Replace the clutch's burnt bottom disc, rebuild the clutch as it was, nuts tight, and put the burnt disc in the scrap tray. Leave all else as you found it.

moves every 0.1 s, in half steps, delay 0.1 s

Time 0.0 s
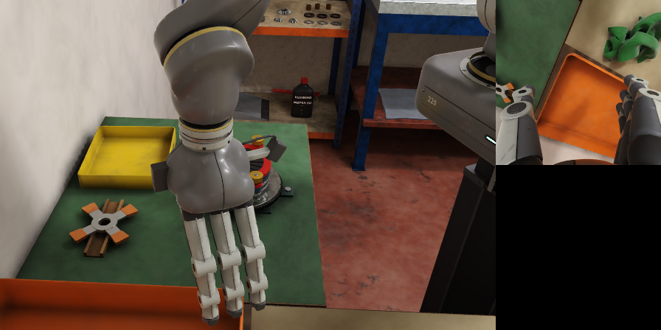C535 R493621371500600500539500408152t500408676i530590678m500590678r470590678e544474404

hold
Ri500503499r500503499
Ri500513494r500513494
Ri500520490r500520490
Ri500528483r500528483
Ri500521485r500521485
Ri500511491r500511491
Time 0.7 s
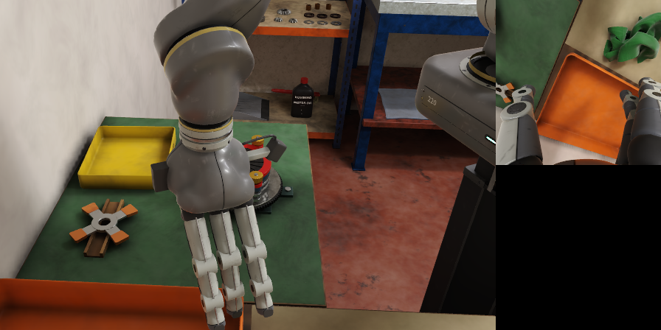C535 R493621371500600500539500408152t500407676i530616665m500590678r470616665e544474404

Ri500505496r500505496
hold
Rt500501500i500507494m500499500r500507494
R501500511500510500500t500509500m500491500
R506500527500526500500t500512500i500503497m500488500r500503497
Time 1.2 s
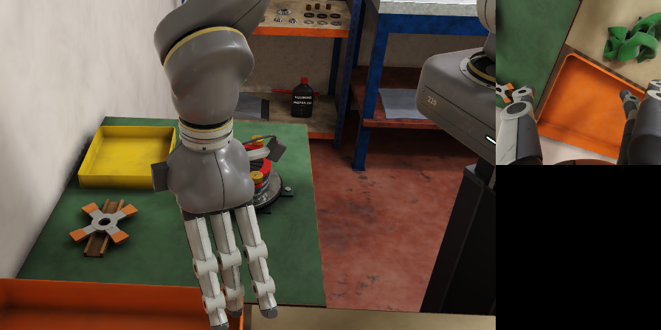C535 R494621371500600500538500407152t500408676i530623659m500589678r470623659e544474404

R511500551500536500500t500511499m500489499
R515500579500538500500t500509499m500490499
R518498598500540500500t500507500m500489500
R520498604500538500500t500507500m500488500
R520500604500538500500t500507500m500488500
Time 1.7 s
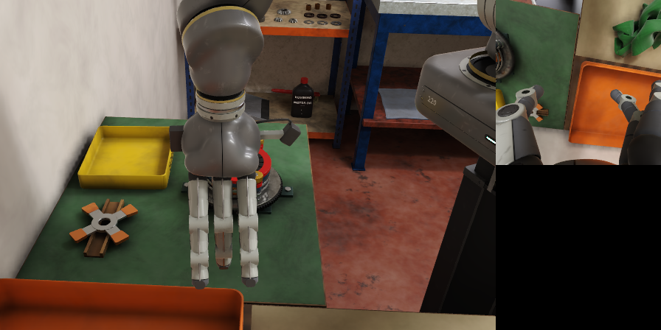C535 R497621390500600500504500400122t500424676i530625657m500570678r470625657e548470410

R520500604500538500500t500507500m500488500
R519500607502538499500t500508500m500488500
R521500606502538499500t500508499m500488500
R521500606500538500500t500509499m500488500
R521502606500538500500t500509500m500488500
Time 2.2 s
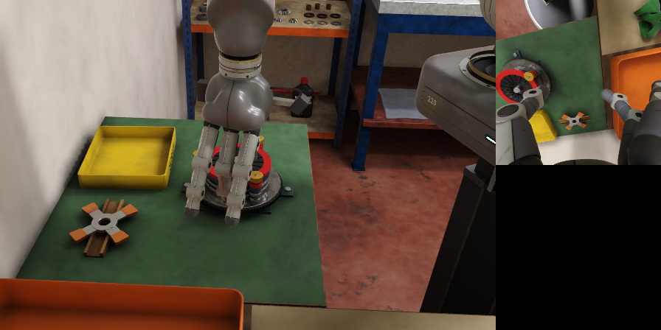C535 R503621419500600500468499405093t500435676i530625657m500551678r470625657e552467421

R521508606502538499500t500509500m500488500
R519518602502538499500t500510500m500488500
R517532591502538499500t500510500m500488500
R515546574502538499500t500510500m500490500
R510550550500538500500t500512500m500495500
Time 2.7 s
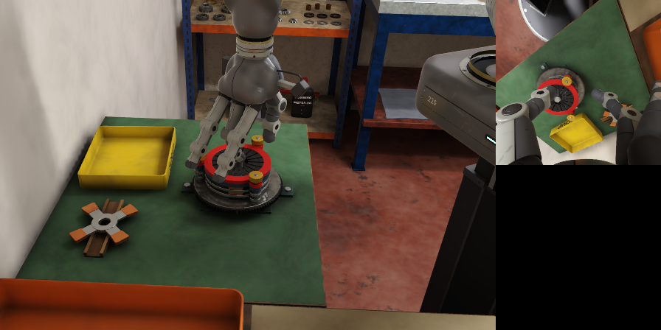C535 R508626446500600500436500423062t500448676i530625657m500533678r470625657e552468433

R505548525501538502500t500512500m500497500
R503536510503530501500t500512500
R501520502503518501500t500512500
R500506500500508500500t500503500i500499501m500494499r500499501
R500500500t500512497i500495504m500479493r500495504
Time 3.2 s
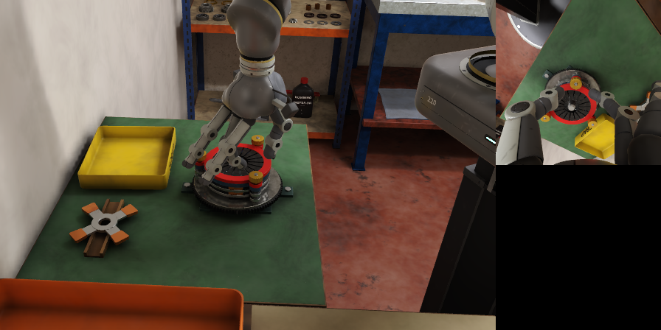C535 R509636451500600500417500443042t500464676i530625657m500529678r470625657e543475437

Rt500502500i500501500m500499500r500501500
Rt500512497i500497502m500490497r500497502
Rt500501501i500503498m500512503r500503498
Rt500500501m500509502
hold
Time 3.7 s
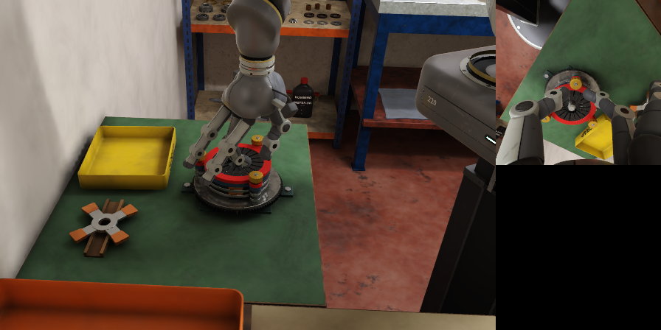C535 R509636452500600500418500443026t500472675i530624658m500522676r470624658e543475437

hold
R500500500500508500500
R500500500500542500500
R500500500500580500500
R500500500500598500500
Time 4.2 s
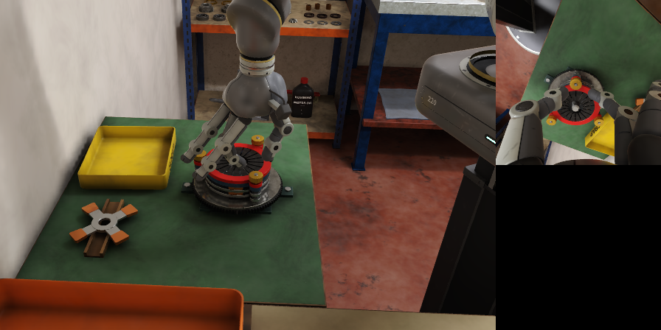C535 R509636452500600500407500463035t500470676i530624658m500528678r470624658e542475436

R500500500500600500500
R500500500502600499500
R500500500502600499500
R500500500500598500500e487506457
R502500499500598500500
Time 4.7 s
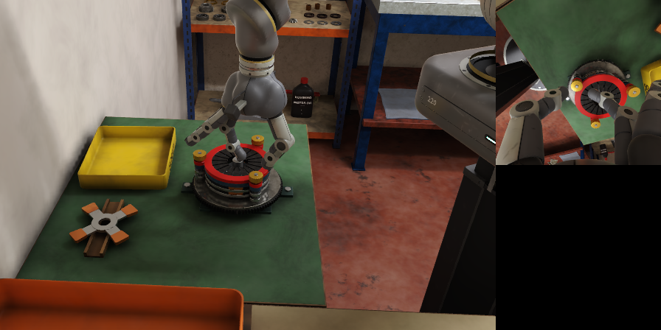C535 R509636452500600500417500556035t500470676i530624658m500528678r470624658e539476427

R500500500500598500500
R500500500500598500500
R500500500502598499500
R500500500502598499500
R499500498501598502500
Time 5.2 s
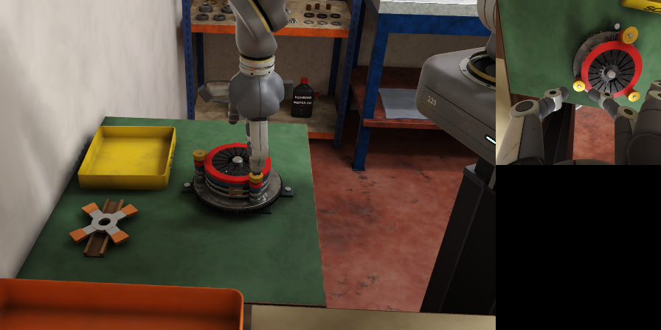C535 R509636452501600500498500600035t500470676i530624658m500528678r470624658e535479415

R500500500501600502500
R501500502500600500500
R500500500500598500500
R499500498502598499500
R502500499502598499500
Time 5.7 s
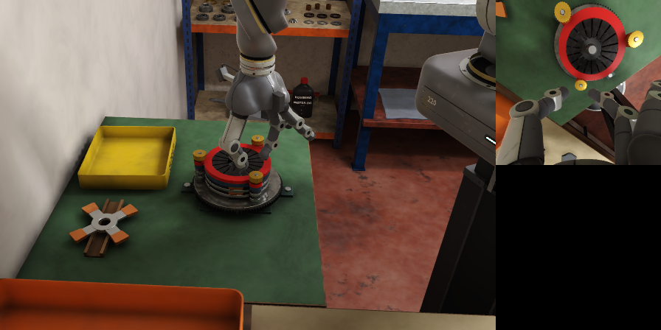C535 R509636452500600500581500559035t500470676i530624658m500528678r470624658e532485402

R500500500500600500500
R500500500500592500500
R498500501500556500500
R500500500500518500500
hold
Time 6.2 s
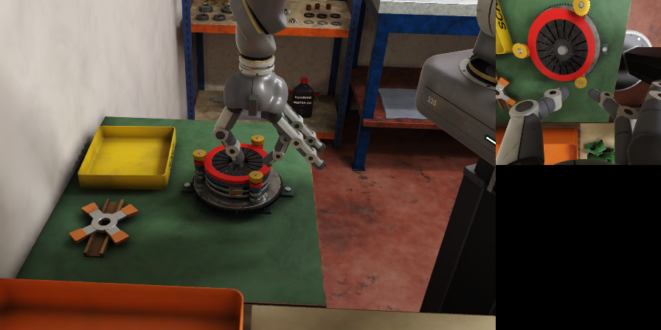C535 R509636451500600500599500490035t500470676i530624658m500528678r470624658e529492390

hold
hold
R500500500500540500500
R500500500500580500500
R499502498500594500500
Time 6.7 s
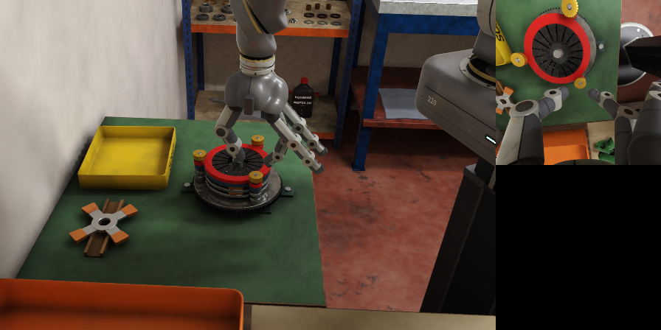C535 R509636452500600500595500469035t500470676i530624658m500528678r470624658e529494388

R500502500500594500500
R501500502500594500500
R501500502500588500500
R505506502500554500500
R509516504500518500500
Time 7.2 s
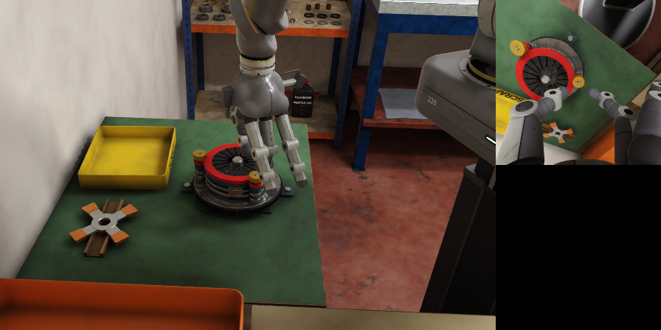C535 R509636452500600500540500408035t500470676i530624658m500528678r470624658e527504378

R507530505
R504540502
R502536499
R500526500
hold
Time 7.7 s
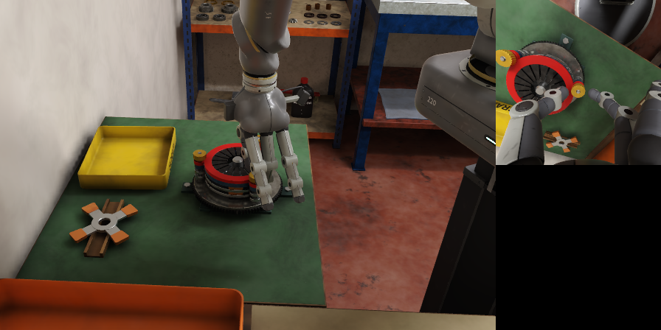C535 R510645452500600500537500407035t500470676i530624658m500528678r470624658e522510379

R500504500
hold
Rt500504500m500497500
Rt500505500m500496500
Rt500505500m500496500
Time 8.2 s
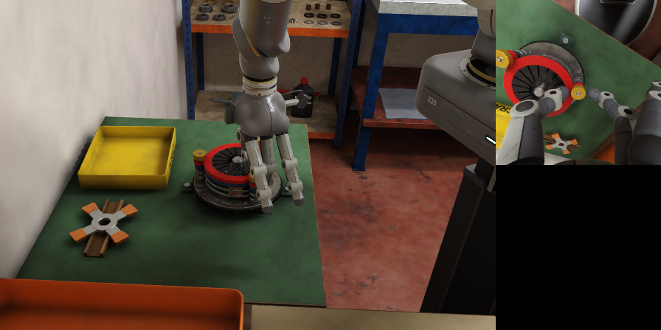C535 R511646452500600500537500407032t500471676i530624658m500527678r470624658e522512379

Rt500505500m500496500
Rt500505500m500496500
Rt500499500m500496500
Rt500506498m500491497
Rt500518493i500497502m500474489r500497502
Rt500529486i500493506m500460478r500493506
Rt500531485i500491507m500457476r500491507
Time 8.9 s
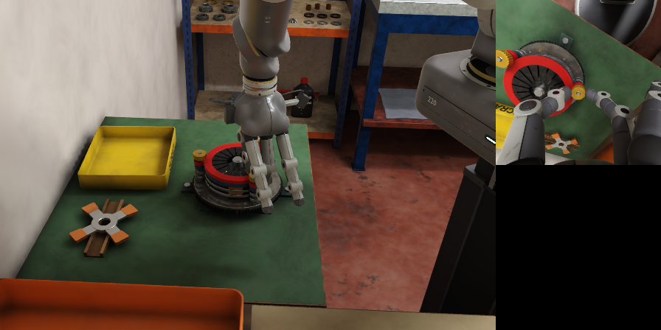C535 R511646452500600500537500407022t500476676i530623659m500522677r470623659e522512379

R500498500500494500500t500531485i500493505m500456475r500493505
R500498500500458500500t500530486i500495504r500495504
R500498500500420500500i500498501r500498501
R500498500500402500500
R502500499500396500500
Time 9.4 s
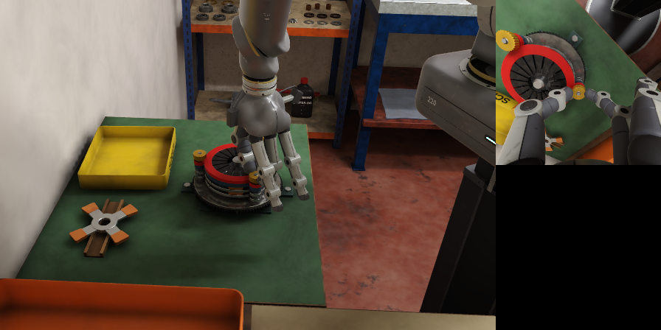C535 R510646452500600500564500423020t500478675i530609670m500521677r470609670e522509381

R502502499500394500500i500495503r500495503
R502502499499394498500i500493504r500493504
R502502499499396498500
R503502501500396500500
R503502501500394500500i500496502r500496502
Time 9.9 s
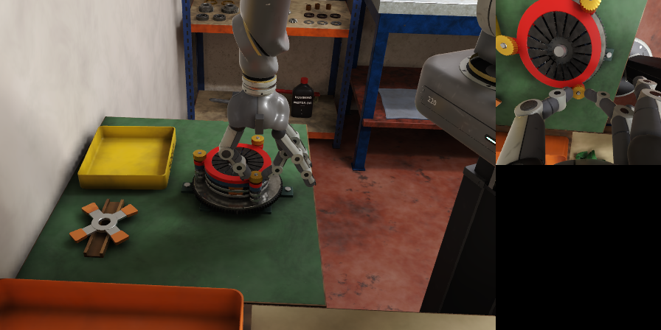C535 R510645452500600500599500512019t500478675i530603673m500521677r470603673e523500391

R503502501499392498500
R503502501499392498500
R503502501500392500500i500497501r500497501
R503502501502392499500
R503502501502392499500
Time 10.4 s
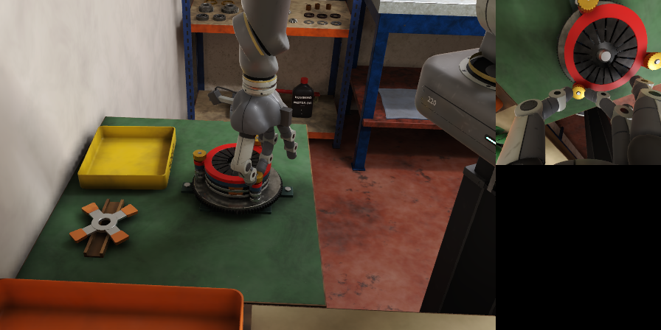C535 R510645452500600500541501591019t500478675i530598675m500521677r470598675e526492403

R503502501500390500500i500497501r500497501
R501504502499390498500
R501504502499390498500
R501502502500392500500
R501502502500392500500
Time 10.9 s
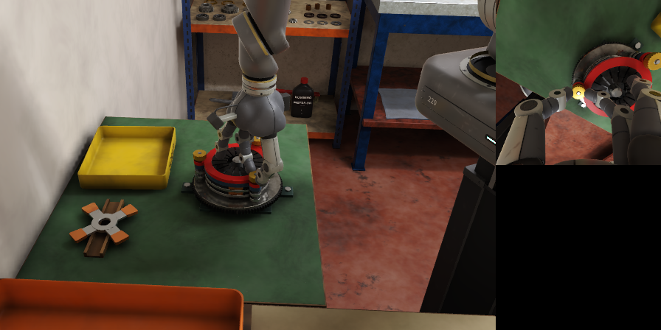C535 R510645452500600500441500581019t500478675i530595676m500521677r470595676e529486417

R501504502500390500500
R501504502500392500500
R501504502500392500500
R501504502500392500500
R501504502500390500500
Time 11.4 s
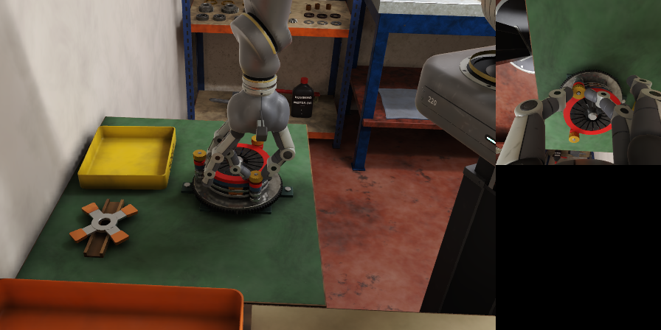C535 R510645452500600500400500490019t500478675i530594676m500521677r470594676e533482430

R501504502500390500500
R500504500500392500500
R500504500500416500500
R500504500498460501500
hold
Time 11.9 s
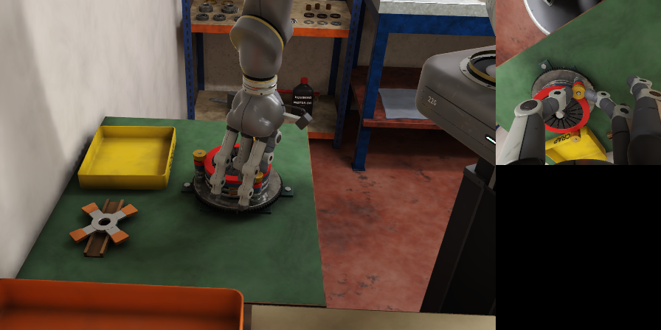C535 R510645452500600501452500412019t500478675i530594676m500521677r470594676e536481439

hold
Rt500522491m500465483
Rt500508498m500487496
Rt500499500m500501500
Rt500498500m500502500
Rt500497500m500502500
Rt500496500m500503500
Rt500495500i500514493m500504500r500514493
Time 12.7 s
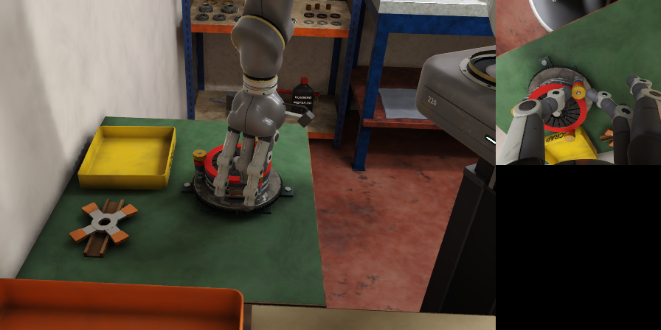C535 R510645452499600500456500410025t500475675i530594676m500524678r470594676e536481440

Rt500494500i500520489r500520489
Rt500496500i500522486r500522486
Ri500516489r500516489
R501500502500508500500i500511491m500501500r500511491
R501500502500544500500i500506495r500506495
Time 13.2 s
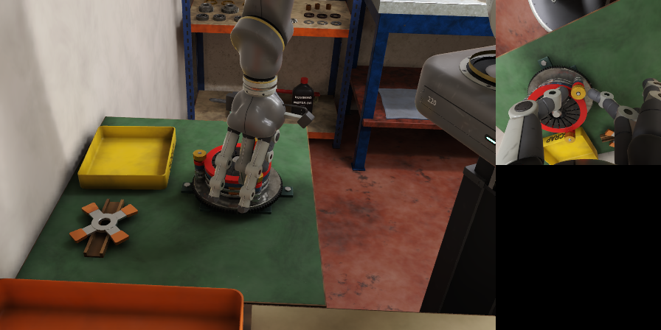C535 R510646452499600500456500410035t500469675i530618663m500528678r470618663e536482440

R502500499500584500500i500502498r500502498e489502467
R501500497499602498500
R499500498502604499500i500505496r500505496
R498500501502602499500
R500500500500602500500i500503497r500503497
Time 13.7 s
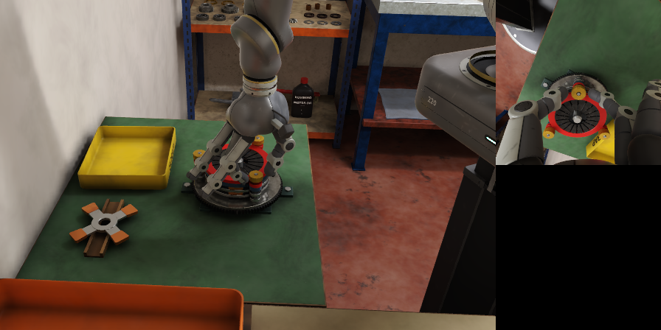C535 R510646452500600500407500464036t500469675i530622660m500528678r470622660e533482433

R500500500500604500500
R502500499500602500500
R500500500500602500500
R500500500500602500500
R500500500500604500500
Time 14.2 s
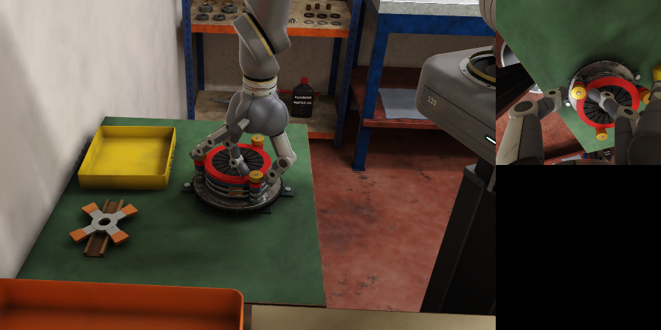C535 R511646452500600500419500558036t500469675i530625657m500528678r470625657e530485422

R500500500500604500500
R500500500502602499500
R500500500502602499500
R499500498500602500500
R500500500500604500500
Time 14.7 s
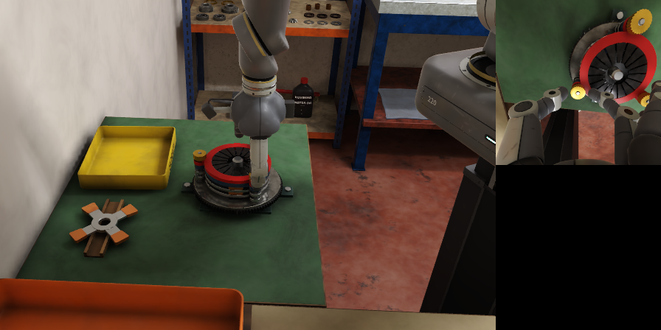C535 R510646452500600500505500600036t500469675i530625657m500528678r470625657e526490408

R500500500500604500500
R500500500502604499500
R500500500502602499500
R500500500501602502500
R503500501500604500500
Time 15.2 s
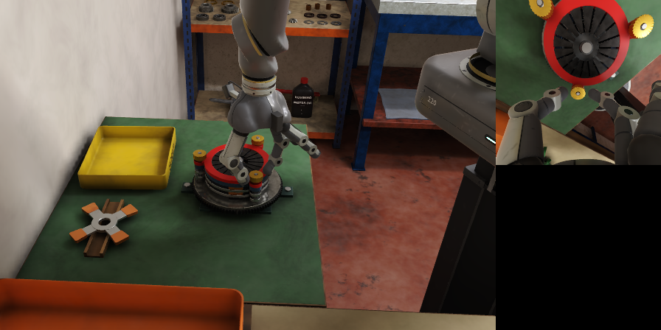C535 R510645452500600500587500550036t500469675i530625657m500528678r470625657e524497395

R500500500500604500500t500503500m500497500
R499502498500604500500t500504500m500496500
R500502500500602500500m500496500
R501500502500602500500t500504500m500496500
R500500500500590500500t500504500m500496500
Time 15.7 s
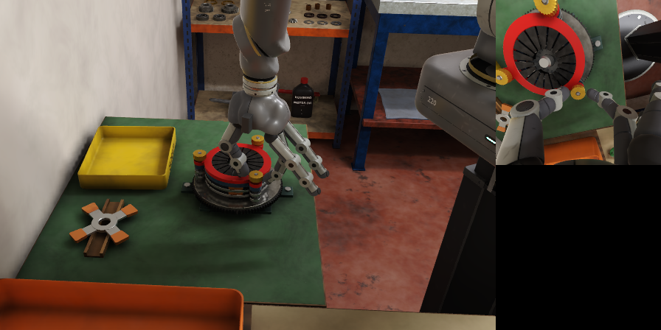C535 R511646452500600500589500454030t500472675i530625657m500525678r470625657e522505385

R500500500500522500500m500496500
R500500500500444500500t500501500m500498499
R500500500500406500500t500506498i500495504m500488496r500495504
R500500500500396500500t500513496i500493506m500479492r500493506
R500500500500394500500t500516494i500493506m500475490r500493506
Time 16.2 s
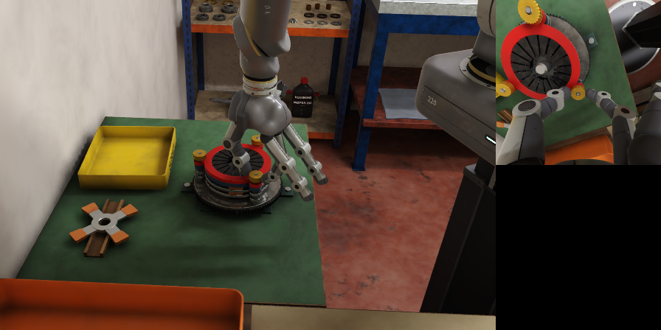C535 R511646452500600500590500456024t500475675i530624658m500522678r470624658e522505386

R500500500500396500500i500492506m500477490r500492506
R499500498500396500500t500517494i500492506m500476490r500492506
R499498498500396500500t500516494i500492506r500492506
R502498499500396500500i500492505r500492505
R502500499500396500500i500492505r500492505
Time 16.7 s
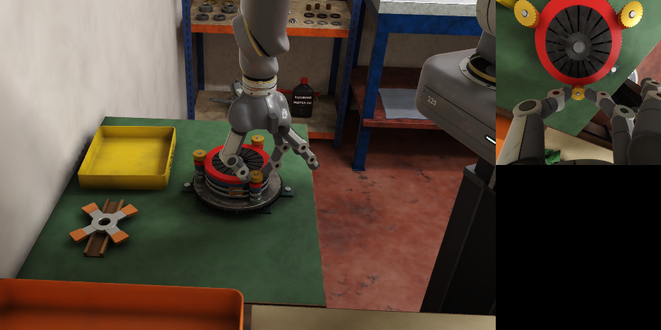C535 R510646452500600500586500552021t500476675i530612667m500521677r470612667e524497396

R502500499500396500500i500492505r500492505
R502500499500396500500i500492505r500492505
R502500499499396498500
R502500499499396498500e510480542
R503500501500396500500
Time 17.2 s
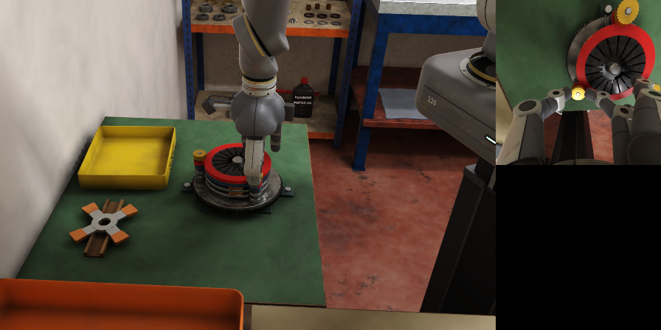C535 R510646452500600500503500600021t500476675i530600674m500521677r470600674e526490408

R504500500500396500500
R503500501500396500500
R503500501499396498500
R503500501499396498500
R503500501500396500500
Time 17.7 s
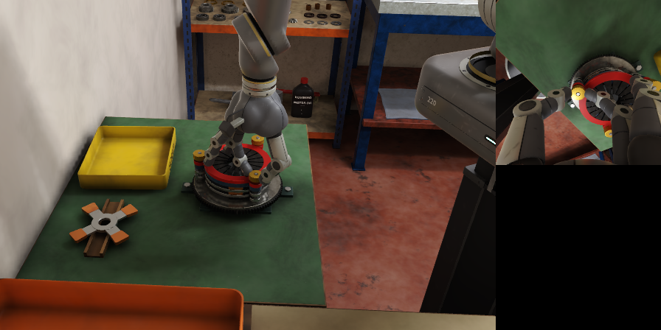C535 R510646452500600500417500556021t500476675i530599675m500521677r470599675e530485422

R504500502500396500500
R504500502500396500500
R501500502499396498500e509496532
R501500502499396498500t500513496m500479492
R501500502500396500500t500506498m500491497
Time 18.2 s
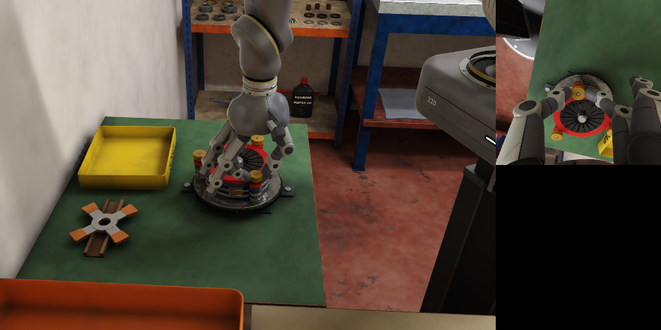C535 R510646452500600500408500460021t500476675i530599675m500521677r470599675e534482433

R501500502500400500500t500499500m500501500
R501502502500432500500t500498500m500502500
Rt500497500m500502500
R500500500500498500500t500496500m500503500
R500500500
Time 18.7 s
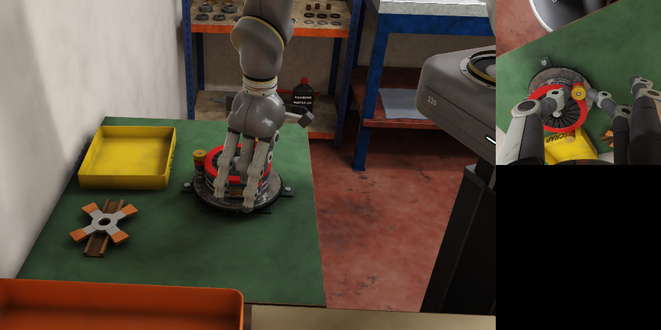C535 R510646452500600500456500410027t500474675i530599675m500524678r470599675e536482440

R500500500500504500500t500498500i500503498m500502500r500503498
R500500500500536500500t500499500i500514491m500502500r500514491
R500500500500578500500t500499500i500516490m500502500r500516490
R502500499500600500500i500516489r500516489e488504466
R502500499500604500500t500499500i500513490r500513490
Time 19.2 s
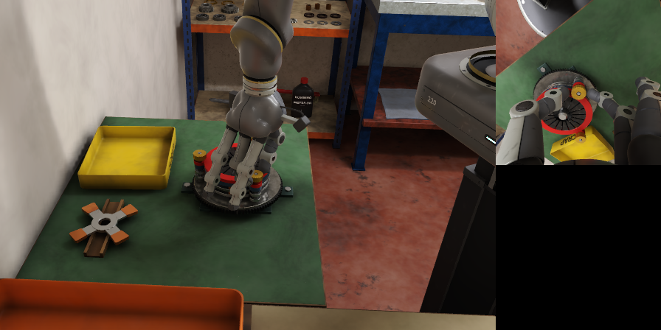C535 R510646452500600500432500427033t500471675i530610668m500527678r470610668e535482437

R500500500500604500500i500510492r500509492
R500500500500604500500r500506495
R500500500500604500500
R500500500500602500500i500501499
R500500500500602500500r500501499e485512449
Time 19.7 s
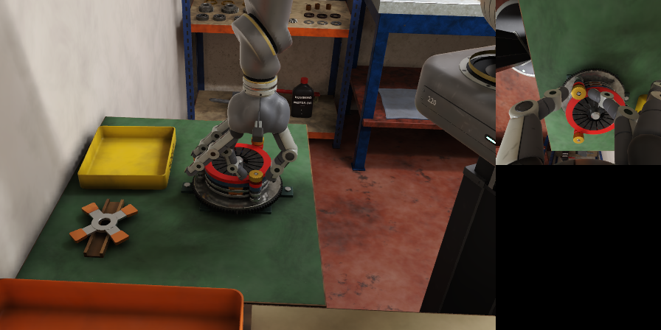C535 R511646452500600500402500519034t500470675i530624657m500528678r470624657e532483427

R500500500500602500500
R499500498500602500500
R500500500500602500500
R500500500500604500500
R500500500502604499500
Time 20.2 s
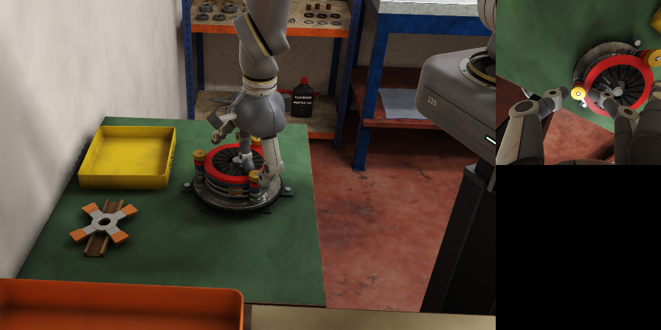C535 R510646452500600500462500593035t500470675i530625657m500528678r470625657e528487414

R500500500502602499500
R500500500500604500500
R500500500500604500500
R500500500500602500500
R500500500500602500500
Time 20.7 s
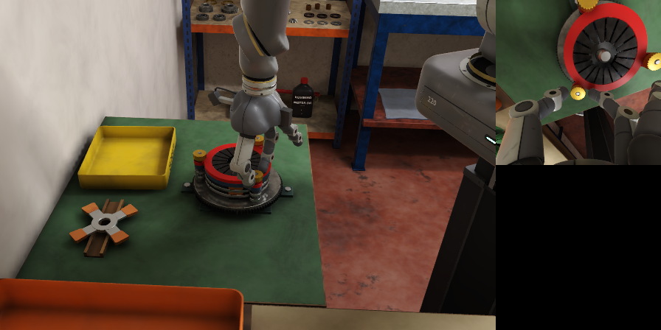C535 R510646452500600500558500582035t500470675i530625657m500528678r470625657e525494400

R500500500500604500500
R500500500502604499500
R502500499502604499500t500501500m500498500
R500500500500604500500t500504500m500495500
R500500500500604500500
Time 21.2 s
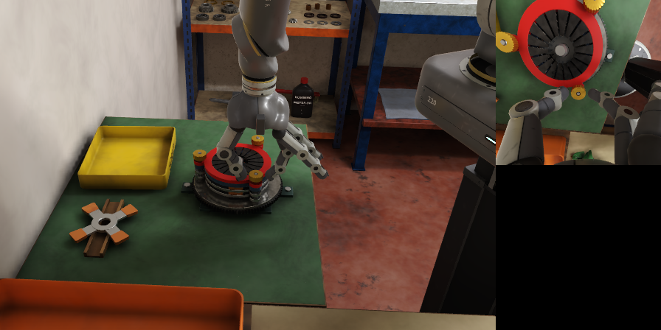C535 R510646452500600500600500496034t500470675i530625657m500528678r470625657e523502388

R500502500500602500500m500495500
R500502500500596500500t500504501m500496500
R500500500500538500500
R500500500500458500500t500501500
R501500502500410500500t500506498i500496503m500488496r500496504
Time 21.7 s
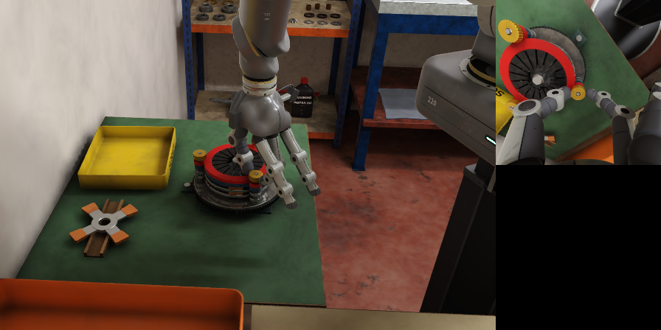C535 R510646452500600500567500426025t500474676i530625657m500523678r470625657e522509381

R501500502500396500500t500512495i500493506m500478491r500493506
R500498500500394500500t500514494i500493506m500476490r500493506
R500498500500396500500t500515494i500492506m500476490r500492506
R500498500500396500500i500492506r500492506
R500498500500396500500t500516494i500492506m500475490r500492506
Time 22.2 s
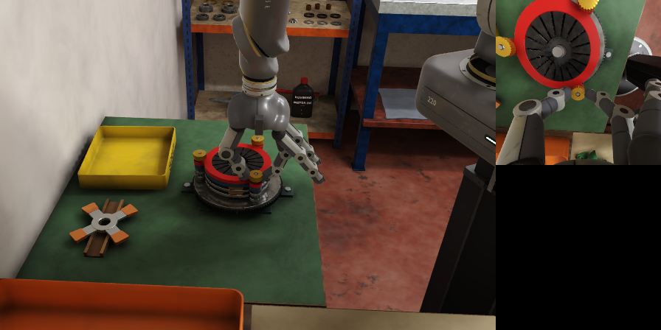C535 R511646452500600500599500510021t500476675i530617663m500521677r470617663e523501390

R500498500500396500500i500492505r500492505
R500498500500396500500i500492505r500492505
R502498499498396501500i500492505r500492505
R502498499498396501500i500492505m500476490r500492505
R502498499500396500500
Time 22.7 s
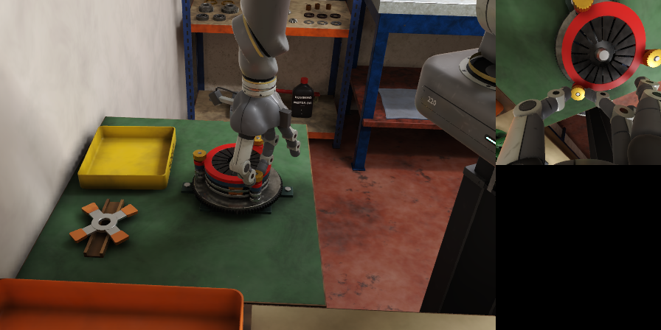C535 R510646452500600500545500589021t500476675i530605672m500521678r470605671e525493402

R502498499500396500500e509480541
R502498499499396498500
R502500499499396498500t500515495i500500499m500477491r500499500
R503500501500396500500
R503498501500396500500i500499500r500499500
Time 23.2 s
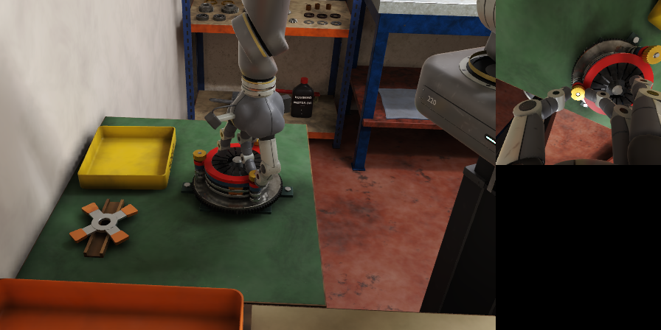C535 R510646452500600500449500586021t500476675i530599675m500521678r470599675e528487414

R503498501499398498500t500514495i500496502r500497501
R503500501499396498500
R503500501497396499500t500513495i500497501m500478491r500497501
R503500501499396498500m500479492
R503500501500396500500
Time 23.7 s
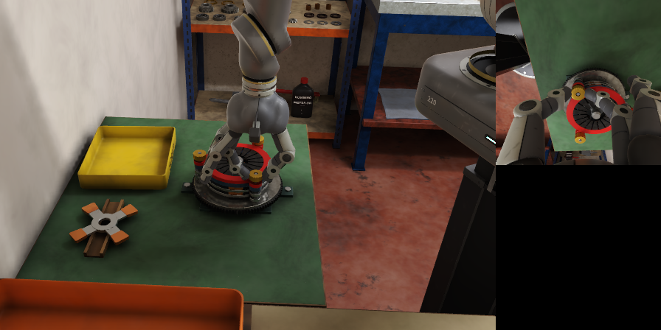C535 R510646452500600500400500503021t500476675i530595676m500521678r470596676e532483428

R503500501500398500500t500512496m500480493
R501500502500398500500t500506498m500490497
R501500502499396498500t500499500m500499500
R501500502499424498500t500498500m500501500
R501500502500468500500t500497500m500502500
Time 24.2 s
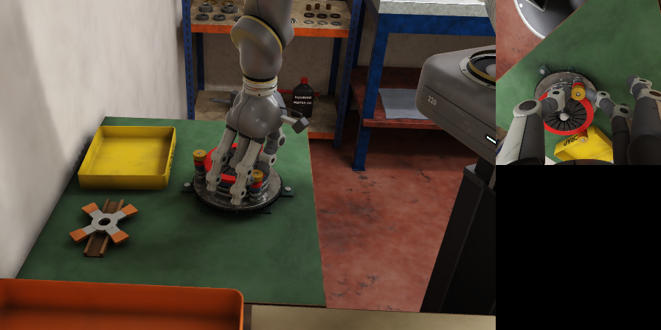C535 R510646452500600500444500417023t500475675i530594676m500522678r470595676e535482438

Rt500496500m500503500
Rt500496500i500510495m500505499r500510495
Ri500517491m500505499r500519489
Ri500517490m500503500r500520488
R500500500500528500500t500499500i500516489r500518488e495502482
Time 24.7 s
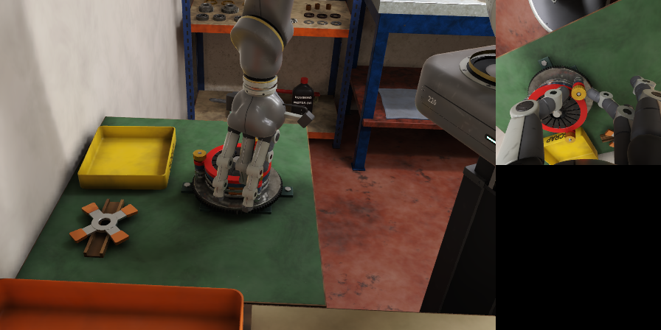C535 R510646452500600500456500410033t500471676i530603672m500527678r470603672e536482440

R500500500500570500500i500513490r500513491
R499500498500596500500i500510493r500508494
R500500500500604500500i500506495
R500500500500606500500i500503497r500501499
R502500499500604500500r500501499
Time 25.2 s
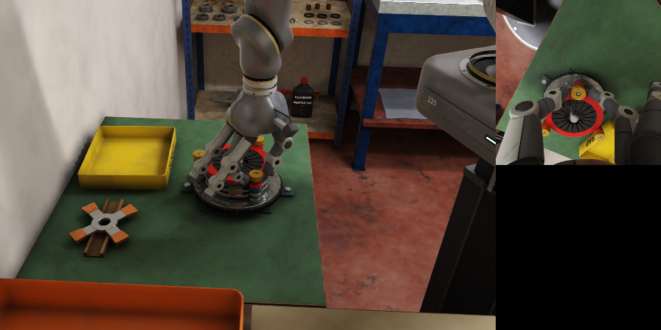C535 R510646452500600500411500455036t500470676i530624658m500529678r470623658e534482433

R500500500500602500500i500503497
R500500500500602500500i500503497r500502498
R500500500500604500500i500503497
R500500500500602500500e483516441
R499500498500602500500i500503497
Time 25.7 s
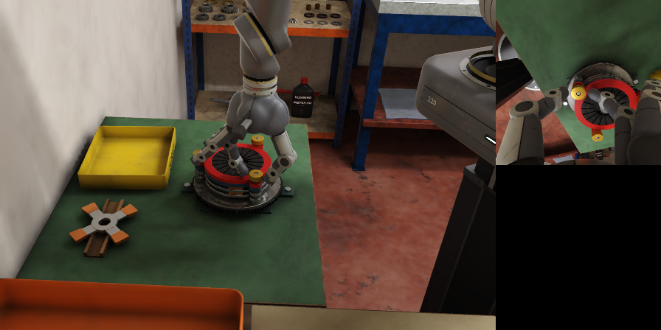C535 R511646452500600500415500552036t500470676i530618663m500529678r470623659e530484423

R499500498500602500500i500503497
R500500500500604500500
R501500502500604500500i500505496
R500500500500604500500
R502500499500604500500
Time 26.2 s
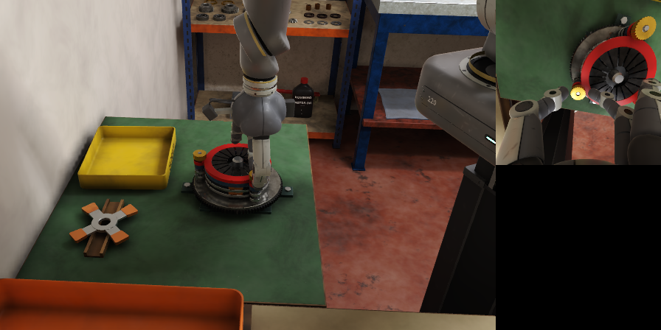C535 R510646453500600500497500600036t500470676i530616664m500529678r470623659e526490407

R500500500502602499500i500505496
R500500500502602499500i500505496
R500500500500604500500
R500500500500604500500
R500500500500604500500i500502498
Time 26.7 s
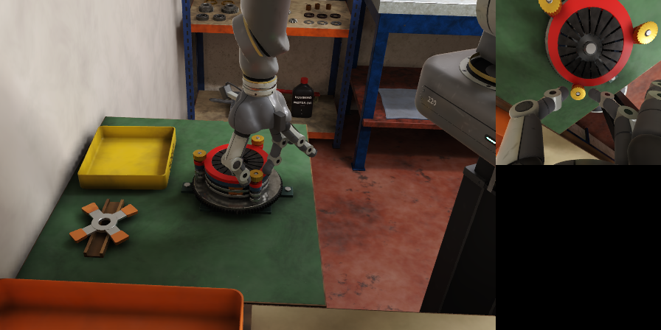C535 R511646452500600500583500556036t500470676i530623658m500529678r470623659e524497395

R500500500500604500500i500502498m500499500r500502498
R500500500500604500500t500504500m500495500
R500500500500604500500i500502498m500495500
R500500500500602500500t500504500m500495500
R500500500500600500500t500504500m500495500
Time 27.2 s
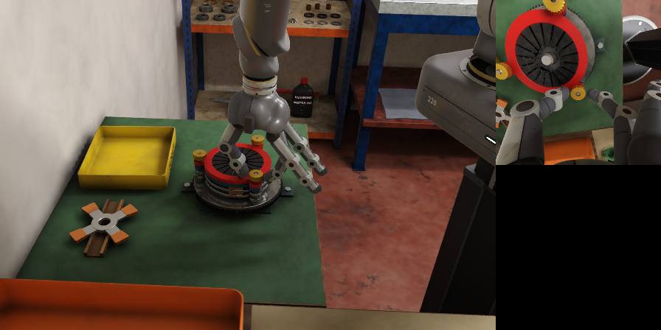C535 R510646452500600500592500461030t500472676i530622659m500525678r470622660e522506384

R500500500500554500500t500500501m500499500
R500500500500472500500t500506498i500501499m500490496r500501499
R501500502500416500500t500512495i500497502m500481492r500497502
R501500502500398500500t500517493i500493505m500475489r500494505
R500498500500394500500i500492506m500476490r500493506
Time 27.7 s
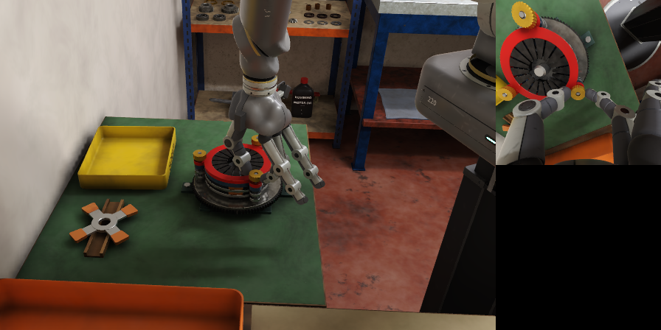C535 R511646452500600500586500449023t500475675i530620661m500521677r470620661e522507383

R500498500500394500500i500495504r500494504
R500498500500396500500i500498501r500495503
R500498500500396500500r500495503
R500498500500396500500r500493504
R500498500500396500500i500502498r500492504
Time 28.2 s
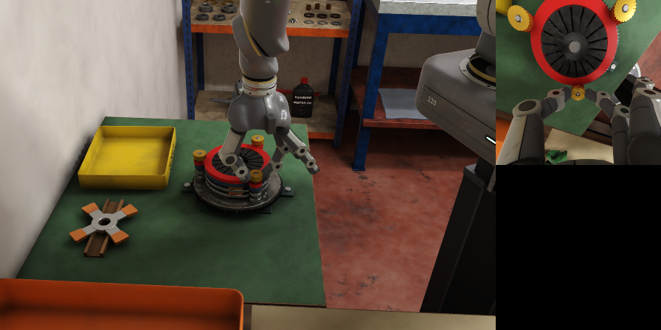C535 R510646452500600500590500545021t500476675i530606672m500521677r470609669e523498393

R500498500500396500500e508474539
R500498500500396500500r500494503
R502498499498396501500r500493503
R502498499498396501500
R502498499500396500500
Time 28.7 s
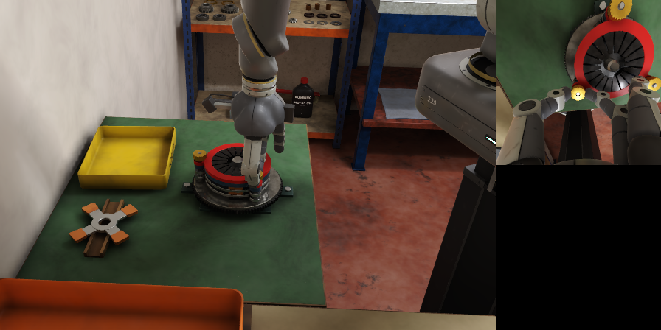C535 R510646452500600500511500599021t500476675i530602674m500521677r470598674e526491405

R502498499500396500500
R502498499499396498500
R503498501499396498500
R503496501500396500500
R503496501500396500500
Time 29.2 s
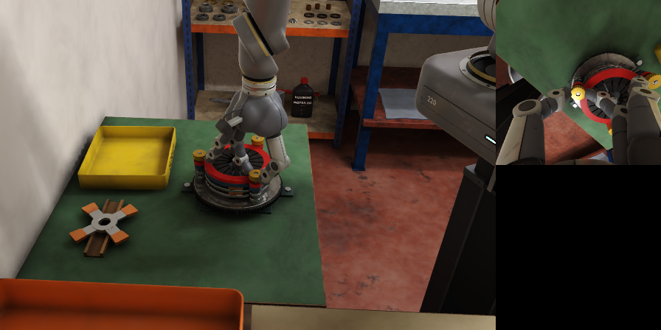C535 R510646452500600500422500562021t500476675i530602674m500521677r470595676e529485419

R503498501499396498500
R503498501499396498500
R503496501500396500500e511492533
R503496501500396500500
R503500501499398498500
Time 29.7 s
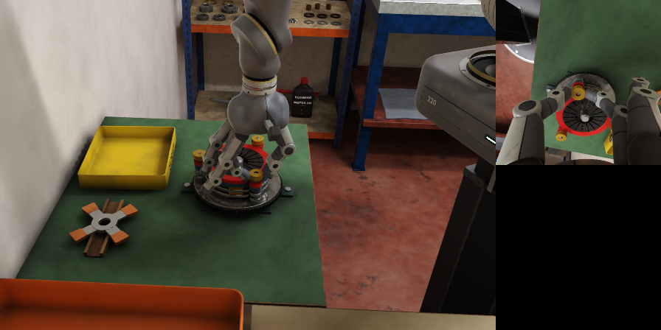C535 R510645452500600500406500467021t500476675i530602674m500521677r470595676e533482431

R501500502499398498500
R501496502500416500500
R501490502500458500500
R500484500
R500478500
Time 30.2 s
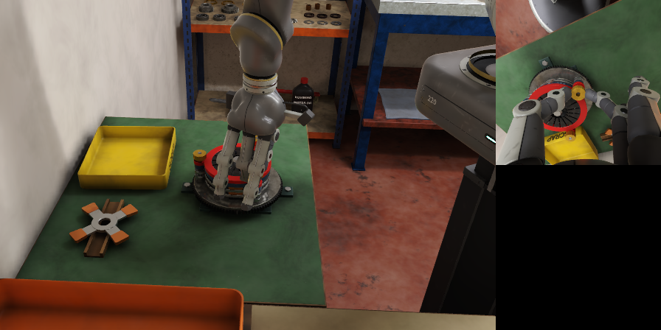C535 R510644452500600500457500410021t500476675i530602674m500521677r470595676e536481438

R500480500
R500486500
R500492500
hold
hold
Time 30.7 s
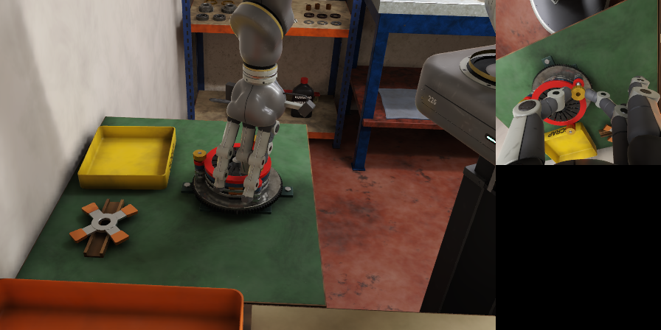C535 R510640452500600500456500410021t500476675i530602674m500521677r470595676e539478436

R499500507500516500500
R497500515500532500500t500512496i500506496m500480493
R493500525500538500500t500511497m500483494
R492500534500540500500t500509497m500485495
R491500544500538500500t500508498m500486496
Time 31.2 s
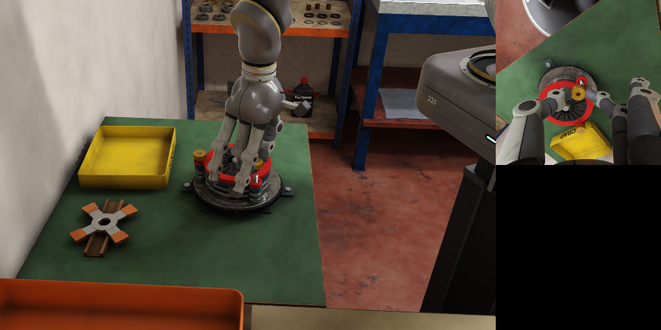C535 R510640456500600500440500420022t500476675i530602674m500521677r470595676e538478436

R487500554500538500500m500487496
R485500559500538500500t500507498m500488496e489514509
R486498561500538500500
R485498559500538500500m500489496
R486500561503538501500t500507498
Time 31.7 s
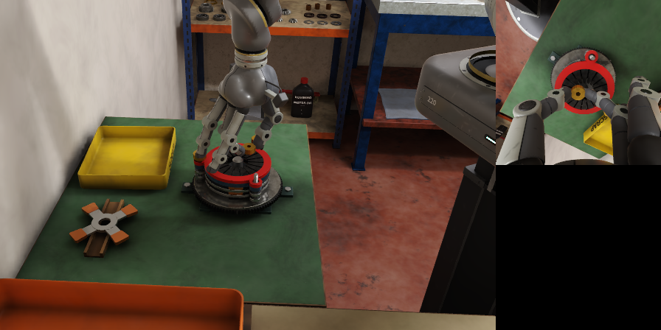C535 R506640470500600500415500448022t500476675i530603674m500521678r470595676e536482439

R484500562503538501500
R486500561500536500500m500490497
R486500561500536500500
R486502561500538500500
R484502562501538502500
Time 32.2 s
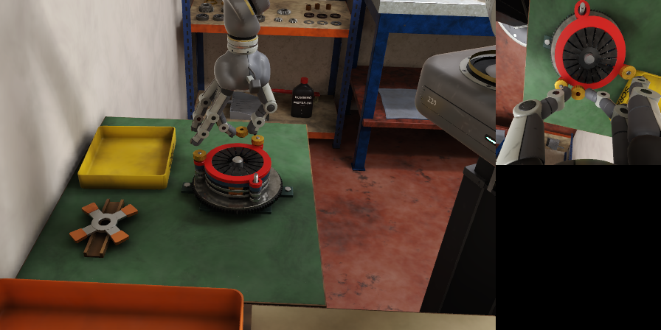C535 R502640487500600500402500481022t500475675i530603674m500521678r470595676e532487444

R486506561501538502500
R486512561500538500500
R487518558500538500500
R487524551501538502500
R489528545503536501500
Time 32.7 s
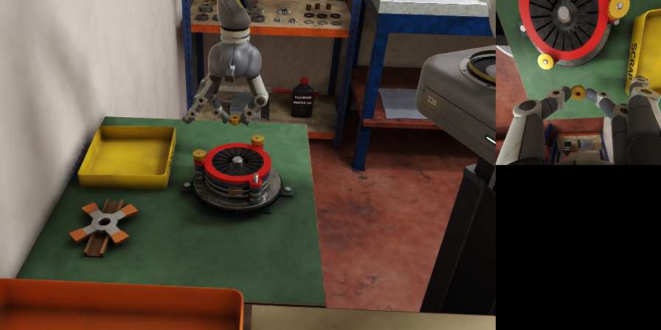C535 R498643504500600500402500519022t500476675i530603674m500522678r470595676e526497449

R491534537502536499500e474548510
R493540529500538500500e473552509
R496546518501538502500
R499548510501534502500
R499548503501520502500
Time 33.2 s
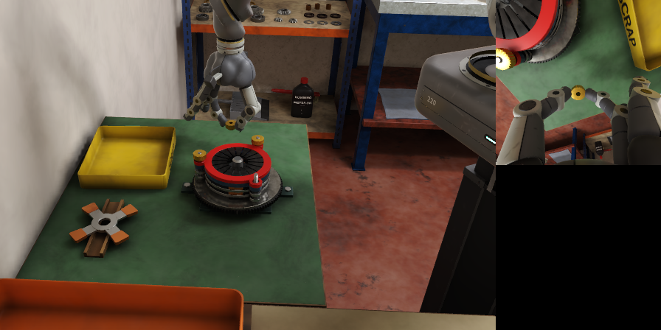C535 R496653513500600500415501553022t500476675i530603674m500522678r470595676e520510452

R500550500
R500542500
R500532500
R500518500
R502510499500502500500t500505498i500504497m500492497
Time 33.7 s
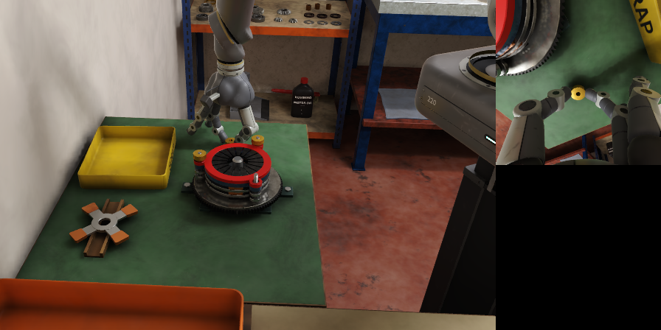C535 R496665514500600500420500560022t500476675i530603674m500522678r470595676e517519456

Rt500502499i500502499m500497499
Rt500499500i500501500m500501500
Rt500498500m500502500
Rt500497500m500503500
Rt500496500i500499500m500504500
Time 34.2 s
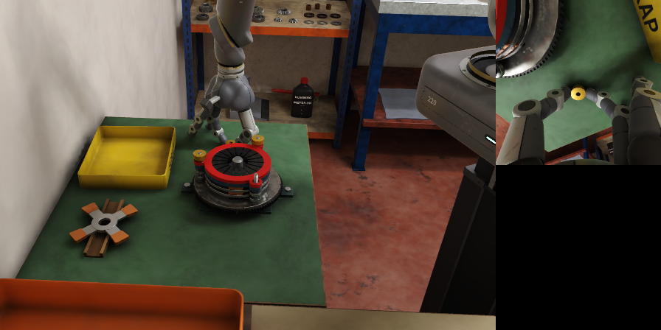C535 R496667514500600500421500561026t500474675i530603674m500523678r470595676e517520456

Rt500493500i500511493m500508500r500514493
Rt500493500i500514491m500509500r500517491
Rt500493501i500513491m500508501r500517490
Rt500497501i500508494r500516489
Ri500510491r500514489
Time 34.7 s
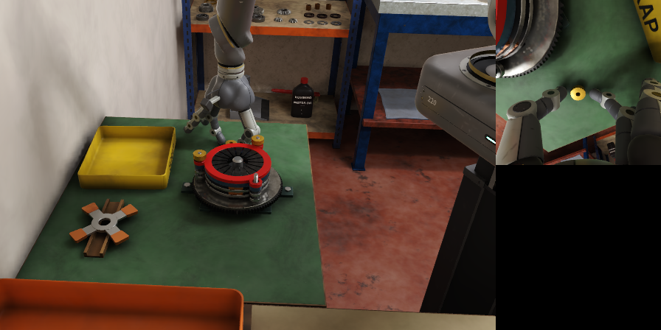C535 R496667514500600500421500561042t500466676i530616665m500531678r470612666e517520456

Rt500503499i500507494m500496499r500508494
Rt500506499i500502498m500491498r500498501
Rt500508498i500496503m500487497r500492506
Rt500500501i500505496m500502501r500503498
R498498501t500497501i500509492
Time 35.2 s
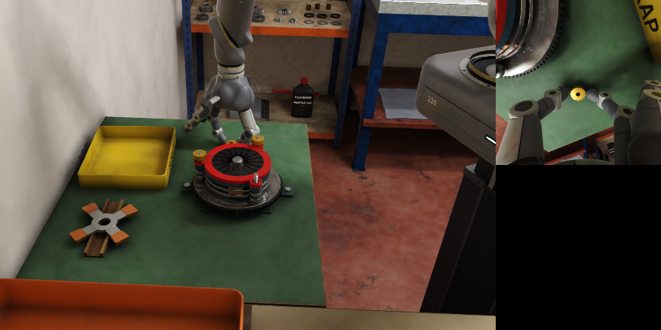C535 R496667514500600500421500561028t500471675i530616665m500523676r470617663e517520456

R500484500i500510491
R499464498500502500500t500499500i500505496m500501500
R499436494500516500500t500501500i500503497m500499500
R497414486500530500500i500502498
R489408469500538500500
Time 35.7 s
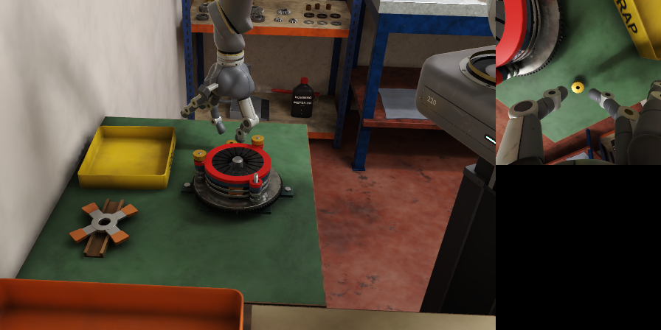C535 R496656513500600500426500567037t500468676i530624657m500529678r470624657e518514453

R483414450499540498500
R475432427499538498500
R470452411499538498500e495472402
R467472401499538498500
R465488398499538498500
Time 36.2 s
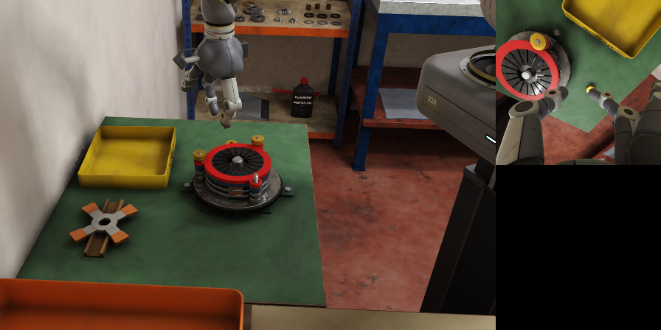C535 R490637495499600500456500590036t500469676i530625657m500529678r470624657e519501432

R466496402499538498500
R469502412500538500500
R477510435500538500500
R487516461500536500500
R493514483500526500500
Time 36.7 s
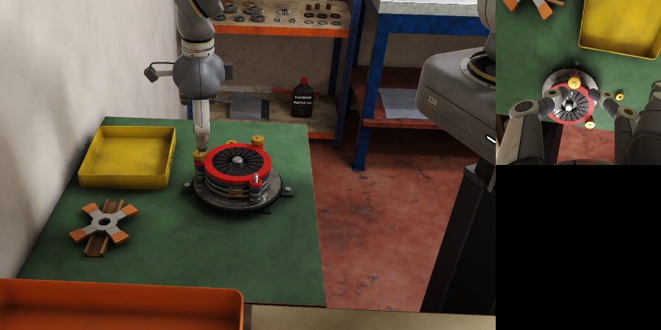C535 R482638472500600501491499600036t500469676i530625657m500529678r470624657e518501409

R498508492498512501500
R501504497498504501500
hold
hold
hold
hold
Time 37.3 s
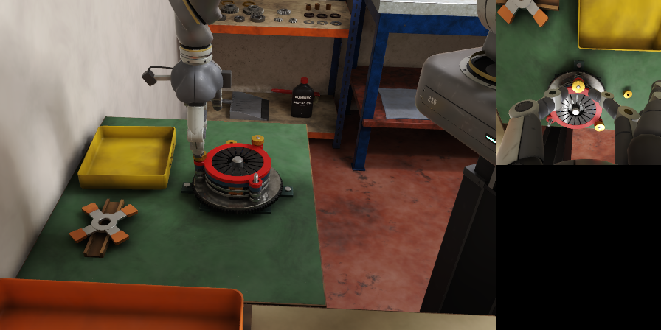C535 R481639471500600500500500600036t500469676i530625657m500529678r470624657e517504407

R500500500500540500500
R500500500500582500500
R500500500502596499500e489542456
R500500500500596500500
R500500500500596500500
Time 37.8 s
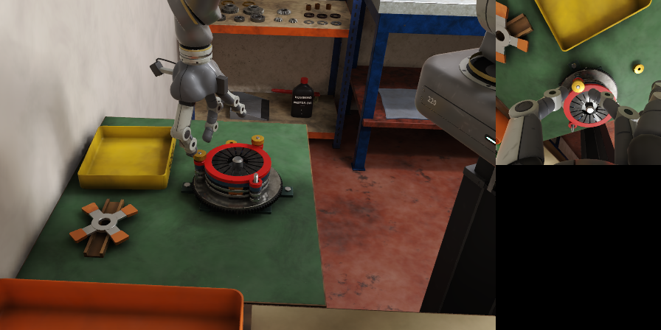C535 R481640471500600500556500583036t500469676i530625657m500529678r470624657e515509401

R501500502500594500500
R500500500500594500500
R500500500500596500500e492548465
R500500500500596500500
R500500500500594500500
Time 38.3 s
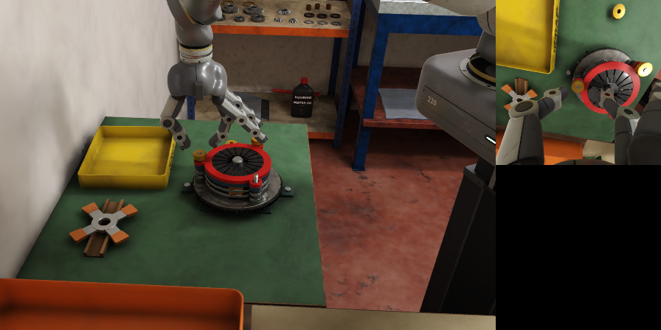C535 R481639471500600500600500506036t500469676i530625657m500529678r470624657e513521392

R500500500500594500500
R500502500500594500500
R500502500500596500500
R500500500500588500500
R500504500500554500500
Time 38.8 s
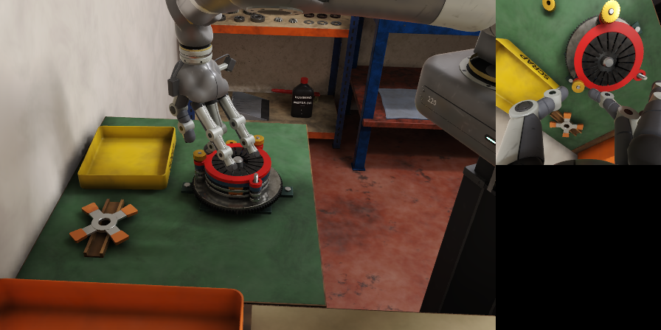C535 R481639471500600500566500425036t500469676i530625657m500529678r470624657e512532385

R500510500
R498520501
R500526500
R501522502
R500516500
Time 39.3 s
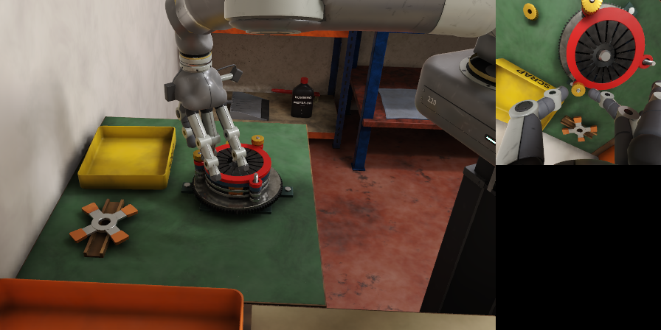C535 R481644471500600500554500416036t500469676i530625657m500529678r470624657e511537384

hold
hold
hold
Rt500505500m500495500
hold
Rm500495500
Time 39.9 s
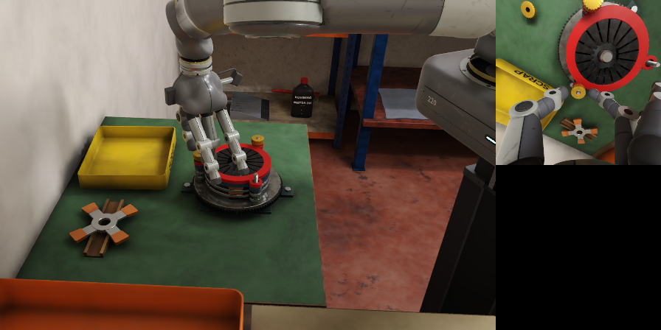C535 R481645471500600500554500416034t500470676i530625657m500528678r470624657e511539384

Rt500505500m500495500
Rt500505500m500495500
Rm500501500
Rt500505498i500498501m500490497r500499501
Rt500517493i500494505m500472488r500494505
Rt500527487i500493506m500457477r500493506
Rt500529486i500492506m500455474r500492506
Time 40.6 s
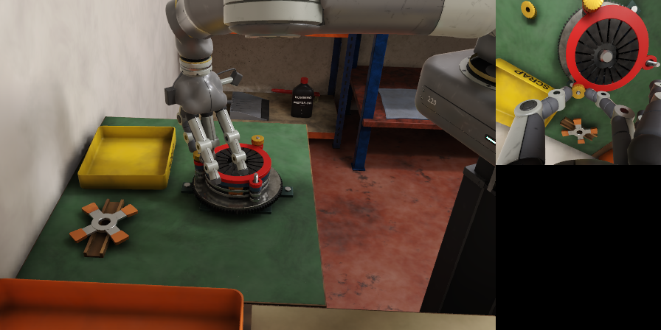C535 R481645471500600500554500416021t500477675i530621660m500521678r470621660e511539384

R501500502500476500500t500530486i500492506m500455474r500492506e500498500
R501500502500434500500i500492506r500492506
R500502500500406500500t500527487i500492505r500492505
R499510503500396500500t500519491i500492505m500464480r500492505
R498510504500394500500i500492505m500463479r500492505
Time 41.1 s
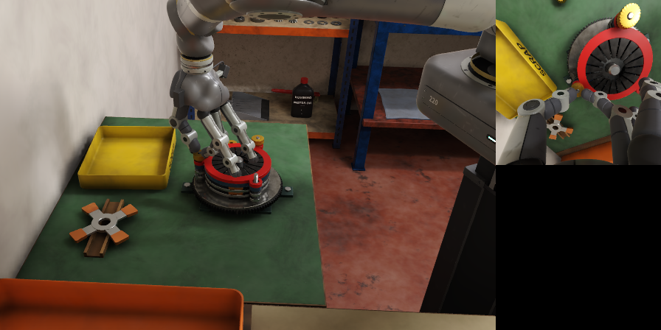C535 R481644470500600500588500453006t500485672i530609669m500515675r470609669e511534386

R497510502500394500500t500520490i500492505m500462478r500492505
R497510502500394500500t500521489i500492504m500461477r500492504e500470525
R497510502500390500500i500493503e501468527
R496512500500390500500i500495502r500496502
R497512499500390500500i500497502r500496502
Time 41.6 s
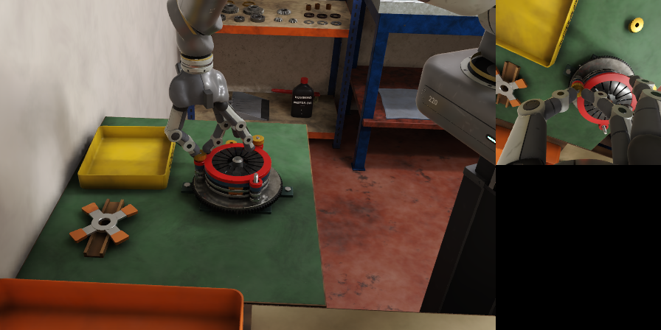C535 R481644471500600500586500551006t500485672i530597675m500515675r470598675e512522394

R497512499500390500500
R497512499500390500500
R496512498500388500500
R498512497500388500500
R498512497500390500500e508472543
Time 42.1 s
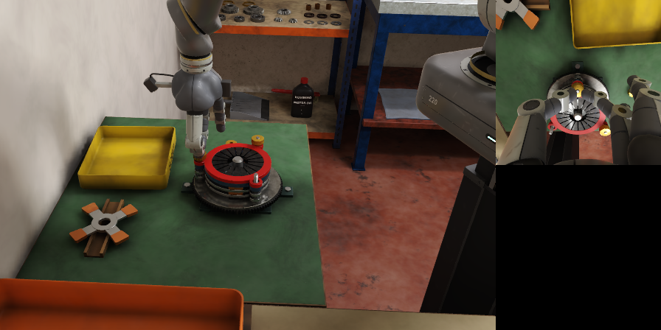C535 R481644471500600500499500600006t500485672i530595676m500515676r470595676e514510405

R500512496500390500500e509474545
R501512497500390500500e511474549
R501512497499390498500
R502512496499390498500
R502512496498390501500
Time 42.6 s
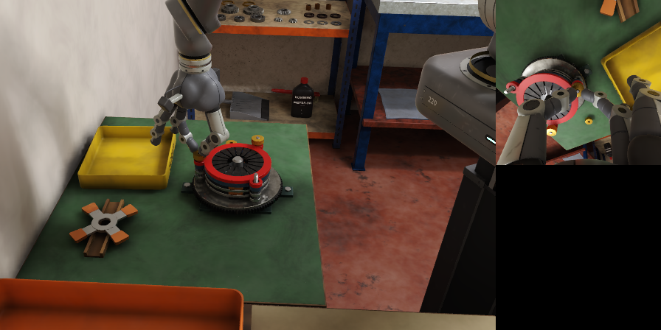C535 R481644471500600501413500549006t500485672i530595677m500515676r470595676e518501417

R503512498498390501500
R503512498499388498500
R503512498499388498500e511492549
R504512500499390498500e511494549
R504512500499390498500e513494552
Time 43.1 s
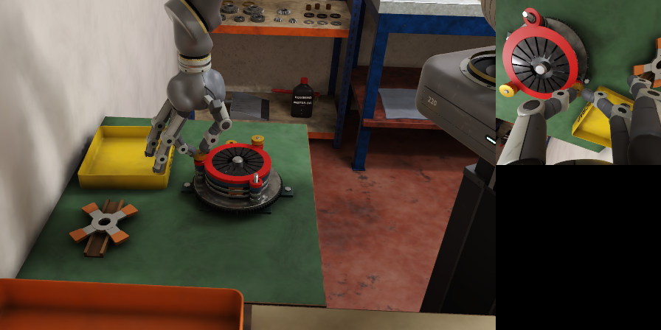C535 R480644471500600501414500449006t500485672i530595677m500515676r470595676e523495430

R504512500499390498500e513496552
R504512502497404499500e511500544
R504512502498446501500e504504528
R502512503500482500500e500506512
Re496508505
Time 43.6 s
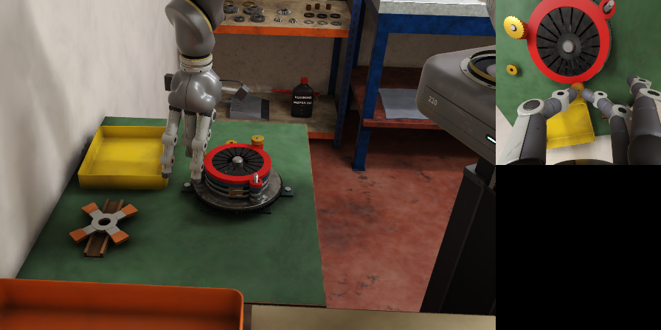C535 R481644470499600500473500404006t500485672i530595677m500515676r470595676e527492441

hold
Rt500520490i500501499m500463478r500501499
Rt500510495i500510495m500476488r500510495
Rt500494502i500521487m500499499r500517491
Rt500484503i500522486m500512502r500522487
R502512503t500482504i500519486m500515503r500517488
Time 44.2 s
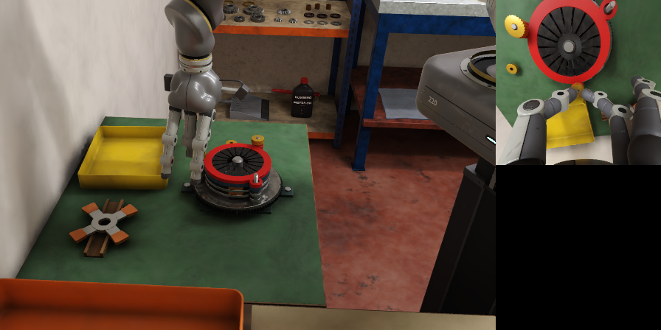C535 R481644470499600500474500404006t500485672i530605671m500515675r470604672e527492441

Rt500479505i500512491m500517504r500512491
Rt500482504m500507501
Rt500495501m500501500
R501500497500514500500t500502500m500498500r500505496
R500500500500554500500m500498500r500504496
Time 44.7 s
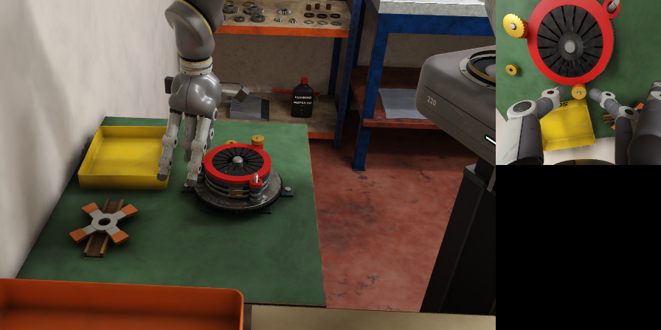C535 R481645471500600500473500404042t500465676i530625657m500530678r470621661e526493441

R500500500500590500500
R500500500500602500500
R502500499500604500500
R500500500500604500500t500501500
R500500500500604500500e480518449
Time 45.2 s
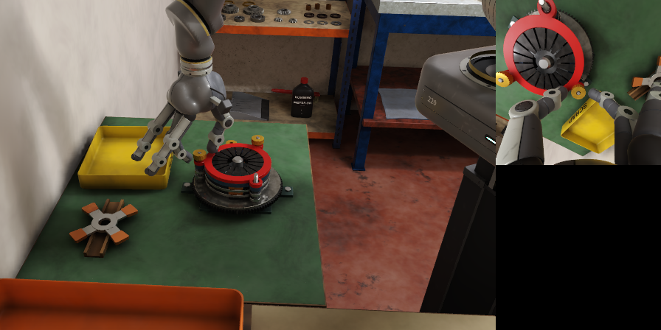C535 R481645471500600500413500450037t500468676i530625657m500529678r470625657e523495433

R500500500500602500500
R499500498500602500500
R500502500502604499500
R500500500502604499500
R500500500500602500500
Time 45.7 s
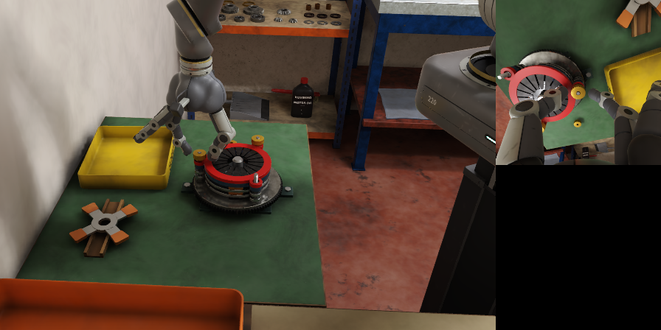C535 R481645471500600500411500546036t500469676i530625657m500529678r470625657e518500419

R502500499500602500500e487532452
R500500500500604500500
R499502498500604500500
R500502500500602500500
R501500502500604500500
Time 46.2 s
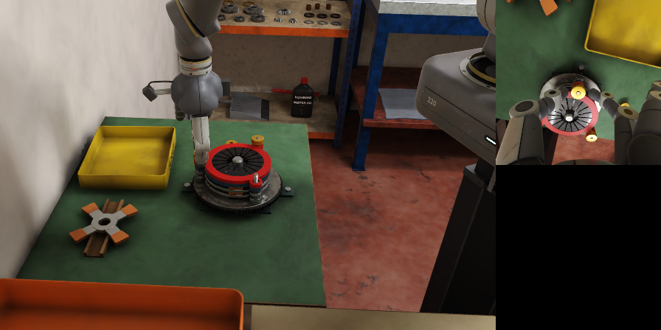C535 R481645471500600500491500600036t500469676i530625657m500529678r470625657e514509406

R500500500500604500500e491542455
R499500498502602499500
R500500500502602499500
R500500500501604502500
R501502502501604502500
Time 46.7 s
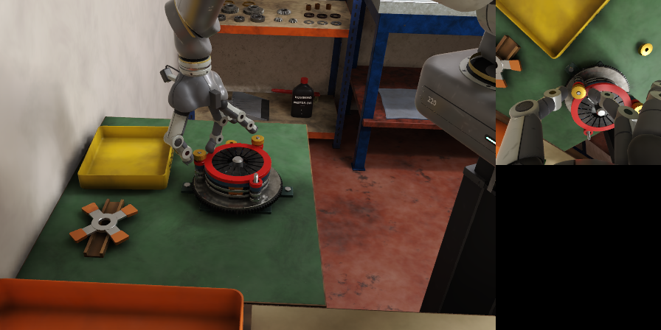C535 R481645471501600500579500562036t500469676i530625657m500529678r470625657e512520395

R500502500500604500500t500506500m500495500
R500500500500604500500
R500500500500604500500t500506500m500495500e497550474
R500500500500604500500t500502499m500498499
R500502500500576500500t500506498i500499501m500491497r500498502
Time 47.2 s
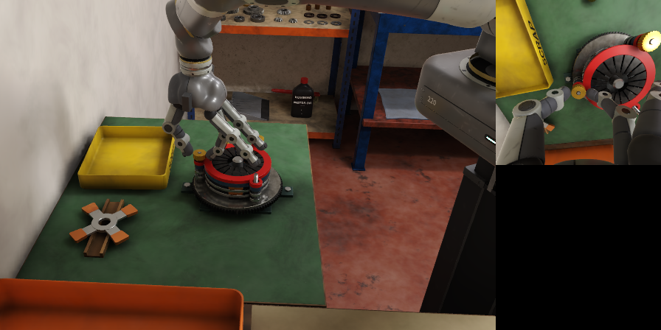C535 R481645471500600500594500466027t500474676i530625657m500524678r470625657e511532388

R501502502500496500500t500512496i500495504m500482494r500494505
R501500502500426500500t500517494i500491507m500474490r500493506
R500498500500398500500i500492506r500492506
R500500500500394500500t500516494i500492506m500475490r500492506
R500500500500396500500i500492505r500492506e501464527
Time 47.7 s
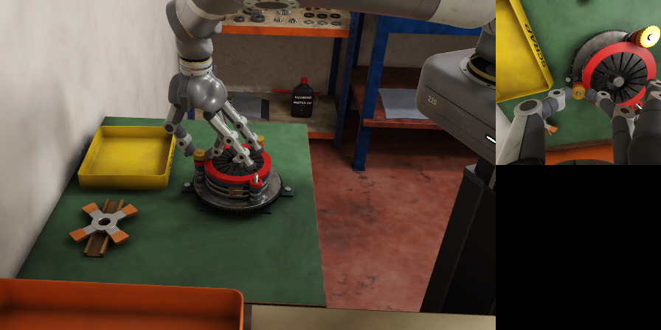C535 R481645471500600500598500481021t500477675i530617663m500521677r470618662e511530389

R500498500500396500500i500492505r500492505
R500500500500394500500i500492505r500492505
R500500500500396500500t500516494i500492505r500492505
R500500500500396500500i500492505r500492505
R500500500500396500500i500491504r500492504
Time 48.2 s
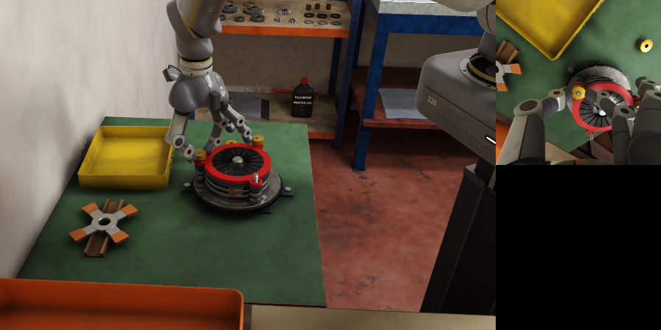C535 R481645471500600500569500572021t500477675i530605671m500521677r470606671e512518397

R500500500500396500500i500493503r500493504e506466536
R500500500500396500500i500495502r500494503
R500500500500396500500
R500500500500396500500
R500500500500396500500
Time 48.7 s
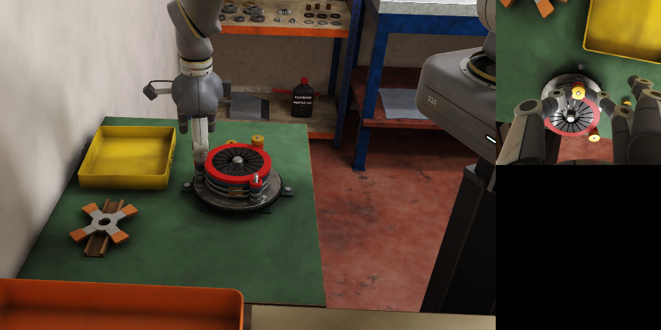C535 R481645471500600500476500597021t500477675i530596676m500521677r470596676e515508408

R500500500500396500500
R500500500500396500500
R500500500500396500500
R500500500500396500500e514482541
R500500500500396500500
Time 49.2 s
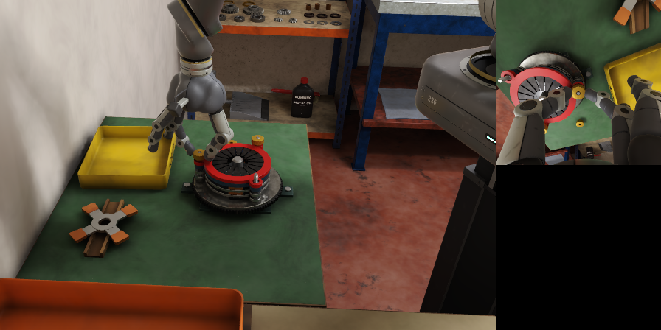C535 R481645471500600500405500532021t500477675i530595676m500521677r470595676e519499422

R500500500500396500500
R500502500500396500500
R500500500500398500500
R500500500500398500500t500510496m500484494
R500502500500396500500t500502499m500496499
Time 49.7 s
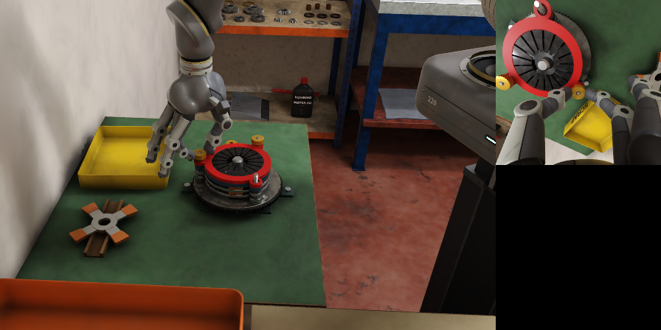C535 R481645471500600500422500438021t500477675i530595676m500521677r470595676e523495434

R500500500500408500500t500499500m500501500
R500500500500450500500t500498500m500502500
Rt500497500m500503500
R502502499500500500500t500496500m500503500
Rt500496500m500503500
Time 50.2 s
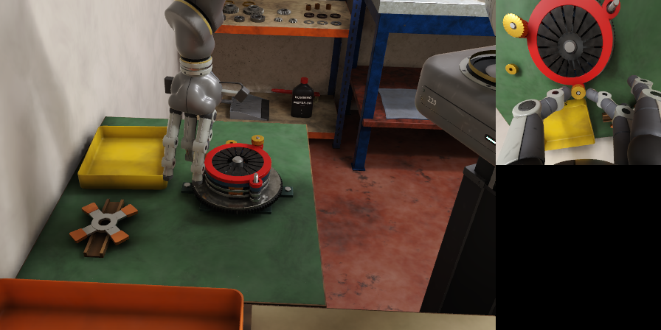C535 R481645471500600500474500404026t500474675i530595676m500524678r470595676e526493442

Ri500508496r500508496
R500500500500514500500i500519490m500502500r500517491e493502488
R500500500500554500500t500499500i500520488r500522486
R499500498500590500500t500499500i500517488r500519487
R500500500500602500500i500512491r500512491
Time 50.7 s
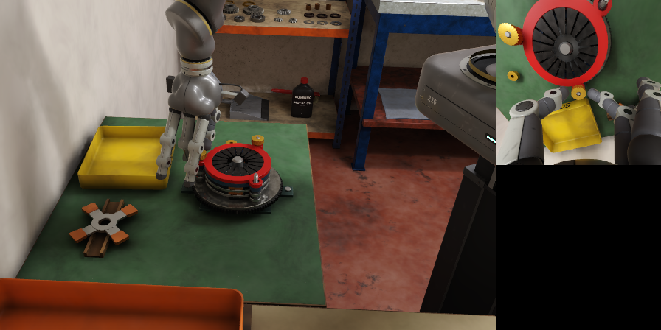C535 R481645471500600500456500410034t500470676i530611668m500528678r470610668e525494439

R500498500500604500500i500508493r500507494
R500500500500604500500i500504496r500503497e482516448
R500500500500602500500i500501499r500503497
R499500498500602500500i500503497
R500500500500604500500i500503497
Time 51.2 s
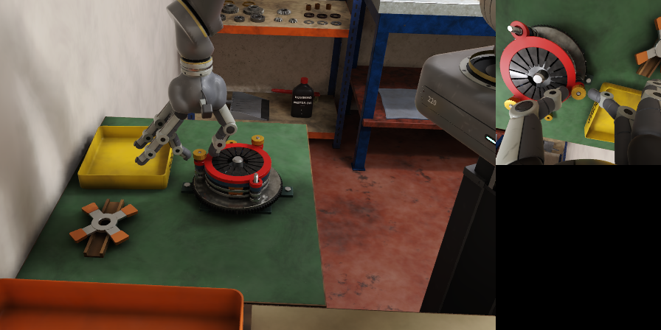C535 R481645471500600500401500488035t500470676i530620661m500528678r470621661e520497426

R500500500500604500500i500505496r500505496
R500500500500602500500i500503497
R502500499500602500500r500502498e484532447
R502500499500604500500i500505496
R499500498500604500500i500503497
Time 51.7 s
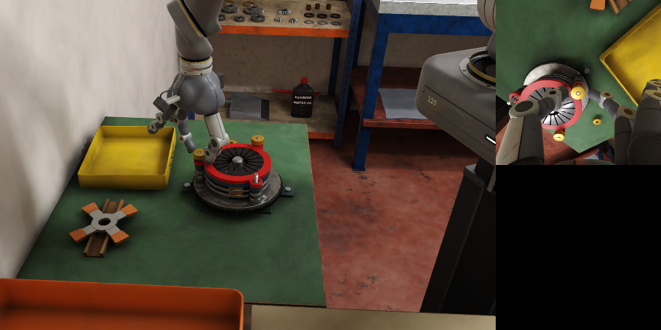C535 R481645471500600500436500577035t500470676i530620661m500528678r470625657e516504413

R500500500500604500500
R501500502500602500500i500505496
R500500500500602500500i500505496
R500500500500604500500
R500502500500604500500i500503497e492546457
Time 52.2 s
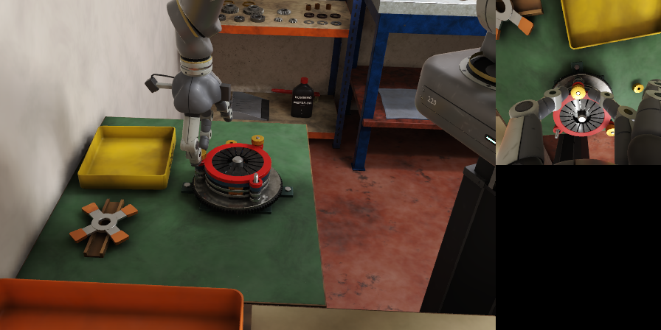C535 R481645471500600500530500595035t500470676i530622660m500528678r470625657e513513402

R500502500500604500500
R500500500500604500500
R500500500500604500500
R500500500500604500500t500504500m500496500
R500500500502604499500
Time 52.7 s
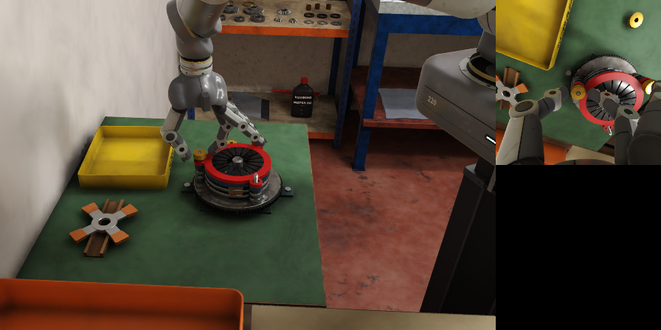C535 R481645471500600500597500526035t500470676i530625657m500528678r470625657e511525392

R500500500500602500500t500504500m500496500e499548473
R500500500500602500500t500504500m500496500
R501500502500578500500t500504500m500496500
R500500500500498500500i500499501m500495499r500499501
R500502500500426500500t500508497i500493506m500486495r500494505
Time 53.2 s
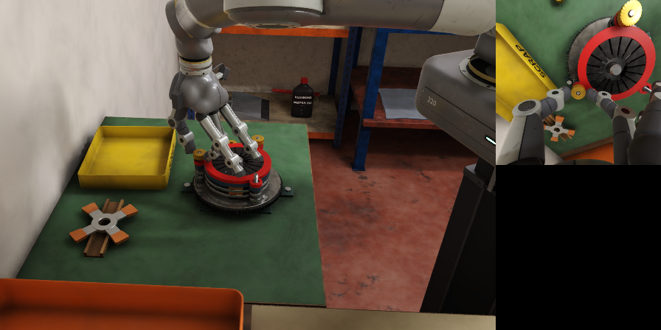C535 R481645471500600500579500439025t500475676i530625657m500523678r470625657e511537385

R500500500500398500500t500514494m500477490r500493506
R500500500500394500500t500515494i500492506m500476490r500492506e500460525
R500500500500394500500t500516494i500492506m500475490r500492506
R500498500500396500500i500492506r500492506
R500500500500396500500i500492505r500492505
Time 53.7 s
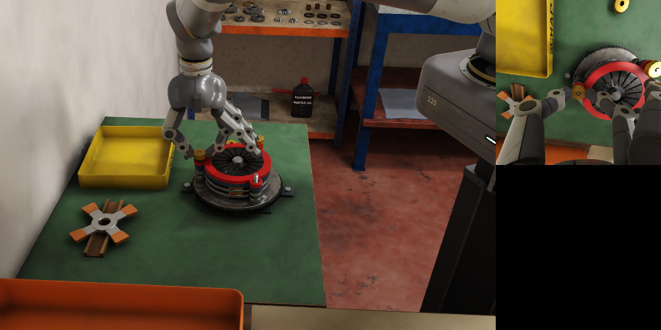C535 R481645471500600500598500521021t500477675i530616664m500521677r470615664e511526391

R500500500500396500500i500492505r500492505
R500500500500396500500i500492505r500492505e506462531
R500500500500396500500i500492505r500492505
R500500500500396500500i500492505r500492505
R500500500500396500500
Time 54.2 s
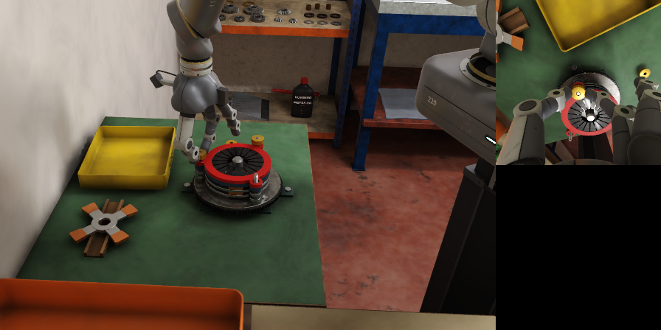C535 R481645471500600500535500594021t500477675i530603672m500521677r470603672e513515400

R500500500500396500500
R500500500500396500500
R500500500499396498500e511472540
R500500500499396498500i500500499r500501499
R500500500500396500500
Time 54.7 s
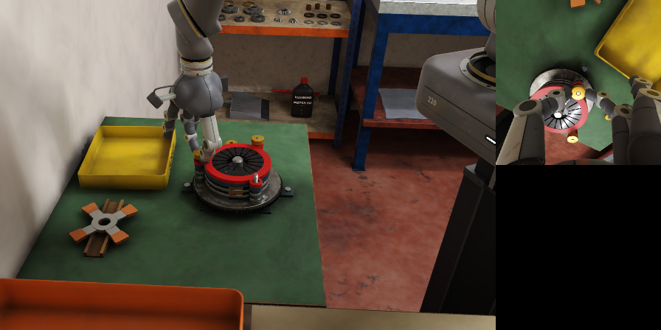C535 R481645471500600500440500580021t500477675i530598676m500521677r470598676e516505412

R500500500500396500500i500499500r500500499
R500500500500396500500i500497501r500498501
R500500500500398500500r500497501e513480543
R500500500500398500500
R500502500500396500500
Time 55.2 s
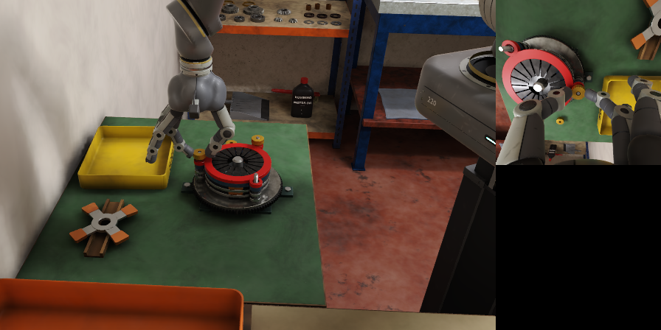C535 R481645471500600500400500493021t500477675i530595676m500521677r470597676e520497425

R500500500499396498500
R500500500499396498500t500510497m500484495
R500502500500396500500t500502499m500496499
R502500499498410501500t500499500m500501500e514494533
R500500500500450500500t500498500m500502500
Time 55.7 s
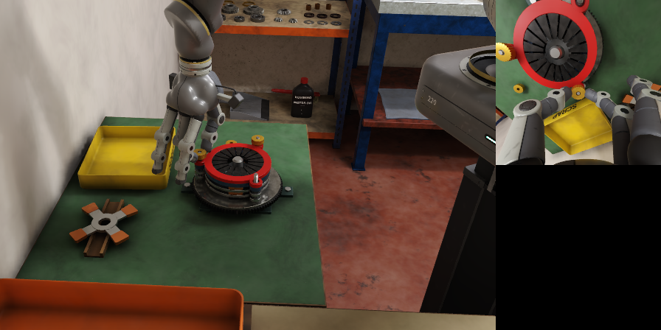C535 R481645471500600500453500412022t500476675i530595676m500522677r470595676e525494438

R500502500500486500500t500497500m500503500
Rt500496500
hold
Ri500507497m500502500r500507497
R500500500500502500500i500516491m500502500r500516491
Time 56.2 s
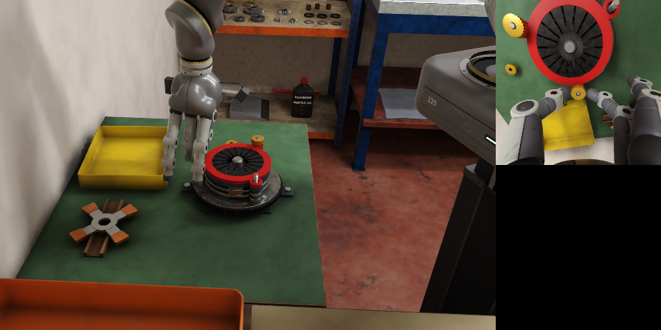C535 R481645471500600500474500403030t500472675i530595676m500525678r470595676e526493440

R500500500500532500500t500499500i500517491m500502500r500517490
R500500500500576500500i500516490m500502500r500516489
R501500497500600500500t500499500i500514490r500513490
R499500498500604500500i500511491r500510492
R500500500500604500500r500507495
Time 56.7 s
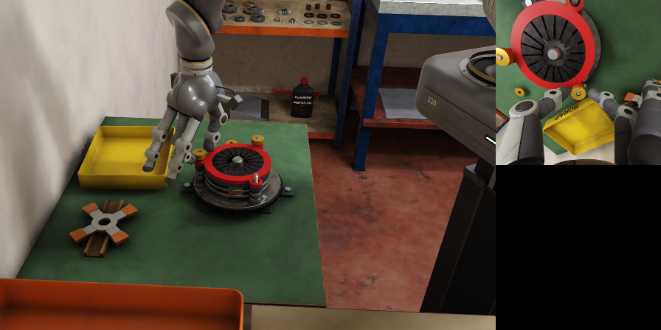C535 R481645471500600500432500427034t500470675i530617664m500528678r470617663e524495435

R500500500500602500500i500504496
R502500499500602500500r500502498e481520446
R500500500500604500500
R500500500500604500500r500501499
R500500500500602500500
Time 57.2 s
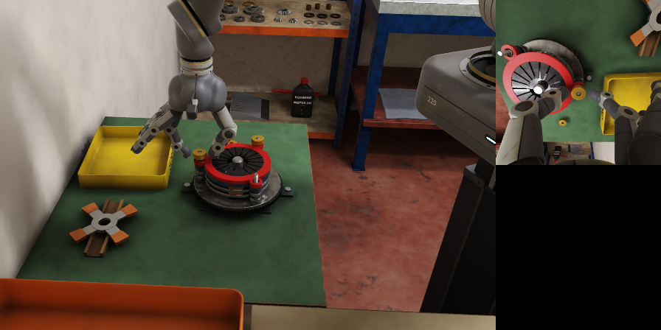C535 R481646471500600500402500518035t500470675i530624657m500528678r470624658e519499422

R502500499500602500500
R500500500500604500500
R500500500500604500500
R500500500500602500500e486538451
R500500500500602500500
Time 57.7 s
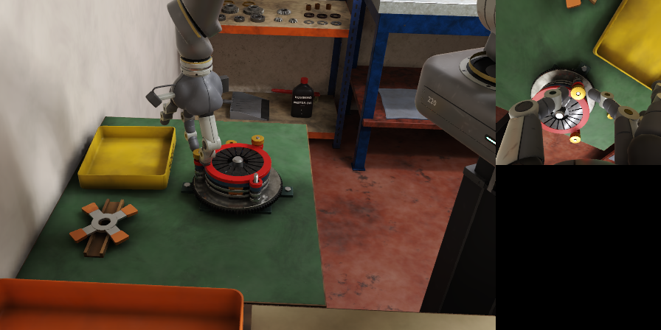C535 R481645471500600500462500592035t500470675i530624657m500528678r470625657e515507409

R499500498500604500500
R500500500500604500500
R500500500500602500500
R500500500500604500500e493546463
R500502500500604500500
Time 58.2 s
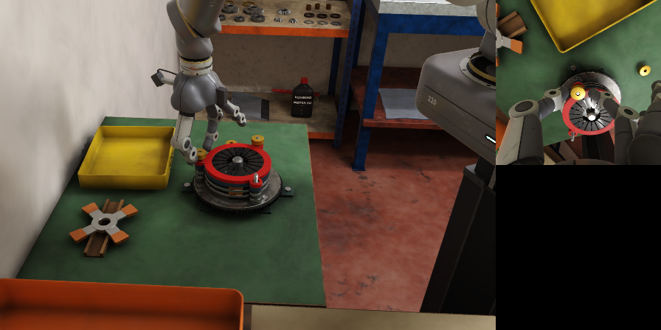C535 R481645471500600500557500582035t500470675i530624657m500528678r470625657e512517398

R500502500500604500500
R500500500500604500500m500499500
R500500500500604500500t500504500m500496500
R500500500500602500500e499544473
R500500500500602500500m500496500
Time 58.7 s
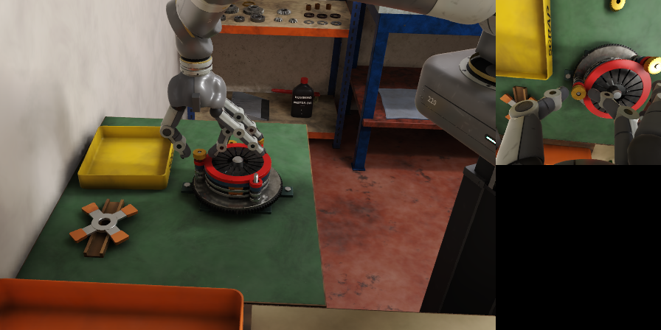C535 R481645471500600500600500496033t500471675i530624657m500527678r470625657e511529389

R502500499500600500500t500504500m500496500
R500500500500540500500m500496500
R500500500500456500500t500499500m500499500e499486510
R500500500499406498500t500505498i500498502m500489496r500496504
R501500502500394500500t500512496i500495504m500480492r500493506
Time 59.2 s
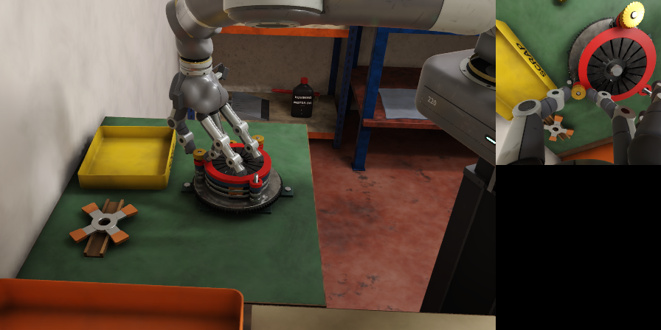C535 R481645470500600500588500452025t500474675i530624657m500523678r470625657e511535386

R500500500500396500500t500516495i500492506m500476490r500493506
R500498500500396500500t500515495i500492506r500492506e502462524
R500498500500396500500t500515495i500492506m500476491r500492506
R500498500500394500500i500492505m500476490r500492506
R500498500500396500500i500492505r500492505
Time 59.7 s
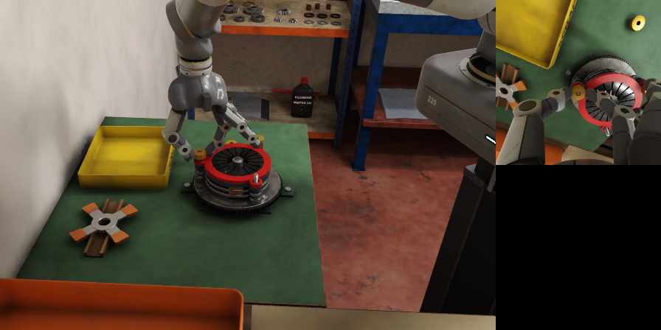C535 R481645471500600500587500549021t500476675i530615664m500521677r470615665e511523393

R500498500500396500500i500492505r500492505
R500498500500396500500r500492505
R500498500500396500500i500494504r500492504
R500498500500396500500i500494503r500494503e510464538
R500498500500396500500i500494503r500496502
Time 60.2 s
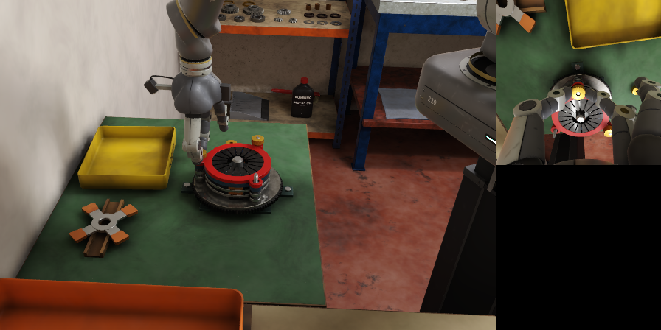C535 R481645471500600500506500600021t500476675i530604671m500521677r470603673e514511404

R500498500500396500500i500494503r500495502
R500498500499396498500
R500498500499398498500i500496502e513472543
R500498500500398500500
R500498500500396500500
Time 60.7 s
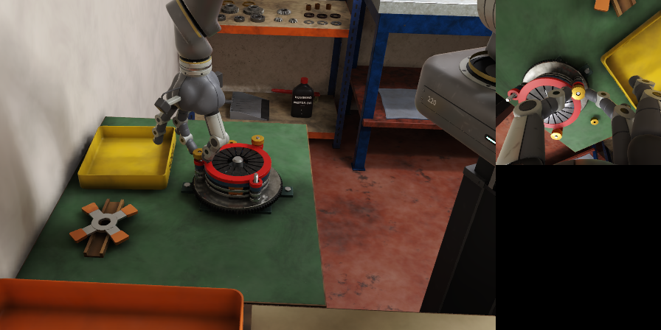C535 R481645471500600500419500559021t500476675i530597675m500521677r470595676e517502416

R500498500500396500500e514478545
R500498500500396500500
R502498499499396498500
R502498499499396498500
R500498500498396501500
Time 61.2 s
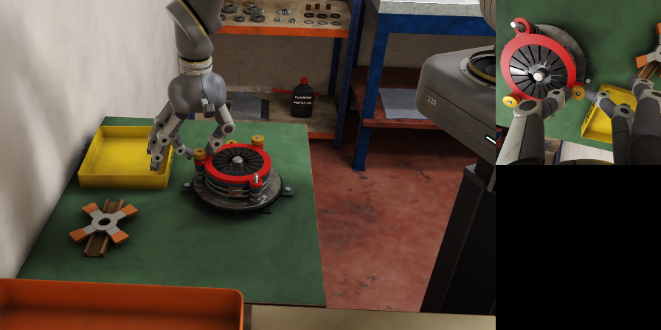C535 R481645471500600501407500463021t500476675i530595675m500521677r470595676e521496428

R500498500498398501500e516490541
R500498500500398500500
R500494500500428500500
R500488500500472500500
R502484499
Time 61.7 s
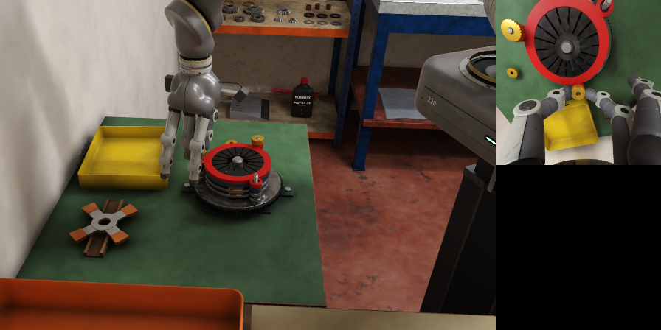C535 R481644471500600500472500404021t500476675i530595675m500521677r470595676e526493439

R502478499
R500480500
R500488500
hold
R500498500
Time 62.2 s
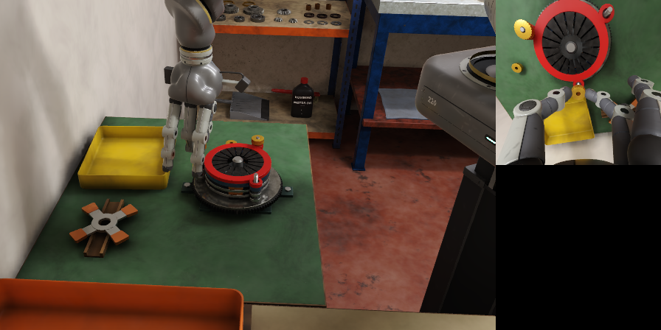C535 R481640471500600500473500404021t500476675i530595675m500521677r470595676e528490438

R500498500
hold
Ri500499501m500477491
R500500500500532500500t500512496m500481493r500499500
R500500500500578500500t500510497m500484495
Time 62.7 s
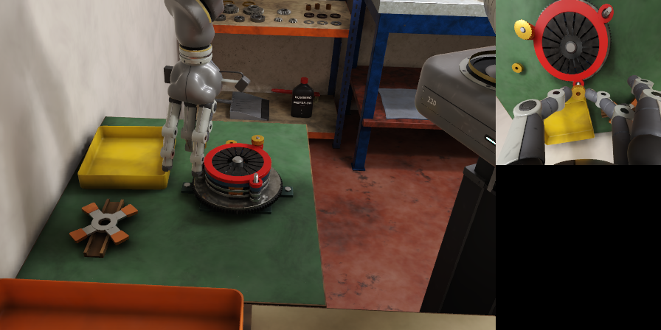C535 R481640471500600500470500405021t500476675i530595676m500521677r470595676e528490438

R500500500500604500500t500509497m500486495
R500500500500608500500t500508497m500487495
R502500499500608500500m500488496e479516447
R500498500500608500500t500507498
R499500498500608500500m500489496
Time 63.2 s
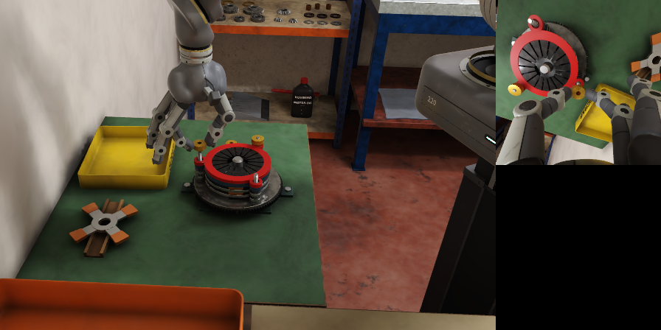C535 R481640471500600500404500472022t500476675i530595676m500522678r470594676e524493428

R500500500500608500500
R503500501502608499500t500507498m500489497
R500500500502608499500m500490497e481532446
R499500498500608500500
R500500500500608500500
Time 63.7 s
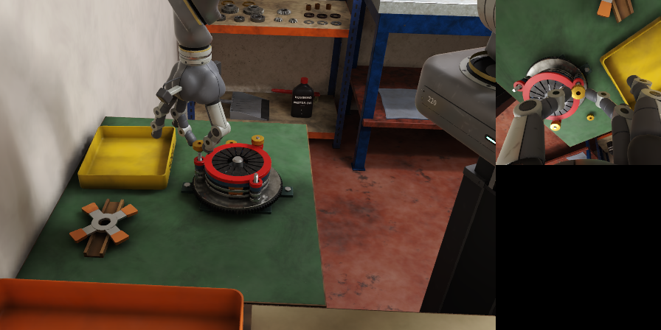C535 R481640471500600500428500569022t500476675i530595676m500522678r470594676e519499414

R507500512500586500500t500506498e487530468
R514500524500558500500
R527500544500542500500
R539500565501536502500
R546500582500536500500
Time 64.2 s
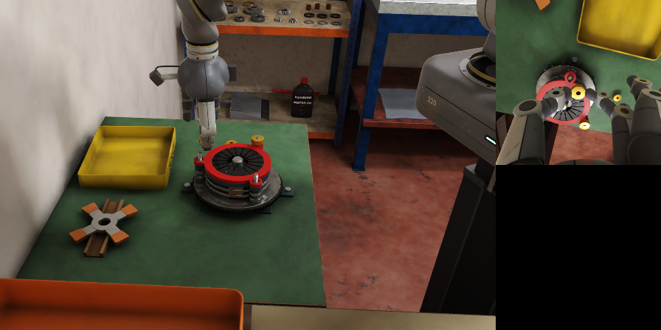C535 R485640478500600500485500599022t500476675i530595676m500522678r470594676e516506408

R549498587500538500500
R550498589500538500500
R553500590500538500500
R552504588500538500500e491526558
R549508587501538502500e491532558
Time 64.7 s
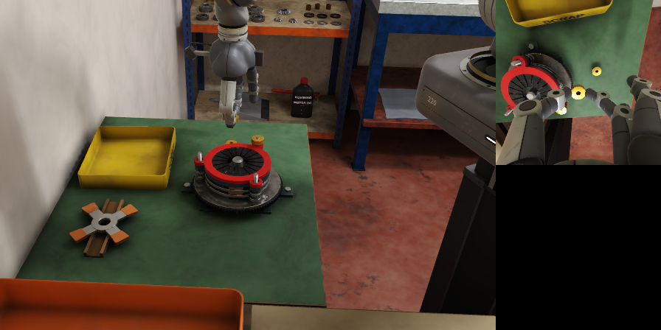C535 R499640502500600500522500598022t500476675i530595676m500522678r470594676e513509424

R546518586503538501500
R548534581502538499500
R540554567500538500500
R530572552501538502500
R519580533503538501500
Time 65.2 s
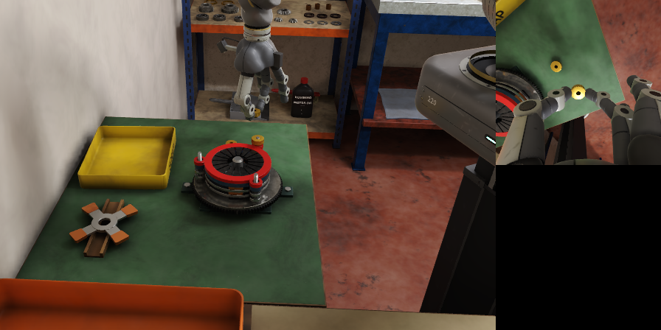C535 R511650523500600499556501583022t500476675i530595676m500522678r470594676e511522442

R510578517502536499500
R503558505503526501500
R500536500
R499518498
R499508498500500500500m500491497
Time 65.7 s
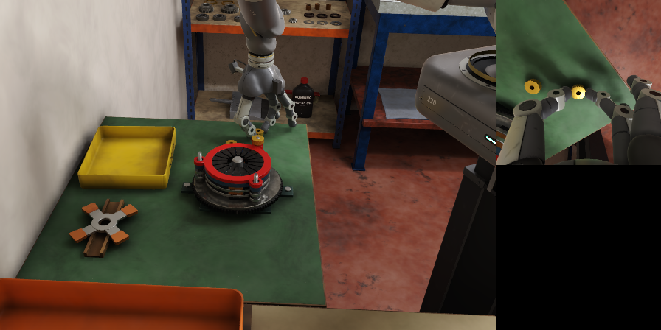C535 R513666527500600500573500568022t500476675i530595676m500522678r470594676e509537448

R500504500t500503499m500496499
Rt500499500m500501500
Rt500498500m500502500
Rt500497500m500503500
Rt500496500m500504500
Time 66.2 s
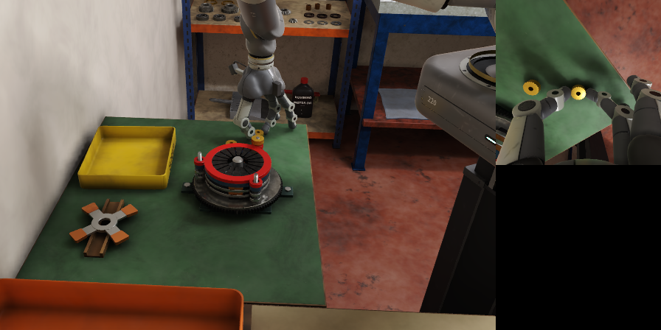C535 R513667527500600500573500568026t500474675i530595676m500524678r470594676e509537448

Rt500493500i500511494m500506500r500512495
Rt500492500i500517491r500517491
Rt500493500i500517490m500504500r500520489
Rt500494500i500515490r500516489
Rt500499501i500513491r500513490
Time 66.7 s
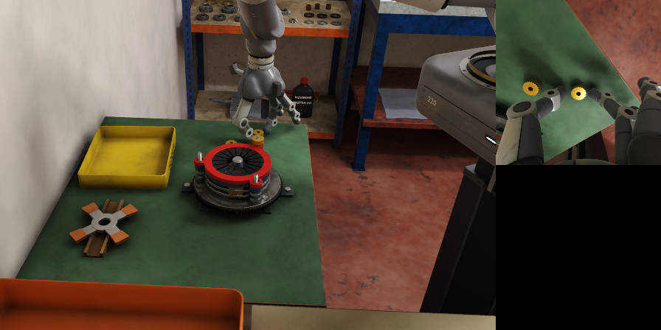C535 R513667527500600500573500568040t500466675i530611667m500529678r470614666e509538448

Rt500499500i500512491r500508493
Rt500503500i500505496m500495499r500507494
Rt500506499i500498502m500490498r500501499
Rt500508498i500492507m500488497r500494505
Rt500501500i500503497m500505501r500504496
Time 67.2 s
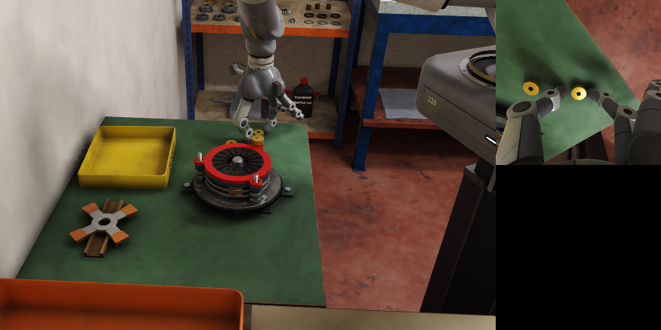C535 R513667527500600500573500568033t500468675i530621661m500524677r470620661e509538448

R500488500r500505496
R500472500t500499501m500507502r500505496
R500450496500512500500r500505496e499472482
R500426491500528500500e497462467
R499414478500536500500e499452457
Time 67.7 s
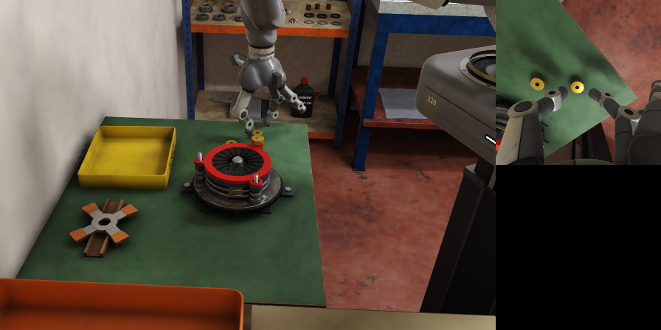C535 R513658526500600500578500563037t500469675i530624657m500529678r470623658e509534446

R499414462499538498500e500448443
R499424441499538498500e499454425
R498440423500538500500
R495460411498538501500
R496478403497538499500
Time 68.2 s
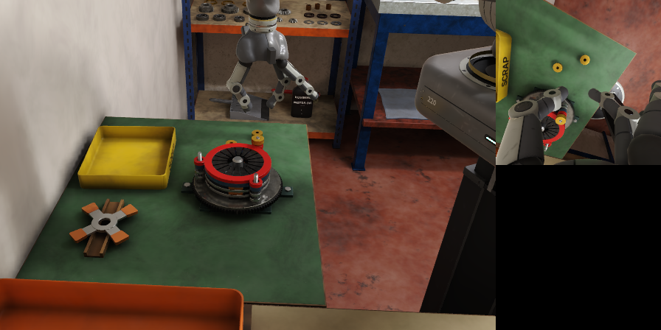C535 R513638512499600501595500531036t500469675i530625657m500529678r470625657e509521428

R496492403499538498500
R496500408499538498500
R497506430499538498500
R500514459497538499500
R500516479497530499500
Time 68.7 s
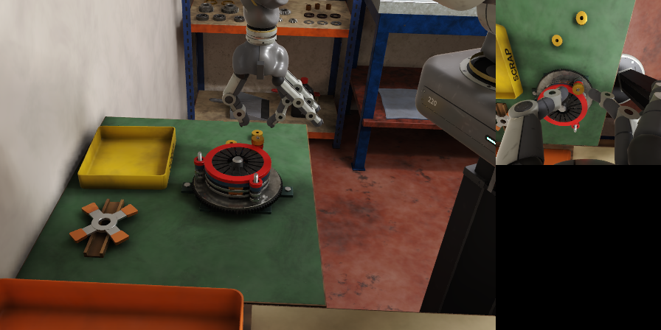C535 R512637489500600501600500494036t500469675i530625657m500529678r470625657e511519404

R500512491500516500500e496520489
R500506496500506500500e497512495
Re499504503
hold
R501498502500500500500
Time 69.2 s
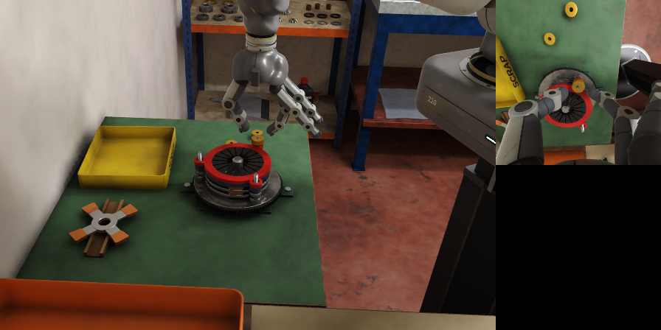C535 R512640487500600500599500483036t500469675i530625657m500529678r470625657e510522400

R500498500
R500500500
hold
hold
R500500500500540500500
R500500500500580500500
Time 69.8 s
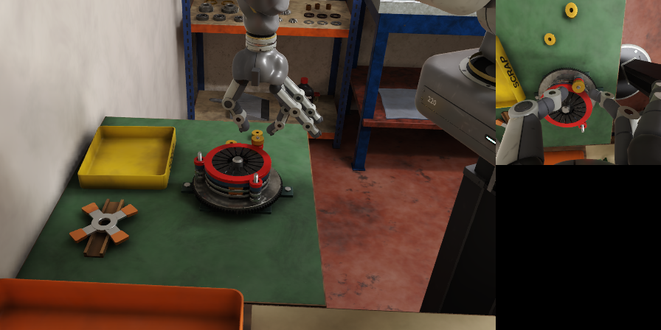C535 R512639487500600500598500479036t500469675i530625657m500529678r470625657e510522401

R500500500500594500500
R500500500500594500500
R500500500500596500500
R499500498500594500500e496546481
R500500500500594500500
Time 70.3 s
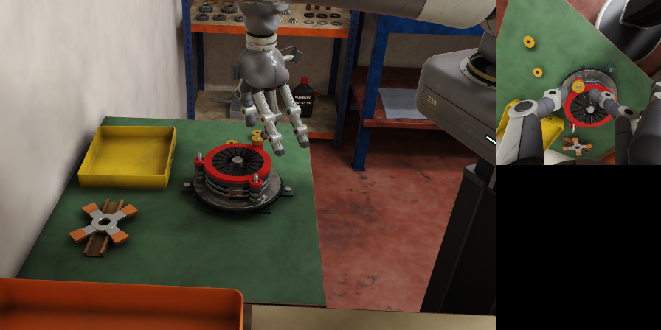C535 R512639487500600500544500410036t500469675i530625657m500529678r470625657e508533396

R501502502500588500500
R500506500500552500500
R500510500500516500500
R500518500500502500500
R500526500
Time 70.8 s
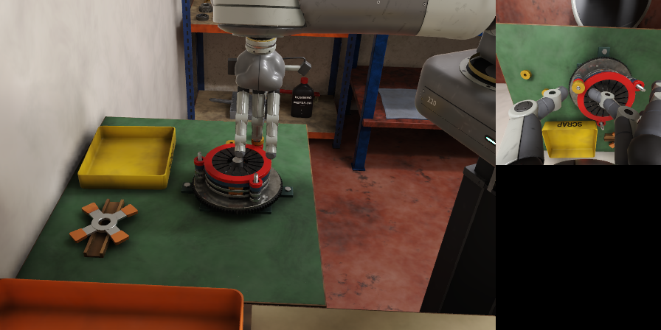C535 R512641487500600500494500400036t500469675i530625657m500529678r470625657e508542393

R500524500
R500516500
R500506500
hold
Rt500503500m500496500
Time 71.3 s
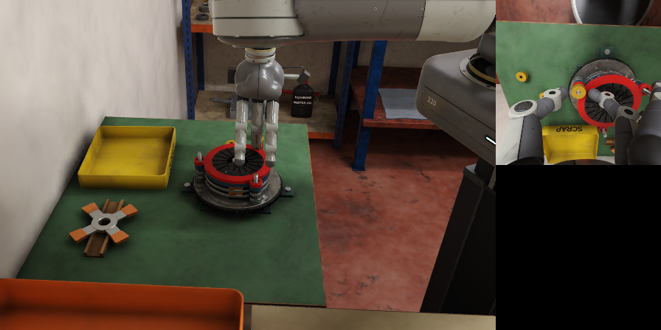C535 R511645487500600500494500400036t500469675i530625657m500529678r470625657e507545394

Rt500504500m500495500
hold
Rt500504500m500495500
Rt500504500m500495500
Rt500504500m500500501
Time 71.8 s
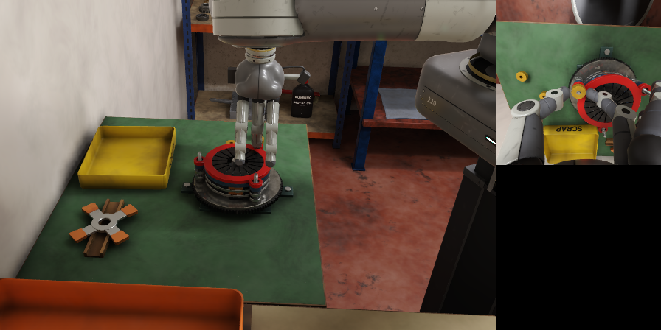C535 R511645487500600500495500400027t500473675i530625657m500524678r470625657e507545394

Rt500504501m500501500
Rt500504499i500499501m500490497r500499501
Rt500515494i500494505m500471488r500495504
Rt500526488i500493506m500456477r500493506
R500500500500492500500t500529485i500492506m500454473r500493506
R501500502500458500500t500530485i500492506m500454473r500492506
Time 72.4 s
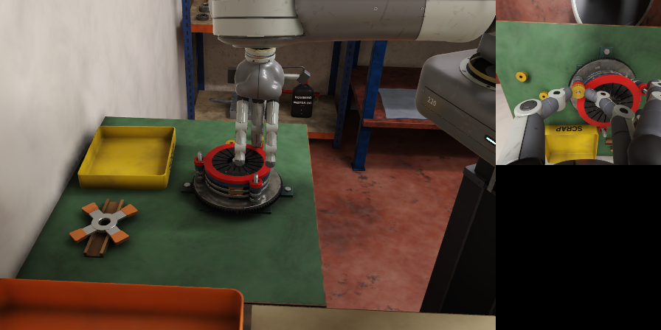C535 R511645487500600500495500400020t500477675i530619661m500521678r470620661e507545393

R501502502500420500500t500529486i500492506r500492506e499474507
R503502501500404500500t500526488i500492505r500492506
R502510503500400500500t500518492i500492505m500463479r500492505
R500510504499398498500t500519491i500492505m500462478r500492505
R500510504499396498500i500492505m500461478e499472523
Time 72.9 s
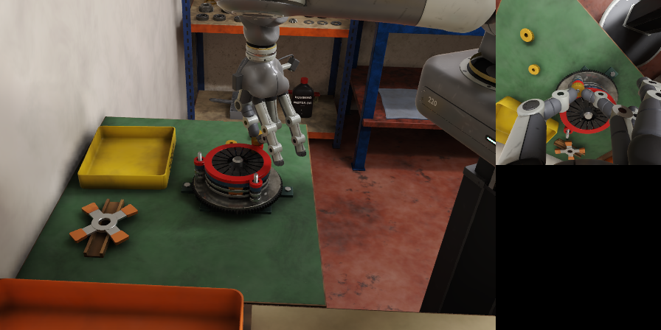C535 R512644486500600500567500425006t500486672i530607670m500515676r470608670e508536396

R498510505500394500500t500520490i500492505m500460477r500494503
R498510505500394500500
R498510504500394500500i500496502r500495502
R496510505500396500500r500495502
R496510505500396500500r500495502e505470525
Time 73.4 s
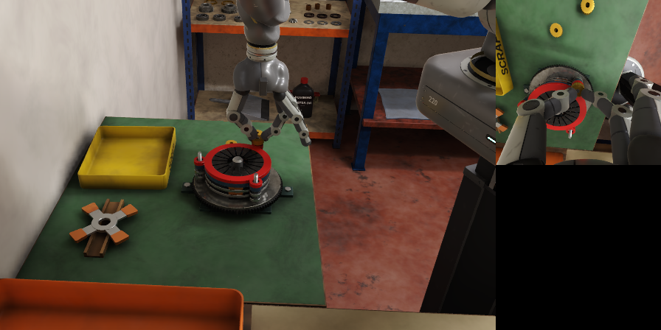C535 R512644487500600500599500516006t500486672i530598675m500515676r470599674e509525402

R495510503500394500500i500498500e506472522
R495510503500394500500
R494510501500396500500
R496510500500396500500
R495512498500396500500e511470531
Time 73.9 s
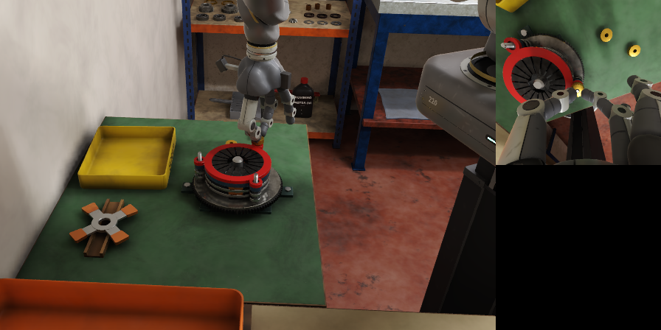C535 R512644487500600500541500591006t500485672i530595676m500515676r470595676e512514410

R495512498500394500500e511470533
R496512498500392500500e513468536
R498512497498392501500e515468540
R498512497498390501500e517468543
R500512496500390500500e519468542
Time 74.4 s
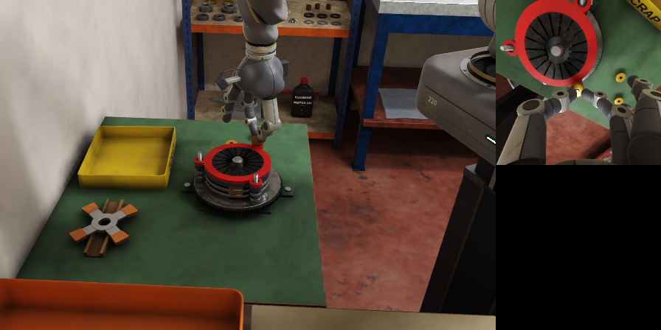C535 R512644488500600500444500583006t500485672i530595676m500515676r470595676e516504419

R500512496500390500500e522470547
R500512496498390501500e522472552
R502512496498390501500
R502512496499390498500
R502512496499390498500
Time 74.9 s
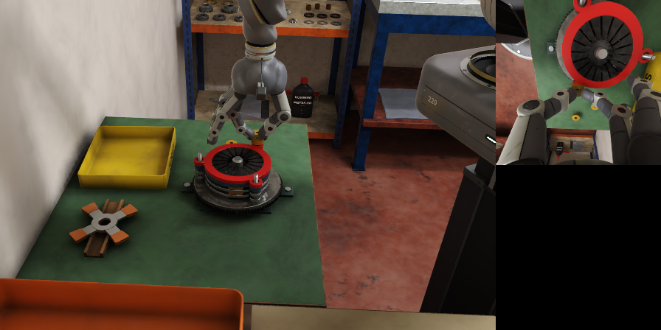C535 R511644487500600501400500493006t500485672i530595676m500515676r470595676e523495431

R503512498497396499500
R504512500498436501500
R504512500500478500500
hold
hold
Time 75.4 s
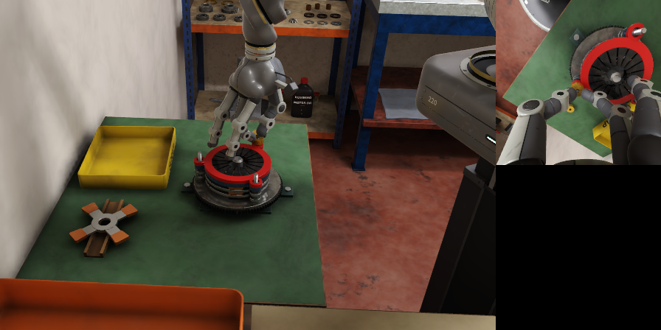C535 R511644487500600501423500437006t500485672i530595676m500515676r470595676e529489440

Rt500518492i500502499m500465480r500502499
Rt500505498i500512494m500483492r500513493
Rt500490503i500522487m500505501r500525485
Rt500484504i500521487m500514502r500521487
Rt500482505i500515489m500516503r500515489
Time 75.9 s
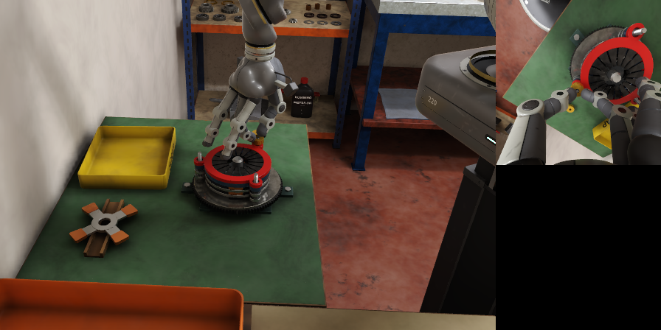C535 R511644487500600501422500437007t500485672i530611667m500515675r470613666e529490440

Rt500479505i500510492m500516502r500508493
Rt500477506i500507495m500505501
Rt500476506m500499500
R501506502498526501500t500493502e491510492
R500500500498568501500t500504499
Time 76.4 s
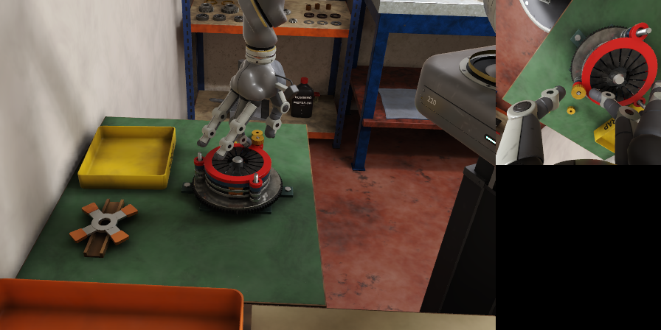C535 R512646487500600500421500439044t500462677i530625657m500530678r470624657e528491440

R498498497500596500500t500507499
R499500498500602500500t500506499
R500502500500604500500e471528452
R500500500500604500500
R499500498500602500500
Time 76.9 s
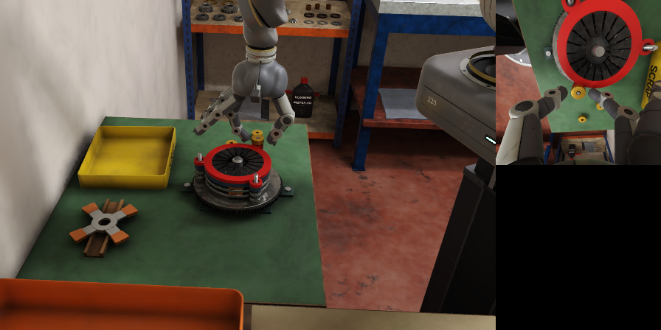C535 R512645487500600500403500526037t500468676i530625657m500529678r470624657e521496430

R500500500500604500500e474536455
R501500502500604500500
R500500500500604500500
R502502499500604500500
R502502499500604500500
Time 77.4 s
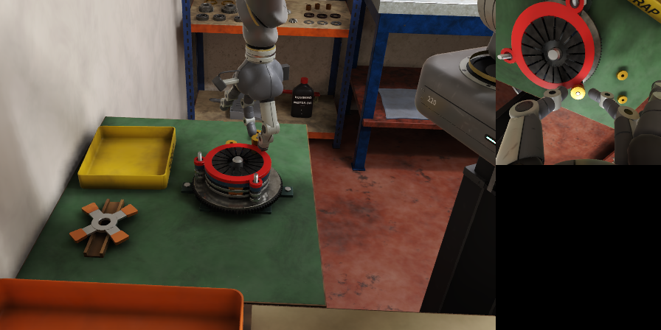C535 R511645487500600500470500595037t500468676i530625657m500529678r470624657e515506418

R500500500500602500500e483542461
R498500501500602500500
R500500500502604499500
R500500500502604499500
R500502500500604500500
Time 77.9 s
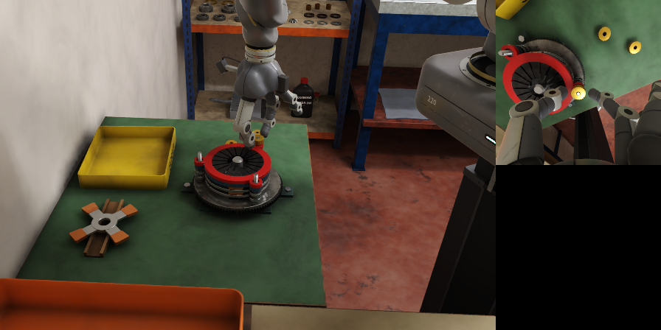C535 R512645487500600500564500577037t500468676i530625657m500529678r470624657e511517408

R500502500500604500500e491542475
R500500500500604500500
R500500500500604500500
R500500500500602500500e494542481
R501500502500600500500
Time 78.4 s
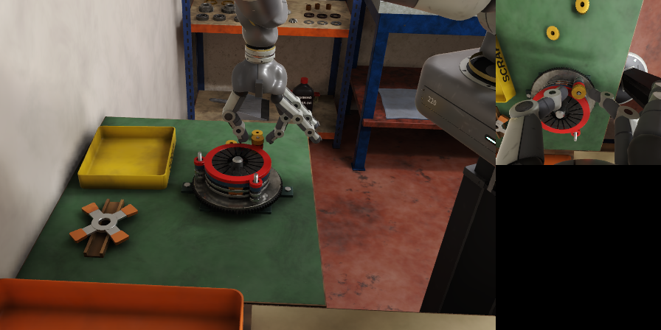C535 R511645487500600500599500488037t500468676i530625657m500529678r470624657e508527401

R500500500500598500500t500506500m500495500
R502502499500598500500
R500500500500598500500t500506500m500495500
R500500500500598500500t500502500m500499500e499544478
R500500500502574499500t500506498i500498502m500492498r500499502
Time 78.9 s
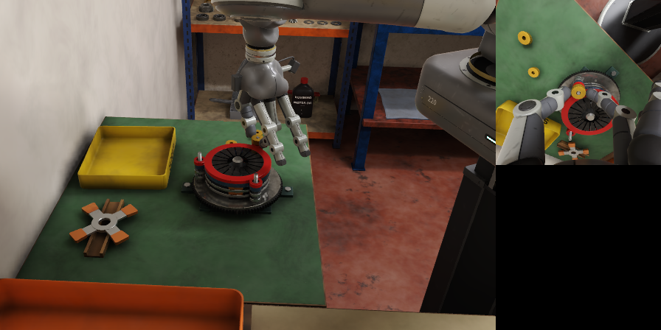C535 R511645487500600499548500412027t500474676i530625657m500524678r470624657e507538396

R500502500500498500500t500511496i500494505m500483494r500495505
R501500502500428500500t500517494i500493506m500475490r500493506
R501500502500402500500t500517494i500493506m500476490r500492506
R500500500500400500500i500492506m500475490r500492506
R500500500500400500500i500492506r500492506
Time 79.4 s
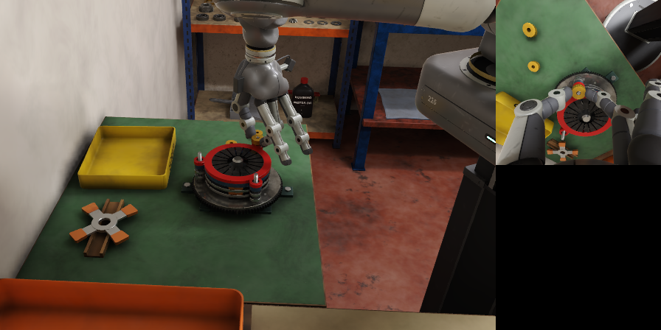C535 R511646487500600500573500432021t500477675i530618663m500522677r470616664e507537396

R501500502500400500500i500492506m500476490r500492505e503468517
R501500502500398500500t500515495i500492505m500476491r500492505
R500500500500398500500t500514495i500494504r500492505
R501500502500396500500i500497502m500477491r500492505
R501500502500396500500i500497502r500492504
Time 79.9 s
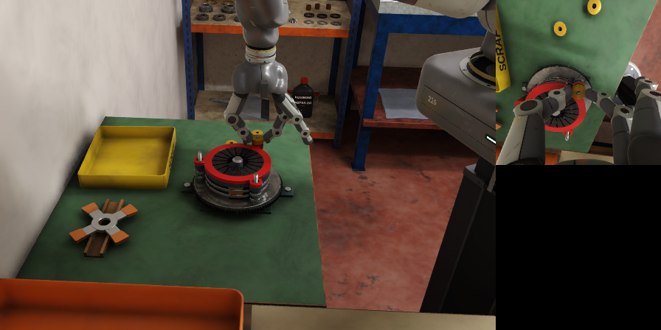C535 R512645487500600500597500523021t500477675i530606671m500522677r470605672e509526402

R498500501500396500500i500498501m500478491
R499500503500396500500i500499500r500496502e509466525
R499500503500396500500t500513495i500499500m500478492r500496502
R498500501500396500500i500498501
R498500501500396500500t500514495i500496502
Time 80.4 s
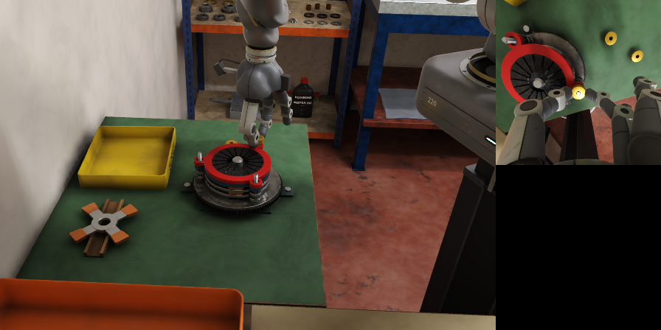C535 R512645487500600500534500594021t500477675i530603672m500521677r470596676e511515409

R498500501500396500500
R498500501500396500500e514466533
R498500501500394500500t500514495i500497501m500479492
R498502501500394500500
R500500500500396500500t500513495i500497501m500480492
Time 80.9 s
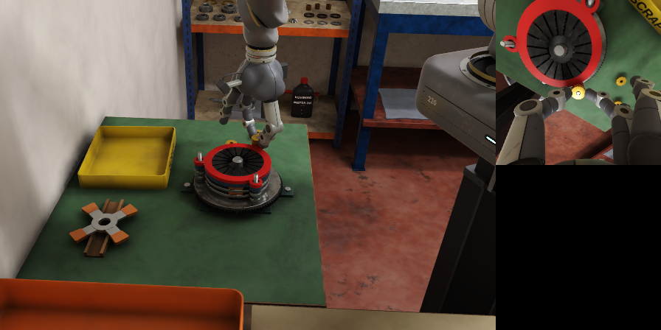C535 R512645487500600500438500579021t500477675i530599675m500521678r470595677e516504419

R498500501500396500500i500496501e520470539
R499502498500396500500
R499502498500396500500
R500500500499396498500t500511496m500483494
R500500500499396498500t500504499i500501500m500493498
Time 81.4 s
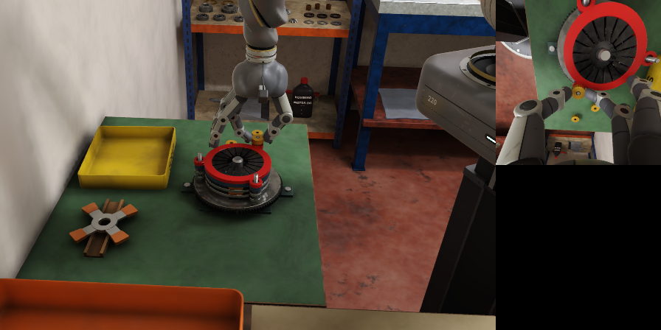C535 R512645487500600500400500491021t500477675i530594676m500521677r470595677e522495431

R500502500500402500500t500499500m500501500e525482541
R500500500498436501500t500498500m500502500
Rt500497500m500503500
R499502498500498500500t500496500m500503500
Rt500495500i500513493m500504500r500514493
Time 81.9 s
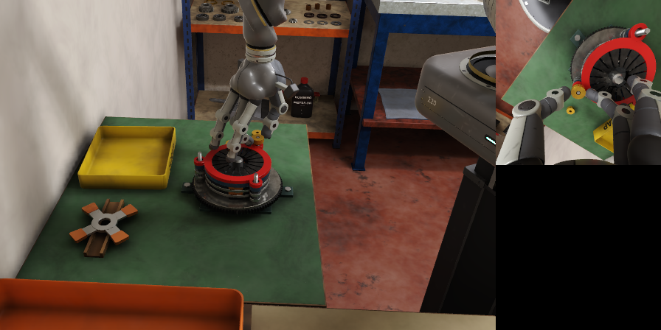C535 R511645487500600500422500437027t500473676i530595676m500524678r470595677e527491440

Ri500520489r500519490
R501500502500506500500t500498500i500520488r500517490
R500500500500540500500i500516489m500501500r500512492
R500500500500582500500i500511492r500509493
R500500500500602500500i500507494r500507494e471524452
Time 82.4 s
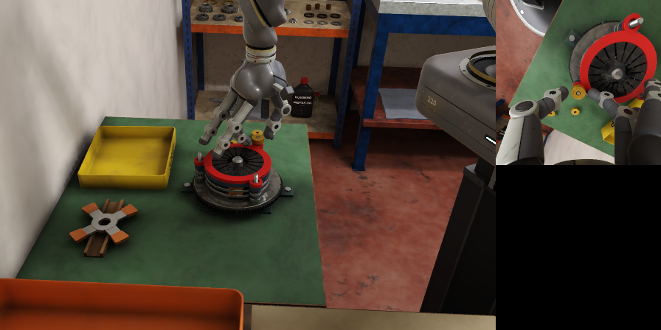C535 R511645487500600500411500455035t500470676i530619662m500528678r470616664e527492438

R500500500500604500500r500505496
R500500500500604500500i500503497r500505496
R500500500500604500500i500505496r500505496
R500500500500604500500r500504496e473534449
R500500500502604499500i500503498
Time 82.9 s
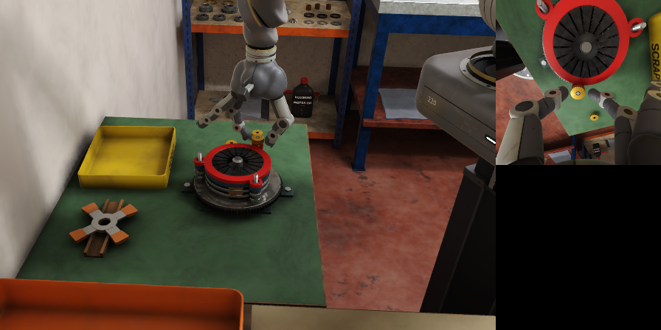C535 R511645487500600500414500551035t500470676i530624658m500528678r470622659e519499426

R499500498500604500500r500503497
R500500500500604500500r500505496
R503500501500602500500
R500500500500604500500r500503497e484540463
R500500500500604500500
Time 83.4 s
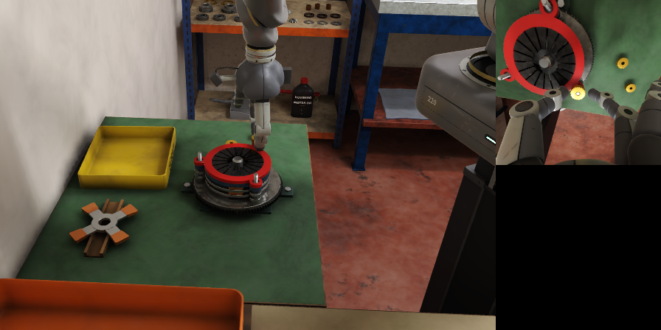C535 R512645487500600500497500600035t500470676i530624658m500528678r470625657e513509415

R499500498500602500500
R500500500500604500500
R500502500500604500500
R500502500500604500500e489544467
R500500500502604499500
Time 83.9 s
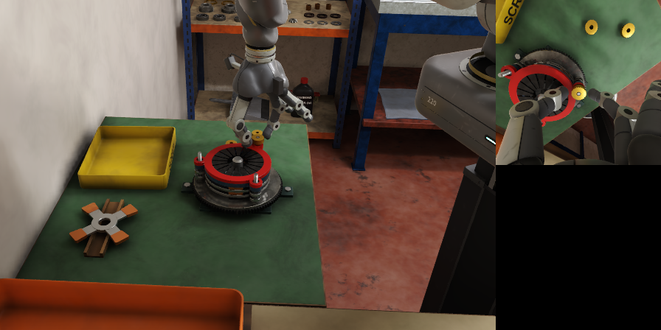C535 R511645487500600500583500556035t500470676i530624658m500528678r470625657e510520406

R500500500500602500500
R500500500500602500500
R501500502500602500500
R500500500500600500500t500502500m500498500e496540477
R501500497500598500500t500505500m500495500
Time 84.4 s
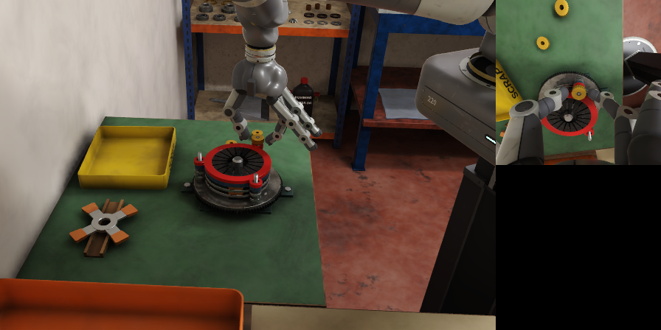C535 R511645487500600500592500462035t500470676i530624658m500528678r470625657e508531399

R500500500500600500500
R501502502500600500500t500505500m500495500
R500502500500598500500t500501500m500499500
R500500500500546500500t500505498i500499500m500491497r500497503e500522491
R500500500500464500500t500511496i500496503m500482493r500493506
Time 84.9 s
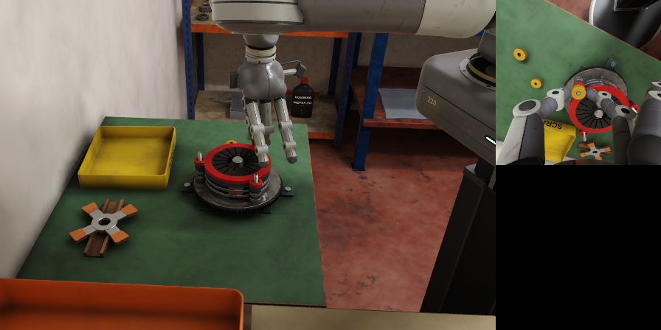C535 R511646487500600500528500404026t500474676i530624658m500524678r470625657e507542395

R500500500500414500500t500516494i500493506m500475490r500493506
R501498502500400500500i500493505r500492506
R501498502500400500500t500515494i500494504m500475490r500492506e502462515
R501498502500400500500i500495504r500492506
R501498502500400500500i500492505r500492505
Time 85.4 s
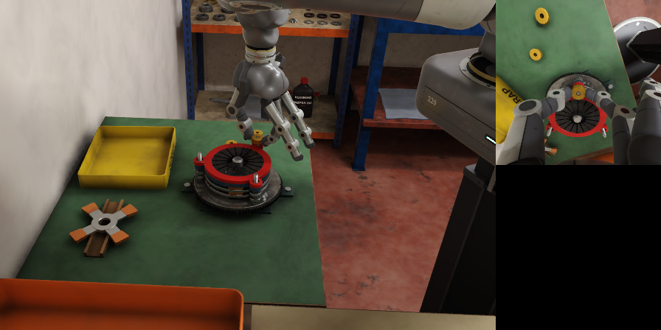C535 R511646487500600500589500454022t500476675i530611668m500522677r470614666e508535398

R501498502500398500500r500492505
R500498500500396500500t500515495r500492505e506464522
R498498501500396500500i500496502r500492505
R499498503500396500500i500495502r500493504
R498498501500394500500
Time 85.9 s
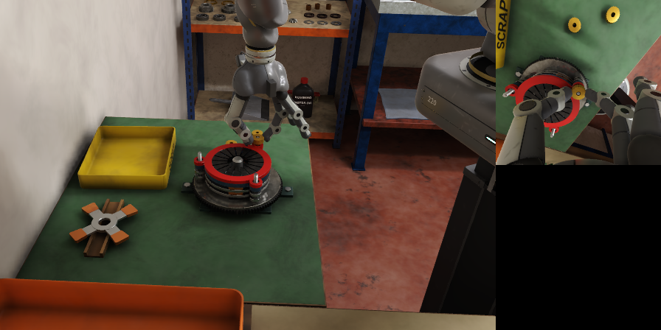C535 R512646487500600500587500549021t500476675i530603673m500521677r470602673e509524403

R498498501500396500500i500495502m500476490e510462526
R498500501500396500500i500494502r500498500
R498500501500396500500
R498500501498396501500r500498501e512464534
R498500501498396501500r500497501
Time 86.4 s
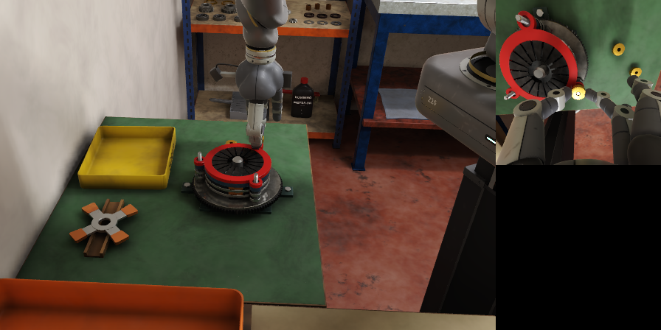C535 R512646487500600500506500600021t500476675i530594676m500521677r470597675e512512411

R498500501500396500500
R498500501500396500500
R497500499500396500500
R499500498500396500500e521468537
R499500498500396500500
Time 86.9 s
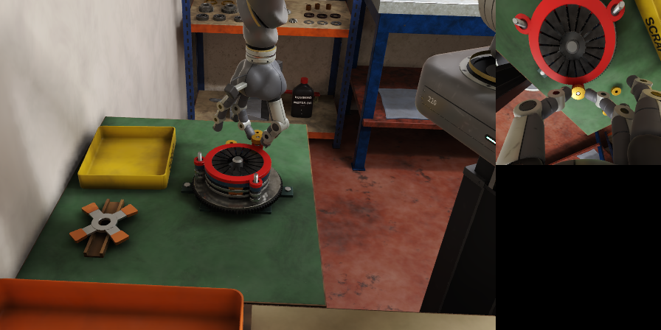C535 R512645487500600500419500559021t500476675i530594676m500521677r470594676e517502422

R499500498500396500500
R500500500500396500500
R500500500499396498500t500510497m500485495e525476544
R499500498499396498500t500502499m500497499
R500500500500412500500t500499500m500501500e521482537
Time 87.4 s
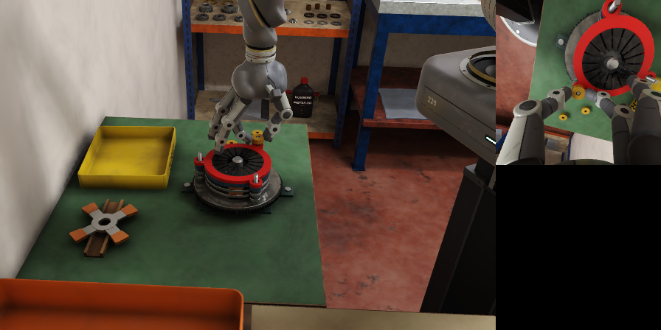C535 R511645487500600500407500464022t500476675i530594676m500521677r470594676e524494434

R500500500498454501500t500498500m500502500
Rt500497500m500503500
R500500500500500500500t500496500m500503500
Ri500504498m500503500r500504498
R502500499i500510495r500510495
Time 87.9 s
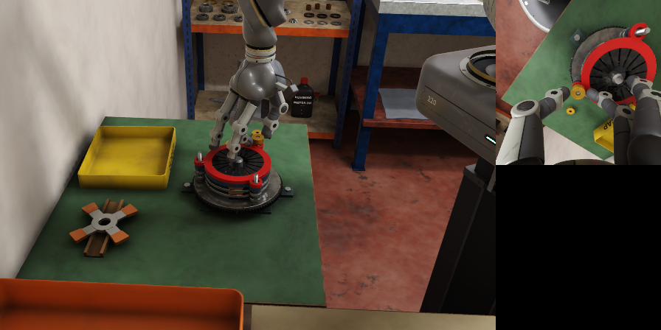C535 R511645487500600500422500437030t500472675i530594676m500526678r470594676e527491439

R500500500500518500500i500515492m500502500r500519489
R500500500500558500500t500499500i500520488r500520488
R500500500500590500500r500517489e474522457
R501500497500602500500i500511493r500512491
R499500498500604500500t500499500i500507495r500507494
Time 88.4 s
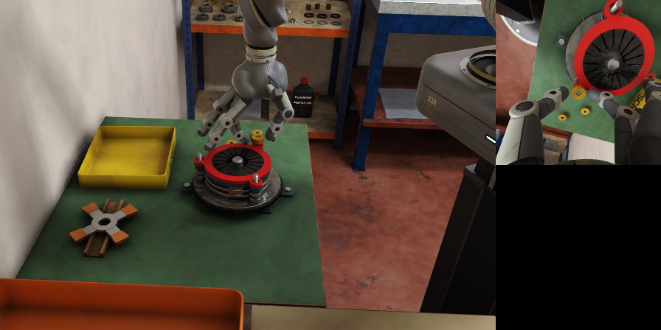C535 R512645487500600500402500481034t500470675i530616663m500528678r470618662e524494434

R500500500500606500500i500506495r500504496
R501500502500606500500i500504496r500503498e472536451
R500500500500604500500i500503497
R499500498500602500500
R500500500500602500500
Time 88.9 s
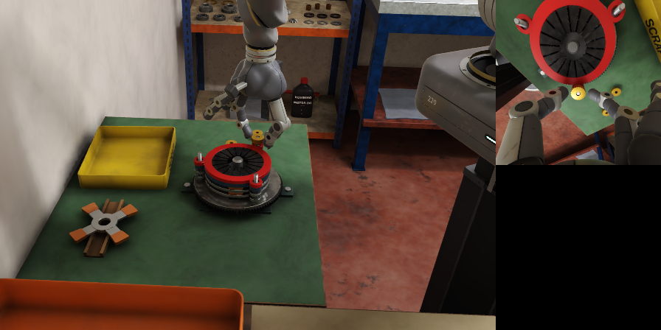C535 R511645487500600500432500573035t500469676i530624657m500528678r470625656e517502422

R501502502500604500500
R500502500500604500500e482544460
R499500498500604500500
R499500498500604500500
R500500500500602500500
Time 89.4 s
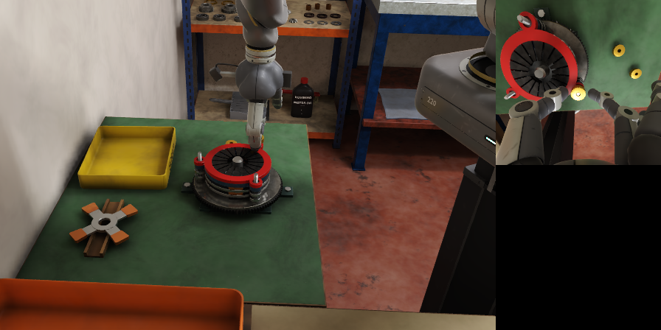C535 R511645487500600500525500597035t500469676i530624657m500528678r470625657e512513411

R501500502500604500500
R500500500500604500500e489546467
R500500500500604500500
R500500500500604500500
R500500500500602500500
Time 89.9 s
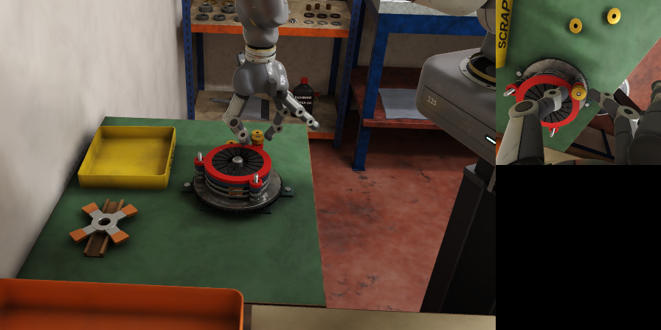C535 R511645487500600500595500531035t500469676i530624657m500528678r470625657e509524403

R500500500500602500500
R500500500500602500500
R500502500500600500500t500504500m500496500e496544477
R500502500500598500500
R502500499500598500500t500504500m500496500
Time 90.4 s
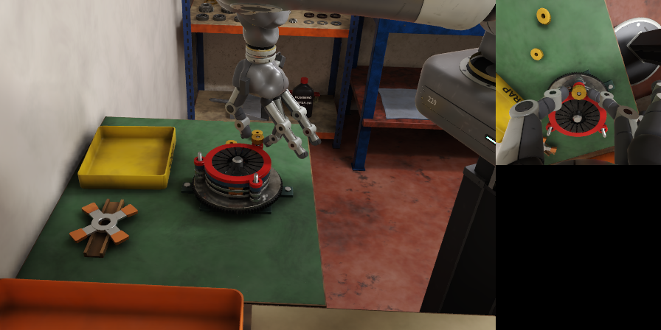C535 R511645487500600500579500439032t500471676i530624657m500526678r470625657e508535397

R500500500500598500500t500504500m500496500
R500500500500584500500t500504500m500496500
R501500502500514500500t500501500m500498500e500510496
R501500502500440500500t500506498i500498503m500489496r500497502
R501500502500406500500t500512496i500495505m500479492r500494505
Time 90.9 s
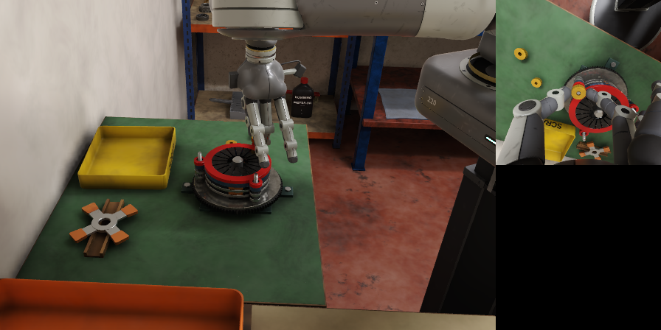C535 R511646487500600500539500408025t500475676i530624657m500523678r470625657e507543394

R500498500500400500500t500515494i500493506m500475489r500493506
R500498500500400500500i500492506m500476490r500492506
R500498500500400500500t500516495i500492506m500475490r500492506e503464517
R500498500500398500500i500492506r500492506
R500498500500396500500i500492505r500492505
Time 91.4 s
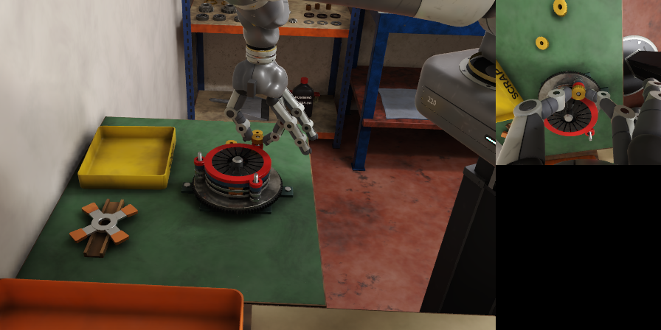C535 R512646487500600500598500479021t500477675i530614665m500521677r470613666e508532399

R500498500500396500500t500515494i500492505r500492505
R500498500500396500500i500492505r500492505
R500498500500396500500i500492505r500492505e507464521
R500498500500396500500i500492504m500476490
R500498500500396500500
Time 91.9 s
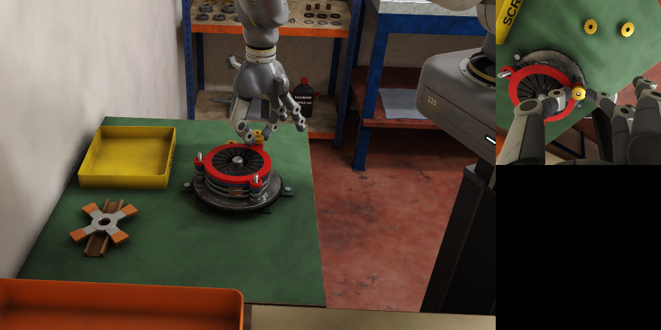C535 R512646487500600500570500571021t500477675i530602673m500521677r470601674e510521405

R500498500500396500500i500496502r500499500
R498496501500396500500i500496502m500475490
R498496501500396500500e514462533
R500498500500396500500r500498501
R500498500500396500500
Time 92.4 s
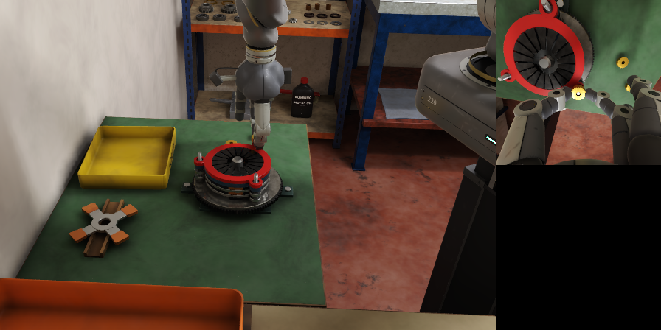C535 R512645487500600500478500598021t500477675i530595676m500521677r470599675e513510414

R500496500500396500500e519466538
R500498500500396500500
R500498500500396500500
R500496500500396500500
R500498500499396498500e523472540
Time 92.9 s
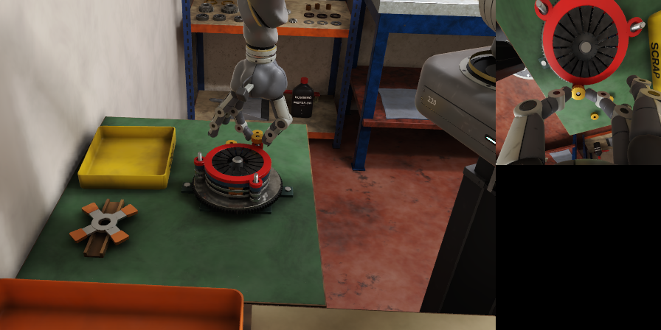C535 R512645487500600500406499534021t500477675i530595677m500521678r470597676e519499425

R500500500499396498500
R500500500500396500500
R500498500500398500500e525476541
R500494500500428500500
R499488498500472500500
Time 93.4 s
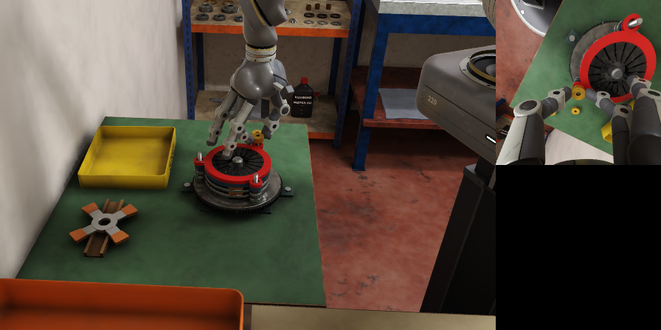C535 R511645487500600500419500442021t500477675i530595677m500521678r470597676e526492437

R500482500
R502478499t500512496m500480493r500498500
R502482499t500507498i500499500m500488496
R500488500t500505498m500489496r500498501
Rm500489496
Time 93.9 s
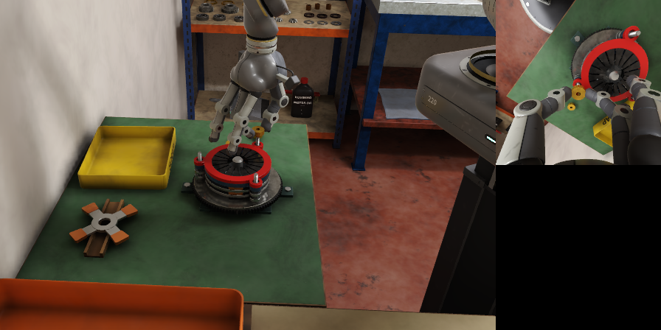C535 R512640487500600500422500437022t500476675i530594677m500522678r470595676e529488436

R500498500t500507498i500501500m500488496
Rt500510497m500485495
Rt500512496m500482493
Rt500513496m500479492r500500499
R496500509500496500500m500480492
R490500524500492500500t500511496m500482493
R481498548500492500500t500509497m500484494e489520522
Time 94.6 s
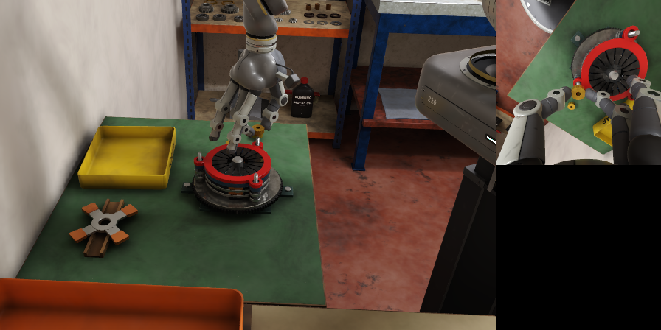C535 R511640488500600500423500437021t500476675i530595677m500521678r470594676e529488436

R474500568500492500500t500508497m500486495e485528531
R469500584500490500500t500507498m500489496r500500501e484536541
R464500591500490500500t500503499m500494498e485540547
R464502594500492500500i500503498m500495498r500503499e487544551
R464508591501492502500t500503499i500506497r500506497e488550553
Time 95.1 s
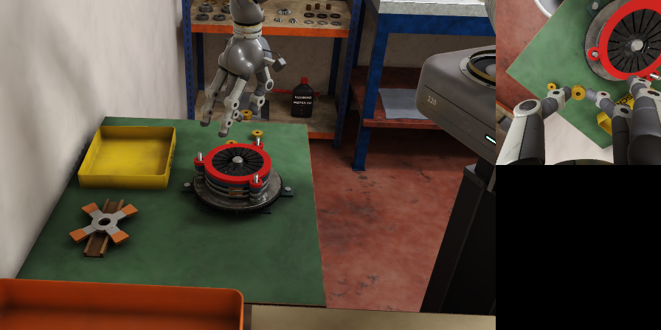C535 R504640507500600500429500430023t500476675i530595677m500522678r470595676e525496446

R467522588501490502500t500503499i500508496r500508496e488558555
R467536583501490502500i500507496m500493498
R471554571501490502500t500504499i500503498m500492498
R479572553501492502500t500505498i500498501m500491497r500498501
R486578533501492502500t500506498i500495503m500490497r500496502
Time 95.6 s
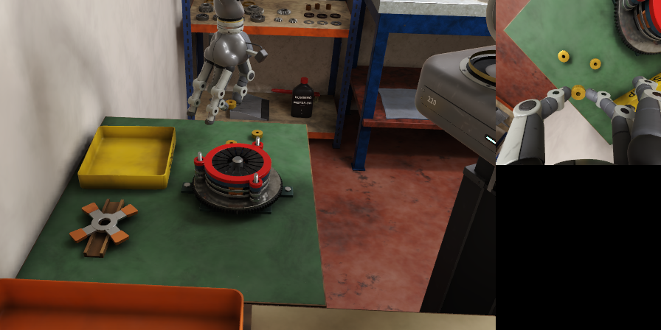C535 R495648530501600499435500424023t500475675i530603672m500522678r470603673e522514461

R492576518501490502500t500507498i500494503m500489496r500495502
R497560506i500495502r500495502
R500536500r500496502
R499516498i500498501e495510496
R501508497t500505499m500492498r500498501
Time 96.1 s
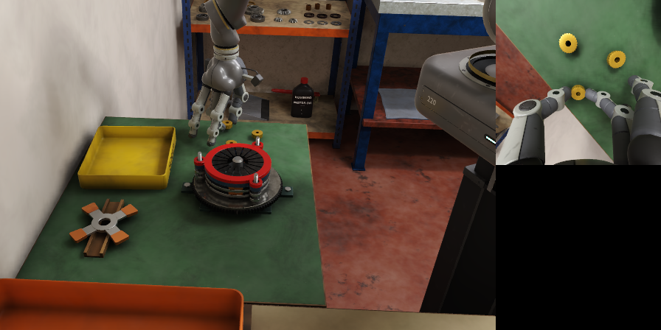C535 R493665535500600499440500420022t500476675i530596676m500522678r470596675e521529469

R499504498t500503500i500501500m500495499r500501499
Ri500506497m500496499r500506497
Rt500503499i500508496m500495498r500509496
Ri500508496r500508496
Ri500506497r500505497
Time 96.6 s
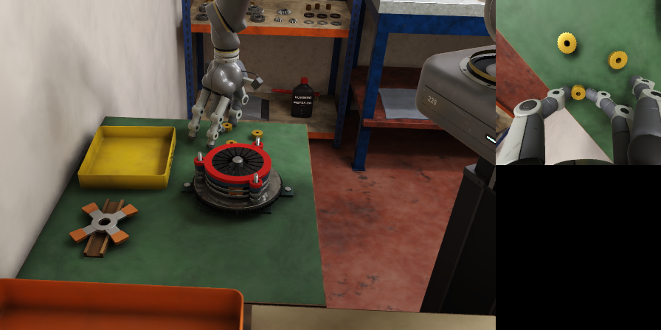C535 R493666535500600500440500420024t500475676i530600674m500522678r470600674e520530469

Rt500497502i500502499m500500501r500501499
Rt500481506i500496502m500519506r500496502
Rt500456507i500490505m500540506r500490505
R503504501t500445503i500487506m500558501r500488506
Rt500453499m500544499r500490505
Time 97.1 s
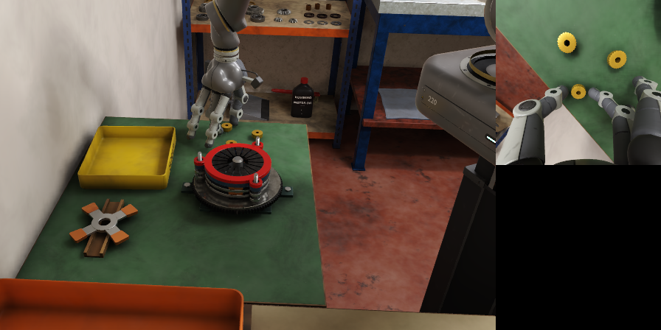C535 R492665535500600500440500420049t500463681i530601674m500535683r470600673e520529469

Rt500465493
Rm500516496
Rt500487495m500519494r500499500
R499500498t500495497i500497501m500514494r500498500
R500488500502502499500t500508498i500489500m500495497r500490499
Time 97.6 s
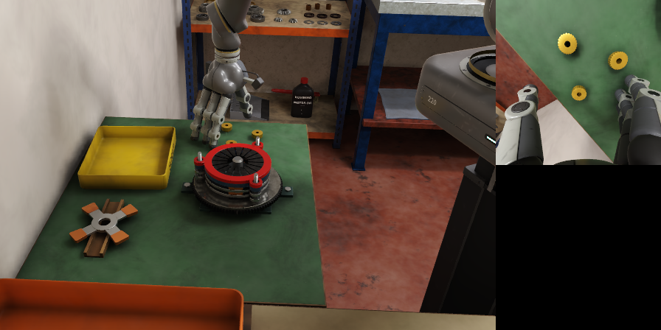C535 R493667535500600499440499420152t500410678i530591678m500585680r470590678e521530469

R500470500502504499500t500511499i500487500m500488500r500488500
R502446495500506500500t500509499i500489500m500487501r500489500
R502426487500508500500t500508499i500491500m500494500r500495500
R503414473500508500500t500507499i500496500m500495500r500496500
R505412456500506500500t500506500i500496500m500495500r500496500e504426447
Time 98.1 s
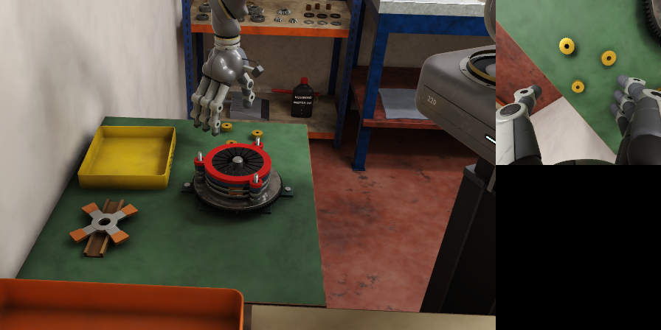C535 R493656534500600500436500423133t500420676i530576678m500577678r470576678e521521466

R508424438499508498500t500500499r500496500
R508440420499508498500t500501500
R510460407499508498500t500498500i500500499r500501500
R513480401499508498500t500503501i500498500m500497500r500498500
R514492398499506498500t500501500i500501500m500499500r500501500
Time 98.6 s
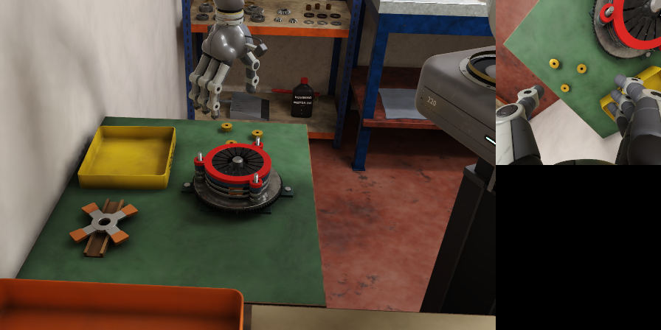C535 R495637516499600500431500428125t500424676i530572678m500572678r470572678e524500449

R511498397499506498500t500504500i500498500m500498500r500498500e504466434
R511500397499508498500t500501500i500500501m500501500r500499500e503472432
R513500396499508498500i500499500r500499500e508472436
R512500404500506500500i500501500e513474442
R512502411500506500500e512480447
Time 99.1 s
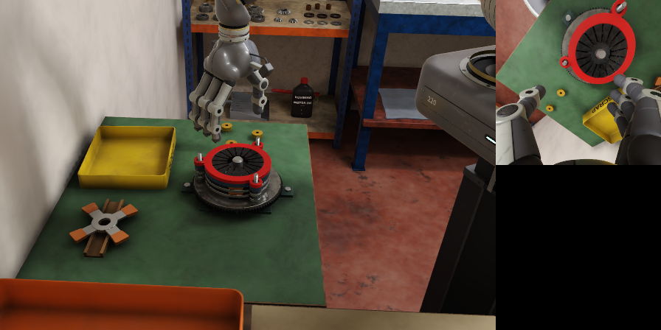C535 R498636487500600500426500433121t500426676i530571678m500571678r470571678e526490431

R509508431499508498500e505490460
R505514456497508499500e499500478
R503514477e495506491
R502510492e496504500
R499506498500500500500e497502502
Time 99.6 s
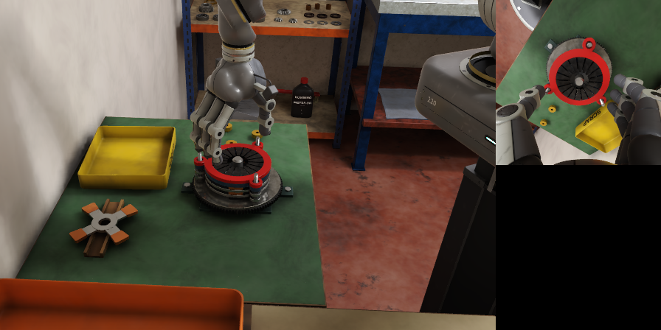C535 R501639471500600500422500438122t500426676i530572678m500571678r470571678e527488422

hold
R500500500
hold
hold
R499504498500502500500
R499512498
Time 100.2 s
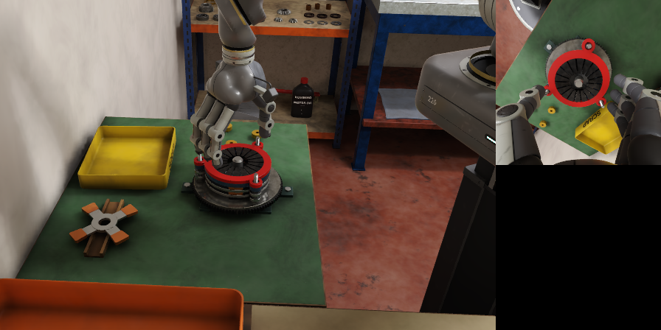C535 R501639471500600500422500438122t500426676i530572678m500571678r470571678e527488422

R500524500
R500534500
R500532500
R502524499
R502512499
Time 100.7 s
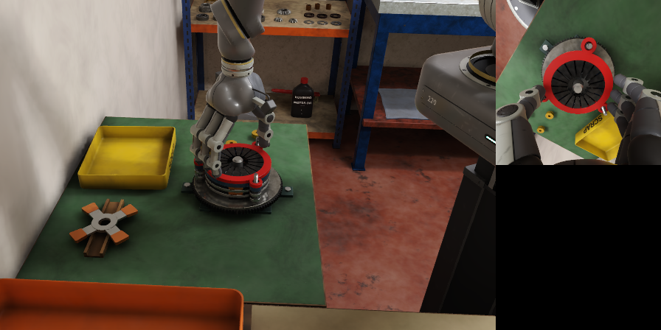C535 R500646470500600500421500438122t500426676i530572678m500571678r470571678e523492424

hold
Rt500500499
Rt500504499i500496500m500495500r500496500
Rt500505500i500495500m500494500
Rr500495500
Rt500504501i500495500m500493501r500495500
Ri500495500m500493501r500495500
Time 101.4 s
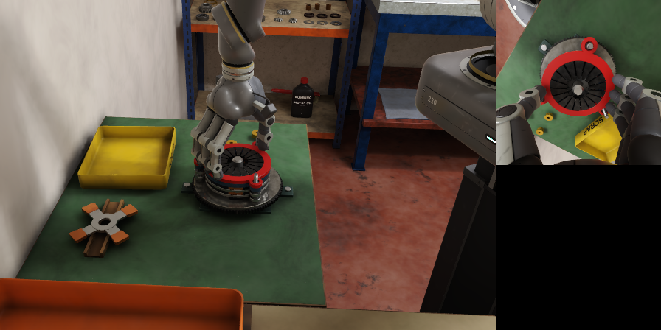C535 R500647470500600500421500439116t500428676i530567678m500568678r470566678e523493425

Rt500504500i500494500r500495500
Rt500505500i500494500m500494500r500495500
Rt500505500i500494500m500494500r500495500
Rt500505500i500494500m500499500r500495500
Rt500505500i500494500r500494500
Rt500505500i500498500
Rt500505500r500494500
Rt500505501i500498501
Rt500500501
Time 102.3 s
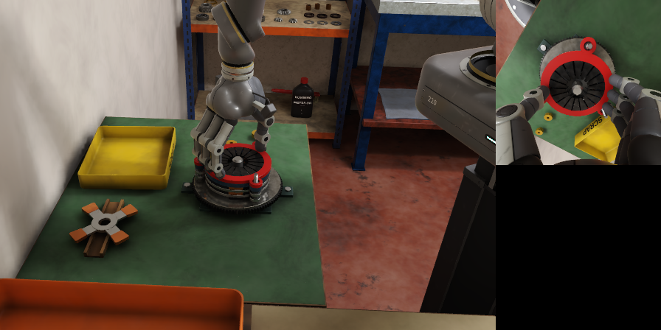C535 R500647470499600500421499438107t500435676i530563678m500565678r470561678e523493425

hold
Rt500506501i500496501m500496501r500496501
Rt500520500i500489501m500489501r500489501
Rt500533497i500482500m500482501r500482500
Rt500538495i500479499m500479500r500480499
Rt500538496
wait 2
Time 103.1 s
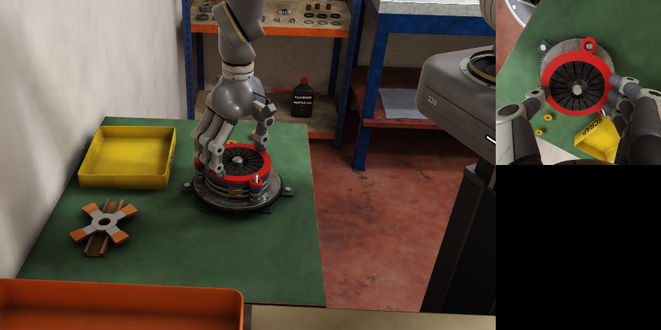C535 R500647470499600500421499438106t500435676i530562678m500565678r470560678e523493426

hold
R501498502
R500490500
R499478498
R499468498
R502462499
R502456499
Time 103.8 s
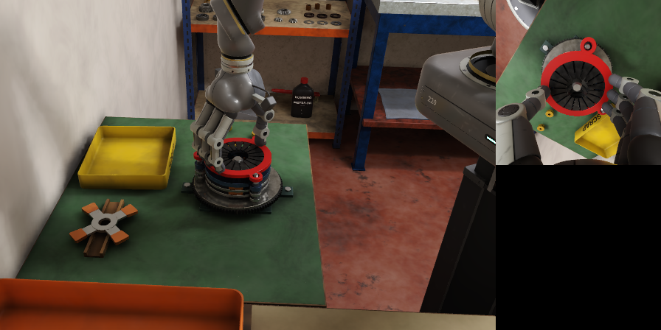C535 R500642470500600500421500438106t500435676i530562678m500565678r470560678e525490423

R502460487
R507468471
R513482442e521480456
R518492418e522480446
R524496404e526480444
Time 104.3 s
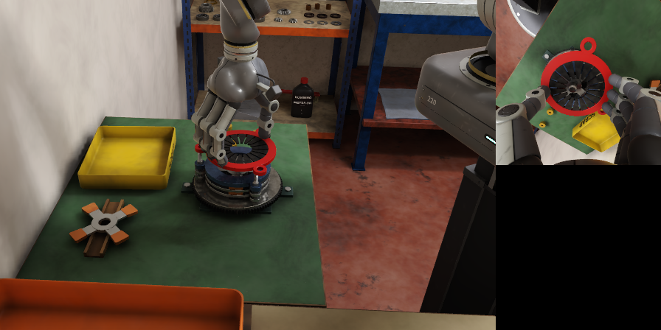C535 R502634461500600500421500439106t500435676i530562678m500565678r470560678e531483416

R525498398e529480445
R525502398e530484447
R524508399e526490449
R523518402e516498454
R521534408499498498500e500510463
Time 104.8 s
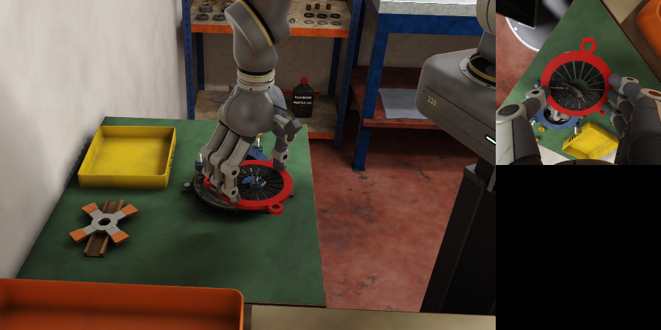C535 R509636433500600501421500439106t500435676i530562678m500565678r470560678e539479401

R518554423e477526483
R515570441e459538505
R510570465e450542530
R505564484e448540555
R501552493e454536572
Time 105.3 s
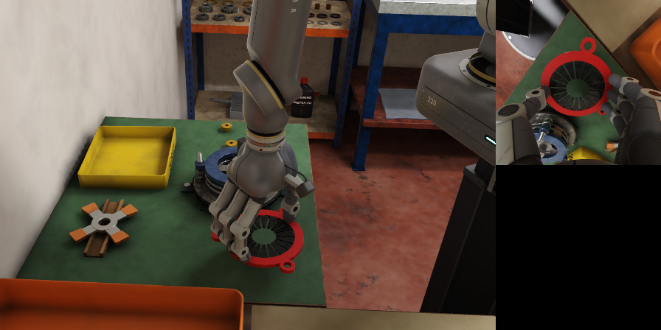C535 R513653417501600501422501438106t500435676i530562678m500565678r470560678e531486398

R501534497e469524563
R502520499e479516569
R500516500e486512593
R498512501498500501500e489514594
R501508502e493512585
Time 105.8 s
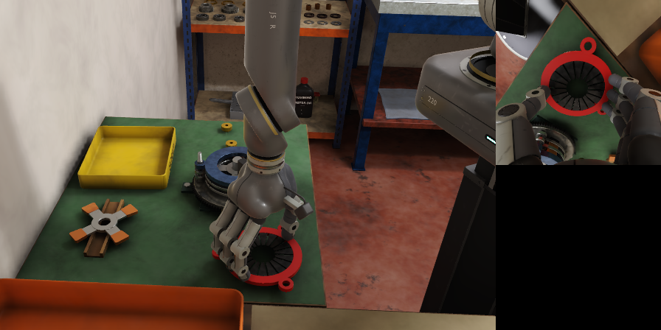C535 R513661416500600501422500438106t500435676i530562678m500565678r470560678e523493415

Re500506548
hold
hold
hold
hold
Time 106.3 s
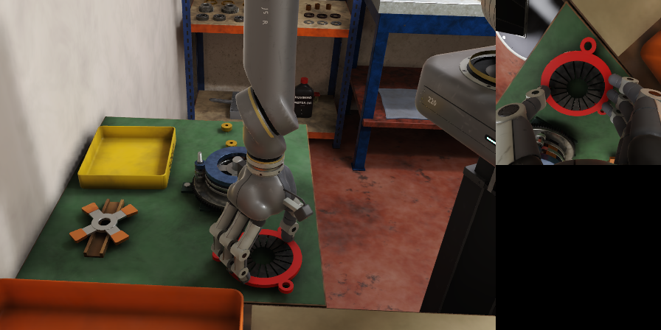C535 R513662416500600500422500438106t500435676i530562678m500565678r470560678e522495427

R503504501
R503510501
R501514502
R501518502t500536497i500480500m500480500
R500512500t500525500i500488501m500487501r500488501
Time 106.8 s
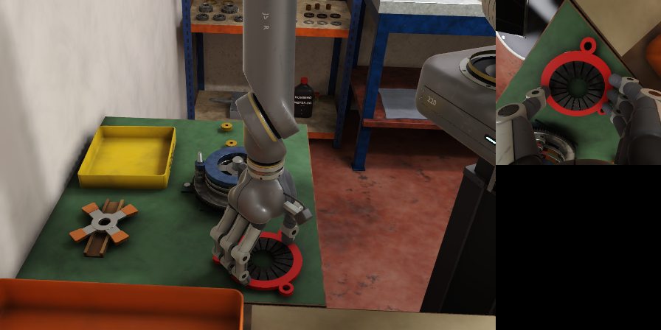C535 R513665416500600500422500438106t500435676i530562678m500565678r470560678e521497429

Rt500503502i500502501m500500501r500503501
Rt500490500i500512500m500509500r500513500
Rt500486499i500513499m500510499r500515499
Rt500484498i500513499m500510499r500515499
Rt500487497i500505499m500507499r500506499
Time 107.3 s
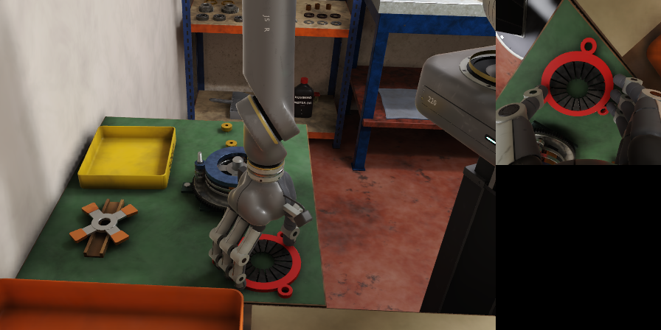C535 R513665416500600500422500438121t500428677i530573678m500573678r470572678e520499432

Rt500491498i500501500m500502500r500501500
Rt500496499i500499500m500499500r500498500
Rt500502500i500499500
Rt500504501
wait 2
R500488500t500493500i500508500m500508500r500509500
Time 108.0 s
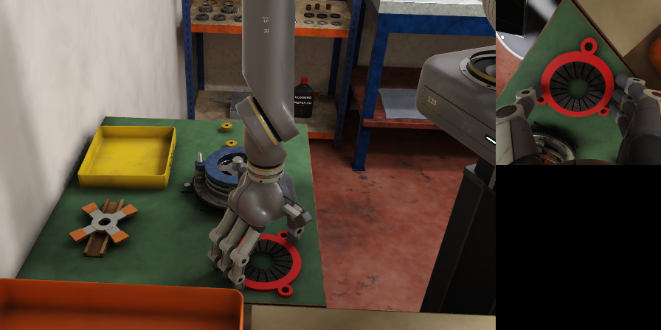C535 R513666416500600500422500438130t500422675i530575678m500575678r470575678e520499431

R500474500t500491500i500510500m500509500r500510500
R501462502e524462473
R499456503
R499454507
R498452513500500500500
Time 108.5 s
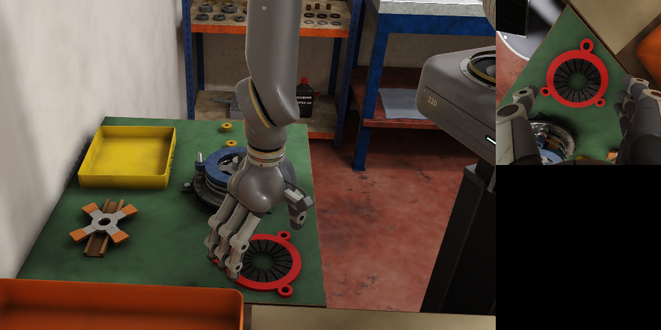C535 R513657417500600500422500438147t500414675i530585678m500585678r470585678e525491429

R497444523
R494438533
R490440552
R485450571
R480464583e556488571
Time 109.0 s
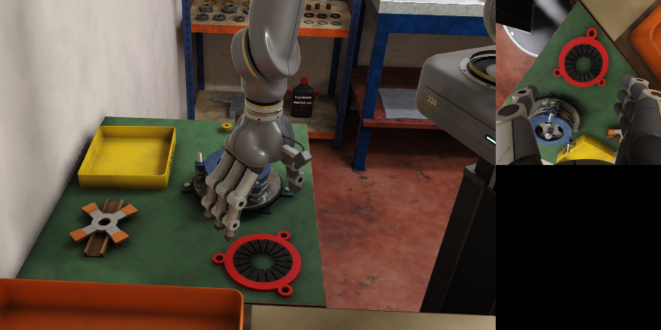C535 R511641426500600500422500438148t500413675i530585678m500585678r470585678e540481449

R482480582e542502566
R482490577e540518579
R482496577e544536599
R482500582e552550608
R479502585e560562611
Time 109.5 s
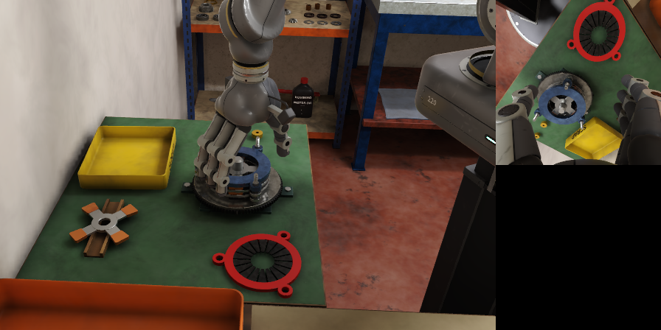C535 R506636448500600500422500438148t500413675i530585678m500585678r470585678e553484471

R478502588e567576611
R479502585e569584601
R485510563501502502500e546570568
R491516537e521546537
R496514514e503524514
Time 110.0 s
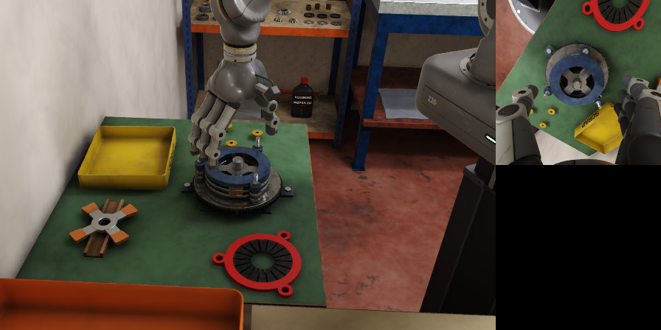C535 R501638469500600499421500438148t500413675i530585678m500585678r470585678e570504498

R499508503e499506503
Re497502499
hold
hold
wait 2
R501506497
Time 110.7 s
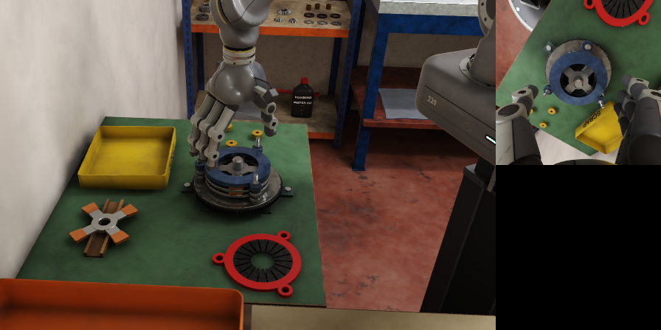C535 R501639470500600500421500438148t500413675i530585678m500585678r470585678e571507500

R500512496
R500524496
R499536498
R501546502
R501546502
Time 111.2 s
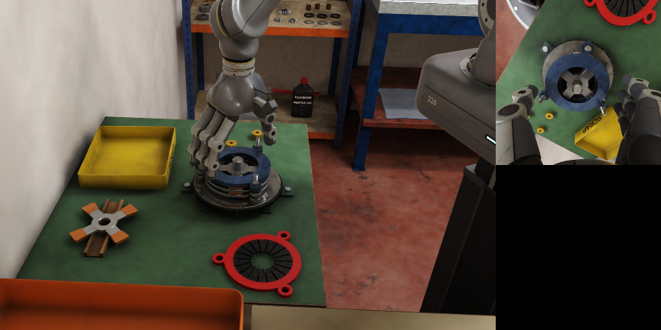C535 R501646470500600500421500438148t500413675i530585678m500585678r470585678e568510501

R502536499
R501522497
R500510500
hold
hold
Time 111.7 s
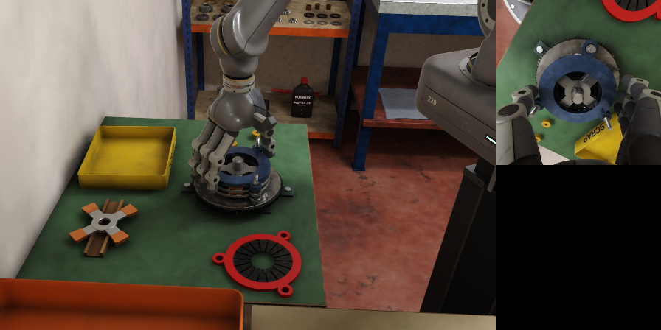C535 R501653470500600500421500438148t500413675i530585678m500585678r470585678e565516502

Rt500507500i500495500m500494500r500495500
Rt500514500i500487500m500487500r500487500
Rt500513500i500488500m500487500r500487500
Rt500499501i500488500m500498501r500488500
Rt500503503i500499501m500494502r500500501
Rt500519505i500495502m500487503r500495502
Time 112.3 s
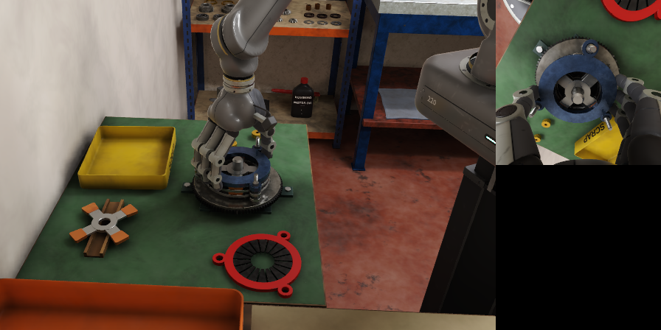C535 R501653470500600500421500438137t500418675i530572678m500578677r470571678e565516502

Rt500535504i500489502m500481502r500488502
Rt500538503i500485502m500479503r500483502
Rt500538501i500483501m500475502r500481501
Ri500482501
Rm500474502r500481501
Ri500483501m500475502
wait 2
R500494500
R500486500
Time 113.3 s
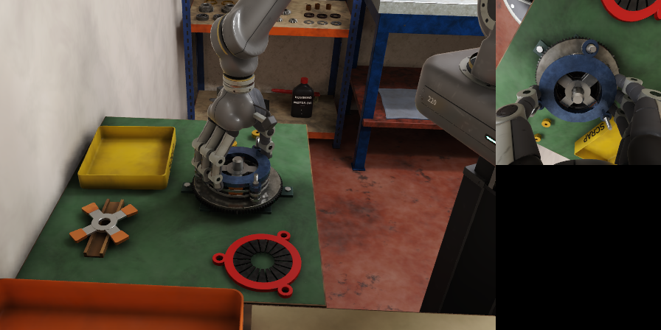C535 R501653470500600500421500438132t500421676i530571679m500577678r470571679e565516502

R500466500
R500446500
R502430499e526460490
R501430497
R503446489
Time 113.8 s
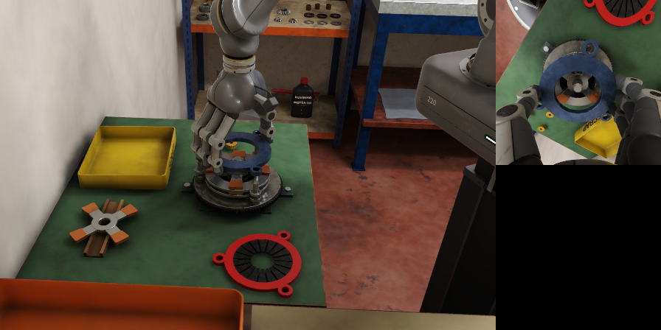C535 R501641470499600500421500438132t500421676i530571679m500577678r470571679e569509501

R508464473
R512478447
R517488424
R521494410
R522496405
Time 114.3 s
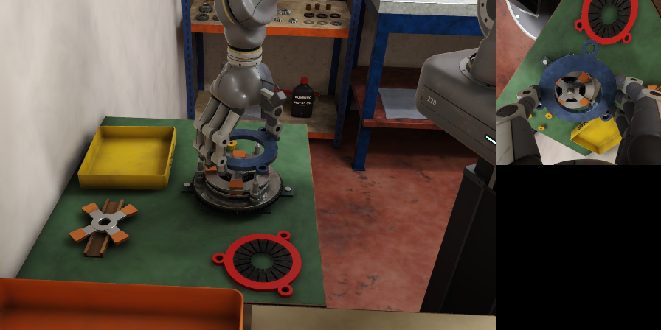C535 R504635456500600500421500438132t500421676i530571679m500577678r470571679e568501495

R524498404e456488467
R524500404
R523510407
R521524410
R519542420
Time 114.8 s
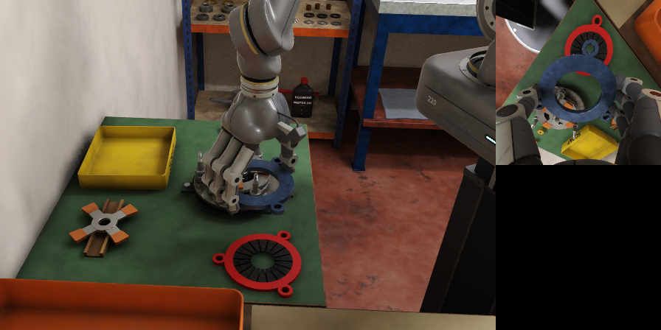C535 R510637430499600501421500439132t500421676i530571679m500577678r470571679e555497485

R517558433499498498500e426552475
R513570454e433570487
R508574473e445572492
R504562486
R502542495
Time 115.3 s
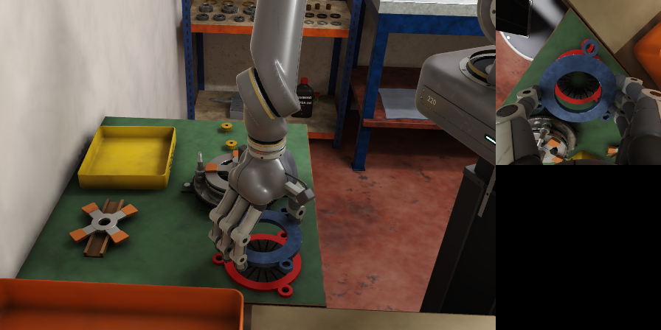C535 R513656416501600500422501438132t500421676i530571679m500577678r470571679e535512479

R503520498
R502506499
hold
R500496500
hold
hold
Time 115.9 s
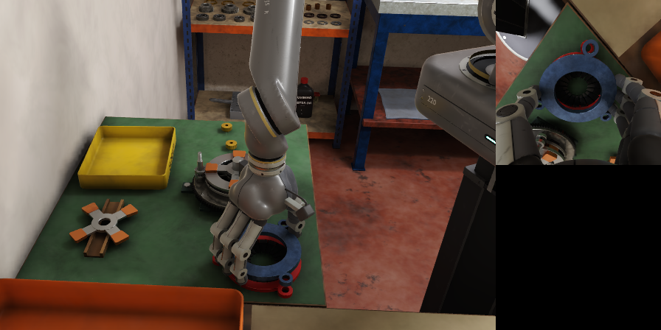C535 R514662416500600500422500438132t500421676i530571679m500577678r470571679e531518478

hold
R502500499
R503506501
R503512501
R500516500
R502514499e497522506
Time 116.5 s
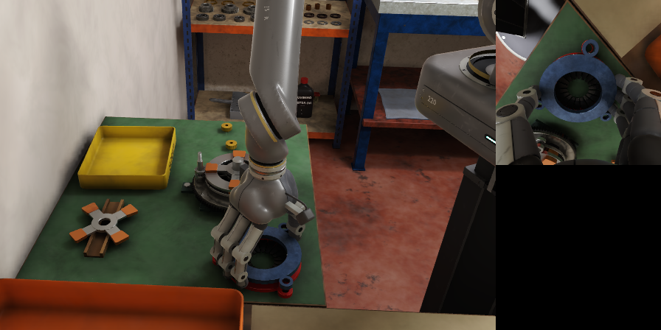C535 R514664416500600500422500438132t500421676i530571679m500577678r470571679e531520478

R502512499t500528503i500488501m500481502r500486501e498516505
Rt500509502i500496501m500494501r500495501
Rt500499500i500501500m500501500r500501500
Rt500498500i500502500m500502500r500502500
Rt500497500i500503500m500503500r500503500
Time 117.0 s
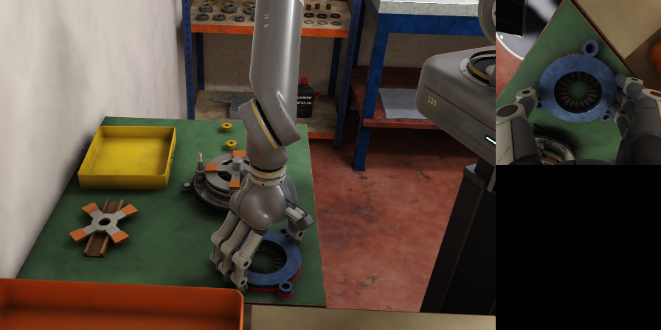C535 R514667416500600500422500438136t500419676i530572678m500578677r470572678e530523479

Rt500496500i500504500m500504500r500504500
R500500500t500493500i500511500m500508501r500509501
Rt500496500m500504501r500510500
hold
Rt500501500m500498500r500502499
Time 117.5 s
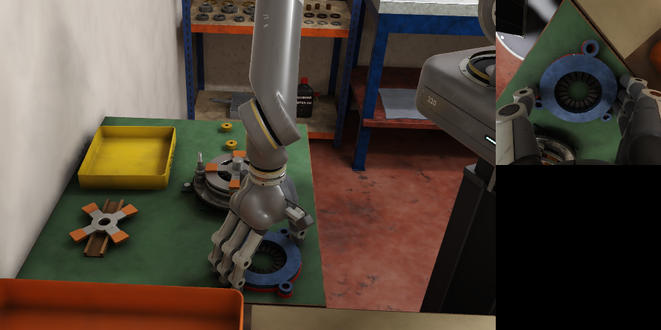C535 R514667416500600500422500438150t500412676i530584678m500586678r470584679e530523479

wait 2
R500474500
R500446500
R499424507e537428500
R495412516e553420509
R491412537e568422514
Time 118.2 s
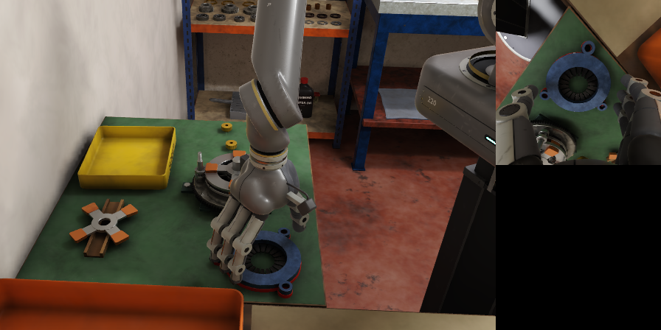C535 R514656416500600500422500438148t500413676i530585678m500585678r470584678e534513478

R487422554e576434524
R482440574
R478460591
R475478599
R476490601e560508544
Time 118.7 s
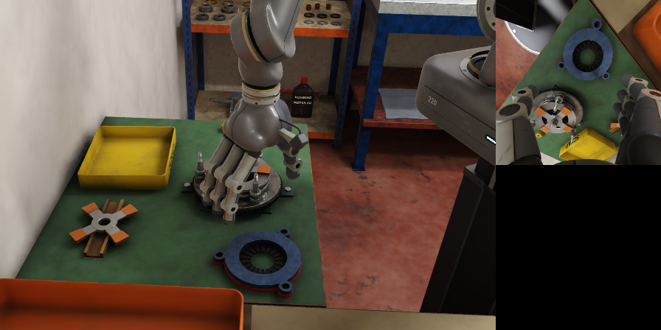C535 R510638433500600500422500438148t500413676i530585678m500585678r470584678e554497485

R476496601e552518544
R476500601
R476502596
R479504585
R484508562
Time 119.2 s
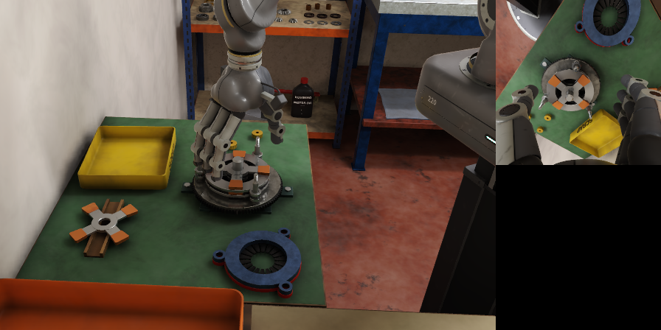C535 R503636460500600500422500438148t500413676i530585678m500585678r470584678e568501496

R491514537e511526519
R495512516501502502500e505522513
R498508505
hold
hold
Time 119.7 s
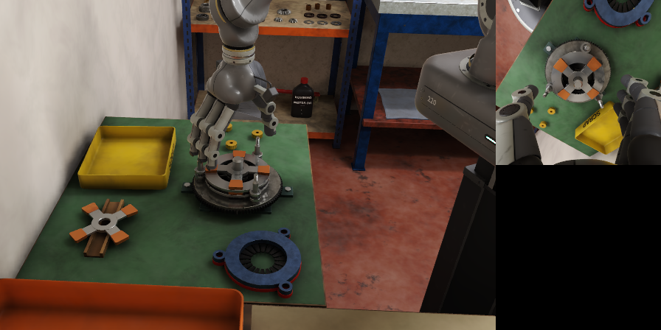C535 R501639470500600500421500438148t500413676i530585678m500585678r470584678e571507500

R499500498
hold
hold
R501504497
R501512497
R499524498500498500500
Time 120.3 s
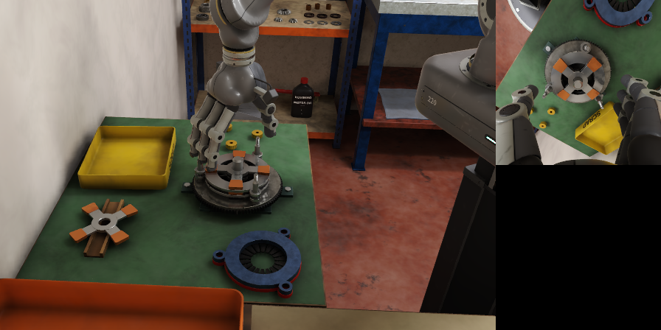C535 R501640470500600500421500438148t500413676i530585678m500585678r470584678e570507500

R500534500
R501546502
R501550502
R501548497
R499540498
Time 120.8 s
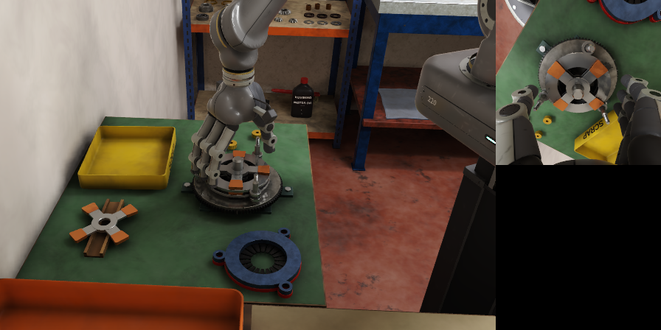C535 R501651470500600500422500438148t500413676i530585678m500585678r470584678e566514502

R500528500
R500518500e496516505
Re500510504
hold
hold
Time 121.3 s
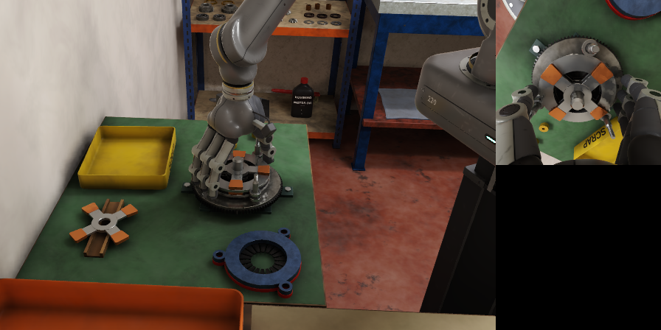C535 R501657470500600500422500438148t500413676i530585678m500585678r470584678e564519503

Rt500505500i500497500m500495500r500495500
Rt500513500i500489500m500488500r500487500
Ri500489500m500488500r500488500
Rt500502501i500490500m500488500r500488500
Rt500496501i500490500m500500501r500495500
Rt500511504i500497501m500493502r500495501
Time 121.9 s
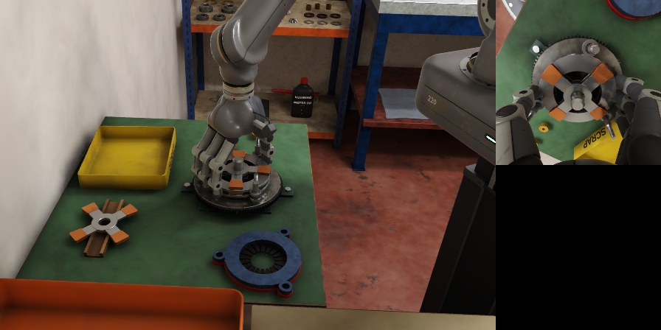C535 R501657470500600500422500438135t500417675i530572679m500576677r470571678e564519503

Rt500529505i500493502m500487503r500491502
R503500501t500541503i500487502m500481502r500485502
Rt500538503i500485502m500480503r500483502
Rt500539501i500482501m500476502r500480501
Rt500538501r500479501
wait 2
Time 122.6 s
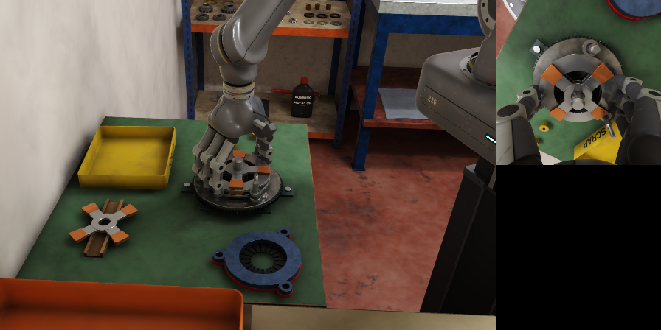C535 R501657470500600500422500438133t500420676i530570679m500576678r470570678e564519503

R499494498
R499486498
R500470500
R500454500
R500444500
R500434500
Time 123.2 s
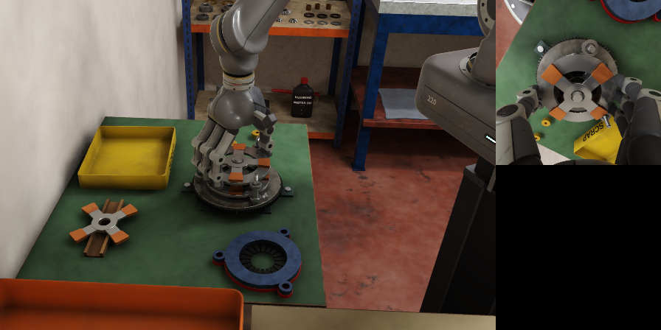C535 R501651470500600500422500438133t500420676i530570679m500576678r470570678e566515502

R500434500e524462489
R501440502e528476496
R500454516e537502513
R500466532e547532531
R500480557e563572550
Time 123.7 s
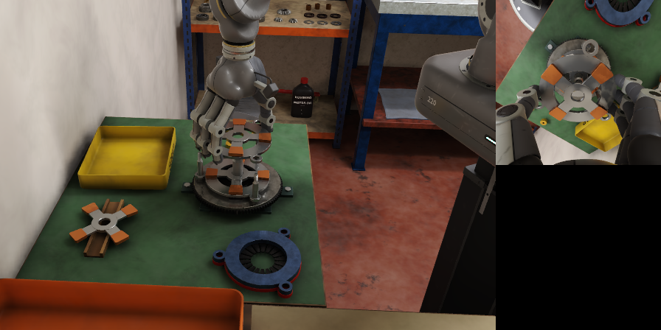C535 R501636472500600500422500438132t500420676i530570679m500576678r470570678e573508502

R499488576e574606557
R501494582e574622550
R496496571502502499500e547602531
R497496539e516552512
Re501510502
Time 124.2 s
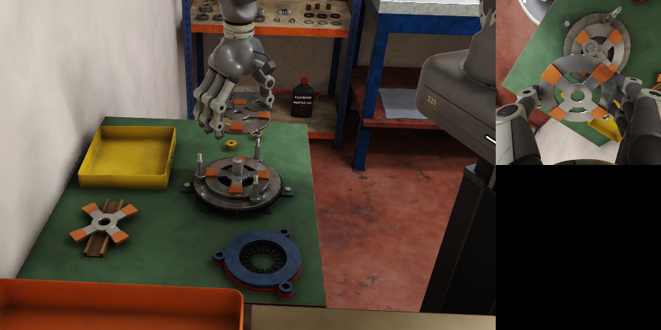C535 R500635491500600500421500438132t500420676i530570679m500576678r470570678e591534514

hold
hold
hold
R501494513502516499500
R500494532502532499500e497474495
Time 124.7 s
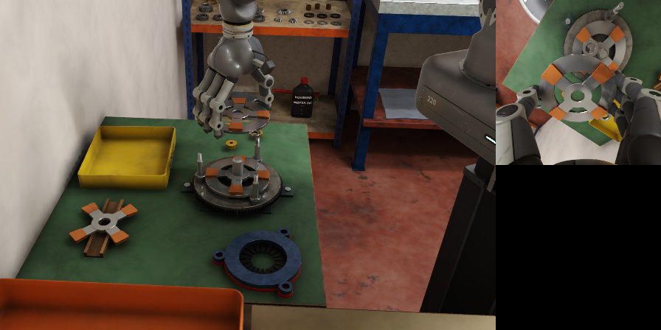C535 R500635491501600500420501440132t500420676i530570679m500576678r470570678e591536514

R500496557500538500500e501464493
R501500575500536500500e502472495
R501506587500536500500e503486498
R502520589501538502500e503502501
R502536581501538502500
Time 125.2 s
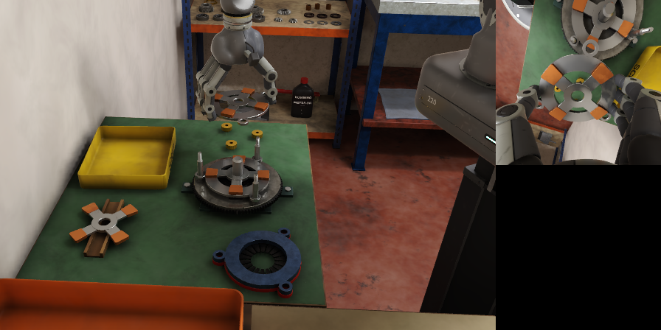C535 R500637510501600500404501471132t500420676i530570679m500576678r470570678e591530513

R501550571500536500500
R501564550500536500500
R501570530503538501500
R501560513503538501500
R500542504501534502500e489524501
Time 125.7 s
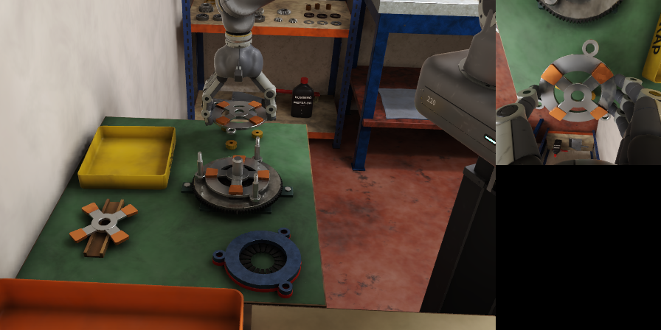C535 R501654525502600500400502507132t500420676i530570679m500576678r470570678e588539514

R500522500501520502500
R502508499
hold
R502494499
hold
hold
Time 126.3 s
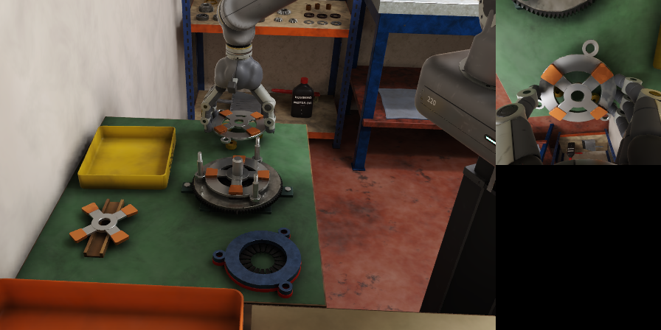C535 R501660525501600500402501520132t500420676i530570679m500576678r470570678e586543515

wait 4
R499492498
hold
hold
R502494499
R502496499
R502500499
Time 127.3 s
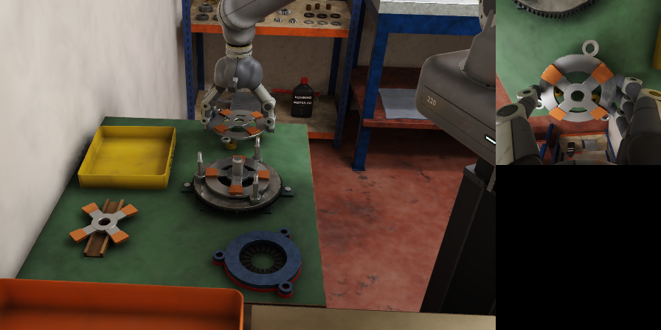C535 R501659525501600500402501520132t500420676i530570679m500576678r470570678e586543515

R502504499
R500514500500498500500t500537502
R500520500
R500518500
R499514498t500528503i500487501m500482502r500485501
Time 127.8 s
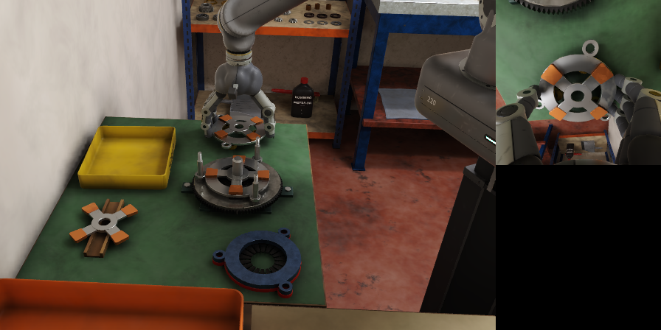C535 R501664525501600500402501519132t500420676i530570679m500576678r470570678e585545515

R501506497t500509502i500496501m500494501r500495501
Rt500499500i500501500m500501500r500501500
Rt500498500i500502500m500502500r500502500
Rt500498500i500503500m500503500r500503500
Rt500497500i500504500m500504500r500504500
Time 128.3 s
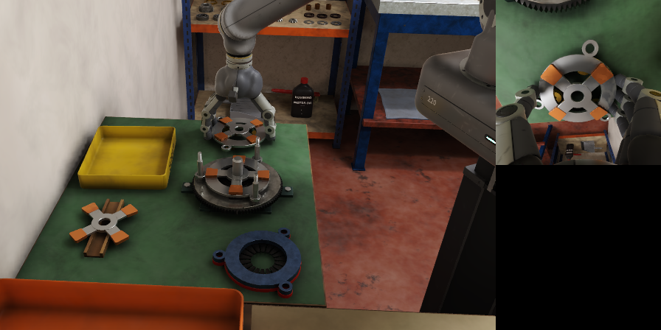C535 R501665525500600500402500519139t500417676i530573679m500579678r470573678e585547515

Rt500494500i500510500m500508500r500512500
Rt500496500i500510499m500504500
hold
Rt500501500
hold
Ri500501500
hold
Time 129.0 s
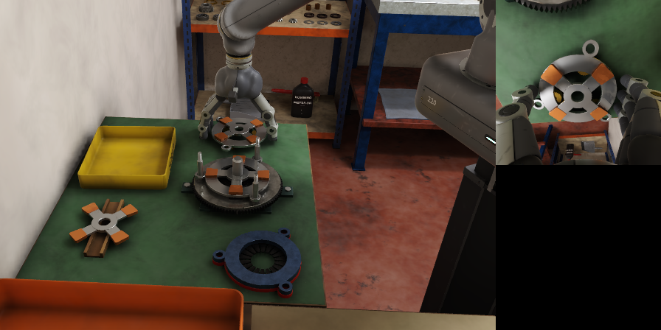C535 R501666525501600500402501519148t500413675i530584678m500584678r470585678e585547515

hold
R500484500
R500464500
R500438500e511460499
R500420500e517452497
R500408500e513444495
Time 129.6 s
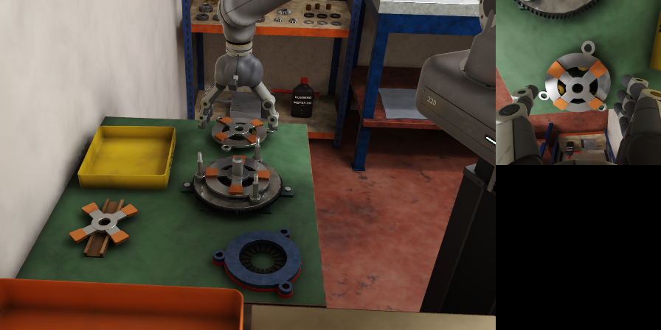C535 R501656525500600500402500519148t500413675i530585678m500584678r470585678e586541515

R500404500e514440492
R500406500e513444490
R502414499e512448489
R500434500e506460490
R498456501e501474493
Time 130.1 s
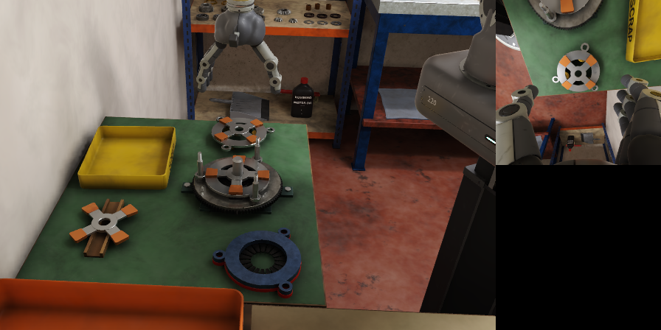C535 R501631525500600500402500519148t500413675i530585678m500584678r470585678e591526512

R500478500e498488497
hold
hold
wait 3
R499500503
hold
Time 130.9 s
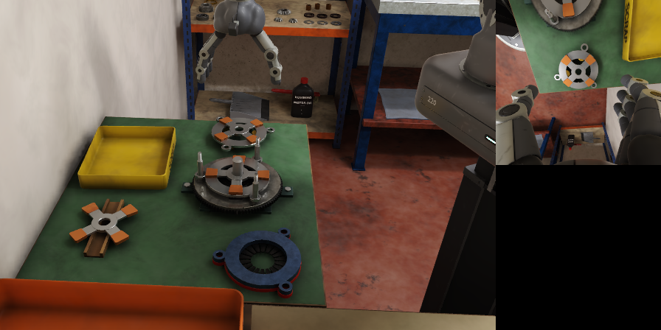C535 R501627525501600500402501519148t500413675i530585678m500584678r470585678e591522511

R500500500
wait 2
R500500500
R500502500
R497504499502500499500
R495504498506500499500
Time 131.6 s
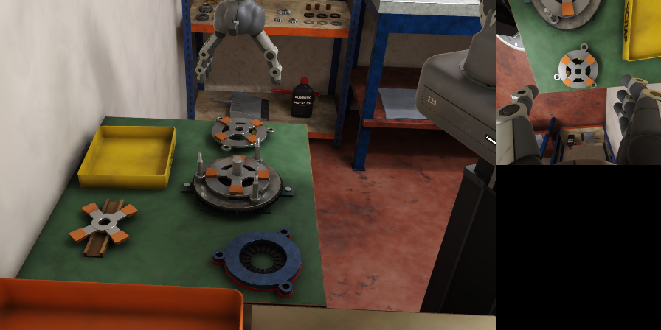C535 R501627525501600500402501519148t500413675i530585678m500584678r470585678e591522511

R490506499509500500500e485488494
R487510498510498501500e481480490
R486512499513498502500e477476488
R481512499515498503500e474476487
R477510497516496505500e471472484
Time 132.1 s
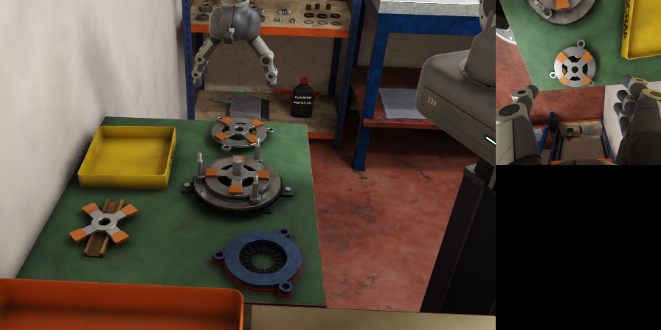C535 R498629526500600508402499518148t500413675i530585678m500584678r470585678e586519509

R476512495517494506500e466468480
R475510496520492507500e464466477
R472508495520490507500e462464473
R470506492519488510500e459460468
R468502488519486512500e459456464
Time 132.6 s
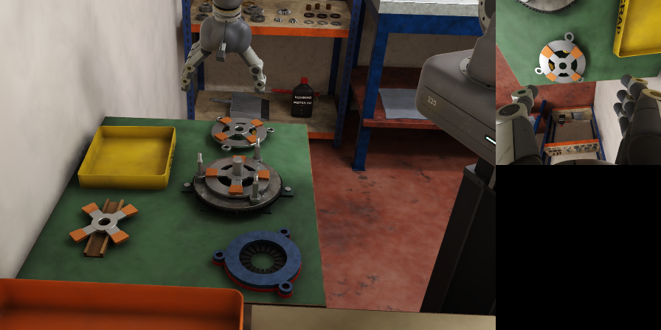C535 R491632525494597525401491511148t500413675i530585678m500584678r470585678e577510504

R466498485517484513500e459454459
R466494480512482514500e458454455
R466492476511480515500e461454451
R464486470511478515500e462454448
R465484462508476514500e461454444
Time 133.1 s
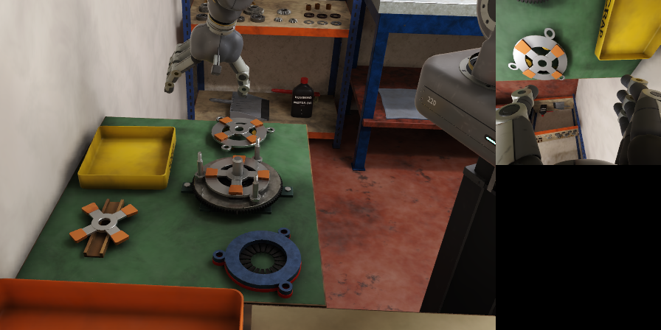C535 R481632521477591536403478493148t500413675i530585678m500584678r470585678e565498492

R465480455502474512500e464456440
R466478448499474510500e467458438
R469478444496472509500e472462438
R475478440495472507500e475464439
R481478437493474504500e479466438
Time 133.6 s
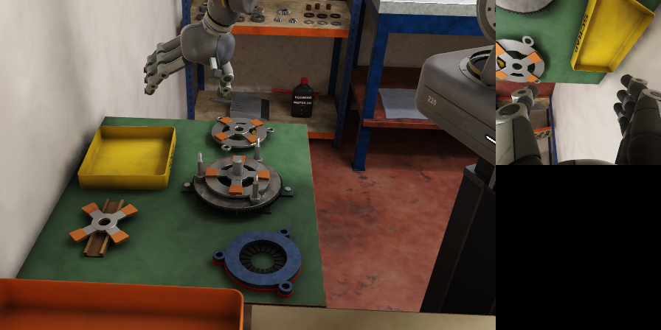C535 R471626508459586530410468469148t500413675i530585678m500584678r470585678e556486476

R489478435492474498500
R499480436490474494500
R506478437491476492500e491472443
R515480441491480489500e494474444
R526480440489480485500e495472438
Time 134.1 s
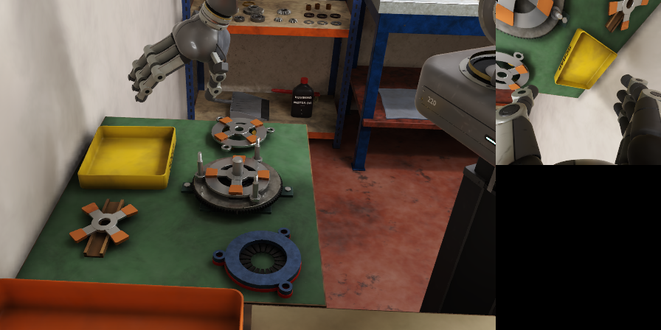C535 R468621490455588513419466452148t500413675i530585678m500584678r470585678e552478460

R531478446491482484500e498474444
R537480456492484482500e501478449
R542480465494488481500e505480451
R545480470495490480500e507480455
R547478473497492479500e507482459
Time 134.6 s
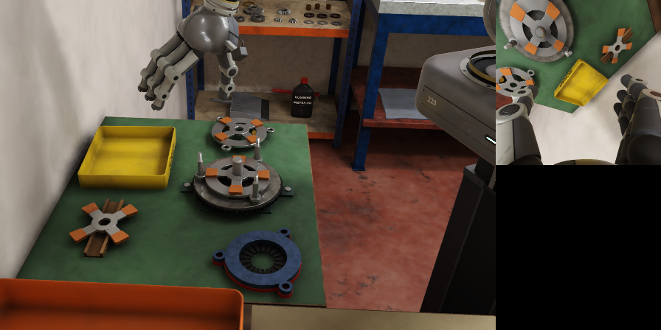C535 R478615477468595500423474442148t500413675i530585678m500584678r470585678e552471446

R547478478497494479500e510484465
R544480484498496480500
R542480490501498481500
R539480492502500483500
R536482494501500486500
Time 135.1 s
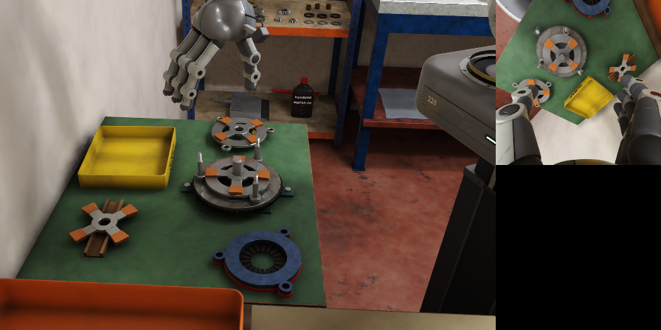C535 R491609471485599497422487438148t500413675i530585678m500584678r470585678e556467436

R530486497502500487500
R525488500500500488500
R520490498501500490500
R515492498501500493500
R511494499
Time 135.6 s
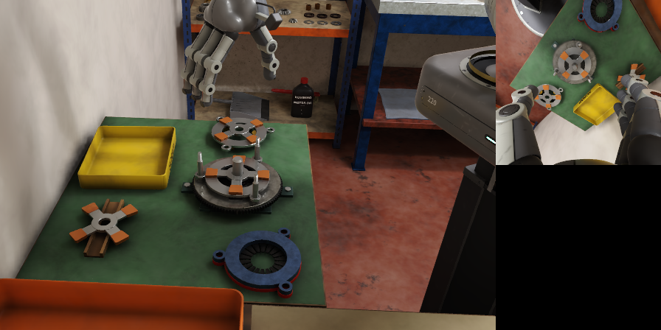C535 R500605470496600498421496438148t500413675i530585678m500584678r470585678e558465432

hold
R500500500502500499500
hold
hold
hold
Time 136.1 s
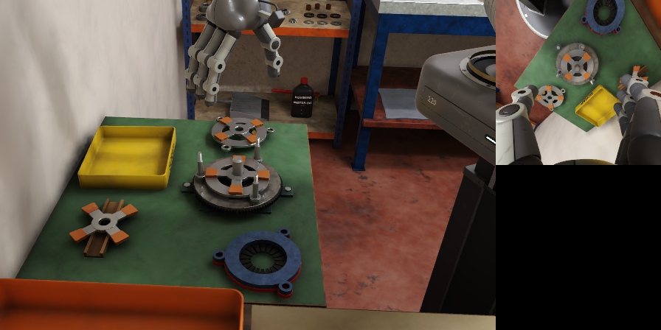C535 R501604470498600499421498438148t500413675i530585678m500584678r470585678e559464432

R501504502
R500514500e497514499
R500526500e499530498
R500538500e500540500
R500548500e495544503
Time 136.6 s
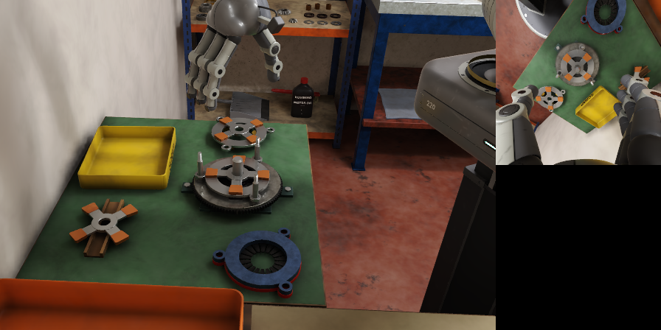C535 R501608470498600499421498438148t500413675i530585678m500584678r470585678e558467431

R500548500e494544501
R500544500e497542502
R500538500e500540500
R500538500e502540499
R500542500e500542500
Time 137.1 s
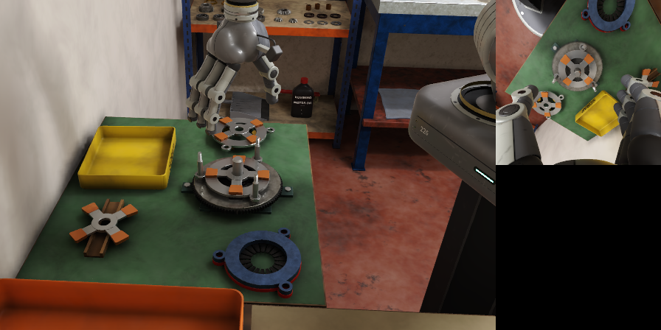C535 R501620470498600499421498438148t500413675i530585678m500584678r470585678e557479432

R500542500e500542500
R500540500e500542500
R500538500e500540500
R500538500e500538500
R500538500e500538500
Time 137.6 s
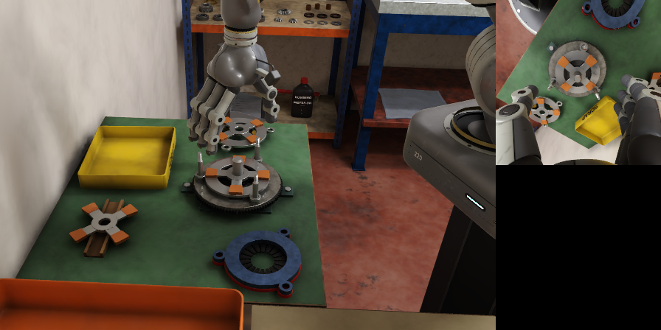C535 R501632470498600499421498438148t500413675i530585678m500584678r470585678e557490432

R502534499e503538501
R502526499e510534497
R500512500e508522498
Re502508499
hold
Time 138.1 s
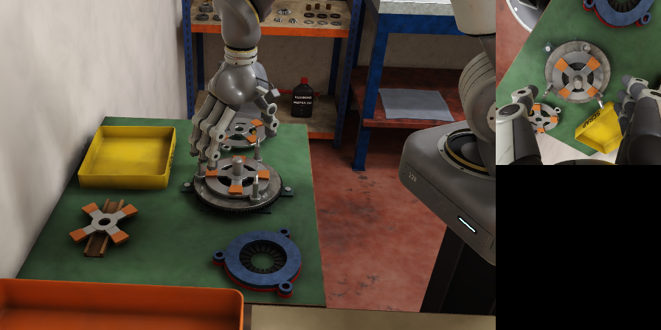C535 R501639470498600499421498438148t500413675i530585678m500584678r470585678e559499431

hold
hold
hold
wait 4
R500506500
R500512500
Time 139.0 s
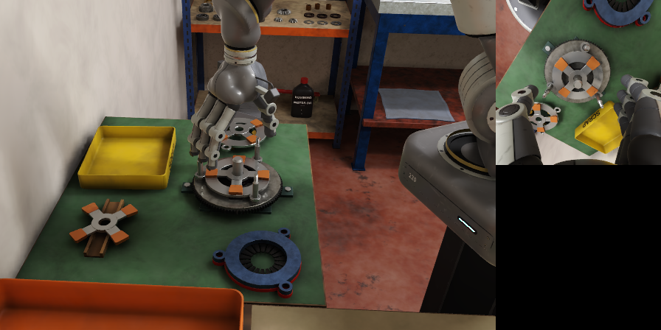C535 R501639470498600499421498438148t500413675i530585678m500584678r470585678e559499431

R500528500
R500542500
R500554500
R500556500
R502556499
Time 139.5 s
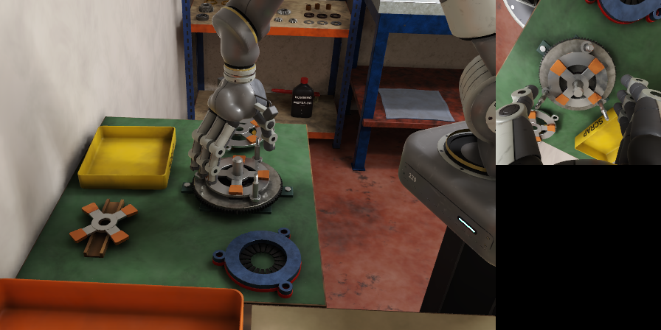C535 R501650470499600499421498439148t500413675i530585678m500584678r470585678e553503434

R502550499
R500536500
R499522498
R500510500
hold
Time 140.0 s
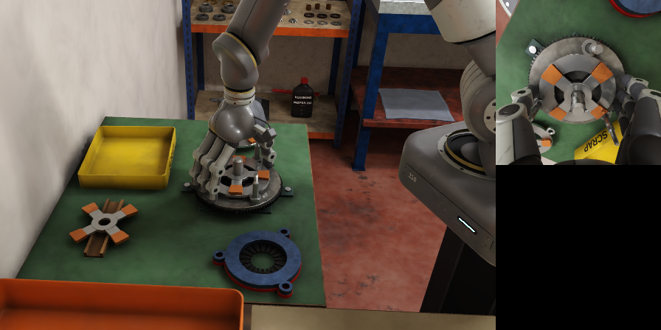C535 R501660470499600499421498438148t500413675i530585678m500584678r470585678e545508437

Rt500501501
Rt500505501i500496500m500495500r500496500
Rt500513501i500488500m500487501r500488500
Ri500488500m500487500r500488500
Rt500507501i500501500m500487500r500488500
Rt500506503i500497501m500496501r500497501
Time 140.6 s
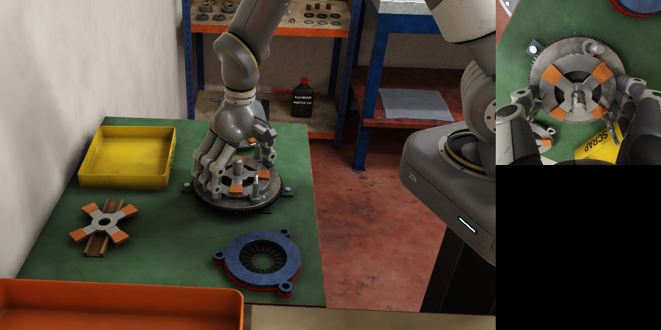C535 R501660470498600499421498438139t500415674i530577678m500578677r470575678e545508437

Rt500520506i500490502m500489503r500492502
Rt500535506i500480503m500483504r500487503
Rt500540505i500480503m500479504r500483503
Rt500540503i500481501m500477502r500482501
Rt500538502i500482501m500477502r500483501
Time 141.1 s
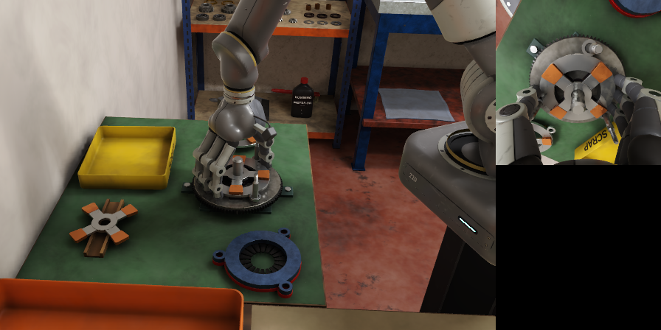C535 R501659470499600499421499438133t500420677i530571679m500576678r470570679e545508437

hold
hold
hold
R502502499
R502494499
R502480499
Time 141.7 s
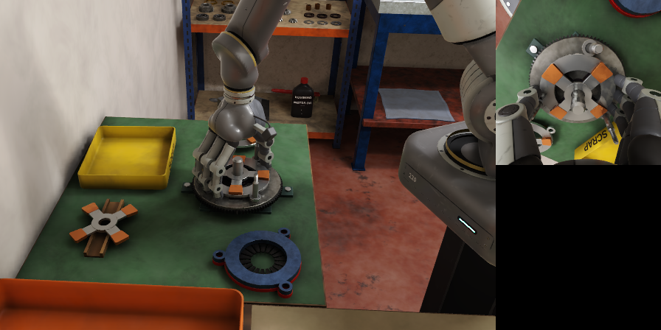C535 R501659470499600499421499438133t500420677i530571679m500576678r470570679e545508437

R500464500
R500450500
R500446500
R500440500
R500440500
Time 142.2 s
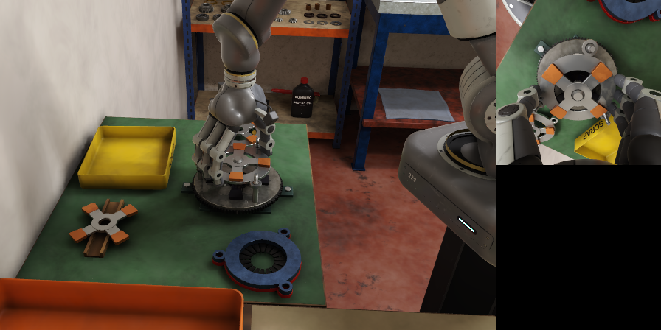C535 R501649470498600499421498438133t500420677i530571679m500576678r470570679e551504435

R500444500
R499450503
R500458516500512500500
R501466534500526500500
R500478562499532498500
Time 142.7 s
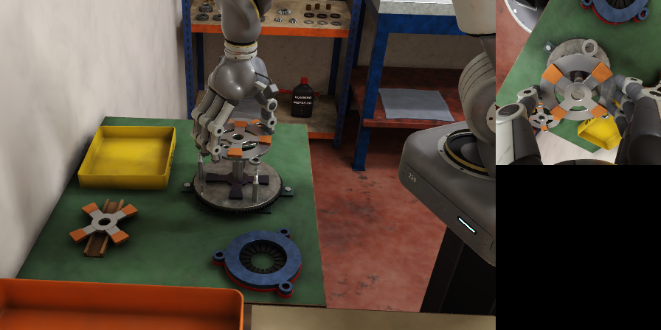C535 R501637472498600499417498444133t500420677i530571679m500576678r470570679e560499431

R499488588499534498500
R500494606500532500500
R500496610501532502500
R501500607501532502500
R501506607500532500500
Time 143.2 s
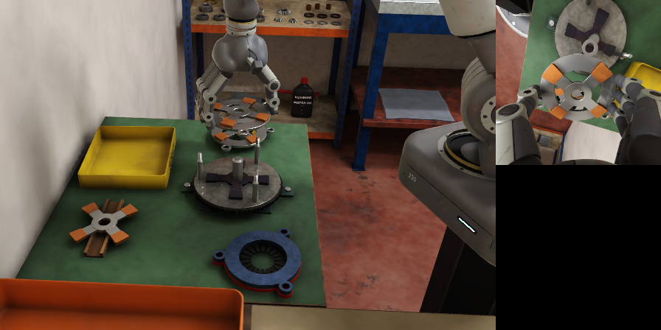C535 R501635498498600499404498472133t500420677i530571679m500576678r470570679e554503440

R501520603500532500500
R500534594503532501500e456550548
R500554573503532501500e455554542
R501566550503530501500
R501562527503532501500
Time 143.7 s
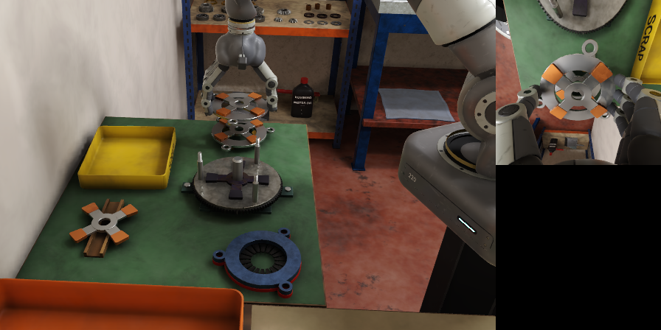C535 R501646523499600499400499503133t500420677i530571679m500576678r470570679e543516453

R500546509501530502500
R500526500501518502500
R502510499
hold
hold
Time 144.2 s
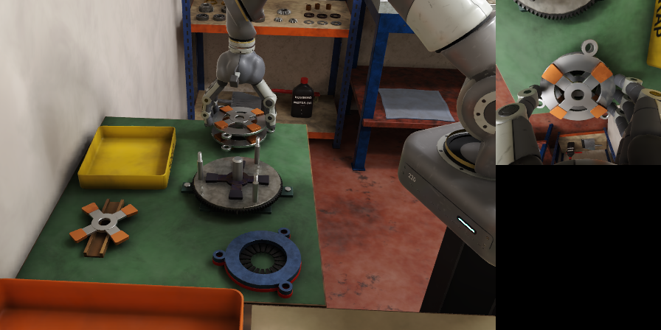C535 R501656526498600500402498520133t500420677i530571679m500576678r470570679e537524458

hold
R499494498
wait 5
R502492499
hold
hold
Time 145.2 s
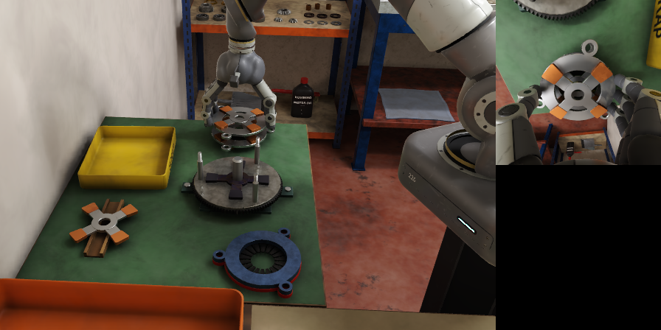C535 R501656525498600500402498520133t500420677i530571679m500576678r470570679e537524458

hold
R499500498
R499504498500498500500
R500512500
R500518500
R502516499
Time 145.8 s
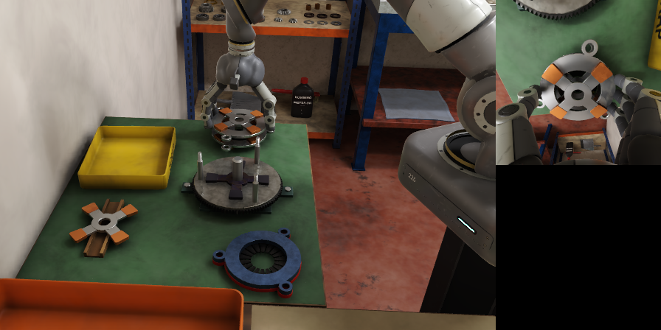C535 R501658525498600500402498519133t500420677i530571679m500576678r470570679e536525458

R502508499
hold
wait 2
R500502500t500526502i500487502m500478502r500488502
Rt500516503i500503501m500488503r500504501
Rt500501503i500523497m500499503r500524496
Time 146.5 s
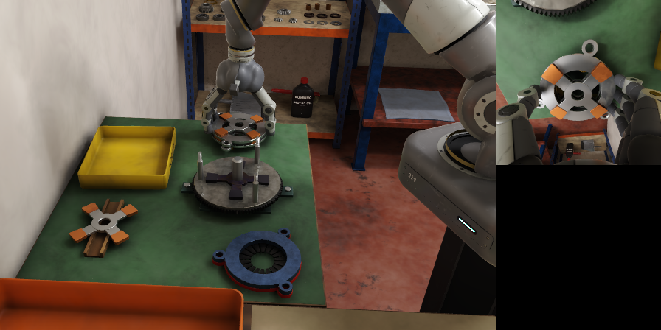C535 R501661525499600500402499519133t500420677i530571679m500576678r470570679e535527459

Rt500492501i500543486m500507502r500549481
Rt500487499i500540483m500511500r500541483
Rt500491498i500526485m500511498r500524487
R502500499i500516488r500511492
Rt500497499i500509493r500507494
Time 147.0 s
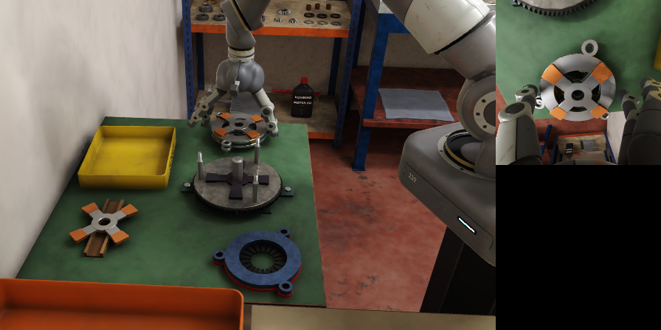C535 R501662525498600500402498519152t500410677i530615664m500588679r470617663e535527459

hold
R500494500i500502498
R500486500501500497500i500501499
R500472500500500496500
R499458498
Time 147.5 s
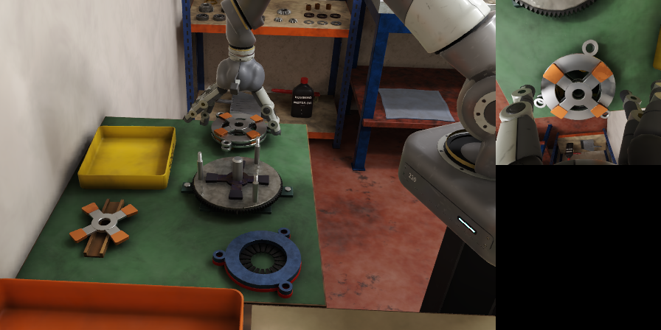C535 R501660525499600500402499519152t500407676i530624657m500590678r470624657e536526459

R499450498500492500500t500509500m500491500
R500448496500476500500t500513500m500488500
R500452488499466498500t500512500m500488500
R501458481499462498500t500509500m500489500
R501462474500462500500t500508500m500489500
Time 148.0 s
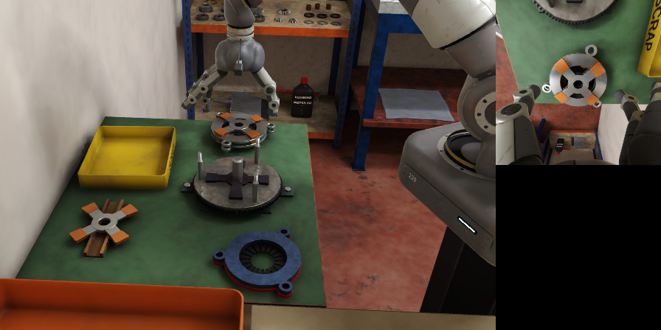C535 R501647524500600500400500504137t500418676i530625657m500578678r470624657e540519455

R500464468500464500500t500507500m500496500
R499470457499464498500t500506500m500496500
R499476450499462498500t500505500m500500499
R501482444500462500500t500503501i500497502m500486501r500498502
R501486444500464500500t500499499i500501500m500498500r500501500
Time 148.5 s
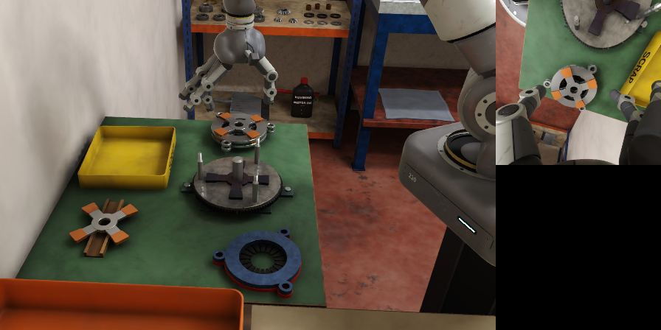C535 R501639514500600500405500468117t500428677i530625657m500569678r470624657e548511450

R500492443499464498500t500502499
R500496443499464498500t500507500i500500501m500491500r500499501
R500498443498464501500t500518501i500493506m500473499r500495504
R501498444498464501500t500501500i500499500m500503500r500501499
R500498443499462498500t500496499i500503497
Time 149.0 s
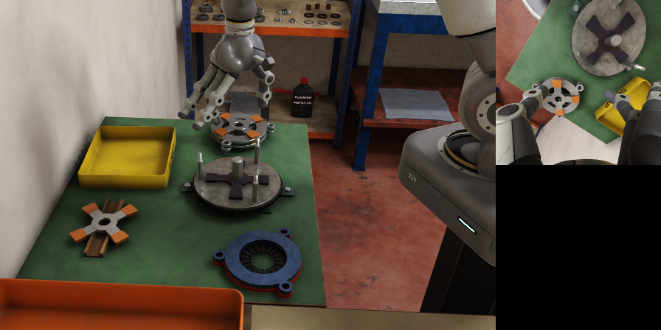C535 R501636498500600500422500437095t500435677i530623659m500554679r470622659e554504443

R500500443500462500500i500506494r500505496
R502500442500464500500i500503497m500507499r500504496
R502498442500464500500i500503497r500502498
R499500445500464500500i500503497
R498502448499464498500i500503497
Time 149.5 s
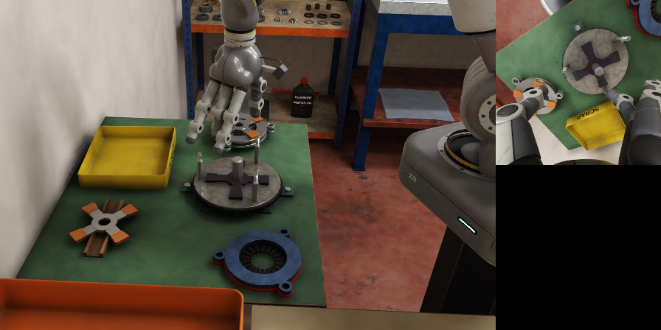C535 R501636482500600501450500413111t500432676i530618663m500566678r470624657e559500438

R500502456499462498500
R501504465498462501500i500503497
R502508476498464501500i500505496
R499510487500464500500
R499510494500472500500i500506495
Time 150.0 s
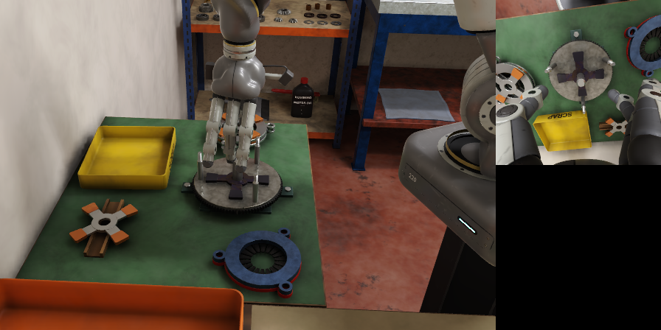C535 R501637471500600500484500401112t500432676i530616664m500567678r470625657e562499436

R500510496i500505496
R501506497499498498500i500504496
hold
hold
hold
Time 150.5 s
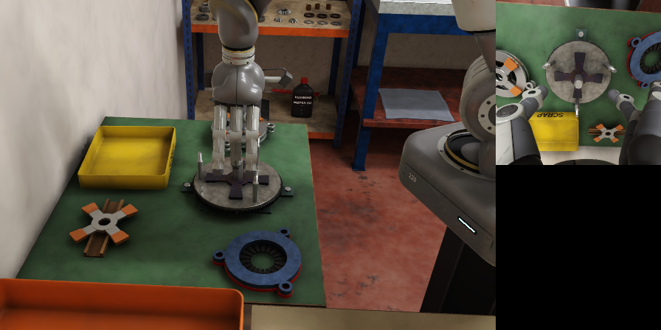C535 R501639470501600500497500400112t500432676i530624658m500567678r470625657e561499437

hold
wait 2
R500504500
R500512500
R499526498
R500538500
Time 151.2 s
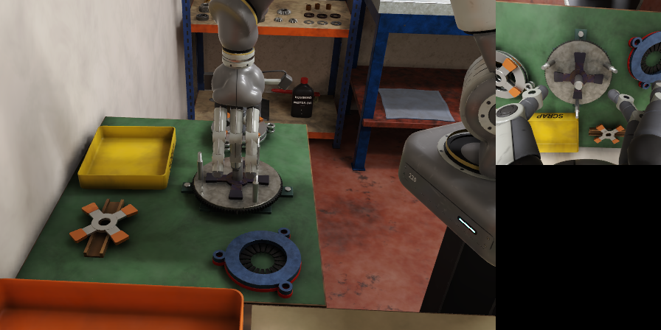C535 R501641470501600500496500400112t500431676i530625657m500567678r470625657e560500437

R500548500e468518509
R500552500e466520510
R502552499e468522513
R502546499e473520513
R500532500e480514509
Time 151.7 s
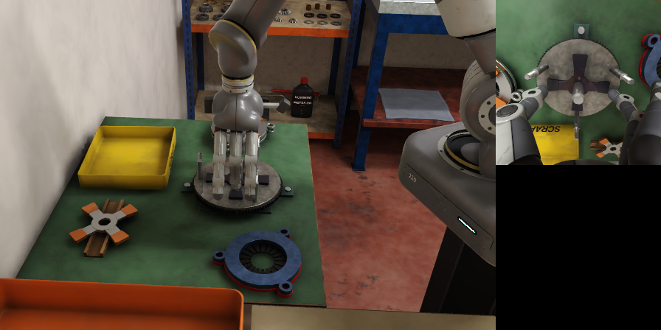C535 R501655470501600500496500400112t500431676i530625657m500567678r470625657e552505440

R500518500
R500508500
hold
hold
Rt500504500m500495500
Rt500505500
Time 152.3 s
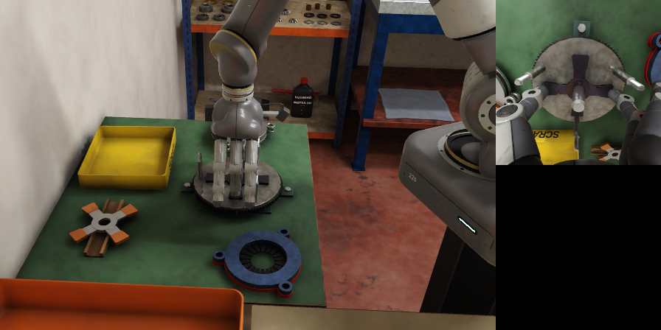C535 R501658470500600500496500400110t500432676i530625657m500566678r470625657e549507442

Rm500494500
Rm500494500
Rt500503500m500493500
Rm500498501
Rt500505501i500499501m500489501r500499501
Rt500518501i500494505m500468499r500494505
Rt500531498i500493506m500449492r500493506
Rt500533497i500492506m500443489r500493506
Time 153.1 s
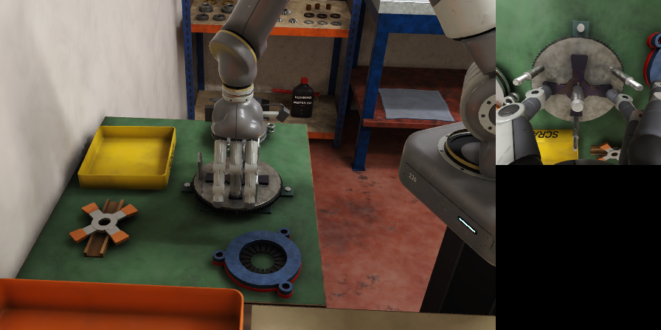C535 R501658470500600500496500400102t500437676i530621660m500563678r470622659e549507442

Ri500492506m500444489r500492506
Ri500492506r500492506
Ri500492505r500492506
Ri500492505r500492505
Ri500492505r500492505
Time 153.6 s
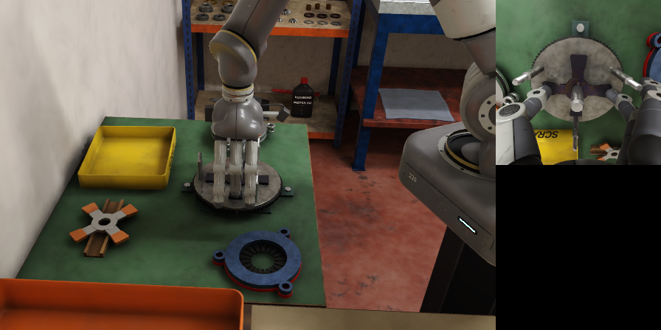C535 R501658469500600499496499400101t500438676i530609668m500562678r470611668e549507442

Ri500492505r500494504
R500498500i500492504r500494504
R499490498i500493504r500496502
R499470498i500494503r500499500
R500450500
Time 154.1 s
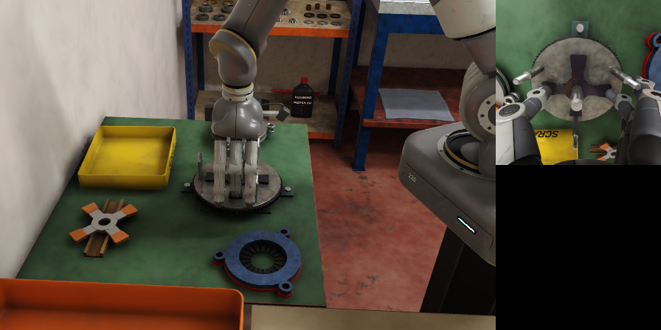C535 R501657469501600500496500400101t500437676i530598675m500562678r470601674e549507442

R500440500501500502500r500498501
R500434500
R500434500
R498438501
R488452507500508500500
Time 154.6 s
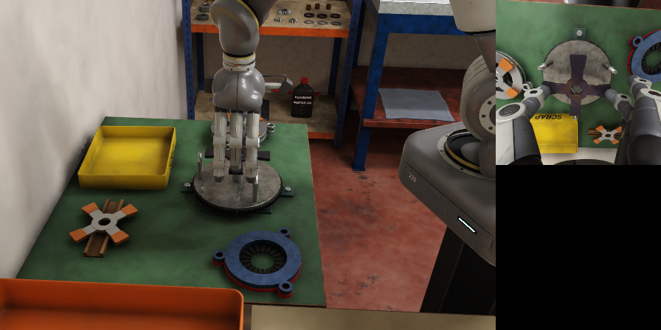C535 R501640469500600500496500400103t500435677i530595676m500561678r470599675e559500437

R473468517500516500500
R449482531499520498500
R427490541499520498500
R415496548500520500500
R411500550501520502500
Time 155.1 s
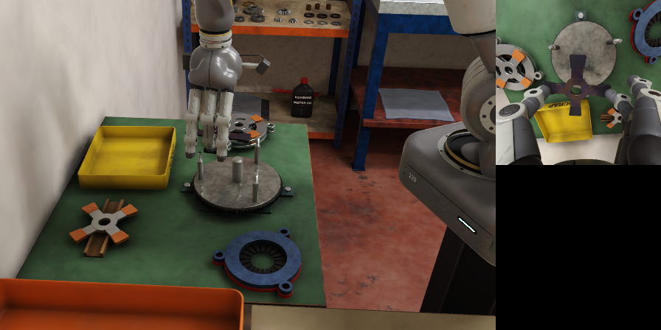C535 R488634477500600499481499402103t500435677i530595676m500561678r470599675e556502438

R409498551501520502500
R408498552501520502500
R409502551503520501500
R412506552503520501500
R413516549501520502500
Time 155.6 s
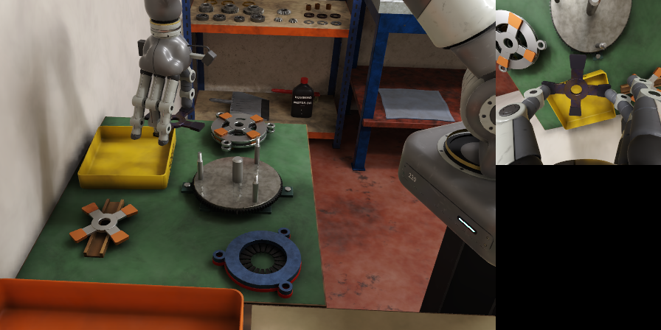C535 R463635491501600500462500408103t500435677i530595676m500561678r470599675e538516445

R419530548501520502500
R435548539501520502500
R453558527502520503500
R474556515502520503500
R488544507501518502500
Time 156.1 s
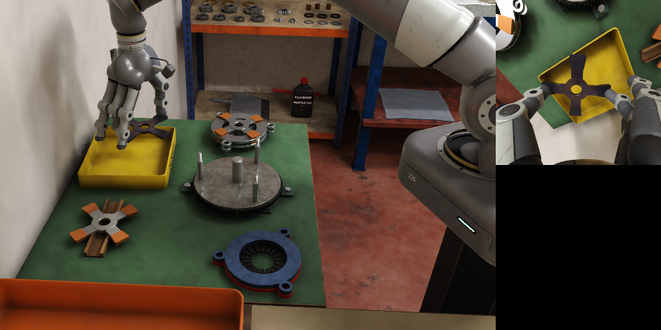C535 R445647501501600500444500417103t500435677i530595676m500561678r470599675e523539452

R498526504501510502500
R498510501
R500500500
hold
hold
hold
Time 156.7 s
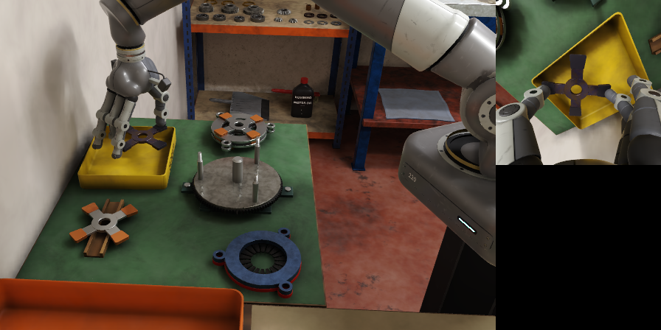C535 R444652502500600500439500421103t500435677i530595676m500561678r470599675e521544453

hold
R503502501500502500500
R504508500
R504520500
R502530499
R500538500
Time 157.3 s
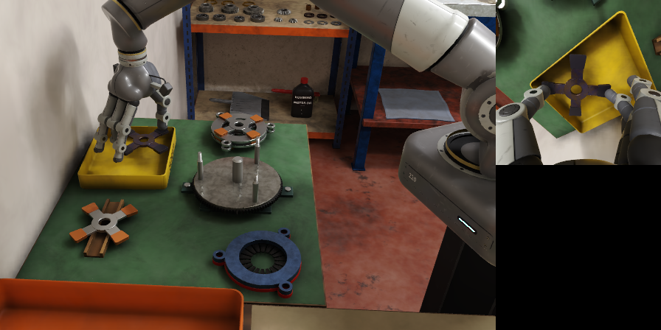C535 R445656502500600500438500421103t500435677i530595676m500561678r470599675e520544454

R500538500e488522500
R500530500e492518498
R500518500t500535497r500499500e495510498
R502508499t500526499i500507496m500460495r500506496
Rt500507500i500517491m500487501r500515491
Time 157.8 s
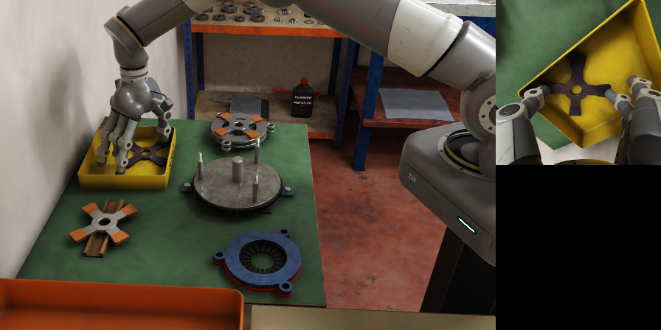C535 R444664502500600500438500421103t500435677i530595676m500561678r470598675e518550454

Rt500494499i500521487m500507500r500519488
Rt500492499i500519487m500511500r500518488
Rt500491499i500514489m500512499r500513490
R500502500t500493499m500510499
Rt500496499i500505496m500503499
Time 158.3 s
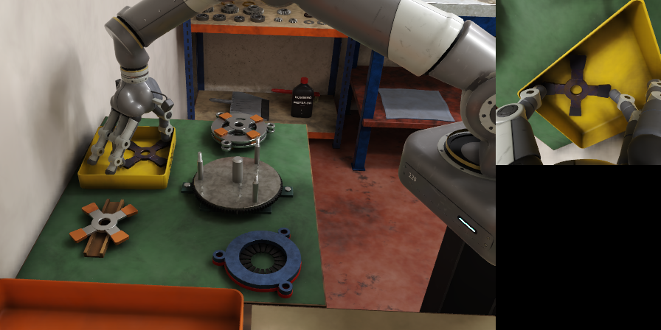C535 R445664502500600500438500421121t500426676i530622660m500571678r470623659e518549454

Rt500498499m500499500
Rt500501500
Rt500502500i500502498
R500496500i500500499m500499500
R500484500
R500470500i500502498
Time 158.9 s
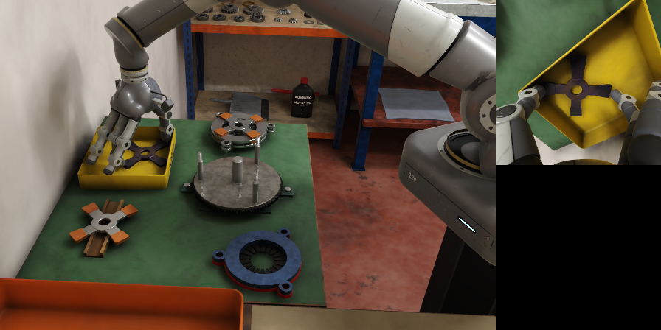C535 R445664502500600500438500421122t500426675i530624658m500571678r470624657e518550454

R500454500i500503497
R501444497500498500500t500504500m500496500
R501452493500484500500t500504501m500493501
R497470483500470500500t500515502i500501499m500476501r500497502
R495484466499464498500t500502501i500504496m500494501r500500499
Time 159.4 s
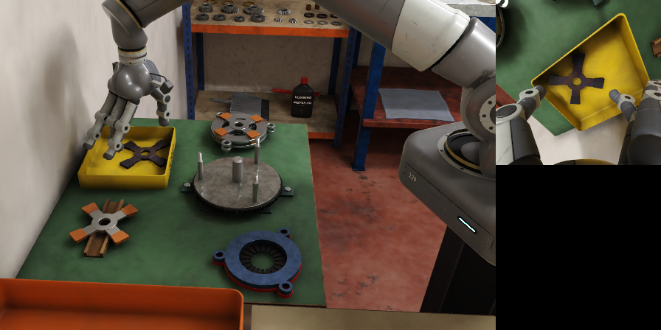C535 R445653501500600500443500418116t500429675i530621661m500568678r470625657e521543453

R495490450499464498500t500513501i500502499m500482500r500497502
R493494435500464500500t500496499i500505496m500511499r500503498
R492498424500464500500
R490500421500464500500m500514499
R491500423500464500500
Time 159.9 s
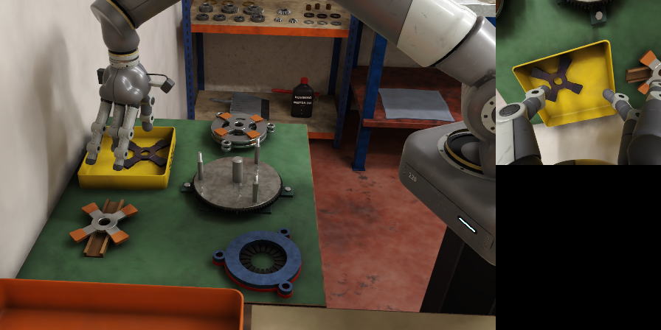C535 R443650487500600500474500403103t500434677i530623658m500561679r470625657e522537447

R491500423500464500500i500501499
R491500423500464500500
R491500423500464500500
R492500424499464498500
R492500422499464498500
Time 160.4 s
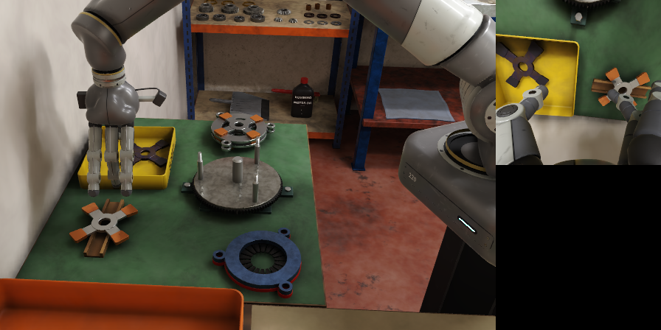C535 R440650465500600500509501400111t500432676i530625657m500566678r470624657e523532440

R491502423500464500500
R491508423500464500500
R492514429500464500500
R493520439498464501500
R495524455498464501500
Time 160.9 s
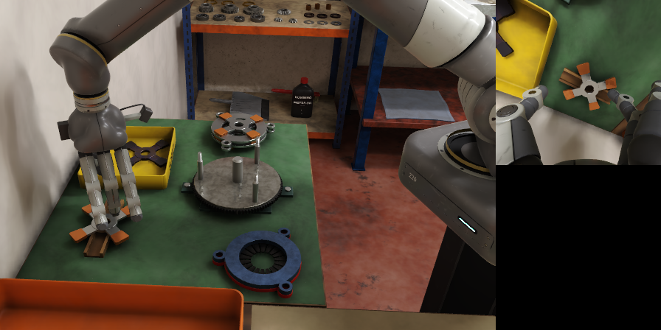C535 R438652444500600501543500410111t500431676i530625657m500566678r470624657e521532433

R496526472500464500500
R497526486500466500500
R500520496500480500500
R500510500
hold
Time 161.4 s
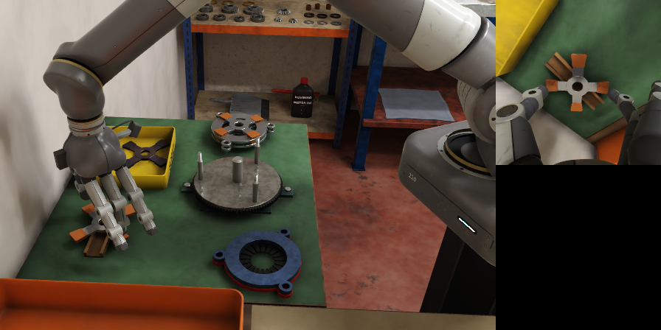C535 R437659437500600500568500426111t500431676i530625657m500566678r470624657e519535432

R501500497
hold
R500500500
hold
hold
hold
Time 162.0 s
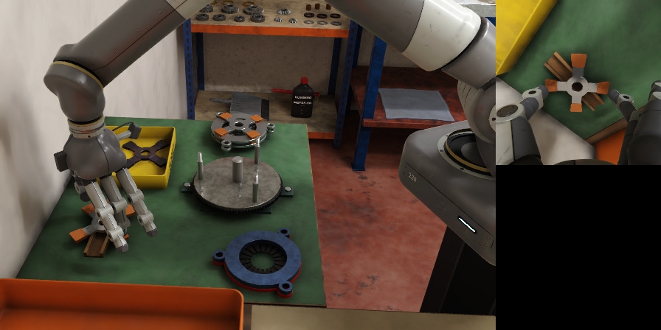C535 R437659437500600500568500426111t500431676i530625657m500566678r470624657e519535432

R500504500
R500510500500498500500
R500516500
R500520500
R498514501
hold
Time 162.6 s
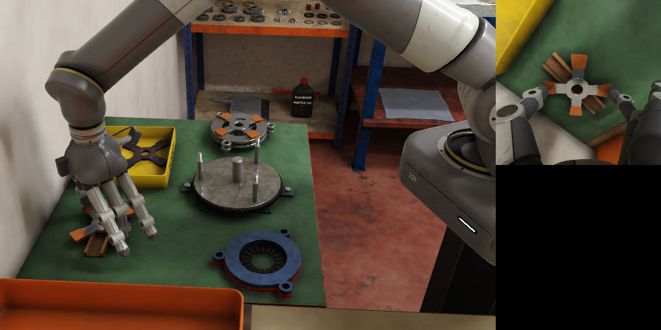C535 R437662437500600500568500427111t500431676i530625657m500566678r470624657e518537433

hold
Rt500505500m500495500
Rt500506500
Rm500494500
Rt500503500m500494500
Rm500494500
Rt500502500m500493501
Rt500503500m500498501
Rt500504500
hold
Rt500503500m500499500
Rt500499500m500498500
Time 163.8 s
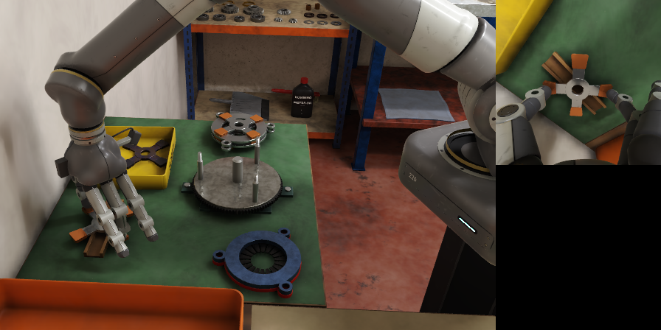C535 R436662437500600500568500427103t500438675i530625657m500564678r470624657e518537433

Rt500511501i500496503m500479500r500498501
R502504499500500500500t500525499i500493506m500458496r500495504
Rt500536496i500493506m500443489r500492507
Ri500492506r500493505
Ri500492506r500494504
Ri500492506r500495503
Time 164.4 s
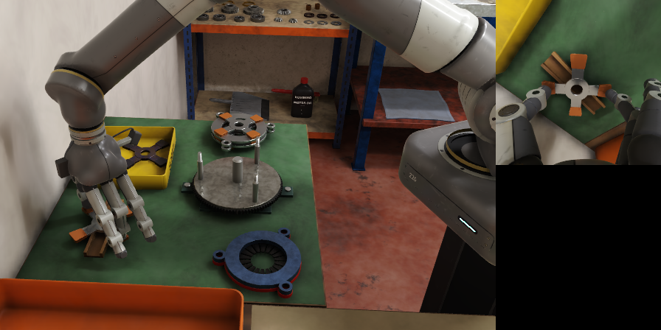C535 R437662437500600500568500427101t500437676i530615665m500562678r470613667e518537433

Ri500492505r500492505
Ri500492505r500492505
R499502503i500492505r500492505
R499498503i500492504r500494503
R499492503
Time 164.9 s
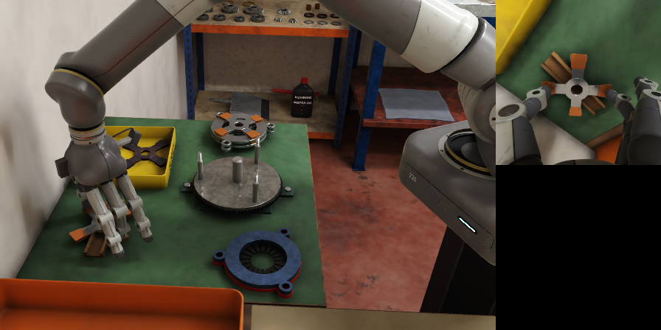C535 R437662437500600500568500427101t500437676i530604672m500562678r470603673e518538433

R501484502
R502474499500502500500i500495502r500496501
R503452501500510500500e515472487
R507430505500518500500r500496502
R522416511500522500500
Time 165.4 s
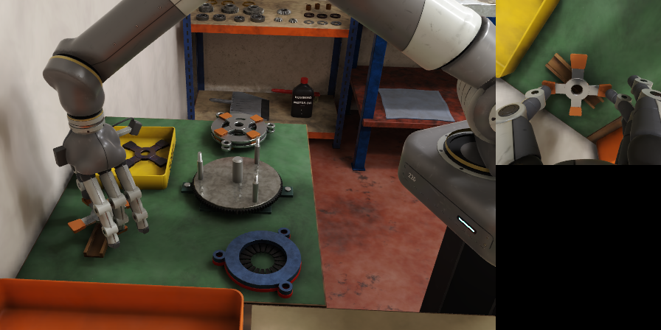C535 R437655437500600500564500424102t500436676i530595676m500562678r470596675e520534432

R539414520500524500500
R557428528500524500500
R572444533500522500500
R583464541499522498500
R586478546499522498500
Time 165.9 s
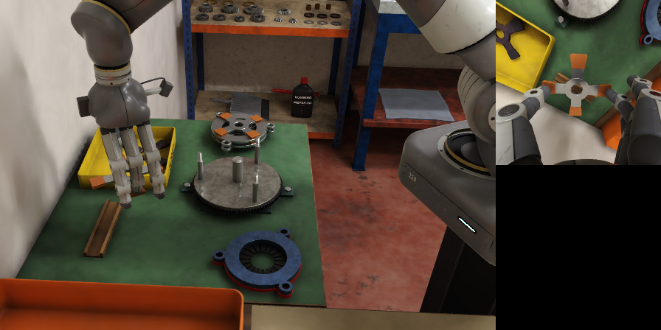C535 R451636444499600500546500411103t500436676i530595676m500562678r470595676e533517432

R589490544501522497500
R589496544502522499500
R589498544500522500500
R590498546499522498500
R590498546499522498500
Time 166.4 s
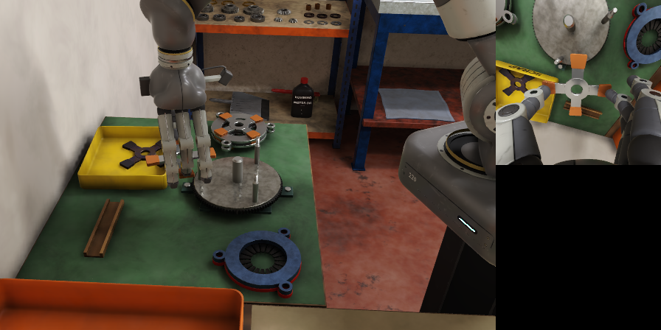C535 R476635457499600500526500403103t500436676i530595676m500562678r470595676e549505434

R589498544501522497500
R583498541501524497500
R573500537500522500500
R553506525500522500500
R531512515501522497500
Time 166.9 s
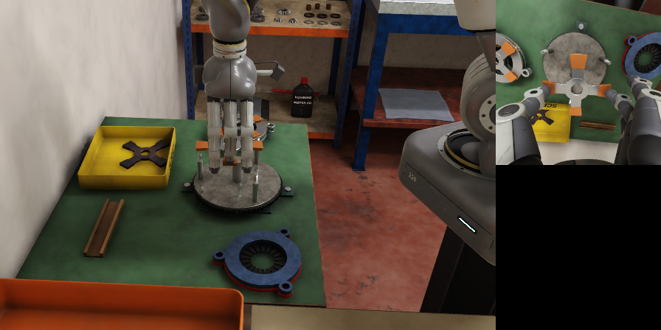C535 R498635468499600500505500400103t500436676i530595676m500562678r470595677e562498435

R513510507
R504506502
R503502501500500500500
hold
hold
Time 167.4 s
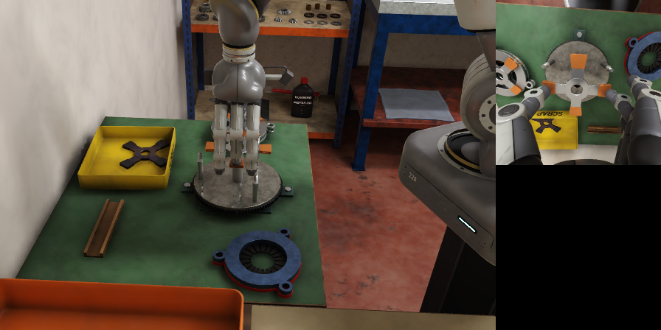C535 R501638469500600500497500400103t500436676i530595676m500562678r470595677e562498436

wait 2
R500502500
R498508501
R500512500
R500516500
R500524500
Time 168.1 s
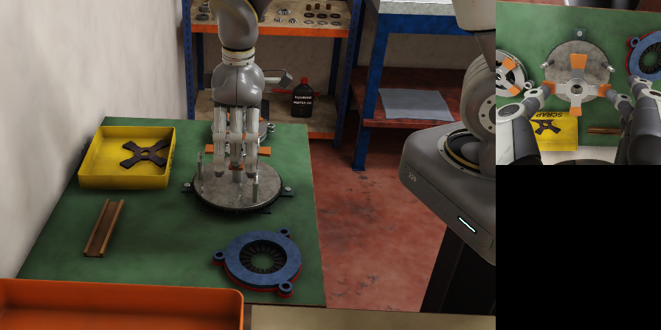C535 R501640469500600500497500400103t500436676i530595676m500562678r470595677e560499436

R500532500
R502540499
R502544499
R500544500
R501542502
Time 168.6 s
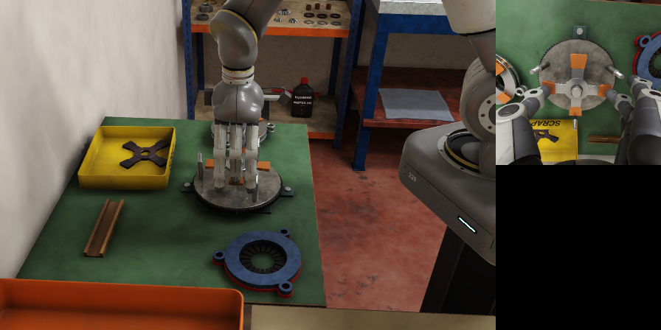C535 R501650469500600500497500400103t500436676i530595676m500562678r470595677e554503440

R501532502
R502522499t500536496m500446489
R502508499t500527498i500508496m500459495r500508496
Rt500507501i500520489m500487501r500517491
Rt500493500i500522487m500506501r500528482
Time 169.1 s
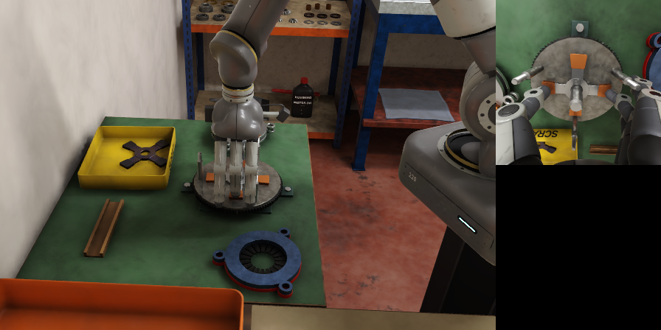C535 R501658469500600500497500400103t500435676i530596676m500562678r470596676e549507442

Rt500491500i500519487m500509500
Rt500490499i500513490m500511499r500511491
R500502500t500492499m500510499r500505496
Rm500503499r500504496
Rt500498499i500501499m500499500r500504497
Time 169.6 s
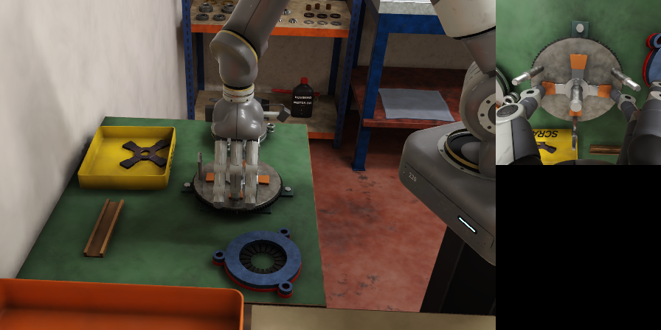C535 R501658469500600500497500400123t500425676i530624658m500572678r470621660e549507442

Rt500501500
Rt500502500
Rt500502500
Ri500502498
R500492500498500501500t500492500m500509500
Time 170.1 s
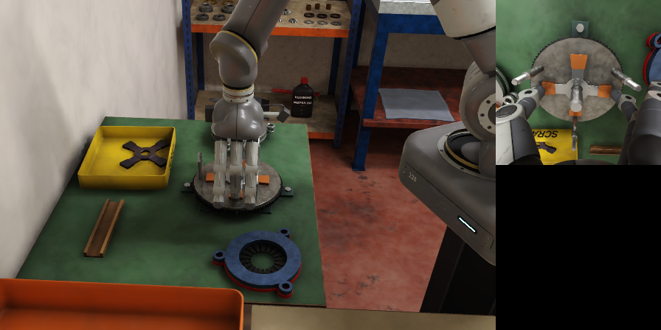C535 R501658469500600500497500400122t500426676i530623659m500571678r470624658e549507442

R500478500496500500500t500484500m500517500e513492495
R500460500t500484501m500517500
R500440500
R500432500t500495500
R500434500
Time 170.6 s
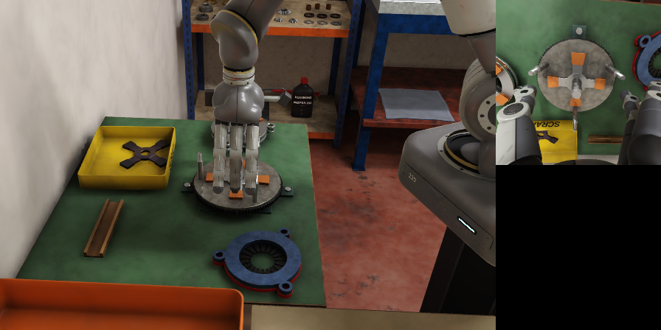C535 R501647469500600498497498400152t500409676i530623659m500590678r470624658e555503440

R499448503500508500500
R499466507499524498500
R500480516499536498500
R499488526500538500500
R501492538500538500500
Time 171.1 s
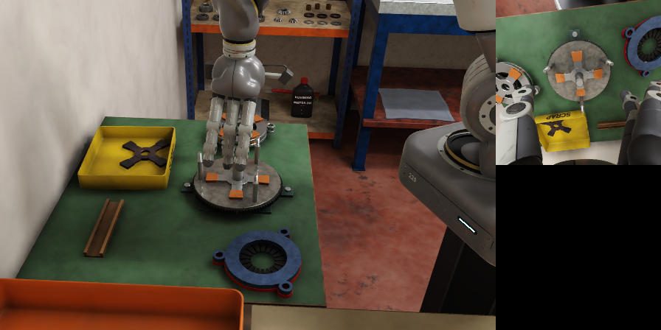C535 R501637472500600498478498403152t500407676i530623659m500590678r470624658e562499436

R501494550500536500500
R500498557500536500500
R499500560500538500500
R500500562500538500500
R500500562500536500500
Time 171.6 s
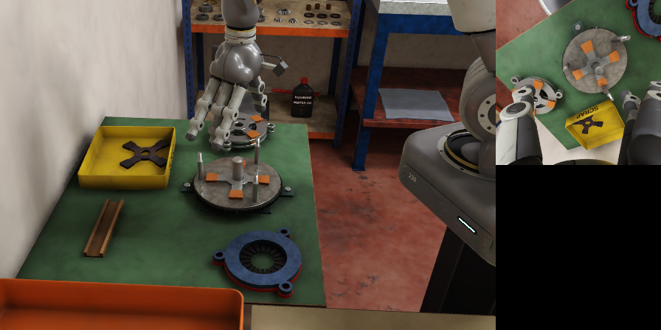C535 R501636486499600498444498417152t500407676i530623659m500590678r470624658e559501440

R499500563500536500500
R499500563502538499500
R501502564502538499500
R500504562501536502500
R499508560501536502500
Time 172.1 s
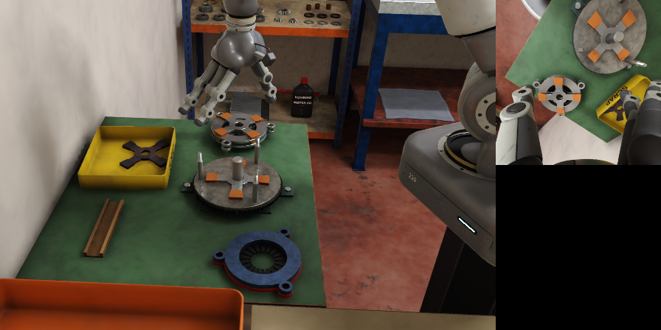C535 R501636504499600498418498442152t500407676i530623659m500590678r470624658e553505446

R500512562500536500500
R500518557500536500500
R500526553503538501500
R501532546503538501500
R500536537500536500500
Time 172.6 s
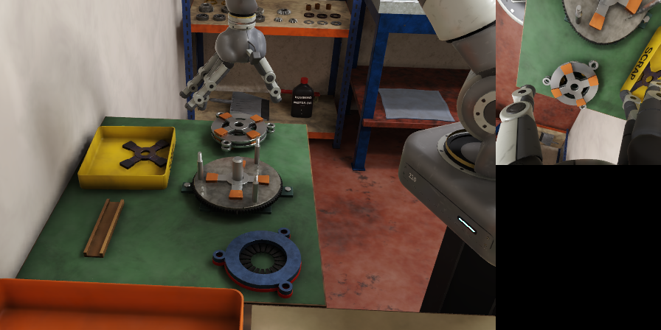C535 R501641519498600499403498475152t500407676i530623659m500590678r470624658e547513453

R501538527500536500500
R500538516503536501500
R499534507503536501500
R501526502501538502500
R501518502500528500500
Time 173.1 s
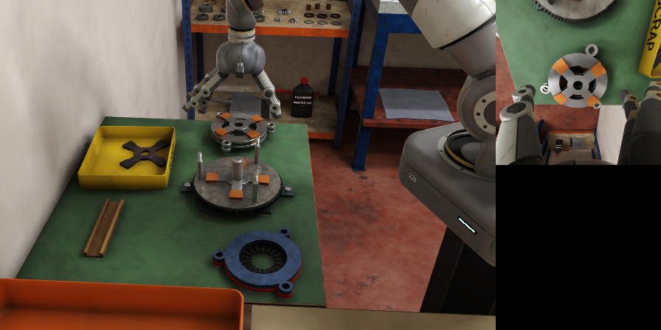C535 R501651525498600500401498510152t500407676i530623659m500590678r470624658e540520457

R501510502500512500500
R498506501
hold
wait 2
Ri500501499r500499500
Ri500493505r500491507
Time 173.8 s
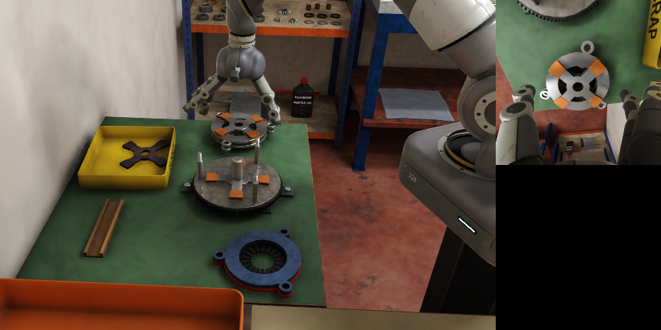C535 R501653525498600500402498520152t500407676i530623659m500590678r470624658e538522457

Ri500482512r500485511
Ri500474516r500480513
Ri500480510r500479510
Rr500487505
hold
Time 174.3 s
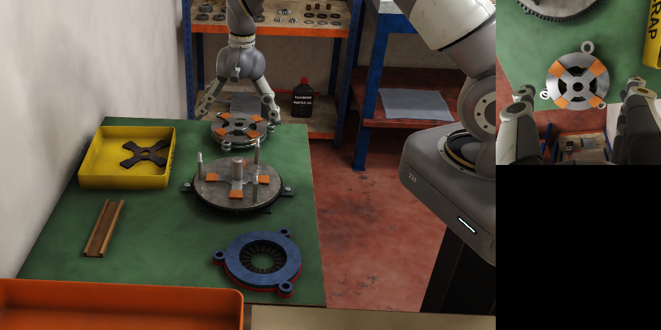C535 R501653525498600500402498519152t500407676i530595678m500590678r470597677e538522457

Ri500499499
hold
R500502500t500505500i500494500m500495500r500495500
R500506500
R499518498t500504500i500496500m500496500r500496500
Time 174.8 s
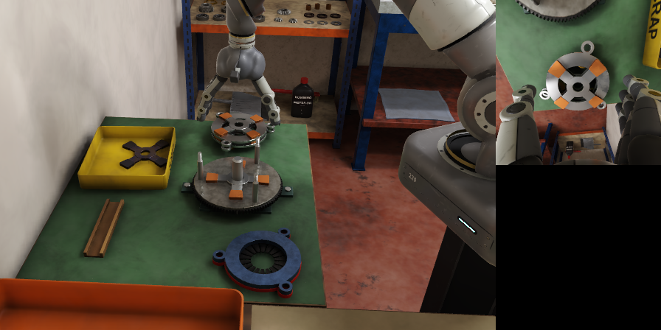C535 R501654525498600500402498519152t500411676i530587678m500587679r470587678e538522457

R499534498t500506502i500497501m500497501r500497501
R500538500t500501500i500499500m500499500r500499500
R501530502t500506502i500496501m500497501r500497501
R500518500t500512503i500493502m500494502r500494502
R500506500t500498498i500502499m500501499r500501499
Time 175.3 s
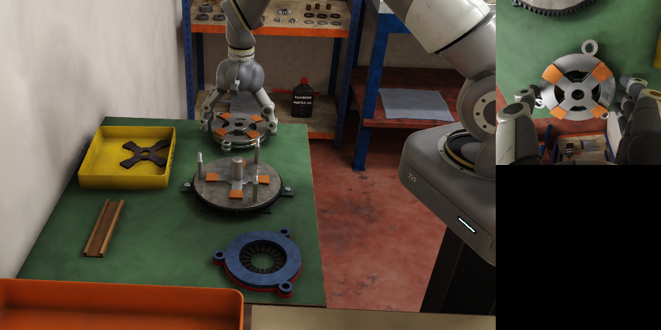C535 R501662525498600500402498519143t500417678i530582679m500583679r470583679e536526460

Ri500504499
Rt500494497i500499498m500501498r500501498
Rt500497499i500489499m500490499r500490499
Ri500488500m500488500r500488500
Ri500488500m500488500r500488500
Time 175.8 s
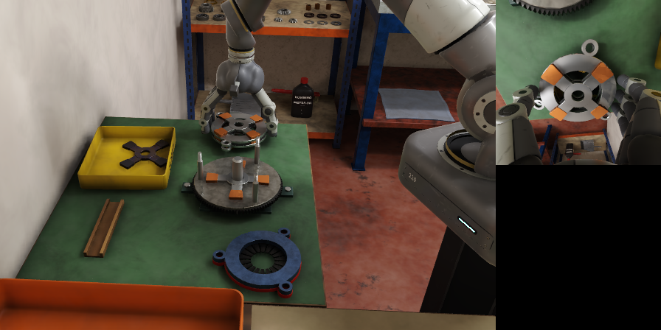C535 R501662525498600500402498519141t500413676i530575678m500578678r470576678e536527460

Ri500494500m500502500r500495500
Ri500495500r500495500
Rt500509502m500495501
Rt500523504i500490501m500485501r500491501
Rt500536505i500483502m500478502r500484502
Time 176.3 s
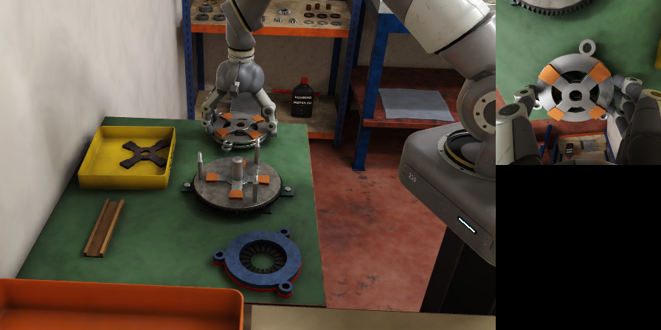C535 R501662525498600500402498519136t500415676i530568678m500574678r470568678e536527460

Rt500538504i500479501m500478502r500481501
Rt500540502i500476500m500475501r500478500
hold
hold
Ri500478500
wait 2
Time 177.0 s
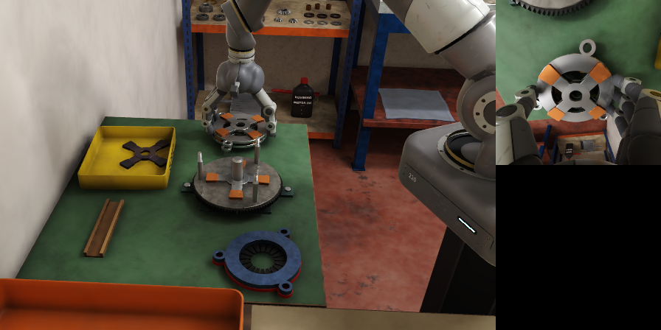C535 R501662525498600500402498519133t500416675i530567678m500573678r470566678e536527460

R500492500e495500491
R500486500
R500474500
R502458499500498500500
R501438493500486500500
R499418482500474500500
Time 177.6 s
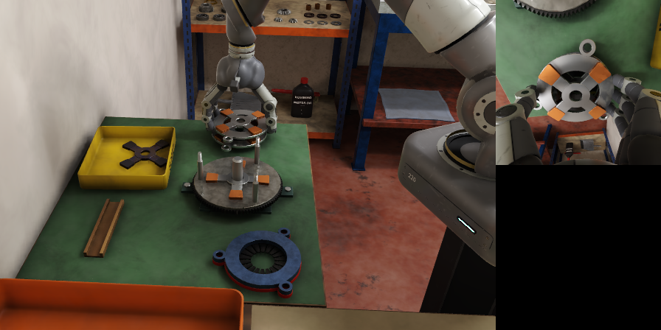C535 R501658525498600500402498519133t500416675i530567678m500573678r470566678e537525458

R500414463500470500500
R501422444500468500500
R500442422499468498500
R500458406501468497500
R500476399501468497500
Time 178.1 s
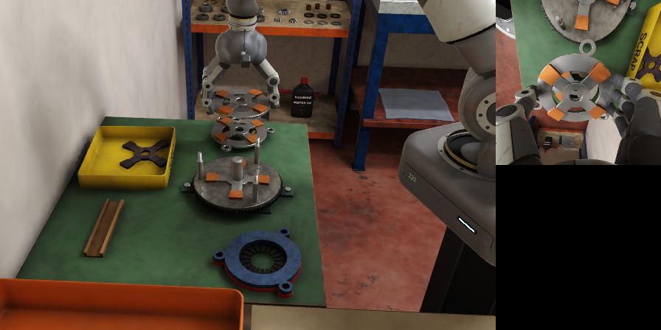C535 R501639513497600500400497491133t500416675i530567678m500573678r470566678e547511448

R501486396500468500500
R501492396498468501500
R502494398499468498500
R500496403499468498500
R501498412499468498500
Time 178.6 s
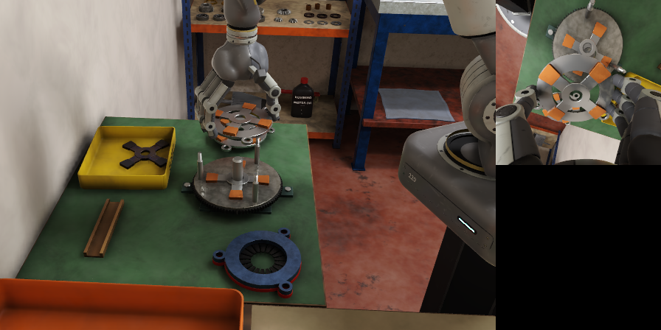C535 R501636485498600500408498461133t500416675i530567678m500573678r470566678e556501435

R501504437499468498500
R500510463497470499500
R500508484498482501500
R502504495
hold
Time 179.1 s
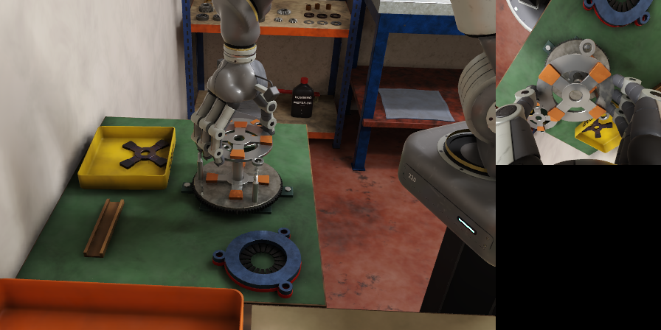C535 R501639470498600499422498438133t500416675i530567678m500573678r470566678e559499431

hold
hold
hold
hold
R496500498
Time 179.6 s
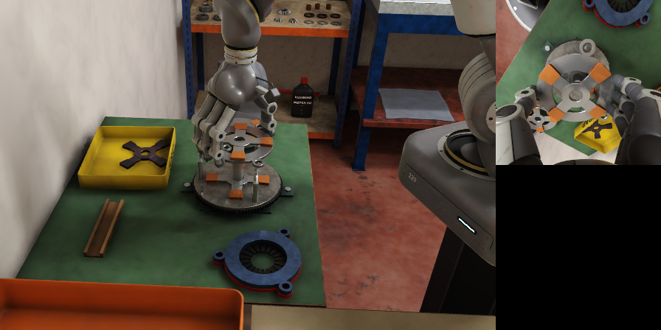C535 R501639470498600499422498438133t500416675i530567678m500573678r470566678e559499432

R495506496
R495510496
R499514498
R502516499
R502518499
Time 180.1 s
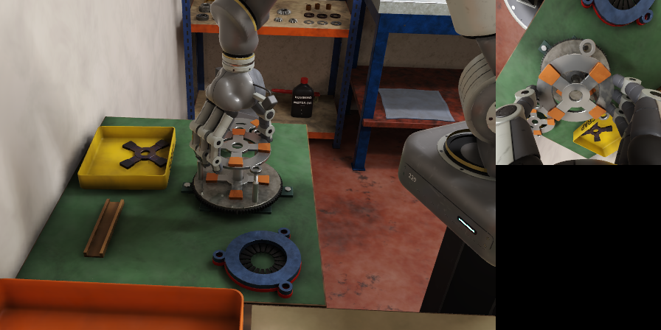C535 R500643469498600499422498438133t500416675i530567678m500573678r470566678e556501432

R500520500
R502526499
R500532500
R500536500
R502538499t500542504r500481501
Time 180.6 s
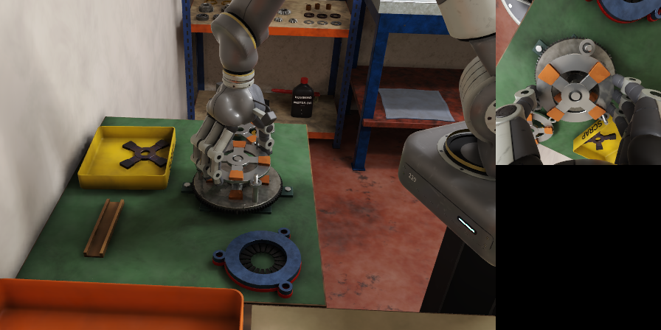C535 R500652469498600499422498438133t500416675i530566678m500572678r470566678e551504434

R502534499
R500524500
R500518500t500531505i500484501m500482502r500486501
R500508500t500511503i500495501m500494501r500495501
Rt500499500i500501500m500501500r500501500
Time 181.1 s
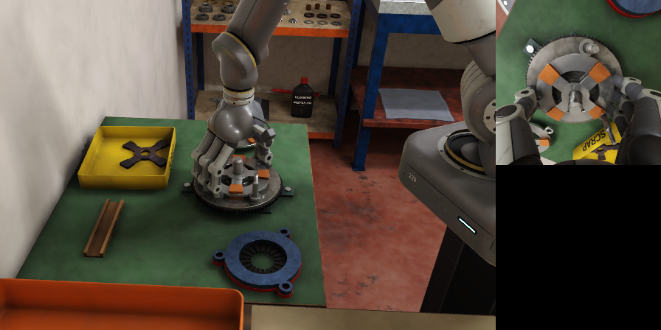C535 R500660469498600499421497438133t500416675i530567678m500573678r470566678e546508438

Rt500498500i500502500m500502500r500502500
Rt500497500i500503500m500503500r500503500
Rt500497500i500504500m500504500r500504500
Rt500493500i500513500m500511500r500515500
Rt500494500i500514500m500509500r500516500
Rt500496500i500515499m500505500r500516499
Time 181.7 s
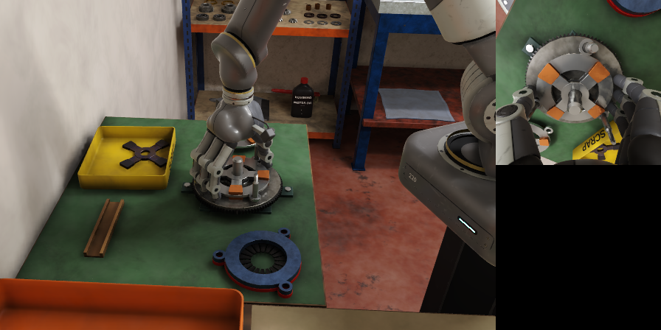C535 R500660469498600499422498438145t500411675i530573678m500580678r470573678e545508437

R504504500t500500501i500507499r500505499
Rt500501500i500501500r500499500
Rt500502500
hold
hold
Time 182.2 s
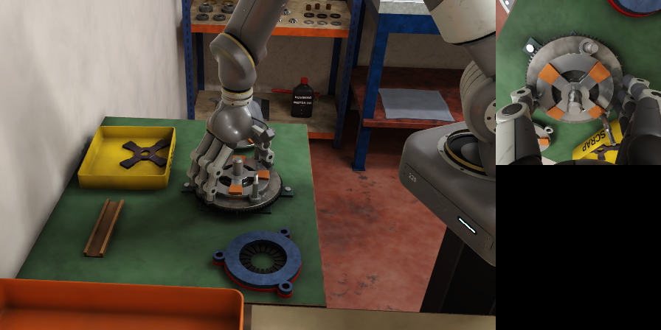C535 R500660469498600500422499438152t500408675i530586678m500585678r470585678e545509437

R502488499499500498500t500504502i500498501m500498501r500499501
R502470499501500497500t500508503i500496501m500496501r500497501
R502446499t500504501i500499500m500500501r500499500e528474473
R502428499i500501500m500501500r500501500e542468472
R501424497
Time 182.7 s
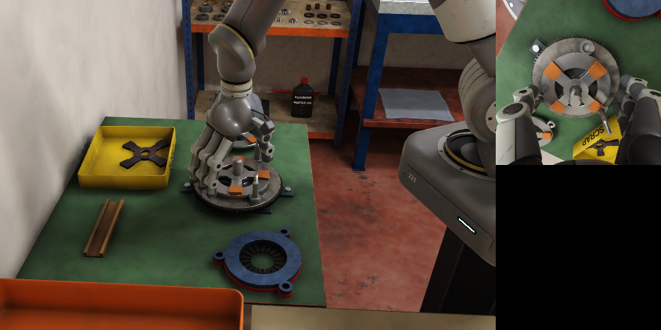C535 R500653469500600500422500438146t500414677i530583678m500583679r470583679e548506433

R501434502499502498500
R500450516501514497500
R501468534501526497500
R500484562500532500500
R500494590500532500500
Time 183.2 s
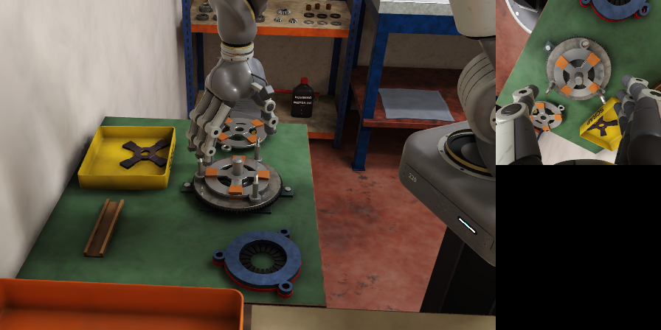C535 R500637473500600500416500446147t500414676i530585678m500584678r470585678e557500430

R501498603500532500500
R501500607500532500500
R502504609500532500500
R502510609500532500500
R502522605501532502500
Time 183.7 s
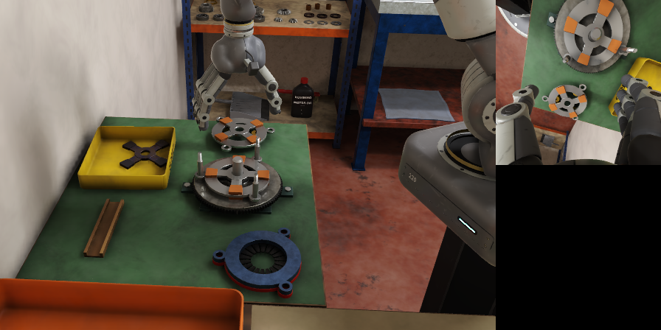C535 R500637500500600500403500475147t500414676i530585678m500584678r470585678e550506441

R501536596501532502500
R501554575503532501500
R500568553503532501500
R501564530501532502500
R500552512501530502500
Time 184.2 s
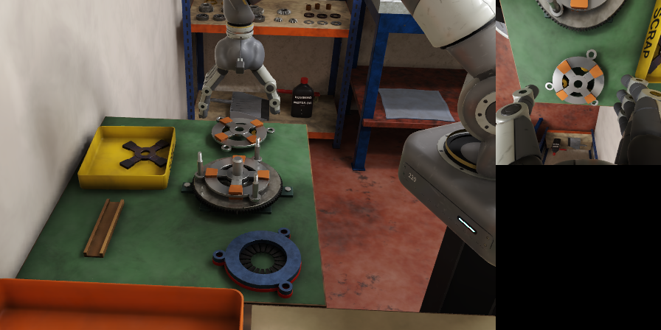C535 R501649523500600500400501506147t500413676i530585678m500584678r470585678e539520455

R499532503503518501500
R500514500
hold
R500500500500500500500
hold
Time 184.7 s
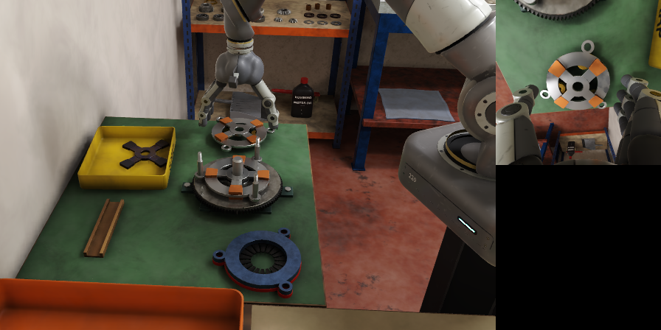C535 R501657525500600500402500520147t500413676i530585678m500584678r470585678e536525457

hold
R502500499
hold
hold
R500504500
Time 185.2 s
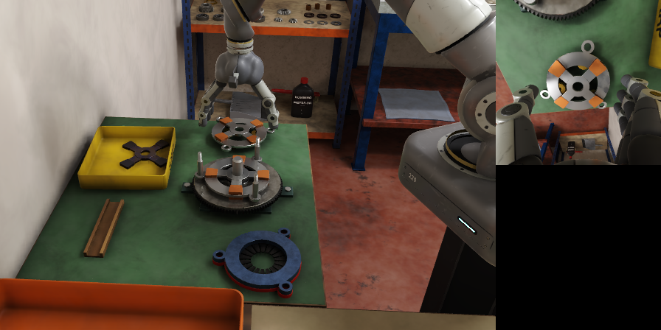C535 R501657525500600500402500520147t500413676i530585678m500584678r470585678e536525457

R501512497
R501528497
R500538500
R500536500
R500526500
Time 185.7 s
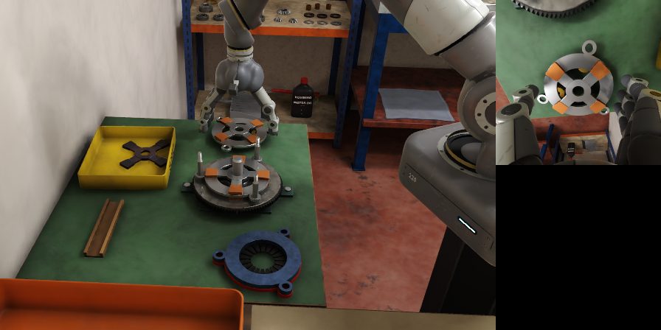C535 R501662525500600500402500520147t500413676i530585678m500584678r470585678e534528459

hold
R500502500
hold
Rt500508500i500492500m500492500r500492500
Rt500511500i500488500m500489500r500489500
Rt500510500i500489500m500489500r500490500
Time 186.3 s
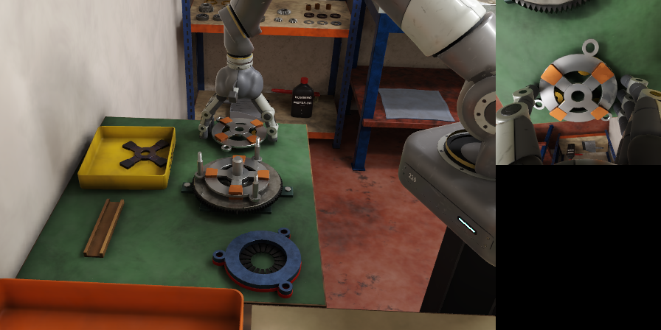C535 R501666525500600500402500520143t500415676i530583678m500582679r470583679e533530460

Rt500499500i500489500m500502500r500490500
Rt500502502i500499500m500496501r500499500
Rt500517504i500494501m500489502r500495501
Rt500533504i500488502m500481503r500489502
Rt500537503i500484502m500480503r500485502
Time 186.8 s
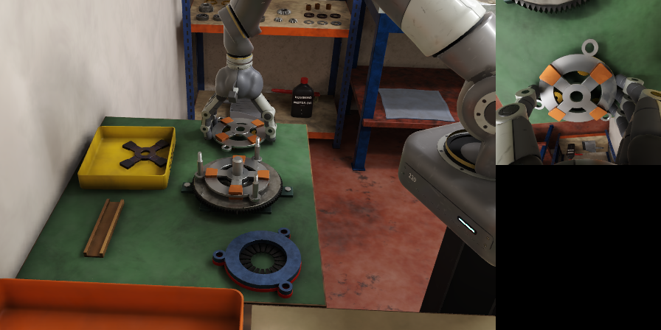C535 R501666525500600500402500520135t500419677i530572678m500578678r470572679e533530460

Rt500538501i500480501m500476502r500482501
hold
hold
hold
hold
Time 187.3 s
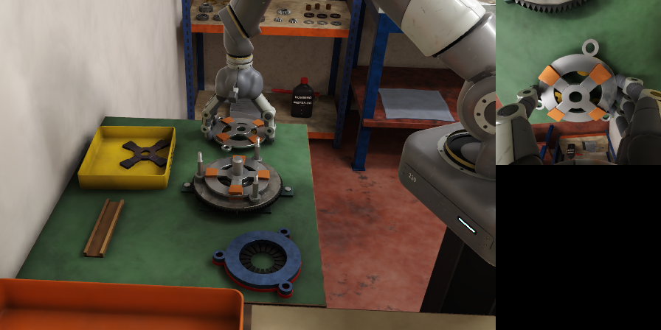C535 R501666525500600500402500520133t500421676i530571678m500577678r470570679e533530460

R500492500
R500486500
R500480500
R502470499500496500500
R500446496500486500500e515470482
R500418488500474500500e526454474
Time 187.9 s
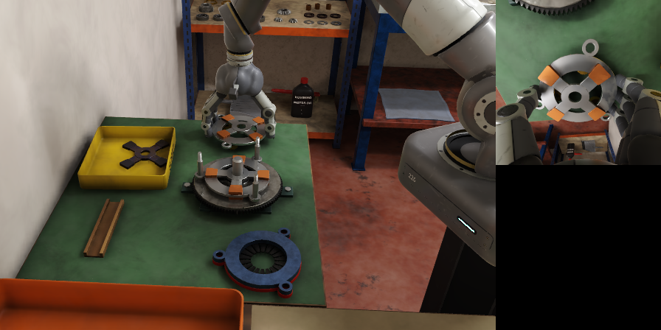C535 R501663525500600500402500519133t500421676i530571678m500577678r470571679e534528459

R499404470500468500500
R500406452500468500500
R499422429500468500500
R500440410499468498500
R500462399499468498500
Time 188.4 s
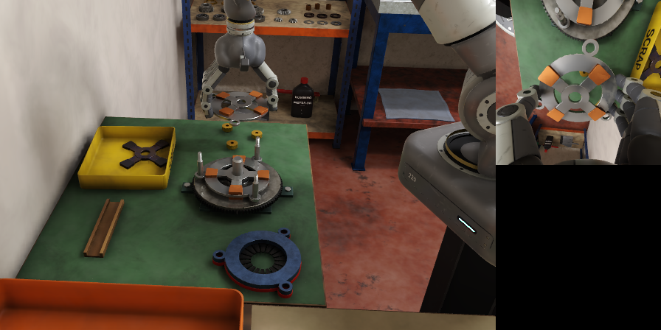C535 R501641515499600501400499491133t500421676i530571678m500577678r470571679e545512448

R500478394499468498500
R500490390499468498500
R499494393499468498500
R499496397499468498500
R500498406498468501500
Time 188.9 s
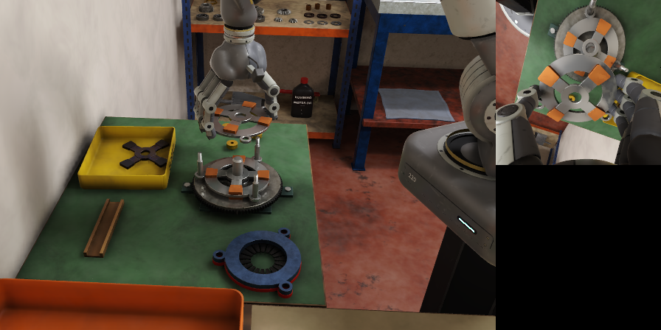C535 R501636486500600501408500461133t500421676i530571678m500577678r470571679e555502435

R500504431498468501500
R501510461499470498500
R500508484499482498500
R501504493
hold
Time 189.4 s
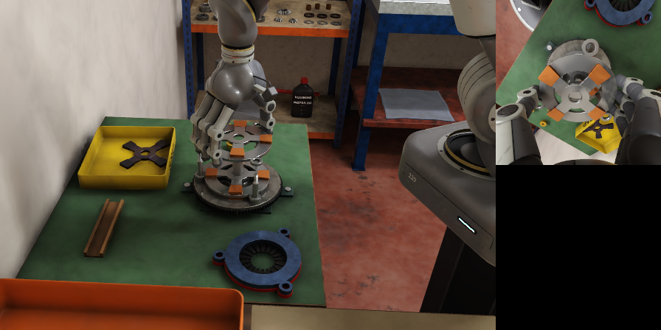C535 R501639470500600500422500437133t500421676i530571678m500577678r470571679e558500430

hold
hold
hold
R500496500
hold
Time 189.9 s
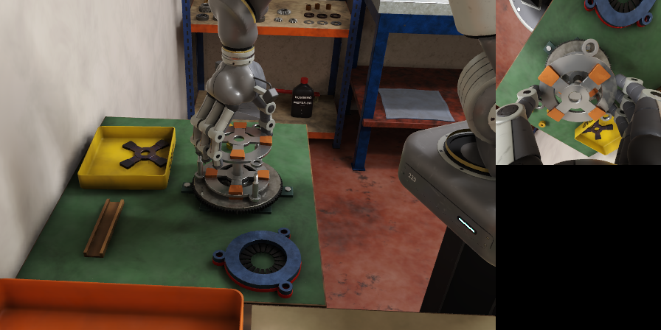C535 R501639470500600500422500438133t500421676i530571678m500577678r470571679e558500430

hold
hold
R501498497
R501504497500502500500
R501512497
R502516499
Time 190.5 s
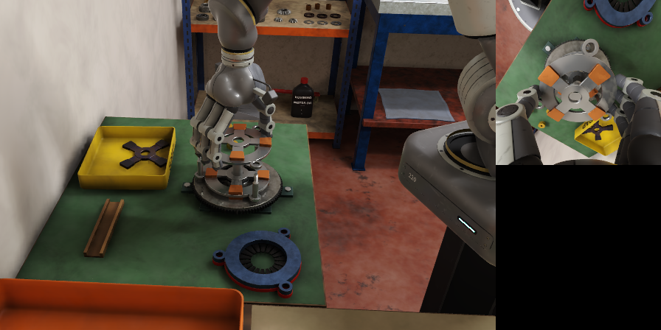C535 R501640470500600500421500438133t500421676i530571678m500577678r470571679e557500431

R502516499
R499516498
R499524498
R500530500
R502536499
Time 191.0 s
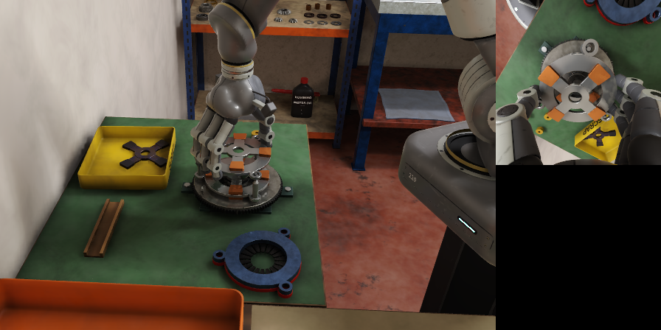C535 R500647469500600500421500438133t500421676i530571678m500577678r470571679e552503432

R502538499
R501534497
R501526497t500528503i500487501m500483502r500489501
R501510497t500509502i500496501m500494501r500496501
Rt500499500i500501500m500501500r500501500
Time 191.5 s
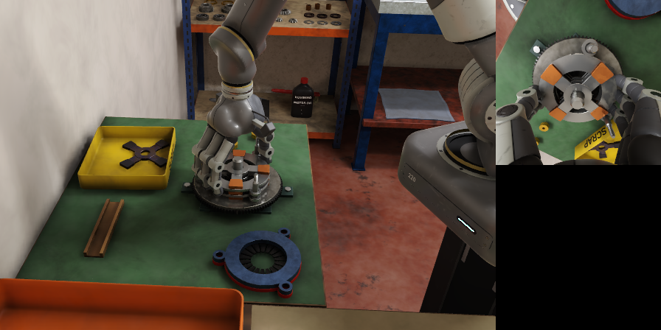C535 R501657470500600500421500438133t500420676i530571678m500576678r470570679e546507435

Rt500498500i500502500m500502500r500502500
Rt500498500i500503500m500503500r500503500
Rt500497500i500504500m500504500r500504500
Rt500494500i500511500m500507500r500511500
Rm500504500r500511499
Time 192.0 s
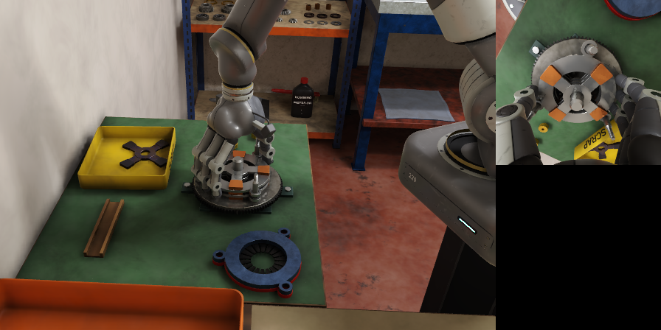C535 R501657469500600500421500438143t500415675i530575678m500581678r470575679e546507435

Rt500499500
Ri500502500
Ri500501500r500501500
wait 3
R500488500
R500472500
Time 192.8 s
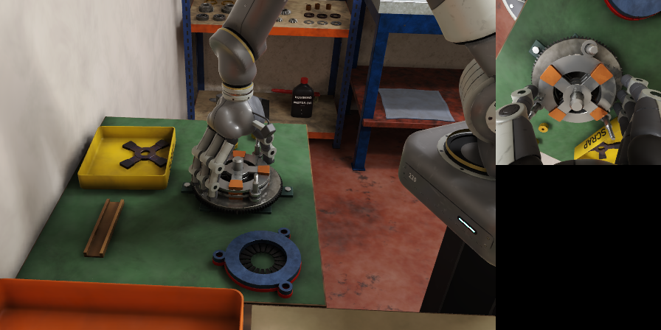C535 R501657469500600500421500438148t500413675i530585678m500584678r470584678e546507435

R500452500
R499438498
R499436498
R501444497
R504456486
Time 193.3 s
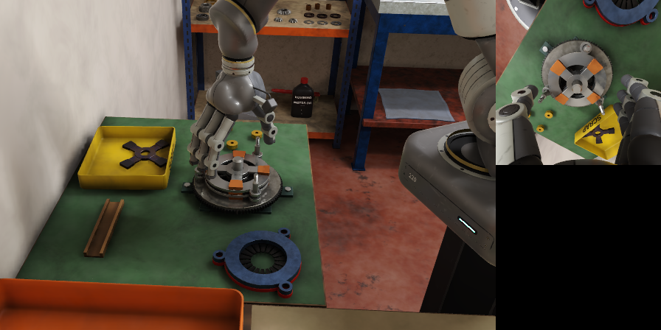C535 R501642469500600500421500438148t500413675i530585678m500584678r470584678e555501431

R509468467
R516482438
R520492413
R525498398
R528500395
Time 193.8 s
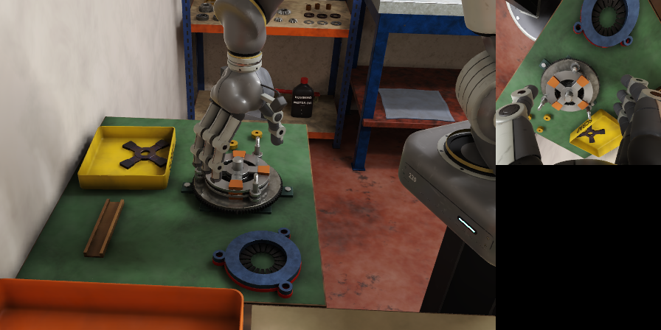C535 R504636454500600500421500438148t500413675i530585678m500584678r470584678e565496425

R526506396
R526514396
R524528399
R522544409
R517564433e456516467
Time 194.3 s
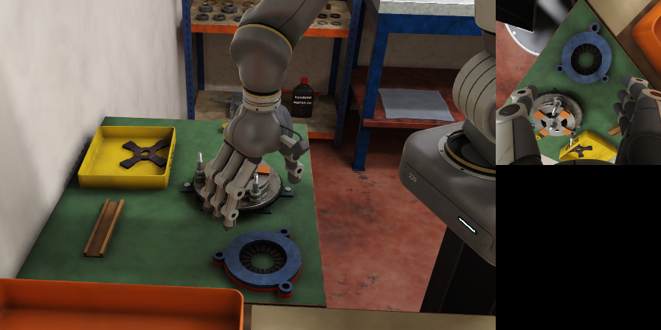C535 R511641425500600501421500438148t500413675i530585678m500584678r470584678e571493417

R511576455e438526471
R506570474
R503554489
R501532497
R502514499
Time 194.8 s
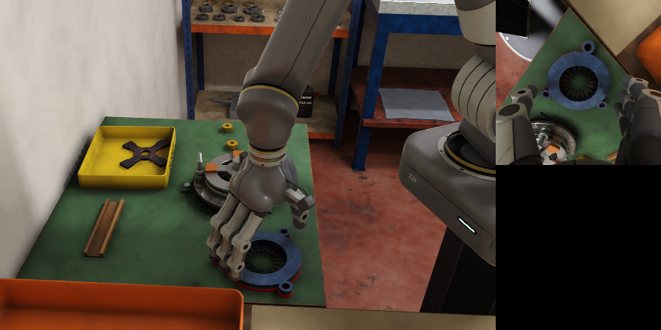C535 R514658416501600500421501438148t500413675i530585678m500584678r470584678e557500411

hold
hold
hold
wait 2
R497504499
R497512499
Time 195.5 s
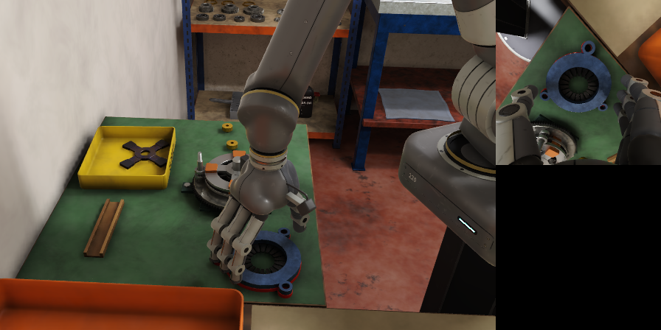C535 R514659416500600500421500438148t500413675i530585678m500584678r470584678e555500411

R497524499
R499532498
R500528500
R500520500
R500510500
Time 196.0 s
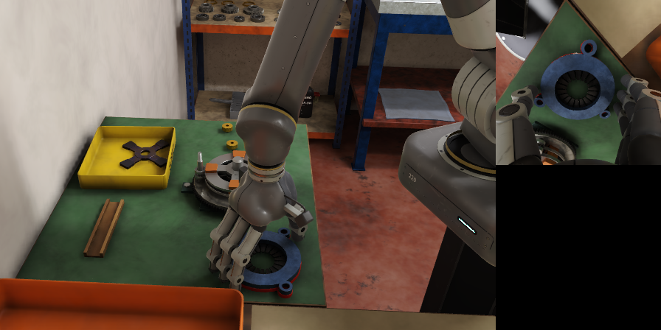C535 R513665416501600500421500438148t500413675i530585678m500584678r470584678e549504411

hold
hold
Rt500505501i500496500m500495501r500496500
Rt500513501i500488500m500487501r500488500
Ri500488500m500487500r500488500
Rt500504501i500489500m500489500r500489500
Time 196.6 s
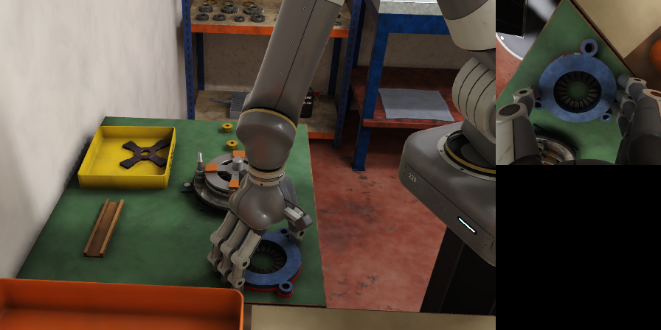C535 R514667416500600500421500438135t500419676i530576678m500577678r470576678e548505412

Rt500503502i500500501m500497501r500500501
Rt500518505i500495502m500490503r500495502
Rt500534504i500489502m500483503r500489502
Rt500537504i500484502m500480503r500485502
Rt500537502i500481501m500475503r500483501
Rt500537501m500475502
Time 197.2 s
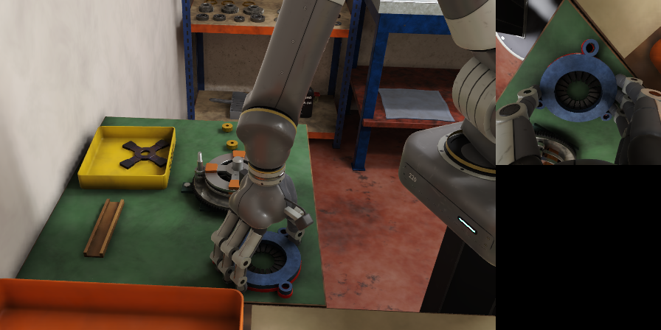C535 R514666416500600500421500438133t500421677i530572679m500577678r470572679e548505411

hold
hold
hold
R500496500
R500488500
R500480500
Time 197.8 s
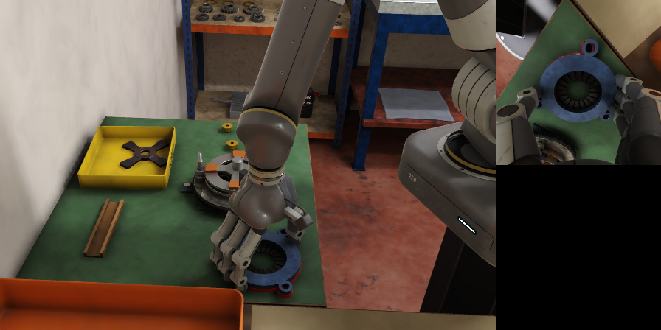C535 R514666416500600500421500438132t500421676i530571679m500577678r470571679e548505412

R500468500
R498442504
R497414511
R493402529
R490406547
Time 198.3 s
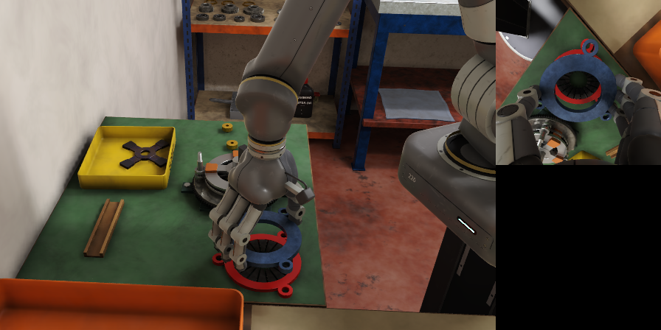C535 R513652418500600500421500438132t500421676i530571679m500577678r470571679e560498412

R482424570
R478442588
R475464599
R474482604
R475492606
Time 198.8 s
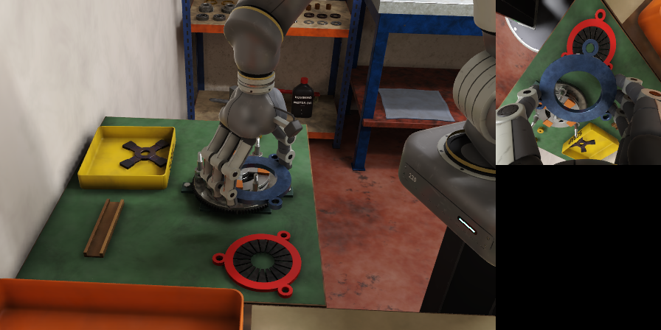C535 R508636439500600499421500438133t500421676i530571679m500577678r470571679e571493419

R474494604
R476496601
R479500590
R485506563
R491510537
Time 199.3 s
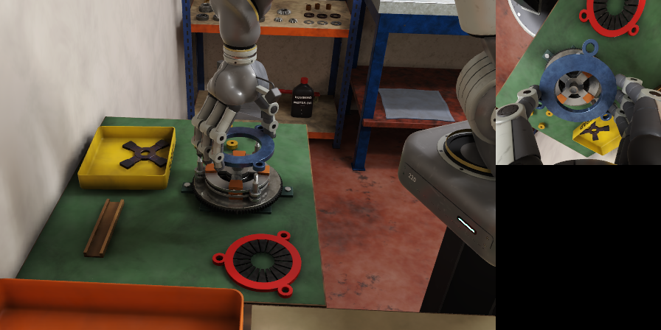C535 R501637466501600499421500438133t500421676i530571679m500577678r470571679e561498428

R495506516
R498502505
R500498500
Rm500474503r500485501
hold
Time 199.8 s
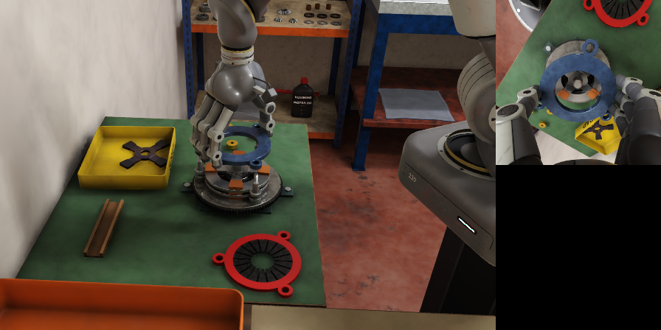C535 R501639470500600500421500438133t500421676i530571679m500577678r470571679e557500430

hold
hold
R503500501500498500500
R503506501
R503510501
R503512501
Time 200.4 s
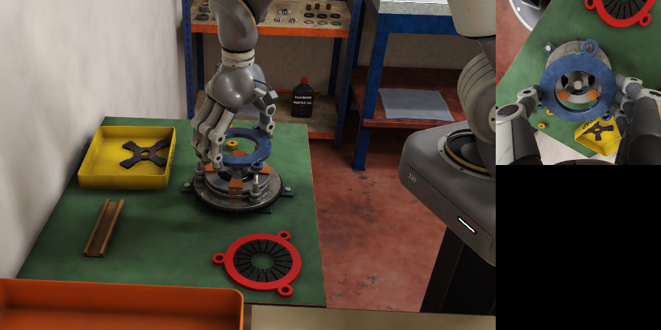C535 R501641470500600500422500437132t500421676i530571679m500577678r470571679e557500430

R502512499
R500514500
R500518500
R502522499
R502526499
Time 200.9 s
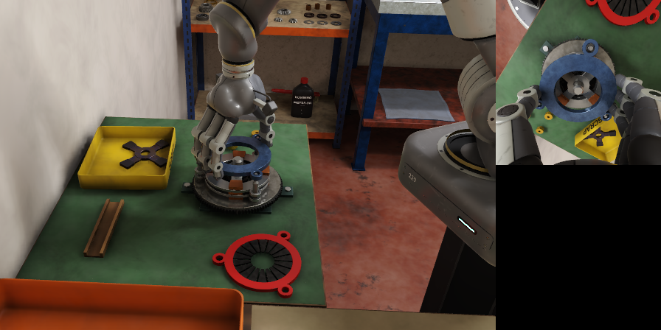C535 R501647470500600500422500438132t500421676i530571679m500577678r470571679e553502432

R502526499
R500520500
R502516499t500528503i500486501m500480503r500489501
R502506499t500509502i500495501m500493502r500496501
Rt500499500i500501500m500501500r500501500
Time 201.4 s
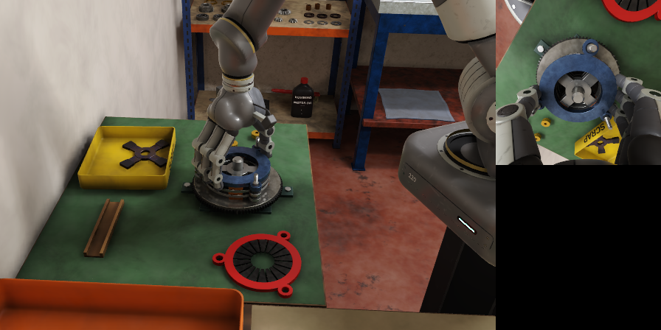C535 R501653470500600500422500438133t500421676i530572679m500577678r470571679e549505434

Rt500498500i500502500m500502500r500502500
Rt500497500i500503500m500503500r500503500
Rt500497500i500504500m500504500r500504500
Rt500494500i500509500m500506500r500510500
Rt500496500i500509500m500503501
hold
Rm500499500
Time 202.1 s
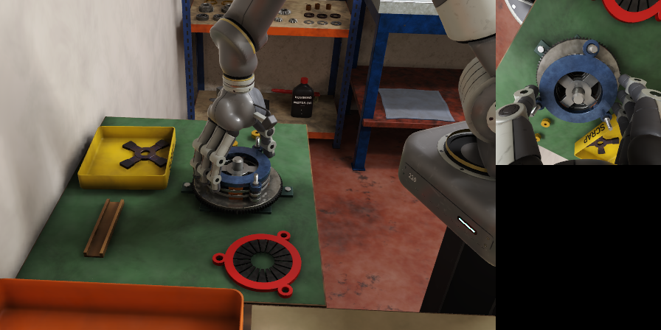C535 R501653470500600500422500438149t500413676i530582679m500585678r470582679e549505434

Rr500501500
hold
Ri500500499
Rt500501500
hold
R500496500
R500480500
R500460500
R500442500
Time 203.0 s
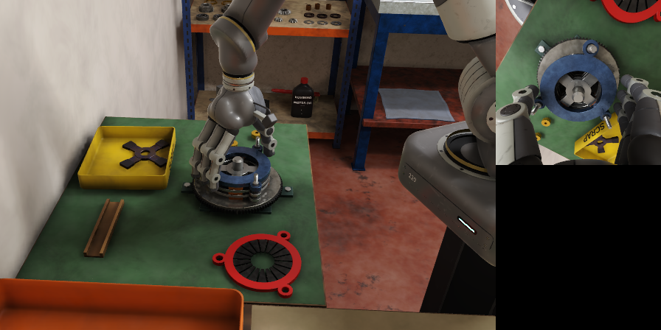C535 R501651470500600500422500438147t500414676i530584678m500584678r470585678e550504433

R501432497t500504500i500495500m500495500r500497500
R502444487t500512500i500487500m500487500r500489500
R506464474
R511484450t500508500i500495500m500495500r500491499
R516492427t500500499i500498500m500498500r500497499
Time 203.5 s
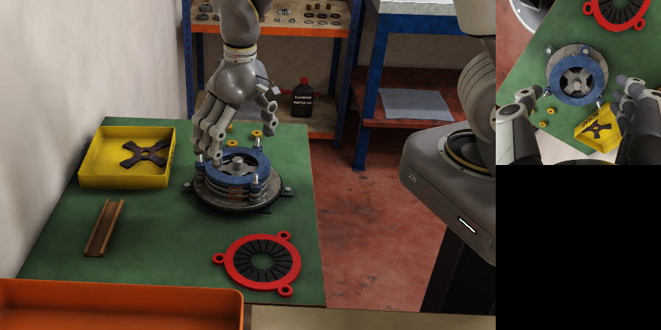C535 R502637467500600500422500438127t500423676i530573678m500573678r470575679e561498429

R522496412r500498499
R522500405t500500499m500499500
R522502405t500501500i500498500m500498500r500499500
R520506406t500503500i500499500m500499500r500500501
R521516408m500500501
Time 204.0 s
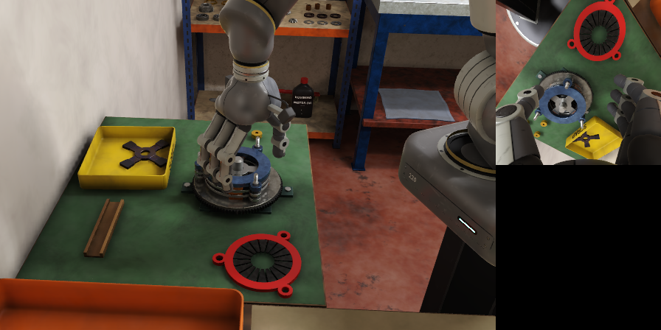C535 R507636444500600500422500438124t500424676i530571678m500571678r470571678e570494421

R521528410i500501500m500501500
R518546421
R515562434
R510574453
R507576471
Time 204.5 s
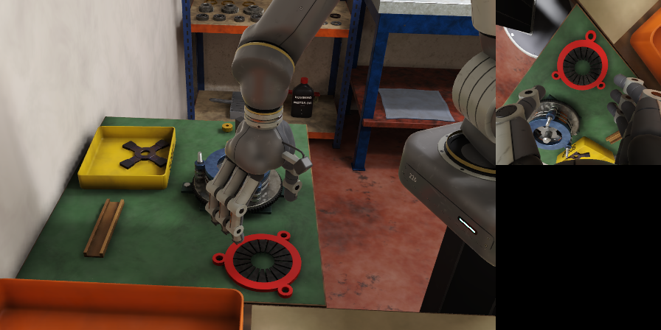C535 R512646421500600500422501438122t500426676i530572678m500572678r470571679e567495414

R504564486
R502548496
R502528499
R500510500
R499502498
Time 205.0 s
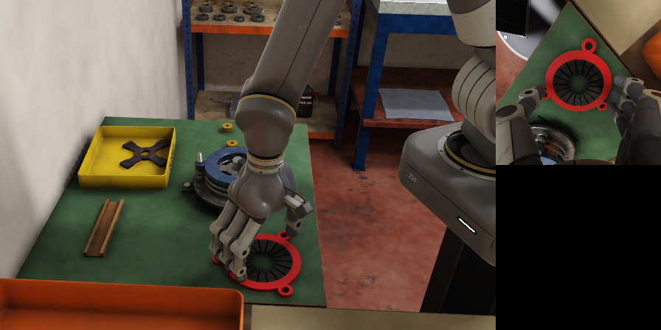C535 R513662417501600500422501438122t500426676i530572678m500572678r470571679e552502412

hold
R500500500
hold
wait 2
R500504500500502500500
R500510500
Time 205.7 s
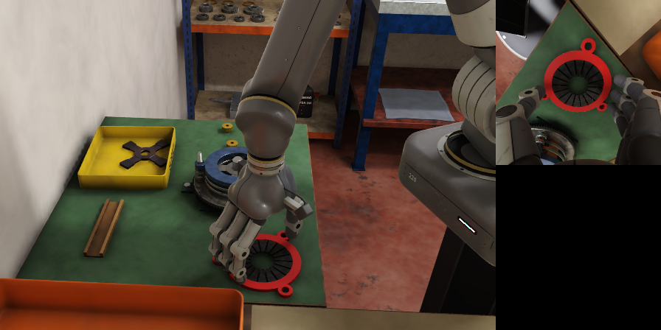C535 R513662416500600500422500438122t500426676i530572678m500572678r470571679e552502412

R500518500500502500500
R498520501
R500514500
hold
hold
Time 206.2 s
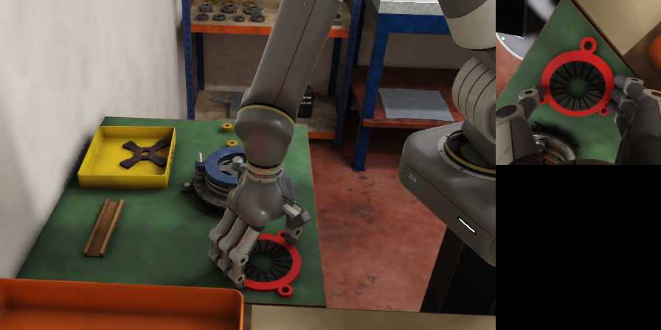C535 R513666416500600500421500439122t500426675i530572678m500572678r470571679e548504413

Rt500504500i500495500m500495500r500497499
Rt500505500i500494500m500494500
Ri500494500m500494500r500496499
Ri500494500m500493500r500495500
Rt500504501i500494501m500493501r500494501
Ri500494501m500492501r500494501
Rt500505500i500494500m500492501r500494500
Rt500505500
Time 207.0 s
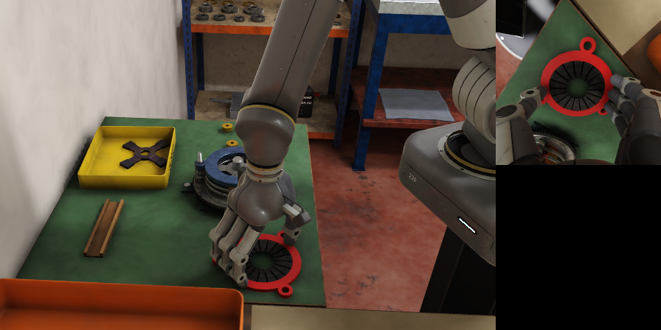C535 R513665416500600500421500439113t500429676i530564678m500566677r470564678e549504413

Rt500505500i500495500m500498501r500495500
Rt500505500i500494500r500495500
Rt500505500i500499500r500494500
Rt500505500m500499500
Rt500501500
hold
Rt500500501
Rt500507501i500496501m500496501r500496501
Rt500521501i500489501m500489501r500489501
Rt500534498i500482500m500482501r500482500
Rt500539496i500479499m500479500r500480499
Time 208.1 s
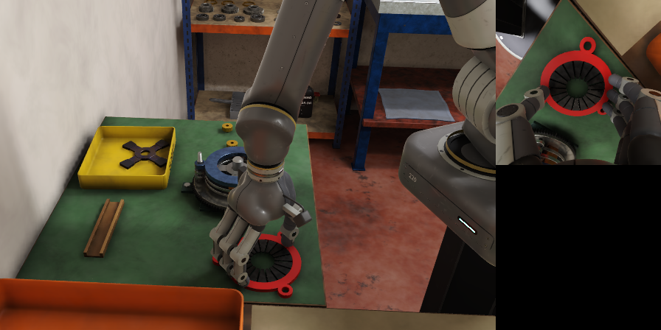C535 R513665416500600499421499438106t500435676i530562678m500565678r470560678e549504413

Ri500479500
hold
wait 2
R501498502
R501490502
R500472500502500499500e527484483
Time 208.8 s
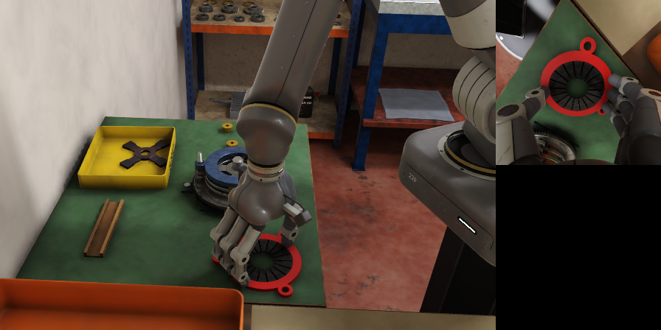C535 R513665417500600499421499439106t500435676i530562678m500564678r470560678e549504413

R500454500
R502444499
R501438502
R498432508
R495430516
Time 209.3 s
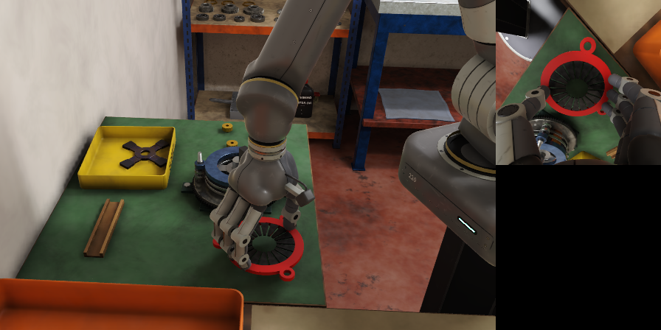C535 R513653417500600500421500439106t500435676i530562678m500564678r470560678e561498411

R489434538
R485442559
R480458578
R478472591
R476484596
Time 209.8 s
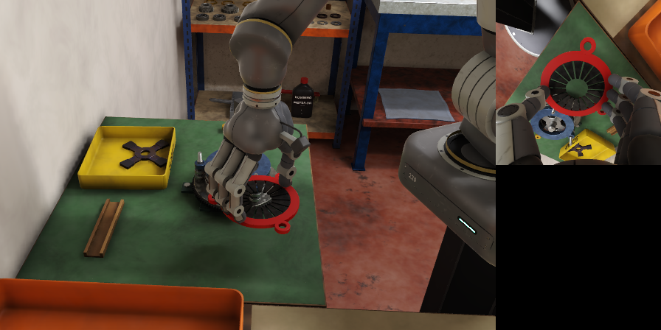C535 R510637429500600500421500439106t500435676i530562678m500564678r470560678e573493417

R475492599
R476498596
R476500596
R479500592
R480500583
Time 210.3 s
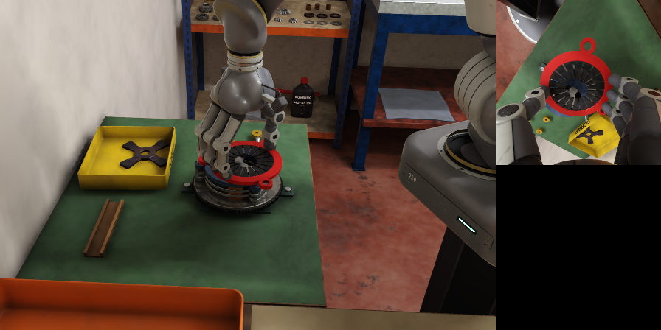C535 R503635456500600499421500439106t500435676i530562678m500564678r470560678e565496424

R487506558501498502500
R492514534
R496512514
R498506504
hold
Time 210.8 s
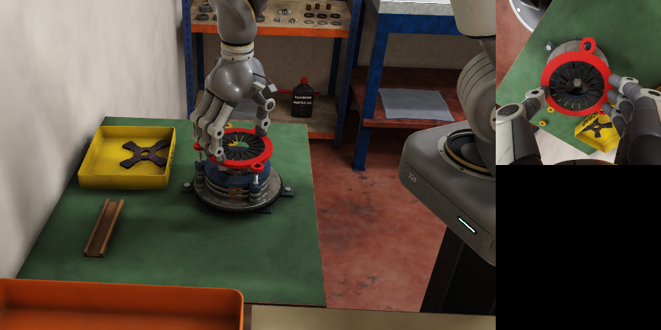C535 R500638470500600499422500438106t500435676i530562678m500564678r470560678e558499429

hold
hold
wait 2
R500504500
R500508500
R500514500
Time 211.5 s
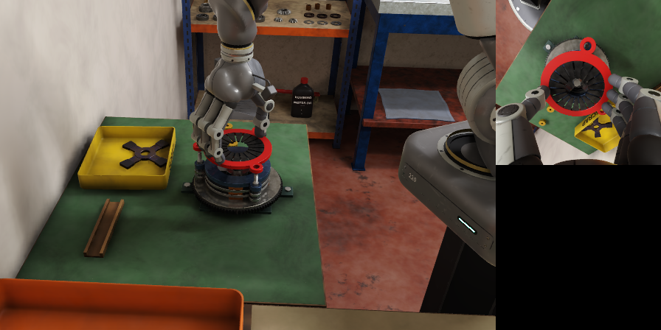C535 R500638470500600500422500438106t500435676i530562678m500564678r470560678e557500429

R500518500
R502524499
R502528499
R500526500
R500518500
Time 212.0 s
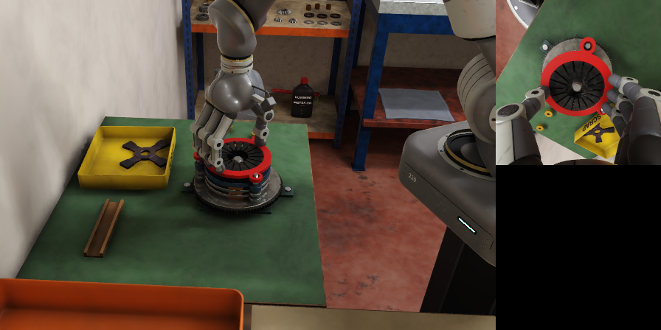C535 R500644470500600500421500438106t500435676i530562678m500564678r470560678e553502431

R500508500
R500502500500498500500
hold
hold
R500502500t500532499i500486501m500482501r500487501
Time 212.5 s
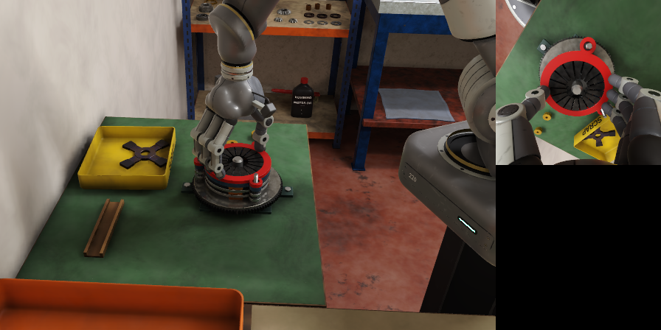C535 R500647470499600499422499438106t500435676i530562678m500564678r470560678e552503432

Rt500517503i500503502m500493503r500507502
Rt500495505i500531497m500507503r500532498
Rt500475500i500551487m500522500r500548490
Rt500471498i500547484m500520499r500553479
Ri500528486m500515498r500530484
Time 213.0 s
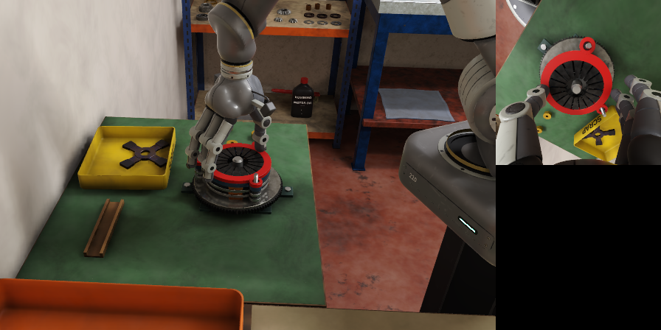C535 R500646470500600500422500438129t500426680i530601673m500579680r470598674e552503431

Rt500489497i500515489m500508498r500518487
Rt500494498i500510492r500508493
Rt500497499
R500494500
R500482500
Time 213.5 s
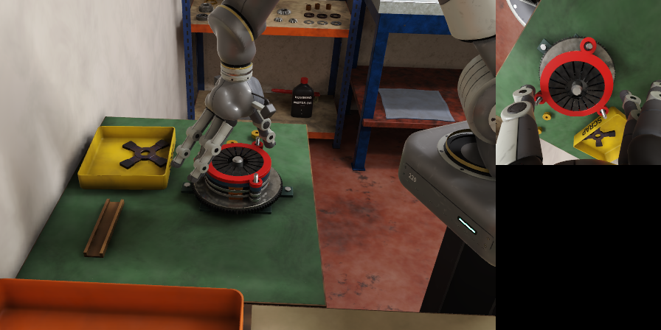C535 R500647470500600500422500437152t500407676i530624657m500590678r470624657e552503431

R500468500
R500458500
R498458505500502500500t500509500m500492500
R498466517t500512500m500488500
R497476539499504498500t500510499m500489500
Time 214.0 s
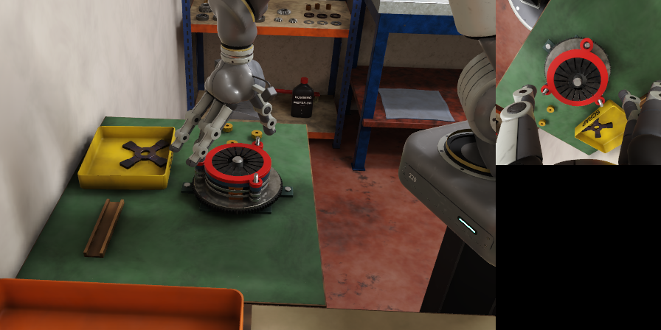C535 R500638471499600500422500438149t500412677i530625657m500585679r470624657e557500430

R494486563t500508499m500489500
R493496582500504500500t500508499m500489499
R492502592500504500500t500508500m500489500
R491510594500504500500t500507500m500489500
R491520594500504500500t500507500m500488500
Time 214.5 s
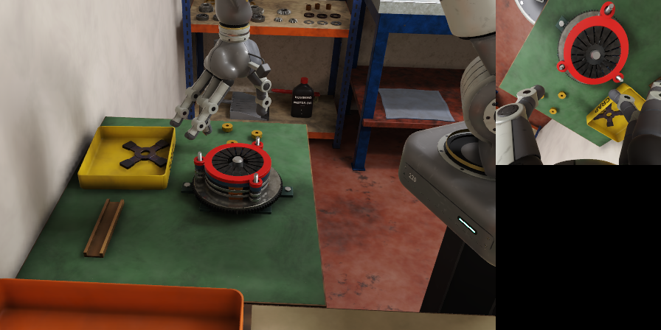C535 R498636491500600499419500441118t500426676i530625657m500567678r470624657e554503437

R494534586503504501500t500507500m500488500e458540544
R494550575503504501500t500508500m500488500
R496564558501504502500t500509500m500488500
R498574540501504502500t500509500m500488500
R498570522501504502500t500509500m500488500
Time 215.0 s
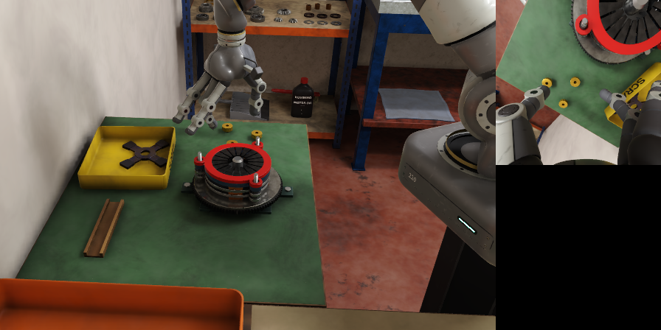C535 R497649511500600499417500444089t500436676i530625657m500549678r470624657e543515450

R499556507503504501500t500510500m500488500
R501536502t500510500m500488500
R500518500t500509500m500495500
R498506501t500511500m500495500
Rt500512500m500497500
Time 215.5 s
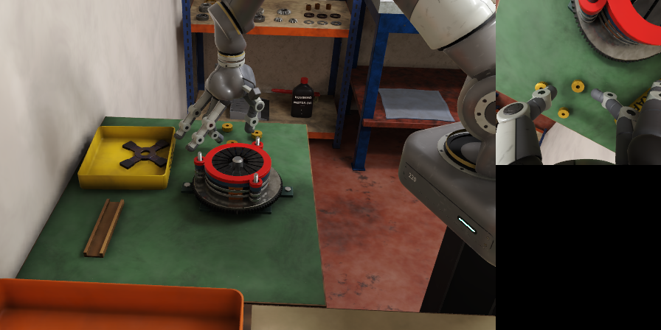C535 R496660514500600500416500446061t500449676i530625657m500534678r470624657e538522456

Rt500512500m500497500
Rt500512499
Rt500504499m500493499r500499501
Rt500512497i500497503m500479494r500496504
Rt500502499i500500499m500498499r500501500
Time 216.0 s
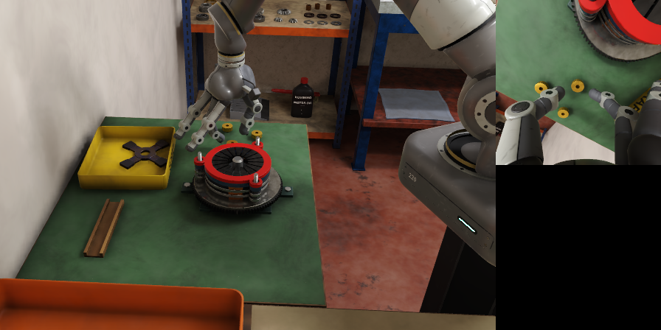C535 R496660514500600500416500446041t500463676i530625657m500527678r470624657e538522456

Rt500503500i500501499m500507501
Rt500500501i500502498m500512503
R502502499
R503508498
R504516500
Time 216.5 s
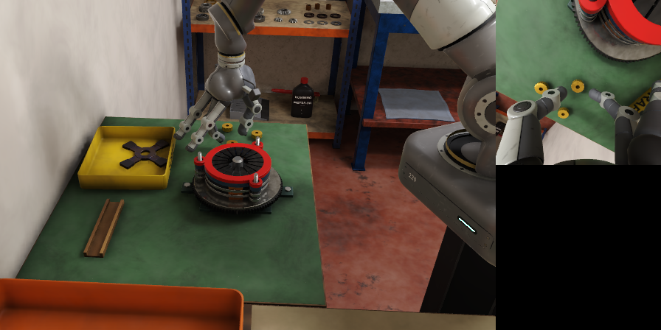C535 R496660514500600500416500446039t500467675i530625657m500530678r470625657e538522456

R503526501
R500528500
R500522500
R500512500
hold
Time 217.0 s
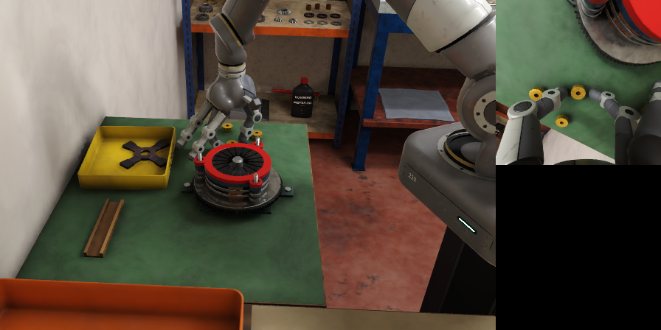C535 R497666514500600500416500446039t500467676i530625657m500530678r470625657e536525458

hold
Rt500503500m500496500
Rt500510500
Rm500495500
Rt500504500m500495500
Rt500503500m500496500
Rt500502500m500495500
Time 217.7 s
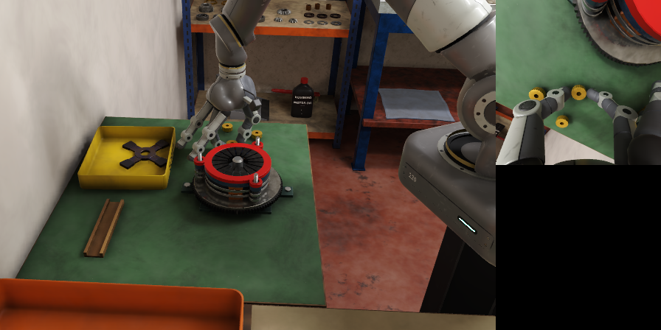C535 R497666514500600500416500446026t500475676i530625657m500525678r470625657e536525458

Ri500499501m500497499r500499501
Rt500505498i500494505m500493497r500496504
Rt500507497i500493506m500489496r500493506
Ri500492506m500490497r500492507
Rt500508498i500492506m500490497r500492506
Rt500507498i500492506r500492506
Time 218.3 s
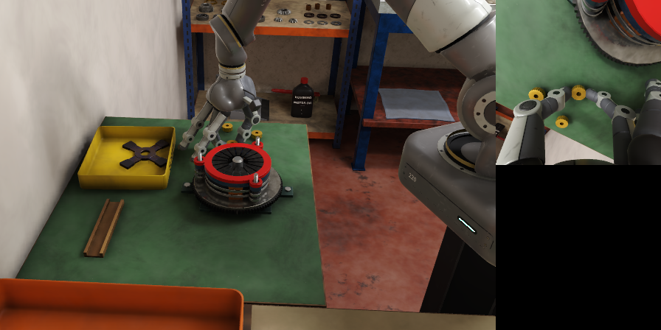C535 R497667514500600500416500446023t500477675i530617663m500523677r470618663e536525458

Ri500492505r500492506
Ri500492505r500492505
R500494500i500492505
R500486500i500492505r500497502
R500468500i500492505r500495503
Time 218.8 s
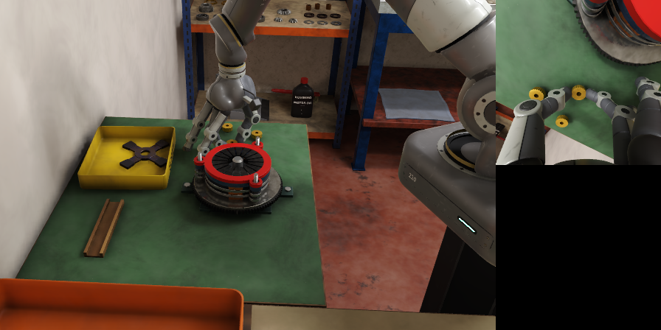C535 R497666514500600500416500446023t500477675i530605671m500523677r470606671e536525458

R500452500
R500440500i500496502r500498501
R500438500i500499500r500499500
R500436500
R501436497500498500500i500499500r500497501
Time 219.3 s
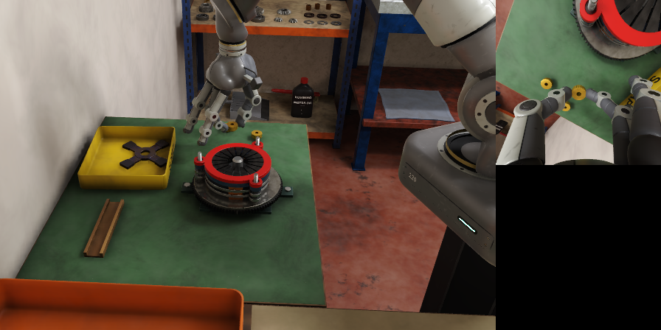C535 R497652514500600501416500446023t500477675i530597675m500523677r470602673e541518454

R502442487500484500500i500497501r500496502
R507450471499470498500
R512460445499462498500r500496502e533464465
R518472418499462498500e539458455
R523484402500462500500e541460454
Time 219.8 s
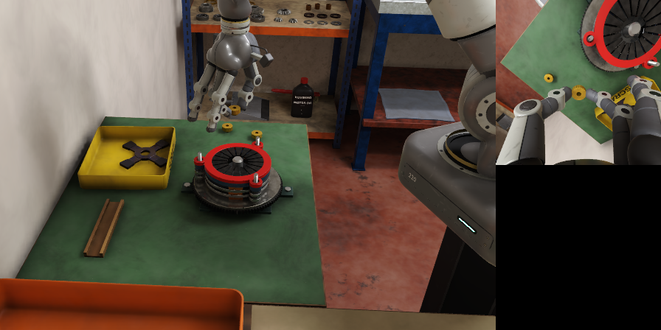C535 R499638505500600500431500428023t500477675i530595676m500523677r470597676e549509447

R523492398500460500500
R523498395499462498500
R523500395499462498500
R524500397499462498500
R524500399497462499500
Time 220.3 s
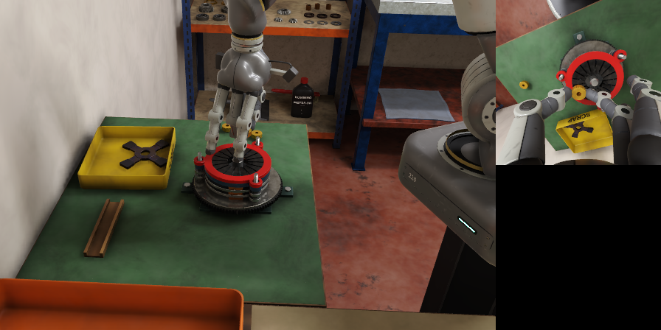C535 R505636476500600501462501408022t500477675i530595676m500523677r470596676e561499435

R521500403497462499500
R519502411499462498500
R514508435500462500500
R509514463498464501500
R505514484497476499500
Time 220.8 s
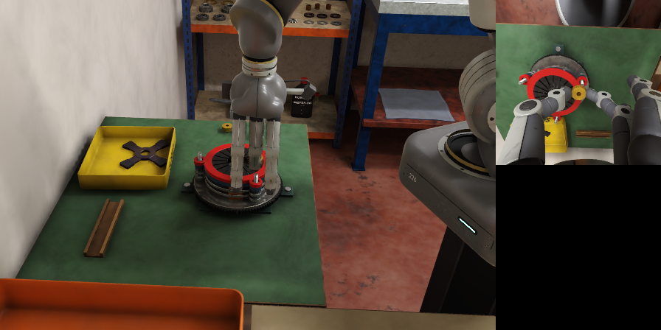C535 R510638453500600501498501400022t500477675i530595676m500523677r470596676e570494427

R502508495499482498500
R501504497500468500500
R500500500498448501500
R501500502500438500500
R498500501500442500500
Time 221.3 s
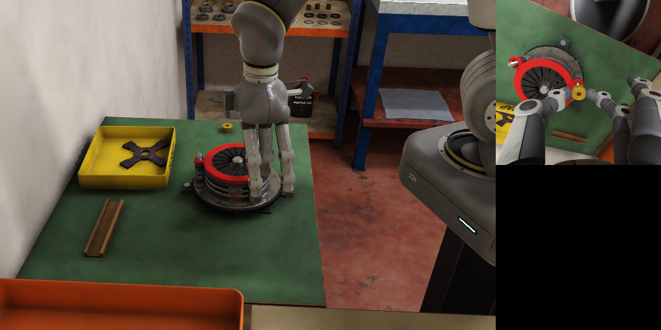C535 R511639452500600500533500406022t500477675i530595676m500523677r470596676e569494429

R499500498500464500500
R500498500500488500500
hold
hold
hold
hold
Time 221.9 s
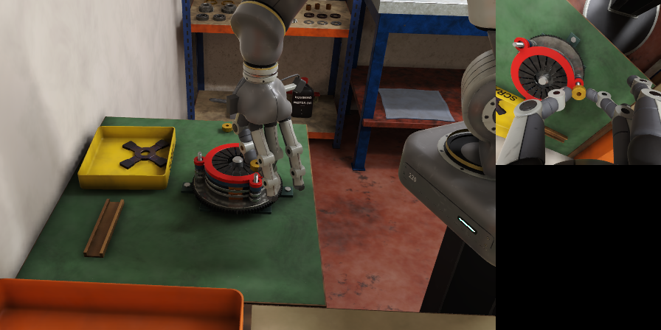C535 R511639452500600500553500415022t500477675i530595676m500523677r470596676e570494430

R500504500t500509498i500501500m500487496
R498510501t500514495i500502499m500478492r500501499
R498514501t500516494i500501499m500475490r500500499
R500514500t500516494r500499500
R502512499i500499500m500475490
R500508500i500499501
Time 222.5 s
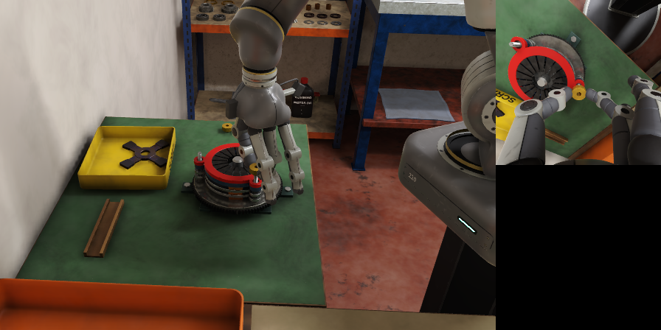C535 R510642452500600500553500415021t500478675i530596675m500522677r470596676e568495430

R500504500
hold
hold
R500506500
R500512500
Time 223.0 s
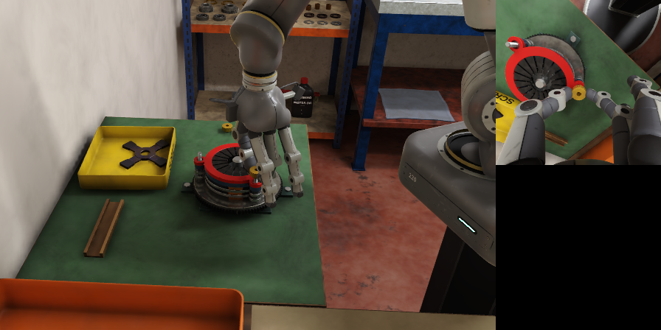C535 R510643452500600500553500415021t500478675i530595676m500522677r470595676e567496431

R500514500
R500510500500506500500
R503504501500542500500
R503504501500584500500
R502504499500602500500
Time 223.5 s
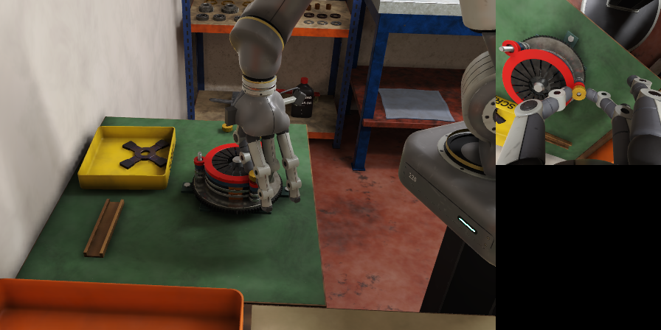C535 R510646452500600500542500409021t500478675i530595676m500522677r470595676e564497431

R503502501500604500500
R503502501500606500500
R502504499500606500500
R502502499500604500500
R502502499499604498500e486504471
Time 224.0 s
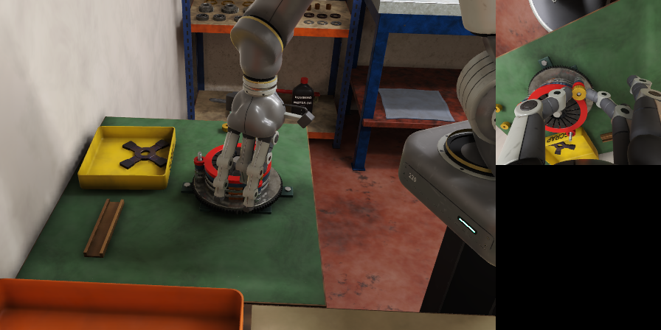C535 R510646452499600500447500415021t500478675i530595676m500522677r470595676e563497426

R502504499499606498500
R502502499500604500500
R502502499500604500500
R500502500500606500500
R500502500502606499500
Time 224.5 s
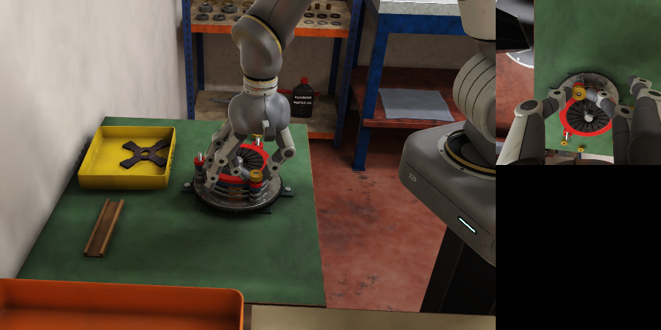C535 R511646452500600500400500497021t500478675i530595676m500522677r470595676e560498419

R500502500502604499500
R500502500500604500500
R500502500500606500500
R501502502500606500500e480516456
R500502500500604500500
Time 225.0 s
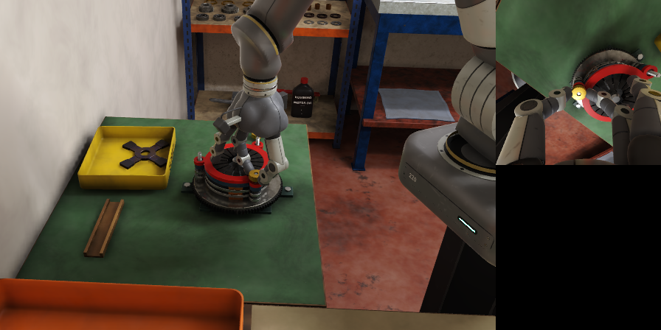C535 R511646452500600500443500582021t500478675i530595676m500522677r470595676e557500410

R500502500500604500500
R501502502500606500500
R501502502500606500500
R501502502500604500500
R501502502500604500500
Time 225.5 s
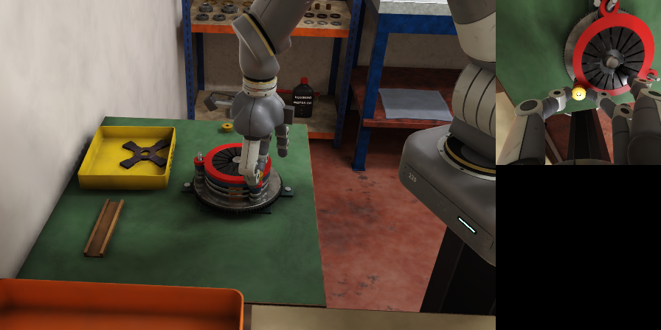C535 R510646452500600500538500592021t500477675i530595676m500522677r470595676e551505398

R501502502500604500500m500477491
R501502502500604500500
R501502502500606500500t500512496m500482494
R501502502502606499500t500504499m500494499
R501502502502598499500t500499500m500501500
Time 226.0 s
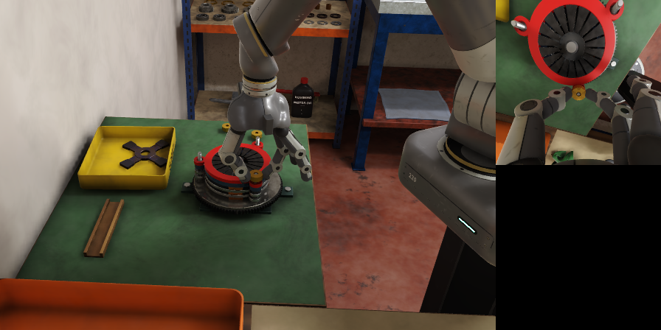C535 R510646452500600500598500518021t500477675i530595676m500522677r470595676e544516382

R501502502500560500500t500498500m500502500
R501502502498520501500t500497500m500503500
Rt500496500m500504500
Rt500495500i500514492m500504500r500514493
Ri500517491r500520489
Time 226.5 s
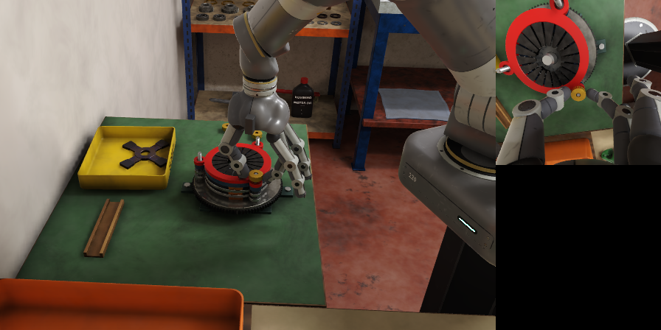C535 R510646453500600500596500472029t500473676i530595676m500526678r470595676e541523375

R500496500t500496500i500519488m500503500r500520488
R500476500t500497500i500516489r500515489
R500458500500498500500i500513490m500502500r500510492
R501460506500486500500r500507494
R500472521500470500500
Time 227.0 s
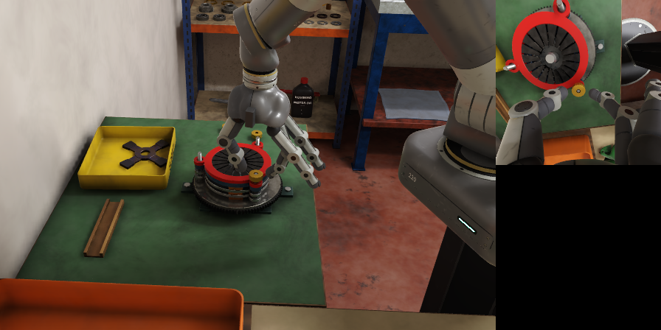C535 R510641452500600500596500473038t500468676i530620661m500530678r470620661e544521375

R501484543499464498500i500502498
R503490563499464498500
R501496575500464500500r500501499
R503498583501464502500
R503500586500464500500
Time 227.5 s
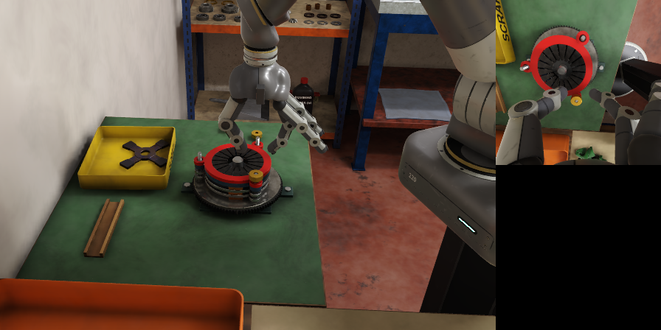C535 R511637465500600499600500505039t500468676i530624657m500530678r470624658e543514389

R503500586500464500500
R503500586503464501500
R504498585503464501500
R504498585501464502500
R504500588500464500500
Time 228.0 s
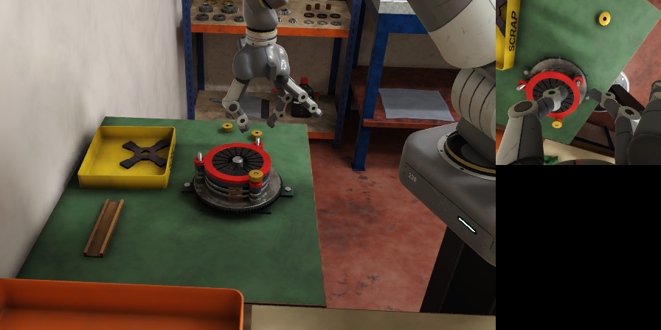C535 R512637489500600500592500539039t500468676i530625657m500530678r470625657e537513411

R504504588500464500500
R503508583501464502500
R504518580501464502500
R503530579503464501500
R502544568503464501500
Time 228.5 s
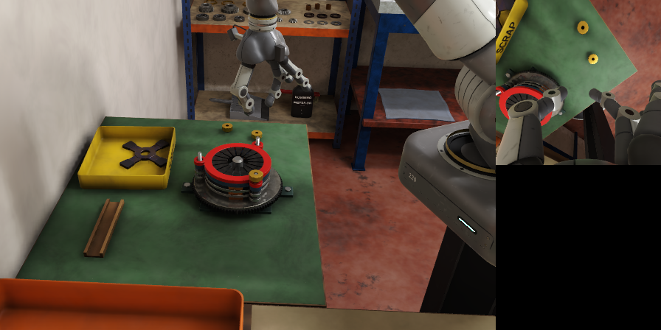C535 R513639513500600499573500569039t500468676i530625657m500530678r470625657e534517432

R503554554501464502500
R502562536501464502500
R499564523501464502500
R499554510501464502500
R499538503503468501500
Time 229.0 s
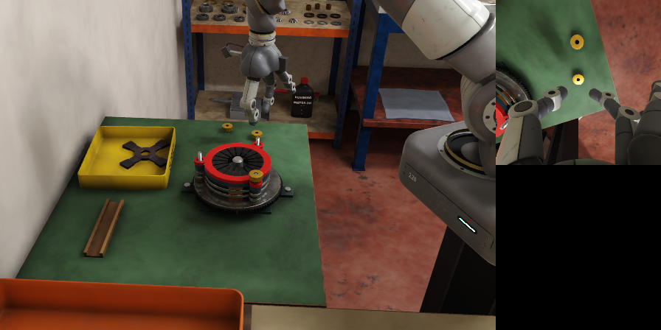C535 R513654526500600499544501590039t500468676i530625657m500530678r470625657e531526449

R500522500502480499500
R502510499
R500504500
hold
R500500500
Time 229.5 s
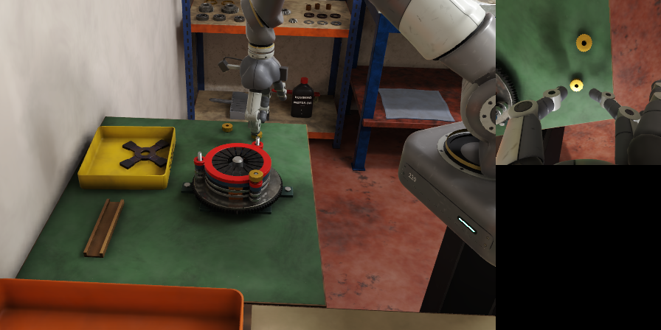C535 R513660527501600500529500596039t500468676i530625657m500530678r470625657e530528452

hold
hold
R496506498
R494514494
R495524496
R499528498
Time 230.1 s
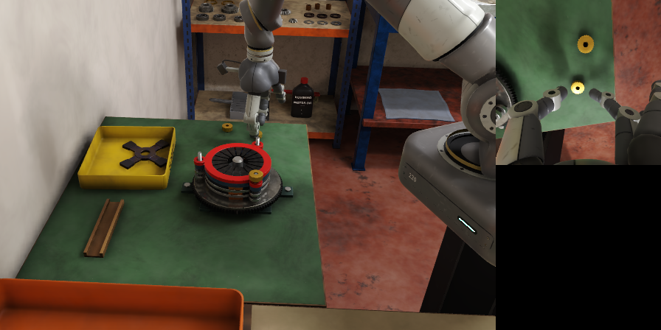C535 R512662526501600500529500596039t500468676i530625657m500530678r470625657e530529452

R500522500
R500514500
hold
R500502500
Rt500504500m500496500
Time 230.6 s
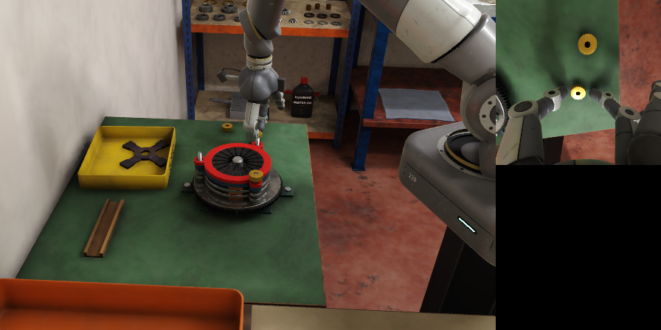C535 R512666526501600500529500596039t500468676i530625657m500530678r470625657e528532454

Rt500505500m500490500
Rm500495500
Rt500505500m500495500
Rt500505500m500497500
Rt500505500
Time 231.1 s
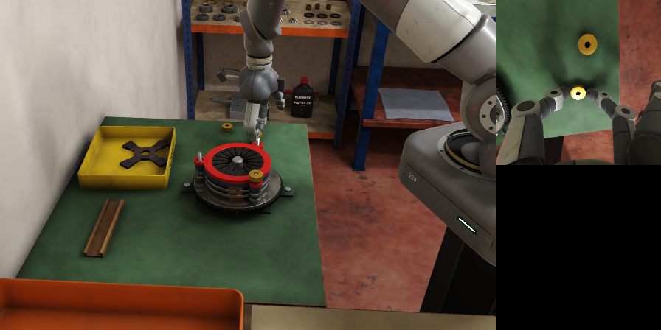C535 R512666526500600500529500596027t500472676i530625657m500523678r470625657e528532454

Rt500502499m500497499
Rt500504498i500496504m500493497r500496504
Rt500507498i500493506m500488496r500493506
Rt500507498i500493506r500493506
Rt500508498i500492506r500492506
Ri500492506r500492506
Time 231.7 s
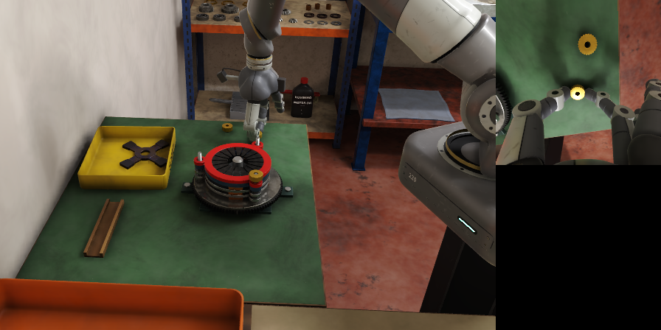C535 R512666526500600500529500596023t500474676i530618663m500521677r470618663e528532454

Ri500492506r500492506
Ri500492505r500492505
Ri500492505r500492505
Ri500493504r500493504
Ri500493504r500493504
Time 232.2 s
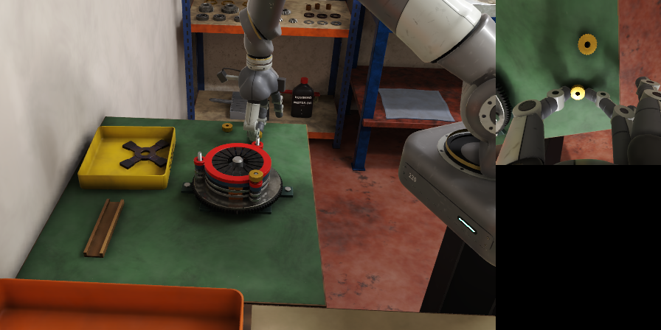C535 R512666526500600500529500596023t500474676i530606671m500521678r470606671e528532454

hold
R498502501i500495502r500495502
hold
Ri500496501r500496501
Ri500496502r500496502
hold
R500498500
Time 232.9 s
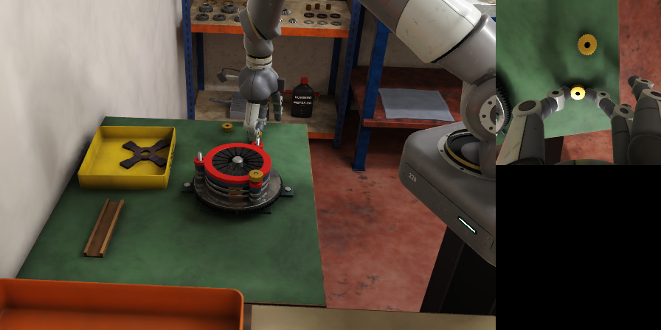C535 R512667526500600500529500596023t500474676i530596675m500521678r470596675e528532454

R500492500
R500486500
R500482500
R499468498500492500500
R497442495500476500500
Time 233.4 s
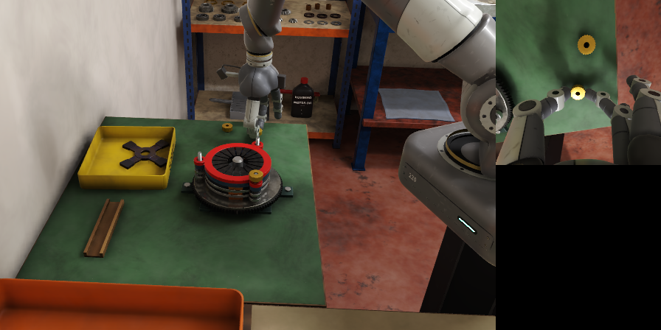C535 R512664526500600500529500596023t500475676i530594677m500521678r470594677e529531453

R491420484500464500500
R485410469500462500500
R474418455500462500500
R465432437499460498500
R457452423499460498500
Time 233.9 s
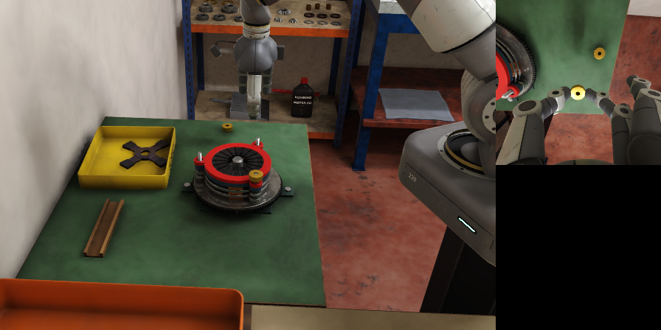C535 R509644520499600501499499600023t500475676i530594677m500521678r470594677e538517445

R452472415497462499500
R449486409497462499500
R448496408500462500500
R449498409500462500500
R450500407499462498500
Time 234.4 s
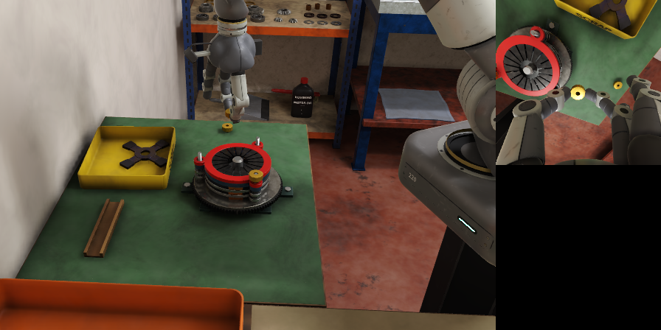C535 R495636497500600501463499593023t500475676i530594677m500521678r470594677e543509432

R451500413499462498500
R453502416498462501500
R462506432498462501500
R475512456498462501500
R487514477500470500500
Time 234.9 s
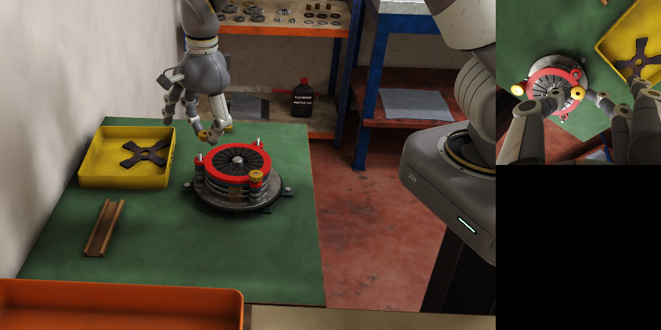C535 R483637474500600500431500573023t500475676i530594677m500521678r470594677e543508424

R495510491500482500500
R500506496498468501500
R500502500498432501500
R501500502500408500500
R501498502500402500500
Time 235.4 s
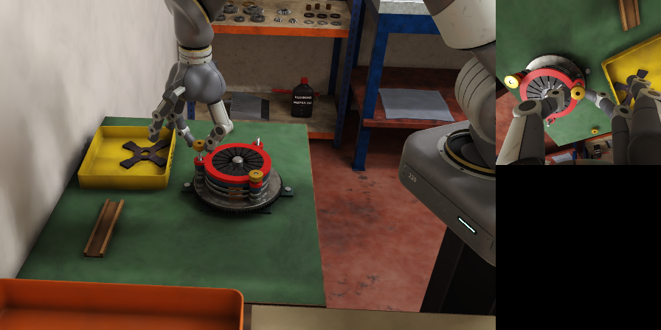C535 R481640471500600500409500540023t500475676i530594677m500521678r470594677e544508427

R500498500500400500500
R500498500500400500500
R500500500500400500500e510498522
R500500500500400500500
R500500500500400500500
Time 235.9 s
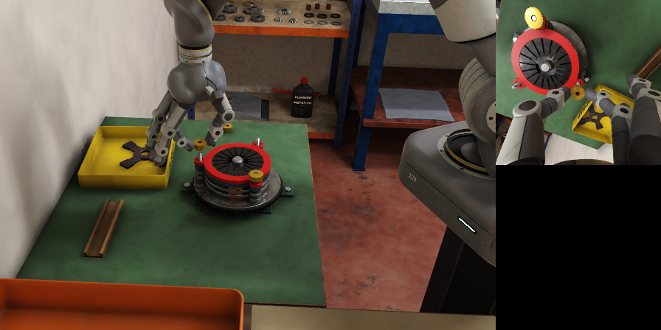C535 R481639471500600500414500449023t500475676i530594677m500521678r470594677e547506434

R500500500500400500500
R500500500500398500500
R500498500500398500500
R500498500500400500500
R500500500499400498500
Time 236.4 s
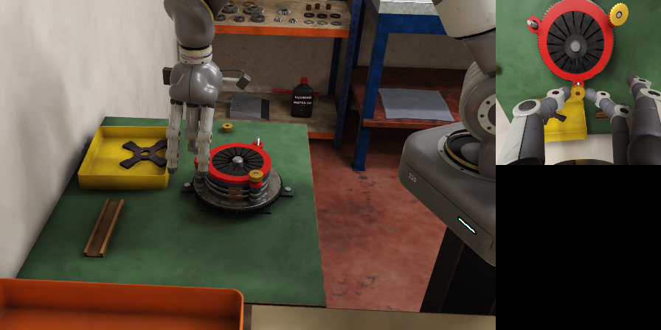C535 R481640471500600500494500400023t500475676i530594677m500521678r470594677e550506442

R500500500499424498500
R500500500498464501500
hold
hold
hold
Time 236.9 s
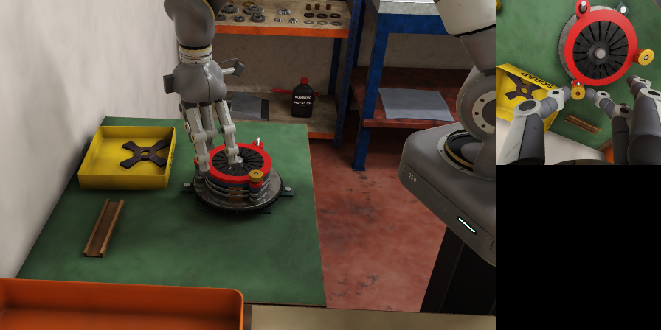C535 R481640471500600500547500412023t500475676i530594677m500521678r470594677e552506446

hold
R499504498t500511496i500503499m500483493r500503499
R498510497t500516494i500502499m500476490r500502499
R498516497m500475490
R500518500t500516494i500499500m500475490r500499500
R502512499500498500500
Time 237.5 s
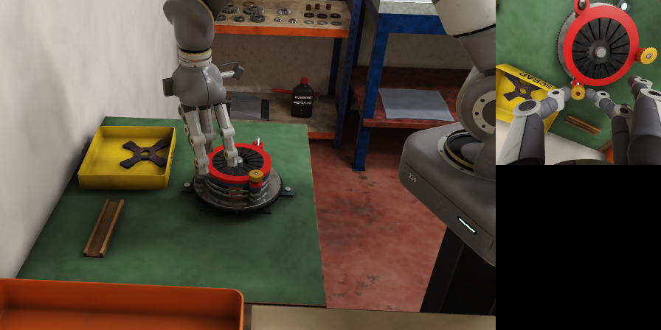C535 R481642470500600500547500412021t500475675i530596676m500520677r470596676e551507446

R500504500i500499500r500499500
hold
hold
R500506500
R500512500
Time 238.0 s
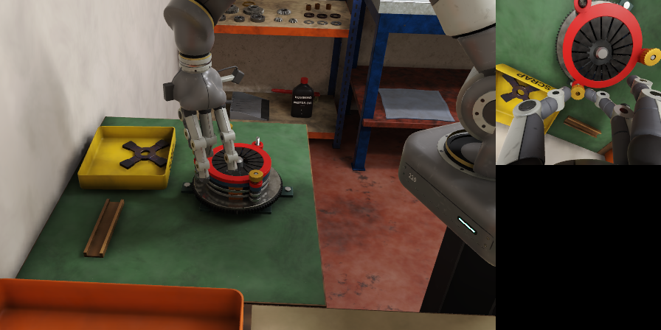C535 R481643470500600500547500412021t500475675i530595676m500520677r470595676e550508447

R500512500
R500510500500508500500
R500506500500544500500
R499502498502582499500
R497502499502600499500
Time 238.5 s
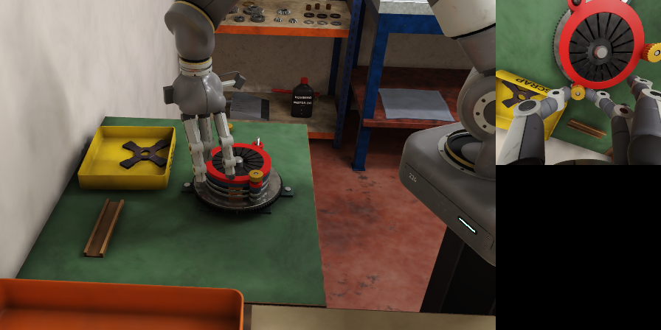C535 R481646470500600499535500406021t500475675i530595676m500520677r470595676e549509447

R498502501500604500500
R498502501500604500500
R498502501500604500500
R500502500500604500500e483504461
R500502500500604500500
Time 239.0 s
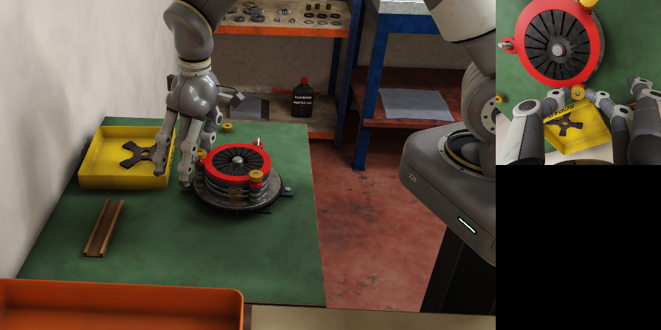C535 R481646471500600500442500418021t500475675i530595676m500520677r470595676e545509439

R500502500502604499500
R500502500502604499500
R500502500500602500500
R500502500500602500500
R500502500500604500500
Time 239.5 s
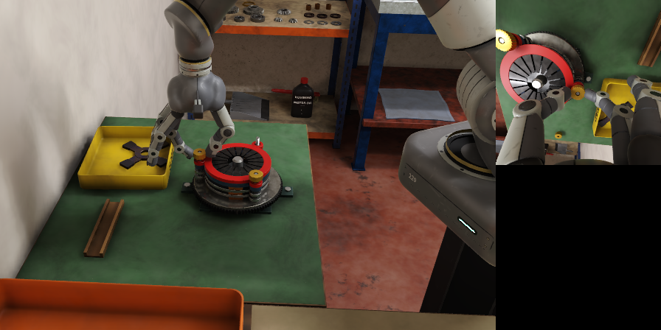C535 R481646471500600500400500503021t500475675i530595676m500520677r470595676e541510429

R500502500500604500500
R500502500500602500500
R500502500500602500500
R500502500500604500500
R502502499500604500500
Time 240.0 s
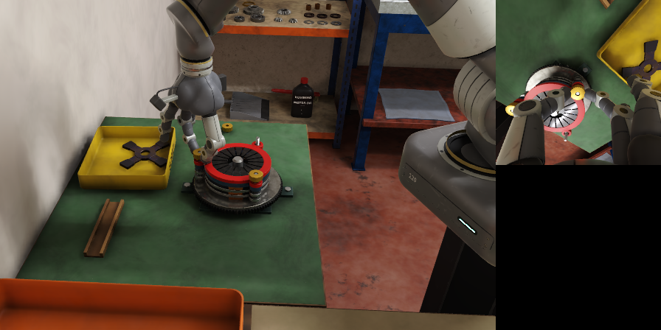C535 R481646471500600500447500585021t500475675i530595676m500520677r470595676e537513420

R502502499500602500500
R502502499499602498500e475528452
R500502500499602498500
R499502498500602500500
R501502497500602500500
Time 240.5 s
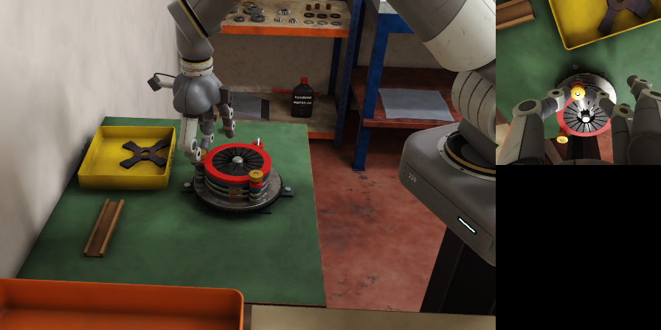C535 R481646471500600500541500591021t500475675i530595676m500520677r470595676e531520408

R501502497500602500500
R499502498500602500500
R499502498500602500500t500512496m500481493
R499502498500602500500t500504499m500493498
R499502498500594500500t500499500m500501500
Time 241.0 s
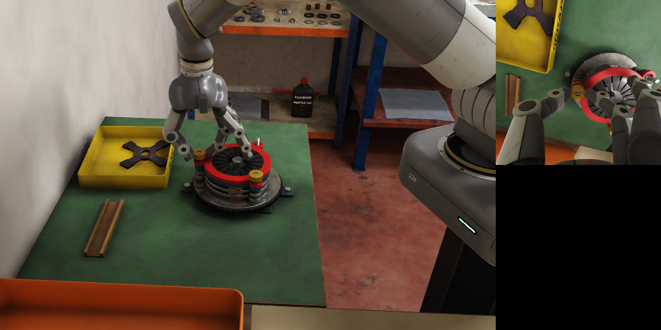C535 R481646470500600500599500516021t500475675i530595676m500520677r470595676e525530396

R499502498500560500500t500498500m500502500
Rt500497500m500503500
Rt500496500m500503500
hold
Ri500511494m500504500r500511494
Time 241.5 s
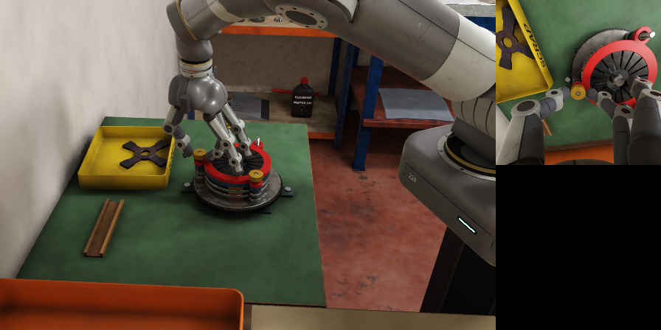C535 R481646470500600500595500470029t500472675i530595676m500524678r470595676e523536390

R501496502t500497500i500520489m500505500r500520489
R501476502i500520488r500520488
R501458502500498500500i500514490m500503500r500514490
R501460506500484500500i500511491r500511491
R504472516500470500500t500499500i500508494r500508494
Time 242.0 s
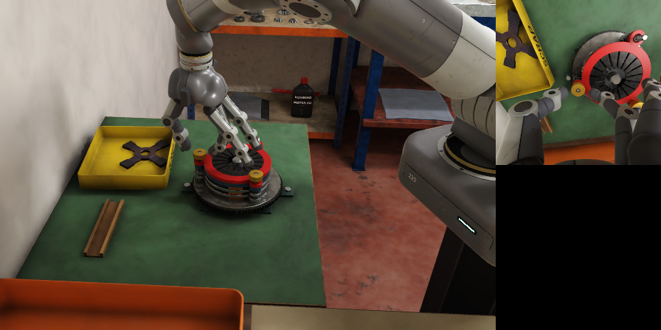C535 R481641470500600500596500471038t500468676i530615664m500530678r470615664e524533390

R506482536499464498500r500504497
R508488551499462498500i500503498r500503498
R511496565500464500500
R514500573500464500500
R514500577500464500500
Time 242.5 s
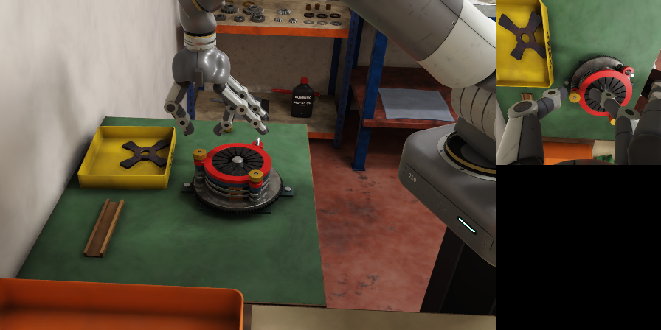C535 R483637481500600500600500504039t500468676i530625657m500530678r470624657e525527402

R512498578501464502500
R514500577501464502500
R514500577500464500500
R514500577500464500500
R514502577501462502500
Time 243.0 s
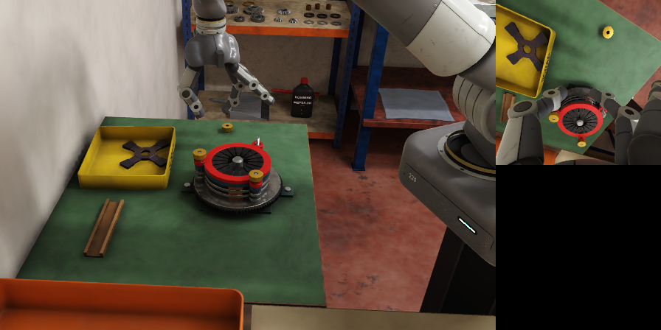C535 R487637503501600500592500538039t500467676i530625657m500530678r470625657e524527421

R516506576501462502500
R513514575500464500500
R513524571500464500500
R511534565501464502500
R510544554501464502500
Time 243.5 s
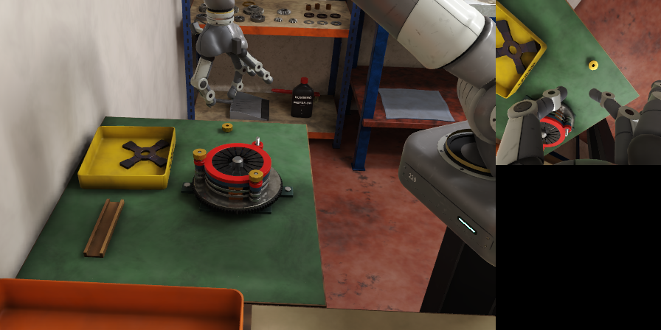C535 R490640524501600499573500569039t500467676i530625657m500530678r470625657e525530441

R508554543501464502500
R505560529501464502500
R503558517503464501500
R501546506503464501500
R501534502500466500500
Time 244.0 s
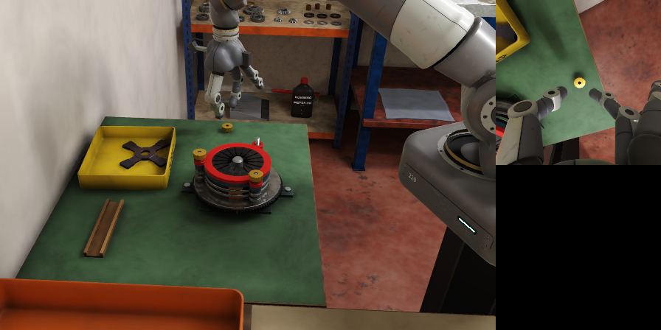C535 R492655534500600500544500590039t500467676i530625657m500530678r470625657e524538454

R501520502500480500500
R501510502
hold
hold
hold
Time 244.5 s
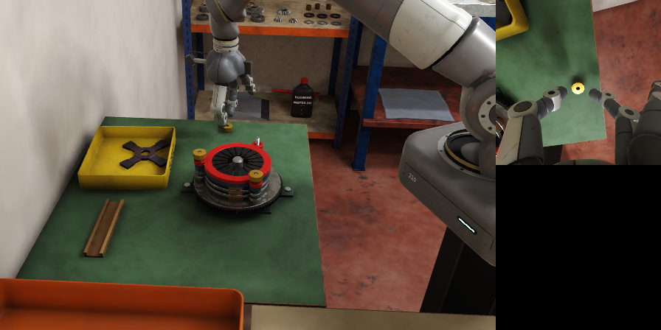C535 R492660535500600500529500596039t500467676i530625657m500530678r470625657e524540457

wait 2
R504504500
R506512499
R504520500
R502526499
R499524498
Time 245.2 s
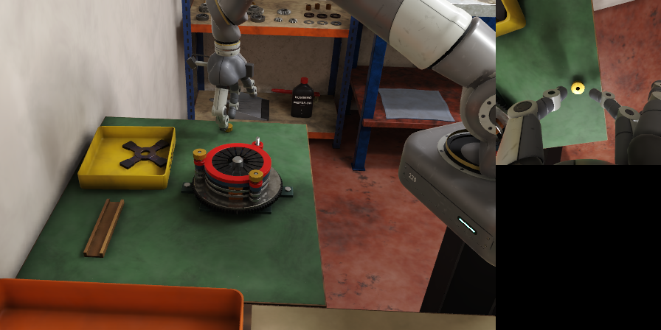C535 R493662535500600500530500596039t500467676i530625657m500530678r470625657e524540457

R500520500
hold
hold
Rt500504500m500496500
Rt500507500m500494500
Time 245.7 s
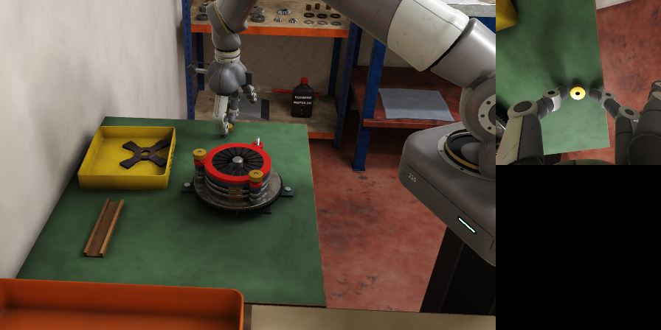C535 R493666535500600500530500596039t500467676i530625657m500530678r470625657e523543458

Rt500503500i500499501m500496499r500499501
R500500500t500502500i500500499m500498500r500500499
Rt500504500i500500499m500496500r500500499
Ri500501499r500501499
Rt500504500m500496500
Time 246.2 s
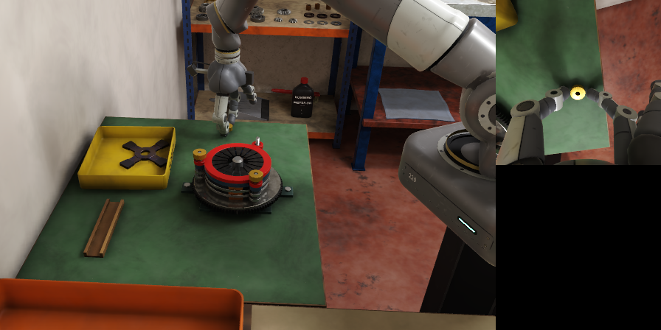C535 R493666535500600500530500596029t500472676i530624657m500525678r470624657e523543458

Rt500501500m500499500
Rt500503499i500496504m500494498r500496504
Rt500506498i500493506m500490497r500493506
Ri500493506m500490496r500493506
Rt500508498i500492506m500489497r500492506
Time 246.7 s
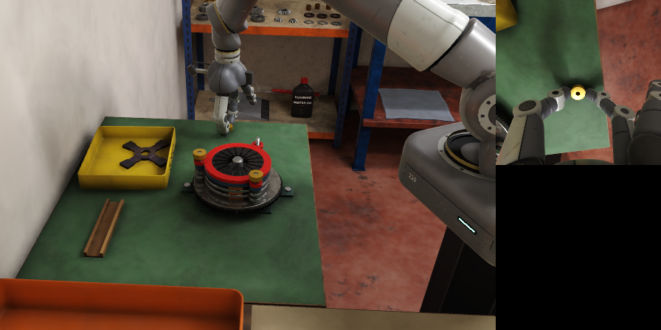C535 R493666535500600500530500596023t500475676i530620661m500521677r470620661e523543458

Ri500492506m500490497r500492506
Ri500492506r500492506
Ri500492505r500492505
Ri500492505r500492505
R500494500i500492505r500492505
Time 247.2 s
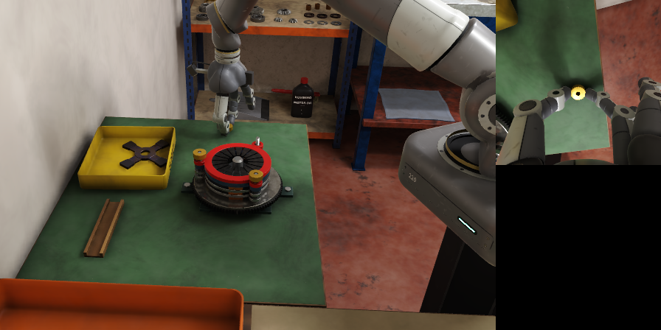C535 R493666535500600500530500596023t500475676i530608669m500521678r470608669e523543458

R500488500i500492505r500492505
R500484500
R502478499500496500500
R502456496500482500500
R502430492500470500500
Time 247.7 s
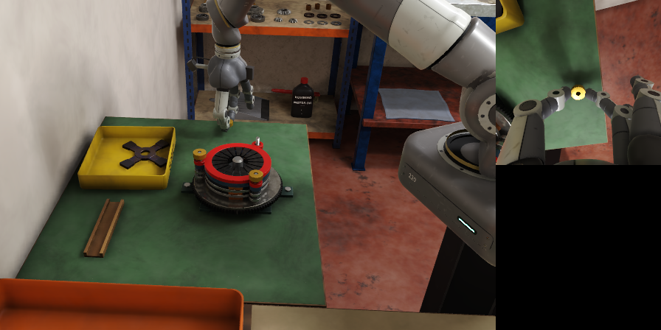C535 R494662535500600500527500596022t500476676i530600675m500522678r470600675e524541457

R508414477500464500500
R515412462500462500500
R522424442500460500500e539428451
R529440426499460498500e542430444
R533462412499462498500
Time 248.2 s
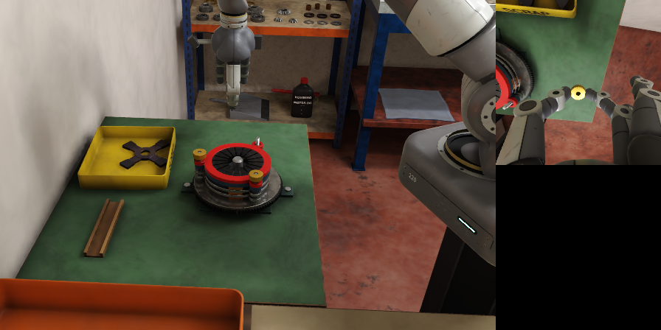C535 R497641524499600501491499600022t500476676i530600675m500522678r470600675e534523449

R535478407499462498500
R537490403498460497500
R537496403498462497500
R536502409499462498500
R532504418499462498500
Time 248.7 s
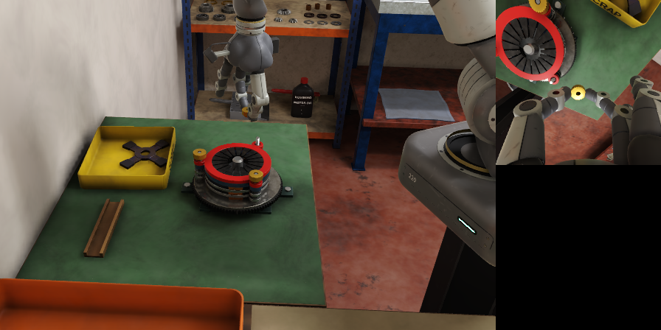C535 R507636499500600501456499590022t500476676i530599675m500522678r470599675e548506435

R522508442497462499500
R513514465497464499500
R506514485499474498500
R502508495499480498500
R501504497499454498500
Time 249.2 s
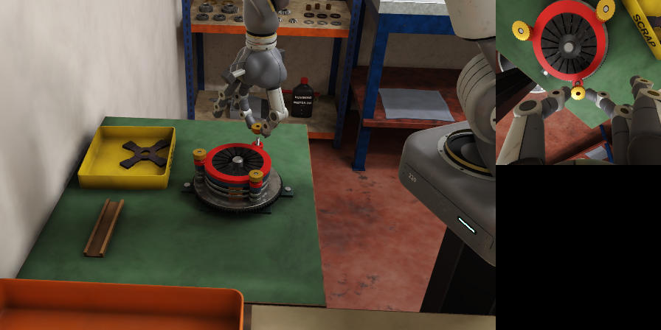C535 R511639487500600500430500572022t500476676i530599675m500522678r470599675e556501431

R501502502498420501500
R501500502498406501500
R500498500500402500500
R499498498500402500500
R500500500500404500500
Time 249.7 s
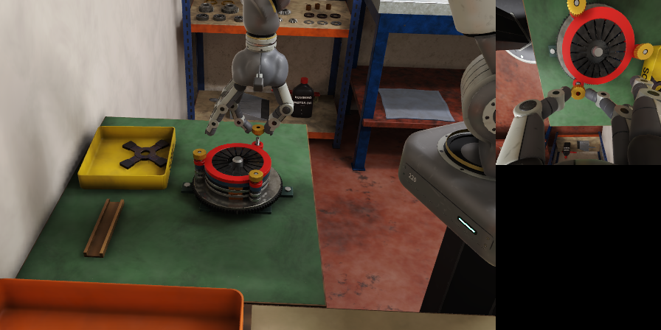C535 R511639487500600500400500501022t500476676i530599675m500522678r470599675e559500436

R501500502500404500500
R500498500500402500500
R500498500500402500500
R500500500500404500500
R500500500500404500500
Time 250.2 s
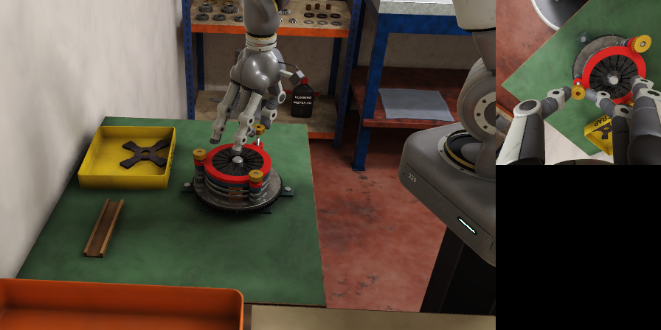C535 R512639487500600500440500420022t500476676i530599675m500522678r470599675e563499441

R500500500498402501500
R500500500498402501500
R500500500500410500500
R500500500500446500500
R502500499500482500500
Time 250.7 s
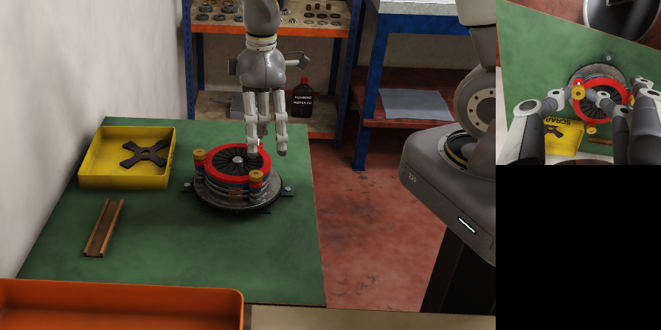C535 R511639487500600500523500403022t500476676i530599675m500522678r470599675e567499446

hold
hold
R500498500500500500500
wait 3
R497506499t500511496i500501499m500483494r500501499
R496510498t500516494m500476490
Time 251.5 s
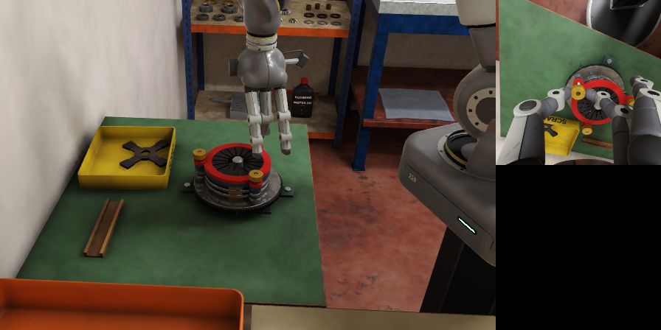C535 R512639487500600500526500403022t500476676i530599675m500522678r470599675e567499446

R496512498i500499500r500499500
R499512498t500516494i500497501m500476490r500497501
R500512500r500496501
R500510500i500496501r500496501
R500506500
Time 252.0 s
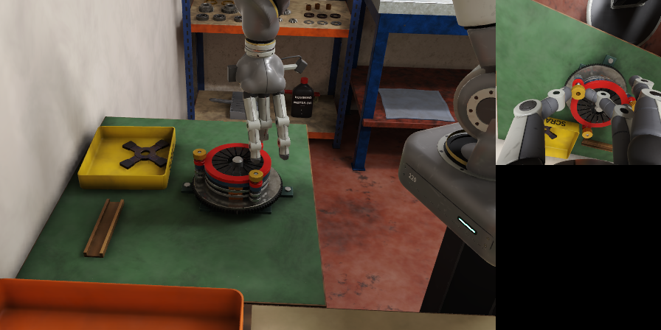C535 R511643487500600500526500403021t500476675i530597675m500521678r470597675e565500448

hold
hold
R500506500
R500512500
R500514500
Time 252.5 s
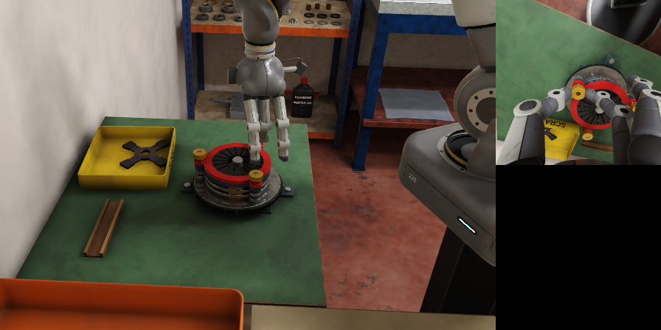C535 R511644487500600500526500403021t500476675i530594676m500521678r470594676e564501448

R500510500500506500500
R498504501500542500500
R498504501500582500500
R498504501500602500500
R498504501502604499500t500516494m500475489
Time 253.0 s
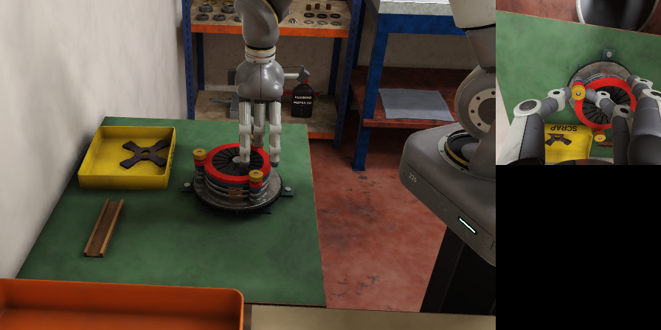C535 R511646487500600500494500400021t500477675i530594676m500521677r470594676e562502447

R498504501502604499500
R498504501500606500500m500475490
R498504501500606500500e475504473
R498502501500604500500
R498502501500604500500
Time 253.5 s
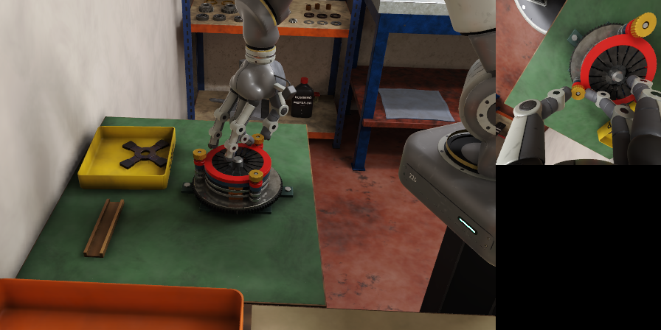C535 R511646487500600500413500450021t500476675i530594676m500521677r470594676e557502441

R500504500500604500500
R500504500500604500500
R500502500500604500500
R500502500500604500500
R500502500500604500500
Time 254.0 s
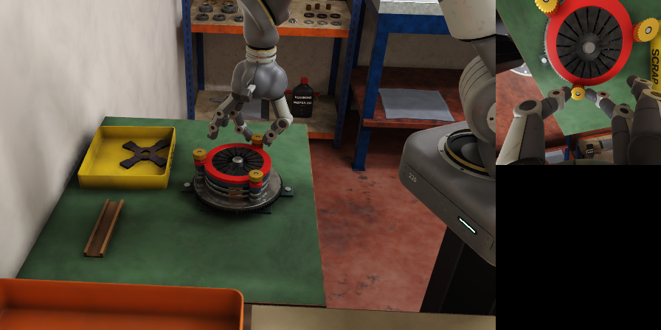C535 R512646487500600500411500545021t500476675i530594676m500521677r470594676e552504434

R500502500500606500500
R500502500499606498500e464518461
R500502500499604498500
R499502498502604499500
R499502498502604499500
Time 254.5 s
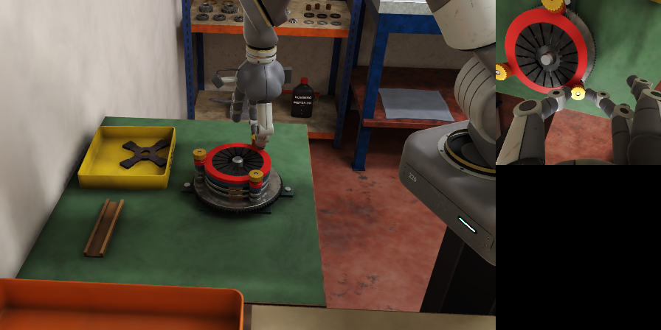C535 R512646487500600499489501599021t500476675i530594676m500521677r470594676e544507425

R499502498500604500500
R499502498500604500500
R499502498500604500500
R497502499500604500500
R497502499500604500500
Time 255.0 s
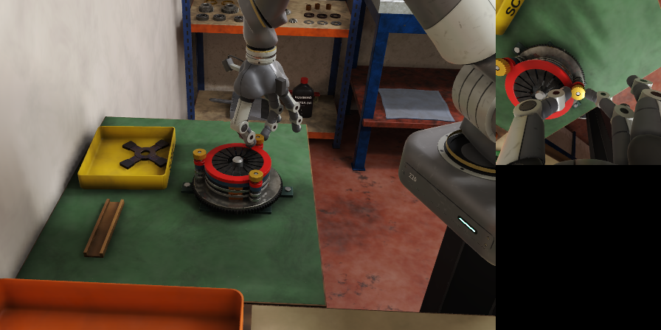C535 R512646487500600500577500564021t500476675i530594676m500521677r470594676e535515414

R497502499500604500500
R497502499500604500500t500513496m500481493
R497502499500606500500t500504499m500493498
R497502499500598500500t500499500m500501500
R498502501500560500500t500498500m500502500
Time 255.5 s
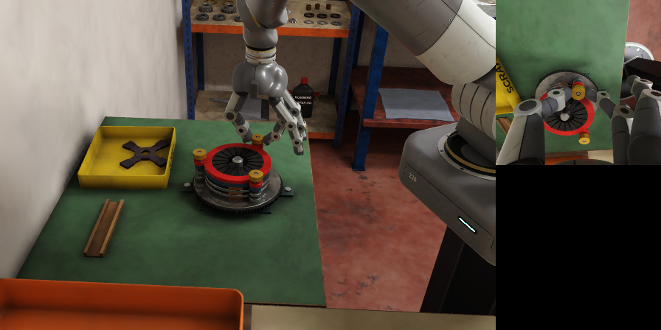C535 R512646487500600500595500470022t500476675i530594676m500521677r470594676e525528402

Rt500497500m500502500
Rt500496500m500503500
R500500500500500500500i500504498m500503500r500504498
hold
R500500500500492500500t500498500i500514493m500502500r500514493
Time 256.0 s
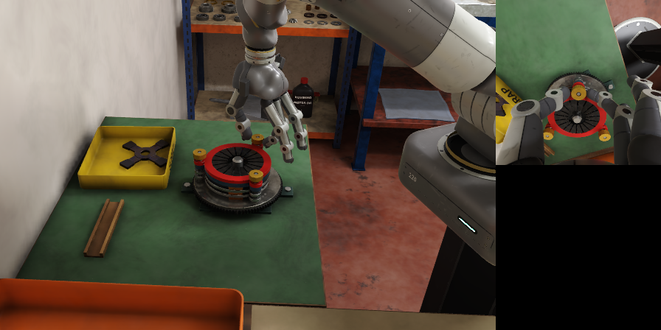C535 R511646487500600500584500446030t500472675i530595676m500526678r470595676e522532400

R502500499500454500500i500516491r500516491
R502500499500414500500i500520488m500501500r500520488
R500498500500396500500t500499500i500516489m500501500r500516489
R500498500500392500500i500511492r500511492
R500498500500392500500r500505495
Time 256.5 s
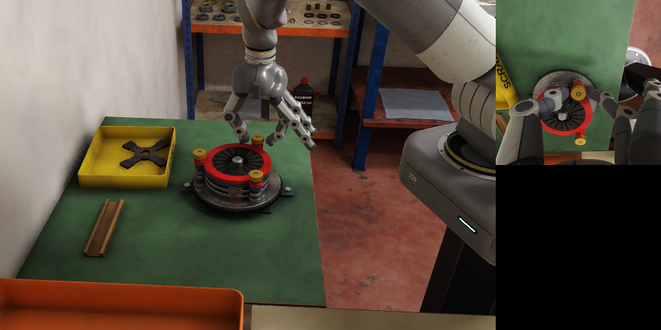C535 R511646487500600500600500498034t500470676i530619662m500528678r470619662e528524405

R500500500500390500500i500503497r500503497
R500500500500392500500
R500498500500392500500i500502498
R500498500498392501500i500504496
R500500500498394501500
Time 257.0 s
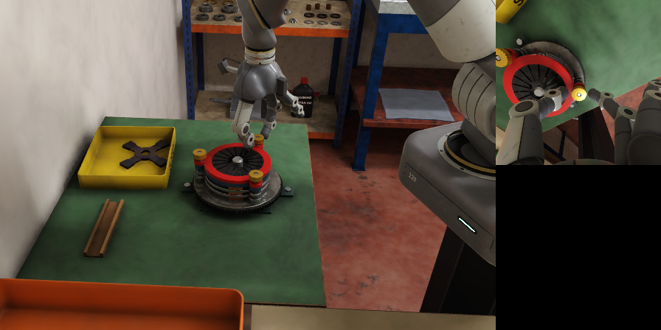C535 R511646487500600500551499586035t500470676i530621660m500528678r470624657e538512417

R501500502500394500500
R500498500500392500500i500503497
R500498500500392500500
R500500500500392500500
R500500500500394500500
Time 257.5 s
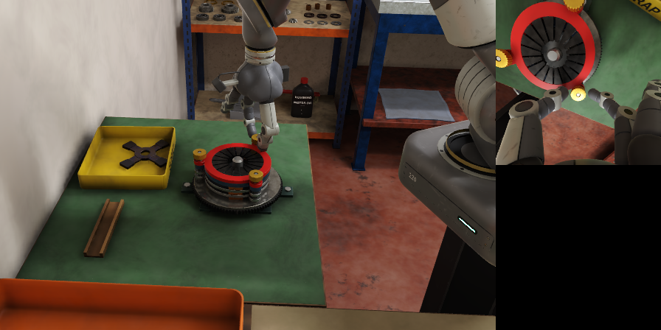C535 R511646487500600500452500588035t500470676i530621660m500528678r470624657e547505429

R500500500500394500500i500503497
R502500499499394498500
R500498500500392500500
R501498502498392501500i500503497
R503500501500392500500t500504500i500505496m500496500
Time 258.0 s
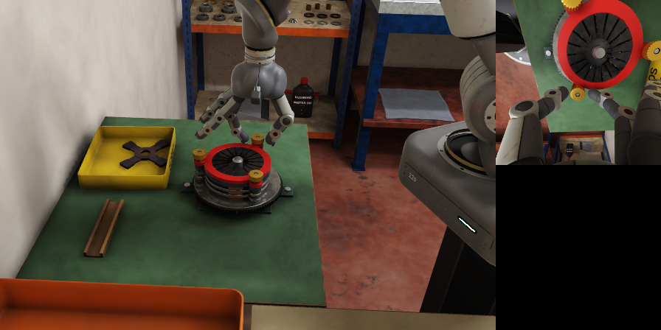C535 R511646487500600501400500503035t500470676i530620661m500528678r470624657e554503437

R500500500500392500500
R499500498500394500500t500504500m500496500e514498520
R498500501500392500500t500504500m500495500
R500500500500408500500t500504500
R501500502500484500500t500503499i500501499m500495498r500499501
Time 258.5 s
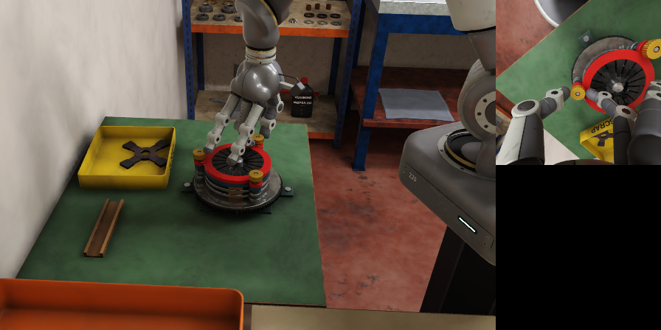C535 R511646487500600500447500415027t500473676i530623659m500524678r470624657e559501444

R500500500500566500500t500508497i500498502m500486495r500494505
R499500498500604500500t500514495i500494505m500477490r500493506
R500500500500610500500t500515494i500492507m500476490r500492506
R500498500500610500500t500517494i500491507m500476490r500492506
R500498500500608500500i500493505r500492506
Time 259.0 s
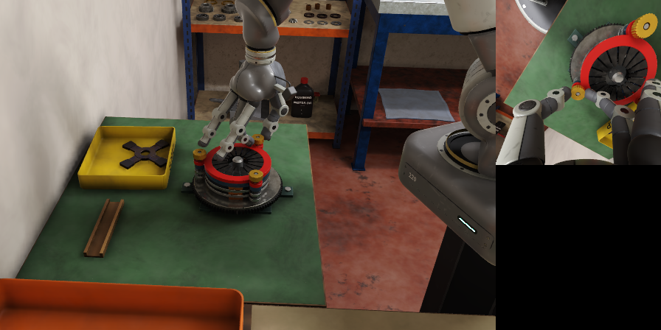C535 R511646487500600500413500450021t500476675i530617664m500521677r470618663e557502441

R500498500500608500500r500492505
R500498500500608500500i500497502r500492505
R500498500500608500500i500496502r500492505
R499498498500608500500i500496502r500492505e475512464
R499498498500608500500i500496502r500492504
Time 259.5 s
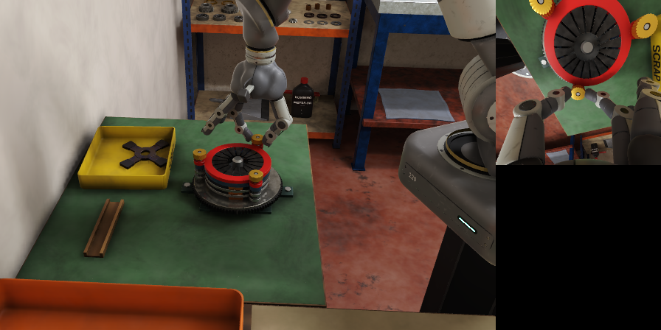C535 R512646487500600500413500550021t500476675i530608670m500521677r470606671e551504434

R499498498500608500500i500494503r500493503
R499498498500608500500
R497498499500608500500t500516494i500494503r500496502
R497498499500608500500i500495503
R498498501500608500500
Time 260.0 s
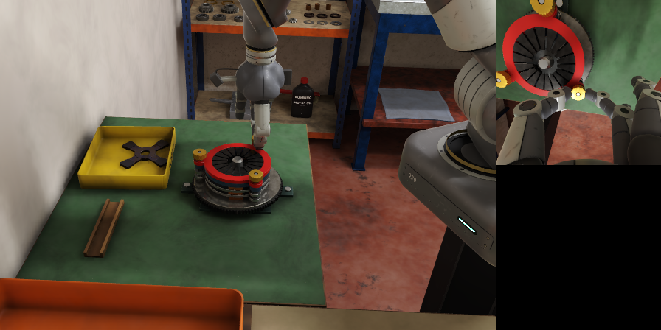C535 R512646487500600500499500600021t500476675i530600674m500521677r470596675e544508424

R498498501502608499500
R497498499502608499500
R498498501500608500500
R498498501500608500500e459544452
R498498501500606500500
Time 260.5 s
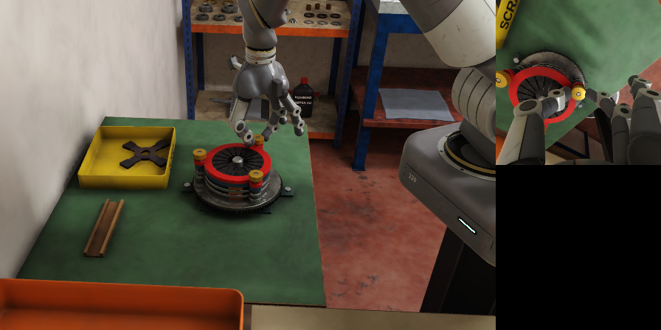C535 R512646487500600500586500551021t500477675i530597676m500521677r470594677e534516412

R498498501500608500500t500511496i500500499m500481493
R500498500500608500500t500504499i500500499m500493498
R500498500500600500500t500499500i500501500m500501500
R500498500500562500500t500498500i500501500m500501500
R501500502500520500500t500496500m500502500
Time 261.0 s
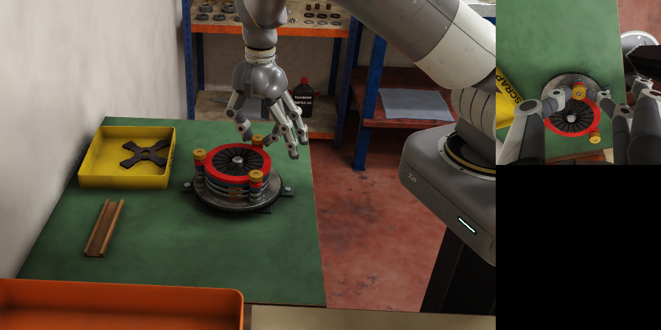C535 R511646487500600500589500454024t500476675i530597675m500523678r470594677e523530401

R501500502500502500500t500496500m500502499
Rm500502499
Rm500502499
R502500499500492500500m500501500
R502500499500454500500t500499500i500512493m500501500r500514493
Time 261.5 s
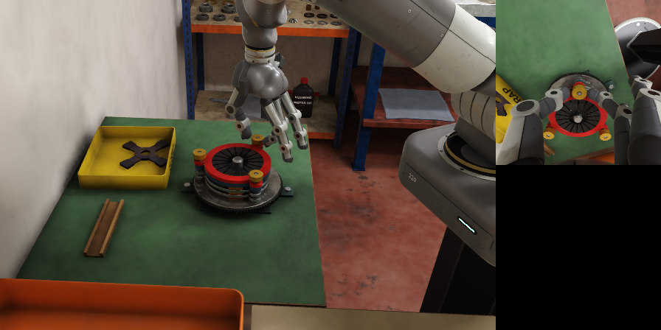C535 R511646487500600500584500446031t500472675i530597676m500527677r470594677e523532400

R502500499500412500500t500498500i500517490r500520489
R501500502500394500500i500516490m500501500r500519488
R500500500500392500500i500515489r500515489
R500500500500392500500i500512491r500512491
R502498499500392500500i500509493r500509493
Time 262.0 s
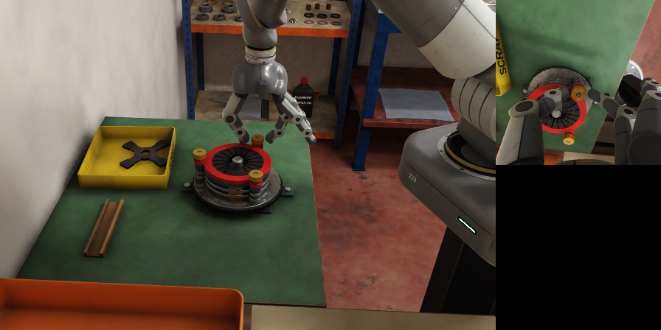C535 R511646487500600500598500520034t500470676i530615665m500528677r470615664e530520408

R500498500500392500500
R500500500500394500500
R500500500500394500500r500502498
R500498500500392500500i500501499r500503497
R500498500500392500500
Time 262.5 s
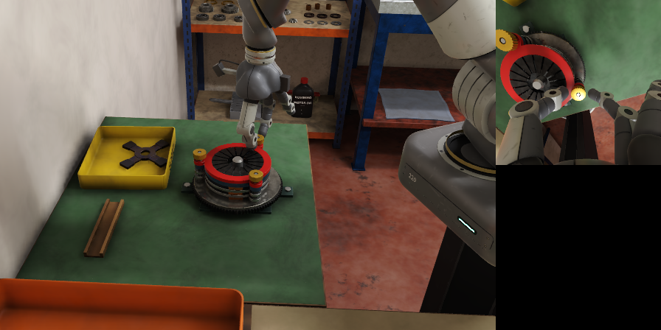C535 R511646487500600500533500594035t500470676i530623658m500528677r470622659e540510420

R500500500500392500500
R500500500500394500500i500502498
R502500499499394498500r500504496
R502500499499392498500
R500500500500392500500
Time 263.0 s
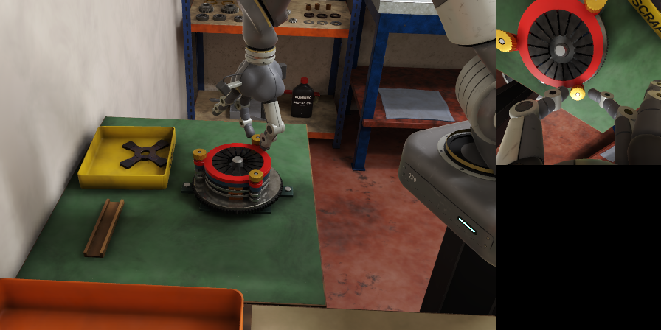C535 R511646487500600500435500576035t500470675i530623659m500528677r470622659e549505430

R500500500498392501500i500503497
R500498500498394501500
R500498500500392500500
R500500500500392500500t500503500i500502498m500497500r500502498
R500500500500394500500t500504500
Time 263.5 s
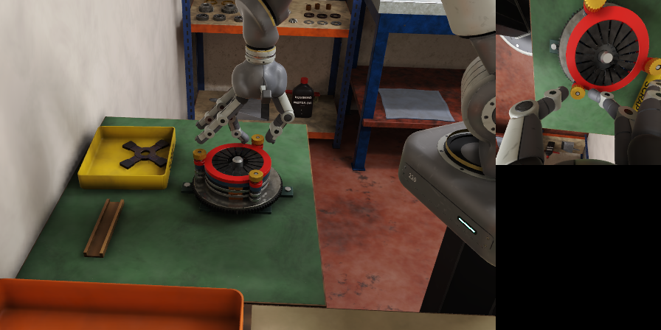C535 R511646487500600500402500482035t500470676i530623659m500528677r470622659e556502439

R501500502500394500500m500496500
R500500500500392500500t500504501m500496501r500503497
R500500500500408500500t500504501m500496501
R500500500500486500500t500501500m500500501e496500498
R500500500500566500500t500506498i500501499m500491497r500502498
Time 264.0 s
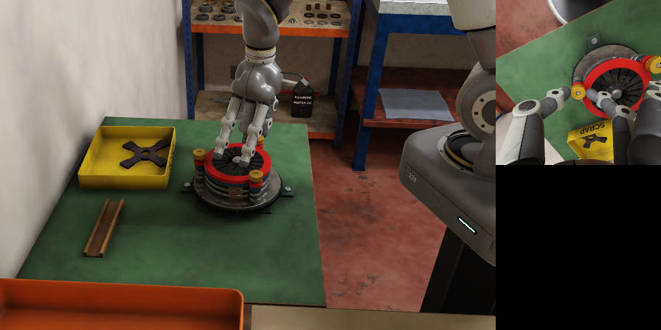C535 R511646487500600500461500408026t500474676i530622660m500523678r470621661e561502445

R499500498500602500500t500511495i500498502m500481492r500499501
R502500499500610500500t500514495i500494505m500478491r500495504
R502500499500610500500t500514495i500492506m500480492r500493505
R501498497500610500500t500517494i500491506m500476490r500492506
R499498498500608500500i500493505r500492505
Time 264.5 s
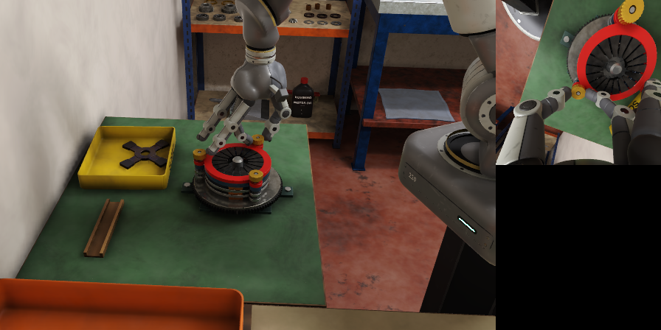C535 R511646487500600500405500469022t500476675i530616664m500521677r470615665e556502439

R499498498500608500500i500492505m500475490r500492505
R499498498500608500500i500492505m500476490r500494504
R499498498500608500500r500493504
R498498497500608500500t500516494i500495503m500477491
R497498499500608500500
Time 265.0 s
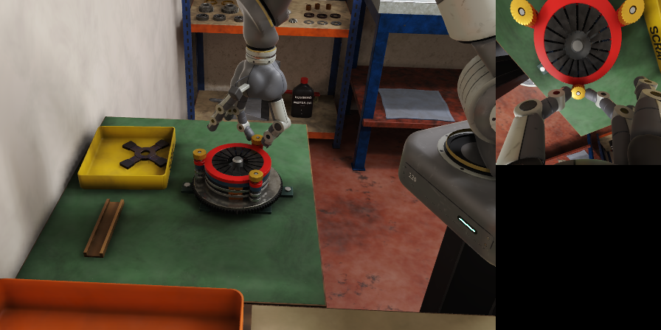C535 R512646487500600500425500567021t500476675i530604672m500521677r470605672e550504432

R497498499500608500500i500497501r500497501e468518460
R497498499500608500500
R497498499500608500500t500515494i500498501r500497501
R496498500500608500500i500496502r500496502
R496498500502608499500
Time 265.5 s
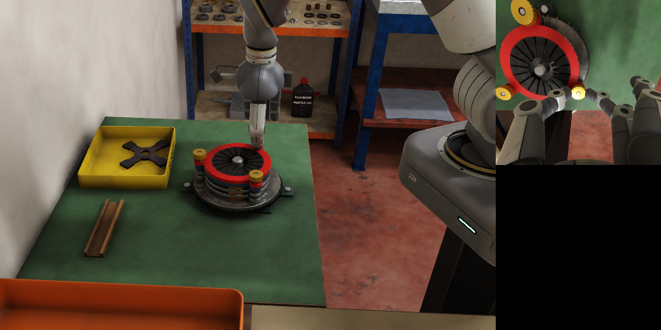C535 R512646487500600499520500598021t500476675i530600674m500521678r470598675e542509422

R496498500502608499500
R497498502501608502500
R497498502501608502500
R498498501500608500500
R499498503500608500500t500511496i500499500m500483493
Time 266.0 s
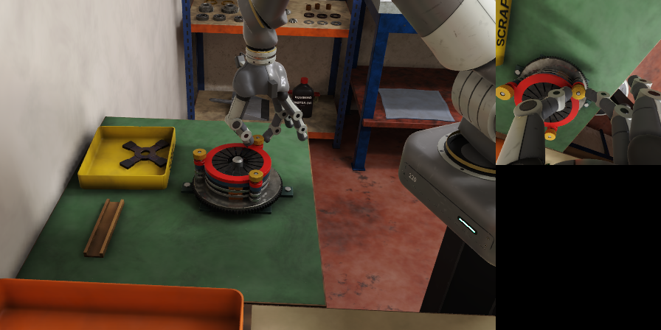C535 R512646487500600500594500533021t500477675i530596676m500522678r470595676e532518410

R499498503500608500500t500504499m500494498
R499498503500600500500t500499500i500501500m500501500
R499498503500562500500t500498500i500501500m500502500
R501498502500522500500t500497500m500502500
Rt500495500m500503500
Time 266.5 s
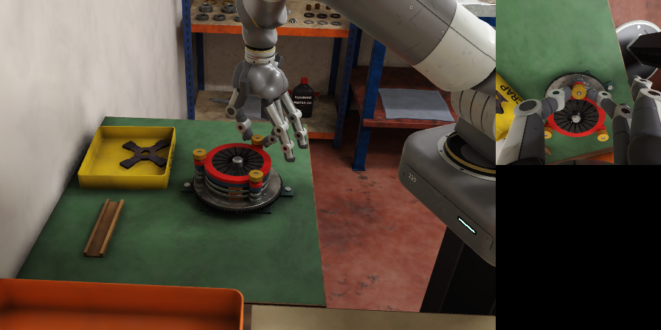C535 R511646487500600500585500447026t500475675i530597676m500525678r470595676e523531400

Ri500514492m500504500r500514492
Ri500517490m500503500r500522487
R500500500500492500500t500498500i500516490r500523485
R500500500500454500500i500514489r500515489
R500500500500412500500i500512491r500509493
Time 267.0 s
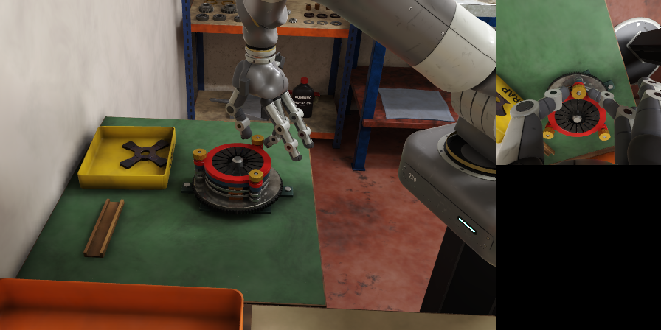C535 R511646487500600500585500448034t500471676i530612667m500528678r470615665e523531400

R501500502500394500500t500499500i500509493r500505496
R500500500500392500500i500505496r500503497
R500500500500392500500r500501499
R502498499500392500500i500501499r500502498
R502498499500392500500
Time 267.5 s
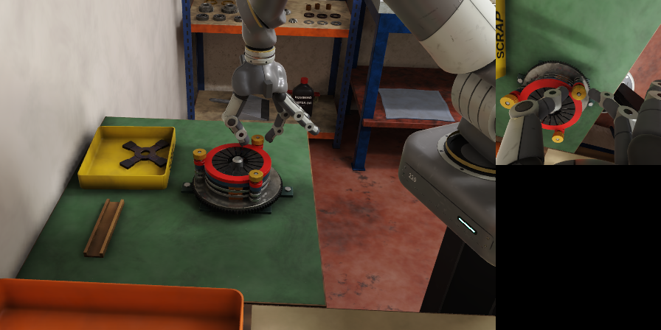C535 R511646487500600500592500539036t500469676i530623658m500529678r470622659e532518411

R500500500500392500500
R500500500500394500500i500502498
R500498500498394501500
R500498500498392501500
R500500500500392500500
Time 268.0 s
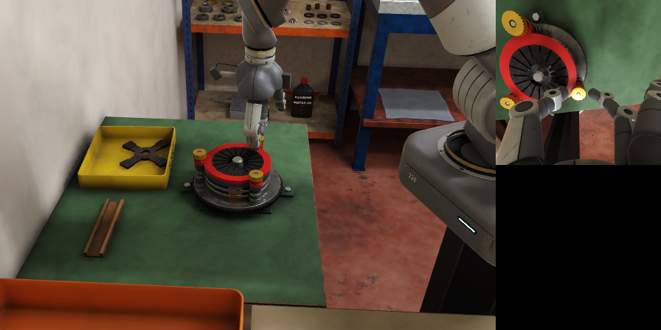C535 R511646487500600500513500599036t500469676i530623659m500529678r470623659e543508423

R500500500500392500500
R500500500500394500500
R500500500500394500500
R502500499500392500500
R502500499500392500500
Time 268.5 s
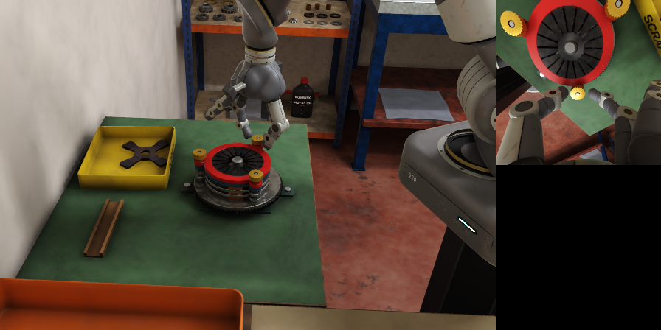C535 R511646487500600500421500561036t500469676i530623659m500529678r470623659e551504433

R500498500500392500500i500503497
R500500500499392498500
R500500500499392498500t500504500i500502498m500495500r500502498e515498522
R500500500498394501500
R500498500498394501500t500504500m500495500
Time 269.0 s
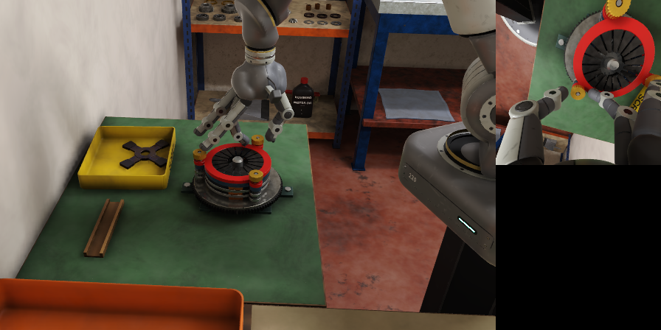C535 R511646487500600500407500462034t500470676i530622659m500528678r470623659e556502440

R501500502500392500500t500504500m500495500
R500500500500408500500t500504500
R500500500500484500500t500503499i500502498m500494498r500502498
R500500500500566500500t500508497i500499501m500485494r500499501
R499500498500604500500t500514494i500495504m500475489r500495504
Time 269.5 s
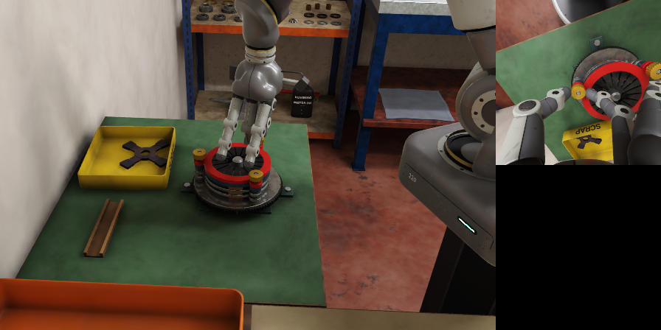C535 R511646487500600500457500410025t500475676i530622660m500523679r470622660e560502445

R500500500500610500500t500515494i500493506m500475489r500492506
R500498500500610500500t500516494i500492506m500475489r500491507
R500498500500608500500i500492506r500492506
R500498500500608500500i500493505r500492505e475506468
R500498500500610500500i500494504m500475490r500496503
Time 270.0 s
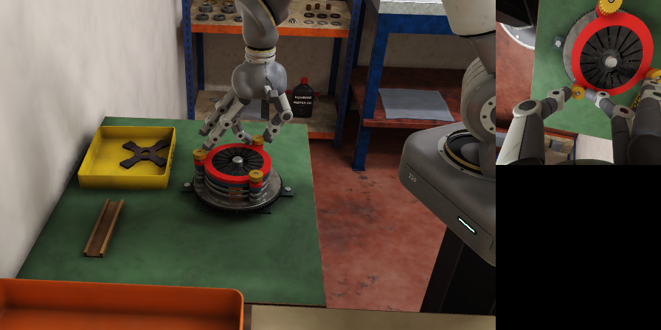C535 R511646487500600500401500489021t500476675i530612667m500521677r470612667e555503439

R499498498502608499500i500497502r500496502
R499498498500608500500i500498501r500496502
R499498498500608500500i500498501r500498501
R499498498500608500500r500496502
R499498498500608500500i500497502r500495502
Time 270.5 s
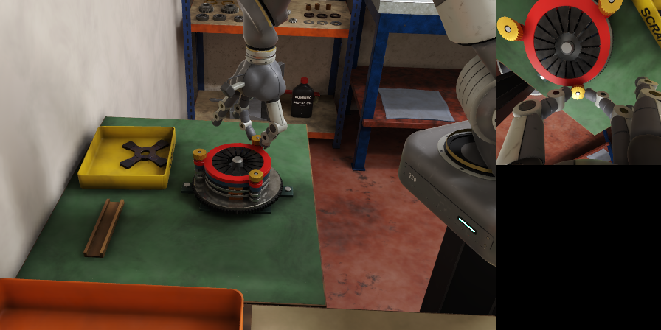C535 R512646487500600500441500581021t500476675i530606671m500521678r470604672e548505430

R499498498500606500500
R499498498502608499500i500497501r500496502
R497498499502608499500i500499500r500495502
R497498499500608500500
R497498499500608500500i500496502
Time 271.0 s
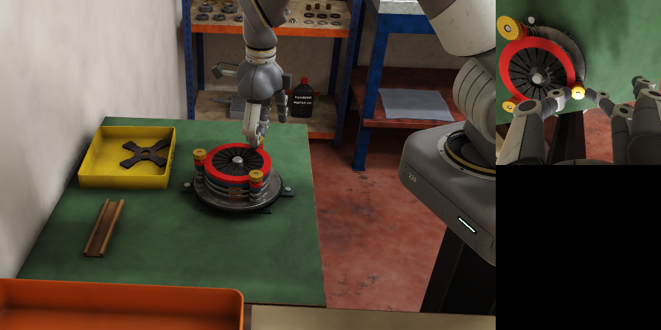C535 R512646487500600500540500592021t500476675i530602673m500521678r470598675e540510420

R497498499500608500500
R497498499500608500500e459544452
R498498501500608500500t500514495i500497501m500476490
R498498501502608499500t500510497m500482493
R498498501502608499500t500503499i500501500m500494498
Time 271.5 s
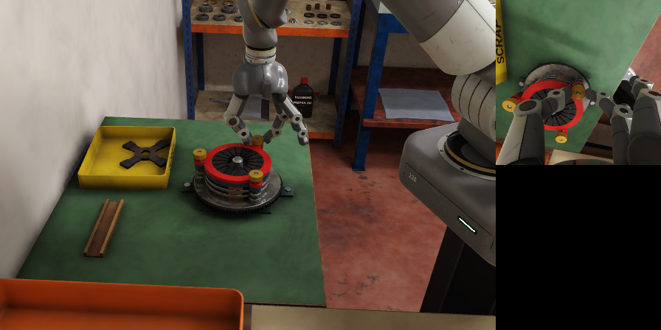C535 R512646487500600499599500512021t500477675i530598675m500521678r470595676e529521407

R498498501500600500500t500499500i500502499m500501500
R498498501500562500500t500498500m500501500
R501500502500522500500t500496500m500502500
Rt500495500m500502499
Ri500513493m500504499r500514493
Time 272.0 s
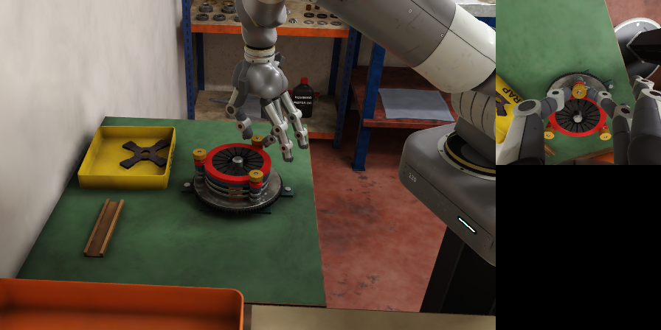C535 R511645487500600500584500446027t500474675i530599675m500525679r470595676e523532400

R502502499500498500500i500516490r500520489
Rt500498501i500516489r500520488
R500500500500476500500i500513490r500516489
R500500500500434500500i500511492r500511491
R500498500500404500500i500507494r500507494
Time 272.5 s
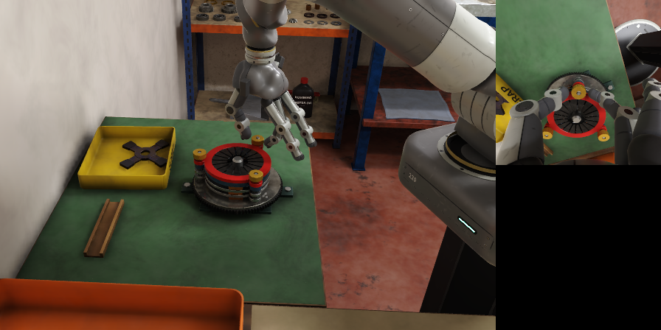C535 R511646487500600500588500452035t500470676i530617663m500529678r470617663e523531400

R501498502500396500500i500504497
R500500500500396500500
R499500498500396500500r500501499
R502498499500396500500
R502498499500396500500
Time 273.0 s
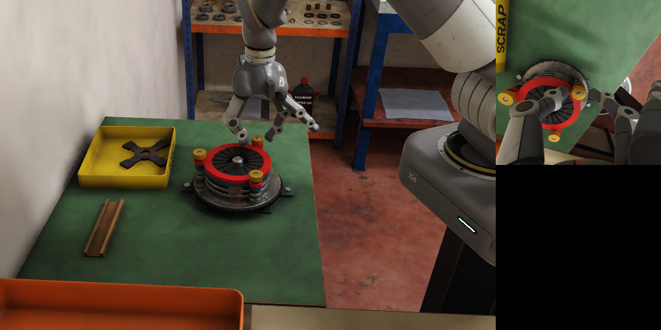C535 R511646487500600500589500545036t500470676i530625657m500529678r470624657e533517411

R500500500500396500500
R500500500500396500500
R500498500500396500500
R500498500500396500500
R500500500499398498500
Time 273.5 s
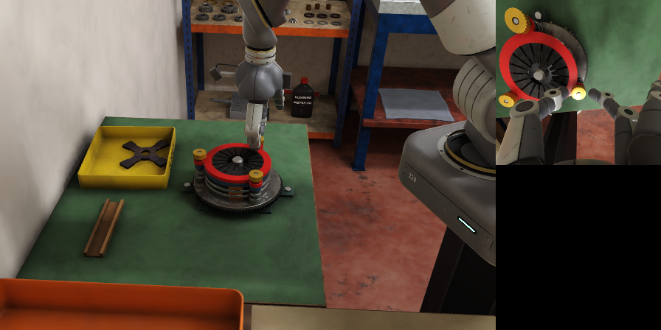C535 R511646487500600501509499600036t500470676i530625657m500529678r470624657e543508423

R500500500499398498500
R500500500498396501500
R503498501498396501500
R503498501500396500500
R500500500500396500500
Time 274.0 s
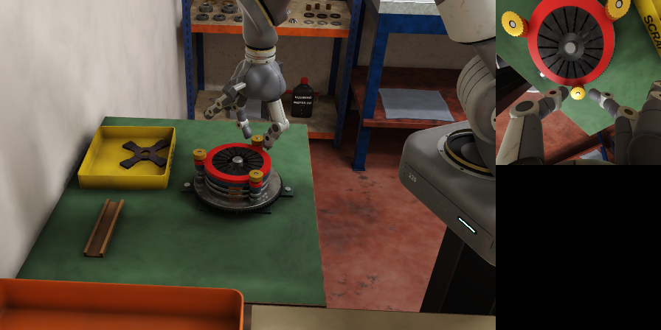C535 R511646487500600500421500561036t500470676i530625657m500529678r470624657e551504433

R499500498500398500500
R500500500500398500500
R500500500500396500500
R500500500500396500500
R500500500500396500500
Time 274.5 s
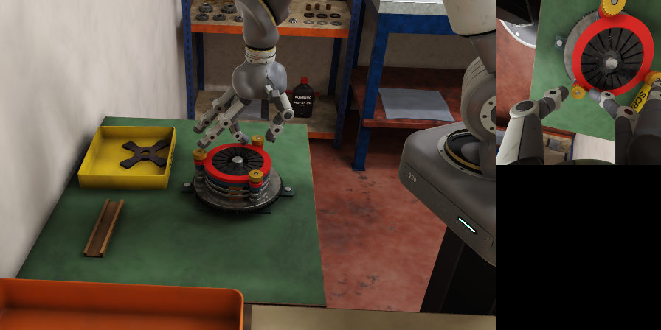C535 R511646487500600500406500467036t500470676i530625657m500529678r470624657e557502440

R500500500500396500500
R500498500500422500500
R500498500500464500500
R500500500
hold
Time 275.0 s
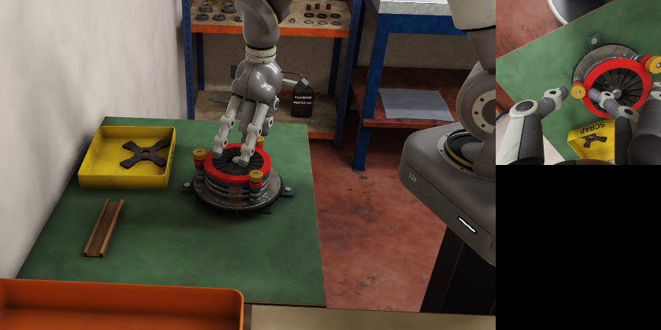C535 R511645487500600500455500411036t500470676i530625657m500529678r470624657e561501445

Rt500505500m500495500
hold
Rt500505500m500495500
Rt500505500m500495500
Rt500505500m500495500
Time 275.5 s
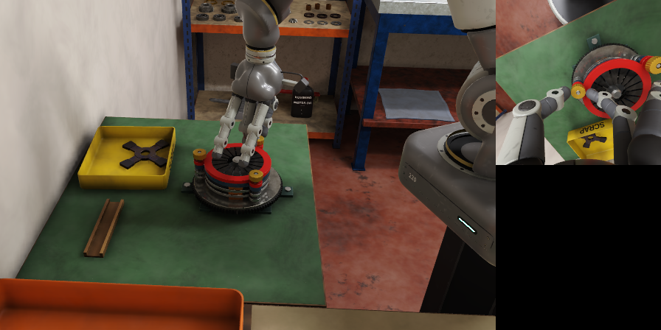C535 R511645487500600500455500411026t500474676i530625657m500524678r470624657e561501445

Rt500501500m500499500
Rt500512495i500498502m500483493r500497503
Rt500523490i500495505m500466484r500493506
Rt500532484i500491507m500455474r500493506
Rt500530485i500492507r500492506
R500500500500522500500t500531485i500492506m500456475r500492506
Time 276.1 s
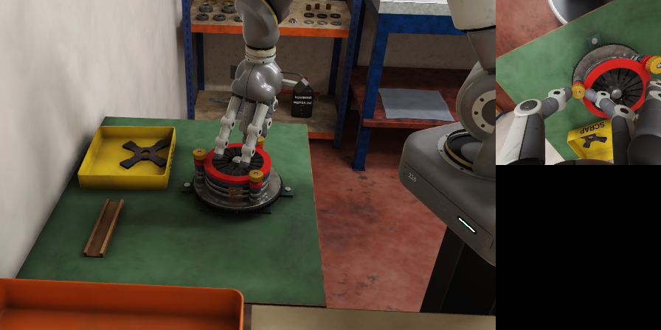C535 R511646487500600500455500411020t500477675i530618663m500521677r470618662e560501445

R502500499500564500500t500530486i500492506r500492506
R502500499500596500500i500492505r500492505e479504475
R501500497498604501500i500492505r500492505
R501500497498604501500i500494504r500492505
R501500497500604500500i500493504r500492505
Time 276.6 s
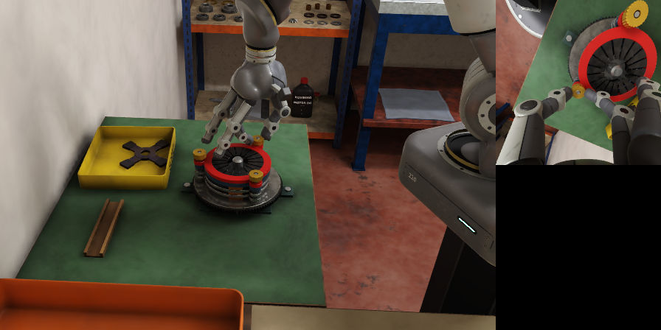C535 R511646487500600500407500462020t500478675i530606671m500521677r470606671e557502441

R499500498499606498500
R498500497500606500500i500498501r500497501
R498500497500604500500i500498501r500499500
R498500497500604500500i500498501r500499500
R497500499500604500500r500497501
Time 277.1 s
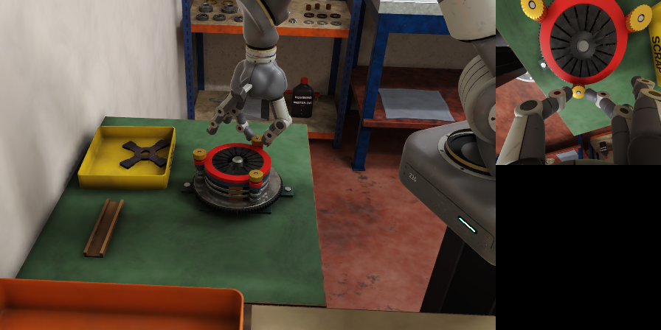C535 R512646487500600500418500557020t500478675i530601674m500521677r470599675e551504434

R497500499501604502500
R497500499501606502500i500498500r500496501e471516461
R496500500500606500500
R497504499500604500500i500498501m500458477
R498510497500604500500t500521490i500498501m500464480r500501500
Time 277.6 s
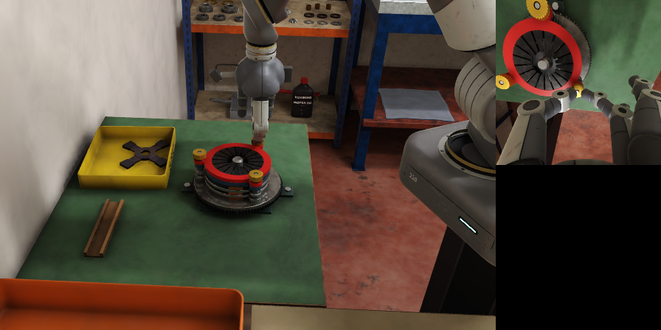C535 R512644487500600500504500600006t500485672i530597675m500515675r470594676e545507424

R497510495500604500500m500463479
R497510495499606498500
R496510498499606498500
R496510498500606500500
R498512497500582500500
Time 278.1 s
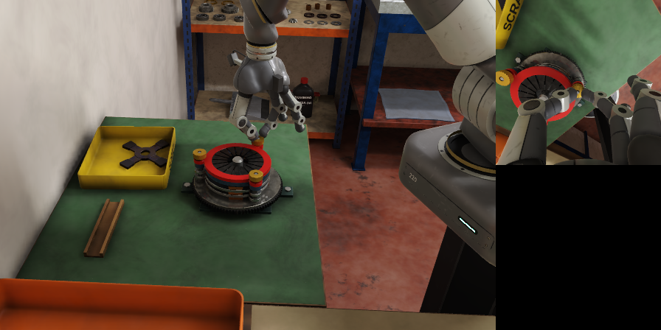C535 R512644487500600500585500552006t500486672i530595676m500515676r470595676e536514414

R497512495499540498500
R497512495499512498500
hold
hold
Rt500518491i500502499m500466481r500502499
Rt500505497i500514493m500483492r500514493
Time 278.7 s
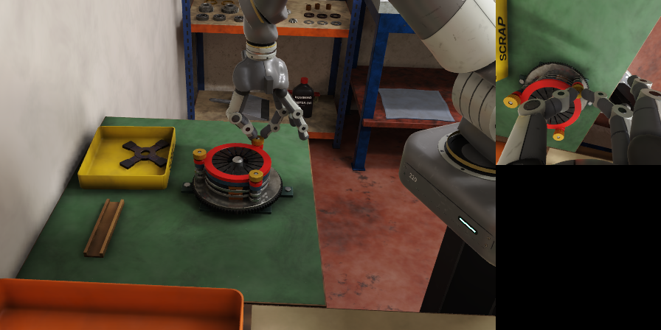C535 R512644488500600500596500528006t500486672i530595676m500515676r470595676e532518409

Rt500489502i500521487m500505500r500523486
Rt500483503i500522485m500513502r500521486
Rt500481504i500515489m500515503r500515489
Rt500482504i500510492m500515504r500510492
Rt500493502
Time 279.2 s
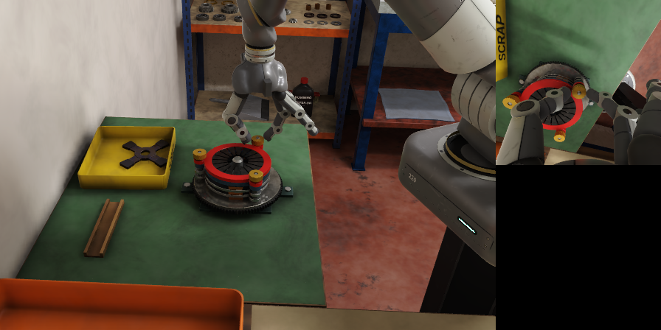C535 R511645487500600500596500527032t500471675i530621660m500527678r470621660e532519409

R502500499t500499500m500501500
R500490500t500502500m500497500
R500470500
R501460493500492500500t500502500m500498500
R501466481500476500500
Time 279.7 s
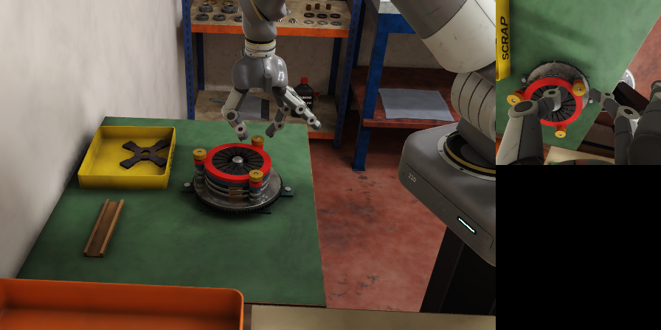C535 R511641487500600500596500527037t500468676i530624657m500529679r470625657e533517409

R499478462500464500500
R498488439500462500500
R499494420500462500500
R497498410500462500500
R496500408500462500500
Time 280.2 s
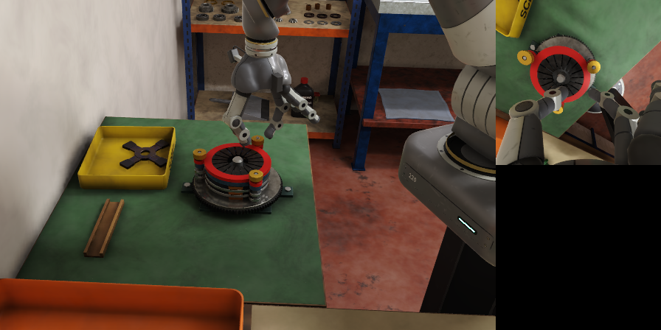C535 R511637471500600500582500558036t500469676i530624657m500529679r470625657e545508402

R498502411499462498500
R499508429499462498500
R499518454499462498500
R499528478497470499500
R500538491498486501500
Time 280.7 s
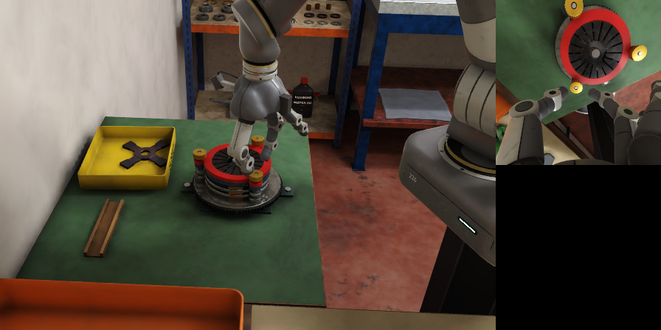C535 R511639453500600501556499583036t500469676i530624657m500529679r470625657e556503396

R499536498500496500500
R500522500500494500500
R500508500
hold
hold
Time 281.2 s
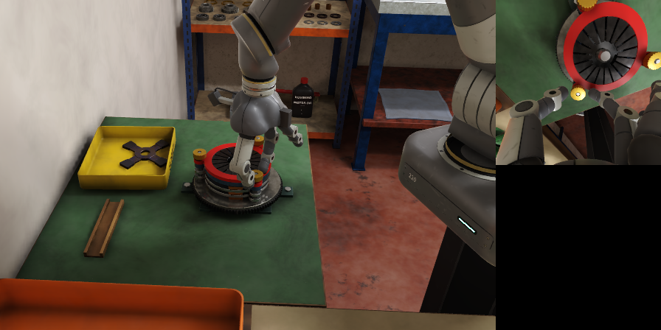C535 R510646452500600500550500586036t500469676i530624657m500529679r470625657e551505397

hold
R500500500500454500500
R500500500500410500500
R501498502500396500500
R500500500500396500500
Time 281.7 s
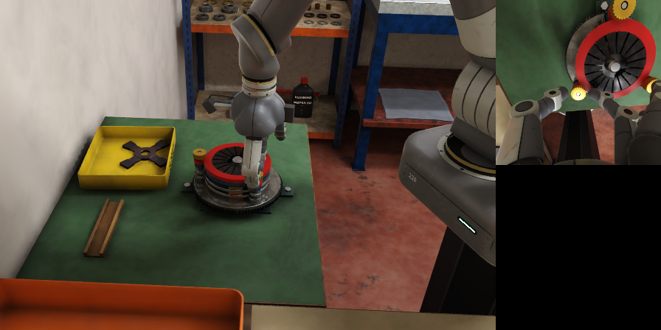C535 R510646452500600500509500600036t500469676i530624657m500529679r470625657e553503402

R500500500500396500500
R500500500500396500500
R500500500499398498500
R500500500499398498500
R500500500498396501500m500497499
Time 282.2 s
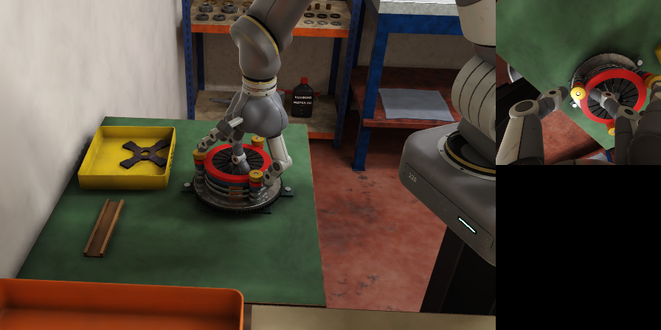C535 R510646453500600501421500562040t500469676i530624657m500532679r470625657e558499413

R502500495497396499500
R499500487497394499500m500492498
R497500474497392499500m500490497
R501500461496390498500m500490497
R507500471499388498500e508496514
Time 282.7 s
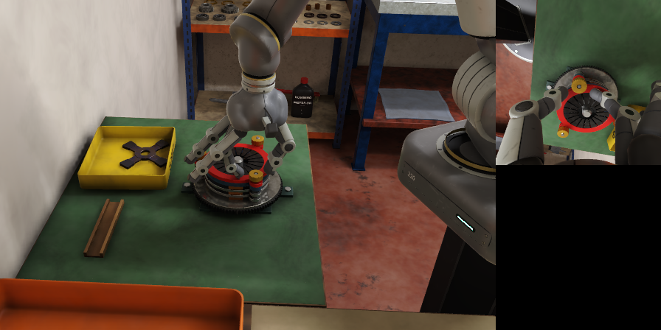C535 R510646454500600501405500469036t500469676i530624657m500529678r470625657e561498422

R503502501497392499500m500500501e505498518
R499502507497396499500m500503501
R501500502499396498500
R500498500500396500500t500504500m500497500
R499500503500396500500t500505500
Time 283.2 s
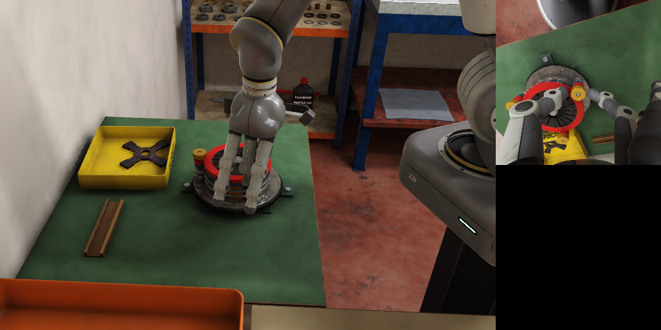C535 R511646452500600500477500403034t500469676i530624657m500527678r470625657e563497427

R500500500500398500500t500505500
R501500497500396500500t500505500m500501500
R500500500500410500500t500501499m500498499
R500500500500486500500t500507498i500496504m500489497r500496504
R499500498500566500500t500513495i500493506m500479493r500493506
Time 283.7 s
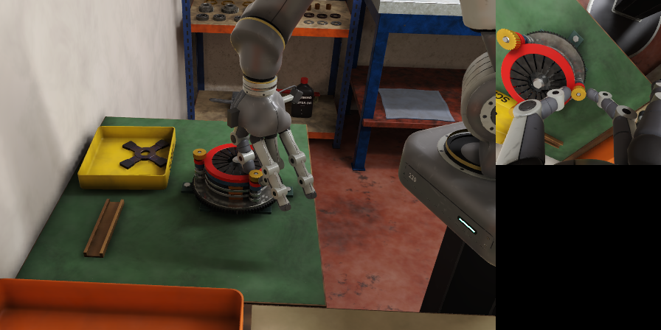C535 R511646453500600500559500419026t500475676i530624657m500524677r470625657e565497432

R499500498500602500500t500516494i500493506m500475490r500493506
R498500501500608500500i500492506m500477491r500492506
R498500501500606500500t500516494i500492506m500477491r500492506
R498498501500606500500i500492506m500476491r500492506
R498498501500608500500i500492505r500492505
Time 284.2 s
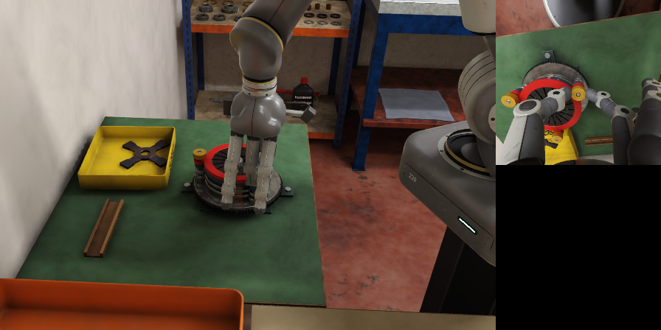C535 R511646452500600500468500405021t500477675i530613666m500521677r470613666e563497428

R498500501500606500500i500492505r500492505
R498500501500606500500i500493504r500493504
R499498503500606500500i500493504r500493504e489502469
R501498502502608499500
R501500502502606499500i500495502m500476490r500495502
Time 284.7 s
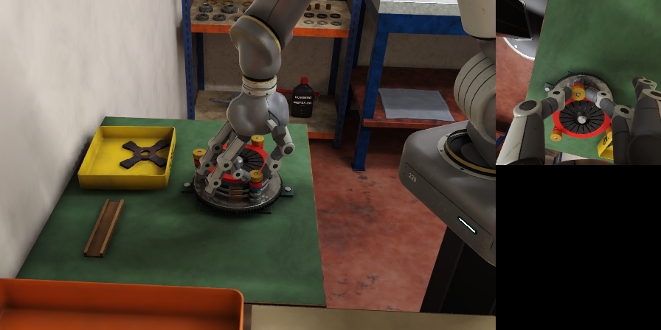C535 R510646452500600499402500478021t500477675i530602673m500521677r470602673e561497422

R501500502500606500500
R501498502500606500500i500496501r500496501
R501498502502606499500i500496502r500496502
R501500502502606499500
R501498502500608500500
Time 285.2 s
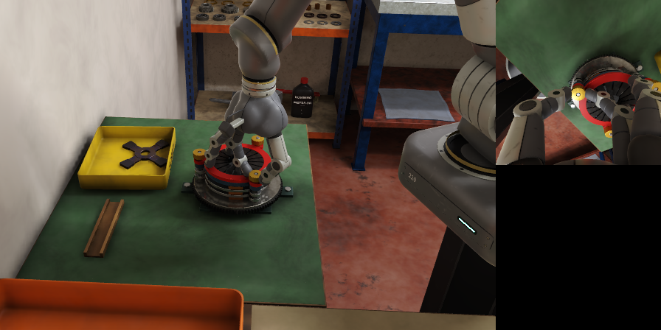C535 R510646452500600500430500572021t500477675i530595676m500521677r470596676e558499414

R501498502500606500500
R503500501500606500500
R503498501500606500500
R503498501500606500500e479522447
R503498501500606500500
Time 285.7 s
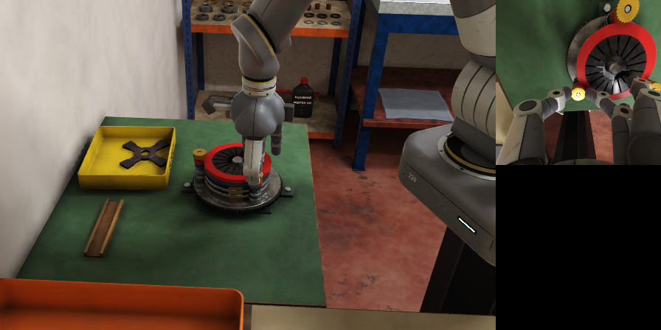C535 R510646452500600500525500597021t500476675i530594677m500521677r470594677e553502404

R502498499500608500500
R502498499500606500500
R502498499500606500500
R502498499500606500500t500512496m500482493
R502498499500606500500t500504499m500494498
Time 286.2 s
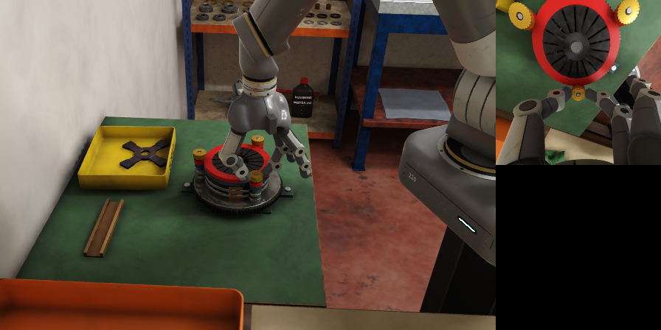C535 R510646452500600500596500528021t500476675i530594677m500521677r470594677e547512388

R500498500500598500500t500499500m500501500
R500498500500560500500t500498500m500502500
Rt500497500m500503500
R500500500500502500500t500496500m500503500
hold
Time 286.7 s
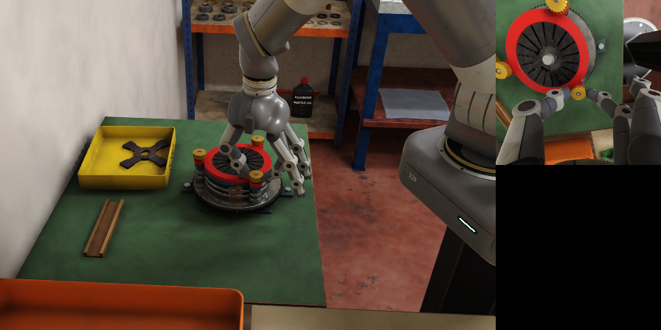C535 R510646452500600500596500472028t500473676i530594677m500524678r470594677e542521377

Ri500514493m500503500r500514493
R500500500500492500500t500498500i500519489r500519489
R503500501500454500500i500518489r500522486
R503500501500414500500i500515489r500515489
R501500502500396500500i500513490m500501500r500512491
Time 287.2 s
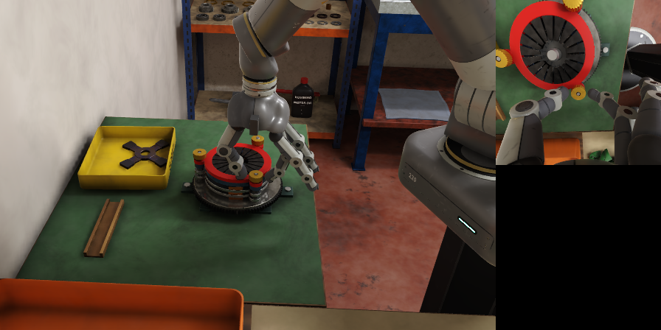C535 R510646452500600500600500495034t500470676i530613666m500528678r470615665e543519379

R500500500500394500500
R499500498500394500500
R500498500500394500500i500502498r500501499
R500498500500394500500
R500500500500394500500i500501499
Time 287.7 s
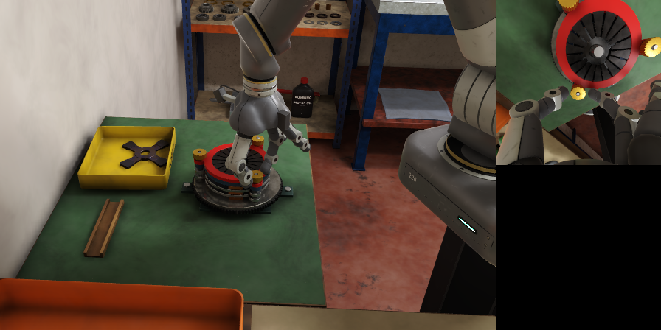C535 R510646452500600500556500583035t500470676i530624658m500529678r470624658e550507395

R500500500500394500500r500502498
R500498500500394500500
R500498500500396500500r500503497
R500500500500394500500
R500500500500394500500
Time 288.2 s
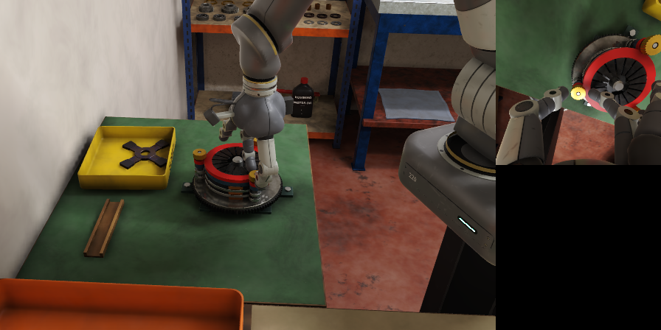C535 R510646452500600500458500591035t500470676i530624657m500529678r470622659e556500409

R500500500499396498500
R500500500499396498500
R500500500500394500500
R503500501500394500500
R503500501500394500500
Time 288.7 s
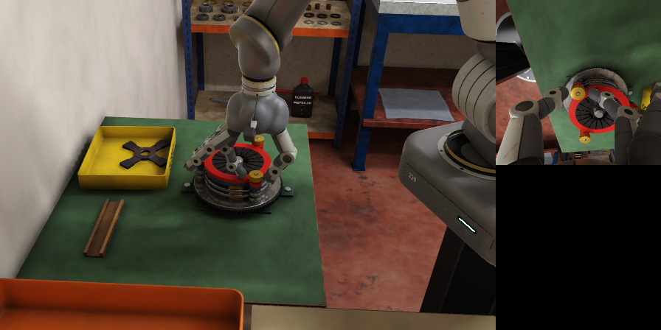C535 R510646452500600500401500511035t500470676i530624657m500529678r470622659e559498418

R500500500500394500500
R500500500500394500500
R500500500500396500500
R500500500500394500500
R500500500500394500500
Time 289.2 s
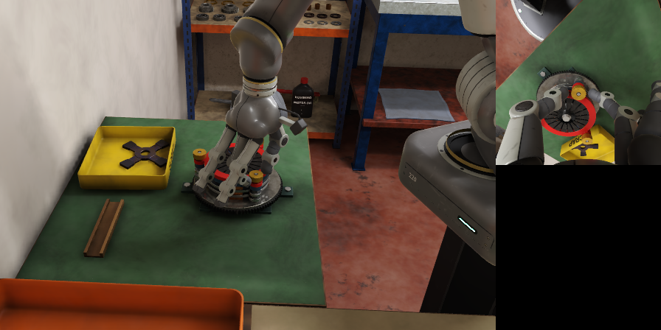C535 R511646452500600500438500421035t500470676i530624657m500529678r470622659e562497425

R500498500500394500500t500504500m500496500r500503498
R498498501499394498500
R498500501499396498500t500504500m500496500
R500502500500394500500t500504500m500496500e505500513
R502500499500408500500t500504500m500496500
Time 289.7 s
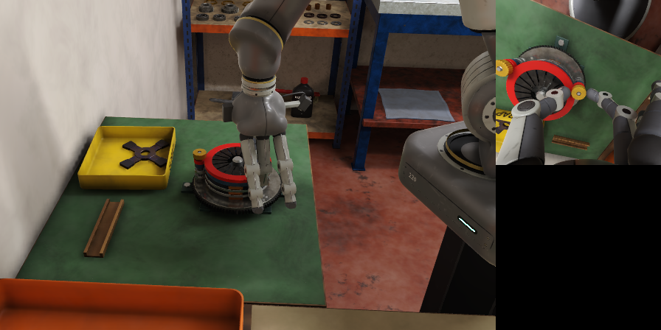C535 R510646452500600500535500406028t500474676i530624657m500525678r470624657e564497431

R502498499500486500500t500503499i500499501m500495498r500499501
R500500500500566500500t500509497i500495505m500486495r500494505
R499500498500602500500t500514494i500493506m500477490r500493506
R500500500500608500500t500515494i500493506m500477490r500492506
R498500501500608500500t500516494i500492506m500476491r500492506
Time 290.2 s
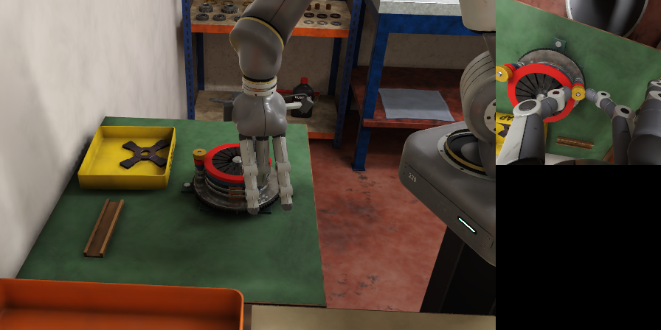C535 R511646452500600500509500400022t500476675i530619662m500521677r470619662e564497430

R498498501500608500500i500492506r500492506
R498498501501606502500i500492506r500492505
R498498501501606502500i500492505m500476490r500492505
R498498501500606500500i500492505r500492505
R499500503500608500500r500492505
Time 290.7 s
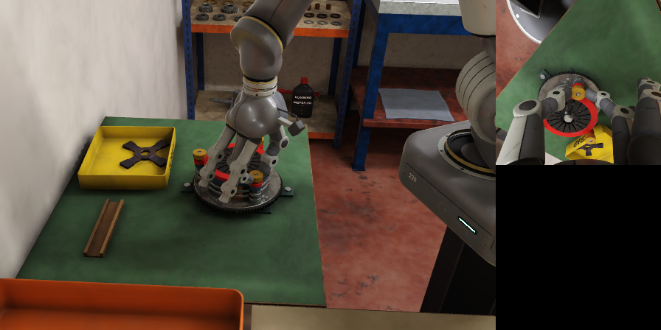C535 R510646452500600500419500441021t500476675i530607670m500521677r470607670e562497425

R499498503500608500500i500494503r500492504e489504469
R501498502500606500500r500493504
R501500502502606499500i500496502r500494503
R501498502502606499500i500496502
R501498502500606500500
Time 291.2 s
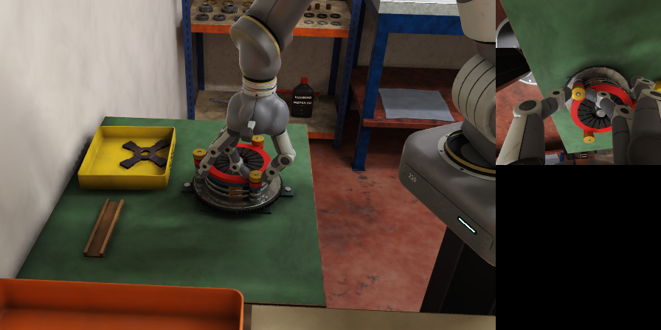C535 R510646452500600500407500538021t500476675i530600674m500521677r470596676e559498417

R501500502500608500500
R501498502500608500500i500497501
R503498501500606500500
R503498501500606500500
R503498501500608500500e481518451
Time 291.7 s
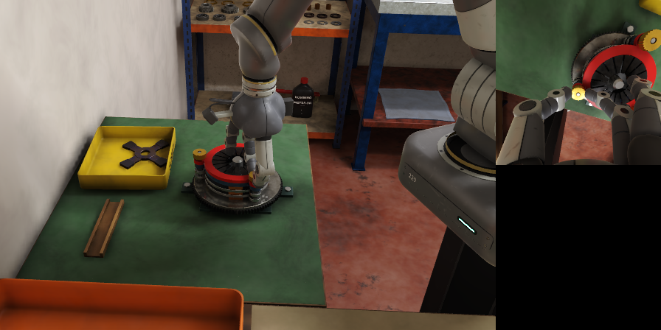C535 R510646452500600500484500599022t500476675i530595676m500521677r470595676e556501409

R503498501500608500500
R503498501500606500500
R502498499500606500500
R502498499500608500500
R502498499500608500500
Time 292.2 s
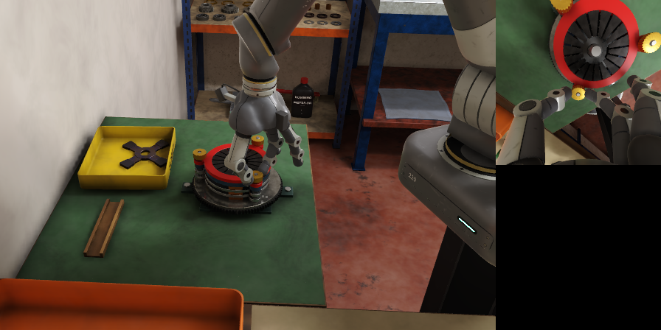C535 R510646452500600500576500565022t500476675i530595676m500521677r470595676e550507395

R502498499500606500500t500512496m500482493
R502498499499606498500t500504499m500494498
R502498499500598500500t500499500m500501500
R499500498500562500500t500498500m500502500
R500500500t500497500m500503500
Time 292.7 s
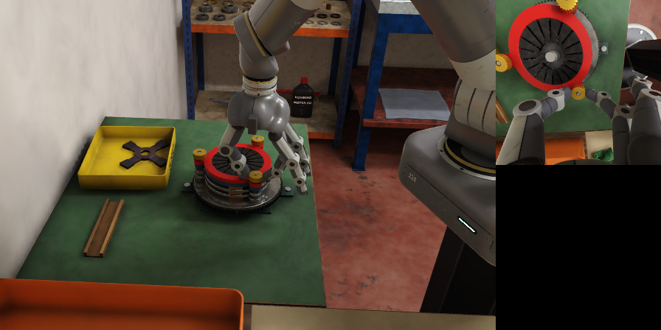C535 R510646452500600500597500476025t500475675i530595676m500523678r470595676e543519379

Rt500496500m500503500
hold
R500498500t500498500i500508496m500502500r500508496
R500480500500500500500t500499500i500517491m500502500r500517491
R498460501500498500500t500499500i500517490r500522486
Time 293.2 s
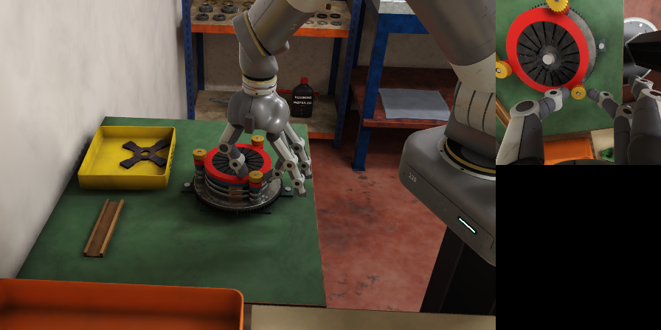C535 R510645452500600500596500472032t500471676i530599674m500526678r470599674e542520378

R491460505500484500500i500516489m500502500r500519487
R479472512500468500500t500499500i500514489r500512491
R457484529500462500500i500511492r500507494
R438490540500462500500i500507495r500503497
R424496545500462500500r500502498
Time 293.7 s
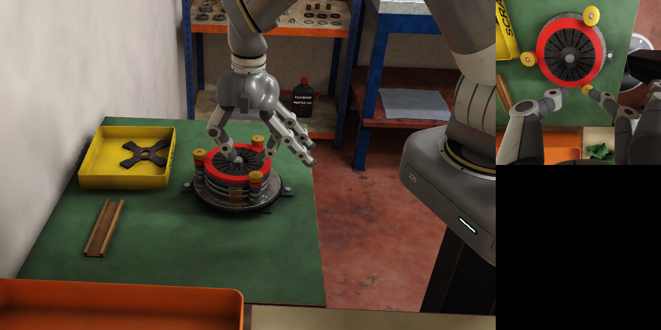C535 R503637457500600500600500495035t500470676i530623658m500529678r470622660e545516382

R421500547500462500500r500505496
R424502548500462500500
R432504543501462502500i500501499r500503497
R450512530501462502500
R470520517499464503500i500502498
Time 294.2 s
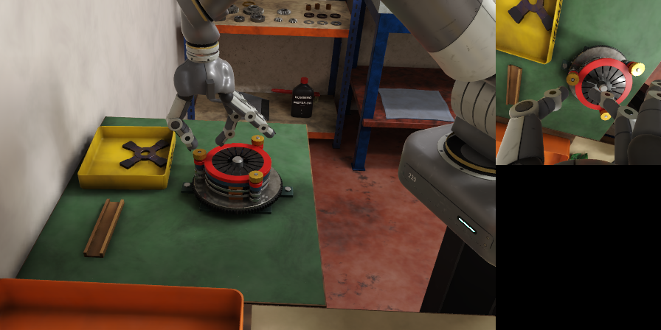C535 R484638469501600500595499532035t500470676i530623658m500529678r470625657e533521396

R486532508499478503500
R497540502
R501530497501496502500
R502514499501494502500
hold
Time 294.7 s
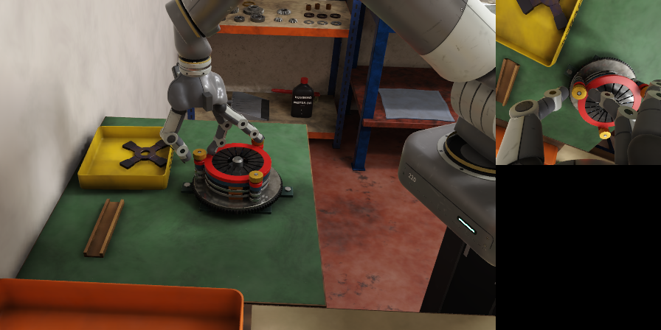C535 R481645470500600500589500546035t500470676i530623659m500529678r470625657e528524401

hold
hold
hold
R500500500500454500500
R500500500500408500500
R501498502500392500500
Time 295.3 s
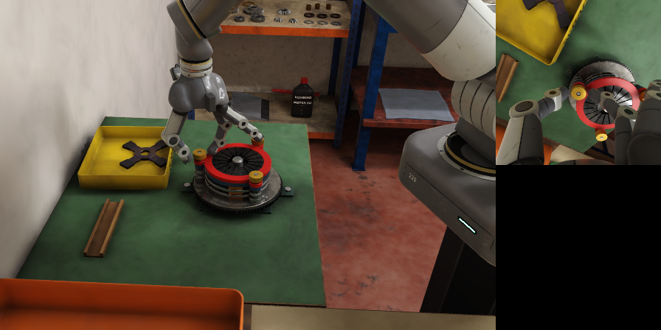C535 R481646470500600500581500559035t500470676i530623659m500529678r470625657e529523403

R500498500500392500500
R499498498500392500500
R500500500500392500500
R500500500500394500500
R500500500500394500500
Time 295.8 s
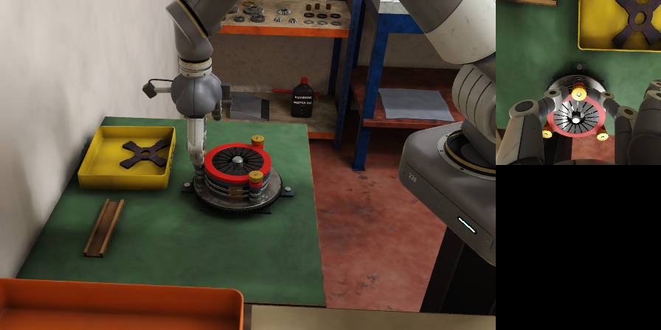C535 R481646470500600500490500600035t500470676i530623659m500529678r470625657e535515416

R500498500500392500500
R500500500500394500500
R500500500500394500500
R502500499499394498500
R501498502499392498500
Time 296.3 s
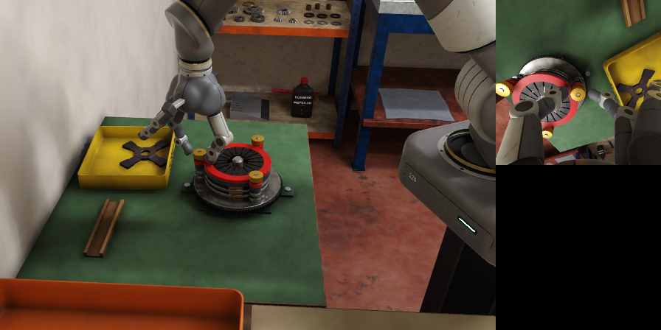C535 R481646470500600500410500543035t500470676i530623659m500529678r470625657e540511427

R501500502500392500500
R500500500498394501500
R500500500500394500500
R500500500500394500500
R500500500500394500500
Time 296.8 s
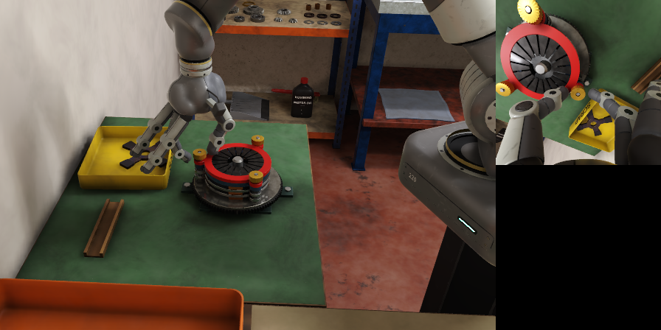C535 R481646471500600500417500444035t500470676i530623659m500529678r470625657e544509437

R500500500500392500500
R500500500500392500500t500504500i500502498m500497500
R500500500499394498500m500496500e509502525
R500500500499394498500t500504500m500496500
R499500498500392500500t500504500m500496500
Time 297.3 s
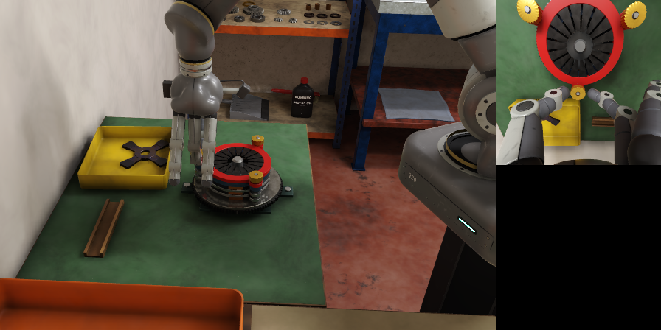C535 R481646471500600500506500400031t500472676i530622659m500527678r470625657e548509445

R500500500498408501500t500504500m500496500
R500500500500484500500t500499500m500500501
R500500500500566500500t500504499i500502498m500494498r500498502
R501500497500602500500t500510496i500498501m500483493r500493506
R502500499500608500500t500517494i500494505m500475490r500493506
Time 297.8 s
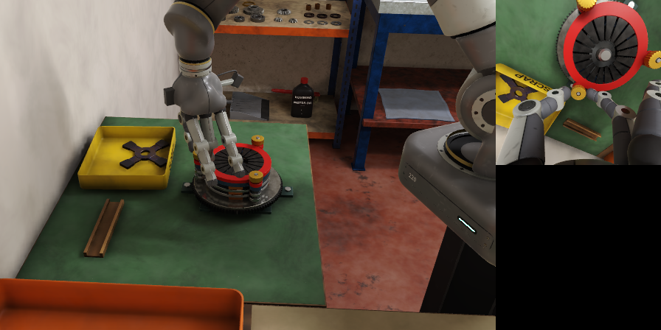C535 R481646470500600500540500408025t500474676i530622660m500523678r470625657e549509448

R500498500500608500500i500493506m500478491r500492506
R500498500500608500500t500517494i500494504m500477491r500492506
R502498499500608500500i500495503r500492506
R502498499500608500500i500495503r500492505
R502498499500606500500i500493505r500492505
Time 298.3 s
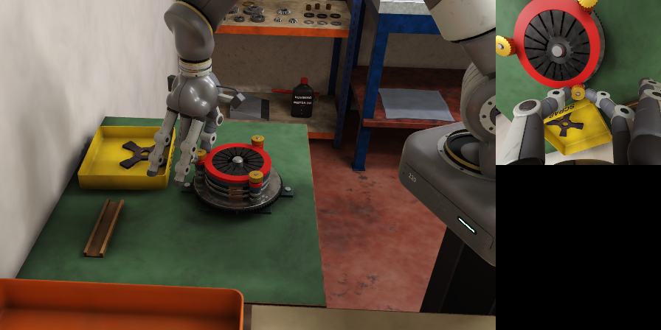C535 R481646471500600500442500419021t500476675i530610668m500521677r470613666e546509440

R501498497502606499500i500492505r500492505
R501498497502608499500i500495503r500492505
R501498497500608500500i500500499r500492504e484506459
R501498497500606500500i500499500
R501498497500606500500i500497501
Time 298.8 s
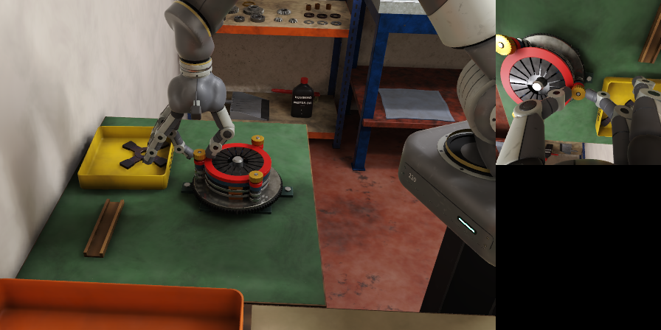C535 R481646471500600500400500508021t500476675i530603673m500521677r470600674e541510430

R499498498500606500500i500495503r500496501
R499498498500608500500i500495502
R498498497500608500500
R498498497500606500500
R499498498500606500500i500497501
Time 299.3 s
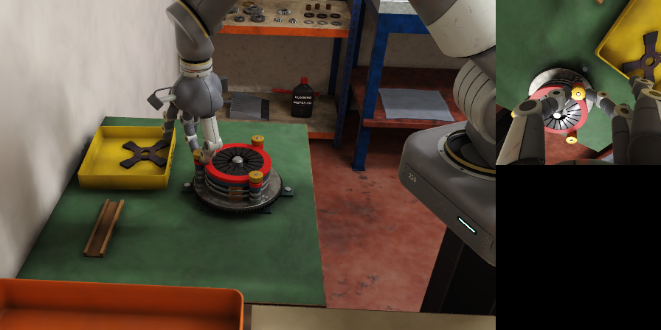C535 R481646471500600500456500590021t500476675i530597675m500521677r470594676e537513420

R499498498500606500500
R499498498500608500500
R497498499500608500500
R497498499500606500500
R499498498500606500500
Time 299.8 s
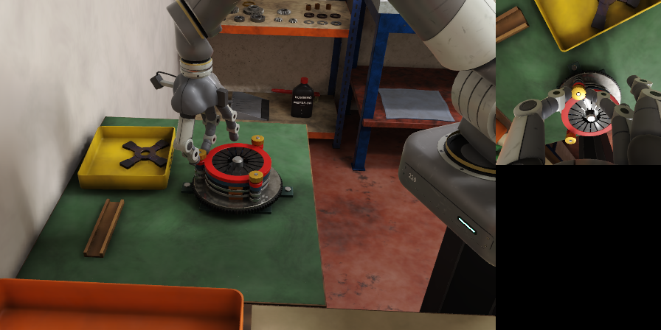C535 R481646470500600500554500584021t500477675i530595676m500522677r470594676e531519408

R500498500500608500500
R498498501500608500500t500512496m500482493e474546450
R500498500500606500500t500504499m500494498
R500496500500598500500t500499500m500501500
R500498500500560500500t500498500m500502500
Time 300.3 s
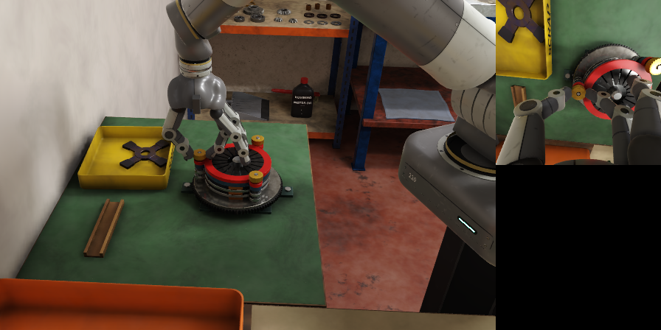C535 R481646470500600500600500497022t500476675i530595676m500522678r470594676e525530395

R500498500502520499500t500497500m500503500
Rt500496500m500503500
R501500502500500500500i500504498r500504498
Rt500497500i500514493m500502500r500514493
R500500500500492500500i500517491m500502500r500517491
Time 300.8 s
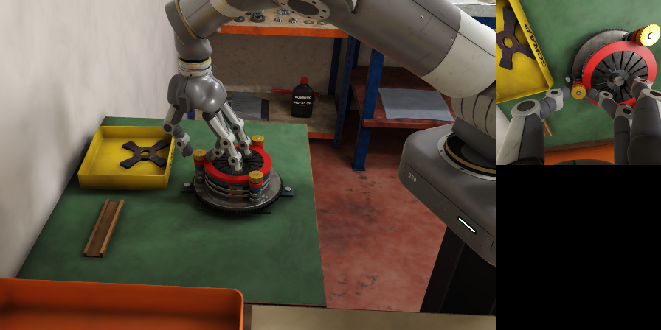C535 R481646470500600500595500470031t500472676i530595676m500526678r470595676e523534392

R500500500500454500500t500498500i500516490r500520488
R502500499500414500500i500515489r500514491
R503500501500396500500i500513490r500511492
R500500500500392500500r500507494
R499500498500392500500i500505496r500505496
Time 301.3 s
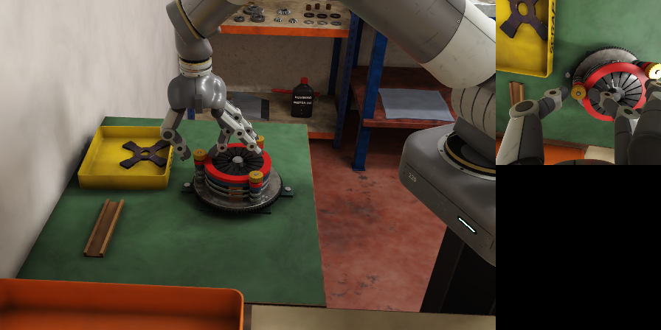C535 R481646471500600500597500524035t500470676i530620661m500528678r470619662e527527398

R500498500500394500500r500503497
R500498500500394500500
R500498500500394500500
R500500500500394500500r500505496
R500500500499394498500r500505496
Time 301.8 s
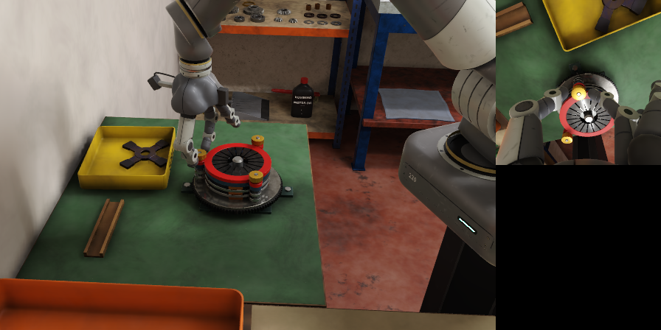C535 R481646470500600501529499596035t500469676i530624657m500528678r470620661e533517411

R500500500499394498500
R500500500498394501500
R500498500498394501500
R502498499500394500500
R500500500500394500500
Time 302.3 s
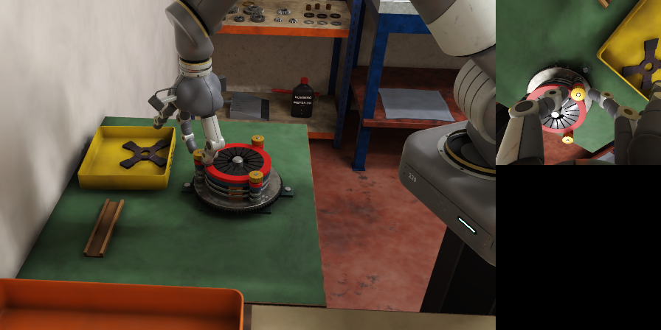C535 R481646470500600500433500574035t500469676i530624657m500528678r470625657e538512423

R500500500500394500500
R501500502500394500500
R503500501499394498500
R500500500499394498500
R500500500500394500500
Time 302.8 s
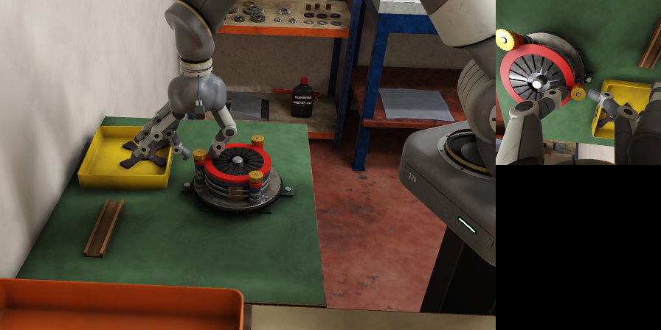C535 R481646470500600500402500481035t500469676i530624657m500528678r470625657e543509433

R500500500500394500500
R500498500500394500500
R500500500498394501500
R500500500498394501500t500504500m500496500
R500500500500394500500t500505500m500495500e509502525
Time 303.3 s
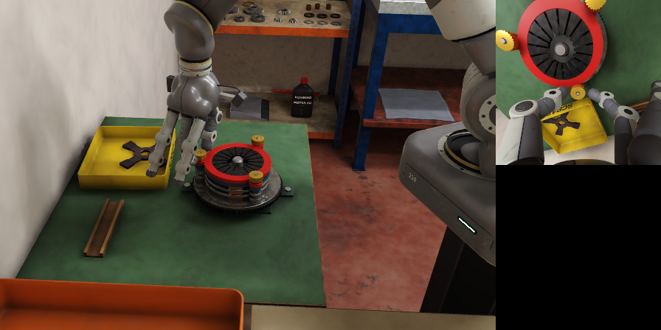C535 R481646470500600500466500406035t500469676i530624657m500528678r470625657e547509442

R500500500500394500500
R499500498500394500500t500505500m500495500
R500500500500408500500t500502499m500497499r500499500
R500500500500484500500t500507498i500496503m500489497r500497503
R500500500500566500500t500512495i500493506m500480492r500493506
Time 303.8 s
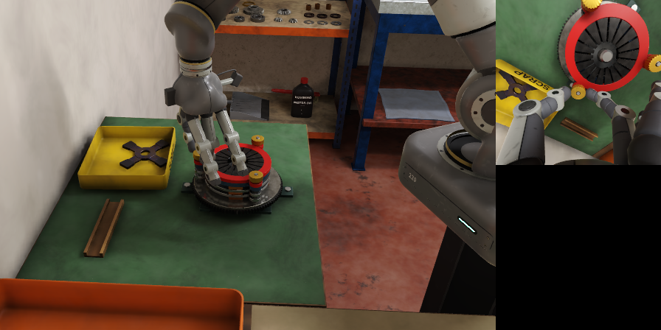C535 R481646470500600500559500419025t500474676i530624657m500523678r470624657e550509450

R500500500500602500500t500516494i500492506m500475490r500493506
R500500500500608500500i500492506m500477490r500491508
R500498500500608500500t500516494i500492506m500476490r500493505
R500498500500608500500i500492505r500495504
R502498499500608500500i500492505r500494504
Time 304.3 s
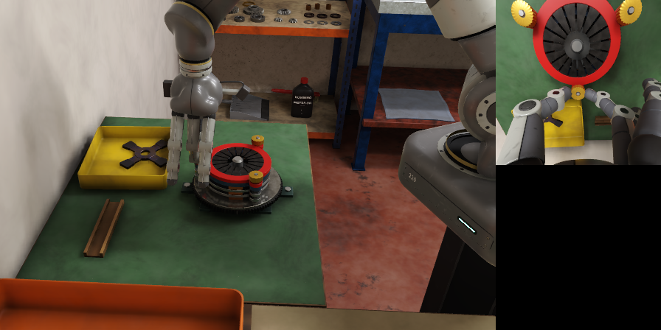C535 R481646470500600500479500402021t500476675i530614665m500521677r470613667e547509443

R502498499500606500500i500492505r500494504
R502498499500606500500i500492505
R502498499500606500500i500492505r500497502
R501498497500608500500i500491504
R501498497500608500500e481506458
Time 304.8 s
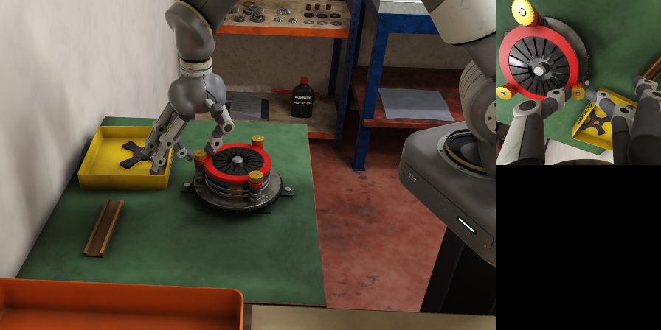C535 R481646471499600500405499467021t500476675i530601673m500521677r470606672e544509435

R501498497499606498500
R501498497499606498500
R501498497500606500500
R501498497502606499500
R501498497500606500500
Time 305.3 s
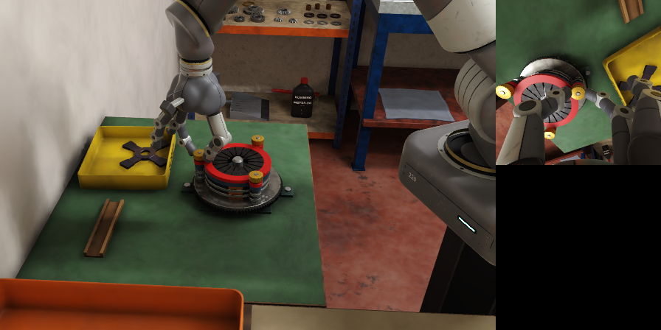C535 R481646471500600500424500564021t500476675i530595676m500521677r470605672e539511424

R499498498500606500500
R499498498500608500500
R499498498500608500500
R499498498500606500500
R499498498500608500500
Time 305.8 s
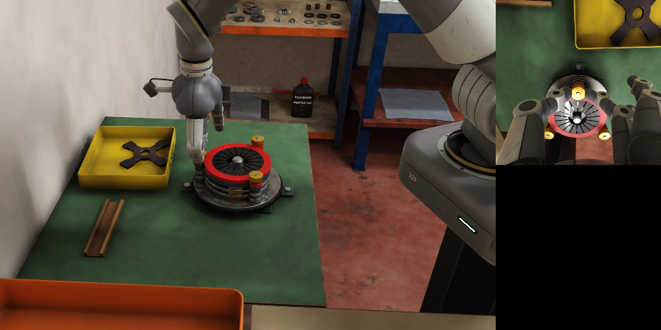C535 R481646471500600500516500599021t500476675i530595676m500521677r470605672e534516413

R499498498500608500500
R499498498500606500500
R499498498500606500500
R499498498500608500500t500512496m500481493
R499498498500608500500t500504499m500493498
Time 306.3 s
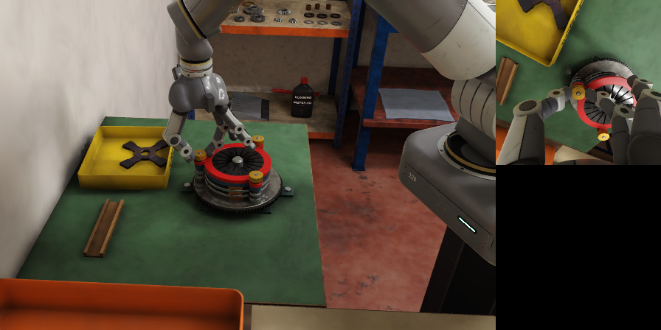C535 R481646470500600500592500538021t500476675i530595676m500521677r470605672e528524401

R498498501500600500500t500499500m500501500
R500498500500562500500t500498500m500502500
R501500502500522500500t500496500m500502500
Rt500496500m500502499
Ri500502499m500503499r500501499
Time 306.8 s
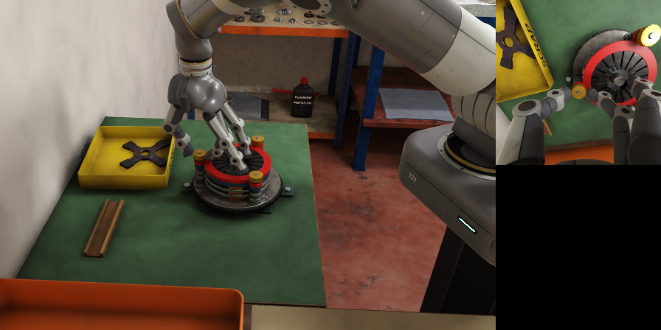C535 R481646470500600500595500470027t500474675i530595676m500524678r470605672e524533393

Ri500504498r500502498
R502500499500492500500t500498500i500516492m500502500r500511492
R502500499500454500500i500520489r500514490
R500500500500414500500i500516490m500501501r500514489
R501498502500396500500i500514490r500510492
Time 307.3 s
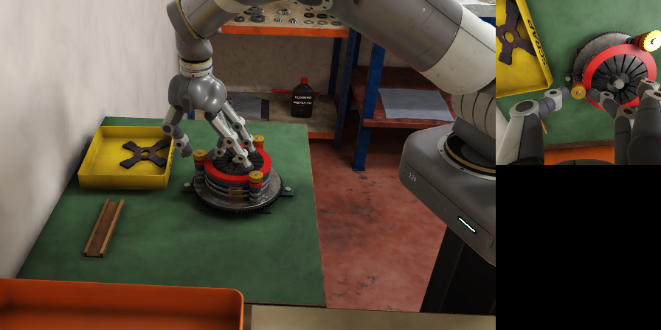C535 R481646470500600500599500485033t500471675i530609669m500527677r470613666e525531394

R500498500500392500500i500510492r500507495
R500500500500392500500r500504497
R500500500500394500500i500502498
R500498500500394500500i500503497
R500498500500394500500
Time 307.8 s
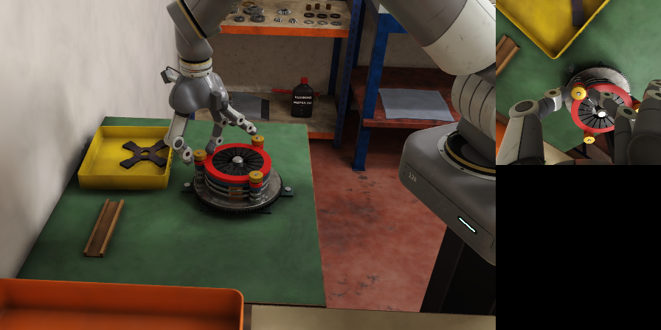C535 R481646471500600500565500576035t500470675i530622660m500528678r470625657e531520407

R500498500500394500500i500504496
R500500500500394500500
R500500500500394500500
R502500499500394500500
R500498500500394500500
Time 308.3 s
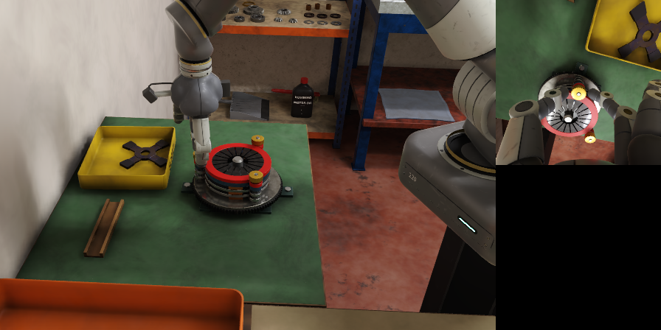C535 R481646470500600500468500595035t500470675i530622660m500528678r470624657e536513419

R500498500499394498500
R500500500499394498500e513494532
R500500500500394500500
R502500499500394500500
R501500502500394500500
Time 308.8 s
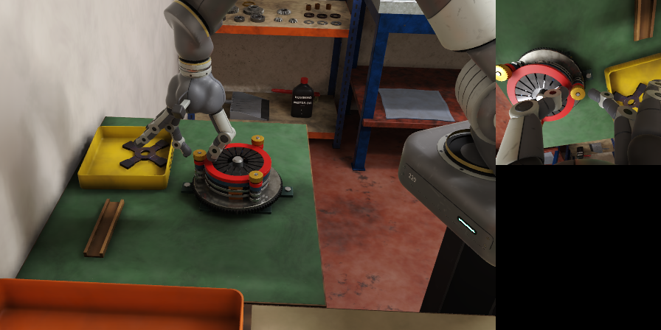C535 R481646470500600500402500522035t500470675i530622660m500528678r470624657e541510429

R501500502500394500500
R500498500499394498500
R500498500499394498500
R500500500498394501500
R500500500498394501500
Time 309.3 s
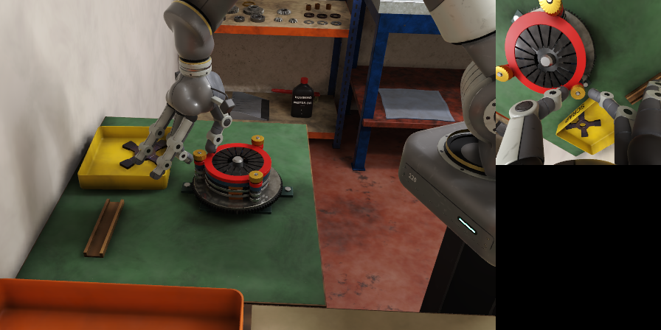C535 R481645470500600500431501428035t500470675i530622660m500528678r470624657e545509438

R500500500500402500500
R500500500500440500500
R500500500500480500500
hold
Rt500503501i500503497m500495500
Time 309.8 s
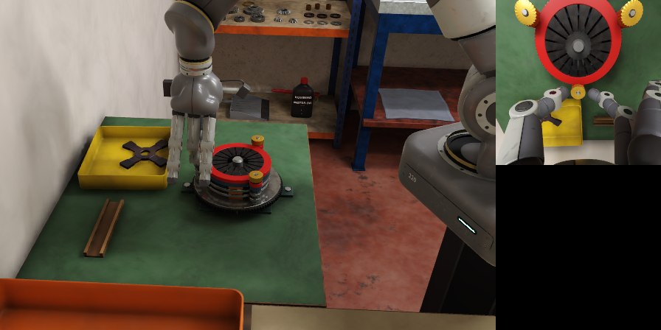C535 R481645471500600500492500400035t500470675i530622660m500528678r470624657e548509444

Rt500504501
Rt500504500m500494500
Rt500505500m500494500
Rt500506500m500494500
Rt500501499m500498499
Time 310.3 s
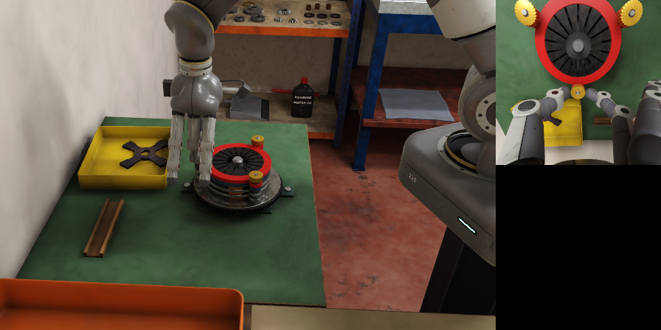C535 R481645470500600500492500400025t500474676i530621660m500522679r470624657e548509444

Rt500512495i500502498m500481492r500498502
Rt500523490i500498501m500464482r500495505
R500500500500506500500t500531485i500495504m500454473r500491507
R500500500500544500500i500494505r500492507
R500500500500586500500t500530486i500495504r500492506
R502500499500604500500i500496503m500455474r500492506
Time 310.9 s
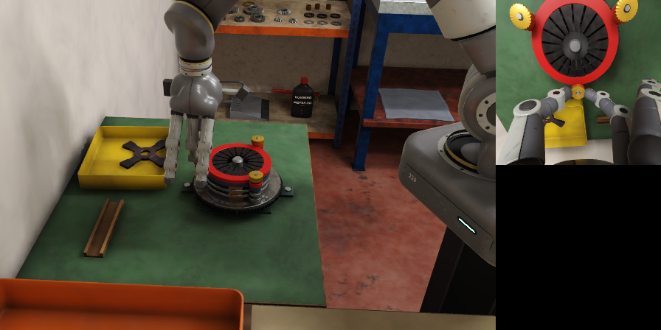C535 R481646471500600500478500403020t500477675i530613667m500520678r470616664e547509443

R500500500500608500500r500492505
R500500500500608500500i500498501r500493505
R499500498500608500500i500498501r500494504e483504461
R499500498500608500500
R500500500500606500500i500496502r500500499
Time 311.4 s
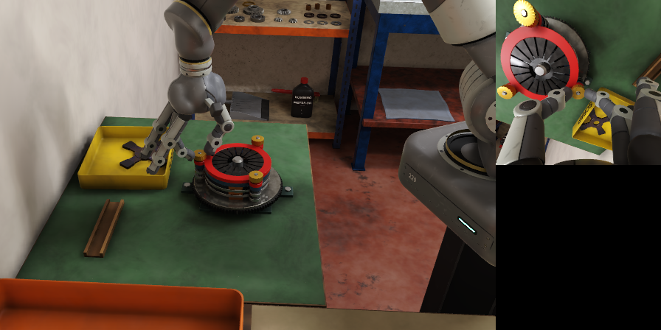C535 R481646471500600500405500468020t500477675i530608670m500520678r470606671e543509434

R500500500501606502500i500495503r500501499
R500500500501608502500i500495503r500499500
R502500499500608500500i500496502r500495503
R500502500500608500500
R502504499500608500500
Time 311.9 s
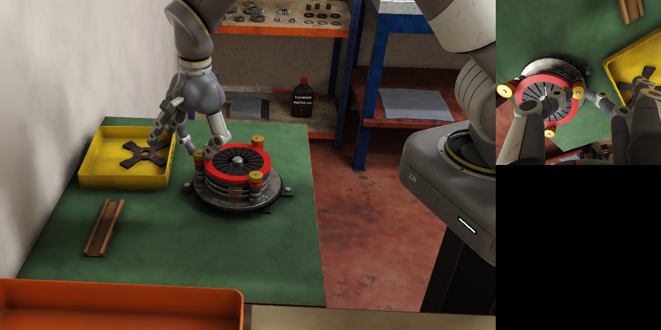C535 R481645471500600500423500563018t500478674i530602673m500520678r470603673e539511424

R507512496500608500500t500519491i500498501m500466480r500499500
R506512494500608500500i500497501m500464479
R503512494499608498500
R503512494499608498500t500521490i500498501m500463478r500497501
R502512492499608498500i500497501m500462477e470534448
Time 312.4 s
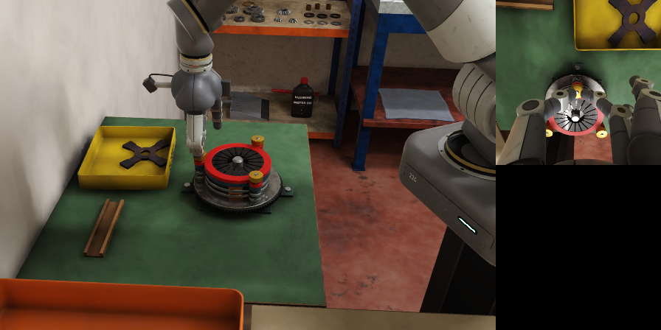C535 R481644471499600500514500599006t500484672i530598675m500514675r470600674e535515414

R501512493499608498500r500496502
R500512491499600498500
R500514491499564498500
hold
hold
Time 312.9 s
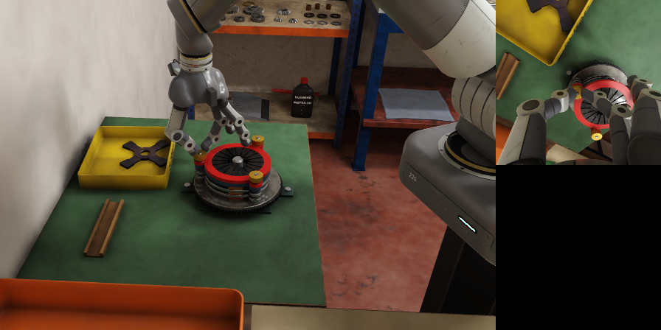C535 R481644472500600501585500553006t500485672i530595676m500514676r470595676e529522403

R500514488497502499500
Rm500462477
Rt500513494i500508496m500473485r500507496
Rt500497500i500520489m500495497r500517491
Rt500486503i500522487m500512502r500521488
Rt500483504i500519487m500515503r500518488
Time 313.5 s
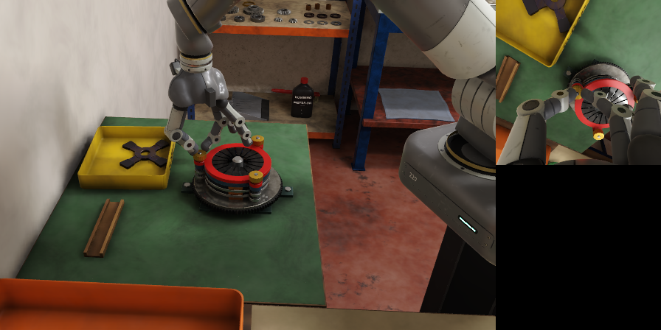C535 R481644472499600501586500552006t500485672i530603672m500515676r470603673e529523402

Rt500481505i500513490m500517503r500511492
Rt500489502m500512502r500508493
Rt500497501m500504501r500506495
R502496499t500501500m500498500
R502480499t500502500
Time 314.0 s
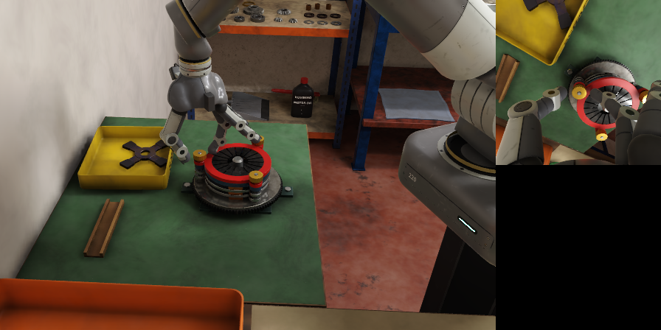C535 R481645470500600500586500551042t500467676i530625657m500532678r470621660e529523402

R502464499500498500500
R510462494500484500500m500498500
R522470485500468500500
R543484474499462498500
R562492463499462498500
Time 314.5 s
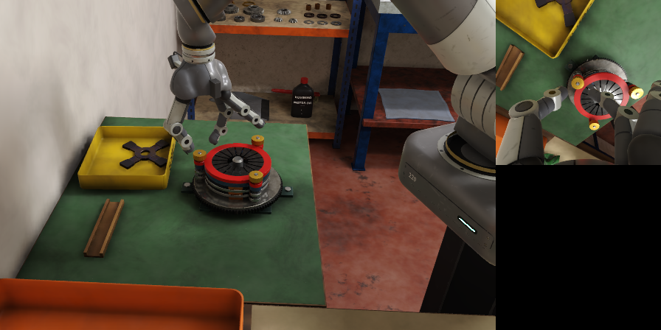C535 R483638469500600500579500561037t500468676i530625657m500529678r470625657e535517402

R576496455500462500500
R580498450500462500500
R576502452499462498500
R569508459499462498500
R550516470499462498500
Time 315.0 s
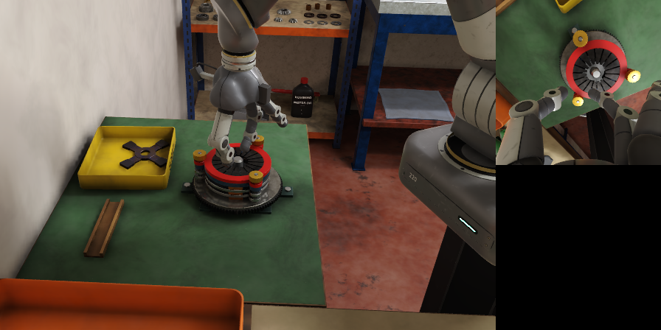C535 R503637457499600500551500586036t500469676i530625657m500528678r470625657e553503402

R530524481499464498500
R512532493501478497500
R503536498
R500526500500496500500
R500512500500486500500
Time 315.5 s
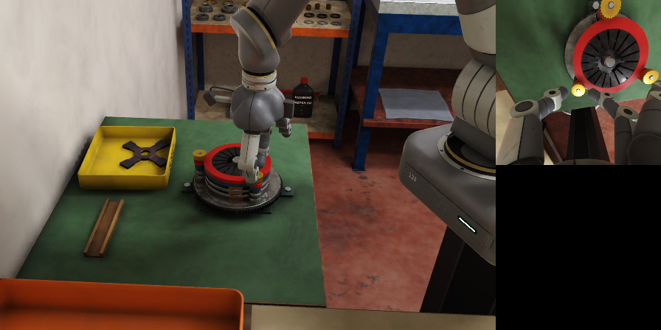C535 R510644452501600500528500596036t500469676i530625657m500528678r470625657e555501404

R501502502500454500500
R500500500498418501500
R500500500498402501500
R500500500500400500500
R500498500500402500500
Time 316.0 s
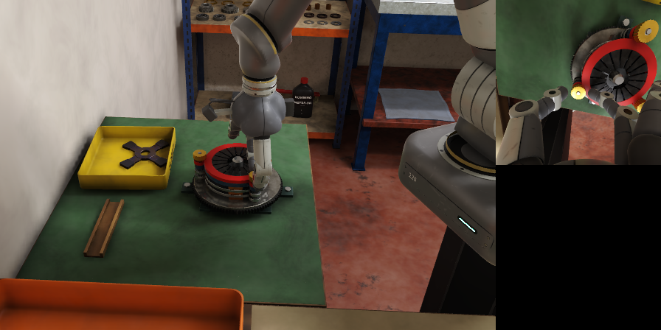C535 R510646452500600500474500597036t500469676i530625657m500528678r470625657e556500411

R500498500500402500500
R500500500500400500500
R500500500500400500500
R500500500500400500500
R500500500500402500500
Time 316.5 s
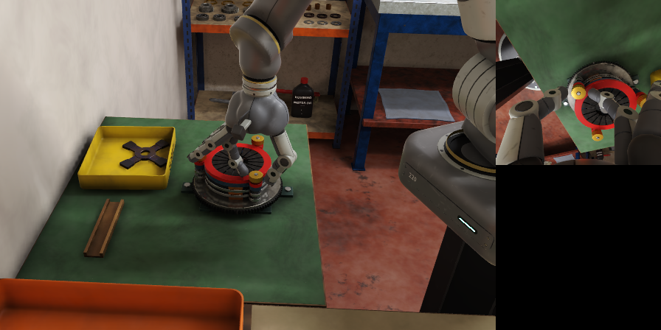C535 R510646452500600500406500534036t500469676i530625657m500528678r470625657e560498419

R500500500500402500500
R500500500499400498500
R501500502499400498500
R500500500498400501500
R500500500498402501500
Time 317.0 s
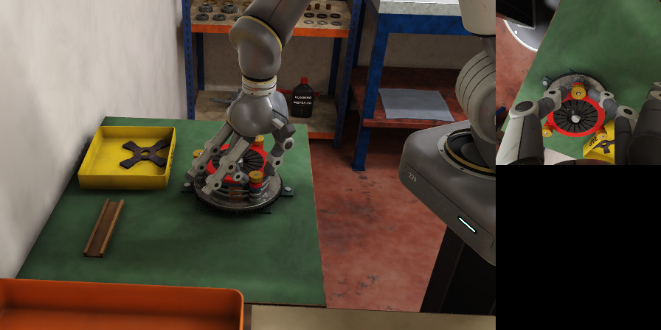C535 R510646452500600500418500442036t500469676i530625657m500528678r470625657e562497425

R500500500500408500500
R498500501500442500500
R500500500
hold
Rt500505500m500495500
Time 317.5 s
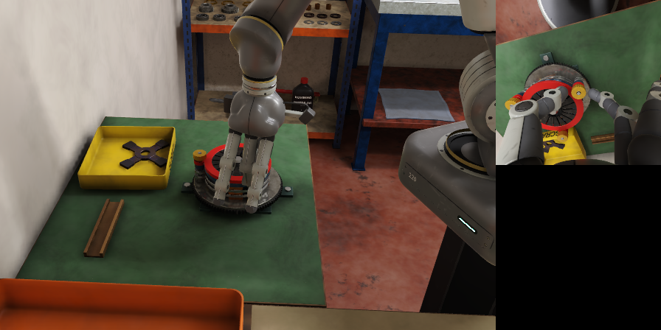C535 R510646452500600500469500405036t500469676i530625657m500528678r470625657e564496429

hold
Rt500506500m500494500
Rt500506500m500494500
Rt500505500m500499500
Rt500501499m500498499
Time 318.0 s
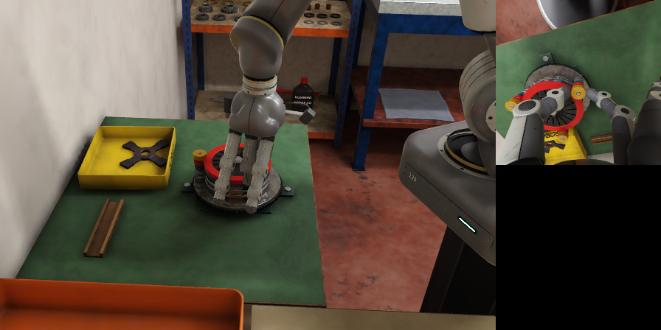C535 R510646452500600500468500405025t500474676i530625657m500523679r470625657e564496429

Rt500512495i500498502m500480492r500498502
Rt500523490i500494505m500463482r500494505
R500500500500506500500t500531485i500491508m500453473r500492507
R500498500500542500500i500492507r500493506
R500498500500580500500i500492506r500492506
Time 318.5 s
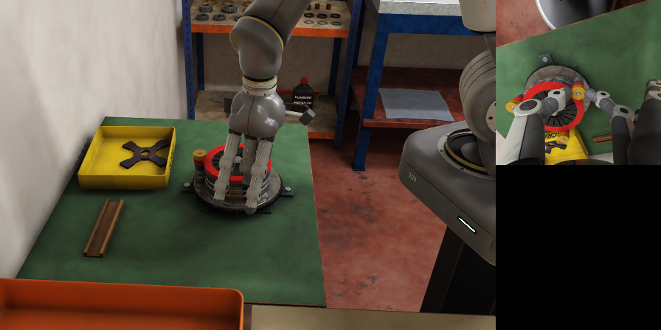C535 R510646452500600500463500407020t500477675i530618663m500521678r470619662e564497429

R500498500500598500500i500492506r500491506e491502473
R500498500500600500500r500493505
R500498500500600500500i500498501r500492505
R500498500500600500500r500492505
R500498500500600500500
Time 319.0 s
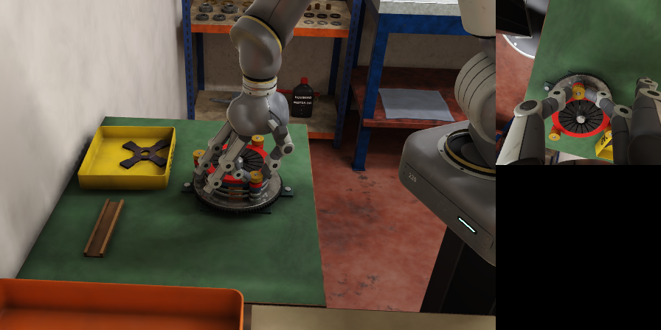C535 R510646452500600500403500474020t500477675i530608670m500521678r470607671e562497423

R500498500502600499500i500497502r500496502
R500498500502600499500i500495503r500497501
R501498502500598500500
R501498502500600500500i500498501r500496502
R501498502500600500500i500498501r500495502
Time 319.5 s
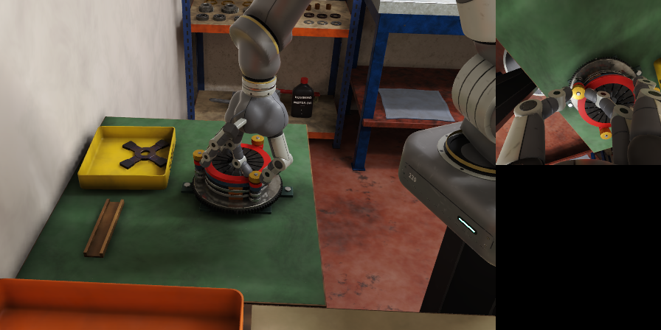C535 R510646452500600500424500564020t500477675i530603673m500521678r470600674e559498417

R500498500501600502500
R501498502501600502500
R501498502500600500500i500498501r500498501
R500498500500598500500
R500498500502598499500e482518453
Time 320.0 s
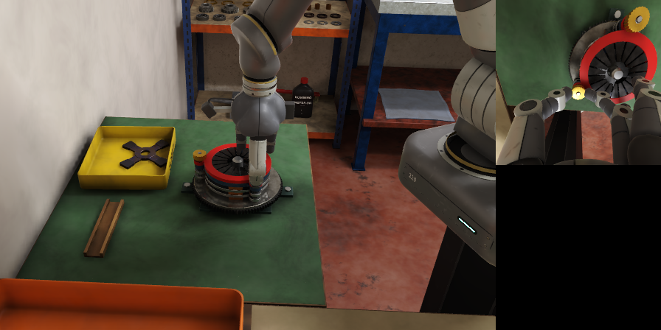C535 R510646452500600500509500600020t500477675i530601674m500521678r470595676e556500409

R500498500502600499500
R500500500500600500500
R505504497499594498500t500525488i500498501m500458476
R504510491499558498500t500519491i500499500m500464479r500501499
R505512488499522498500t500520491m500462478
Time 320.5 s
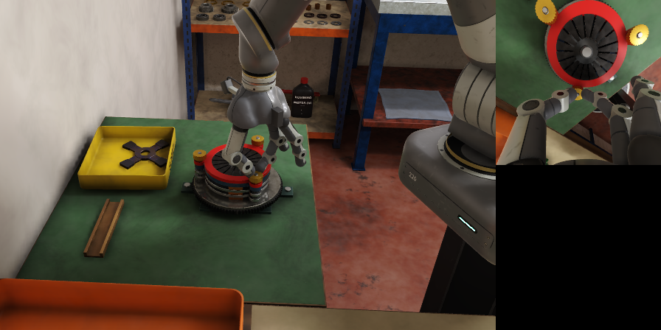C535 R510644454499600500583500556006t500486672i530600674m500515676r470594677e551505397

Ri500499500m500461477
Rt500520490i500497501
Rm500462477
Rt500512495i500505497m500472486r500508497
Rt500496501i500519489m500494497r500520489
Rt500485504i500521487m500511502r500522487
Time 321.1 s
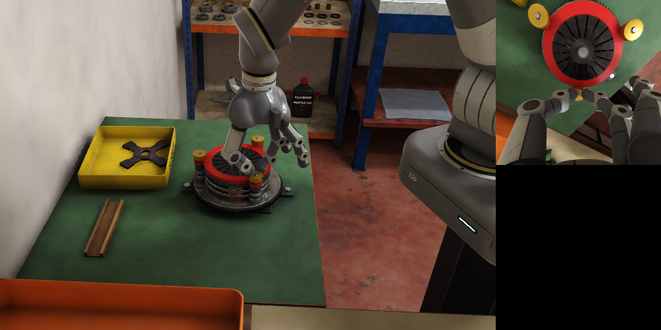C535 R510644454499600501585500553006t500486672i530600674m500515676r470600674e551506395

Rt500482504i500516489m500514502r500518488
Rt500480505i500512490m500516503r500513490
Rt500484503m500512502
Rt500496501m500503501
R503496501t500502500m500498500
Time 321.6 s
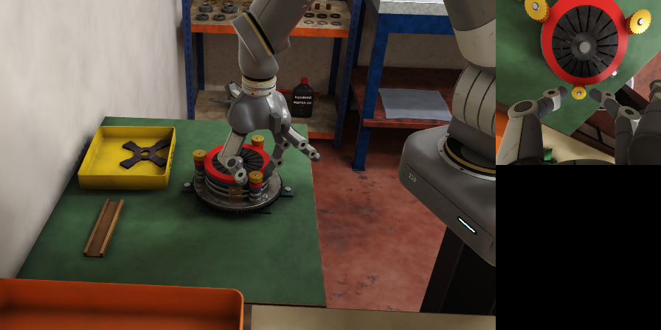C535 R510646452500600500585500552043t500466676i530623658m500532678r470624658e550507395

R502480499
R500458500t500497500m500504500
R500432500t500487500m500513500
R500410500t500479500m500521500
R500402500t500474499m500525499
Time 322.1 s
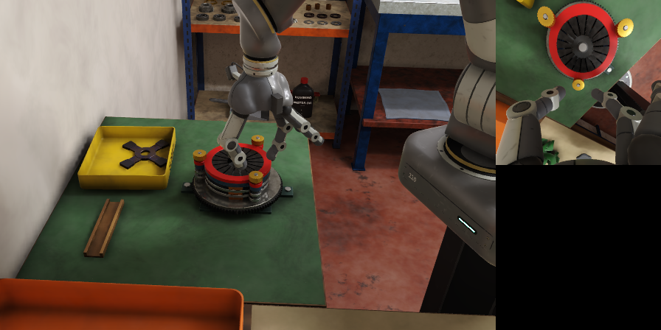C535 R510634452499600500585501552053t500461676i530624657m500538679r470625657e557503394

R500404500t500472499m500527499
R500426500t500474500m500528500
R500450500t500471500m500528500
R500476500t500474500m500524500
Rm500514499
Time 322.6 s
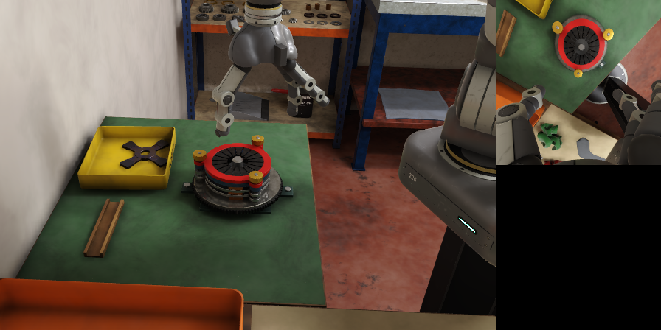C535 R510614452499600500585501552137t500421677i530624657m500581679r470625657e574496395

Rt500492499
Rt500496499
hold
hold
hold
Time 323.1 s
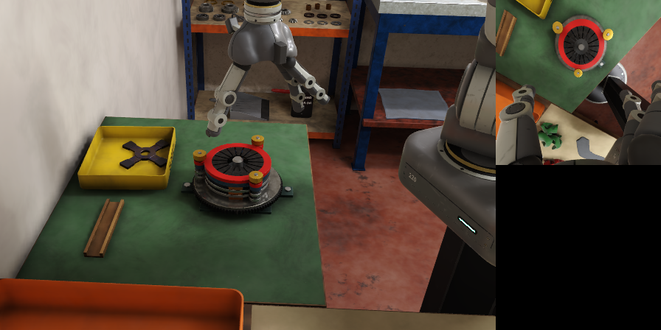C535 R511614452500600500585500552152t500407676i530624657m500590678r470625657e574496395

hold
hold
hold
hold
hold
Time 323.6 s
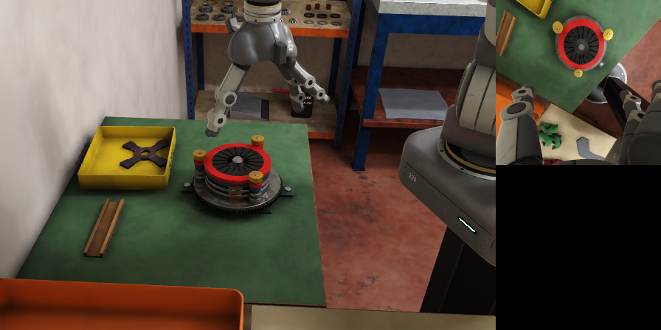C535 R510614452500600500585500552152t500407676i530624657m500590678r470625657e574496395

hold
hold
hold
hold
hold
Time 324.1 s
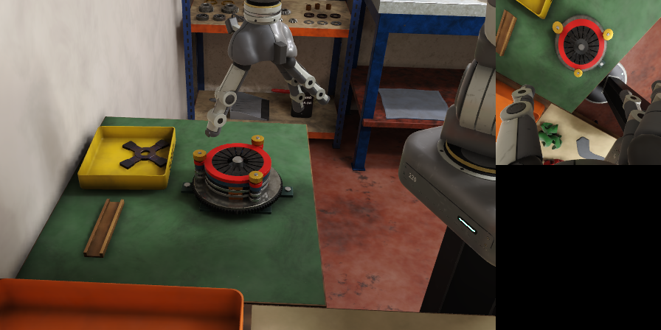C535 R510614452500600500585500552152t500407676i530624657m500590678r470625657e574496395

done
